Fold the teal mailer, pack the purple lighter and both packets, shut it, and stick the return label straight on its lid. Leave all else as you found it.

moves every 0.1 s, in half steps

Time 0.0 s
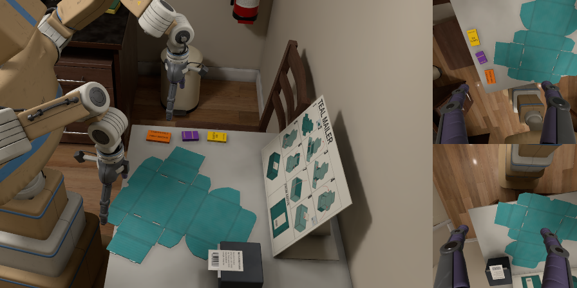C545 R459738436500600500518500598126t500426646i500574647e417656401 L491727520500600500482500402126t500575646i500426647e446655554

R498498500 L496498500
B500504494
B499515479
B498529461
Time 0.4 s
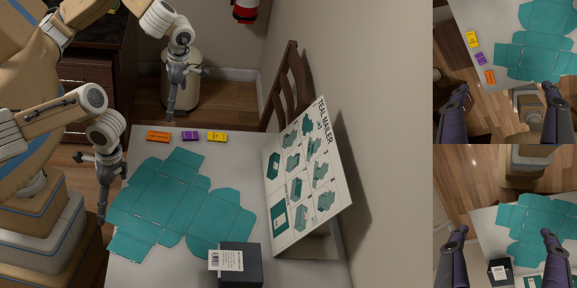C545 R458738435500600500522500598126t500426646i500574647e415657402 L492727518500600500478500402126t500575646i500426647e447655555

R496496508 B498539447
B498541444
B499535452
B499524468
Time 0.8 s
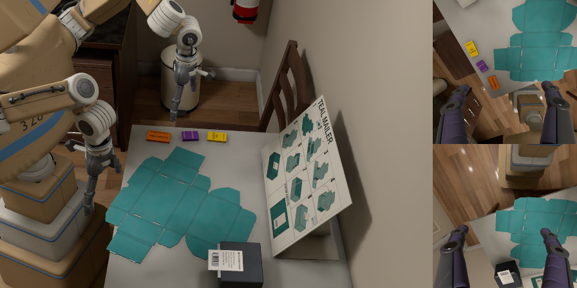C545 R451738441500600500536500593126t500426646i500574647e404657412 L497727518500600500464500407126t500575646i500426647e458655558

hold
hold
hold
hold
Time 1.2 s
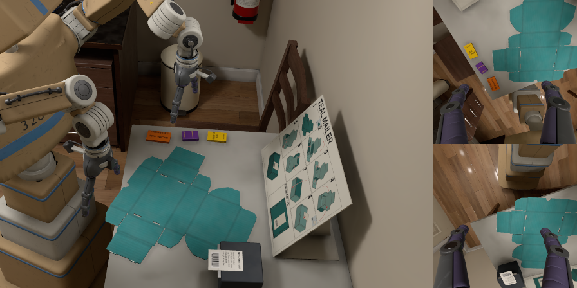C545 R451738440500600500537500593126t500426646i500574647e402657414 L498727516500600500463500407126t500575646i500426647e460655559

L499498506
hold
hold
hold
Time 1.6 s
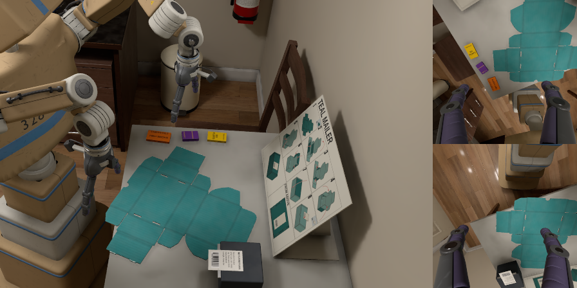C545 R451738441500600500537500593126t500426646i500574647e403657414 L498727517500600500463500407126t500575646i500426647e460655559

hold
hold
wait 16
R503508497502500500500t500509500i500491500 L501512504498476502500t500491500i500510500e508508500
R508518492t500512500i500488500 L504528507499450504500t500488500i500512500e519518504
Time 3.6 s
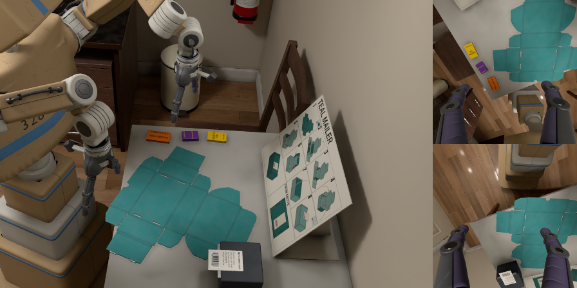C545 R451738440500600500537500593126t500426646i500573647e403657414 L498727517500600500464500407126t500574646i500426647e460655559

R512524489504500499500t500511500i500489500 L508538508499436506500t500489500i500511500e526528509
R512524491504500499500t500508499i500490499 L508536507497436507500t500492499i500510499e524526509
R510524492504500499500t500506500i500489500 L506534507497438505500t500493500i500511500
R508524492504500499500t500506500i500489500 L502532508499438504500t500494500i500511500
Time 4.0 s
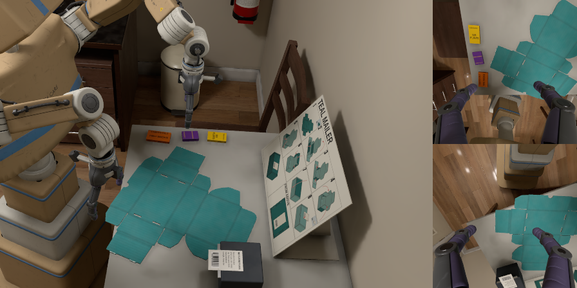C545 R454744438500600503537497593099t500441646i500557647e405661412 L500736518495600497512498401099t500559646i500443647e465660562

R510524490504500499500t500506500i500488500 L504534507499436506500t500494500i500512500
R510524490504498499500t500507500i500489497 L506534507501438506500t500493500i500512497e520524506
R510524490504498499500t500507500i500489493 L504534507501438506500t500493500i500512493e518522506
R510524490503500497500t500508500i500488487 L502532508501438506500t500492500i500513487
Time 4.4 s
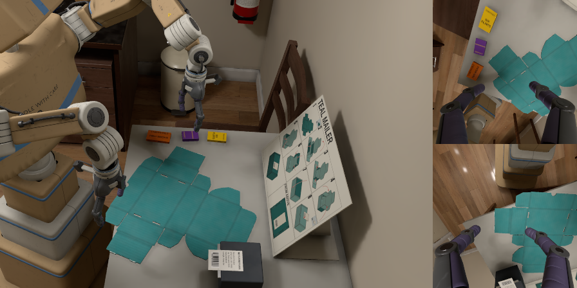C545 R456749436500600506536495593080t500448646i500544645e407664409 L501742519493600496549500413080t500552646i500456645e470665565

R510524492503500497500t500508498i500488486 L504532507499438506500t500492498i500512486
R510524492503500497500t500508495i500489490 L504532507501438506500t500492495i500510490
R508524492504500499500t500508492i500489495 L504532507501436506500t500492492i500510496e516528509
R508524490504500499500t500509489i500491499 L504530507501436506500t500491489i500506499e512520508
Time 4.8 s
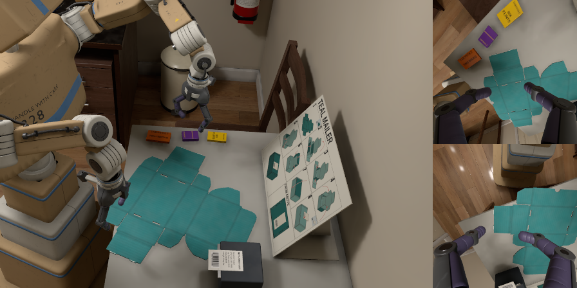C545 R459755434501600509536492593053t500459642i500528631e408668407 L503750521491599492585504448052t500541642i500472631e474671568

R508524490503500497500t500512489i500495500 L504530507501438506500t500489489i500505500
R510524490t500510492i500497500 L504530507503438505500t500490492i500503500
R510524492503500497500t500507496 L502532510504438507500t500492496
R510524492t500505498 L504532509502436508500t500494499
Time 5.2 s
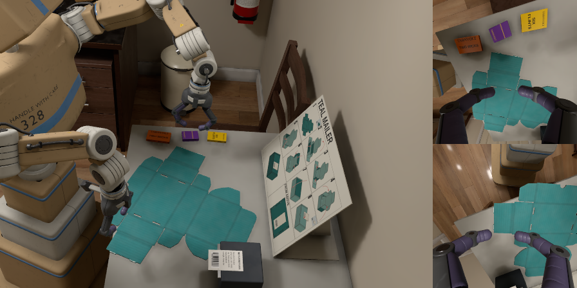C545 R461760432502599510536490593036t500471631i500523631e410672406 L504756522491599491598508483036t500529631i500477631e476676571

R508526490503502497500t500505499 L504532509501436506500t500495500
R508524490503502497500t500500499i500499500 L504530507503438505500t500496500e510524506
R508524490503500497500t500503500 L502530508504438507500e508520507
R508524490503500497500 L502528508502438508500e508524508
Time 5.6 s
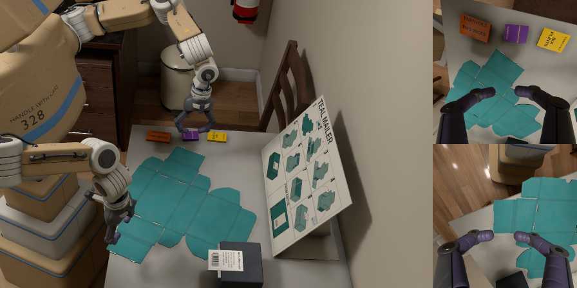C545 R464766430503599513536486592031t500474630i500522631e411676404 L505764523490599488594513533029t500523631i500477631e479681574

R508526490503500497500 L502530510502436508500e509530514
R508526490503500497500 L504532509502438508500
R508524490 L504528507502438508500
R508524490503502497500 L504530507502438508500
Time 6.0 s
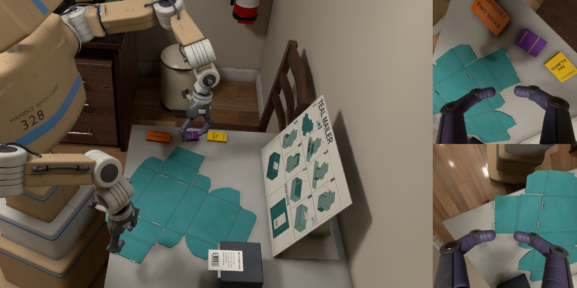C545 R466772428505599516536484592028t500477630i500522631e412681403 L507771525491598485569517570029t500523630i500477631e481688578

R507524492503500495500i500501500 L504530507501438506500
R506528490503500495500 L504532507501442506500
R503538495 L501542506501462504500
R500550498 L498552502
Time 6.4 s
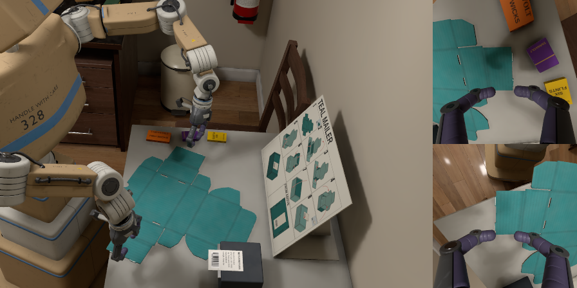C545 R468778426507598518536481591028t500477630i500522631e413686401 L508778526493598483537519591029t500523630i500477631e482694581

R498554500 L496552501
R498546500 L496544501
R496532501 L496532501
R496522501 L496522501
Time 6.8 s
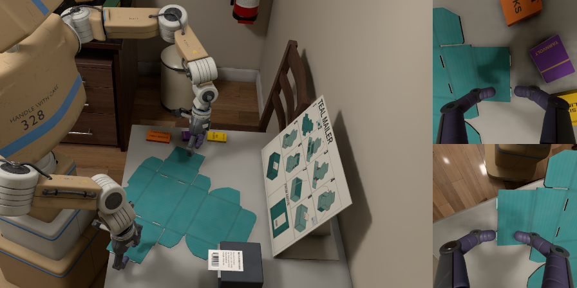C545 R468788426507598518536481591029t500477630i500523631e415692401 L508788526492598483536519591029t500523630i500477631e483700580

R496516499 L498514500
R498514498 L498514500
R498508500 L498508500
hold
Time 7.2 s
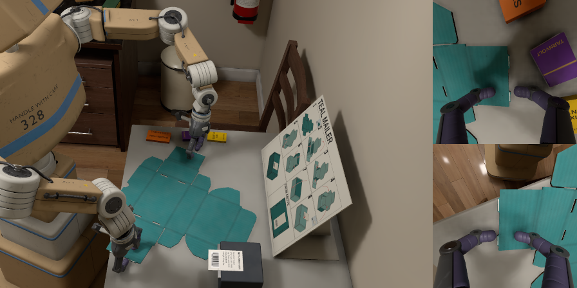C545 R468791426507598518536481591028t500478629i500523631e416694401 L508791526493598483536519591029t500522630i500477631e483702579

hold
R499502506t500499502 L494502493
R500502510 L491502488t500501501
R503502512 L490502484
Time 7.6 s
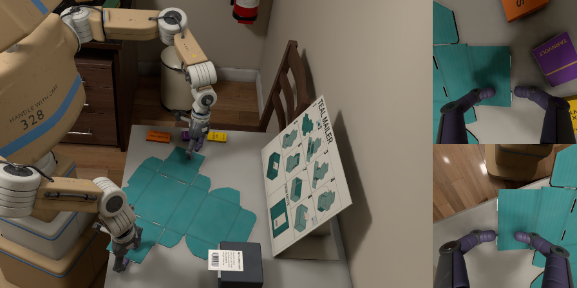C545 R469791427507598517536482591028t500478629i500523631e416694402 L507791525493598483536518591029t500523629i500477631e483702578

R501502514t500499502 L491502486
R501502514 L491500488
R501502514t500499502 L492500490t500500502
Rt500501502
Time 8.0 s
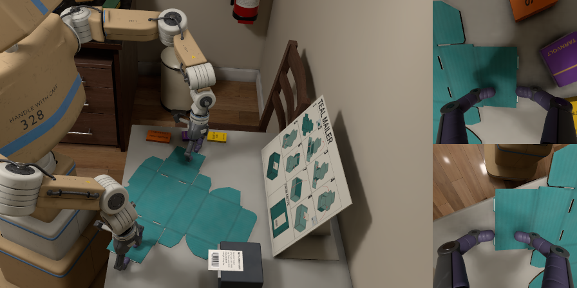C545 R469791428507598517536482592031t500475630i500523631e417694403 L507791524493598483536518592031t500525629i500477631e483702577

Rt500502502 Lt500497502
R500502508t500503502 Lt500496501
R499500506t500504502 L495498495
R500490508t500505501 L492490493t500495501
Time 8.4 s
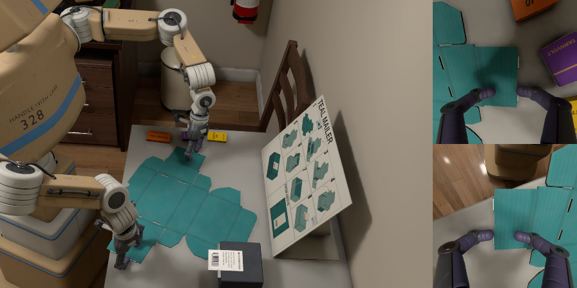C545 R469790428507598516536482591032t500474631i500523631e417694403 L507790523493598484536518591032t500526631i500477631e483702577

R500480510 L492478492t500494500
R501470514t500506499 L491468488t500493499
R502460520t500508497 L490460484t500492497
R506458525t500510496 L487458478t500490496
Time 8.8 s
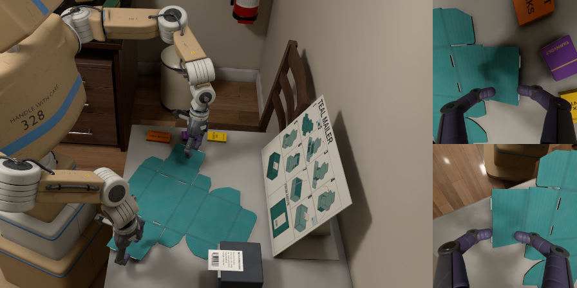C545 R470785429507598517536482591035t500471634i500523631e416691403 L506785522493598484536518592034t500528634i500477631e483699577

R507462531t500512495 L486460472t500489495
R510468535t500513494 L485468468t500488494
R510474537t500514493 L483474467t500487494
R511482539t500514494 L484482467
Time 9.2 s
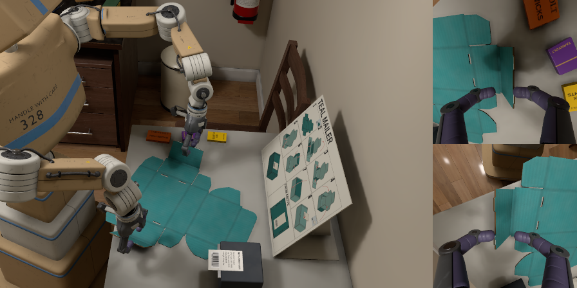C545 R472778434507598517536482591027t500479627i500523631e417687406 L504778517493598483536518591025t500519627i500477631e482696574

R507490531t500511496 L487490476t500493498
R501498516 L494496493t500498500
R496502499t500500502 L500500510498500500500t500501502
R492504492t500497504 L505500521t500503504
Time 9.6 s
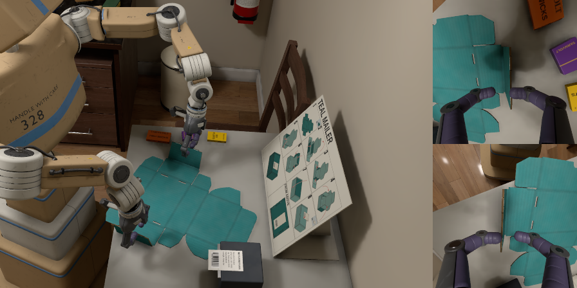C545 R472777436507598517536481591019t500487624i500523631e418687407 L504778517493598482536519591022t500515626i500477631e482695574

R492500492t500494506 L509498523t500505505
R493480495t500493505 L523490511t500506503
R496460499t500494503 L532482495t500505501
R496466499t500496501 L523484491
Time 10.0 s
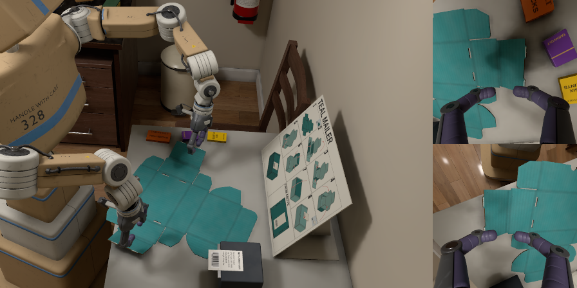C545 R472773435507598518536481591027t500479630i500523631e416685406 L509776518492598482536519591028t500522630i500477631e482695573

hold
Rt500499500 Lt500501500
hold
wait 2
R496496501 L494496501
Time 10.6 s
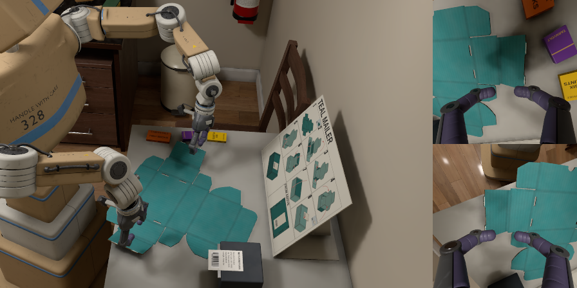C545 R472773434507598518536481591029t500477630i500523631e416684406 L510776518493598482536519591029t500523630i500477631e482694572

R494496501
L494496501
hold
L496498501
hold
Rt500498502i500502502
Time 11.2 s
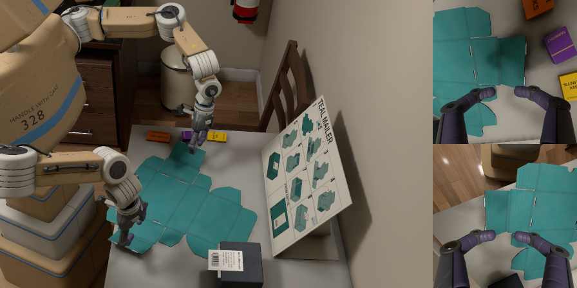C545 R471773435507598518536481591029t500477630i500523631e416684406 L509776518493598482536519591029t500523630i500477631e482694572

Rt500488511i500512511
Rt500469517i500531517
Rt500458514i500540514
Rt500465506i500535506
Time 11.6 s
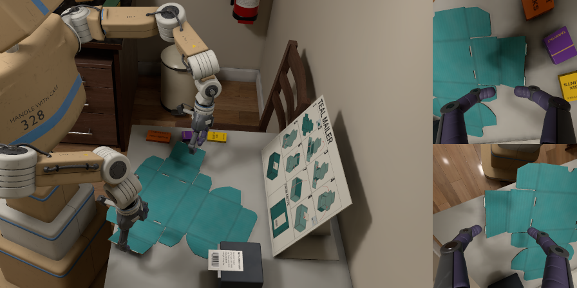C545 R471773435507598518536481591097t500442648i500556648e416684406 L509776518493598482536519591029t500523630i500477631e482694572

Rt500478499i500523500
Rt500489498i500513498
hold
hold
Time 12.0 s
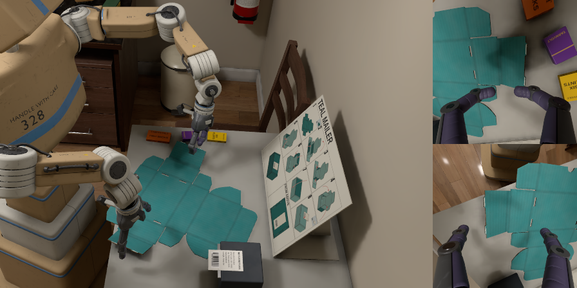C545 R471773435507598518536481591126t500426646i500573647e416684406 L509776518493598482536519591029t500523630i500477631e482694572

Ri500501500
R505498523495502497500t500505501i500496502 L502500491499500496500
R518500564486502491500t500515503i500481505 L509504476496500491500
R528504598477502487500t500505501i500493502 L517506464495500485500
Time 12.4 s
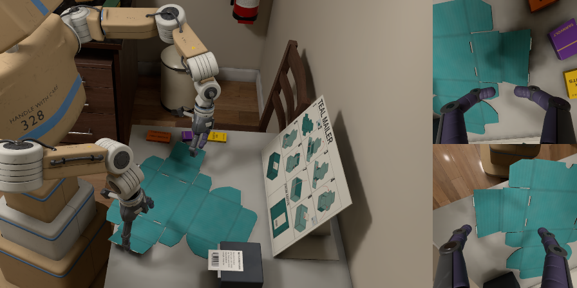C545 R474773442511599512536485592114t500434648i500565649e418684409 L511777514496598481537519591029t500523630i500477631e482695571

R531504612474502485500t500514503i500477504 L518506459492500483500
R533504612474504485500t500499499i500501499e544500626 L519508457492500481500
R532504610474504485500t500511502i500484502 L517510457492500481500
R525516587479502486500t500490497i500514496 L516512462494500483500
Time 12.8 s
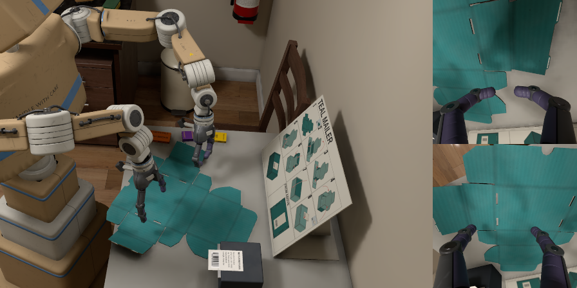C545 R480774462519598495537497593101t500439649i500557651e427684434 L515779507507597477539519590029t500523630i500477631e482697568

R510536545i500513496 L514512470495500487500
R500552510 L509516476496500491500
R497552497 L502520483497500495500
R497540497 L500520492499500496500
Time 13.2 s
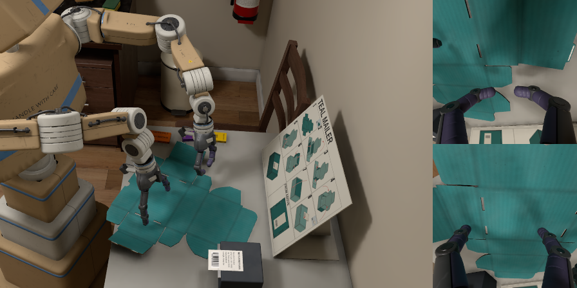C545 R482783467522597490537501593121t500430646i500568647e430691442 L518782502513596474541519589029t500523630i500477631e482700565

R496526501 L500520498499500496500
R496518499 L498520498
R496516499 L496520499
R496518499 L498516498
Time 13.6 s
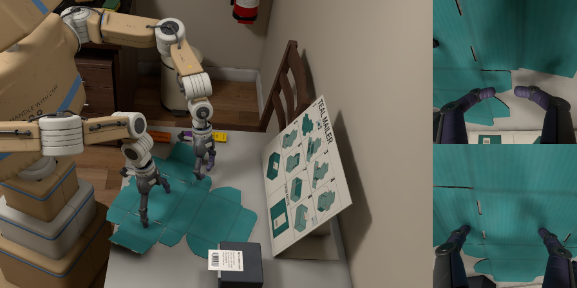C545 R482787467523597491537500593124t500429646i500569646e430693442 L518787501515595474541518589029t500523630i500477631e482703565

Rt500501500
hold
hold
Rt500502501
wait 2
Rt500503501 L500494498
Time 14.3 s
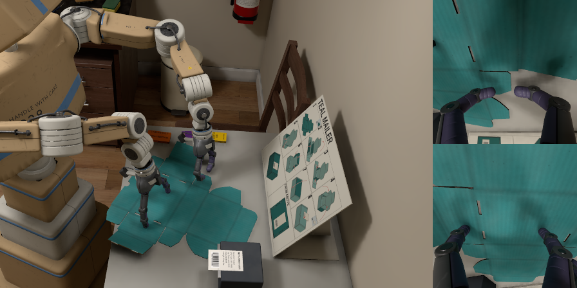C545 R482787467523597491537500593124t500429645i500569646e430694442 L518788501515595474541518589029t500523630i500477631e482704564

hold
Rt500503502
hold
Rt500504502
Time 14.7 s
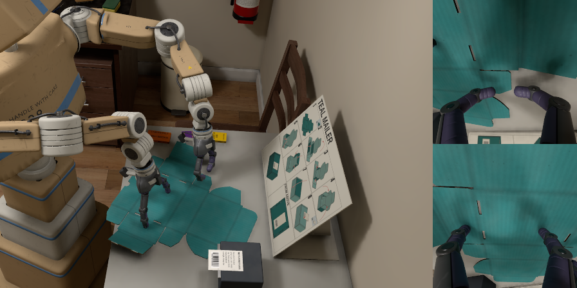C545 R482787467523597491537500593124t500429646i500569646e430694442 L518788501515595474541518589029t500523630i500477631e482704564

L500504498
R495516497 L502516498
L499520494
Ri500499501 L494510489
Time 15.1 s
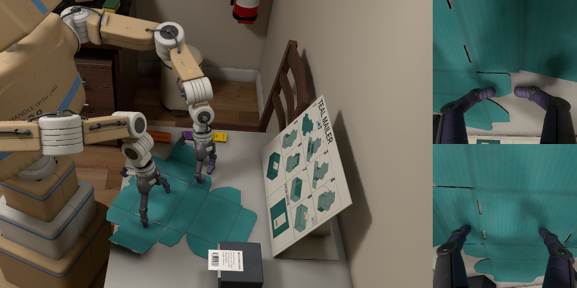C545 R482787467523597491537500593124t500430646i500570646e430694442 L519791501515595474541518589029t500522629i500477631e482706563

L493502485
Rt500504501 L493500485
L494500489498500500500t500501502
Ri500498501 Lt500500502
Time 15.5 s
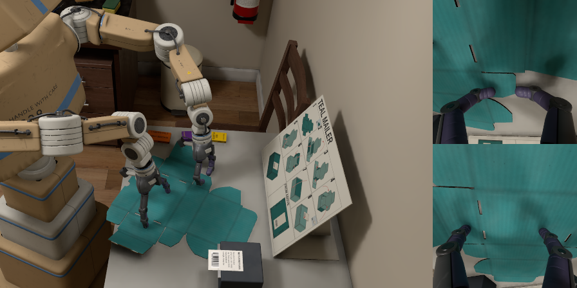C545 R482787467523597491537500593124t500430646i500570646e430694442 L518790499515595474541518590030t500524629i500477631e481706561

hold
Rt500504501
L495496495t500498501e501492496
L494486493
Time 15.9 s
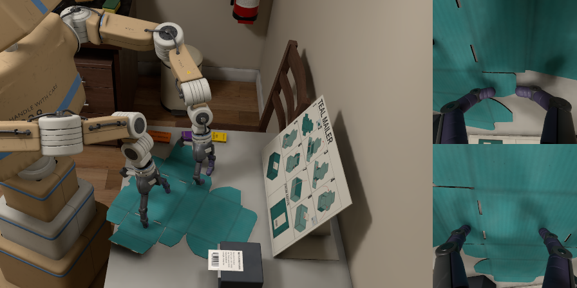C545 R482787467523597491537500593124t500430646i500570646e430694442 L518790499515595474541518590031t500525630i500477631e481705561

Ri500497502 L494476491t500497501
L493468487t500495499
L492464481
L488462474t500493498
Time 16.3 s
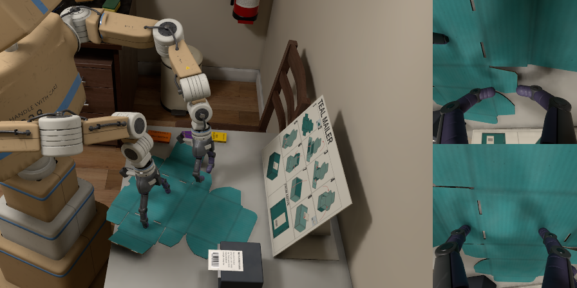C545 R482787467523597491538500593124t500430646i500570647e430694441 L517784497515595474540518590033t500527633i500477631e481702561

L485464468t500492497
Ri500497501 L484470463t500492497
Rt500505502 L483484459t500492497
L485502458t500493498
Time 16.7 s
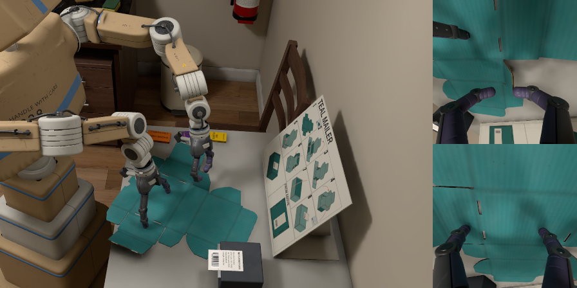C545 R482787467523597491538500593124t500429646i500570647e430694441 L516779491515595473541519589025t500519627i500477631e480698556

Ri500496501 L482516457
Rt500505502 L480520455t500501504
Ri500496501 L480524453t500506507
L481518453t500506505
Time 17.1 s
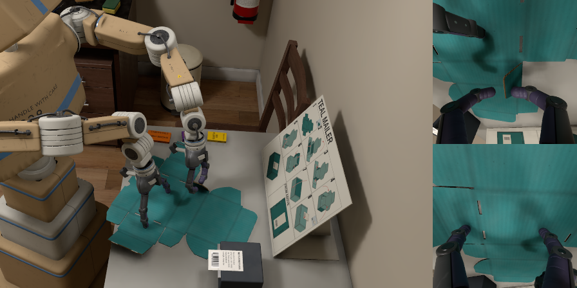C545 R482787467523597491538500593124t500430646i500570646e430694442 L512783482514595473541519589024t500518629i500477631e477701548

R496516499i500495501 L480522457t500506503
Rt500506501 L482530463t500505502
L486530474
Ri500495502
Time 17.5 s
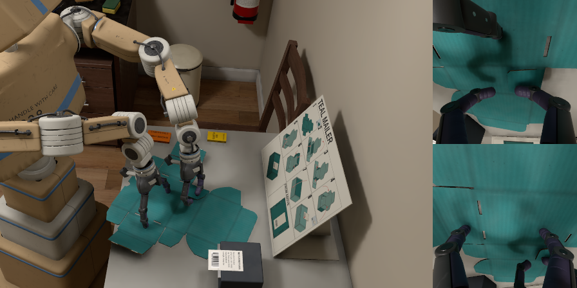C545 R482787467523597490538500593124t500430646i500571646e430694442 L510788476515595473541519589030t500524631i500477631e474705540

Rt500506502 Lt500501500
hold
Ri500494502 Lt500501500
Ri500494503 L499492506t500495500i500505500
L504480520
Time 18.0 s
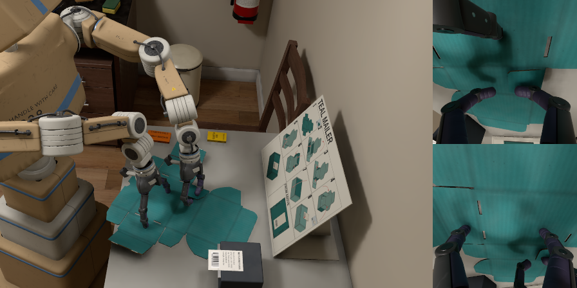C545 R482787467523597491538500593124t500430646i500571646e430694442 L510787476515595473541519589026t500522630i500479631e474705540

Ri500493503 L511470532i500505500
Rt500506502 L515472540t500497500i500505500
L522484544504500499500t500498500i500505500
L534502552512498497500t500497500i500505500
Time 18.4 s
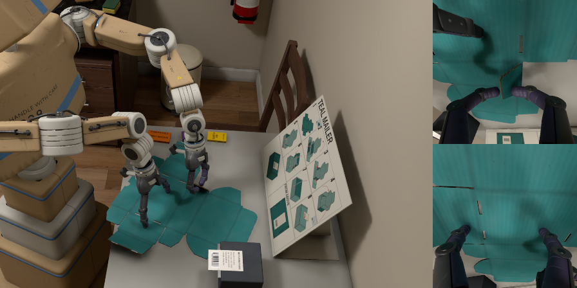C545 R482787467523597491538500593124t500430646i500570647e430694442 L514784485515596475541517590016t500518630i500485631e477702547

Ri500493502 L535510546513496495500t500497500i500505500
Rt500507502 L520506524t500496500i500505500
Ri500492502 L504500507t500496500i500505500
Rt500507503 Lt500496500i500505500
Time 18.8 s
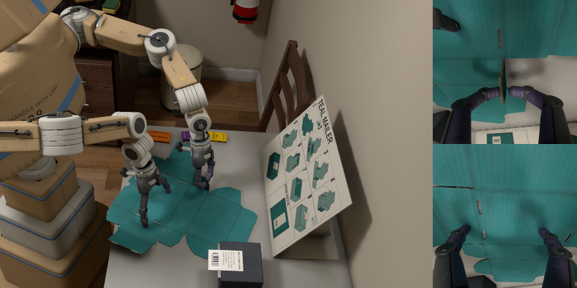C545 R482787467523597491538500593124t500429646i500570646e430694442 L518785489517596479540512591007t500514631i500490631e477702547

L494496501500500498500t500496500i500505500
Rt500508503i500492503 L490490502498500492500t500496500i500505500
L487482505495500487500t500495499
Rt500508502 L481478506492500481500t500499498i500503498e515482550
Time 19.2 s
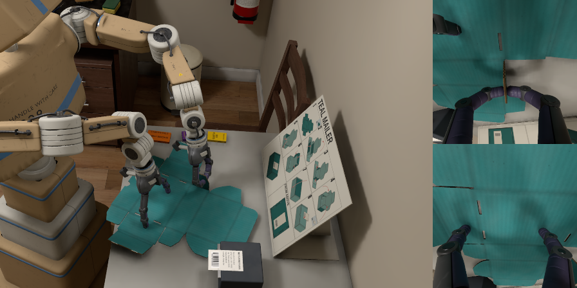C545 R482787467523597491538500593124t500429646i500570646e430694442 L517784490522595478540512591000t500510631i500494632e479701552

L475478509491500475500t500496496i500509493
Rt500508502 L472480510488500472500t500493494i500514489
L468484511487500470500t500491494i500514489
Ri500491503 L466488512487500470500t500491494i500514490
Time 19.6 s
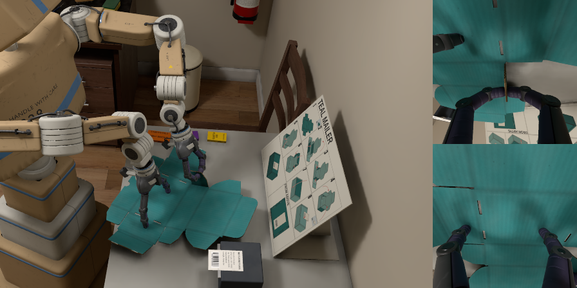C545 R482787467523597491537500593124t500430646i500570646e430693442 L512780492542586470542511590000t500510630i500495630e481699562

L462492514487500468500
L460498515487500468500i500515490
L460504515490500472500
Ri500490503 L462510512493502479500
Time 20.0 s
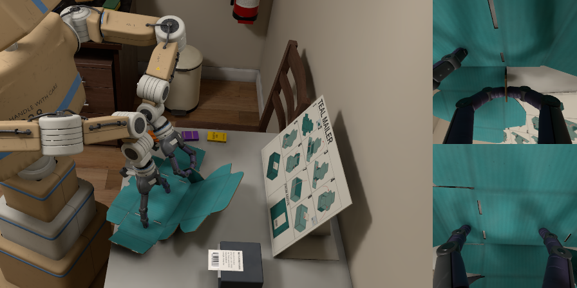C545 R482787467523597491537500593124t500430646i500570647e430693442 L507779494558573463544510589000t500510630i500495630e482702566

L464514512497502486500e499516488
L466520514499500494500e499516488
Rt500508501 L474520510e500516490
L477522509e498514490
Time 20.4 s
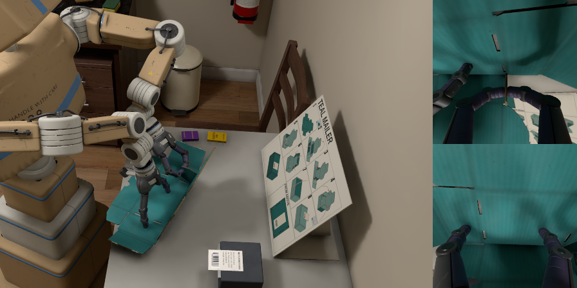C545 R482787467523597491537500593124t500430646i500570646e430694442 L500782496562568461545509589000t500510630i500495630e482705564

Ri500489503 L483518506e498512492
Rt500509502 L489512505
hold
hold
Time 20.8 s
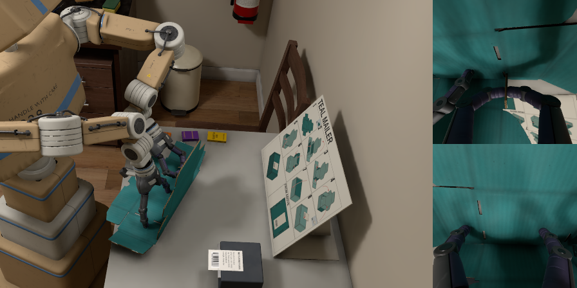C545 R482787467523597491537500593124t500430645i500570646e430694442 L499783497562568461545509589000t500510630i500495630e482706563

Rt500509503
Ri500488503 Lt500495497i500508495
Lt500499500i500501500
Lt500502500i500498500
Rt500510503i500488503 Lt500505500i500496500
Lt500511500i500487500
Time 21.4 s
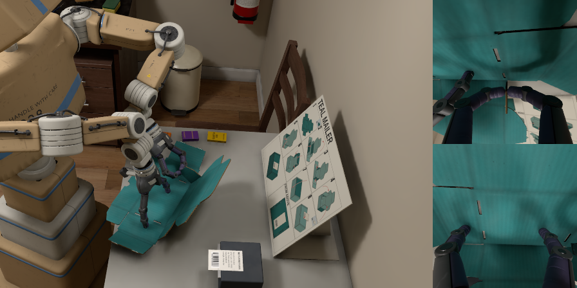C545 R482787467523597491537500593124t500429646i500570646e430694442 L499784497562569461545509589002t500512630i500493631e482706563

Lt500515500i500482500
Lt500508500i500486500
Rt500510503i500487503 Li500493500
hold
hold
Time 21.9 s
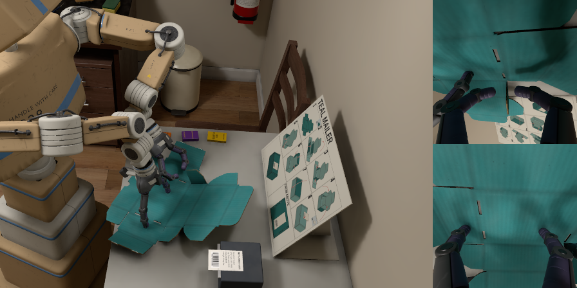C545 R482787467523597491537500593124t500429646i500570646e430694442 L499784497561569462545509589029t500523630i500478631e482706563

Ri500487504
Rt500511504
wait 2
Rt500511503i500486504 L487492507505500511500
L466480524509502531500
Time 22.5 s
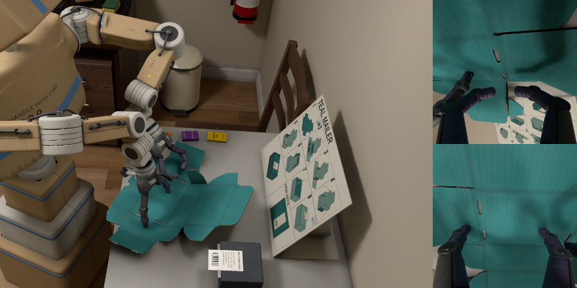C545 R482787467523597490537500593124t500430647i500570646e430694442 L499784497561569462545509589029t500523630i500478631e482705564

Rt500511502 L451472539514502546500
L444474545518502553500
L447484546518502553500
L449496548518502553500
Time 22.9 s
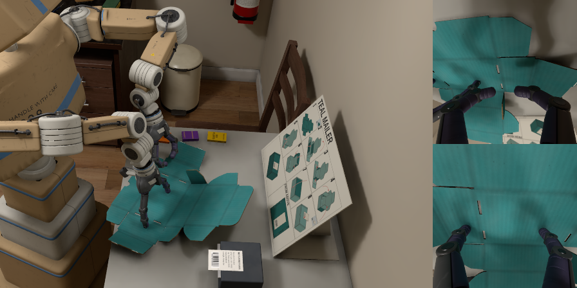C545 R482787467523597491537500593124t500430646i500570646e430694442 L487780507532590470542515589029t500523630i500478631e482698573

Ri500485504 L450508552518502555500e499494543
L452514551518502555500e499500533
L460522543514502546500
L477536526508502527500
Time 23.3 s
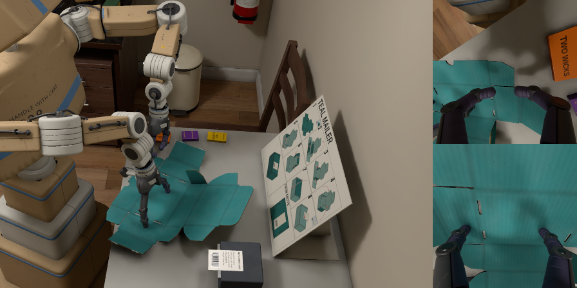C545 R482787467523597491537500593124t500430646i500570646e430694442 L478783517498598481537519591029t500523630i500478631e482698581

L488536509503500512500
Rt500512502i500484504 L494518501501500504500
hold
hold
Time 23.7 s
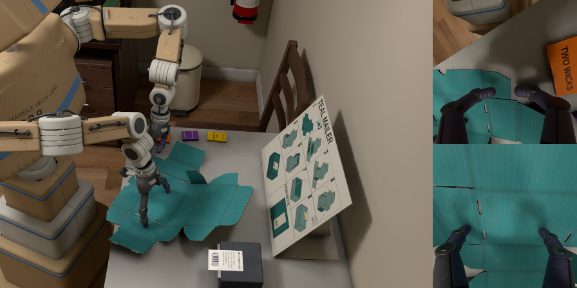C545 R482787467523597491537500593124t500430646i500570646e430694442 L476788518492598482537520591029t500523630i500478631e482701581

Rt500512503
L500504498
L497514497502498500500
L494516493
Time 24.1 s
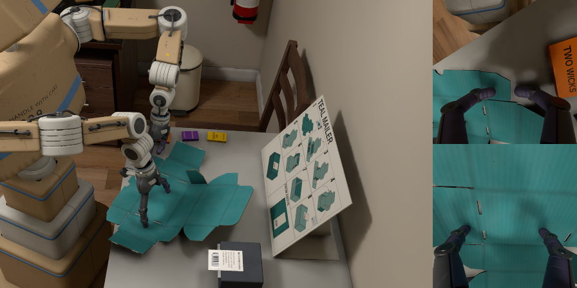C545 R482787467523597491537500593124t500430645i500570646e430694442 L476790518493598482536519591029t500523630i500478631e483702580

Ri500483505 L493508487
Rt500513504 L493502485
L493500485
Ri500483504 L494498489
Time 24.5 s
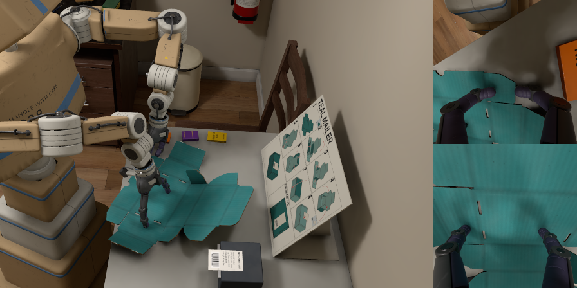C545 R482787467523597491537500593123t500430646i500570647e430694442 L475791516493598483536518592030t500524630i500478631e483703578

hold
hold
L497500497t500497501
L497494497
L497484495t500496500
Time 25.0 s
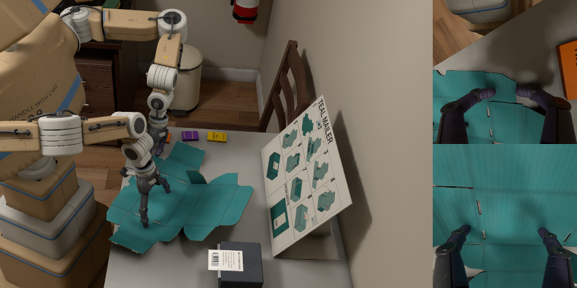C545 R482787467523597491537500593123t500429646i500569647e430694442 L475790516493598483536518591031t500525631i500478631e483703577

Rt500514503 L494474491
L493466487
Ri500483503 L489464480t500495498
L488466474t500494498
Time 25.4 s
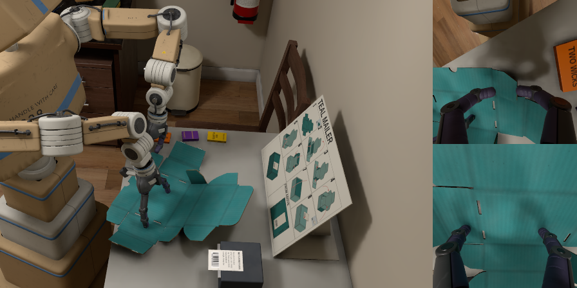C545 R482787467523597491537500593123t500430646i500569647e430694441 L474784514493598483536518592032t500526632i500478631e483699576

L485468468t500493497
L484472465t500492497
L481484461t500492498
Rt500514503 L480500463
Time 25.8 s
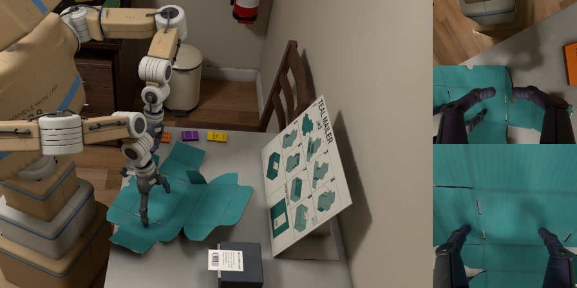C545 R482787467523597491537500593123t500430646i500570646e430694442 L472779508493598483536518592024t500518626i500478631e482696571

Ri500483504 L478512464
L477518460t500502505
L476520456t500507507
Rt500513503 L478516454t500505504e494508454
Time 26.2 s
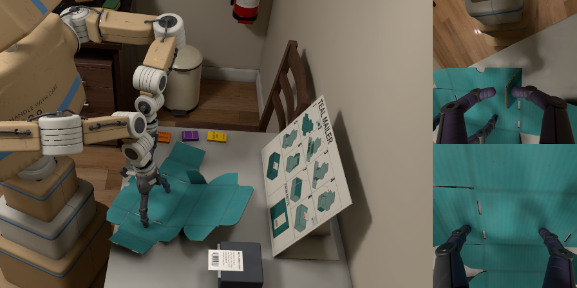C545 R482787467523597491537500593123t500431646i500570646e430694442 L468782501493598483536519591024t500518629i500478631e481698563

Ri500482505 L480522457t500505502e495510458
Rt500512503 L484532465
L488530474t500502500
hold
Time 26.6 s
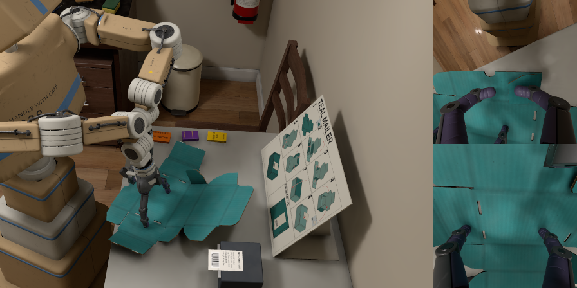C545 R482787467523597491537500593123t500431646i500570647e430694442 L465788494493598483536519591029t500523631i500478631e480701555

L497502497
hold
Ri500482504
Rt500511503
hold
Ri500481504 L500500500t500500499
hold
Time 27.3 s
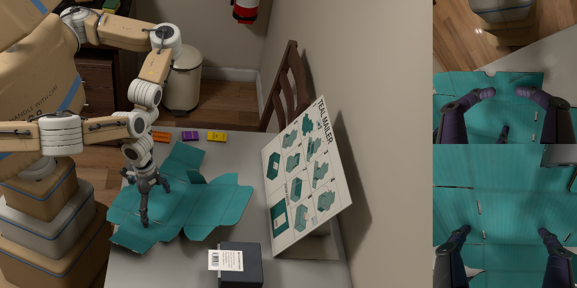C545 R482787467523597491537500593123t500430646i500569647e430694442 L465788494493598483536519591029t500523631i500478631e480702555

hold
hold
Ri500482504
L501492506t500495500i500505500
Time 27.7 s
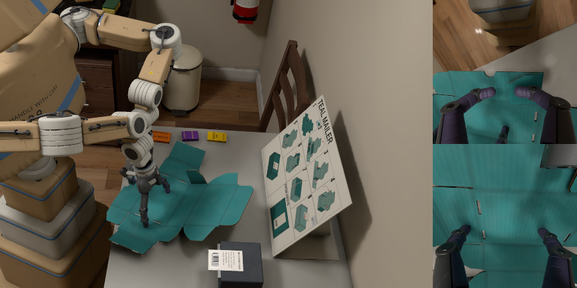C545 R482787467523597491537500593123t500430646i500569647e430694442 L465788494493598483536519591029t500523630i500478631e480702555

L506478519
L511470530i500505500
L512472536t500498501i500505500
Rt500511503 L511484539497500488500t500498501i500505500
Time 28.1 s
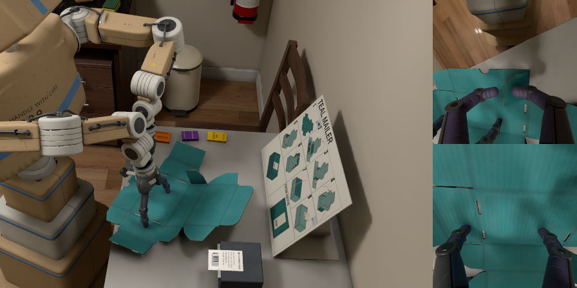C545 R482787467523597491537500593123t500430646i500569647e430694442 L468784499493598482536519591019t500518630i500483631e481699561

L507498540495498468500t500498500i500505500
L502506538492498453500t500496500i500505500
L500508537490498445500t500496500i500505500e492476473
L500506527491500457500t500496500i500505500e490474463
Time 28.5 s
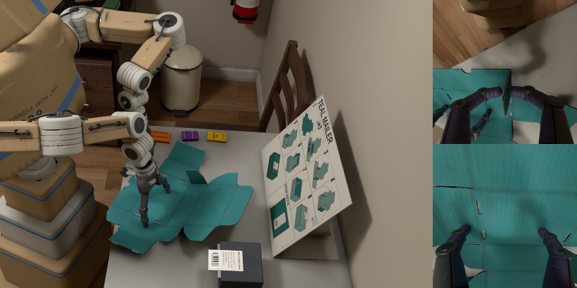C545 R482787467523597491537500593123t500430646i500569647e430694442 L469784506516596478539514591011t500515630i500488631e481697563

L499502513495500479500t500496500i500505500e492482473
Ri500483504 L499498504t500496500i500505500
Lt500496500i500505500
L502494498502500502500t500496500i500501500
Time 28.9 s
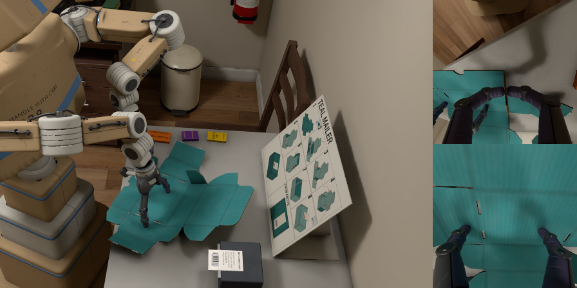C545 R482787467523597491537500593122t500430646i500569647e430694442 L470785509530592475541512591001t500511631i500493631e480694559

Rt500510503 L505488495503500505500t500499498i500504497
L511484494505500513500t500496496i500509493
L517480492509500523500t500493493i500515489
L523478491513500530500t500492494
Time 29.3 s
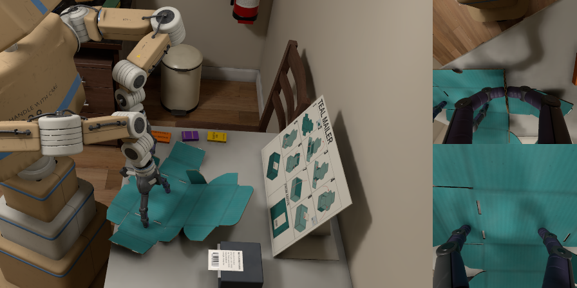C545 R483787467523597491537500593122t500430646i500569647e430694442 L472783508522595479539512591000t500510630i500494630e481693563

R495516497t500510503 L526478488514500536500t500491495i500514491
L530480487515500540500i500514491
L532484485517500539500
L533490484517500541500i500515490
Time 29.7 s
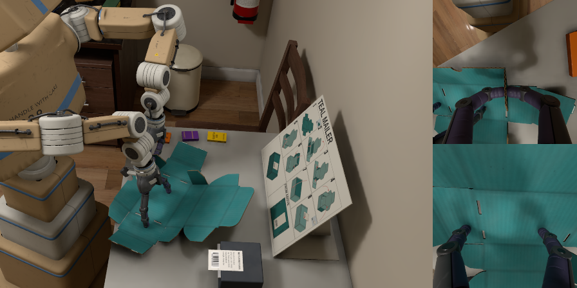C545 R483787467523597490538500592122t500430646i500569647e430694442 L477780506496599489536512592000t500509630i500495630e481692564

L535496484517500541500
Rt500509503i500484504 L536502486514500538500
L533510484510500528500
L530514485505500515500
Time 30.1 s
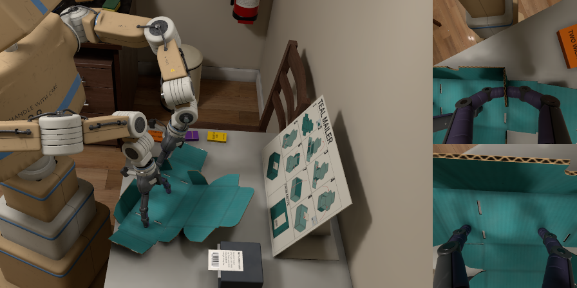C545 R483787467523597490539500592122t500430647i500569647e430694443 L483780504469595499533512594000t500509630i500495630e477695548

Rt500508502 L526518488503500505500
L525520491
L519522492
Rt500507502i500485504 L513518495
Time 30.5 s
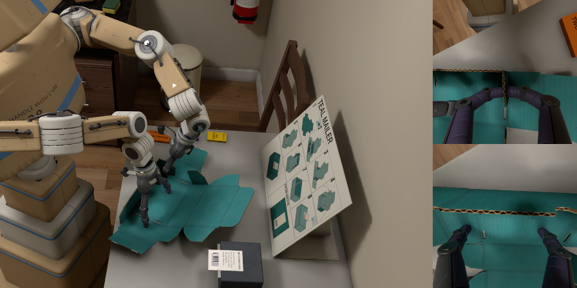C545 R483787467523597490539500592122t500430647i500569647e430694443 L488783501466594500532512594000t500509630i500495630e472699538

hold
Rt500506501
Lt500491494i500514492
hold
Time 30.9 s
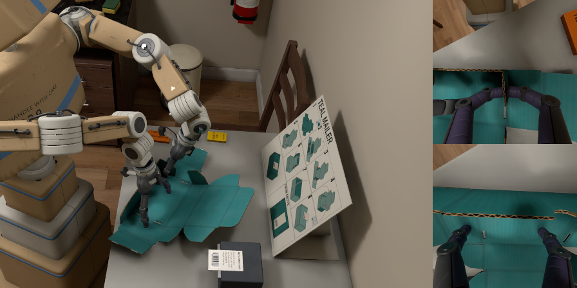C545 R483787467523597490538500592122t500430647i500569647e430694443 L488784501467594500532511594000t500509630i500495630e472700537

Lt500495497i500508496
Rt500506502 Lt500500501i500501500
Lt500502500i500498500
Ri500486503 Lt500505500i500496500
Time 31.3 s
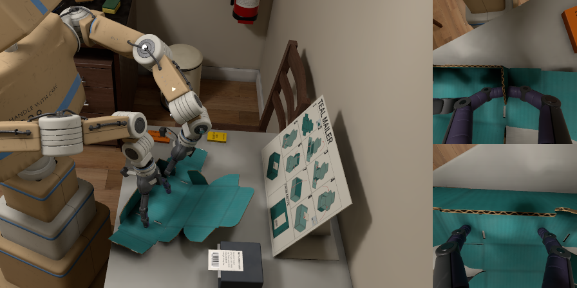C545 R483787467523597491538500592122t500430646i500568647e430694442 L489785501467594500533511594001t500511630i500493630e472700537

Rt500505502 Lt500511500i500488500
Lt500523500i500475500
Lt500522507i500467514
Ri500487503 Lt500522514i500471516
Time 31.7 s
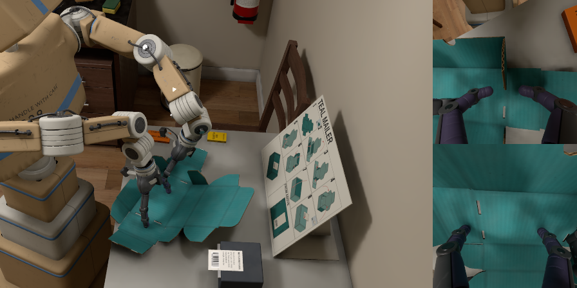C545 R483787467523597491538499592122t500429646i500568647e430694442 L489785501467594500533512594050t500534634i500467638e472700537

Lt500514514
Ri500488503
Rt500506501 Lt500503503
hold
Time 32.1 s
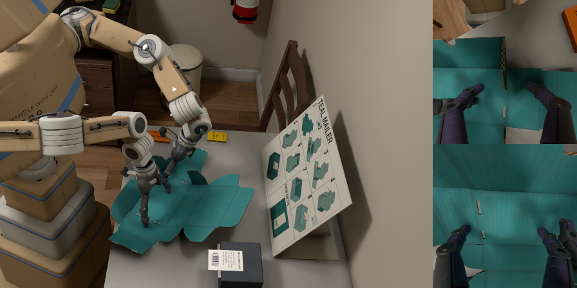C545 R483787467523597491538500592122t500430646i500568647e430694442 L489785501467594500533511594074t500545646i500455646e472700537

Ri500489503
hold
Lt500501500
hold
Rt500505502i500489503
hold
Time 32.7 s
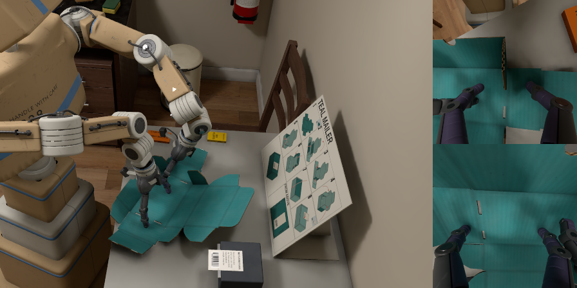C545 R483787467523597491538499592122t500430646i500568647e430694442 L489785501467594500533511594074t500545646i500455646e472700537

L502490502499492504500
L516478500498480509500
Ri500490503 L526468505497468515500
L531466510494460520500
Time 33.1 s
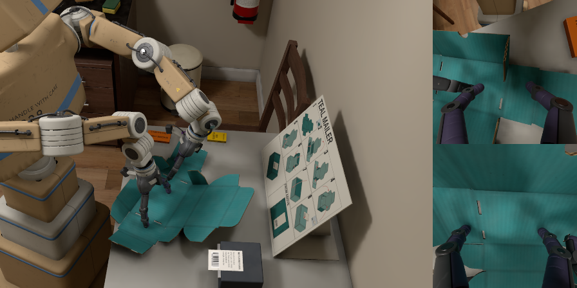C545 R483787467523597491538500592122t500430646i500569647e430694442 L493780501460592493516515598074t500546646i500455646e471701536

L525474519493452524500e523508538
Rt500505502i500490502 L521488532493444526500
L517496541492440528500e537518576
L514502544492440528500e535522586
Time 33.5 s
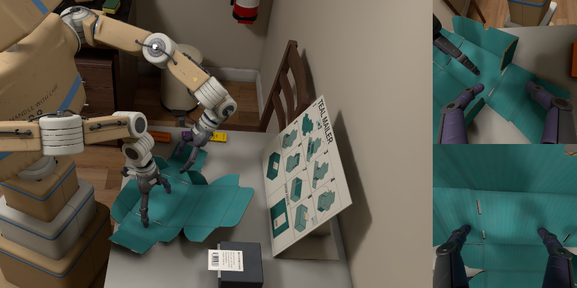C545 R483787467523597491538500592122t500430646i500568647e430694442 L498778507451582470475519595074t500546646i500455646e477703546

L507504533492440528500e533524595
Ri500491503 L500508518492440530500e527532603
L493512504492440530500e517546615
L489514498492440530500e506562620
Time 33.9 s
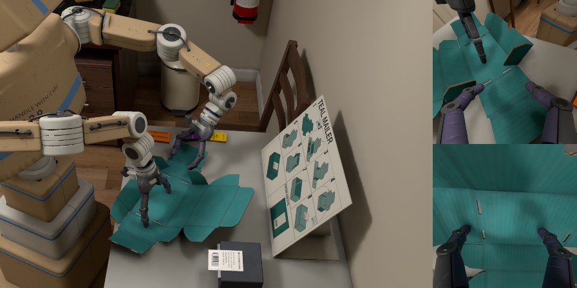C545 R483787467523597490538500592122t500430646i500569647e430694442 L498780510453569446434514574074t500546646i500455646e482710568

Ri500491503 L491514496492440528500e491576617
L491516496492440528500
Ri500492503 L490514490493446524500
Rt500504501 L487514476495462515500
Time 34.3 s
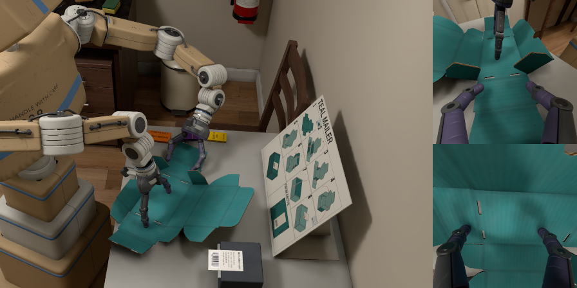C545 R483787467523597491538500592122t500430646i500569647e430694442 L497784508466559427410502543074t500546646i500455646e479725590

L486510474496478509500
Ri500492502 L490506484497490505500
L495500495
Ri500492502
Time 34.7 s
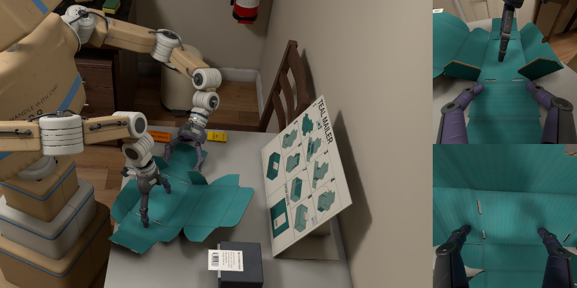C545 R483787467523597491538500592122t500430646i500569647e430694442 L496785506470557424407500537074t500546646i500455646e476731593

hold
Ri500493502
hold
L495496497
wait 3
Rt500503501i500494502 Lt500504501i500497501
Lt500518500i500482500
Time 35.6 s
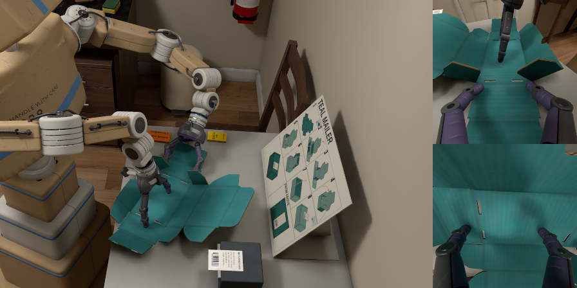C545 R483787467523597491538500592122t500430646i500569647e430694442 L496785505470557424407500537076t500546646i500454646e476731594

Lt500538493i500462494
Lt500545484i500452485
Lt500537482i500459482
Lt500521486
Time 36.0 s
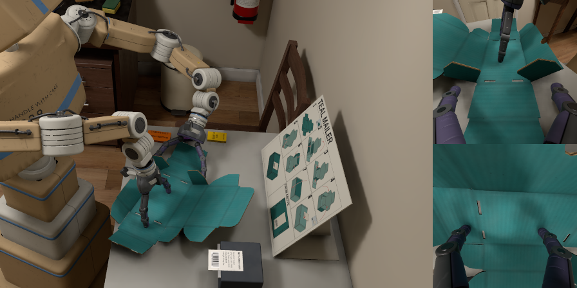C545 R483787467523597491538500592122t500430646i500569647e430694442 L496785505470557424407500537126t500591635i500408636e476731594

Lt500511492
Li500497497
Ri500495502 Lt500502497
L497504486t500488509i500513507
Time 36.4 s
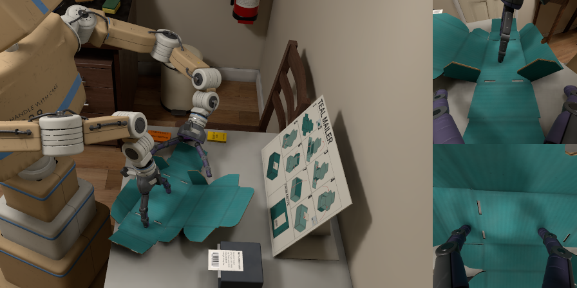C545 R483787467523597491538500592122t500430646i500569647e430694442 L496785505470557424407500537126t500601627i500398629e476731593

L498512462500502500500t500488510i500513508
L495516450500504500500t500488510i500512508
L490510455t500488508i500511507
L488506474t500488508i500513508
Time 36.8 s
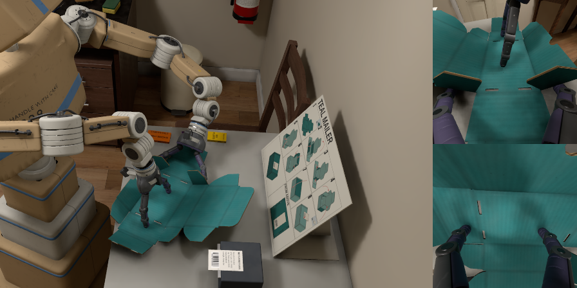C545 R483787467523597491538500592122t500430646i500569647e430694442 L495788498468557424408499539126t500590637i500410637e477732586

L488500484t500500499i500514509
Lt500503498i500514508
Ri500496501 L495498495t500493503i500510504
L494496499t500481509i500519506
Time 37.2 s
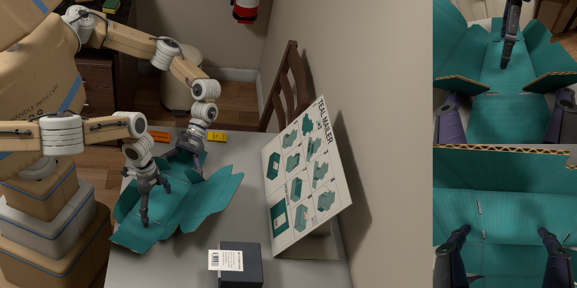C545 R483787467523597491538500592122t500430646i500569647e430694442 L495789496469557424407500538126t500588637i500419643e477733585

L492492502t500472511i500529507
L496490501i500527507
L496488499t500473509i500533508
L496490499t500476507i500531507
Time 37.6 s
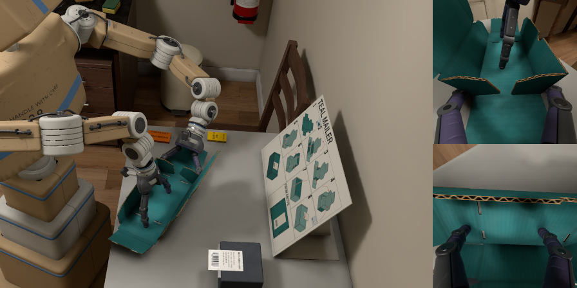C545 R483787467523597491538500592122t500430646i500569647e430694442 L494788497468557424408500538122t500571645i500433647e477732586

Ri500496502 L496488499t500477506i500529506
L496486499t500477505i500529504
Ri500497502 L496484499t500479503i500528502
Rt500502501 L498482498t500483502i500523502
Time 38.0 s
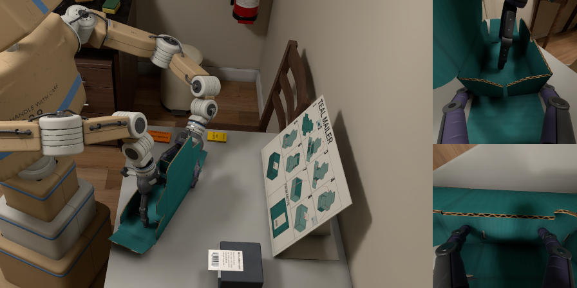C545 R483787467523597491538500592122t500430646i500569647e430694442 L494787498468557425408500539115t500567648i500436649e477732587

L498480498t500487502i500518502
L500478498t500492502i500512502
L498480500t500496501i500507501
Ri500497501 L498484500t500498501i500503501
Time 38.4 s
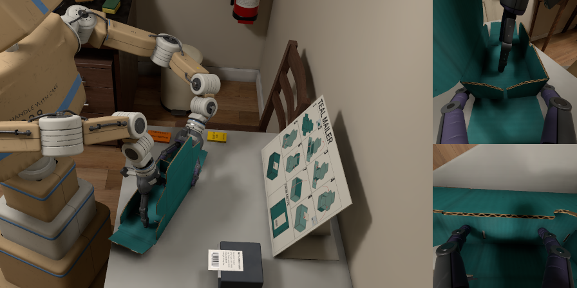C545 R483787467523597491538500592122t500430646i500569647e430694442 L494784498468557424408500539116t500567648i500435648e477731588

L496490501t500499500i500501500
L496492501t500500501i500500501
Ri500497500 Lt500500499i500501500
L496496501i500501500
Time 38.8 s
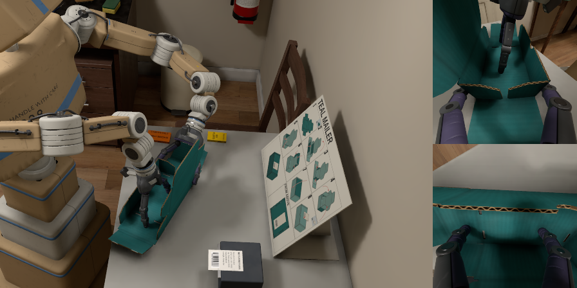C545 R483787467523597491538500592122t500430646i500569647e430694442 L494783498468557424408500538124t500570647i500430647e477731589

Lt500498500
Lt500498501
Rt500501501i500497501 Lt500499501i500503501
Li500503501
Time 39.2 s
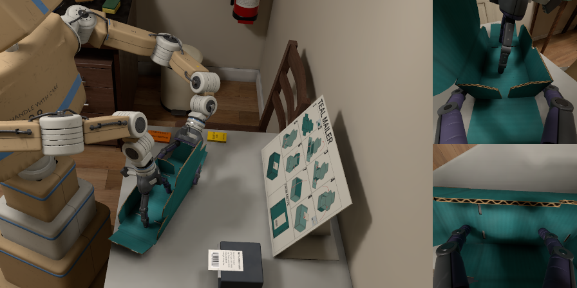C545 R483787467523597490538500592122t500430646i500569646e430694442 L494783498468557424408500538126t500572646i500428646e477731589

Ri500497502 Lt500497501i500504501
Ri500498502 Lt500494502i500508503
R491508496t500497500i500503502 Lt500491503i500513504
R484474485t500497500i500504501 Lt500483504i500525505
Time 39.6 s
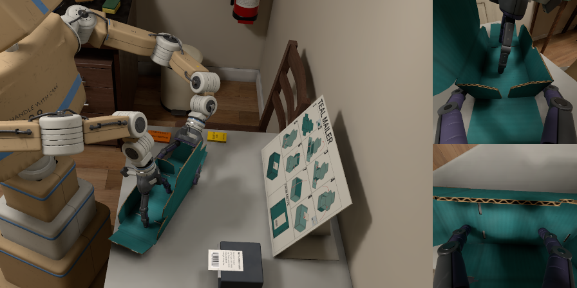C545 R483787467523597490538500592123t500430647i500570647e430693442 L494783498468557424408500539125t500571646i500429646e477731589

R478436472505502503500t500498500i500504501 Lt500476504i500537504
R470416455516514507500t500499500i500502500e476440429 Lt500477504i500535504
R461424445527526512500t500498499i500501499 Lt500478502i500533502
R458444440538536516500 Lt500478502
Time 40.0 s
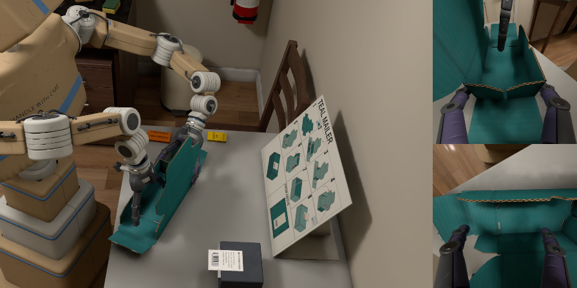C545 R477774460518598498546493588126t500427647i500574647e426684428 L494783498468557424408500538113t500565648i500436648e477731589

R461464443543542519500 Li500534502
R463476445545544521500
R467484450545544521500
R474494457545544519500
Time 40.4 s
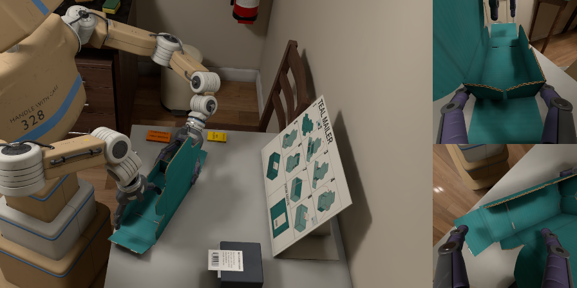C545 R471769451510597521569478569126t500426646i500574647e417686406 L494783498468557424408500538113t500565647i500436648e477731589

R482506465545544519500
R490514472545544519500
R493518477545544519500
R495520479545544519500
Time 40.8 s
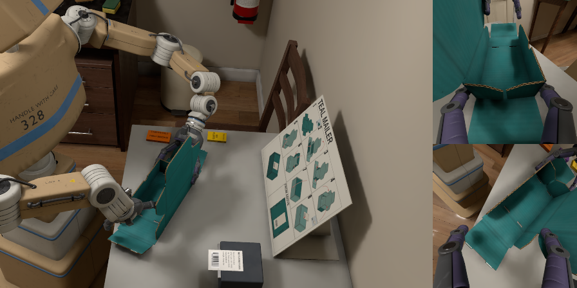C545 R468771444509586551591472531126t500426646i500574646e409698393 L494783498468557424408500538113t500565647i500436648e477731590

R495522479545544519500
R495522479545544519500
R493522479545544517500
R494524481545544517500
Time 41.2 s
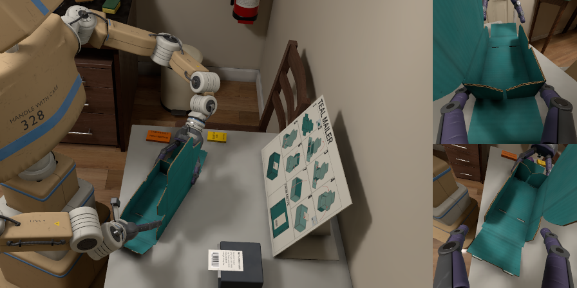C545 R468775440518568572598481493126t500426646i500574647e400712385 L494783498469557424408500538113t500565647i500435648e477731590

R495524489543542517500e455564481
R511532520538538516500e473566500
R521538551534532513500e493570514
R518526545520518506500
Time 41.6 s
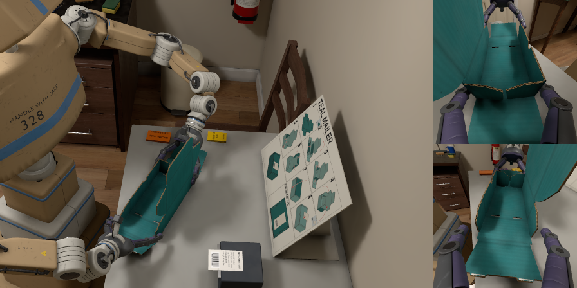C545 R470781443531549581594499465126t500426646i500574646e393725384 L494783498468557424408500538113t500565647i500435648e477731590

R507508521506508501500
hold
hold
hold
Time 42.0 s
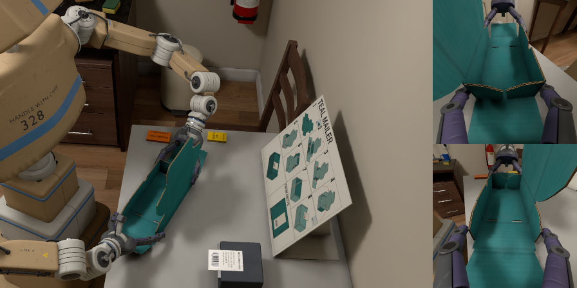C545 R471783446534547581592500461126t500426646i500574646e393728384 L494783498468557424408500538113t500565647i500435648e477731589

hold
R498498502 L497498503
hold
hold
L498498502
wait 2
R504498507t500506500i500495500
R506498511
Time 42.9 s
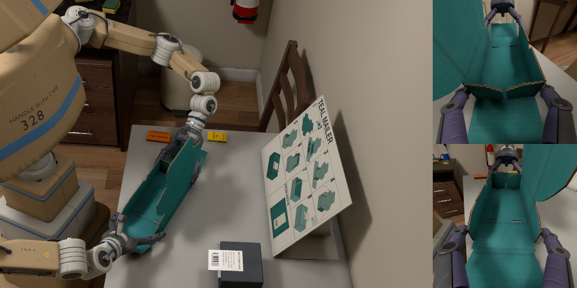C545 R472783446534547581592500461126t500429646i500571647e393728385 L494783498468557424408500538113t500565647i500435648e477731590

R505498513t500506500i500495500
R502496510t500504500i500495500
R500496508i500495500
R499498506t500503500i500495500
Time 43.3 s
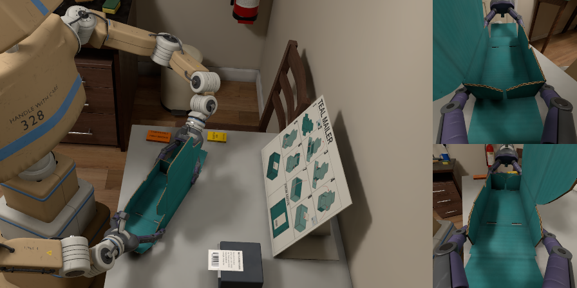C545 R473783448534547581592500461116t500433646i500565647e394728385 L494783498468557424408500538113t500565647i500435648e477731590

R499498506t500498500i500496500
Ri500495500
R499496504t500510503i500484503
Rt500524503i500467501
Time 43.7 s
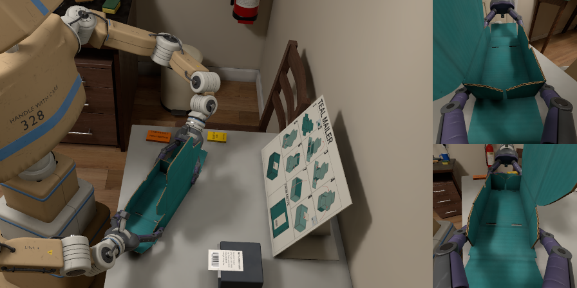C545 R473783449534547581592500461104t500436647i500557648e395728386 L494783498468557424408500538113t500565647i500435648e477731590

R499498504t500534502i500453497
R499498504
R499498504t500525496i500467490
R499496504t500523492i500484493
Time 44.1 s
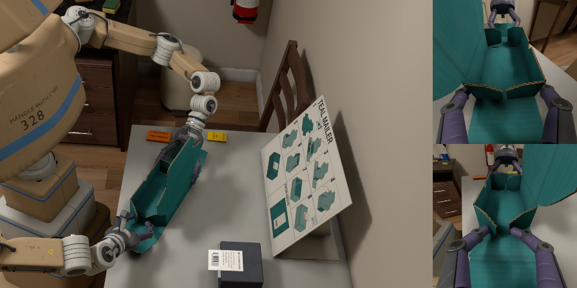C545 R473783449534547581592500461028t500469647i500513643e395729386 L494783498468557424408500538113t500565647i500435648e477731590

R501496504t500515494i500493496
R501496504t500516496i500493499
R501498506t500505501i500501503
Rt500502501i500502503
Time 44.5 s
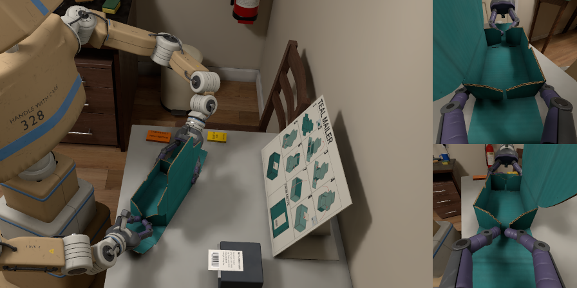C545 R474783450534547581592500461006t500484643i500507641e395729386 L494783498469557424408500538113t500565648i500435648e477731590

R499498504t500503501i500500502
R499498504t500504500i500498501
R499498506t500506499i500496500
Rt500507498i500494498
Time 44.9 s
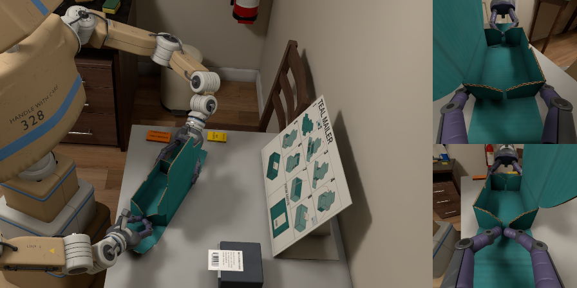C545 R474783450534547581592500461000t500488643i500505642e396729386 L494783498469557424407500538113t500565648i500435648e477731590

R499496506t500507498i500493498
R499496506t500507498i500493497
R499496506i500493498
R501498506t500506498i500493497
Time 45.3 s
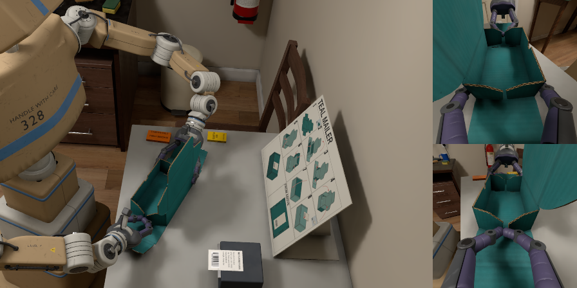C545 R474783451534547581592500461000t500491643i500503641e396729387 L494783498469557424408500538113t500565648i500435648e477731590

R502498508t500498503i500505505
Rt500499503i500505505
R499496506t500500502i500504504
R499498506t500503501i500500503
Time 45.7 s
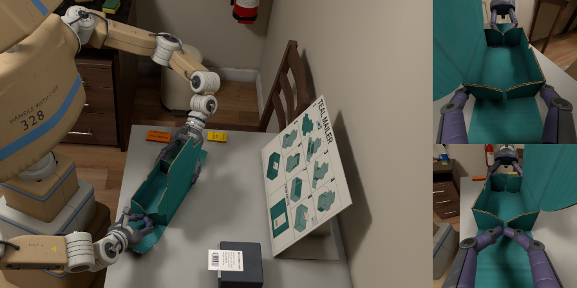C545 R475783452534547581592500461000t500490646i500504645e396729387 L494783498469557424408500538113t500564648i500435648e477731590

R500498508t500504501
R502498508t500504500
R503498512t500506498i500494498
R505498515t500517491i500479488
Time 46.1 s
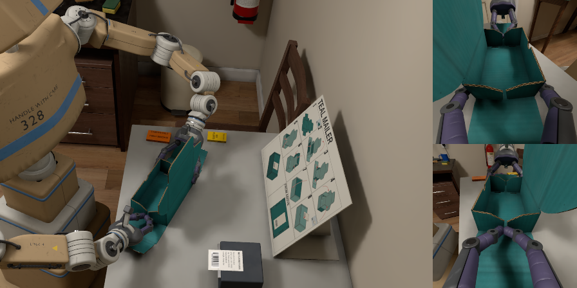C545 R475783453534547581592500461000t500491647i500504646e397729387 L494783498469557424407500538113t500564648i500435648e477731590

R504498518t500526485i500467477
R504498518t500528483i500464473
R508498525
R511498530
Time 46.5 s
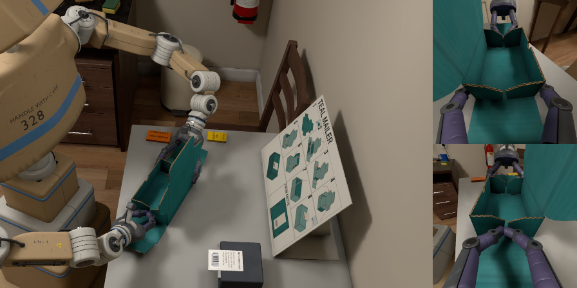C545 R477783457534547581592500462000t500493646i500503645e398730389 L494783499469557424407500538113t500564648i500435648e477731590

R511498532
R511498532
R512496536
R512496536
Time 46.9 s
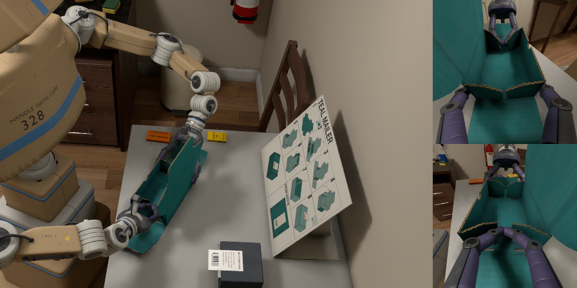C545 R480783464534547581592500461000t500493646i500503646e402731392 L494783498468557424408500538113t500564648i500435648e477731590

R508496525
R502498510
Rt500521488i500471481
Rt500515492i500478488
R498492498t500512494i500483491
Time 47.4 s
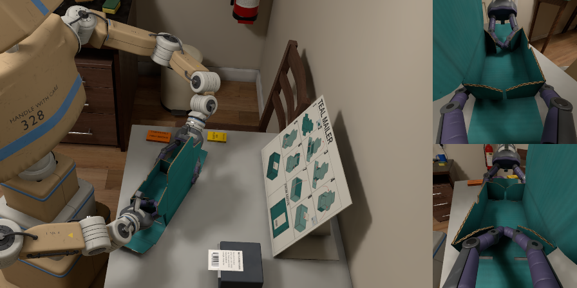C545 R481783466534547581592500461000t500493646i500503646e403732394 L494783498468557424408500538113t500564648i500435648e477731590

R494458489t500506496i500491495
R488424474t500494499i500507499
R475424450t500486500i500518501e473454461
R466446428t500486500i500519501
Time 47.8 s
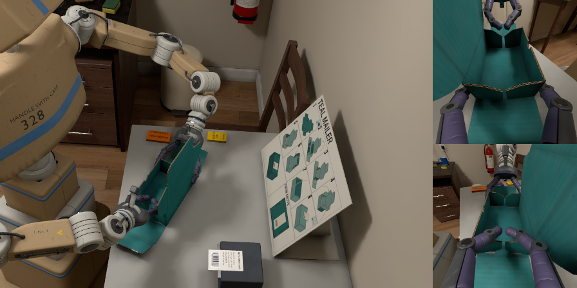C545 R478772461534547581592500461004t500487645i500508645e400726388 L494783498468557424408500538113t500564648i500435648e477731590

R458470411t500490501
R457484405
R456500409i500502500
R452512410
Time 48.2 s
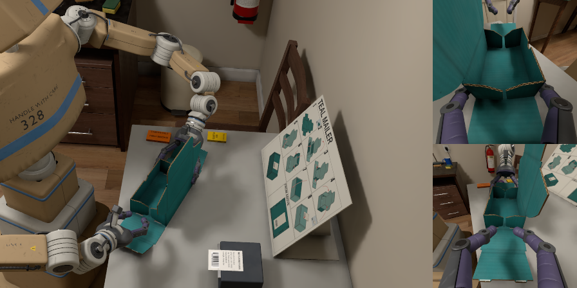C545 R469769440534547581592500461028t500477646i500522646e389722381 L494783498468557424408500538113t500564648i500435648e477731590

R449528415
R450540423 Lt500478503i500533502
R456550438
R466556456
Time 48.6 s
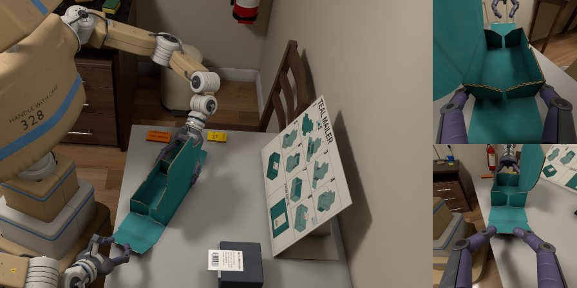C545 R460778425534547581592500461028t500477646i500522646e381722377 L494783498468557424408500538113t500564648i500435648e477731590

R481556478
R493550495
R499530504
hold
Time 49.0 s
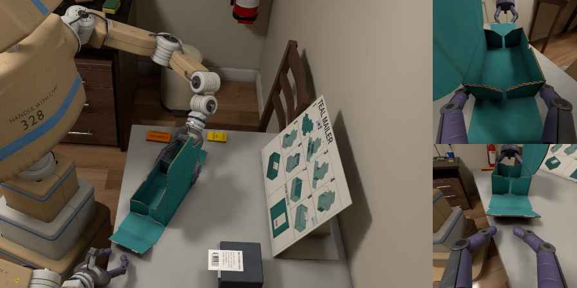C545 R458787423534547582592500462028t500477646i500522646e383726379 L494783498468557424408500538113t500564648i500435648e477731590

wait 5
R498496502
hold
hold
R505502513502500500500 L496500501
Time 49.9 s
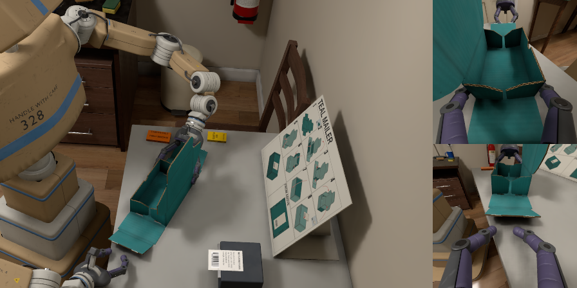C545 R459787423534547581592500461028t500477646i500522646e383726379 L494783498468557424408500538113t500564648i500435648e477731590

R509506525503500497500 L496502501
R514506536503500497500e514510509
R514500538 L498502502
R512492534498502500500
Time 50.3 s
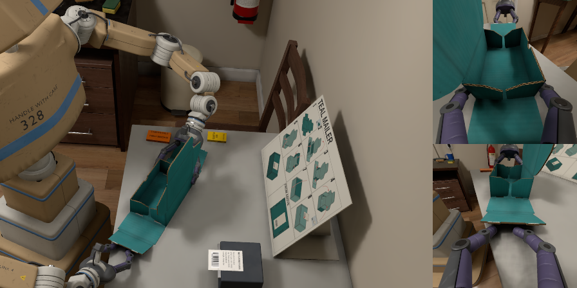C545 R461788429534545582592500462028t500477646i500522646e385727380 L494783498468557424408500538113t500564648i500435648e477731589

R508484529497502503500
R507478523491500504500
R507470521482496502500
R508462519464482487500
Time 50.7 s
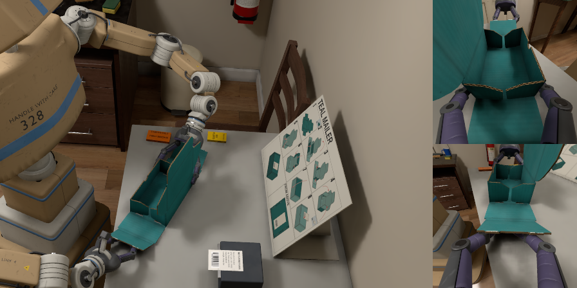C545 R463785434533551579592499462028t500477646i500522646e386725380 L494783498468557424408500538113t500564648i500435648e477731589

R508456519450466468500
R510454518445450453500
R513456522448440448500
R518458527451434445500 L496504501
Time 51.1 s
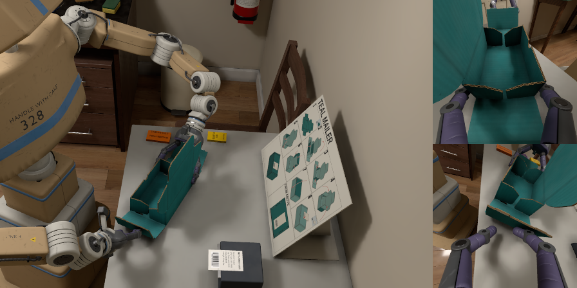C545 R465778436529567568594469490028t500477646i500522646e391714380 L494783498468557424408500539113t500564648i500435648e477731589

R523460530457432442500
R526468533462432441500i500501501e539458520
R528476535468432439500e535468521
R529484537473436440500e529478520
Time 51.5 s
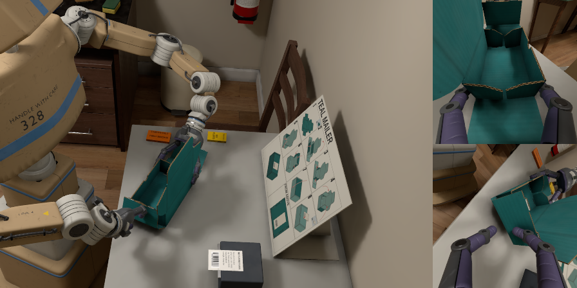C545 R471771442528574560560437549027t500477646i500521646e398705384 L494783498468557424408500539113t500564648i500435648e477731589

R529488539474442446500
R522496544473460463500
R521500551470474476500i500503501
R518504553464480485500
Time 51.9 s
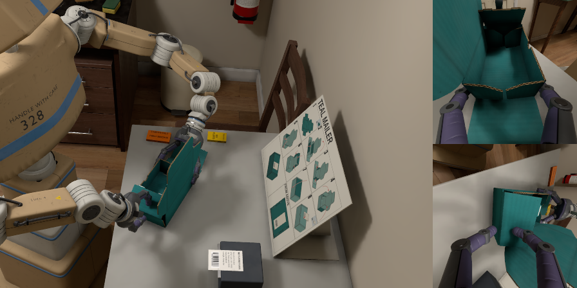C545 R476770450531576557524436573027t500477646i500521647e405702389 L494783498468557424408500539113t500564648i500435648e477731589

R517500551457480489500
R514498538443474492500
R511498522428468491500
R508500510423468484500i500503501
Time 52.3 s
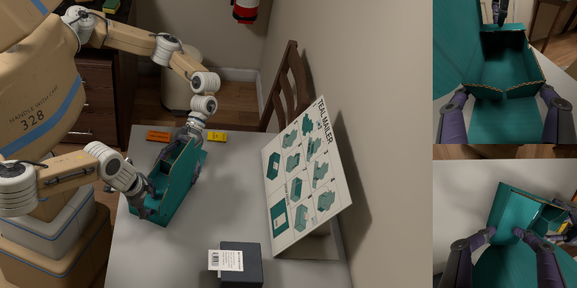C545 R480770457530591529502469595029t500476646i500522647e417691405 L494783498468557424408500538113t500564648i500435648e477731589

R506504507423470478500 L496502501
R505508503427468475500e536464607
R506514501433462476500t500502499e529476602
R503518497437452483500t500502499i500499500
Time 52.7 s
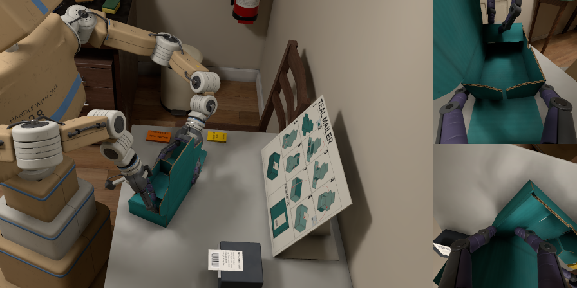C545 R482771458540591495480514597032t500476646i500525647e425682425 L494783498468557424408500538113t500564648i500434648e477731589

R499520496439446491500
R497520497453456500500i500497499
R498518498468470505500t500504499i500490497e512520536
R498516498479480507500t500505499i500489497e509524514
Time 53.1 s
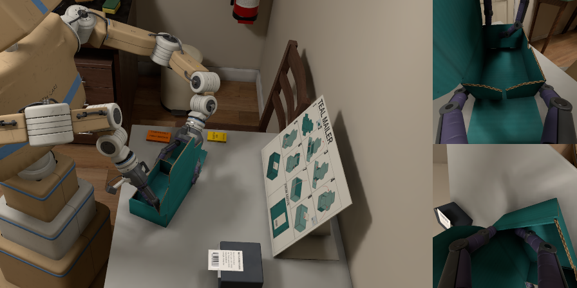C545 R482774457550583476452550572033t500476645i500525647e427682438 L494783498468557424408500538114t500564648i500434647e477731589

R497514497484482510500e508522508
R497512495484482510500
R496510493484482510500t500507499
R496508491486484509500
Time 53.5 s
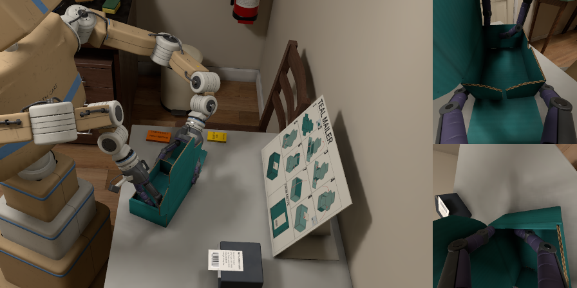C545 R483774458551582472442556559033t500474646i500524647e428684441 L494783498468557424408500538114t500564648i500434647e477731589

R494506489486484509500
R493506487488486509500
R493504487489488506500e501506496
R494504489493490506500e504514489
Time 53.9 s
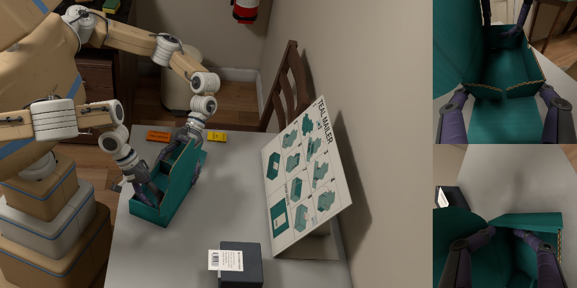C545 R483774458550581471435558549029t500476645i500523646e428683442 L494783498468557424408500538114t500564648i500434647e477732589

R495502487493492506500t500498501i500501500e503514487
R495498487i500503501
hold
R494500489
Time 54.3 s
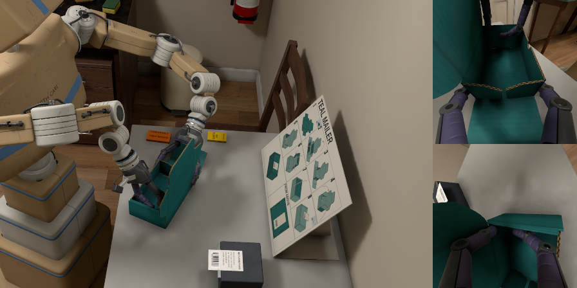C545 R483775458550582472431557544027t500478646i500522646e428685441 L494783497468556424408500538114t500564648i500434647e477732589

Ri500502501
R494500489498502498500
R494498491498506490500
R494496491498510482500
R494496491504512481500i500501501
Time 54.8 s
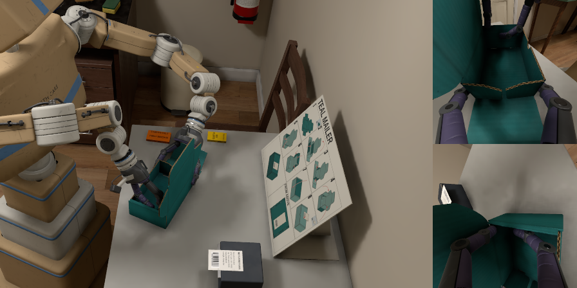C545 R482774458554578470436562546029t500477646i500523646e428685442 L493783497468556424408500538114t500564648i500434647e477732589

R495498489509514484500
R495500489511516485500
R495500489513518487500i500499501
R495502487519520492500 Lt500479502i500536502
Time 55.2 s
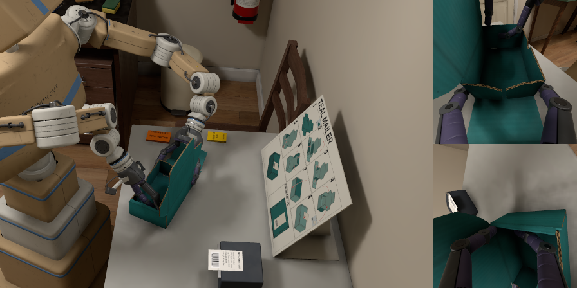C545 R482774457560575470448564557030t500477646i500525647e428686441 L493783498468556424408500538114t500564648i500434647e477732589

R495504487520520498500i500498500
R495504489514516499500i500497500
hold
R496504493
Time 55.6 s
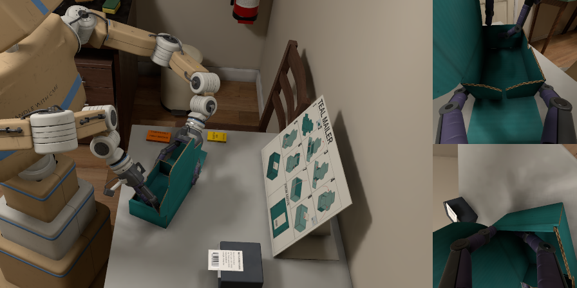C545 R482774456558576472455559567030t500477646i500524647e428686437 L494783498468556424408500538114t500564648i500434647e477732589

hold
Ri500497499 Lt500485502i500527503
Lt500495501i500509502
R497502495i500497499 Lt500501500i500499500
R497504497498500502500i500496499
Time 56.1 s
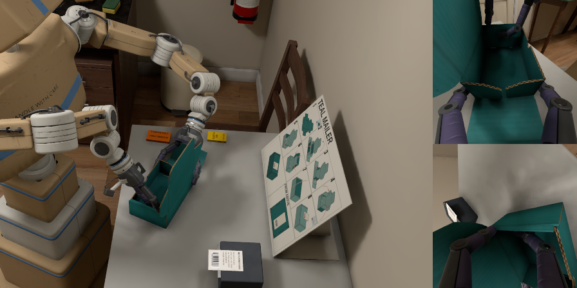C545 R482774457558576472455559567030t500476646i500523647e428687438 L494783498468557424408500538117t500565648i500432647e477732589

R497504497499498504500
R498504498498498509500
R498504498498496511500t500502500
R496504499496494511500t500503500 Li500502501
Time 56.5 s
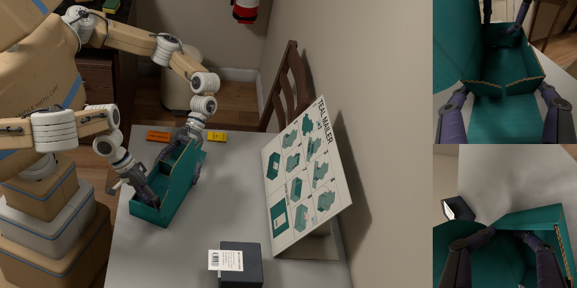C545 R482774457555578472450558564030t500475646i500522647e428686438 L494784498468557424408500538119t500566647i500431647e477732589

R495506497498494509500
Rt500504500 Lt500498501i500503501
hold
Rt500505500
Ri500499499 Lt500499499i500504501
Rt500506499 Lt500495500i500509502
Rt500506499 Lt500491501i500515503
Lt500492502i500512503
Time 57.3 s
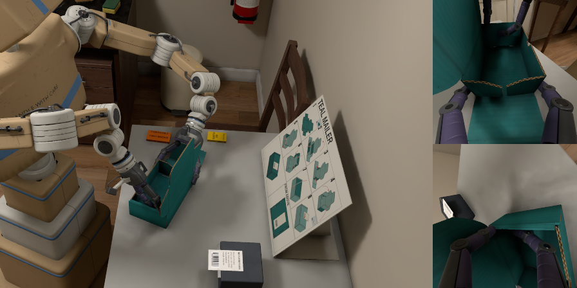C545 R482774457555579472447558562029t500476647i500522646e428686438 L494784498468557424408500538116t500566647i500434647e477732589

Rt500506499i500499500 L497496497t500494501i500509502
Lt500496500i500505501
Rt500507499 Lt500498500i500503501
Lt500498500i500502500
Lt500499500i500501500
R497504497504506499500t500507498i500499500 Li500501500
R497498497509514494500 Lt500499500i500500501
R497498495514520491500t500507498 Li500500501
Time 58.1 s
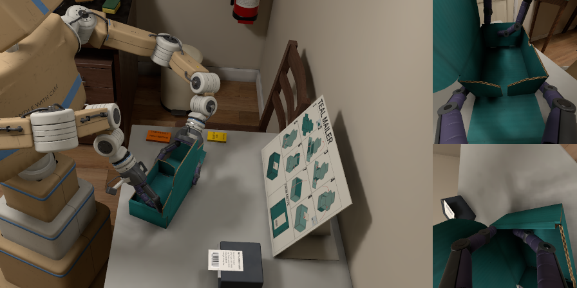C545 R482774457555578472451558565028t500478646i500522646e428686438 L494784498468557424408500538122t500568646i500430646e477732589

R496502493520524489500 Lt500498501i500502501
R494506491521524493500
R492510492518522500500t500503499 Lt500495502i500508502
R492512492513514503500 Lt500491502i500513503
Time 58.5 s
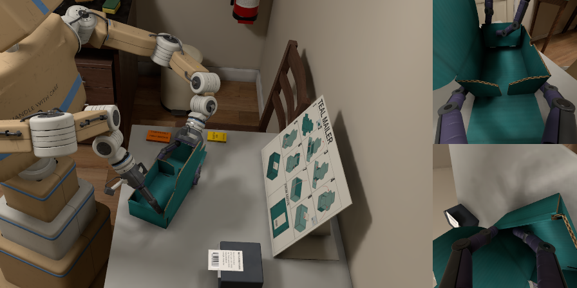C545 R483774456555579473464552578026t500479645i500522646e428687435 L494783498468557424408500538123t500569646i500429646e477732589

R492512493t500503500 Lt500489502i500517503
Rt500503500 Lt500488502i500517503
Rt500502500i500500501 Lt500489502i500515503
Rt500502500i500501501 Lt500491502i500512503
R498500498497496503500 Lt500487503i500518504
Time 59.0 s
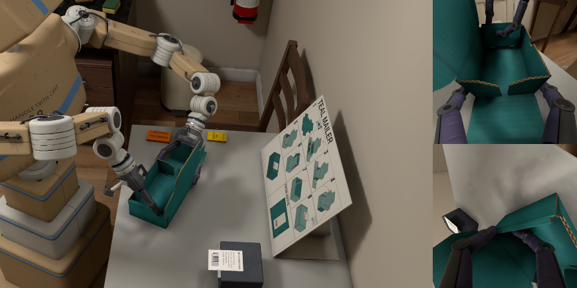C545 R482775455554580474466549580025t500479646i500521646e428688434 L494784498468557424408500538121t500568646i500431646e477732589

R502496498490486500500t500501500 Lt500480503i500528504
R504494499484480501500
R500494502485480505500i500501500
R498494502486484509500t500501499 Lt500483503i500526504
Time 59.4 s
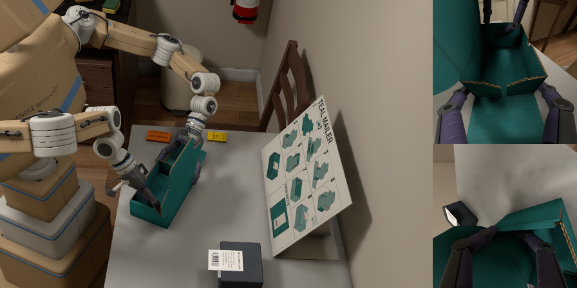C545 R483774456556578473456556570029t500478646i500523647e428687436 L494784498468557424408500538114t500564647i500433647e477732589

R497496503488486511500 Lt500487502i500521504
R496498501488486511500t500501499i500499499 Lt500489502i500518504
R496500499490486510500 Lt500491502i500514503
R495504497490486510500i500499500 Lt500493501i500512502
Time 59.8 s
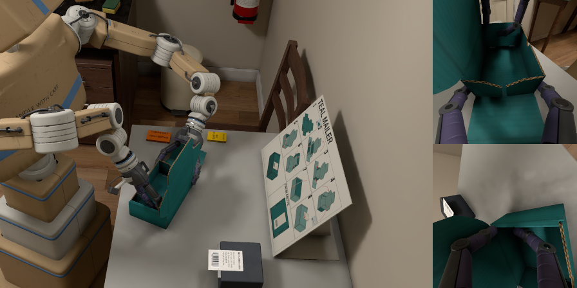C545 R483774456553580472446557562027t500479645i500523647e428686437 L494783498468557424408500538115t500564647i500433647e477732589

R495508497490486510500t500499500i500499500e500496510 Lt500493501i500511502
R495508497492490508500e500498510 Lt500494501i500510502
Rt500500501e503508503 Lt500494501i500508502
R495506495 Lt500495501i500506502
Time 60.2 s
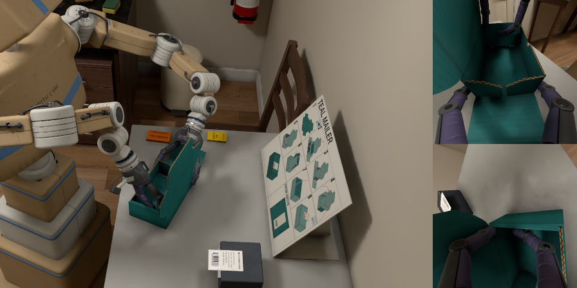C545 R483774457551581471439558554029t500476646i500521646e428685439 L493784498468557424408500538115t500565647i500433647e477732589

Lt500496501
Rt500502500 Li500505502
R494508493499498504500t500503500i500502500 Lt500494501i500509502
R494512493499496504500 Lt500491502i500513503
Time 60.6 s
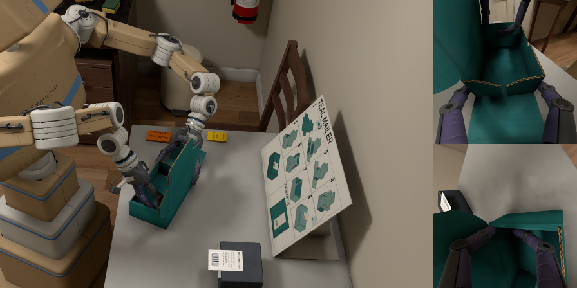C545 R483774457551581471439558553029t500476646i500521646e428685439 L494783498468557424408500538116t500565647i500433647e477732589

R492516493497492507500i500502501 Lt500488502i500517503
R492518493495490507500t500504500 Li500517503
R494520493495492507500 Lt500488502i500518503
R496520493497494507500t500507499i500503501
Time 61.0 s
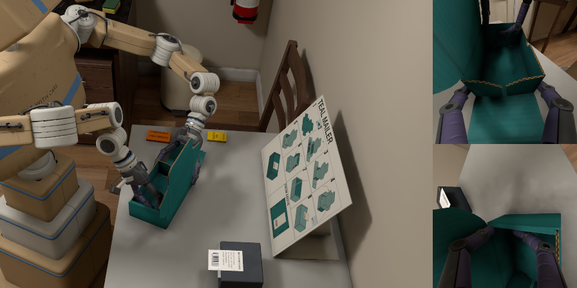C545 R482775457552580471435559547032t500473647i500521646e428686440 L493783498469557424408500538115t500565647i500433647e477732589

R496520493499496506500t500508499 Li500517503
Rt500509499 Lt500489502i500515503
Rt500510499
Rt500511499i500503501 Lt500490501i500514502
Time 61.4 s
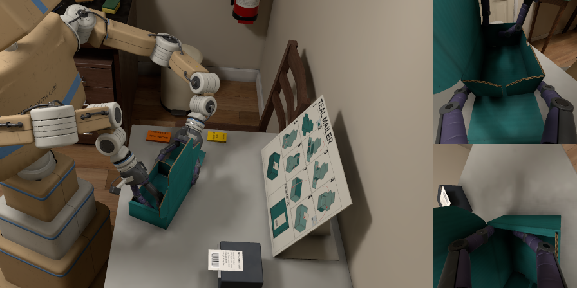C545 R482775457552580470434560545032t500473647i500521646e428686440 L493783498468557424408500538115t500565647i500434647e477732588

R498518492504500507500t500512499 Li500513502
Rt500513498 Lt500491501
Rt500513498i500503501 Lt500492501i500512502
Rt500513498 Lt500494501i500509502
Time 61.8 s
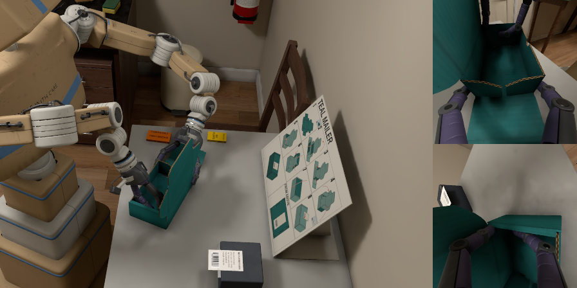C545 R482775457552580470434560545032t500474647i500522647e428686440 L493783498468557424408500538115t500564647i500433647e477731588

Rt500514498 Lt500496501i500507502
Rt500514497 Lt500497501i500505501
Rt500515497i500502500 Lt500498501i500504501
hold
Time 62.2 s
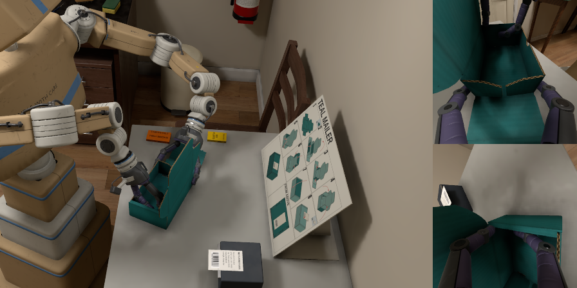C545 R482775457552580470434560545032t500475647i500523647e428686440 L493783498468557424408500538117t500565647i500432647e477731588

Rt500515497 Lt500496501i500506502
Lt500494501i500509502
Rt500515496i500499500 Lt500493501i500511502
Lt500491502i500513503
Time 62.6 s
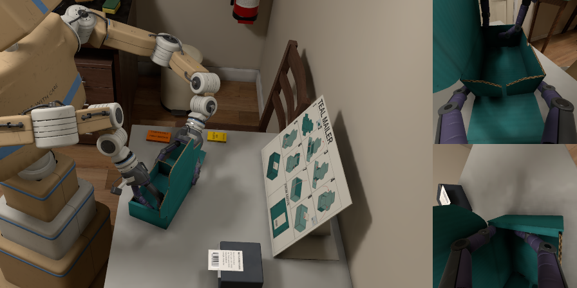C545 R483775457552580470433560544032t500476647i500525647e428686440 L494783498468557424408500539116t500565647i500433647e477731588

Rt500515496 Lt500490502i500513503
Ri500498500 Lt500491502i500512503
Ri500497499 Lt500492501i500511502
R491518496 Li500512502
R491520496i500496499
Li500511502
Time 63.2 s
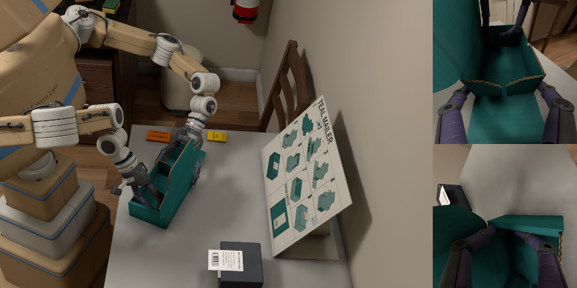C545 R483775457552580470434560545031t500476647i500524647e428686440 L493783498468557424408500539116t500565647i500433647e477731588

R493518495t500516495 Lt500494501i500509502
R495510495505504505500t500517495i500496499 Lt500495501i500506502
R497500495509508502500 Lt500497501i500505502
R497492497512512499500
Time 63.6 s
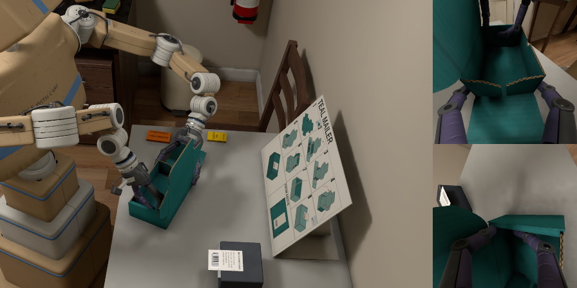C545 R483775456552580470435560547026t500479646i500522646e428686440 L494784498468557424408500539117t500565647i500432647e477731588

R494486501516514497500i500498500 Lt500496501i500507502
R493488504519516494500 Lt500491501i500511502
R495490505521516491500t500505498i500499500 Lt500486502i500518503
R497492503520518489500t500491503i500501501 Lt500485502i500521503
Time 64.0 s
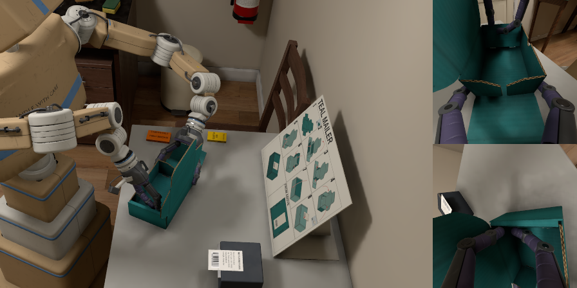C545 R483773457552581474441557558011t500492642i500519646e428685436 L494784498468557424408500539117t500566646i500432647e477731589

R497494503518516490500t500487504i500502501 Lt500488502i500518503
Rt500488504i500503501 Lt500489502i500515503
R498496500t500493501 Lt500491502i500512503
Ri500502500 Lt500493501i500510502
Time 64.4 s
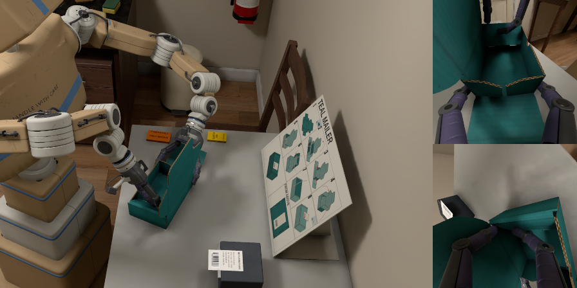C545 R483772457554581477450553568026t500479646i500521647e427685434 L494783498468557424408500539115t500565647i500433647e477731589

Lt500494501i500508501
Lt500495501i500507501
Lt500496501i500506501
R495500497i500501500 Lt500497500i500504501
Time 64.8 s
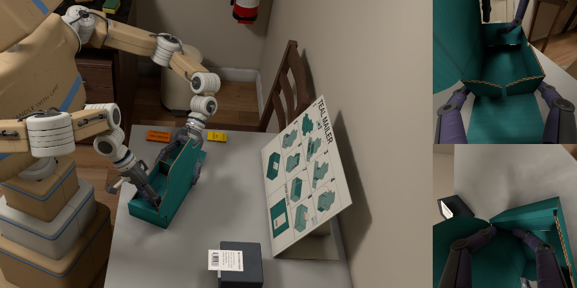C545 R483772458554581477450553568028t500477646i500522647e427685434 L494784498468557424408500539116t500565647i500433646e477731589

R495500495 Lt500498500i500503501
Lt500498500i500503501
Ri500501500 Lt500498501i500503501
Ri500501500 Lt500498501
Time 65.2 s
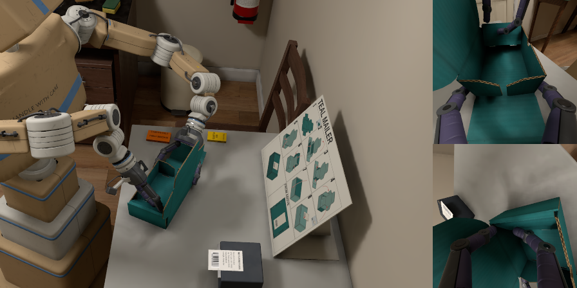C545 R483772457554581477450553568028t500477646i500522646e427685433 L494783498468557424408500538119t500567646i500431646e477731589

Lt500496501i500506502
Lt500493502i500510503
R497498497503506497500 Lt500490502i500515503
R497498497508516492500e501502504 Lt500488502i500517503
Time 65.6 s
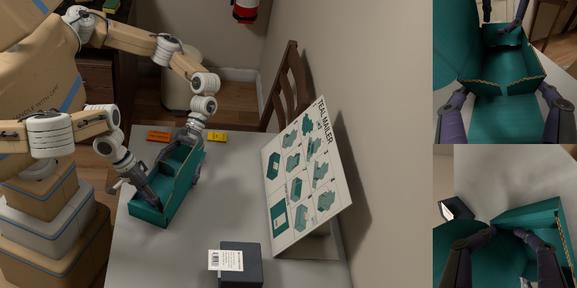C545 R483772457555581477451553569029t500477646i500523646e427685433 L494784498468557424408500538118t500566646i500432646e477731589

R499498494512524489500 Lt500487502i500520503
R499498494514526489500
R499498494514526489500 Lt500490502i500515503
R499498494513526487500i500499501 Lt500493501i500511502
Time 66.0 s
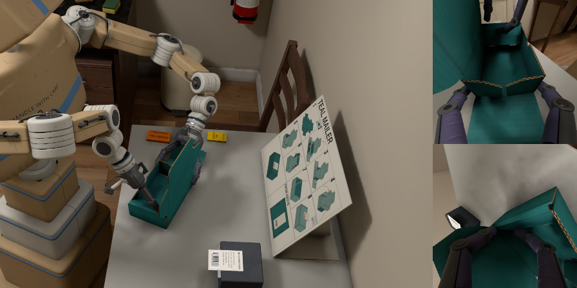C545 R483772456557578474470548582029t500477646i500523646e428686434 L494784498468557424408500538115t500565647i500434647e477732589

R499500496513524487500 Lt500495501i500507502
R497502497512520489500e503508505 Lt500496501i500505502
R495504495510518490500i500499500e501496512 Lt500497500i500504501
R494504493510516488500 Lt500498500i500503501
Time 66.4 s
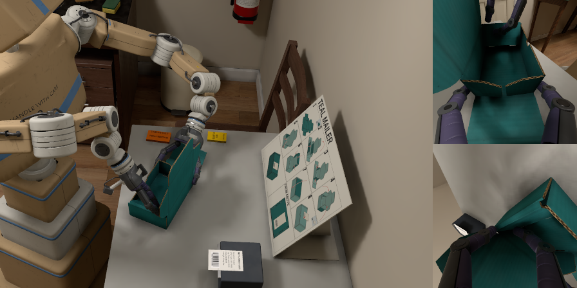C545 R483773455559576473486543589029t500477646i500523647e428687435 L494784498468557424408500538116t500565646i500432647e477732589

R494504493505508493500 Li500504501
R495506495495494503500
R497506497488484509500
R498506498486480509500i500499499 Lt500498501
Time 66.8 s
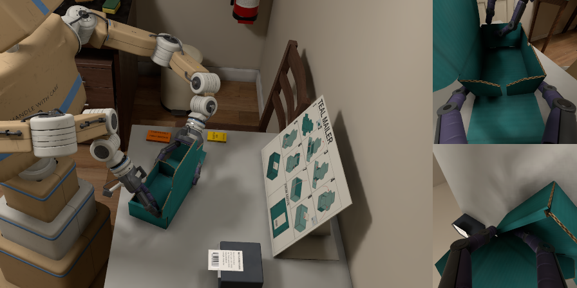C545 R483775454559576473481546587028t500477646i500522647e428687435 L494784498468557424408500538119t500566646i500431646e477732589

R496504499486480511500i500499499 Lt500497501
R496502499486482511500 Lt500495501i500508502
R496502499488484511500 Lt500492502i500510503
R496502499488484511500 Lt500491502i500513503
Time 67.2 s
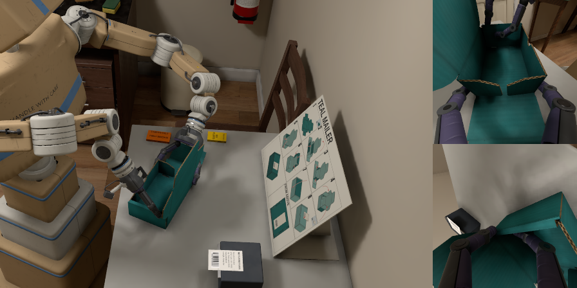C545 R483776454557577473469551580028t500477646i500522646e428687436 L494784498468557424408500538119t500566646i500431646e477732589

R495500497489482515500 Lt500490502i500514503
R495498497490480521500 Lt500489502i500516503
R495496497490480521500t500500501 Lt500488502i500516503
R495494497494482518500 Lt500489502i500515503
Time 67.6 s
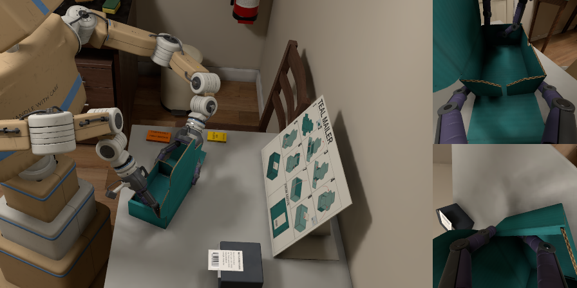C545 R482776454550583474451552570029t500476646i500522646e428685435 L494784498468557424408500539116t500565646i500433647e477732589

R495494497496488511500 Lt500490502i500513503
R498496498499494504500t500501500i500499500 Lt500492502i500511503
R496498499 Lt500493501i500508502
Lt500494501i500507501
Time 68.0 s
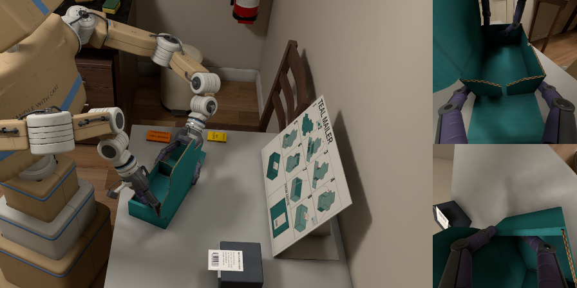C545 R482775454548584475446551567030t500476647i500523647e427684434 L494784498468557424408500539116t500566646i500433647e477732589

Rt500502500
Ri500498500
R496498501496496501500 Lt500495501i500506501
R494500501492490500500t500502499 Lt500497501i500504501
R495502503487486499500i500497499 Li500503501
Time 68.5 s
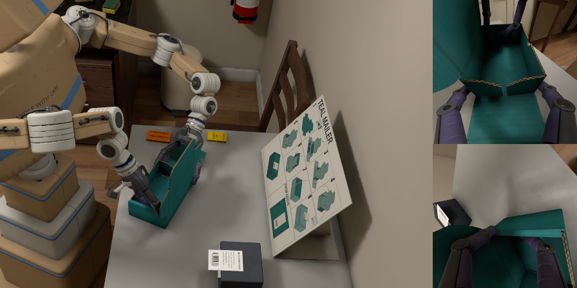C545 R482775454549583474445553565030t500476647i500523647e427684435 L494784498468557424408500539117t500566646i500433646e477732589

R497502503486482501500 Lt500498501i500502501
R497502503485482507500
R497504503486482509500
R495508503488484511500t500506498 Lt500494501i500505501
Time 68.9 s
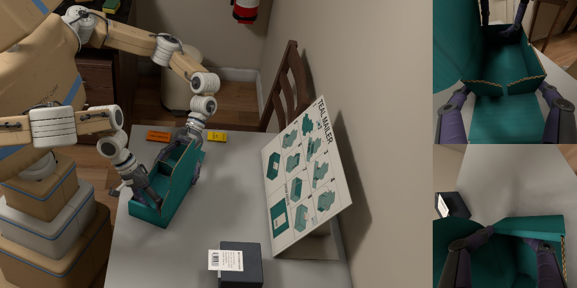C545 R482776455550582471437557552033t500472647i500522647e428684439 L494784498468557424408500538118t500568646i500433647e477732589

R492510502492486508500t500508498 Lt500491501i500508502
R492512502495488507500t500510498 Lt500490502i500510503
R492514500497492507500t500511498 Lt500491502i500509502
R492516500t500513498 Lt500493502i500507502
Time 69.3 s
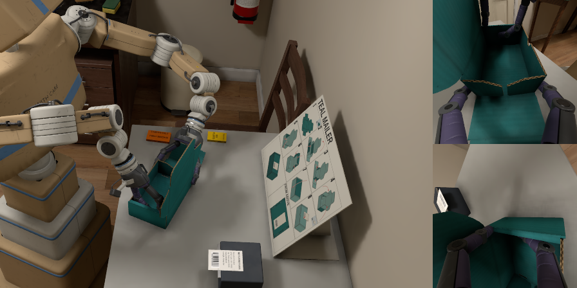C545 R482776456551581471434558547034t500471646i500522647e428684440 L493784498469557424408500538116t500567646i500434647e477732589

R492516500t500514498 Lt500492502i500508502
R491516498t500515497
Rt500517497 Lt500491502
Rt500518497
Rt500519496i500499499
Rt500520496
Rt500521495
Rt500522495
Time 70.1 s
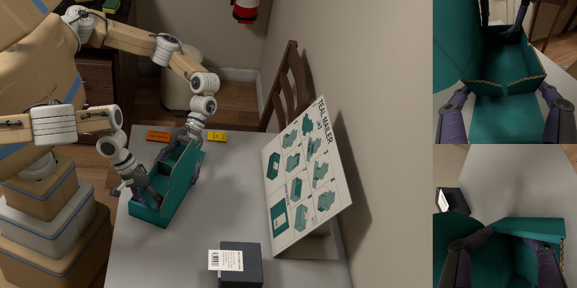C545 R482776455551580470434559547034t500472647i500523647e428685440 L493784498468557424408500538117t500567646i500434647e477732589

R494512499500494508500t500523495 Lt500496501i500504501
R496504499496490509500t500523494 Lt500501500i500499500
R496496501501496506500t500523494 Lt500502500i500497500
R495488505512510497500i500494498 Lt500504500i500495500
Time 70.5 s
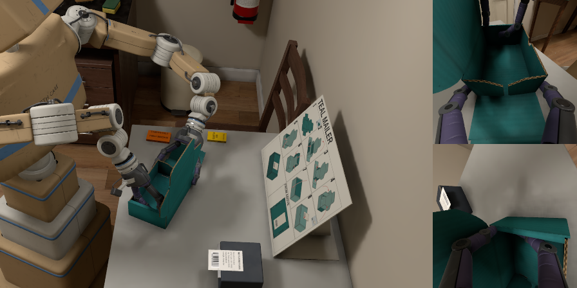C545 R483775455552581471434559546029t500480646i500526647e428684440 L494784498468557424408500538122t500570646i500432647e477732589

R493484508525524491500t500519494i500493498 L499492506
R494486510533530484500t500513495i500494498 L501486516
R497490505530524487500t500505497i500500501 L509476531500498500500t500501500
R497494503517512492500t500498500i500502501 L516466546t500501500
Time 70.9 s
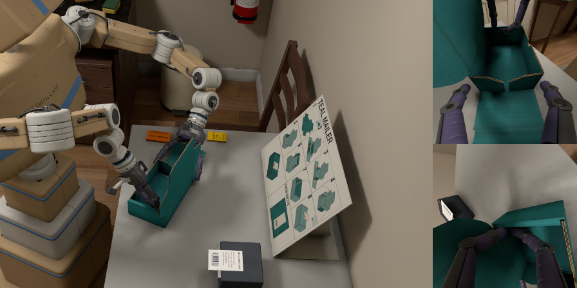C545 R482773457554581476448554566008t500495641i500519645e427683435 L495781501469557424407500538126t500572646i500429647e477730592

Rt500493502 L515470542i500499500
Rt500486504 L507482521
Rt500486504
hold
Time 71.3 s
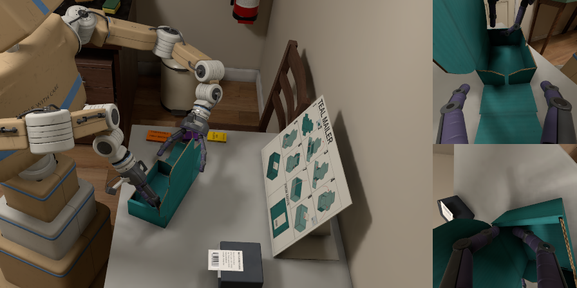C545 R482772457555581477450553568022t500482645i500522646e427683434 L498778507469557424407500537126t500573646i500427647e477728595

Lt500499500
R499496506503500503500 L497494505t500488500i500511500
R501496516510502506500t500499500 L497488515
R501496524514502509500 L498484521t500489499i500510499
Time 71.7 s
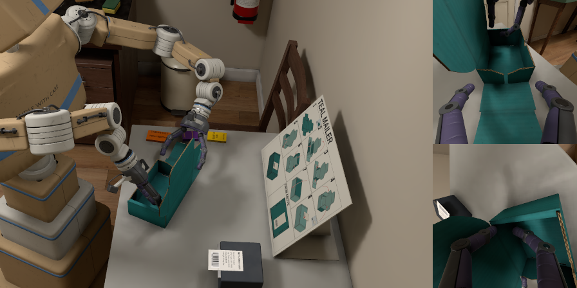C545 R483772459553582479449550570027t500478646i500522646e427683434 L498777508469557424407500537111t500564647i500436648e477727596

R502496526514502509500 L497484523t500493499i500509499
R500498527517502513500 L499484525t500495500i500510500
R497504525521502514500 L499484525t500495500i500512500
R497508523526502515500 L499488525t500495500i500512500
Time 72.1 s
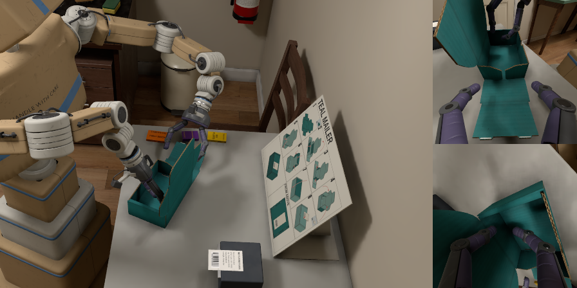C545 R483773465544589491446535577028t500477646i500522646e427685432 L498774514469557424407500537090t500555646i500449647e476726599

R496510521526502517500 L501490524t500493500i500511500
R498512521527502519500 L501492524t500493500i500512500
R504516518526502517500 L504494526t500492500i500512500
R508520517526504517500 L504498528t500492500i500512500e501486506
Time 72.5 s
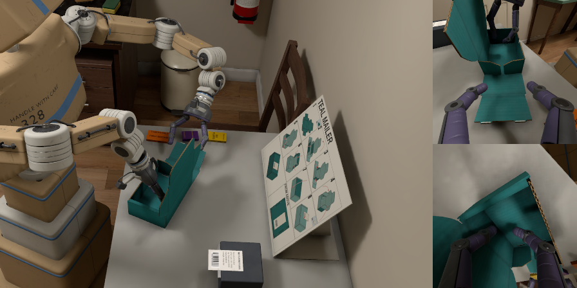C545 R484777470532594507444513582028t500477646i500522646e427689428 L500773519469557424407500537068t500547646i500463647e475724602

R510522516526504517500 L504498526t500492500i500512500e497486507
R505528513519502512500 L504496526t500492500i500512500
R501536506510500506500 L504496526t500489500i500505500
R496534501 L504498526t500488500i500506500
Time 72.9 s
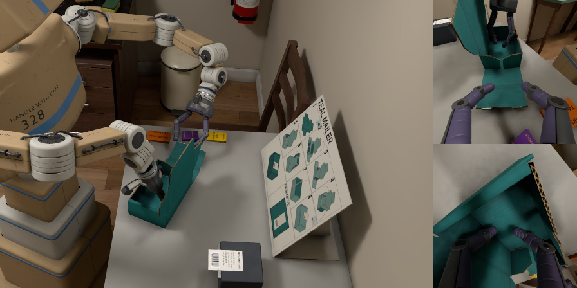C545 R485783472525595517445500584028t500477646i500522646e428696427 L501773525469557424407500537045t500535646i500473647e475722604

R496528499 L504498526t500488500i500504500
R496520499 L505498523t500498500i500503499
R498516498 L507502523498498500500t500493498i500514496
R498512498 L509504521t500495500i500501500
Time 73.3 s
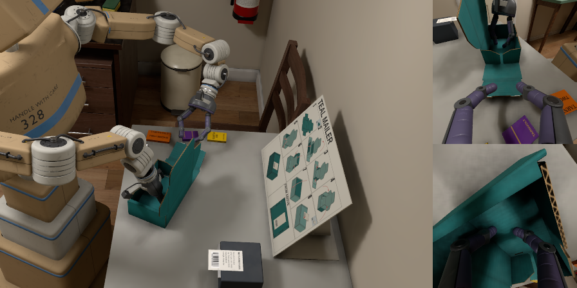C545 R485787472526595517445500583028t500478645i500522646e429699427 L503773529469556423407500537033t500528646i500479646e475720605

Ri500501501 L511508520500500500500t500489497i500513496
L514508515t500498501i500495502
Rt500499501 L515510513e514484479
R496512499 L515514511t500503502e513486475
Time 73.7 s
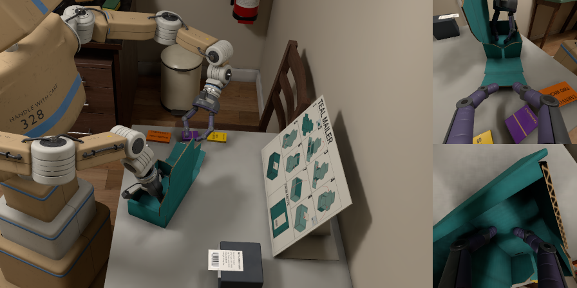C545 R485787472526595517445500583028t500478645i500522646e429699427 L507776534469556423407500537026t500522646i500480646e476719603

L514514509500500500500i500496501e514492470
Rt500499502e502506508 L513516505
Ri500501502 L509518502
L506520499
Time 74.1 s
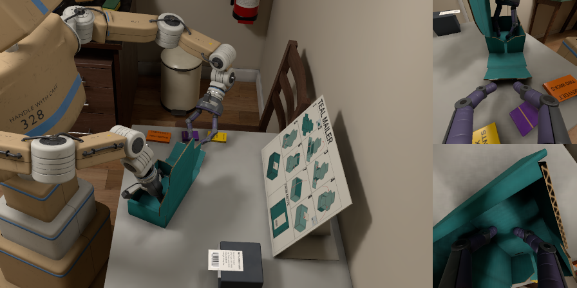C545 R485786472526595517445500584027t500478646i500522646e429698427 L510780535469556423407500537029t500523646i500478647e479718597

L502524500
Rt500498501 L499526496
L497526495
L495518495
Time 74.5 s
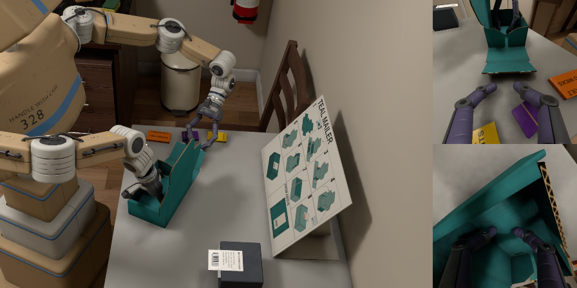C545 R485786472526595517445500584027t500478646i500522646e429698427 L510786534469556423407500537029t500523646i500478647e479720593

Rt500497501
hold
hold
L491502488
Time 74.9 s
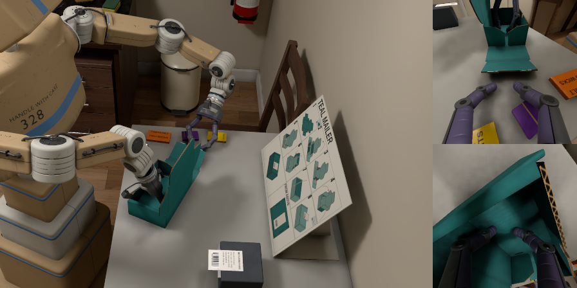C545 R485786473526595517445500584027t500477646i500521646e429698428 L510786534469556423407500537029t500523646i500478647e479721593

L484508475500498500500
Ri500502501 L480506465
L482498463
Ri500503502 L484490467
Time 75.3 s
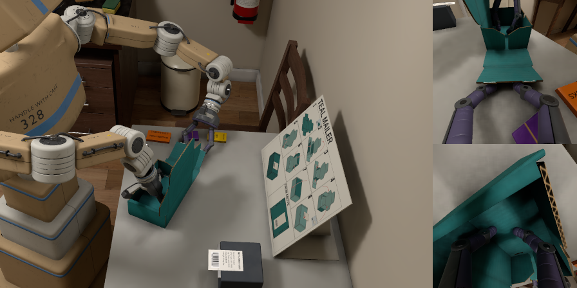C545 R485786472526595517445500584027t500478646i500522646e429698427 L507788527470556423407500536029t500523646i500478647e478724595

L488486474
L490478482
L490472484499502494500
L486462485498518474500
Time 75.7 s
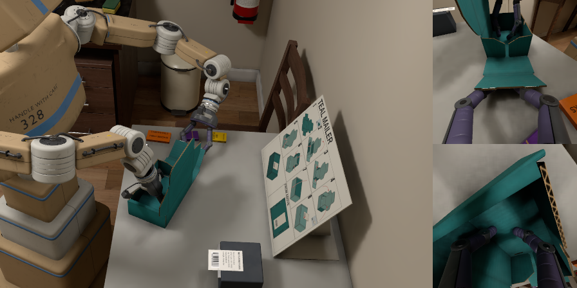C545 R485786473526595517445500584027t500477646i500522646e429698427 L505784524470557423407503538029t500523646i500478647e477725597

L480458484499536449500
Ri500504502 L478454484500552433500
L477456480500560426500
L478456474496564425500
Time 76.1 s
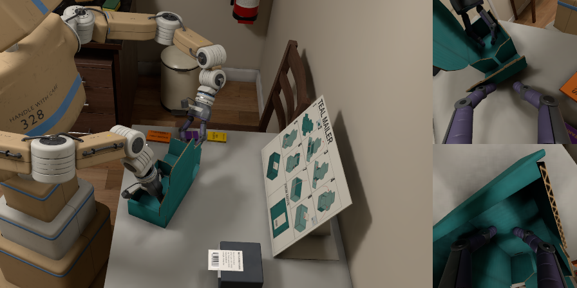C545 R485786472526595517445500584027t500477646i500522646e429698427 L502776521474570433438541567029t500523646i500478647e477718601

Rt500497502 L478460466490566428500
L481468461485568434500
L486476456482568436500i500499500
Rt500496501i500504502 L492486453480564439500
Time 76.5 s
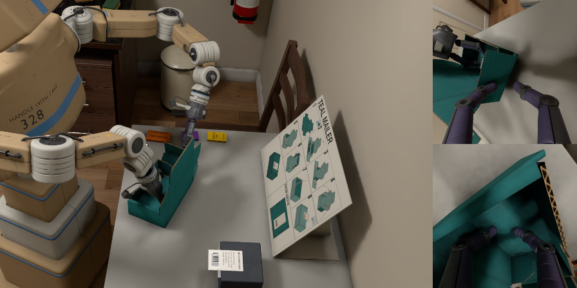C545 R485786472526595517445500584027t500478646i500522647e429698427 L499770513478574437499565576028t500523646i500479646e478713599

L491492451481558443500i500498500e509486477
L485500450492542453500
Ri500505502 L478504447504528462500
L476502446515520464500i500498501
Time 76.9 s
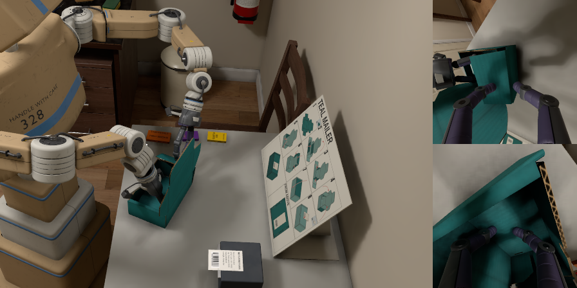C545 R485786473526595517445500584027t500477646i500521647e429698427 L497770503484578440539561569030t500523646i500476646e480710594

L479498449524520462500
L486498462537526453500i500500501
Ri500506502 L495498477547532443500
L499500486545532435500
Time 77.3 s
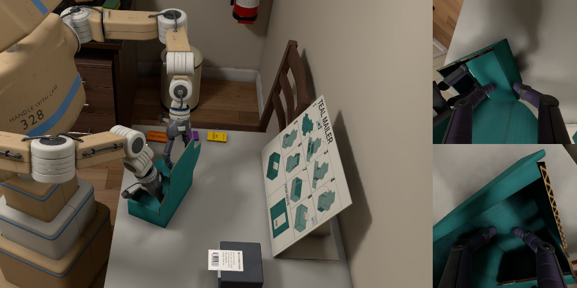C545 R485786472526595517445500583027t500477646i500522647e429698428 L495771496505593463569524569030t500523646i500476647e483701577

L500502492538530432500i500501500e489444410
L501508494534534431500e483450414
L503514495533540434500e478454417
Ri500506502 L503518497535548443500e472462418
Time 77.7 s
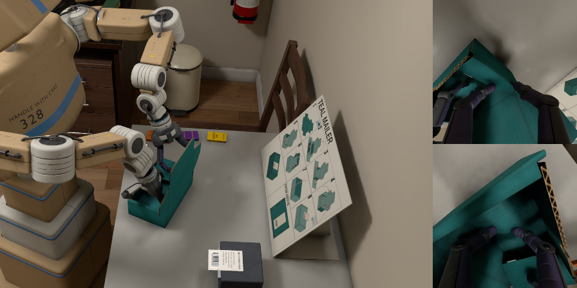C545 R485786472526595517445500583027t500478646i500522646e429698428 L496773496541589478583473548031t500523646i500476647e480691560

L502518500537552453500
Rt500496502i500507502 L500516500534544468500i500502500
L498512500527528482500
L496512501522522489500i500502500
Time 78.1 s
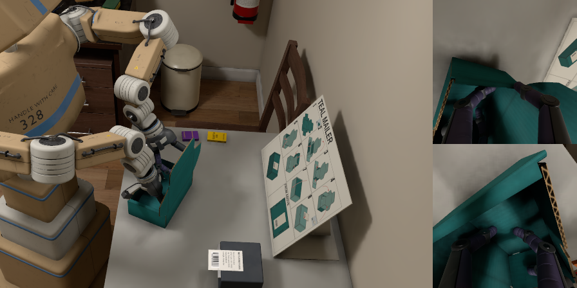C545 R485786472526595517445500584027t500478646i500522646e429698428 L497775495553583483584450518032t500524646i500476647e475688548

L494514501521520491500i500503500e485496468
Rt500495501 L494516501519516494500e483492469
Rt500494501 L494516501516514497500t500497500e487494476
L495514503513514501500t500495499e493500487
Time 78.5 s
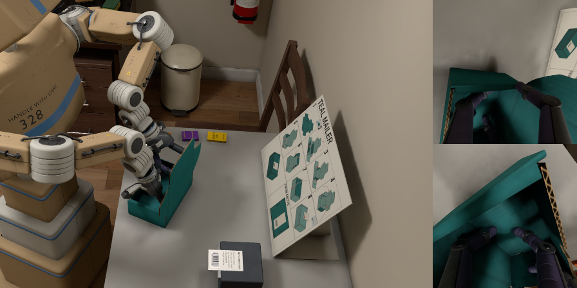C545 R485786472526595517445500584028t500477646i500522646e429698428 L496776496558581487581442501032t500527646i500479647e472686542

L497514503511514504500t500494499
L497512503509510504500t500492499
Rt500495502 L496512501i500500499
Lt500495499i500506498
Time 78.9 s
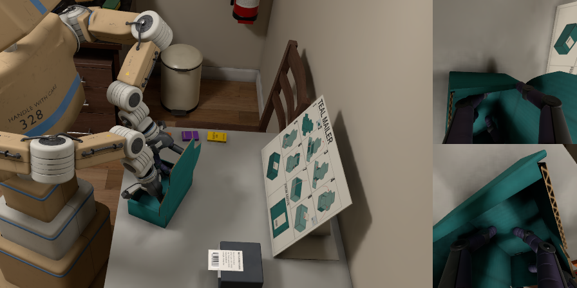C545 R485787472526595517445500584028t500477646i500522646e429698428 L496776496558580487581441496033t500528646i500478647e471685541

Ri500508502 Lt500493498i500510497
hold
Ri500508503 L497514503506504507500
Rt500494502 L497516503508506507500
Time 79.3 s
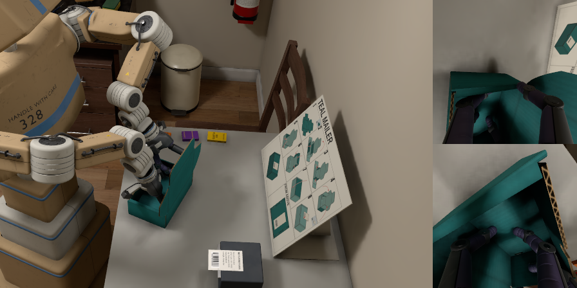C545 R485786472526595517445500584028t500478646i500522646e429698428 L496776496558581487581441496033t500529646i500480647e471685541

L497516505507508505500t500492499
L497518505
hold
hold
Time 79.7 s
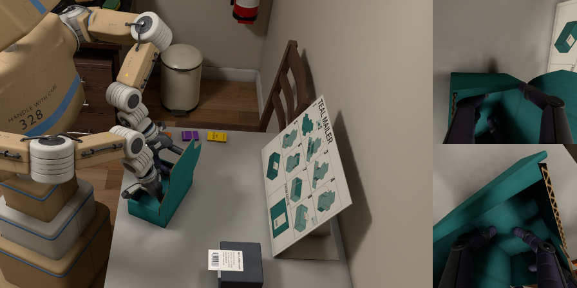C545 R485786472526595517445500584028t500477646i500522646e429698428 L496777496558580487580441494034t500531646i500481646e471685541

hold
hold
hold
Ri500509502
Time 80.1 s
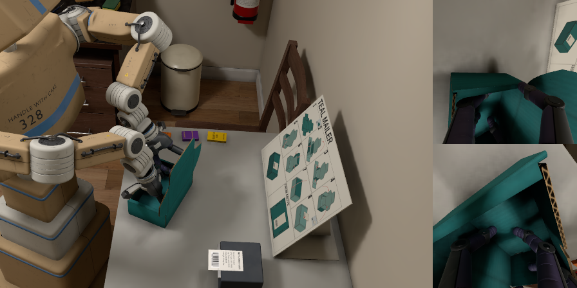C545 R485786472526595517445500584028t500477646i500522646e429698428 L496777496558580487580441494034t500531646i500481647e471685541

Rt500494502
L499512504
L500504502
Ri500509503 L500494502
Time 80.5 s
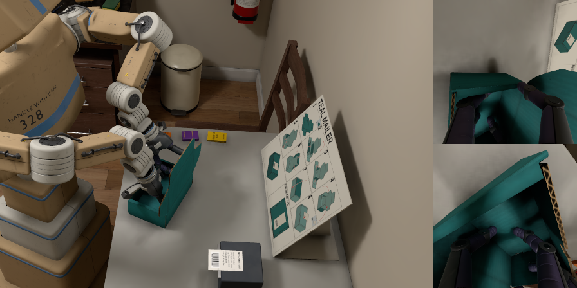C545 R485786472526595517445500584028t500478646i500522646e429698428 L496776496558581487580441493033t500530646i500480647e471685541

Rt500493502 L498484500497500507500
L496478499487494505500
L491478496477488507500t500494499
L489482496474484512500t500496499i500503498
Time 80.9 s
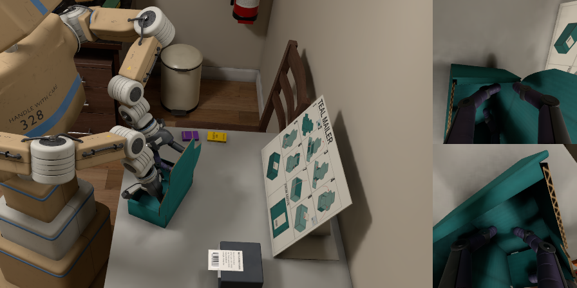C545 R485786472526595517445500584028t500478646i500522646e429698428 L495773494556581482583444503018t500521645i500486645e472683545

L492490500482486510500t500501501i500491502
Li500487503
Li500485504
L496500501i500485504
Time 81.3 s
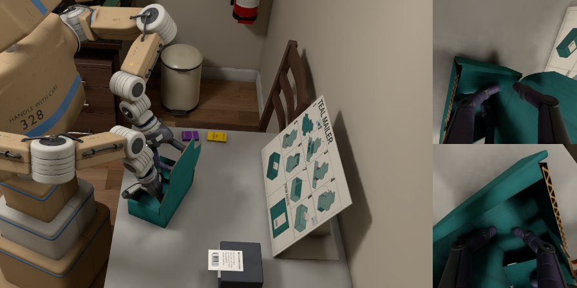C545 R485786472526595517445500584028t500478646i500522646e429698428 L495772494554581479584447510022t500523646i500484644e473683548

Li500485504
R498498500500500500500 L498498500500500500500i500484503
Li500484503
Li500484503
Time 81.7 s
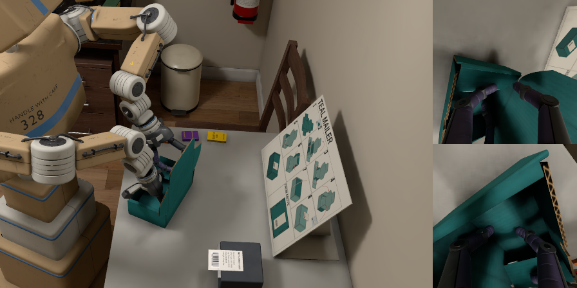C545 R485786472526595517445499584037t500472647i500526648e429698427 L495771494554581479584447510028t500523646i500478645e473682548

Rt500502500 Li500486503
Rt500503500i500504501
Rt500504499 Li500488503
Rt500504499i500503500 Li500488503
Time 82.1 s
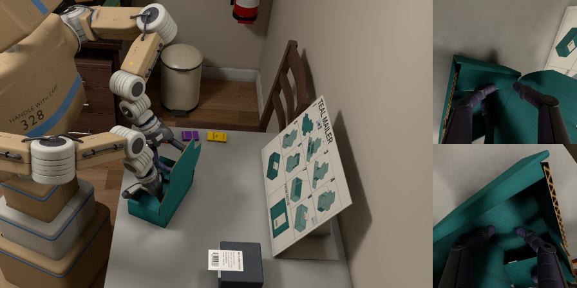C545 R485786472526595517445500584035t500475647i500526648e429698427 L495771494554581479584447510030t500523646i500477646e473682548

Rt500503499i500502500
Ri500501500 Li500489503
L497506505
Ri500501500 L498510509i500490503
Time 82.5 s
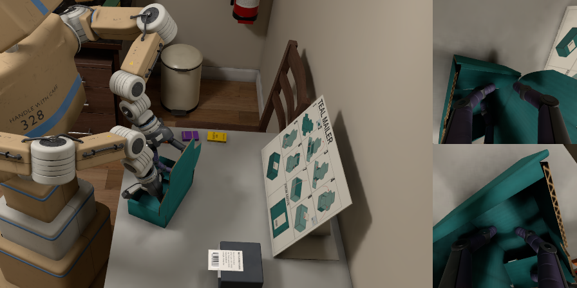C545 R485786472526595518445499584032t500477646i500526647e429698427 L495771494554581479584447511031t500523646i500475647e473682548

Ri500499500 L498512509i500491503
hold
Ri500498500
Ri500497500
Li500490502
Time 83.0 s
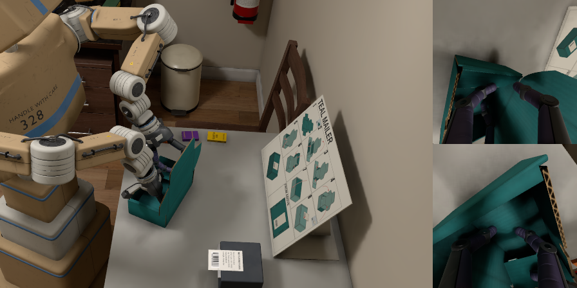C545 R485786473526595518445499584031t500477646i500525647e429698427 L495772494554581479584447511029t500523646i500477647e474683548

R498502500i500496500 L504508507492488500500
R498506500i500496499 L508508508482472500500
R498510500i500496499 L512508508473460498500
R498512498498498498500i500496499 L511504504469456499500i500496501e497512484
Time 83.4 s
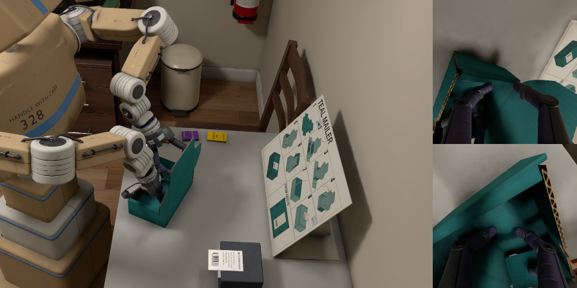C545 R485786473526595518445499584030t500478646i500524647e429698427 L496773495558579479581449530037t500523646i500469649e474685548

R496514499i500496499 L510506506465456497500i500501500e491504479
Rt500499500i500496500 L510510508462458494500i500503499e493510479
L506512507485484495500i500506499
Ri500495500 L501514506519518502500i500507498
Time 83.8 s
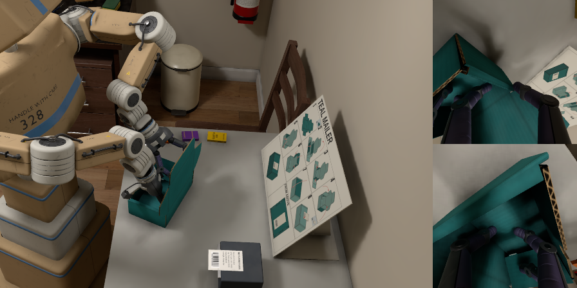C545 R485787473527595517444500583029t500477646i500523646e429698427 L499775496565573478569456558037t500523646i500469648e473687544

R498512498498500502500 L498510502538536504500i500508498
L497506503540538504500i500507498e503502505
Rt500500501 L497504503538536504500i500507499
L497500505532532507500i500506499
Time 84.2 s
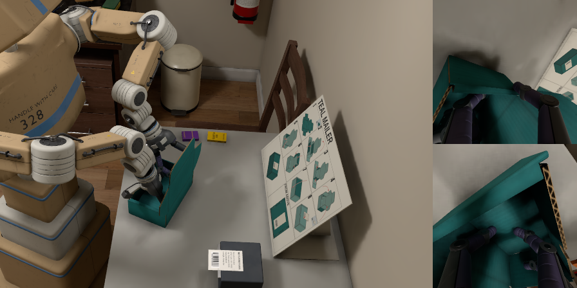C545 R485787473526595517444500583029t500477645i500523646e429698428 L498777497558580483581447527031t500523646i500476647e474686546

Ri500495501 L497496503526528507500i500505499
L495494503521526502500
L494496501518524498500
Rt500500501 L494498499517522494500i500506498
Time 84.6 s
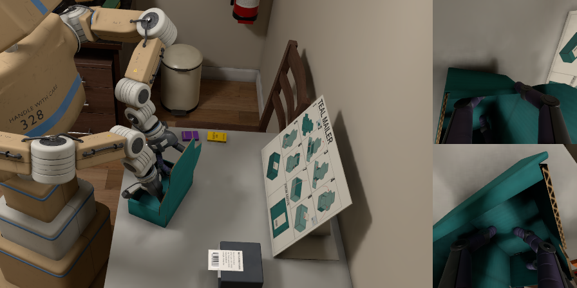C545 R485786473526595518444500583029t500477646i500522647e429698428 L498777497554583485584446506033t500526646i500476647e473685546

L492500500520522496500
L488500501524524497500t500495499
L488504501522524499500t500492499
R495514495 L488508503520522500500t500489498i500506497
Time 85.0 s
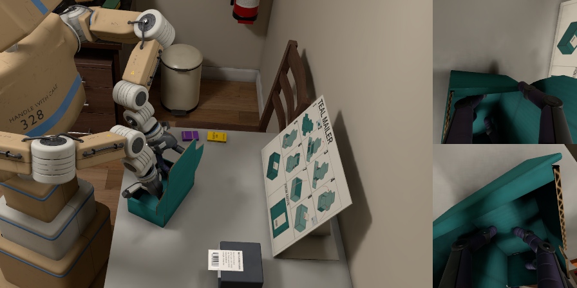C545 R485786473526595518445500583028t500478646i500522647e429698428 L498777496555582487583444494039t500532647i500477647e472685543

L487510505517520504500t500486498i500506497
L487514505518518506500t500484497
L488514503516514509500t500481496
Rt500498500 L488516503515512511500t500478496
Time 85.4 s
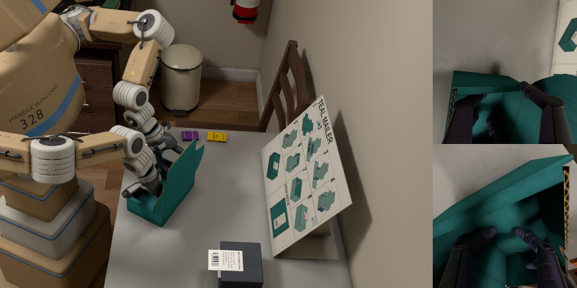C545 R485786473526595518445499583028t500478646i500523647e429698428 L498777496554583488583445490041t500534648i500477647e472685543

Ri500494499 L488518503515514511500t500476495
Lt500474494
Rt500498501 Lt500472494i500507498
Lt500470493
Rt500497501 Lt500468492
Lt500467491i500508497
Lt500465490i500509497
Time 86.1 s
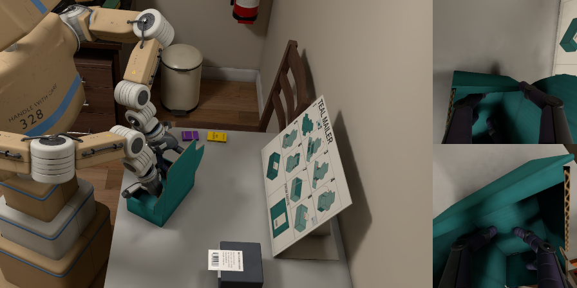C545 R485786473526595518444499583028t500478646i500522646e429698428 L498777496552585489584447489041t500533647i500475647e472684543

L491514504501508506500t500464489
L500508508488504503500i500510497
L502502508483504496500t500466488i500512497e512500528
Rt500496502 L499500504487504487500i500514497
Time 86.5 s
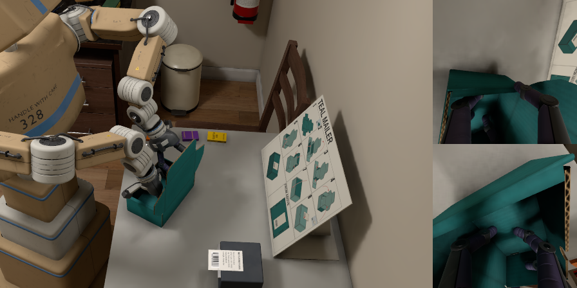C545 R485787473526595518444499583028t500478645i500522646e429698428 L499776496554582481583444496035t500523647i500471647e474684548

L496498501499510484500i500517496
L495498497512516489500i500520496
L495498495517520494500t500480490i500522495
Rt500495502i500496500 L491498498520522496500t500480490i500523495
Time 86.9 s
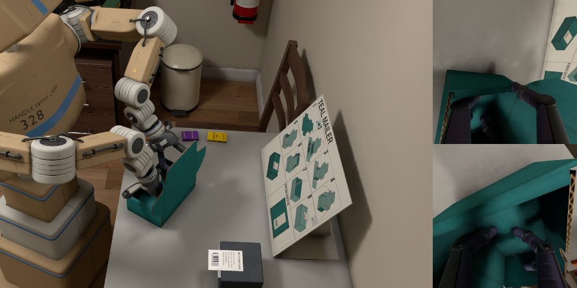C545 R485786473526595517445500583025t500479646i500521646e429698428 L500776496559578479579439495032t500518646i500469647e473684546

L486498503518520496500t500481490i500524494
Rt500494502 L487500505516518497500t500481491i500524494
Ri500499501 L487500505i500524493
Rt500494502 Lt500480491i500525492
Ri500500501 Lt500480491
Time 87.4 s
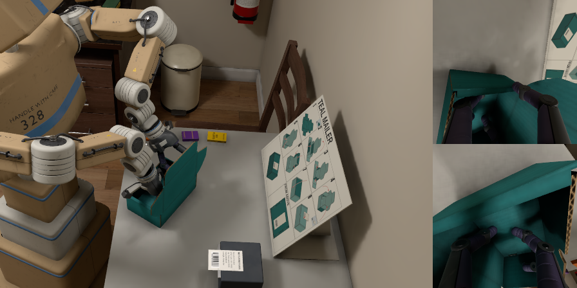C545 R485786473526595517445500583025t500478646i500519646e429698428 L500775495558579479579439492032t500521646i500473648e473684546

Rt500494502i500501501 L491500506507512496500t500480491i500526491
L493502506498506498500t500480491
Ri500502501 L497502507487502499500i500527490
Rt500494502 L501504504482496500500t500483493i500526490
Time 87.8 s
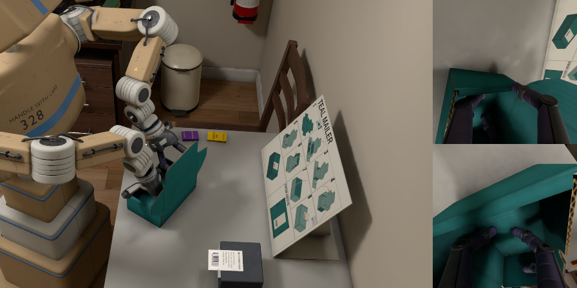C545 R485786473527595517445501583025t500478646i500520646e429698428 L500776495558577475579439497026t500519644i500476647e474684549

Rt500493502i500503501 L503502505480492500500t500485494i500524490
L505500505482490500500
Ri500504501 L505498503487492497500t500488495
Ri500504502 L504496501496500493500t500490496
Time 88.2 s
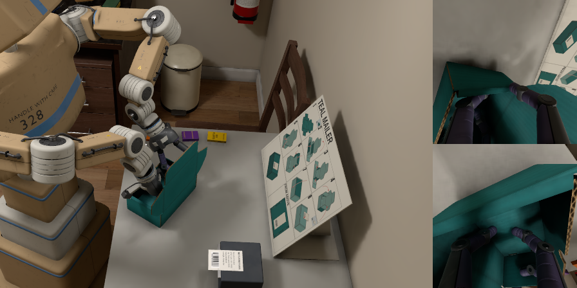C545 R485787473527595517445501583025t500478646i500520646e429698428 L501776495560573469579440511018t500515643i500481645e476687552

Ri500505502 L502494500507506492500t500493498i500519493
L502494500515512495500t500494498i500518493
Ri500506502 L502494500520514498500t500496499i500517494
L500494498520514500500t500497499i500517494
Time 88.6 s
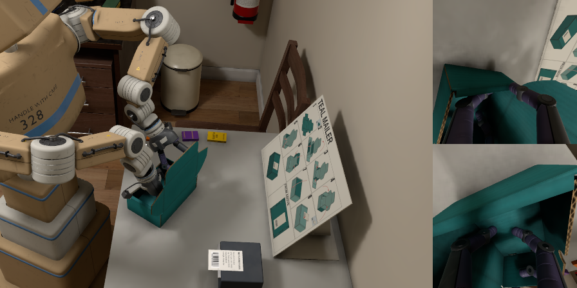C545 R485787473527595517445501583025t500478646i500520646e429698428 L501775495561573470577437503018t500515643i500481645e476686551

Rt500492502i500507502 L498494498520514500500t500499500i500516494
L498496498518514498500t500499500i500516494
Ri500508502 L498498500518516498500t500500501
L498498500518516498500t500500501i500514495
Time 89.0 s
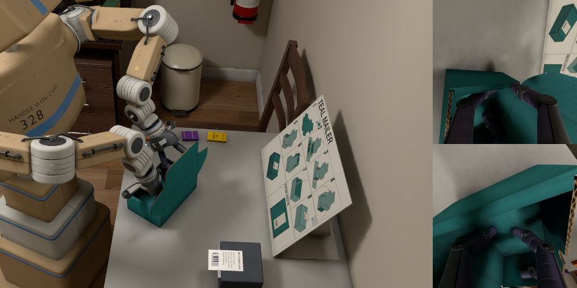C545 R485787473527595517445501583025t500478646i500520646e429698428 L500775494559577474576437486020t500519645i500482646e474684549

Ri500509503 L498498500512510499500t500500501i500512495
Rt500492503 L500500502508506500500t500500501
Ri500510503 Lt500501500i500509496
Lt500501500i500507497
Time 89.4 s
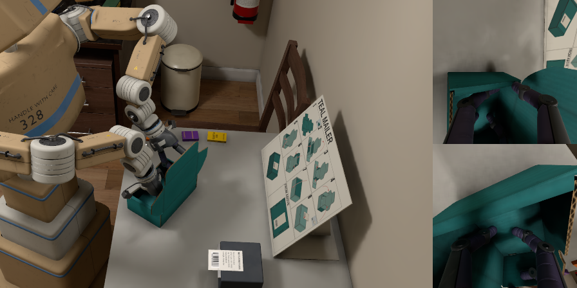C545 R485786473527595517445501583026t500478646i500520646e429698428 L500775494558578476575438479020t500520646i500484645e474683548

Rt500491502i500511502 Li500506497
L501504504502502502500t500501501i500504498
L501510504505506505500t500501501i500503499
L499516506508506507500t500501501i500501499e503504503
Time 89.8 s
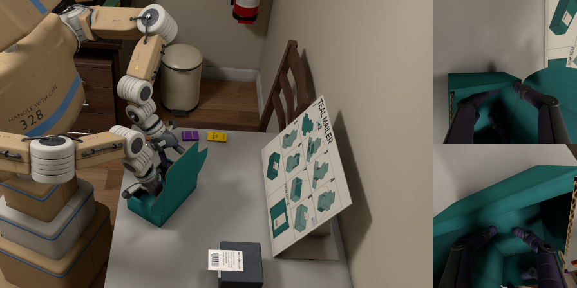C545 R485786473527595517444501583027t500478646i500522646e429698428 L500775494556579475576439477021t500522646i500485644e474683548

Rt500491502i500510503 L499520506508504508500t500501501i500500499e502506500
Rt500491502 L499524506508502508500i500498500
L499526506508500510500i500496501
L501528506508500510500i500495502
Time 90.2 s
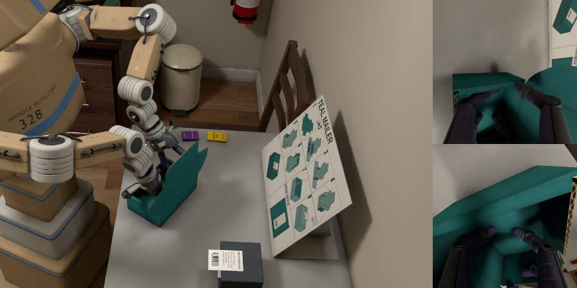C545 R485786473527595517444501583030t500476646i500523646e429698428 L499776494554581477577441474025t500526646i500485644e474683548

L503528503507500513500t500496501i500493503
Rt500493502 L503528505t500495501i500492503
Rt500494502 Lt500493501i500491502
R502500500500500500500 L502500500500500500500t500492501
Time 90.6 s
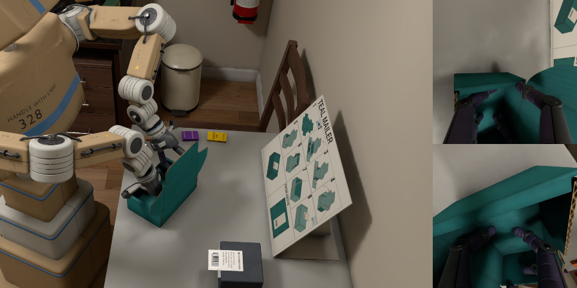C545 R485786473527595517444501583030t500476646i500523647e429699428 L499776494553582478577443473030t500527646i500480646e474683548

Rt500495502 Lt500491501i500492501
Rt500496501
Rt500498500 L497506503
Rt500499500i500506502 Lt500495499
Rt500500499 L496504501i500499500
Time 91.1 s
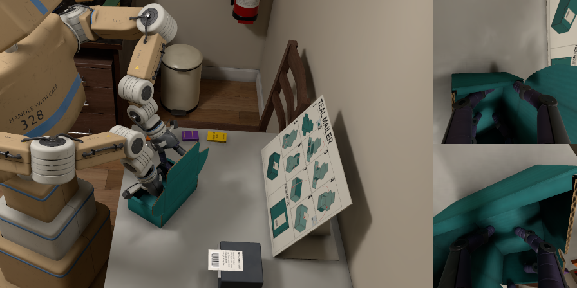C545 R486786473527595517444501583035t500473647i500525647e429698427 L500775494554581478577441473032t500523647i500475647e473682548

R496500501t500501499i500505501 L493500497t500495498
R497482503t500502499 L493486495497498507500
R495450503i500504501 L493464497486494511500i500501500
R493418504500500500500t500502500i500499500 L491446506479490517500t500498499i500503500
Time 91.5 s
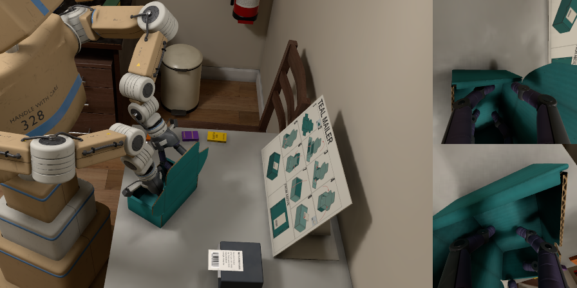C545 R486782473527595518444500583037t500475646i500528648e428695427 L499772493551583476579444476028t500519646i500474647e474680551

R489408505t500502500i500495499 L486448521481490518500t500503500
R482414510508512507500i500494499 L483458534490492521500t500504501
R471432517524532515500i500496499 L483466545495494522500t500504501
R461456519538550522500 L481474551496496521500
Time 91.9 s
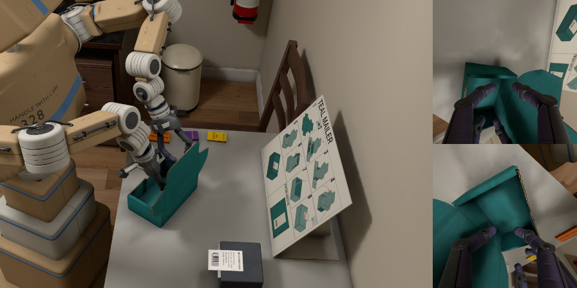C545 R482766475525594521453493588030t500477646i500523647e426687424 L496764499541586471588454486029t500522646i500477647e475675565

R456474516543558527500i500499499 L478482560500498520500
R459482509543558529500e483530442 L477488562502498520500e498490566
R459486501544560531500 L476496567505498521500
R461488492542560534500 L473502565505498521500
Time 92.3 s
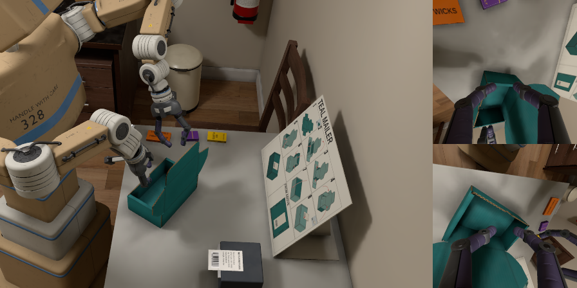C545 R474761478519589540496460591029t500477646i500522647e422692412 L492761512529591472593467488029t500523646i500477647e475673580

R466490485540560534500 L473508565504498520500
R470494476540560534500 L475510565504498520500
R471496470539562537500 L475514565506498519500
R474500465539560537500 L473514563506498519500
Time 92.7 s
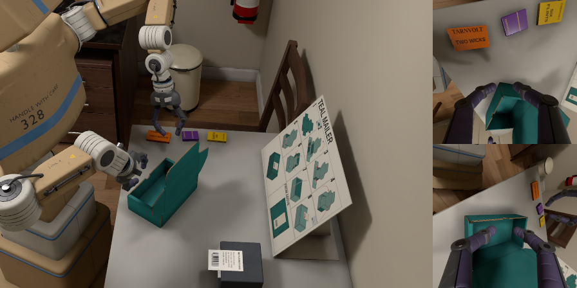C545 R468760474520580556544442568029t500477646i500522647e414703398 L487764525516595475597480488029t500523646i500477647e474676593

R477504462537558537500 L472516561504496518500
R478508456537560537500 L473516563504496518500
R482508453535560539500e441542454 L473518563504496518500
R483510450535558539500e438536458 L472516561506496517500
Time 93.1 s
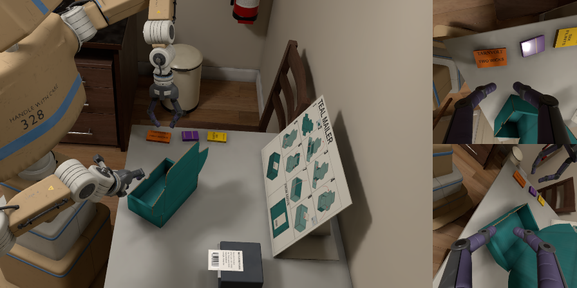C545 R464761466526571566580446527029t500477646i500522647e402713387 L481768538505597477599492490029t500523646i500477647e472680604

R487514448536560541500e439536464 L471516564506496517500
R488516445536558541500e436536469 L476512550503496514500
R492516444536558541500e439532474 L486508528
R496516444536558541500 L493500508
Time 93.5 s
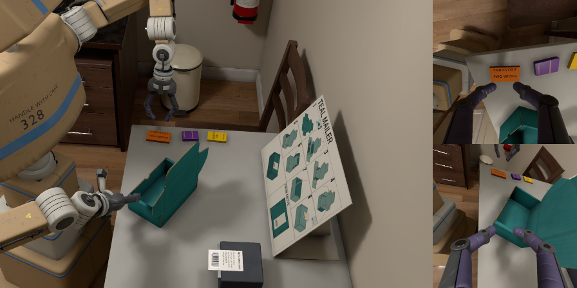C545 R463764456534563570593468484029t500477646i500522647e389720380 L477771548497598479600502493029t500523646i500477647e469684613

R497518441536556541500
R499516449530548534500
R498508474516526517500
R499502494505508505500
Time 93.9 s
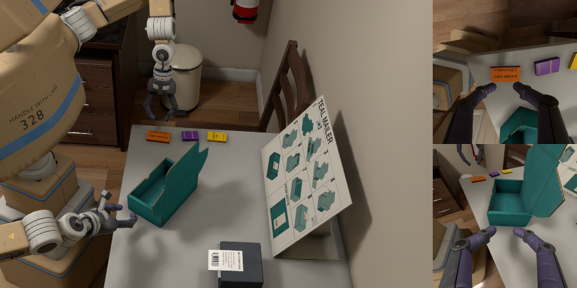C545 R463767445543557570585500447029t500477646i500522647e380724378 L477771548497598479600502493029t500523646i500477647e469683612

hold
hold
hold
R496496501 L498498500
R497496503 L498498502
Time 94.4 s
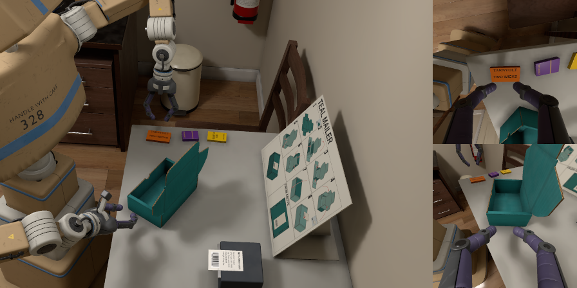C545 R463767445543557570585500447029t500477646i500522647e380724378 L477771548497598479600502493029t500523646i500477647e469683612

R499496504
L498498502
hold
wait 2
Lt500507502i500494502
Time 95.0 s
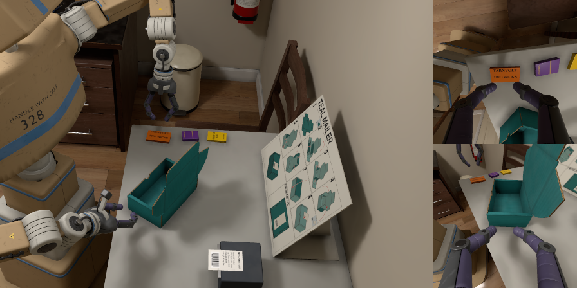C545 R463767446543557570585500447029t500477646i500522647e380724378 L477771548497598479600502493029t500523646i500477647e469684613

Lt500522505i500478504
Lt500538503i500462502
Lt500542498i500456498
Lt500529496i500467496
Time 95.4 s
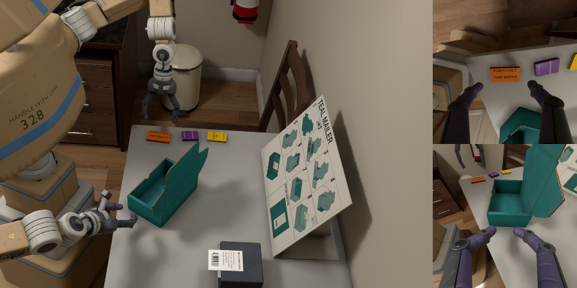C545 R463767446543557570585500447029t500477646i500522647e380724378 L477771548497598479600502493083t500551651i500451651e469684613

Lt500517496i500482496
Lt500508498
hold
L498500500t500496499i500504499
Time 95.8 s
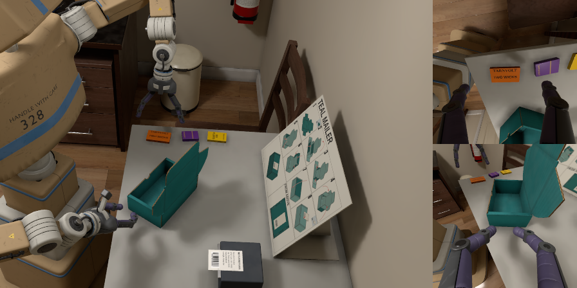C545 R463767446543557570585500447029t500477646i500522647e380724378 L477771548497598479600502493126t500575646i500426647e469684613

L497514497t500487500i500512500
L496532491500500498500
L497540488499500496500t500489499i500511499
L497542488t500493499i500509499e519530484
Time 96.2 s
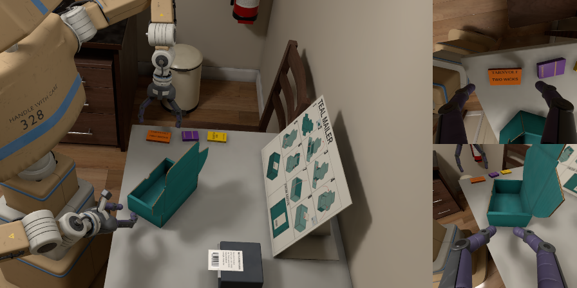C545 R463767446543557570585500447029t500477646i500522647e380724378 L477777547497598479600501493107t500562646i500439647e471686610

L496538491t500494500i500504500
L496536493t500499501i500503501
L497530495t500494502i500517501
L497524495t500499500i500502500
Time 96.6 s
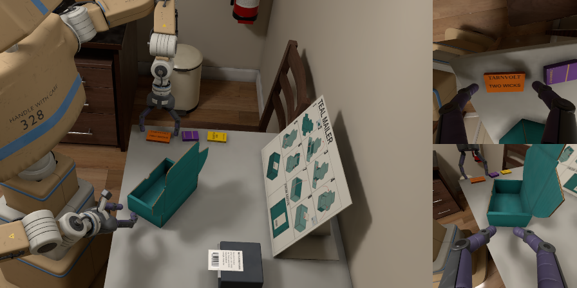C545 R463767446543557570585500447029t500477646i500522647e380724378 L477784545498598479600501493097t500558647i500444647e474691608

L497518497i500501500
L498514498t500501499i500493499
L500508498
hold
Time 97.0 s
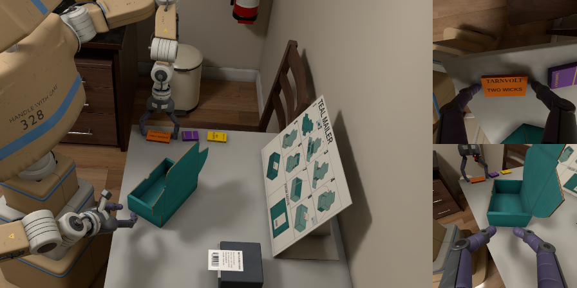C545 R463767446543557570585500447029t500477646i500522647e380724378 L477787544498598479600501493092t500556646i500448647e475693606

Li500497500
Li500497500
Lt500494500i500504500
Li500505500
hold
L496502501i500506500
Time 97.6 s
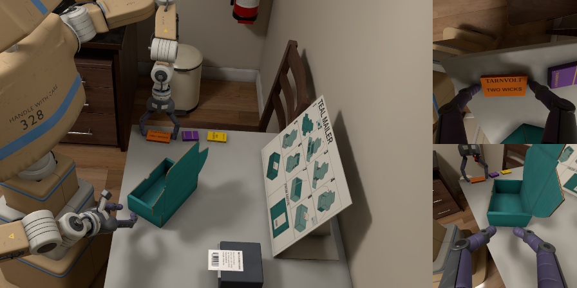C545 R463767446543557570585500447029t500477646i500522647e380724378 L477787544498598479600500493088t500552646i500448646e475693606

Li500506500
Lt500497500i500506501
Lt500501500i500507501
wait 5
Lt500497500i500505500
Lt500492500i500512500
Lt500488500i500518499
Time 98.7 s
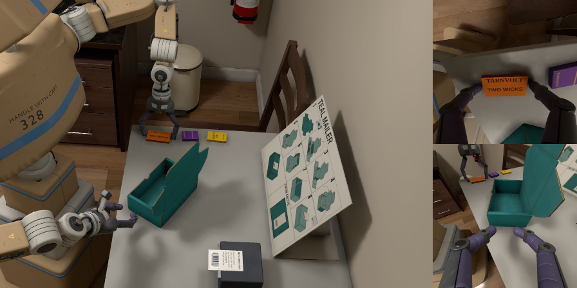C545 R463767446543557570585500447029t500477646i500522647e380724378 L476788544498598479600501493083t500551646i500451646e475693606

Lt500487500i500520499
Lt500487500i500518499
hold
Lt500487499i500518499
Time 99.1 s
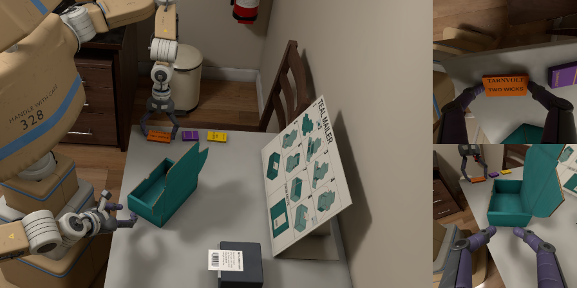C545 R463767446543557570585500447029t500477646i500522647e380724378 L477787544498598479600500493074t500547646i500456646e475693606

Lt500486499
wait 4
L497500503
L497484503
L499464504
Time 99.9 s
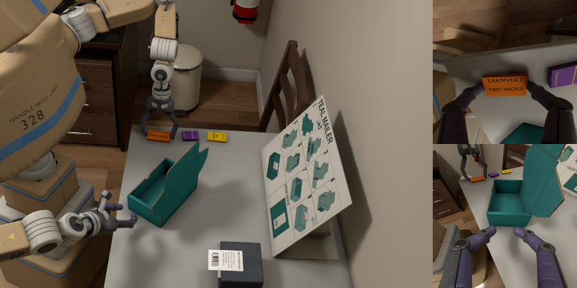C545 R463767446543557570585500447029t500477646i500522647e380724378 L476787544498598479600501493074t500547646i500456646e475693607

L500446500
L499440494
L505444466502494500500
L512448432502486502500
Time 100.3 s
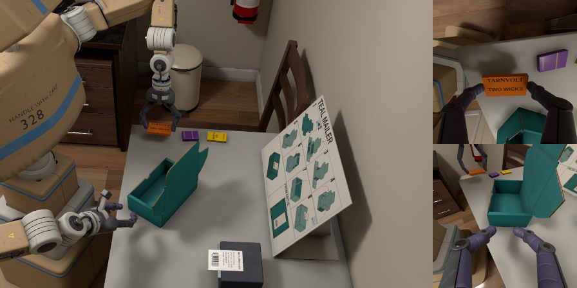C545 R463767446543557570585500447029t500477646i500522647e380724378 L478775540499598479600500496074t500546646i500456646e473687606

L517458408500482502500e523464407
R498498498 L517462398500480500500e519466400
L513464399500478498500e513472401
L512464395498476498500e507478400
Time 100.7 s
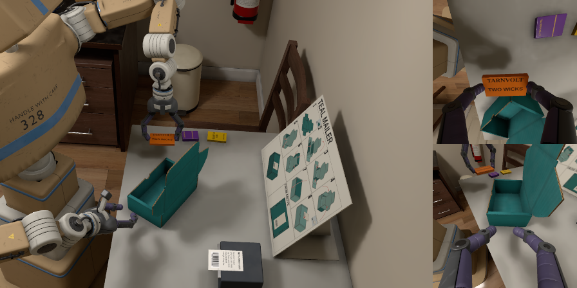C545 R463767445543557570585500447029t500477646i500522647e380724378 L481768522501598480600501509074t500546646i500456646e477680586

L510470397497474497500
L510474397497472497500
L506482396497472497500
L503490393496470499500
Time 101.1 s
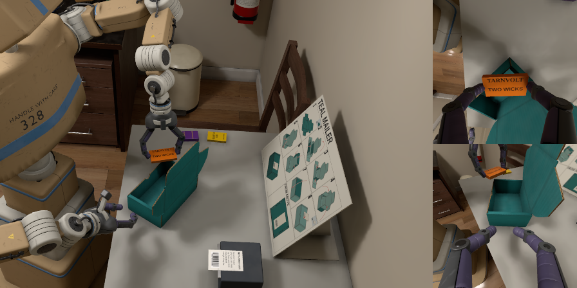C545 R463767445543557570585500447029t500477646i500522647e380724378 L483763497507598480595499530074t500546646i500456646e476677566

L501504393496466499500
L501514400493466497500
L498512435495478497500
L499504478
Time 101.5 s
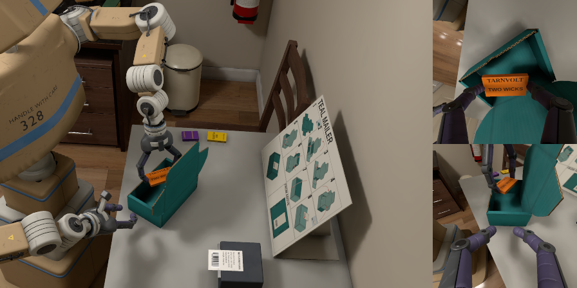C545 R463767445543557570585500447029t500477646i500522647e380724378 L484765480511597480588500547074t500546646i500456646e472681547

hold
hold
L498498502498500500500
hold
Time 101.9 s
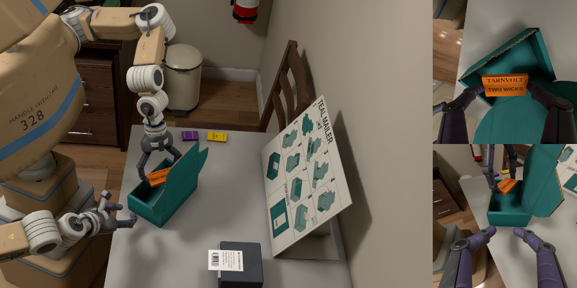C545 R463767445543557570585500447029t500477646i500522647e380724378 L484765480511597479588500547074t500546646i500456646e472681547

L502510502
L506538501
L510562498e504536483
L509572496
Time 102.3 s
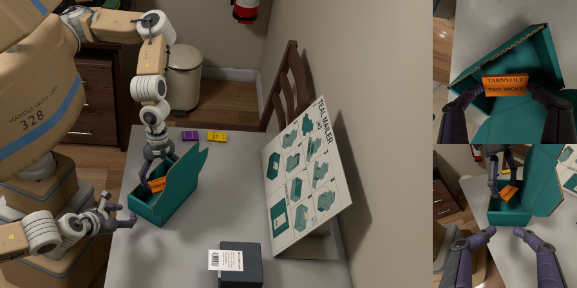C545 R463767445543557570585500447029t500477646i500522647e380724378 L485775479511597479588500547074t500546646i500456646e473686545

L507562496
L504548499498498500500
L500534502
L499524504
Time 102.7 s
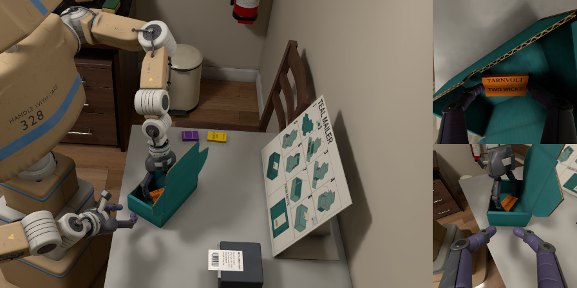C545 R463767445543557570585500447029t500477646i500522647e380724378 L486784478511597478588501548074t500546646i500456646e474693543

L499516504
L498508502
hold
hold
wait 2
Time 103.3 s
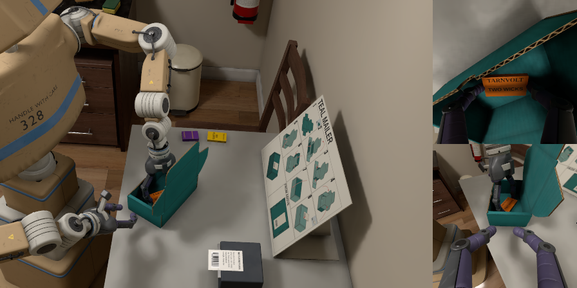C545 R463767445543557570585500447029t500477646i500522647e380724378 L486786478511597478588501548074t500546646i500456646e474695543

hold
L499496504
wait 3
L499496504t500493500i500511499
Lt500499500i500501500
L498494502t500502500i500498500
L498488502t500504500i500496500
L495460505t500508500i500491500
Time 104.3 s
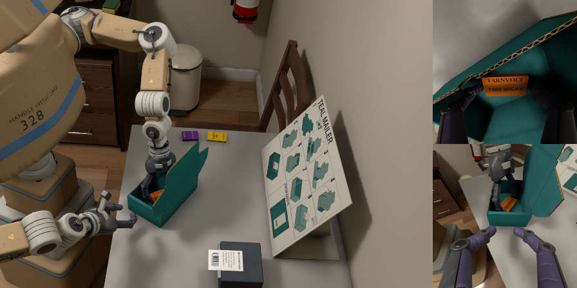C545 R463767445543557570585500447029t500477646i500522647e380724378 L487786479511597478588501548078t500548646i500454646e474694543

L490430510t500508500i500491500
L491406516500498498500t500504500i500494500
L497404525500494500500
L521430549498480500500t500499500
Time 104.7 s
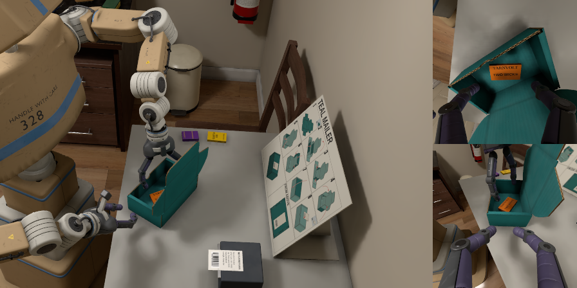C545 R463767445543557570585500447029t500477646i500522647e380724378 L485771480512597478587500549093t500556646i500446647e474684548

L542462573498468498500t500499500e514476563
L558484588494462499500e519490578
L560494589491462498500
L561502591489460498500
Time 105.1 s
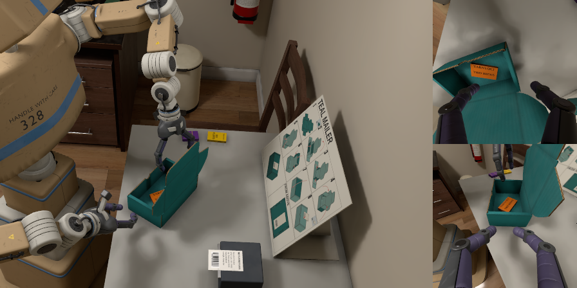C545 R463767445543557570585500447029t500477646i500522647e380724378 L495764495517596478575502567092t500555646i500446647e477681564

L555506590487458497500
L551510593487456497500
L548514598487456497500
L540516598491456496500e497518579
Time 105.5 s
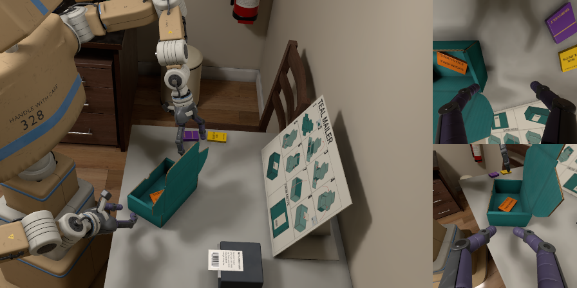C545 R463767445543557570585500447029t500477646i500522647e380724378 L508766516527593476548509587092t500555646i500446647e479685583

L534516597495456495500e492514567
L531514596501456494500e491510553
L528514600505456493500e492512541
L525508603512460491500e493502526
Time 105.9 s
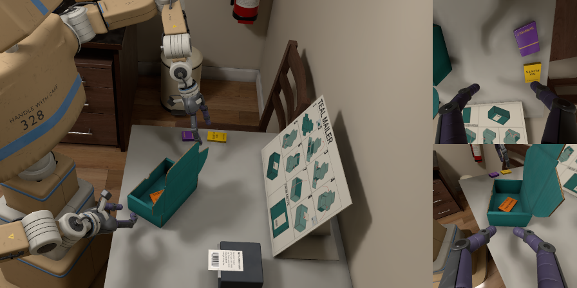C545 R463767446543557570585500447029t500477646i500522647e380724378 L515770536537592485519508598092t500555646i500446647e477688596

L521504594516464490500e496498511
L513500559511476494500
L503498524
hold
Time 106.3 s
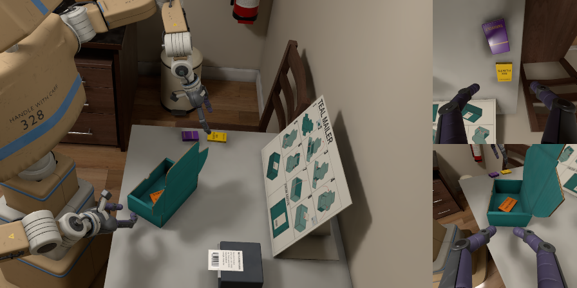C545 R463767446543557570585500447029t500477646i500522647e380724378 L518771549543590498502501600092t500555646i500446647e477687598

hold
hold
hold
L498498498
L497498497
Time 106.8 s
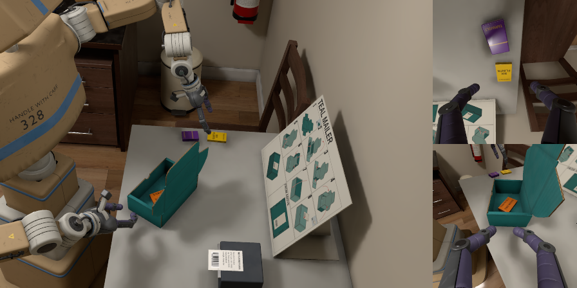C545 R463767446543557570585500447029t500477646i500522647e380724378 L518771549543590498502501600092t500555646i500446647e477687598

hold
hold
hold
L506518501502500500500t500488500i500512500
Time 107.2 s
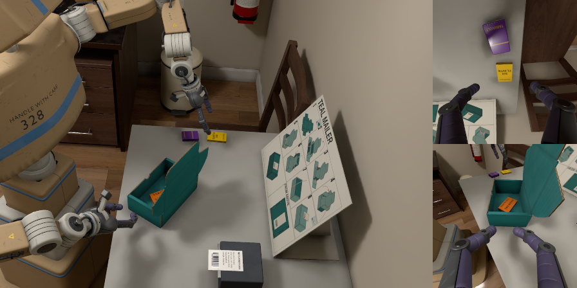C545 R463767446543557570585500447029t500477646i500522647e380724378 L518771549543590498503501600092t500554646i500446647e477687598

L514538499502502502500
L518546498i500512500
L518542498t500495500i500505500
L516536499t500497500i500505500
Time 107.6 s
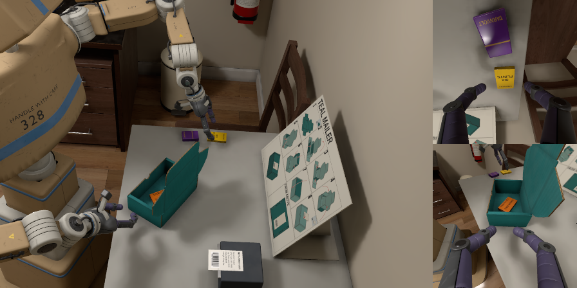C545 R463767446543557570585500447029t500477646i500522647e380724378 L522781548542591499503500600067t500542646i500458647e479692595

L514532499t500496500i500505500
L511526502t500496500i500505500
L509522502t500498500
L506518501t500494499i500509499
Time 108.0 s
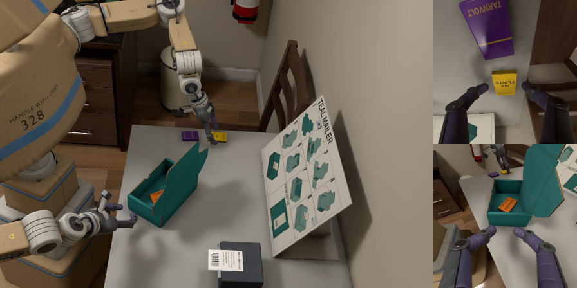C545 R463767446543557570585500447029t500477646i500522647e380724378 L525787548542591499503500600059t500538646i500463647e480697594

L506514499t500497500i500504500
Lt500499500i500499500
hold
Lt500502500i500496501
Li500495501
Lt500496500i500503501
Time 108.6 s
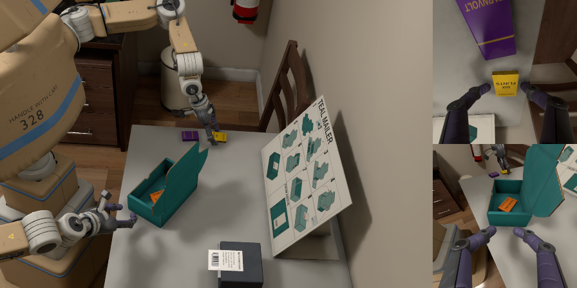C545 R463767445543557570585500447029t500477646i500522647e380724378 L525787548542591498504500600053t500536646i500467646e480698593

Li500504501
hold
L499504504t500495500i500504500
Li500505500
Lt500495500
hold
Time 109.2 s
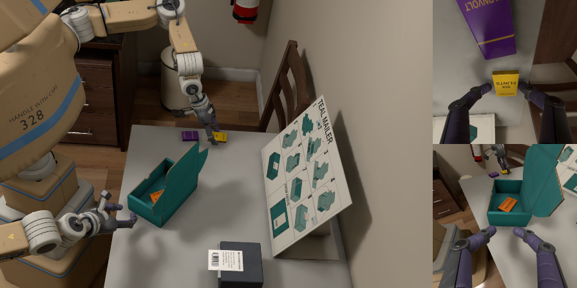C545 R463767445543557570585500447029t500477646i500522647e380724378 L525787548542591498504500600047t500532646i500468646e480698594

Lt500495500
Lt500495500i500505500
Lt500498500i500499500
Lt500496499i500506499
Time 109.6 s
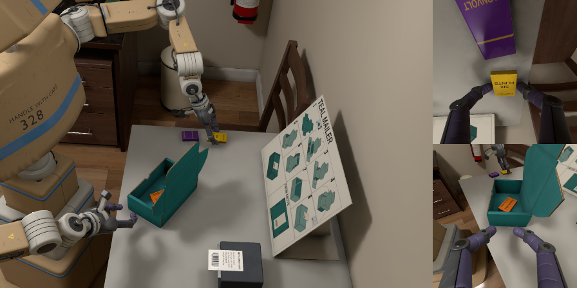C545 R463767445543557570585500447029t500477646i500522647e380724378 L526787548542591499503500600042t500529646i500470646e480698594

Lt500492498i500512497
Lt500488497i500518496
Li500515496
Li500514497
hold
hold
Lt500488497
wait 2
L496500501
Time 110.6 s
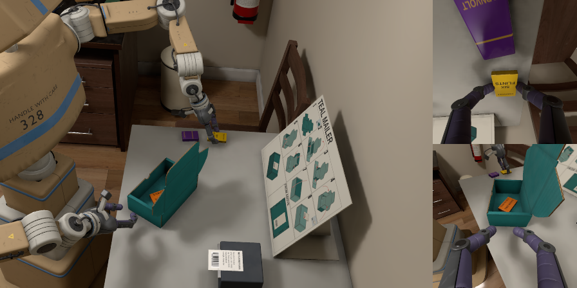C545 R463767445543557570585500447029t500477646i500522647e380724378 L526787548542591499503500600037t500527645i500474646e480698593

L494484501
L492462500e496474501
L489444496500502500500t500491498i500512497
L483440487500506502500t500495499i500508498
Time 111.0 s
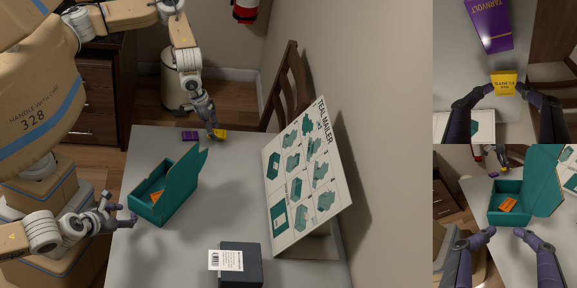C545 R463767446543557570585500447029t500477646i500522647e380724378 L525782548542591498504500600037t500526645i500473646e479693594

L471444459502516502500t500496499i500506499
L460456431503526503500t500494499i500508499
L454462412503532503500t500495499i500506499
L451466406501534504500e504476442
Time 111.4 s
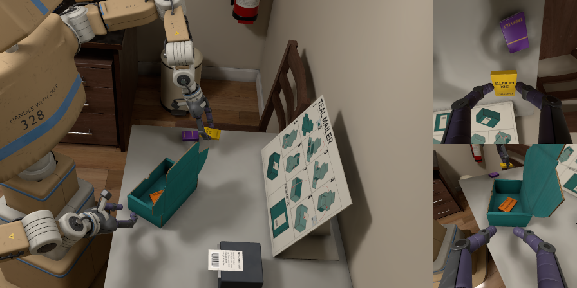C545 R463767446543557570585500447029t500477646i500522647e380724378 L519773538540591494517499599038t500527646i500473647e479688588

L449468407501536504500e501476440
L447468407498536502500e498476443
L443470406498536502500
L443472410498536500500
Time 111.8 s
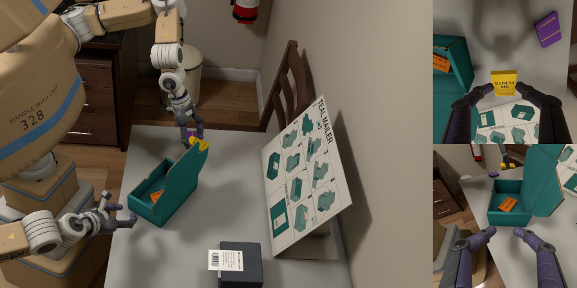C545 R463767445543557570585500447029t500477646i500522647e380724378 L509767518536592485541499591038t500527646i500473647e479682577

L441476407498536500500
L442482410498534500500
L438492411500534502500
L438498411500534502500e487500429
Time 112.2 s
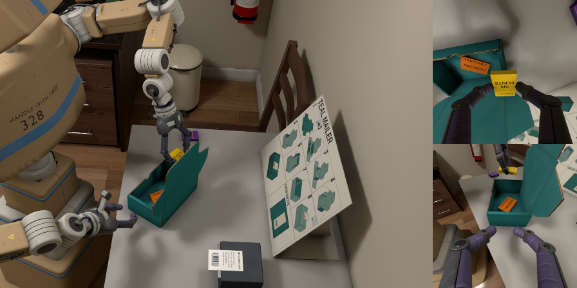C545 R463767445543557570585500447029t500477646i500522647e380724378 L496763499531592476562499578038t500527646i500473647e477681564

L436508412500532502500e484504426
L440514421500528502500i500508498e483510430
L458512450500518502500i500507498
L482504483
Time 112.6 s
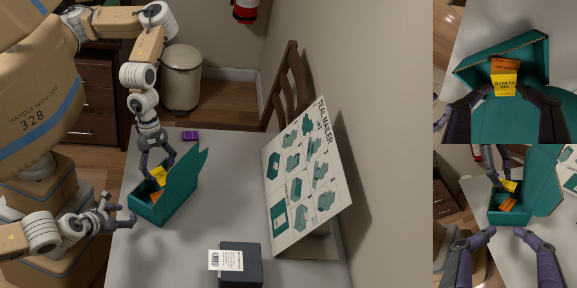C545 R463767445543557570585500447029t500477646i500522647e380724378 L484765481524593472577499563038t500527646i500473647e474682550

L498496500498502500500
L499496504
hold
L500504502
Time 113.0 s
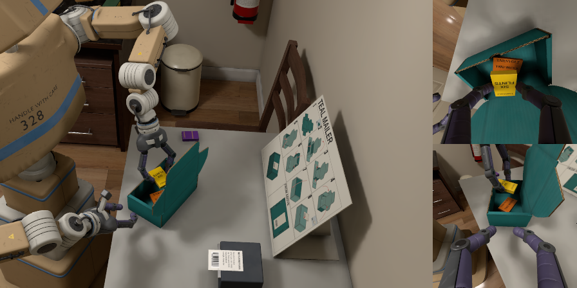C545 R463767446543557570585500447029t500477646i500522647e380724378 L483766480523593471578500562038t500527646i500473646e474682550

L508534498
L514566497498498500500
L514574497
L510564500498500498500t500494499i500509498
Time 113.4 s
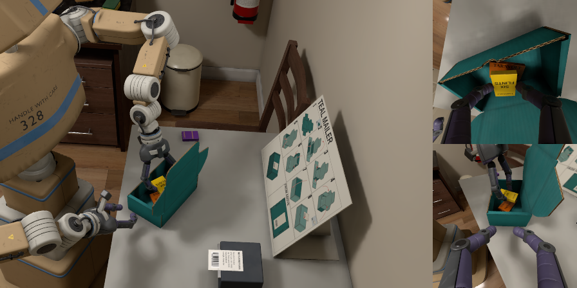C545 R463767445543557570585500447029t500477646i500522647e380724378 L486776479523593471578501563038t500527646i500473646e476690548

L502546502t500493498i500510497
L498530502t500496499i500507498
L498514502
hold
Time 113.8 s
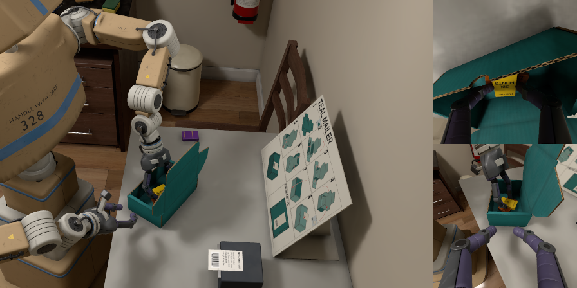C545 R463767445543557570585500447029t500477646i500522647e380724378 L486784479523593470578500562038t500527646i500473646e477695548

Lt500495499
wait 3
L499498504
L501498504
hold
hold
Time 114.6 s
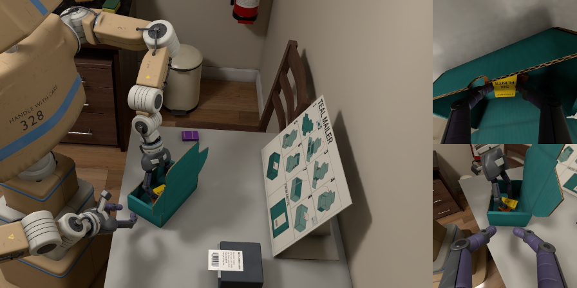C545 R463767445543557570585500447029t500477646i500522647e380724378 L486784479523593470578500562038t500527646i500473646e477695548

hold
L499496504t500498499i500503499
L499494504t500501500i500501500
Lt500502500i500498500
L497488503t500504500i500496500
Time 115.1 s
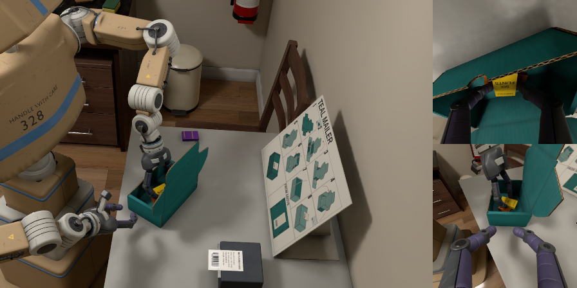C545 R463767445543557570585500447029t500477646i500522647e380724378 L486784479523593470578500562040t500529646i500472646e477695548

L493462506t500511500i500489500
L490432510500498500500t500511500i500489500e494452510
L490412521500494502500i500492500e492438518
L496412536501488504500t500503500
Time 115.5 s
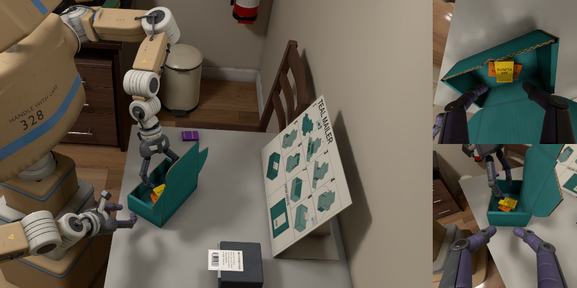C545 R463767445543557570585500447029t500477646i500522647e380723378 L485770482524593471576501564062t500540646i500461646e476686551

L510440563501478506500
L525470587500466510500
L532492599499458513500
L532500601499456513500
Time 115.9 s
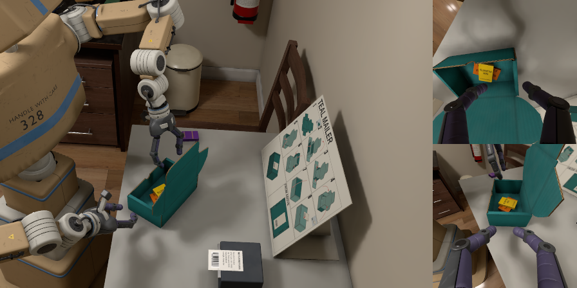C545 R463767446543557570585500447029t500477646i500522647e380724378 L490764499524594476559506581063t500540646i500461646e478682564

L529506602499454513500e508504574
L527510605501452512500
L523512604501452512500
L518514602503450512500
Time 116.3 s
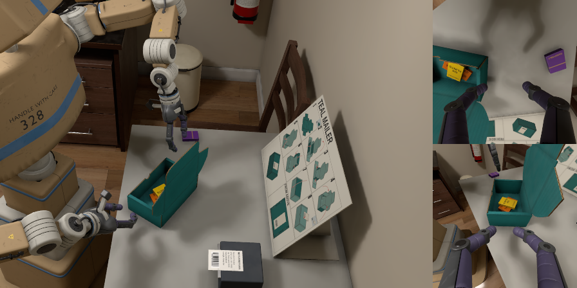C545 R463767445543557570585500447029t500477646i500522647e380724378 L496767520522596483528510596063t500540646i500461646e479683580

L517514605504450509500e492500559
L514512603510450508500e489488543
L512506604513450505500e486478530
L509502596517454502500e487476517
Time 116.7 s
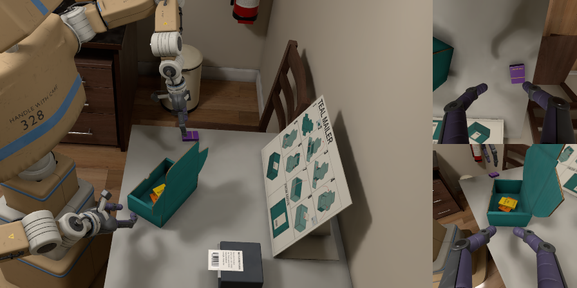C545 R463767446543557570585500447029t500477646i500522647e380724378 L499769541521598497492504600063t500540646i500461646e477682591

L505498562513472501500e493484506
hold
hold
hold
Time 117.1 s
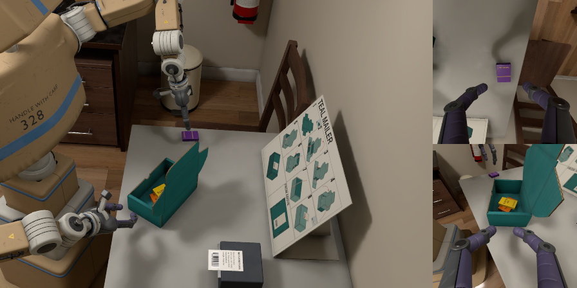C545 R463767446543557570585500447029t500477646i500522647e380724378 L499770547521598503484500599063t500540646i500461646e476680592

L498498500
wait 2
L498498498
hold
L496498501
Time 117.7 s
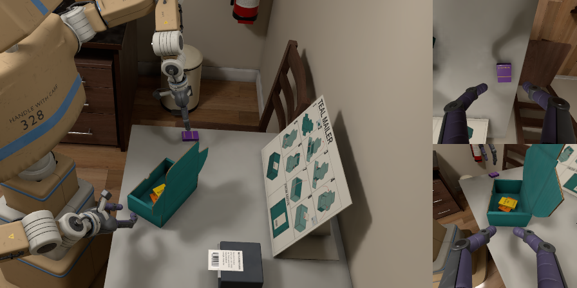C545 R463767446543557570585500447029t500477646i500522647e380724378 L499770546521598503484500599063t500540646i500461646e476680592

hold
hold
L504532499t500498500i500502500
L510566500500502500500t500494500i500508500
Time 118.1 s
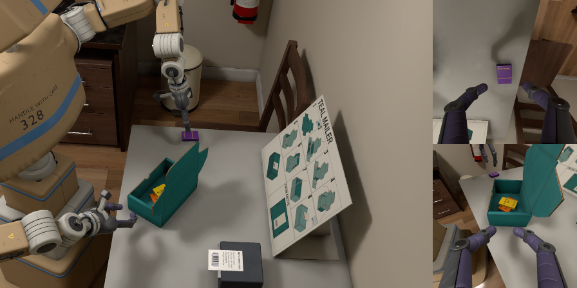C545 R463767446543557570585500447029t500477646i500522647e380724378 L500774546520598503484500599061t500539646i500461646e477681591

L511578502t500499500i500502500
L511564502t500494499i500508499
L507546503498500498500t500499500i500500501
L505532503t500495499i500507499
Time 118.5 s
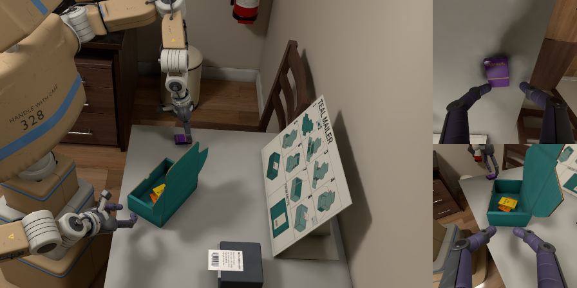C545 R463767445543557570585500447029t500477646i500522647e380724378 L502785546521598502485501599049t500535646i500469644e480690589

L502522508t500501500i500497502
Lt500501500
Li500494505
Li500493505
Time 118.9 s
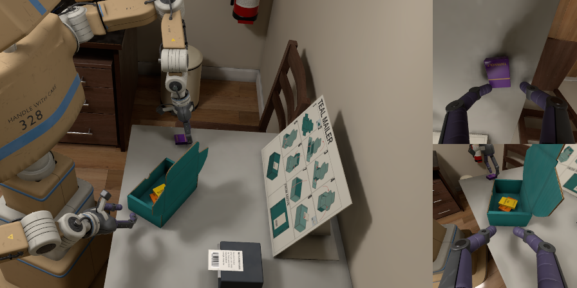C545 R463767445543557570585500447029t500477646i500522647e381724378 L502786545522598500485503599049t500535646i500469643e479691591

L500514510i500492506
L500500508i500491506e502492481
L500486508i500491506
L492476500506496501500i500492504
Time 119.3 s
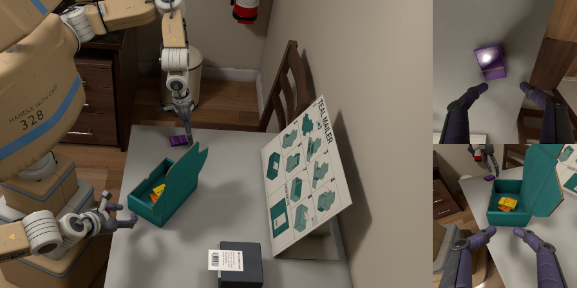C545 R463767446543557570585500447029t500477646i500522647e381724378 L503785546521598502485502599058t500535646i500461649e479689591

L479468490i500501500
L469480480502494500500i500505498
L467498479500492500500
L476514485
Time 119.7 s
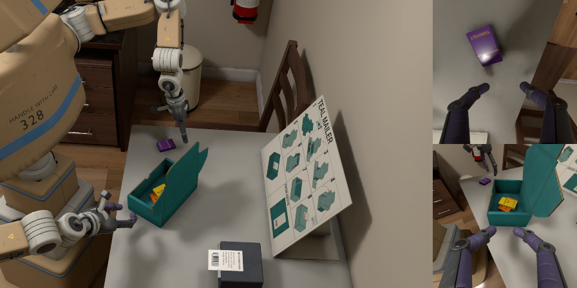C545 R463767445543557570585500447029t500477646i500522647e380724378 L497782542521598504480501598054t500535646i500465647e479687586

L489522494
L496526501500498500500
L498526502
L498516500
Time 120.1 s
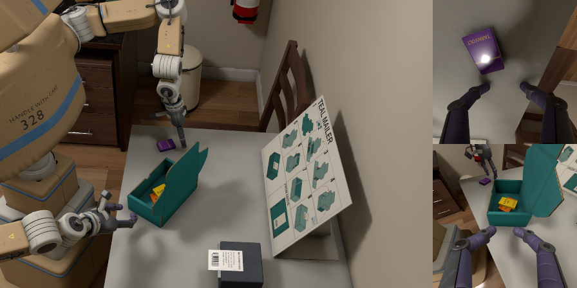C545 R463767446543557570585500447029t500477646i500522647e380724378 L497787542521598504479501598053t500535646i500466647e481690584

L496504501
hold
Li500499500
L497500503
L497480503
L494460499500498502500t500500501
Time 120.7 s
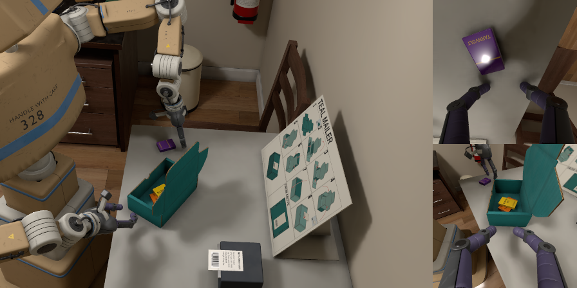C545 R463767445543557570585500447029t500477646i500522647e380724378 L497787542521598504479501598053t500535646i500466646e480690585

L477458487500490500500
L455472473500478500500e499478457
L440486462500470500500e500486434
L440496460500468500500e496484425
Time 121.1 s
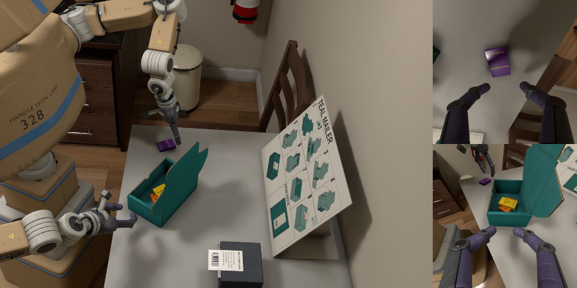C545 R463767446543557570585500447029t500477646i500522647e380724378 L489780537520598506467501594053t500535647i500466646e480685578

L455514473500476502500e497494439
L474526485500486502500e499504457
L489532496e504520479
L494532501
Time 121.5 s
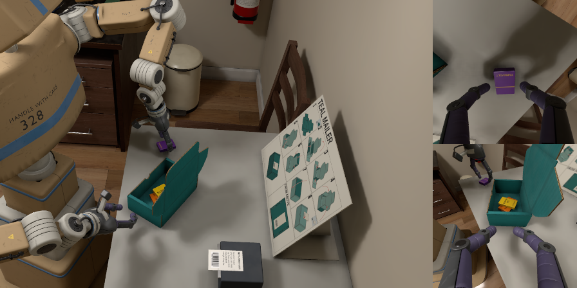C545 R463767445543557570585500447029t500477646i500522647e380724378 L483785533519598509456500590053t500535647i500465646e480685568

L498520502
hold
hold
Lt500500499
Lt500494499i500505500
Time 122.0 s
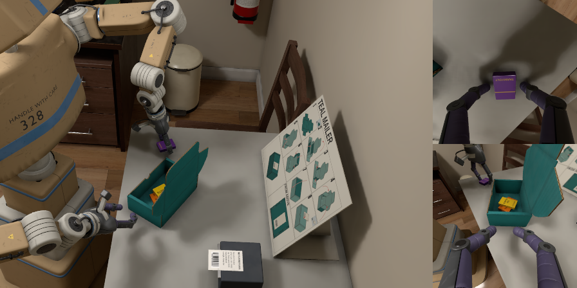C545 R463767445543557570585500447029t500477646i500522647e380724378 L483787533519598509456500590053t500535646i500466646e480687568

Lt500495500
hold
Lt500496500
Lt500495500i500504500
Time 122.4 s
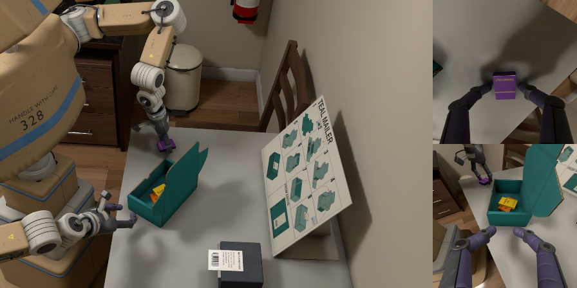C545 R463767445543557570585500447029t500477646i500522647e380724378 L483787533519598509456500590046t500531646i500469646e480687568

Li500504500
Lt500495500
Lt500495500i500504500
Lt500495500i500504501
Lt500495500i500504501
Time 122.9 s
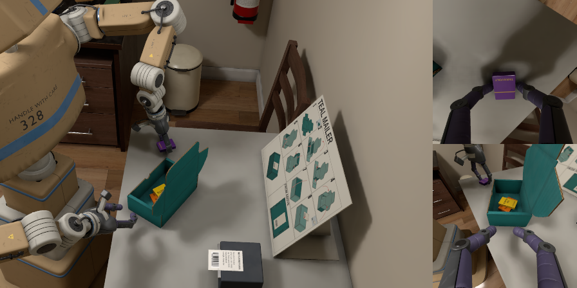C545 R463767445543557570585500447029t500477646i500522647e380724378 L483787533518598509456500590040t500529646i500472646e480687568

Lt500494499i500499500
Lt500499500i500501500
L499504504t500495498i500507498
Lt500491498i500514497
Lt500488497i500518495
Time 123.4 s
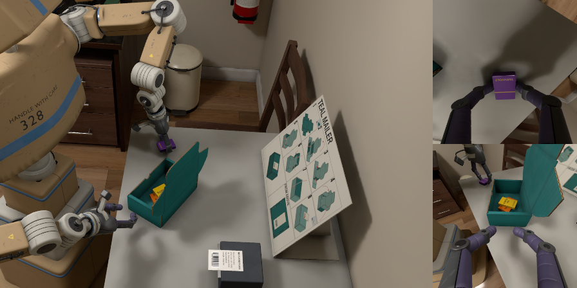C545 R463767445543557570585500447029t500477646i500522647e380724378 L483787533518598509456500590035t500526646i500474646e480687568

Li500516496
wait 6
L498500502
L498484502
L498464500
L496446499t500491497i500513496
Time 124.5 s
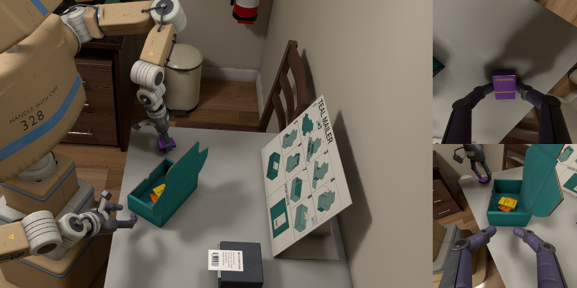C545 R463767445543557570585500447029t500477646i500522647e380724378 L483786533518598509456500590034t500525646i500475646e480685569

L496440493498504498500t500494499i500509498
L505438474498516498500t500493498i500510497
L512436452496528499500t500492498i500512497
L515442429494540499500t500490497i500514496
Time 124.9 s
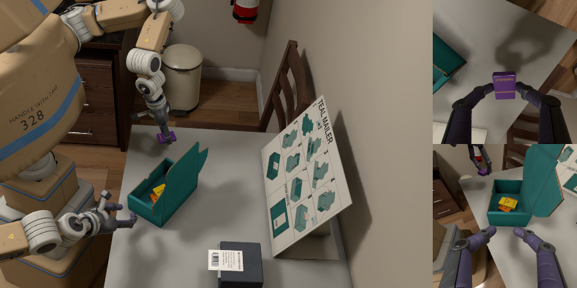C545 R463767445543557570585500447029t500477646i500522647e380724378 L484772527520598505465502594034t500526646i500475646e477678569

L513452421494546499500t500489497i500515496e485474470
L508460416496550499500i500516495e486478462
L504468417496548499500e487488458
L502478414496550499500e488496454
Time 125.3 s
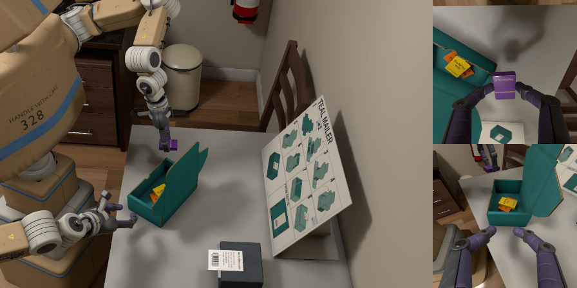C545 R463767445543557570585500447029t500477646i500522647e380724378 L486764510520598495498505600034t500525646i500475646e474673562

L499486412495550497500
L495494411499550494500
L493500411501548494500
L487508411505548493500
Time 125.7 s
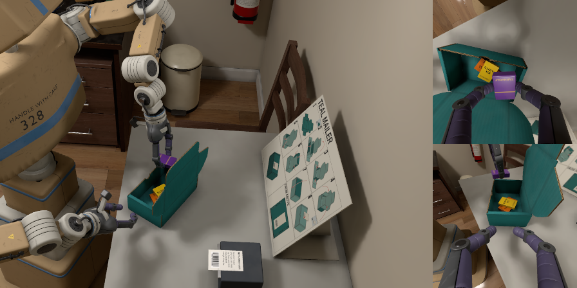C545 R463767445543557570585500447029t500477646i500522647e380724378 L486763491519597488533505594034t500525646i500475646e470674550

L483514422507544492500
L485510450505528493500
L492502483
Lt500491497i500514496
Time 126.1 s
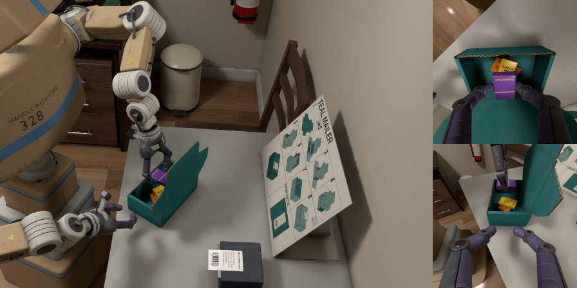C545 R463767445543557570585500447029t500477646i500522647e380724378 L483765479521597488552500586034t500525646i500475646e466676539

L499498506498500500500t500494498i500509498
Lt500496499i500507499
hold
L500502502t500495499i500507498
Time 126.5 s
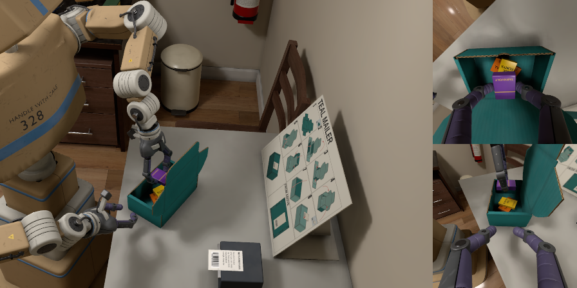C545 R463767445543557570585500447029t500477646i500522647e380724378 L483765480520597487552501585035t500526646i500474647e466676539

L506530499
L513558495e503538477
L511562495
L508552498t500494498i500509498
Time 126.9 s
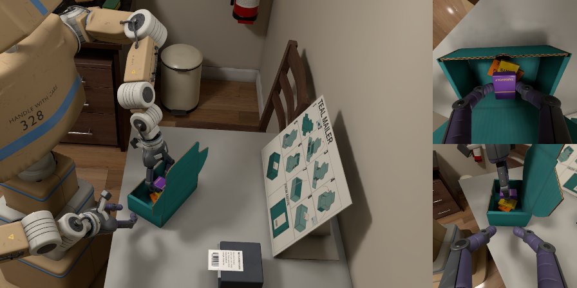C545 R463767445543557570585500447029t500477646i500522647e380724378 L486775478520597487552500586035t500526646i500474646e467682536

L502536500t500492498i500511497
L499526504t500495498i500507498
L499512504t500495499
L498502502
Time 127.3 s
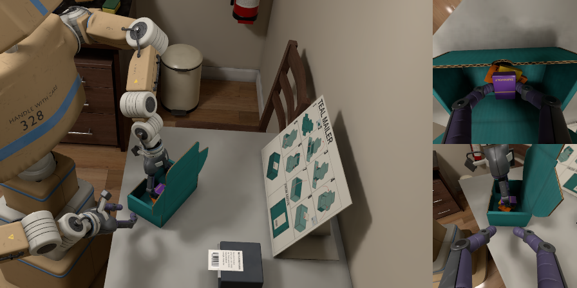C545 R463767445543557570585500447029t500477646i500522647e380724378 L486781478520597487552500585035t500526646i500474646e468686535

hold
hold
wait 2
L499496504
hold
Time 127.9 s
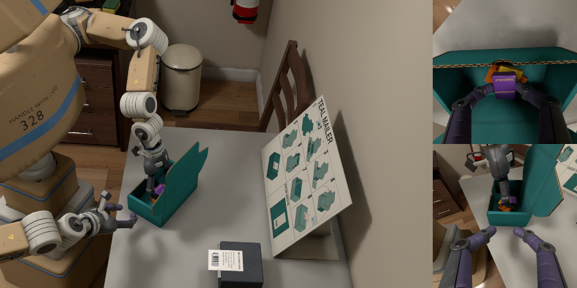C545 R463767445543557570585500447029t500477646i500522647e380724378 L486781478520597487552501585035t500526646i500474646e468686535

L499496504
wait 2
R501498504t500495500i500506500 Lt500496499i500506499
R501500504t500483500i500518500 L499494504t500499500i500502500
R501502504t500471500i500529500 Lt500501500i500499500
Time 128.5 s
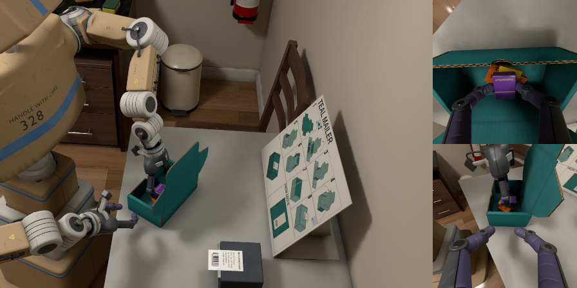C545 R463767446543557570585500447034t500474646i500525647e381724378 L486781478520597487552501585035t500526646i500474646e468686536

R501502504t500463500i500536500 L497488505t500503500i500497500
R501502504t500463499i500536500 L491456506502500500500t500505500i500495500
R500502502t500476499i500526499 L488424513502498502500t500517500i500484500
R500502502t500490499 L493424524502490508500t500526500i500473500
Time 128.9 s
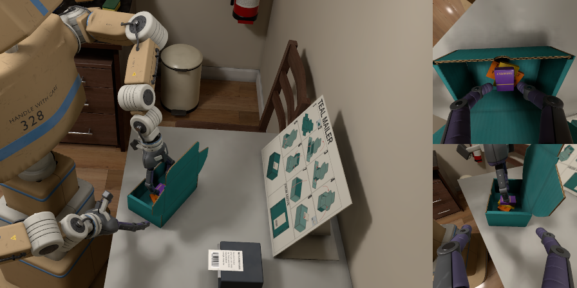C545 R464768446543557570585500447125t500428646i500569647e381724378 L485773479520597488552500586048t500533647i500468647e467681537

R501502504t500497499 L503442534501482516500t500534500i500465500
R503502505t500499500 L511462539502478520500t500532499i500466499
R503502505t500499500 L515470540501474522500t500521499
R501500504 L515482540501472522500i500489499
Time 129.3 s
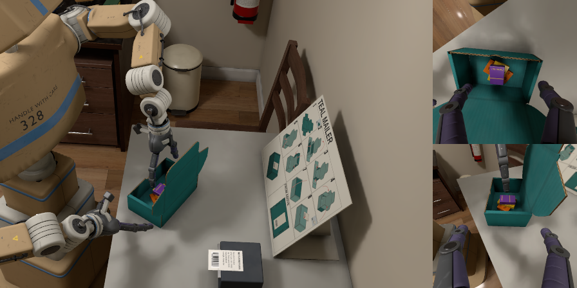C545 R464769446543557570585500447126t500425646i500574646e382725378 L487764486510599490538505592126t500572646i500429647e469677544

R500500502 L515488542501472524500t500503500
R500502502 L513492540499474525500
R503502503 L513494542498474527500
R503502503 L511496543496474528500
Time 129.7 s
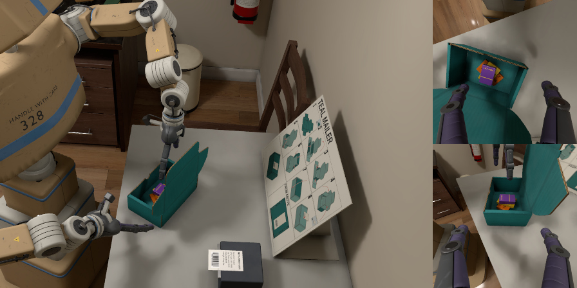C545 R465770446543557570585500447126t500425646i500574646e382725379 L489763494494599490518511598126t500575646i500426647e473679551

R501500504 L509496543496474528500e517514533
R501502504 L509496543496474528500e516512533
R501502504 L509498541494476528500
R501502504 L509500541494476528500
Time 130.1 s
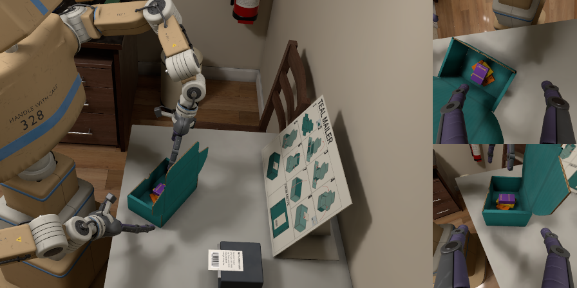C545 R466771446543557570585500447126t500425646i500574646e383726379 L491762501479597485500515599126t500575646i500426647e477681559

R501502504 L507502541493476526500
R503502503 L507500540491474526500
L506502538491474526500
R501500506 L508502537491474526500
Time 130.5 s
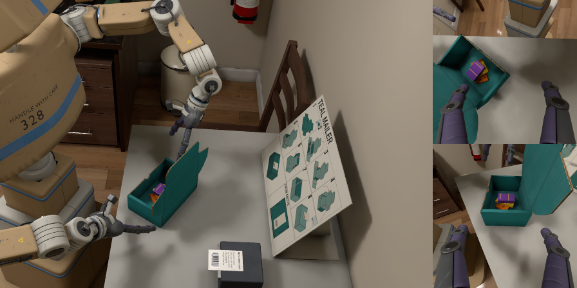C545 R466772447543557570585500447126t500425646i500574646e383726379 L493763509463589474477519595126t500575646i500426647e480687568

R501502506 L508502537491476526500
R501502504 L510502535489476525500
R500502502 L509504533491474524500
R501502504 L511504530491472524500
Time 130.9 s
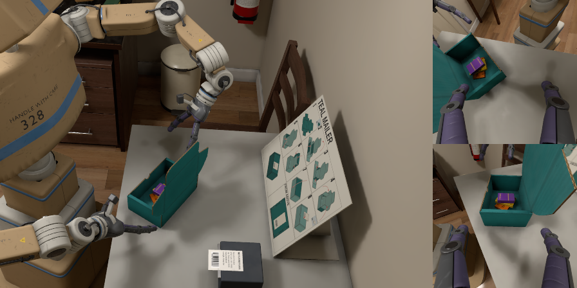C545 R467773447543557570585500447126t500425646i500574646e384727380 L495763515454579460457519588126t500575646i500426647e482692576

R501502504 L512504528491472524500
R500502502 L515504523491474523500
R500502502 L515504521491474523500
R500502502 L519504514491472523500
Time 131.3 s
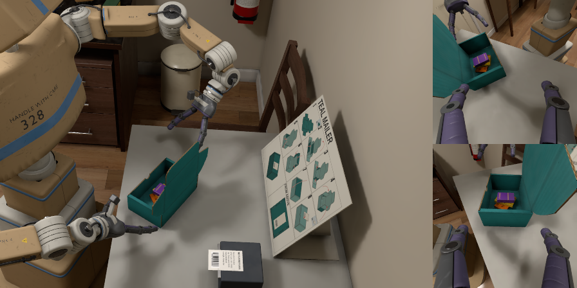C545 R467774447543557570585500447126t500425646i500574646e384727380 L498764519450569448440516579126t500575646i500426647e482699581

R503504505 L524504505493472524500
R512516516 L525502492493472524500
R518528527 L528500479493472522500
R522534536 L531498465493472522500
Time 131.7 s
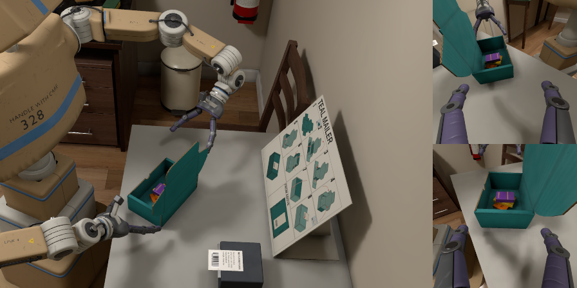C545 R470778450543557570585500447126t500425646i500574646e388730382 L505765518452556433422507562126t500575646i500426647e483705578

R523528538 L529496457495474522500
R521520538 L516496470497484515500
R518510535
R511502522 L496496501
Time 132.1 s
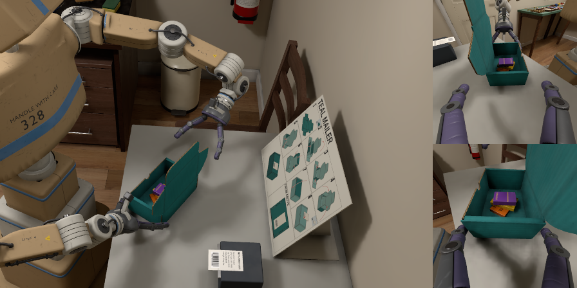C545 R475783458543557570585500447126t500425646i500574646e394734387 L510765512454550426415499553126t500575646i500426647e483709572

L494496501500498498500
R498498500
hold
Rt500506500i500494500 L494498499
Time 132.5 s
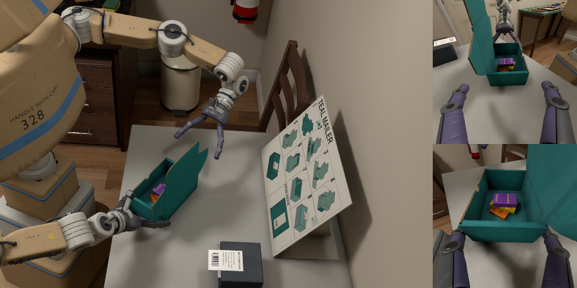C545 R475783459543557570585500447126t500425646i500574646e394734388 L510765512455550426415500552126t500575646i500426647e483709572

Rt500512500i500488500 L489498488
R498496502i500488500 L481498478
Rt500504501i500499501 L477496470
Rt500504503i500489504 L475496471e497508497
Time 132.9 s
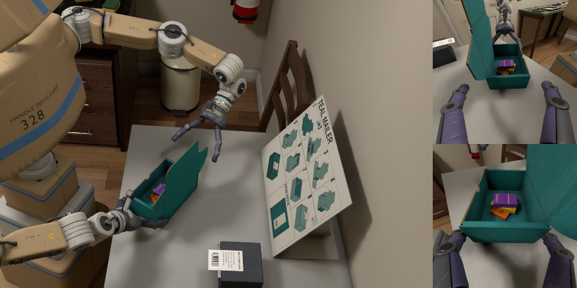C545 R476783459543557570585500447118t500433646i500567646e394734388 L508765508455550426415500552126t500575646i500426647e483710571

Rt500512505i500477506e508492500 L472496467500502500500e499508496
Rt500516504i500469505 L473496471e499508504
R498498500498498498500i500472504 L476496491500500500500
Rt500519502i500471502 L478496513
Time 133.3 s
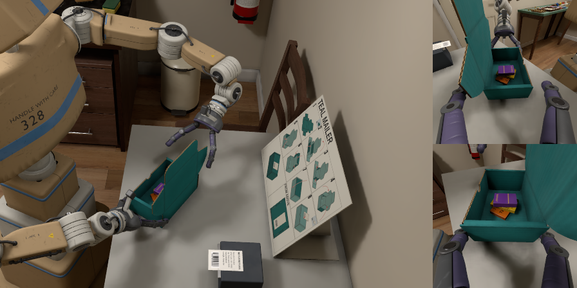C545 R476783459543557570585500447115t500433648i500565648e395733388 L504765503454550427415500553126t500575646i500426647e483711574

R498498502500500500500 L480494523
L478492521e498506539
L478486519e493502544
L474482520e494502546
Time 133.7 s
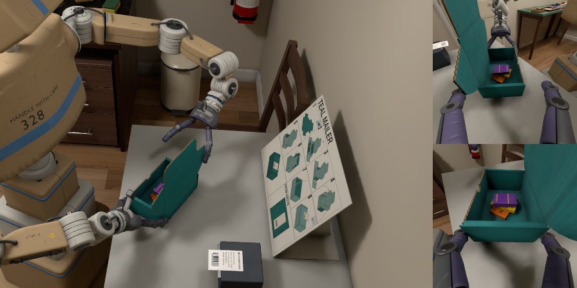C545 R476783459543557570585500448114t500434647i500565648e395733388 L500764507455550426415500552126t500575646i500426646e482713584

L469480519
L465478516
R498498498 L463484508
L463490500
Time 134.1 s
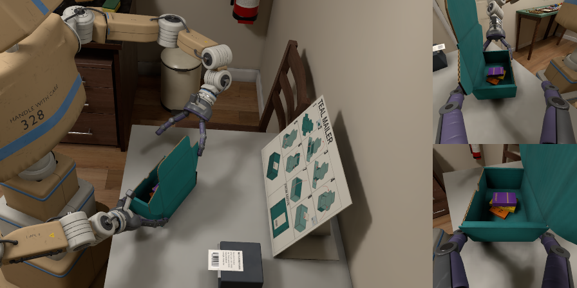C545 R476783459542557570586499449114t500433646i500564648e395733388 L495760510455550426415500552126t500575646i500423645e480715594

L461494490500496500500i500506502
L459496482500492500500
L457496473498490500500i500509504
L458496466498488500500
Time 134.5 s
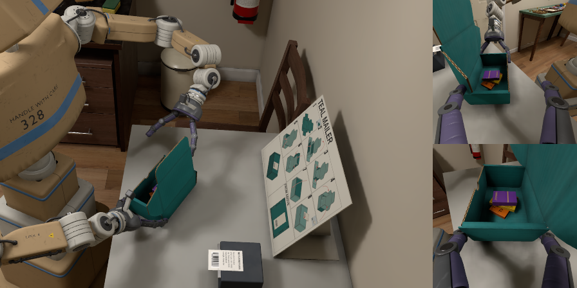C545 R475783459542557570586499449115t500433646i500564648e395733388 L488760508458551424412500548126t500575646i500422645e477721600

L464498457500486500500i500508504
L471498451500484500500i500508503
L480496445498484500500i500508503
L488498445498486500500
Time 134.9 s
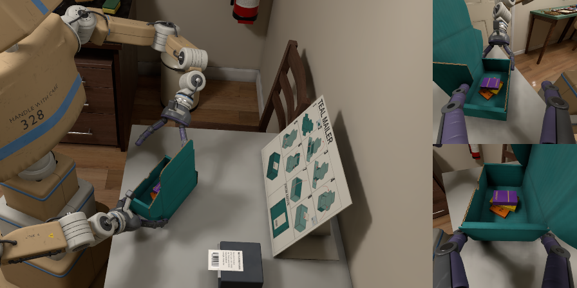C545 R476783459543557570585499448114t500433646i500564648e395733388 L482760497468550420407500537126t500575646i500427647e475727601

L499500449500486500500
L508500453500486500500
L514498460498490500500
L516500470500494500500i500498499
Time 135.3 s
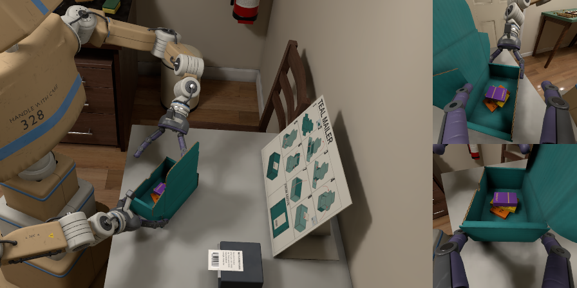C545 R476783459543557569585500447114t500434647i500565648e395733388 L484760488475550417404500528126t500575646i500433649e476730595

L511500483i500496498
L500498500500500498500i500494498
L484496530500508498500i500493497
L474492559500516500500i500492497
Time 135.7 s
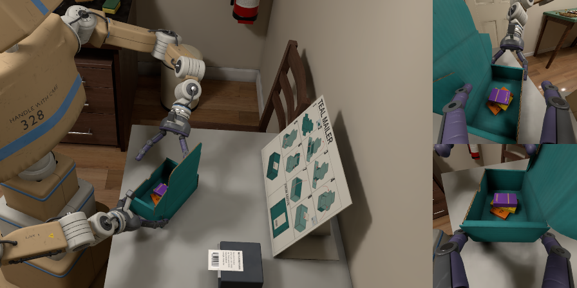C545 R476783459543557570585500447114t500434647i500565647e395733388 L484760487475550417404500529126t500575646i500431648e476730594

L480492578500522500500i500493497
L496496587500524500500
L516498591500522500500i500496499
L528500590500520502500i500499500
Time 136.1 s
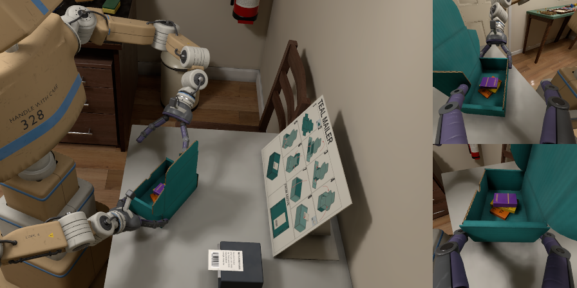C545 R476783459543557570585500447114t500434647i500565647e395733388 L483760504463550422410500543126t500575646i500424646e474725603

L522500561i500502501
L508498525500506500500
hold
hold
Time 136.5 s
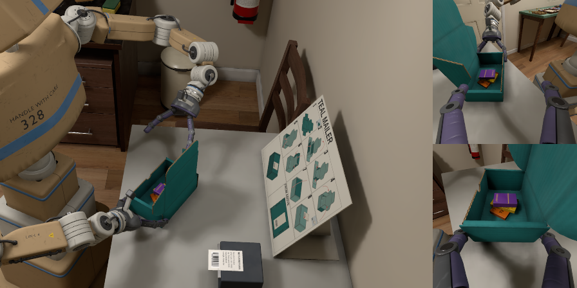C545 R476783459543557570585500447114t500434647i500565647e395733388 L486760512459550424412500548126t500575646i500425646e475722604

hold
hold
hold
L495498497e503492497
hold
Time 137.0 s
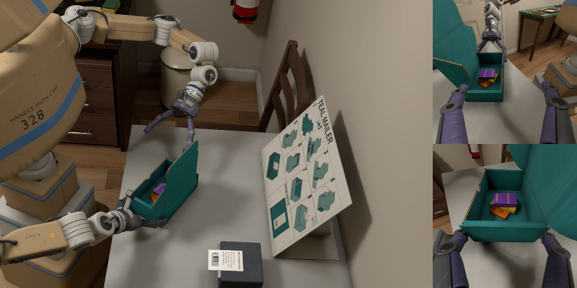C545 R476783459543557570585500448114t500434647i500565647e395733388 L486760512459550424412500548126t500575646i500425646e475722604

hold
hold
L529518502502500502500
L562542501504500501500
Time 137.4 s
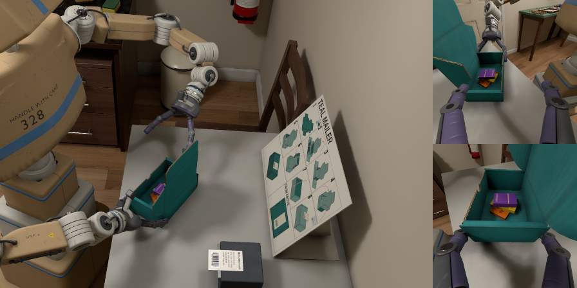C545 R475783459543557570585500447114t500434647i500565647e395733388 L488762512458550424412499548126t500575646i500426646e476721603

L573558488508504498500
L566562473509508494500
L543556464510508490500
L520550459508504490500
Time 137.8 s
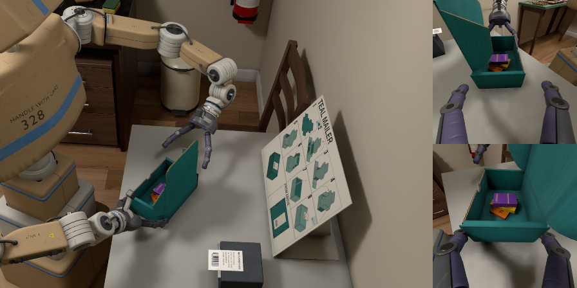C545 R476783459543557570585500448114t500434647i500565648e395733388 L502774508456554429414499552126t500575646i500426646e482716579

L495542456
L478534456
L473522459
L474514467
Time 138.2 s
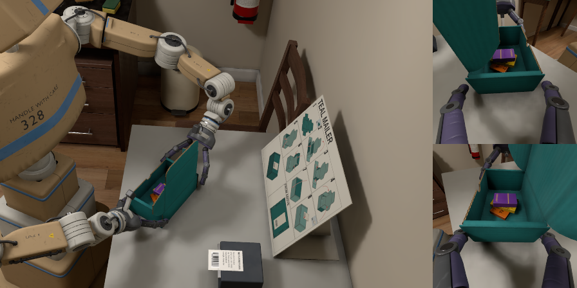C545 R476783459543557570585500448114t500434647i500565647e395733388 L500782499457557430415500552126t500575646i500426646e481720572

L482504481
hold
L494496501
hold
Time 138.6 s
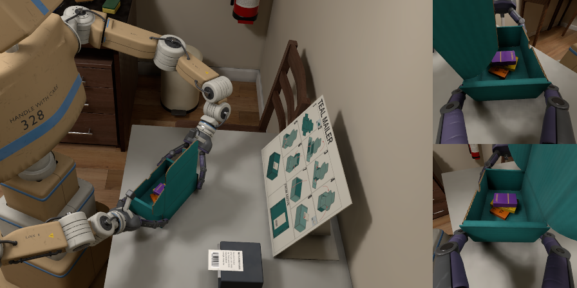C545 R476783459543557570585500448114t500434647i500565647e395733388 L498783496457557430415500552126t500575646i500426646e481722572

Rt500514503i500479503 Lt500494500i500506500
Rt500505501i500493501 Lt500488500i500513500
Rt500499500i500501500 Li500512500
Rt500497500i500503500 Lt500499501i500501501
Rt500495500i500504501 Lt500496503i500510504
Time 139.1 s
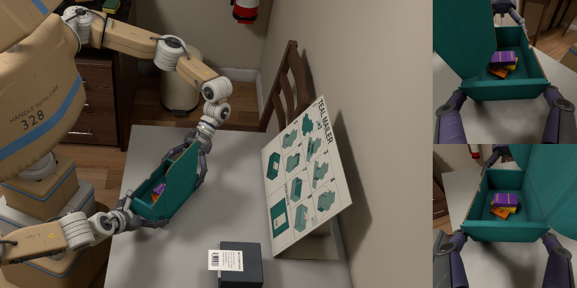C545 R476783459543557570585500448119t500432646i500568647e395733388 L498783496457557430415500552118t500567646i500433646e481722572

Rt500494500i500506500 Lt500488505i500523506
Rt500495500 Lt500483504i500529505
Li500527504
Lt500481502i500529502
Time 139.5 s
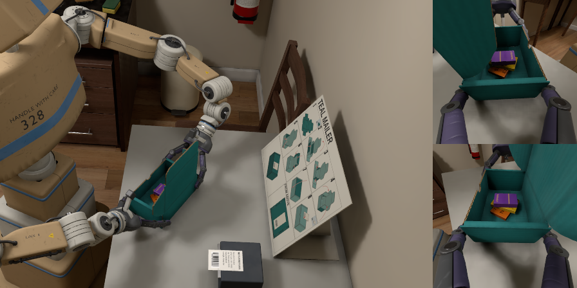C545 R476783459543557570585500448126t500425646i500574647e395733388 L498783496457557430415500552116t500567648i500435648e481722572

hold
R496494499
R489486486
R479476470
R467464450
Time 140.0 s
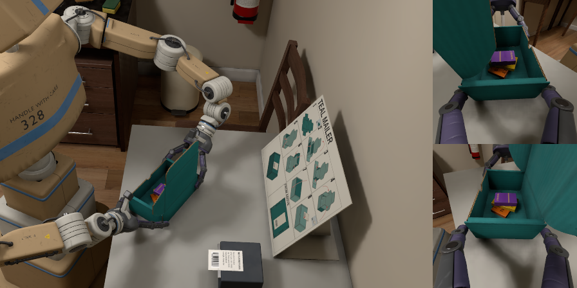C545 R474781456543558569585500447126t500425646i500574647e392732386 L498783496457557430415500552115t500566647i500434647e481722572

R460456441
R472468457
R488486484
hold
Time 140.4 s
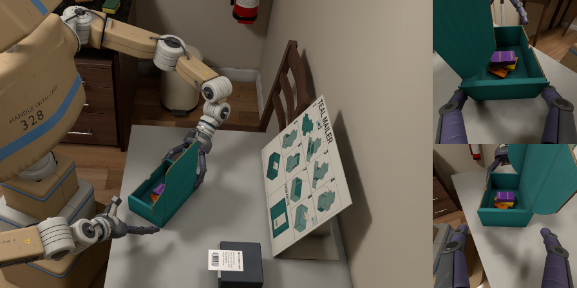C545 R469775448543557570585499447126t500425646i500574647e386728381 L498783496457557430415500552115t500566647i500434647e481722572

hold
hold
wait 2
L493498504
hold
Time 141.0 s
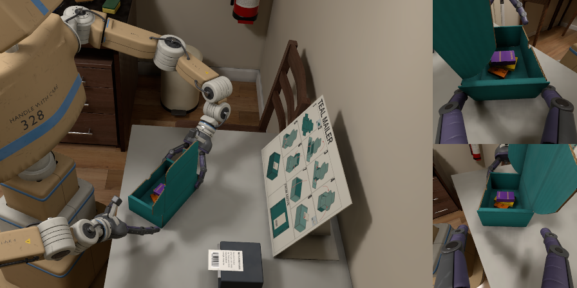C545 R469775448543557570585500448126t500425646i500574647e386728381 L498783496457557430415500552115t500566647i500434647e481722572

hold
L494496501
hold
R501498496499500496500t500512500i500488500
R506498482498498492500
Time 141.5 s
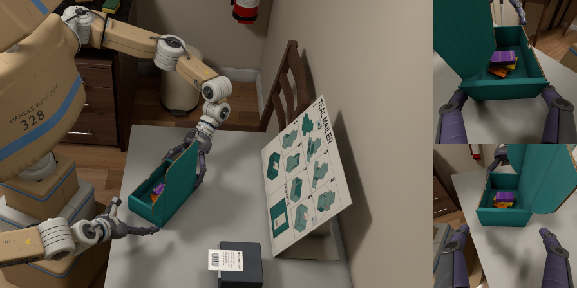C545 R469775447544557570585498448120t500431647i500568648e386728381 L497783496457557430415500552115t500565647i500434647e481722572

R512500473497498488500t500510499i500490499
R514500470499498486500t500507499i500491499
R512498473499500486500t500507500i500489500
R513494475499498486500t500506500i500488500
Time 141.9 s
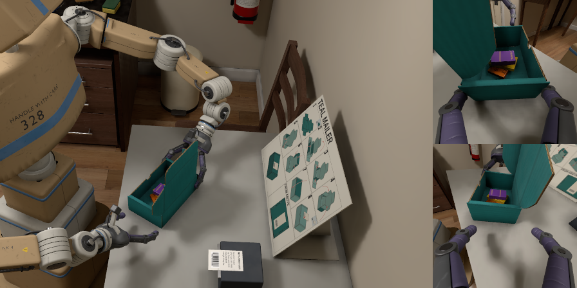C545 R472776441547554570585491449099t500441646i500557647e384728380 L497783496457557430415500552115t500565647i500434647e481722572

R514488481499496484500t500506500i500488500
R513482487496494482500t500507500i500489500
R513476493496494482500t500507500i500488500
R511474495498494482500t500508500i500488500
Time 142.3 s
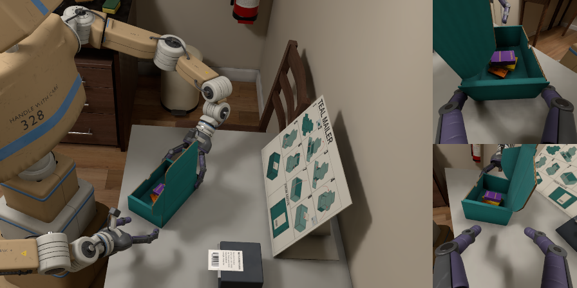C545 R475772438551549571586479453075t500450646i500541647e384728380 L497783496457557430415500552115t500565647i500434647e481722572

R512474497498494482500t500508500i500488500
R510472500498492482500t500508500i500488500
R511470504498492482500t500508500i500495500
R510468506498492482500t500509500i500495500
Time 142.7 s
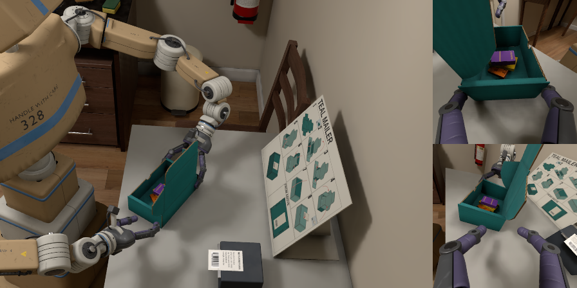C545 R478767438553543573585467458054t500460646i500530647e384727380 L497783496457557430415500552115t500565647i500434647e481722572

R508468507499492484500t500512500i500496500
R508466508498492482500t500512500
R508466508498492482500t500504499i500491498
R506466511498492482500t500504500i500499500
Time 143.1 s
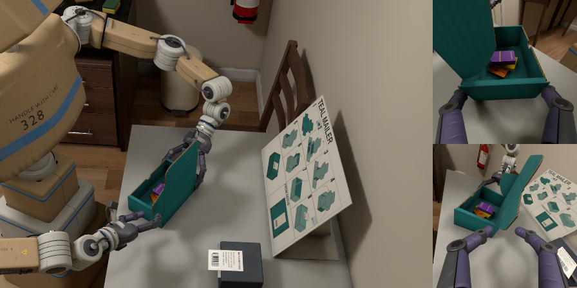C545 R480761439554538575582457463037t500471646i500524646e385726380 L497783496457557430415500552115t500565647i500434647e481722572

R507466513498490482500
R507466513499490484500
R505466513499492484500e513488501
R505464513498492482500
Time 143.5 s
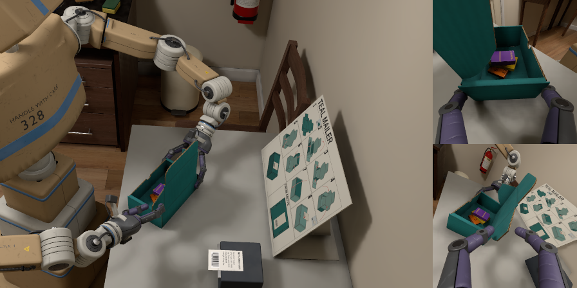C545 R482755441553533578579448468036t500473646i500526647e387725380 L497783496457557430415500552115t500565647i500434647e481722572

R503466514498492482500 Li500531503
R503466516498492482500
R503466516499492484500
R503464516500492484500
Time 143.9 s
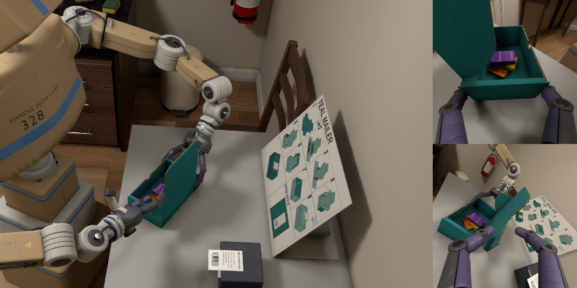C545 R483747444552527581573437474036t500473646i500526647e388724380 L497783496457557430415500552115t500565647i500434647e481722572

R503470514499492486500
hold
hold
hold
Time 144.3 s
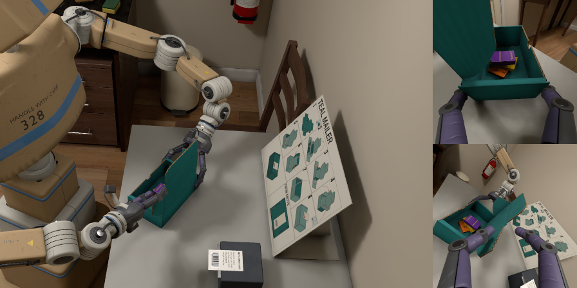C545 R483745446551525582571433476036t500473646i500526647e389723381 L498783496457557430415500552115t500565647i500434647e481722572

R510494526502500500500
R524490552
R532492563
R530494553497500497500
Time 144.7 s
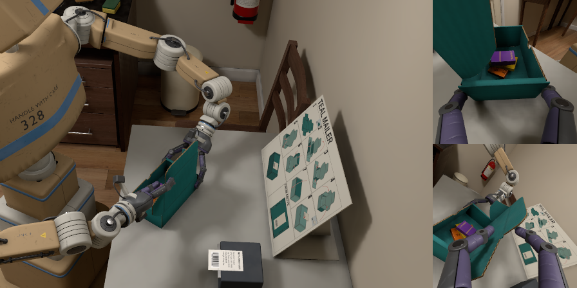C545 R488744455551524583571434476036t500473646i500526647e394724384 L498783496457557430415500552115t500565647i500434647e481722572

R517496531484494475500
R505492513471488451500
R497492503462488439500
R493492504458494438500e487486488
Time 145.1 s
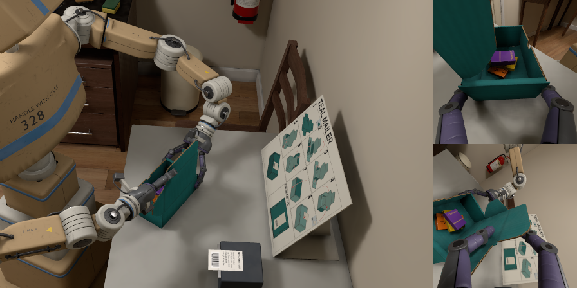C545 R490743457553524581546411496036t500473646i500526647e397723385 L498783496457557430415500552115t500565647i500434647e481722572

R486492509453504435500e476490483
R481494514446512432500
R478498519443516435500
R481500518440516439500i500501500
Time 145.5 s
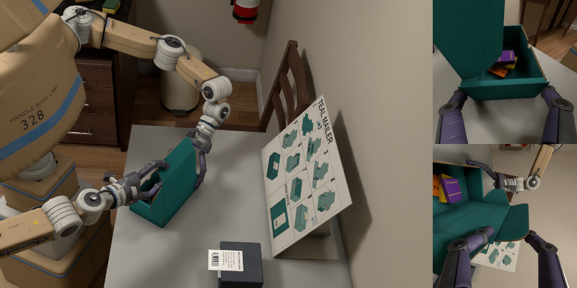C545 R487743460570524567504405530037t500472647i500526647e391723382 L498783496458557430414500552115t500565647i500434647e481722572

R487504515437514444500t500501499
R489508515436512451500
R492518512444508461500
R494526510457506471500e508520510
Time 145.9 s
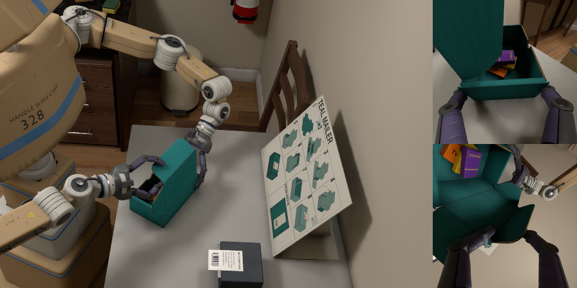C545 R485745462581524553482424562036t500475645i500528647e391725382 L498783496458557429414500551115t500565647i500434647e481722573

R497534507474502483500t500498501
R501536504t500496501
R502536500502502502500i500497500
R502536500512504508500t500496501
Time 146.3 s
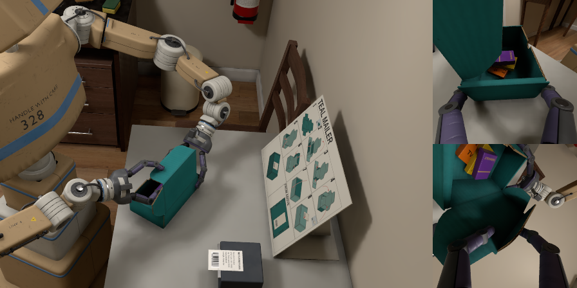C545 R485752462584523549479431569041t500473646i500530647e390730384 L498783496458557429414500551115t500565647i500434647e481722573

R503534497517506513500t500502500i500494499
R503524495517504511500t500509498i500486497
R489496496503496503500t500516495i500477493
R472466492484488493500t500511497i500480494
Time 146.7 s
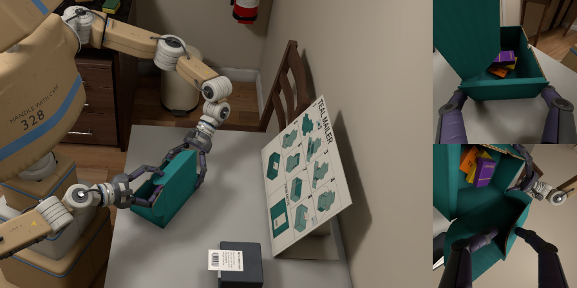C545 R484753462583524551481426565021t500483643i500521645e389732384 L498783496458557429414500551115t500565647i500434647e481722573

R454454477474480485500t500492502i500501501
R442460459471472480500i500510503
R436478440468466476500t500489503i500513504
R436492430468464474500i500509502
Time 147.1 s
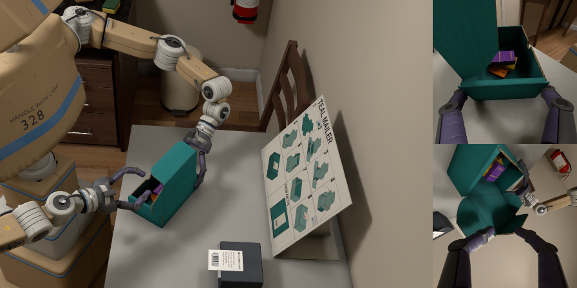C545 R473747453576524561458446573037t500473646i500527647e378723377 L498783496457557430414500552115t500565647i500434647e481722573

R457498454480474482500i500502500
R482498481i500499499
Ri500497499
hold
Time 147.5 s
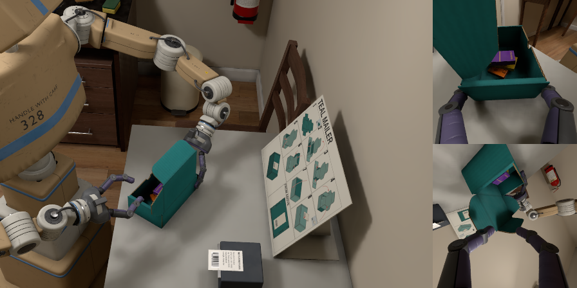C545 R469748449572524566449453572038t500473646i500527647e371720374 L497783496457557430415500552115t500565647i500434647e481722572

hold
hold
R503514485485490495500t500494500i500505500
R506532470467478489500e518482500
R511538465460470486500
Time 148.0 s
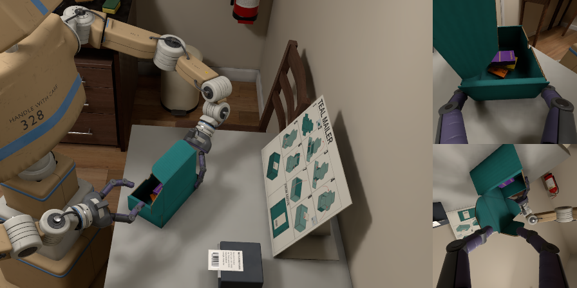C545 R470751446568528568443463573044t500469646i500530647e372719374 L497783496457557430415500552115t500565647i500434647e481722572

R512536471461468488500
R515534476463468490500
R518532478463468490500
R522532479465466489500
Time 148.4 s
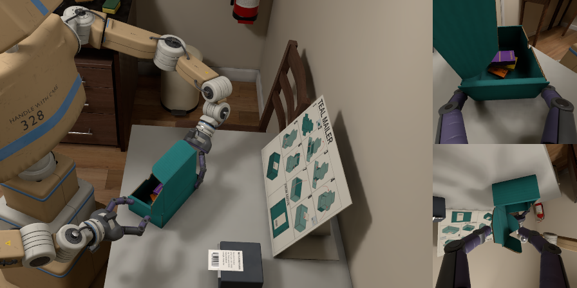C545 R473759440555541573425487564048t500467646i500532647e380715376 L497783496457557430415500552115t500565647i500434647e481722572

R525530484469466488500
R529520510480478492500
R529504539491492498500
R525498550
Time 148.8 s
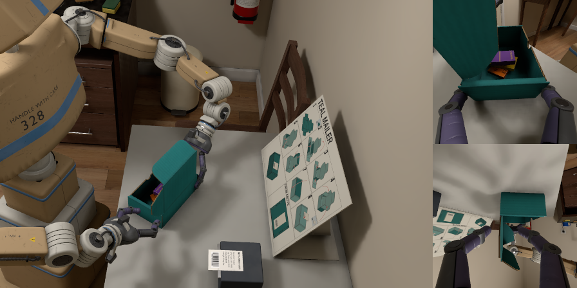C545 R478764440545549574415500552048t500467646i500532647e391713380 L498783496457557430415500552115t500565647i500434647e481722572

R520496543
R501498524
R482496510
R470496504
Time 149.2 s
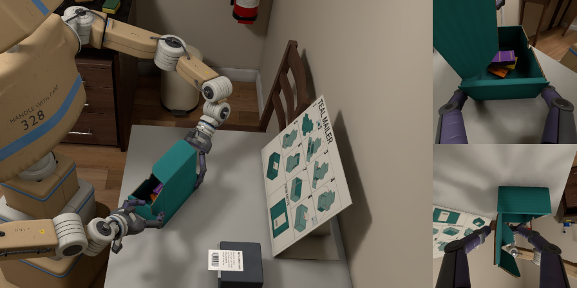C545 R480764447545550574415499552048t500467646i500532647e393714381 L498783496457557430415500552115t500565647i500434647e481722572

R471494506
R473490508
R472484512
R471480517
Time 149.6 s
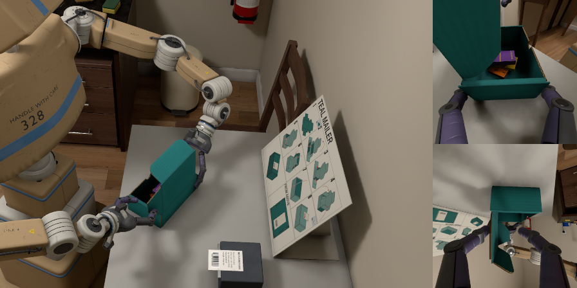C545 R474762448545550574415500553050t500466646i500532647e389713379 L497783496457557430415500553115t500566647i500434647e481722572

R470480523t500502500
R475486526t500503500
R482494531500500500500t500505499e504494501
R490496539500512500500 L498498502502498500500
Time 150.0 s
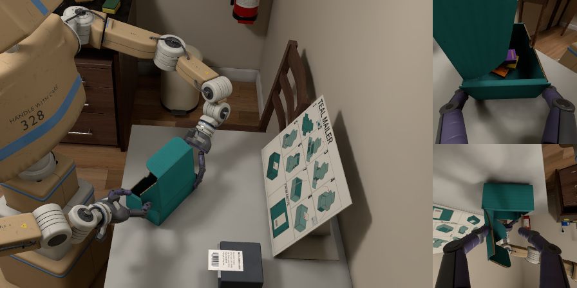C545 R470760452546550574415500553051t500464647i500532647e387712378 L497783496456557430415500553115t500567646i500435648e481722572

R496496548500524500500t500506499
R502498555500536500500
R510498555500540500500t500505500
R523496556500546500500
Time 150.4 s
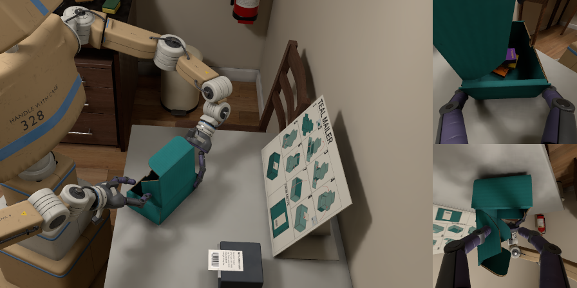C545 R471760460558550564426500568048t500467646i500532647e389715379 L497783497456557431416501553115t500567646i500435648e481722572

R532498552500546500500
R541498546500548500500
R547496537500550500500
R551496526500548500500t500500499
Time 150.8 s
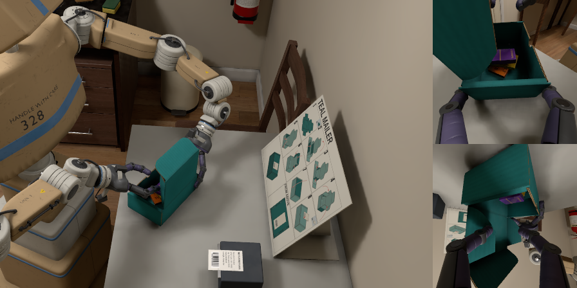C545 R479760469577551539456499590045t500471646i500532647e404717389 L498783497457557430415500553115t500567646i500435648e481722572

R550496516500544498500
R546496506500534498500t500498500
R537496500500524498500
R520496496t500497501
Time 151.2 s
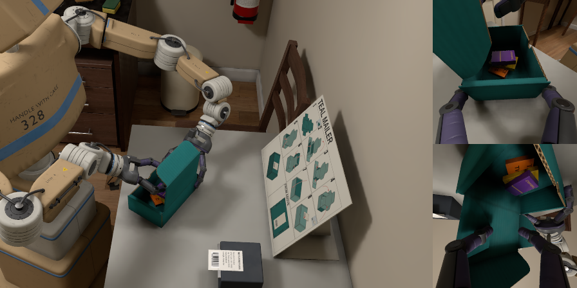C545 R488760471584550520477499597045t500471645i500532647e416717401 L498783497457557430415500552115t500566646i500435647e481722572

R500498498500500500500t500497501
R467498497500478500500t500496501
R433500494498454500500t500495501
R415498476500434500500
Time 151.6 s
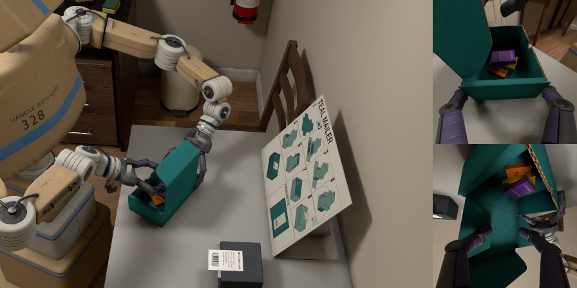C545 R484760471581551529466500594047t500468646i500532647e410717394 L498783497457557430415500552115t500566647i500435647e481722572

R413498460502426500500e376488402
R421498437502432498500 L494496499
R431498429502444498500t500501500
R452498447502464500500
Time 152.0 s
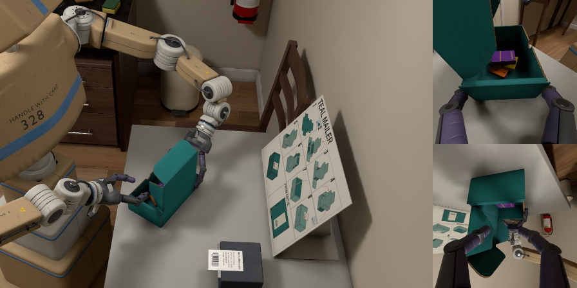C545 R469761462563550559432500573050t500466646i500532647e386714378 L498783496457557430415500552115t500566647i500435647e481722572

hold
R496496499500494500500
R498498502
Li500529503
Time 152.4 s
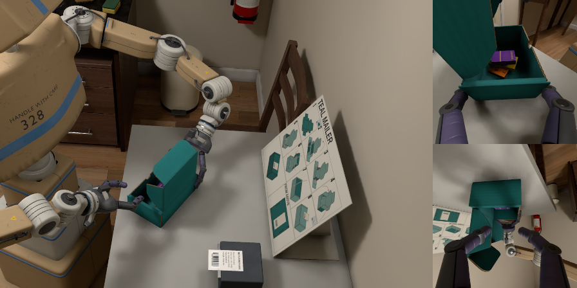C545 R465761458556550566424500565049t500467646i500532647e383713377 L498783496457557430415500553115t500566647i500435647e481722572

hold
R500494498502500502500
R513484487515500513500
R529474475530500524500
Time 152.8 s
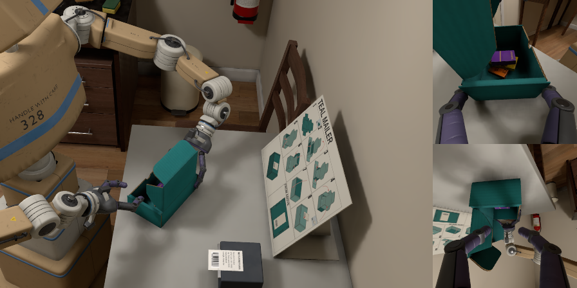C545 R466760456554549568424494565049t500467646i500532647e383713377 L497783496457558430415500553115t500566647i500435647e481722572

R536466468539498530500
R533464464542498532500
R531464465540498532500
R532464466540498532500
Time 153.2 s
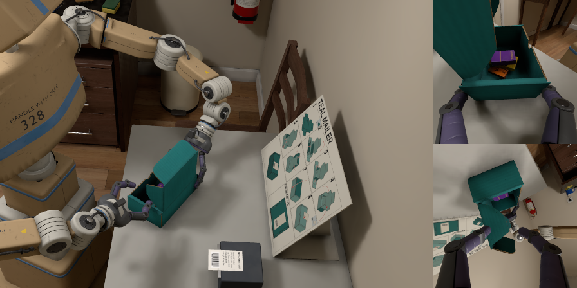C545 R473753449543539581428460557049t500467646i500532647e387713378 L498783496457558430415500553115t500566647i500435647e481722572

R530464467540498532500
R528464467540498532500
R527462465542500532500
R527466476539500528500
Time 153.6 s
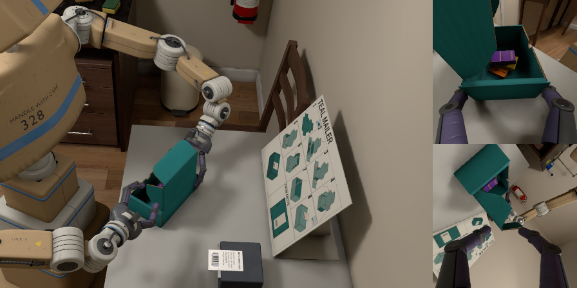C545 R480745442535523591441431541049t500467646i500532647e394716382 L498783496457558430415500553115t500566647i500435647e481722572

R532480516524500517500
R540492561510500506500
R546500590
R543502593499500496500
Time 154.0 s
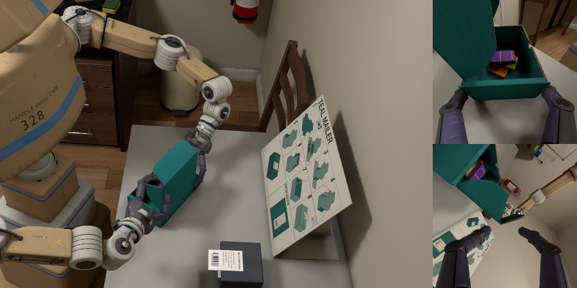C545 R488743451533516593446422532049t500467646i500532647e403719389 L498783496457558430415500553115t500566647i500435647e481722572

R510508574490500482500
R473514547479500468500
R457512526468496466500
R463508518461490470500
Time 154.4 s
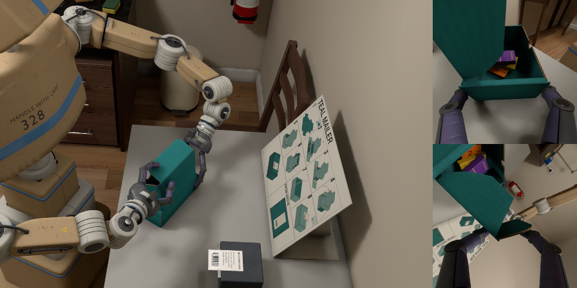C545 R487746462535520592436434539049t500467646i500532647e402720388 L498783496457557430415500553115t500566647i500435647e481722572

R471506519457486473500e507444494
R474508520455486473500e510444498
R468514523449488472500e506440499
R462522525440488468500t500501500
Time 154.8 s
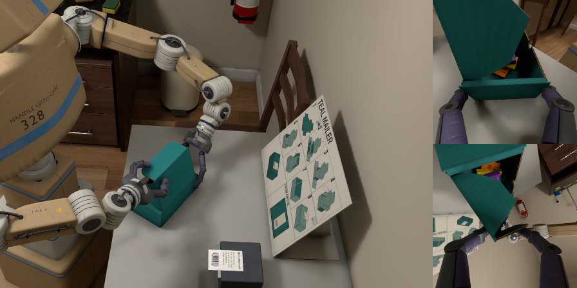C545 R481749466534543584420466550049t500467646i500532647e403709387 L498783496457557430415500553115t500566647i500435647e481722572

R464530524435492465500
R470534521439496464500
R480522513462498476500
Rt500501499i500499500
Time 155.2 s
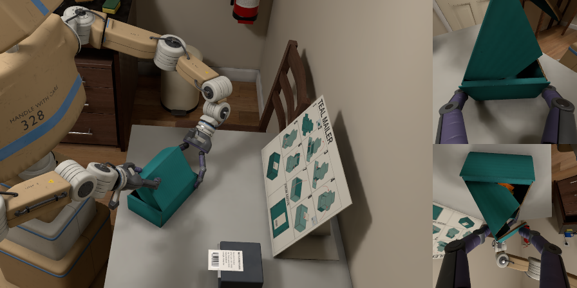C545 R475756469543564564415505552049t500467646i500533647e404700388 L497783497457557430415500553115t500566647i500435647e481722572

hold
hold
hold
R494514501491500486500t500501500i500498500
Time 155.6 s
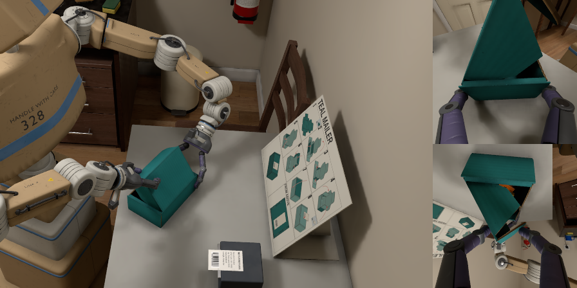C545 R475756469543564563415506552049t500467646i500533647e404700388 L498783496457557430415500553115t500566647i500435647e481722572

R493530504484500473500
R495536503484502473500
R498534500490502482500
R502528498
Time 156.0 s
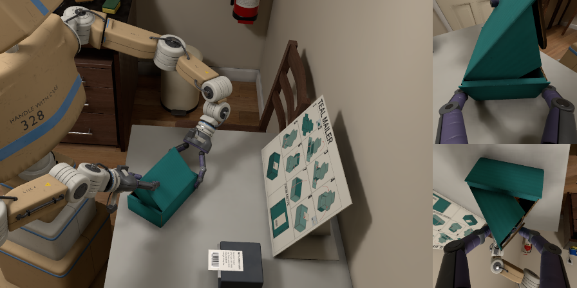C545 R475762469554562557417525551049t500467646i500533647e403704387 L497783496457557430415500553115t500566647i500435647e481722572

R503526497i500498500
R500520500500500500500t500501501
R495516503
R489512506i500496499
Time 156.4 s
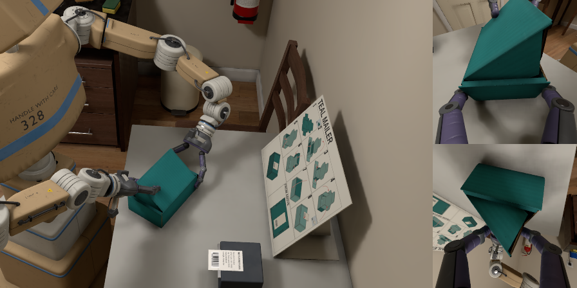C545 R475766469554562557418526550050t500467646i500534647e403707387 L498783496457558430415500552115t500566647i500435647e481722572

R484512510
R473506516504500507500
R462502525509500514500t500505499i500494499
R466504522513500524500t500509498i500492499
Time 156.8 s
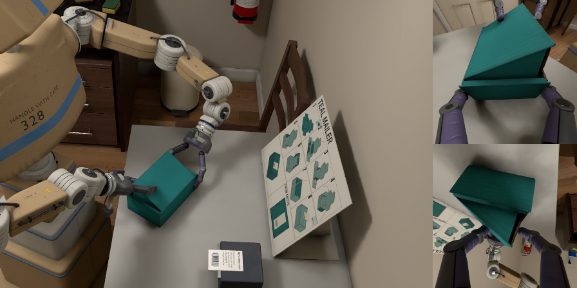C545 R472768471553563557417523551051t500463647i500531646e403708387 L497783496457557430415500553115t500566646i500435648e481722572

R478512513516498527500i500494499e508500507
R491516506516498525500t500502500i500503501
R495520503513500520500
R495516503507500513500i500506501 Lt500481504i500527503
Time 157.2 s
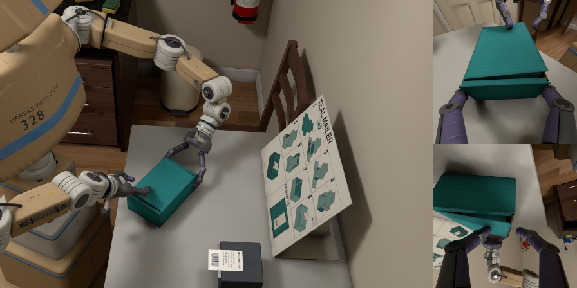C545 R468770473543564564415504552043t500468646i500528646e404709388 L497783497457557430415500553115t500567646i500435647e481722572

hold
Rt500501500
hold
hold
R497484503t500506500i500495500 Lt500490502i500514502
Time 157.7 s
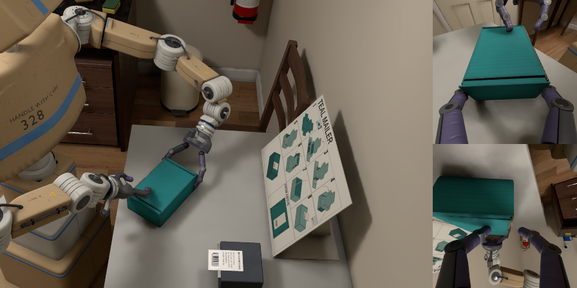C545 R468771473541564565415501552048t500467646i500532647e404709388 L497783497457557431415500553116t500567647i500435647e481722572

R498466502503502503500t500505500 Lt500500499i500500501
R511452495512510508500t500506500i500495500 Lt500502500i500498500
R521454485520520516500t500504499i500495499 Lt500504500i500497500
R534466476530532524500t500511497i500485496 Lt500505501i500495500
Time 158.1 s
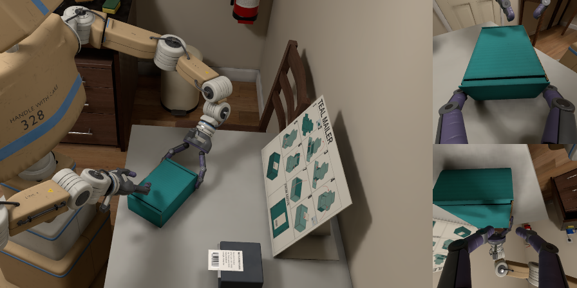C545 R470764472541562566419492558037t500473646i500527646e403707387 L498783496457557430415500553122t500570646i500432647e481722572

R543478470537540529500t500501500i500499500 L497498503t500506500i500494500
R547488461541542530500t500498501 Li500496500
R544492458544542531500 L497494505t500501500
R541496454544540531500 L503484514t500499500
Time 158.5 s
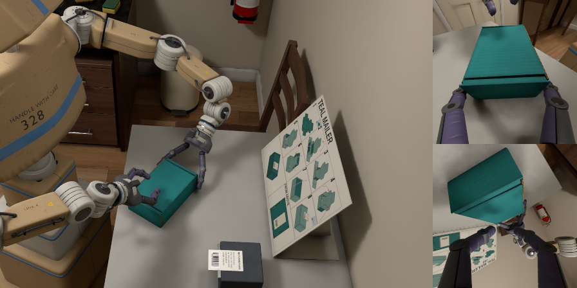C545 R480761465548553570442459571033t500475646i500524646e400712385 L498783497457557430415500553126t500576646i500426647e481722572

R540498450544542531500 L510474526
R537500447543540529500 L518464535
R534502441544540531500e485526495 L519458539
R529504436544538531500 L512460526503504497500
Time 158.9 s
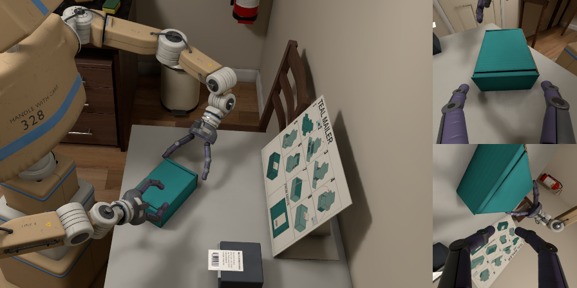C545 R488761454557543570475428565035t500474646i500525646e396718384 L502777503457557430415500552126t500574646i500426647e482717574

R528506432546538531500 L503462514509506494500
R525510429547538529500 L497462505512508491500
R521512426547538527500 L492462502512508491500e500458492
R516514423547538527500 L486464491514510489500e503456487
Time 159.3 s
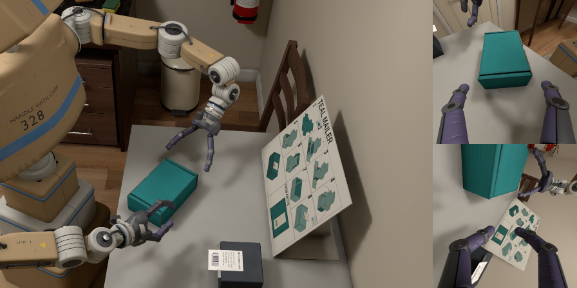C545 R494763440567534566507409540035t500474646i500525646e392725383 L503770505457564437417501556126t500574646i500426647e483709573

R513516417549538528500 L477464478518510488500e499456478
R510518416549536528500 L472464467518512488500e496454462
R507518419546534525500 L475466469518510488500e493454459
R503510446530522514500 L482476482e496470470
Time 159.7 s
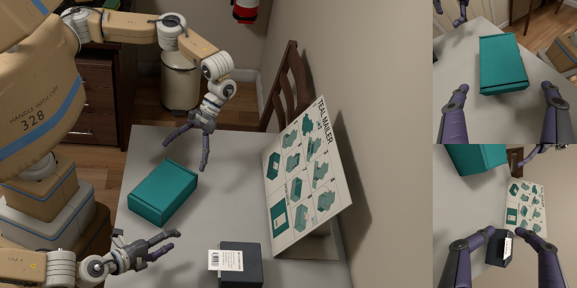C545 R497767422577527558532405502035t500474646i500525646e387731382 L499763499459575448422500563126t500574646i500426647e482700568

L489488494503502497500e497490484
R498496502502502500500 Le498500490
hold
R498494502
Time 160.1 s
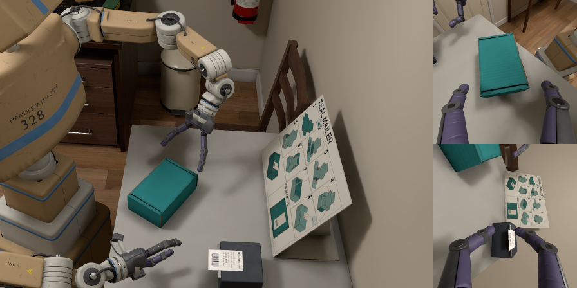C545 R497767419579525556534406496035t500474646i500525646e386732383 L499762498459576450423500563126t500574646i500426647e482698568

hold
L497498503
R499496504
hold
R499496504
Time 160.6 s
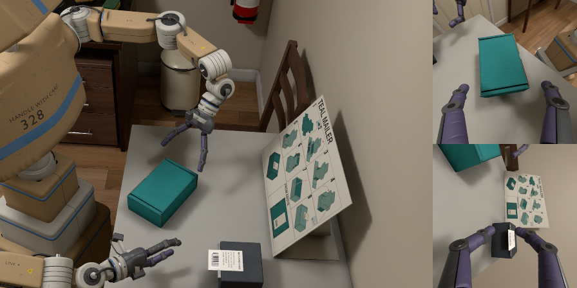C545 R497767419579526556534406496035t500474646i500525646e386732383 L499762498459576450423500563126t500574646i500426647e482698567

hold
hold
hold
B502496502
B508486509
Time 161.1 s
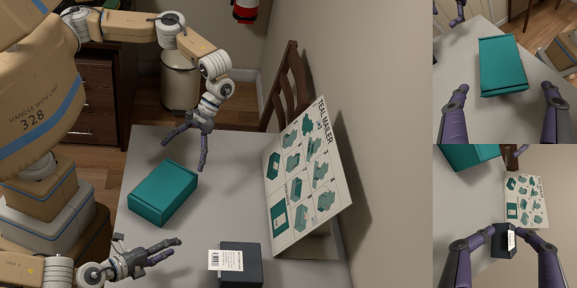C545 R498767419578526557534406496035t500474646i500525646e386732382 L499762498460576450422500563126t500574646i500426647e482698567

B515472518
B522461525
B525455528
B525456528
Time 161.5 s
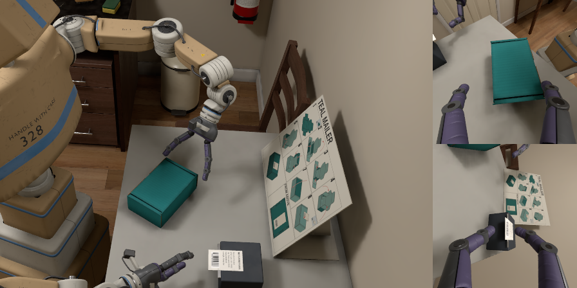C545 R507768409574526562534406498035t500474646i500525646e397732367 L502762488463576447418500557126t500574646i500426647e481698557

B520463523
B513476515
L493498511500500500500
L493498509
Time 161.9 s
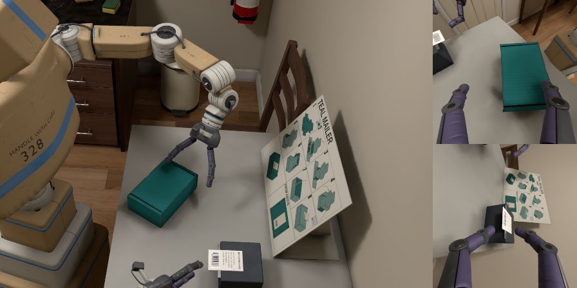C545 R512768405572525565534406500035t500474646i500525646e405732356 L504762483465577446416500554126t500574646i500426647e480698551

hold
hold
hold
hold
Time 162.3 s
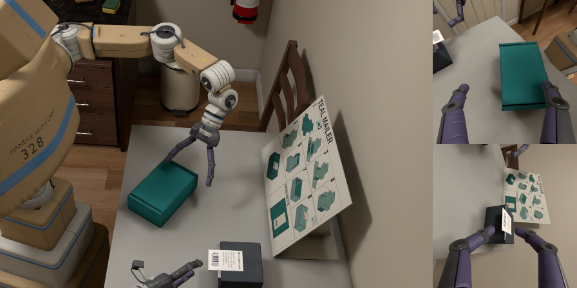C545 R511768405572526565534406500035t500474646i500525646e405732356 L504762483465577446416500554126t500574646i500426647e480698550

hold
hold
R513504507504486500500
R527510509508474501500
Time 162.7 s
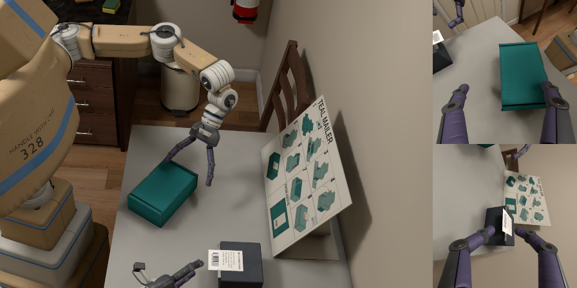C545 R513769406568524570534406500035t500474646i500525646e407732357 L504762483465577446416500554126t500574646i500426647e480698550

R536512514508472501500
R530508517506478501500
R525506528502486500500
R524504534
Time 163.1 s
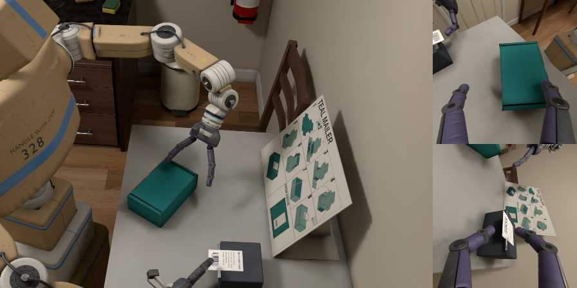C545 R519771409557522579534406501035t500474646i500525646e423731370 L504762483465577446416500554126t500574646i500426647e480698550

R519504532
R512502523
R503500514
hold
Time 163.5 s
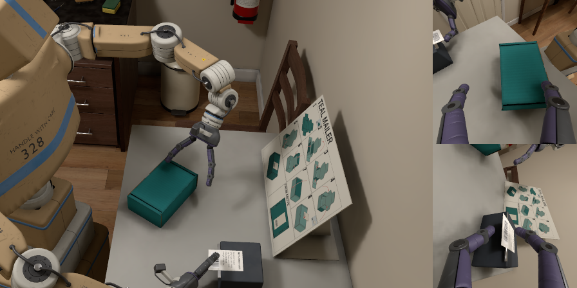C545 R523772414557522579534406501035t500474646i500525646e427731376 L504762484465577446416500554126t500574646i500426647e480698550

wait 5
R494494501
hold
hold
R494496503
hold
Rt500505500i500495500 Lt500488500i500512500
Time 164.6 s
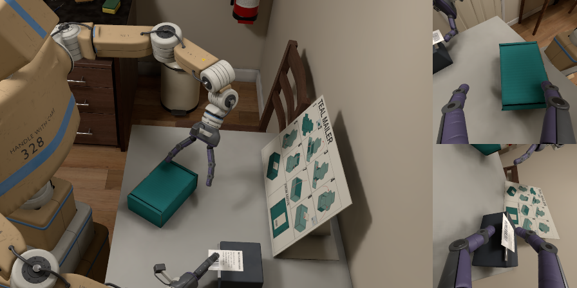C545 R522772413557522579534406501035t500474646i500525646e427731376 L504762484465577446416500554126t500574646i500426647e480698550

hold
Rt500506500 Lt500490499i500510499
Rt500506500i500495500 L496500502t500493499i500509499
Rt500505500i500495500 L496500502500498500500t500494499i500510499
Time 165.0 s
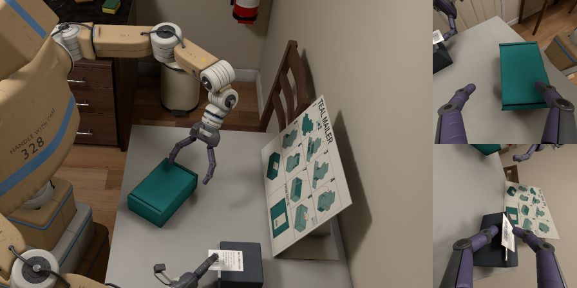C545 R522772413557522579534406501023t500481646i500520646e427731376 L504763484465577446416500554105t500561646i500439647e480698550

Rt500505500 Lt500494500i500511500
Rt500505500i500495500 Lt500494500i500512500
Rt500505500i500495500 Lt500493500i500512500
Rt500505500 L496500500t500493500i500512500
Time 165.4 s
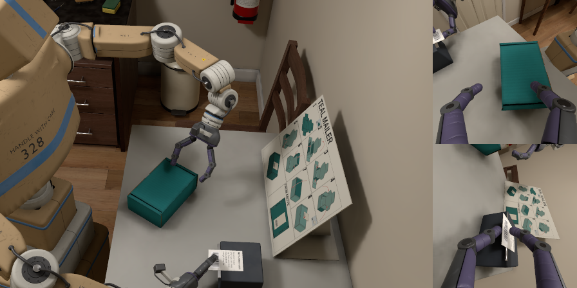C545 R522772413557522579534406501011t500487646i500515646e427731376 L504763484465577446416500554083t500553646i500453647e480698550

Rt500505500i500495500 L496500502500498500500t500492500i500512500
Rt500505500i500495500 Lt500492500i500511500
Rt500505500i500495500 Lt500492500i500505500
Rt500504500i500495500 L494500501t500492500i500505500
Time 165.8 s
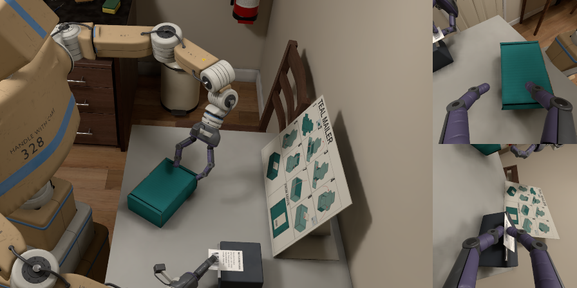C545 R522772413557522579534406501001t500492646i500510647e427731376 L505763484466577446415500553064t500545646i500465647e480699551

Ri500495500 Lt500489500
R494492503500500502500t500503498i500496498 L496500500500498498500t500498500i500506499
R492484503501500508500t500507496i500490495 Lt500497500i500501500
R488474503499500514500t500511494i500485492 Lt500497500i500504500
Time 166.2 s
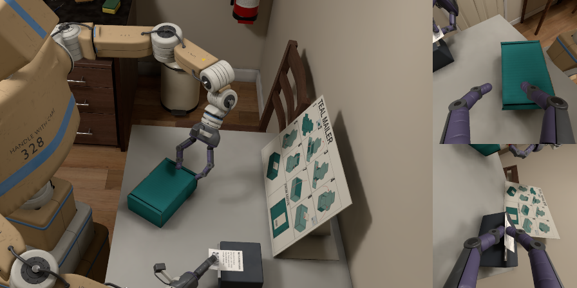C545 R522771413557523579536407501000t500495646i500508647e426730375 L505763484467577445415500552051t500537646i500469646e480699552

R484468502500500518500i500485492 L494498503t500492499i500509498
R476464501500500520500i500484492 Lt500499500i500501500
R474460501500500520500 L494498501498498500500t500499500i500496500
R472456501498498520500
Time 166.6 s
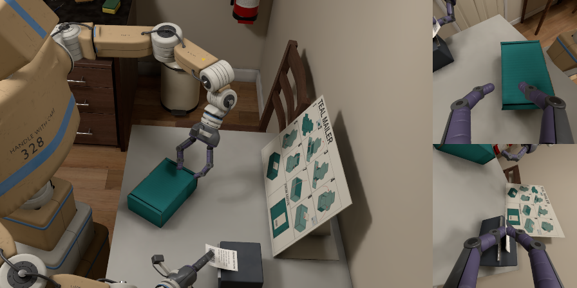C545 R520766413554529579547412501000t500496645i500507646e423725368 L505763484467577445415500552042t500532646i500474646e480700552

R472450503498498522500 L496500502
R469442513501502526500 L496498502
R463434530501506528500
R452444561501514524500
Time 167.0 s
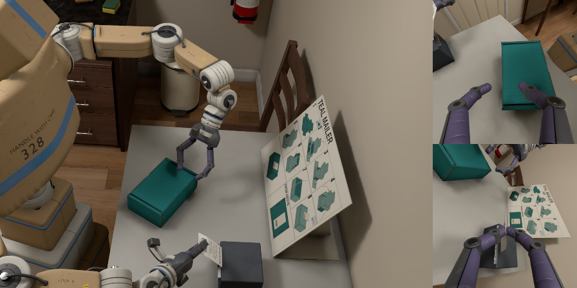C545 R513754416549539578563422500000t500496645i500507646e420717362 L505764484467576444414501552048t500532646i500468646e480700553

R441466593499522514500
R433484612501528506500
R428488622500532502500
R428488622502532502500
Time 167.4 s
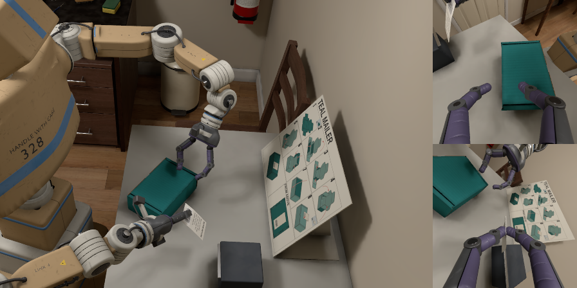C545 R503750433558543569567427489000t500496645i500507646e413723358 L505764484467576444414501552048t500532646i500468646e480700553

R428490622502530502500
R430490622502530504500
R430492620500530504500
R439498609500530502500
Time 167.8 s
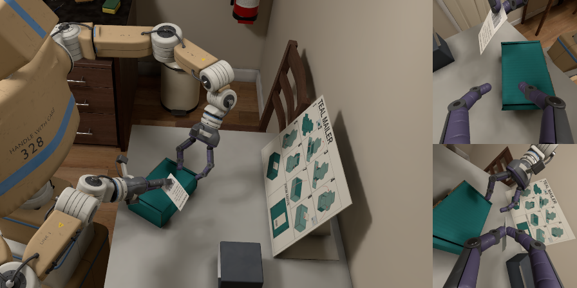C545 R489749457571544555565429474000t500496645i500507646e423727369 L505764484467576444414501552048t500532646i500468646e480700552

R455512589500526500500
R474516557500520500500e554488591
R488508523e527488545
hold
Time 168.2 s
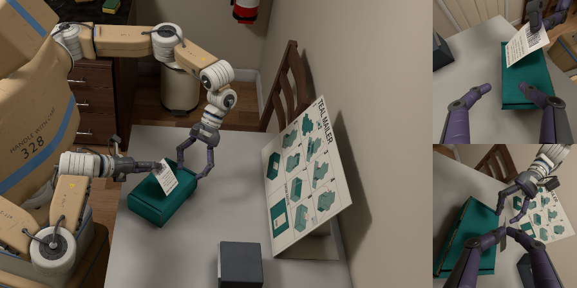C545 R481751473578544544560429464000t500496645i500507646e435726387 L505764484467576444414501552048t500532646i500468646e480700552

hold
hold
R496496500
R496500500
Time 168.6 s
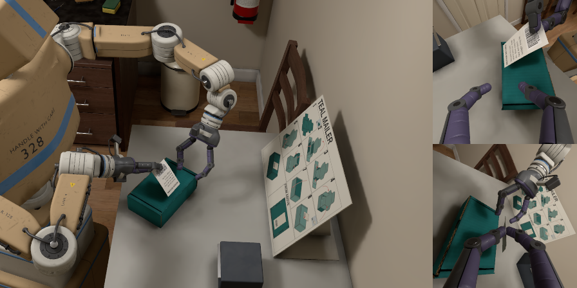C545 R481751473578545543560429464000t500496645i500507646e435725387 L505764484467576444414501552048t500532646i500468646e480700553

R496512500 L496498498502500502500
R496526498
R494530499 L496496496
R492526501
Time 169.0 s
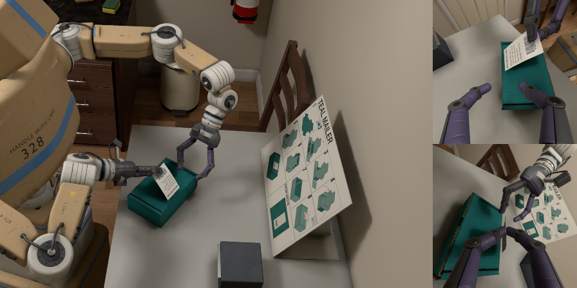C545 R481756473578545543561429464000t500496645i500507646e432731385 L505764484466576445414499552048t500532646i500468646e480699551

R486524505
R483522508 L491498495
R481522510 L475502468
R481524510 L458506440
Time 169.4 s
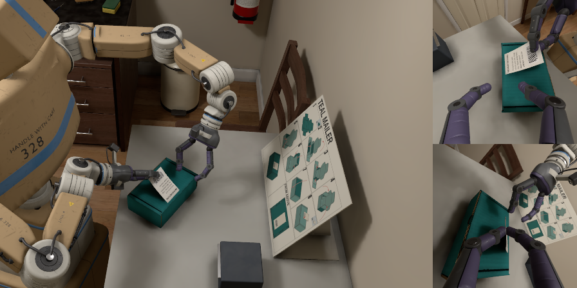C545 R479762475578545543561429464000t500496645i500507646e430734383 L503764481466576445414499552048t500532646i500468646e480700551

R483524508 L450506425
R486522505502500500500 L452506427
R488518505 L467516453
R490516505 L484526480
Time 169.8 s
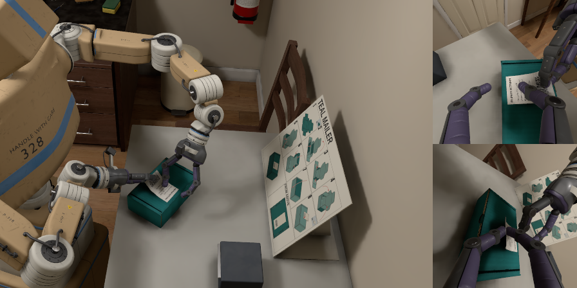C545 R476767476578545543561429464000t500496645i500507646e432731384 L495766467466577445414499552048t500532646i500468646e480705546

R492508505 L496528500
R496502502 L498522502
L496516502
L496514500t500501500
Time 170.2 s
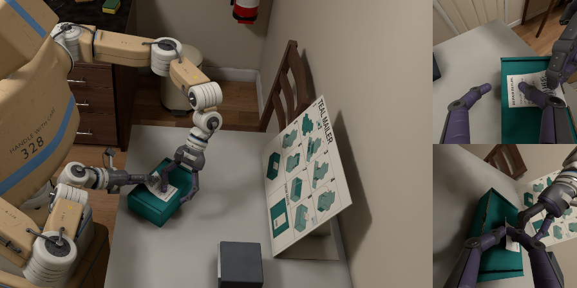C545 R476768476578545543561429464000t500496645i500507646e432730385 L495771467466576445414499552047t500532646i500468646e480708546

hold
Lt500501501
Lt500501501
hold
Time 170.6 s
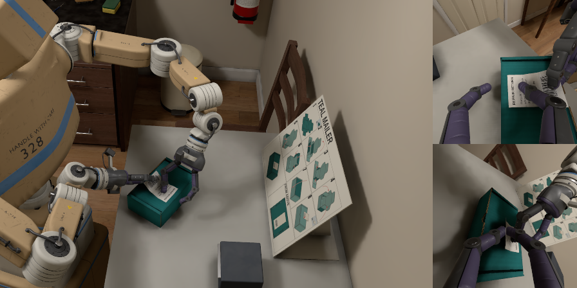C545 R476768476578545543561429463000t500496645i500507646e432730385 L495772467466576445414499552048t500532645i500468646e480708545

Lt500501501
hold
R498500498
hold
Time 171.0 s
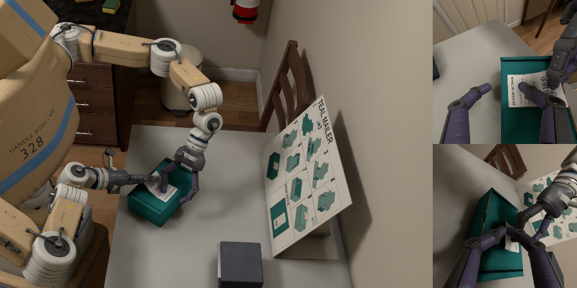C545 R476768476578545543561429463000t500495645i500507646e432730385 L495772467466576445414498552048t500532646i500468646e480708545

R498500498 Lt500502501
R498500498
Lt500502502
hold
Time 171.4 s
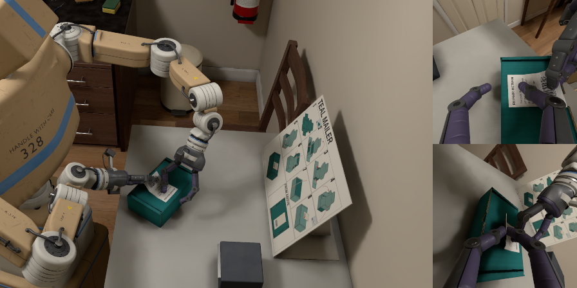C545 R476769476578545543561429463000t500495645i500507646e432730385 L495772467466576445414498551048t500532646i500468646e480708545

R498498498t500505498i500491496
R500496498t500501500i500499500 L496508500t500502501
R500496496t500498500i500502500
R500494498t500496500i500504500
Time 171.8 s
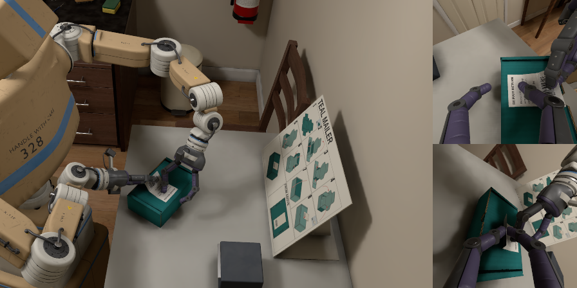C545 R476768476578545543561429463000t500494646i500508647e432730384 L495771467465576445414498552048t500532647i500468646e480708545

Rt500489500i500509500
R498494500500500502500t500483500i500512500 Lt500502500
R498494500502500504500t500483499i500509500e491512493
R498492500505500506500t500486499
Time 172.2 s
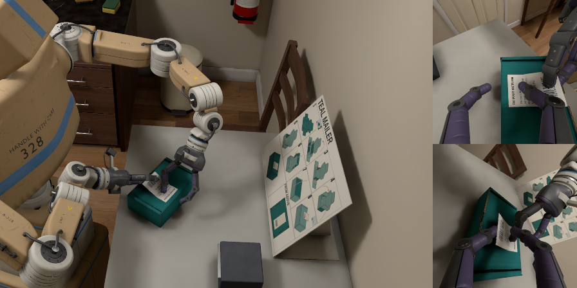C545 R476768476578545543561430463018t500482646i500517646e431732383 L495772467465576445414498552048t500532646i500468646e480708545

R496492500 Lt500502500
R494494503503498506500i500501500
R496494500505500506500t500498501
R496496502505500508500t500500501 Lt500500501
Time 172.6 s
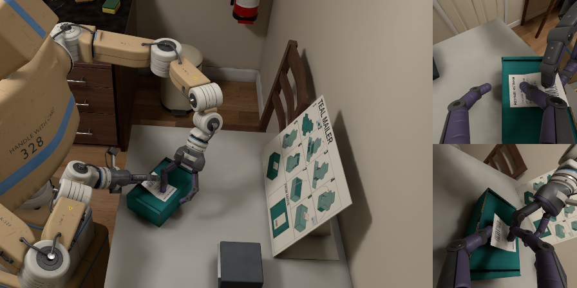C545 R477767475576547544564433461031t500473645i500520646e429734382 L495772467465576445414498552050t500535646i500468646e480708545

R494496503505500506500t500501501 Lt500499501
R494496503503498506500t500503501
R494498503505498508500t500503501 Lt500499501
R494498503505500508500t500503501 Lt500498501
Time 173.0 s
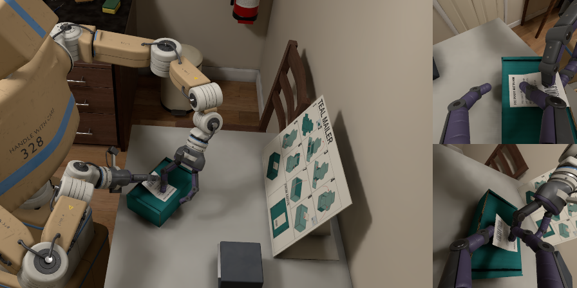C545 R476767475574549546567437460027t500476646i500520646e429736383 L495772467465576445414498552050t500534646i500468646e480708545

R494500503503500506500
R494500505503500506500t500502500 Lt500498500
R494498505505500506500
R496498502505500506500 Lt500498500
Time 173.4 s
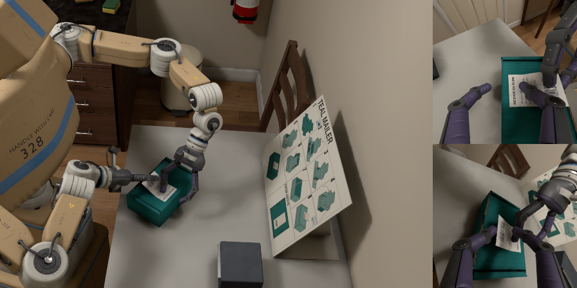C545 R476767476572551547569441458025t500479647i500520646e429736383 L494772467465576445414498552049t500534646i500468646e480708545

R496498500503500506500 Lt500498500
R496498500503500506500
R496498500503500506500
R496498500503500506500 Lt500497500
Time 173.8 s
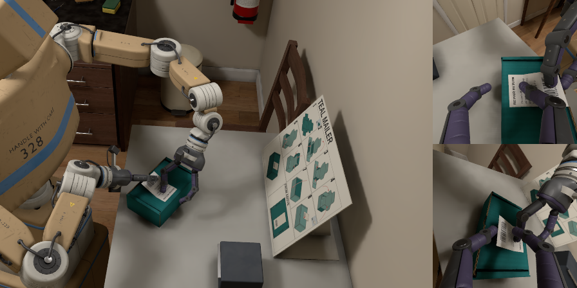C545 R475767476570553549572445457025t500479646i500520646e429736384 L494772467465576445414498552049t500534646i500468646e480708545

R496498502502500504500
R496498502
R494498503
R490496505
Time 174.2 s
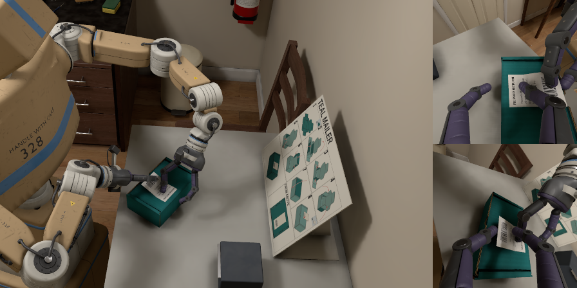C545 R475767477569554549573447456025t500479646i500520646e429736384 L494772467465576445414498552049t500533646i500468646e480708545

R487494507 Lt500497500
R483492510
R485492508
hold
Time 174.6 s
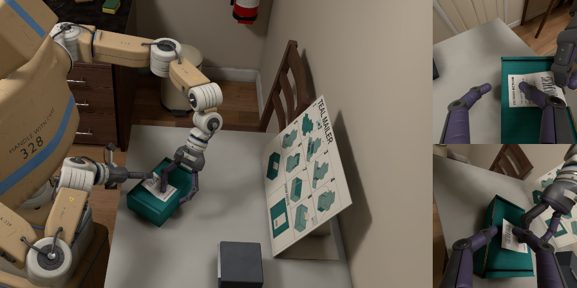C545 R472766478569553549573447457025t500479646i500520646e431736386 L494772467465576445414498552049t500533646i500468646e480708545

Lt500497500
hold
Lt500496500
R496496498500500496500 L500504500
R489492495497496486500 L500498500
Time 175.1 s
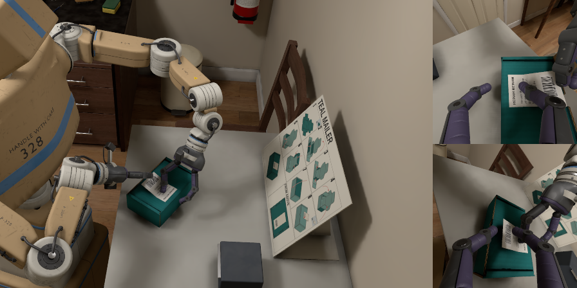C545 R472766478569553549572446457025t500479646i500520646e430736386 L494772467465576445414498552049t500533646i500468646e480708545

R483490490496494480500e464528462 L500490500
R478486486494492477500e449542457 L498482500
R481484472493492475500e433552453 L490480505t500500499
R484484445493492471500e412556443 L481486514500502498500t500502500
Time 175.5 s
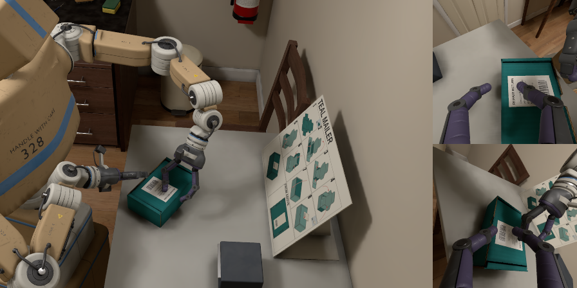C545 R468764476573545551566434463025t500479646i500520646e421744379 L494769468466577445414499551045t500530646i500468646e480707546

R492484422493492469500e404538432 L478500516t500503500
R498486406493494471500e409500417 L483516512500502500500
R502486399495494474500e416466410 L488526505
R502488399496494476500e421450414
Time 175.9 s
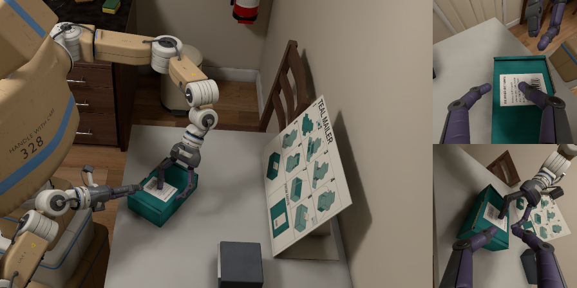C545 R468762458578533553554422470025t500479646i500520646e404745363 L491772470466576445415499553048t500532646i500468646e480709550

R500490400496494478500 L496500502
R502490401496494478500 L496482502
R502490403494494479500 L485470510t500502501
R500490403494494479500 L459472526e495498551
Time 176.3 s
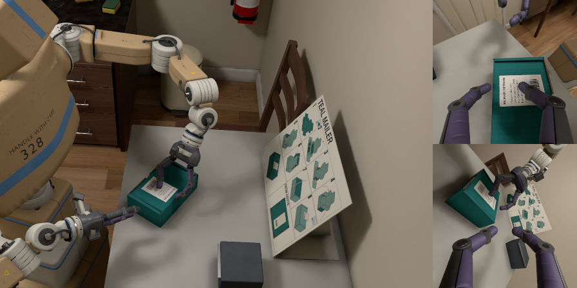C545 R468760437580523555543413475025t500479646i500520646e387733349 L490769470466577446415499553048t500532646i500468646e480708552

R497492418496494482500 L443490536e495506563
R499494456497496490500 L459514526e494518539
L485528512t500499500
L498526502
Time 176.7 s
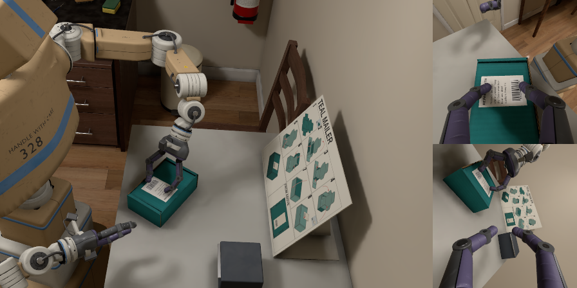C545 R468759426580518557536409478025t500479646i500520646e378727345 L483771475466577446415500552049t500533646i500468646e479711560

L500516500
Li500499501
L496500504i500498502
L496478504
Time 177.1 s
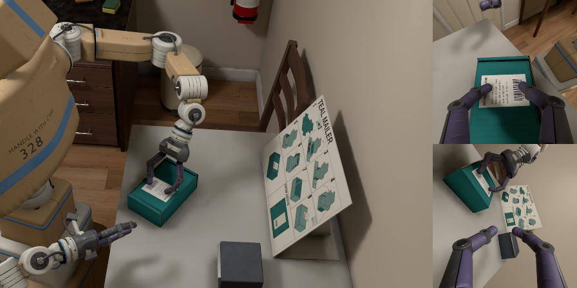C545 R468759426580518557536409478025t500479646i500520646e379727346 L483772474467576445415501553046t500533646i500470645e479712561

L503454514i500498502
L520438538
L533440565
L539456584i500501500e492454541
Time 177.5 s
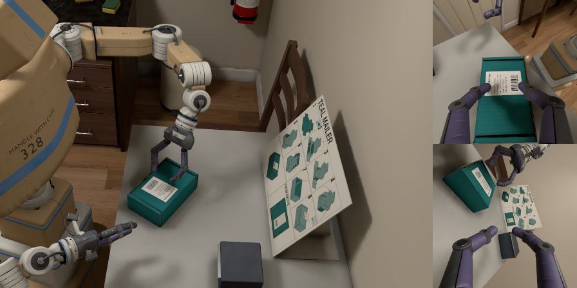C545 R469759426580518557536409478025t500479646i500520646e379727346 L487762481466577445415500552049t500533646i500467647e479706565

L542470592e488452541
L542478594e488454535
R498498500 L542480594e489456527
L542480594e488452515
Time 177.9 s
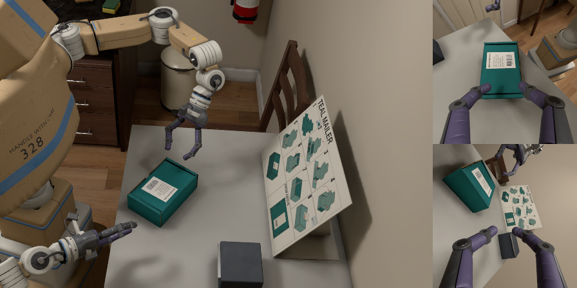C545 R469759426580518557536409478025t500479646i500520646e379727346 L496757500466576445415500552048t500533646i500468647e476697573

L542480594e490452503
L540480592e493452491
L532482577e498462480
L519488546e502478478
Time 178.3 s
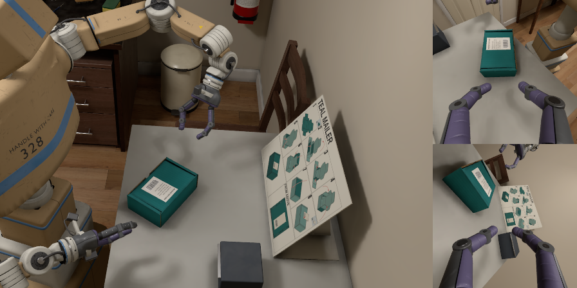C545 R469759426580518557536409478025t500479646i500520646e378727346 L504754517466576445415500552048t500533646i500468647e474688574

L503496514e503492486
hold
hold
hold
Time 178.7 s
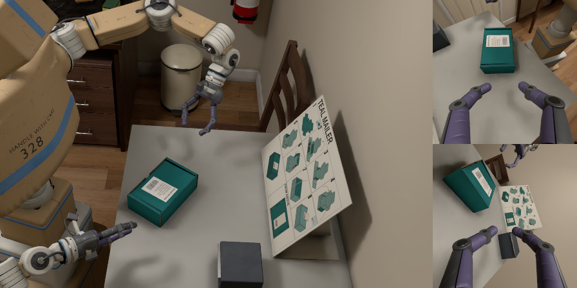C545 R469759426580518557536409478025t500479646i500520646e379727346 L505753520466577445415500553048t500533646i500468647e474687573

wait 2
R498496502 L498500498
R500496502
hold
L498498500
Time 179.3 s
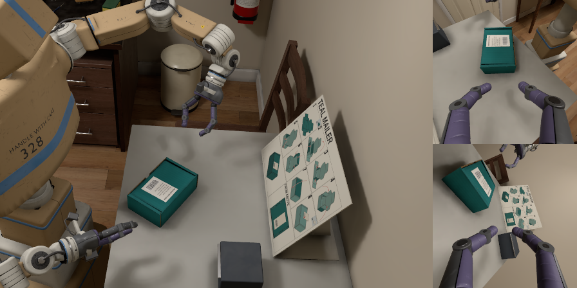C545 R469759427580519557536409478025t500479646i500520646e379727346 L506753520466577446415499553048t500533646i500468647e474687573

hold
hold
hold
hold
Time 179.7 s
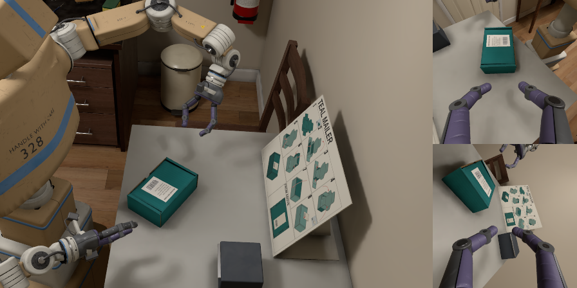C545 R469759427580518557536409478025t500479646i500520646e379727346 L506753520466577446415499553048t500533646i500468647e474687573

hold
hold
hold
hold
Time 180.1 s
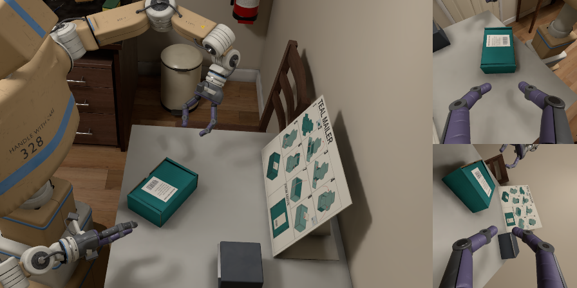C545 R469759427580519557536409478025t500479646i500520646e379727346 L506753520466577446415499553048t500533646i500468647e474687573

done
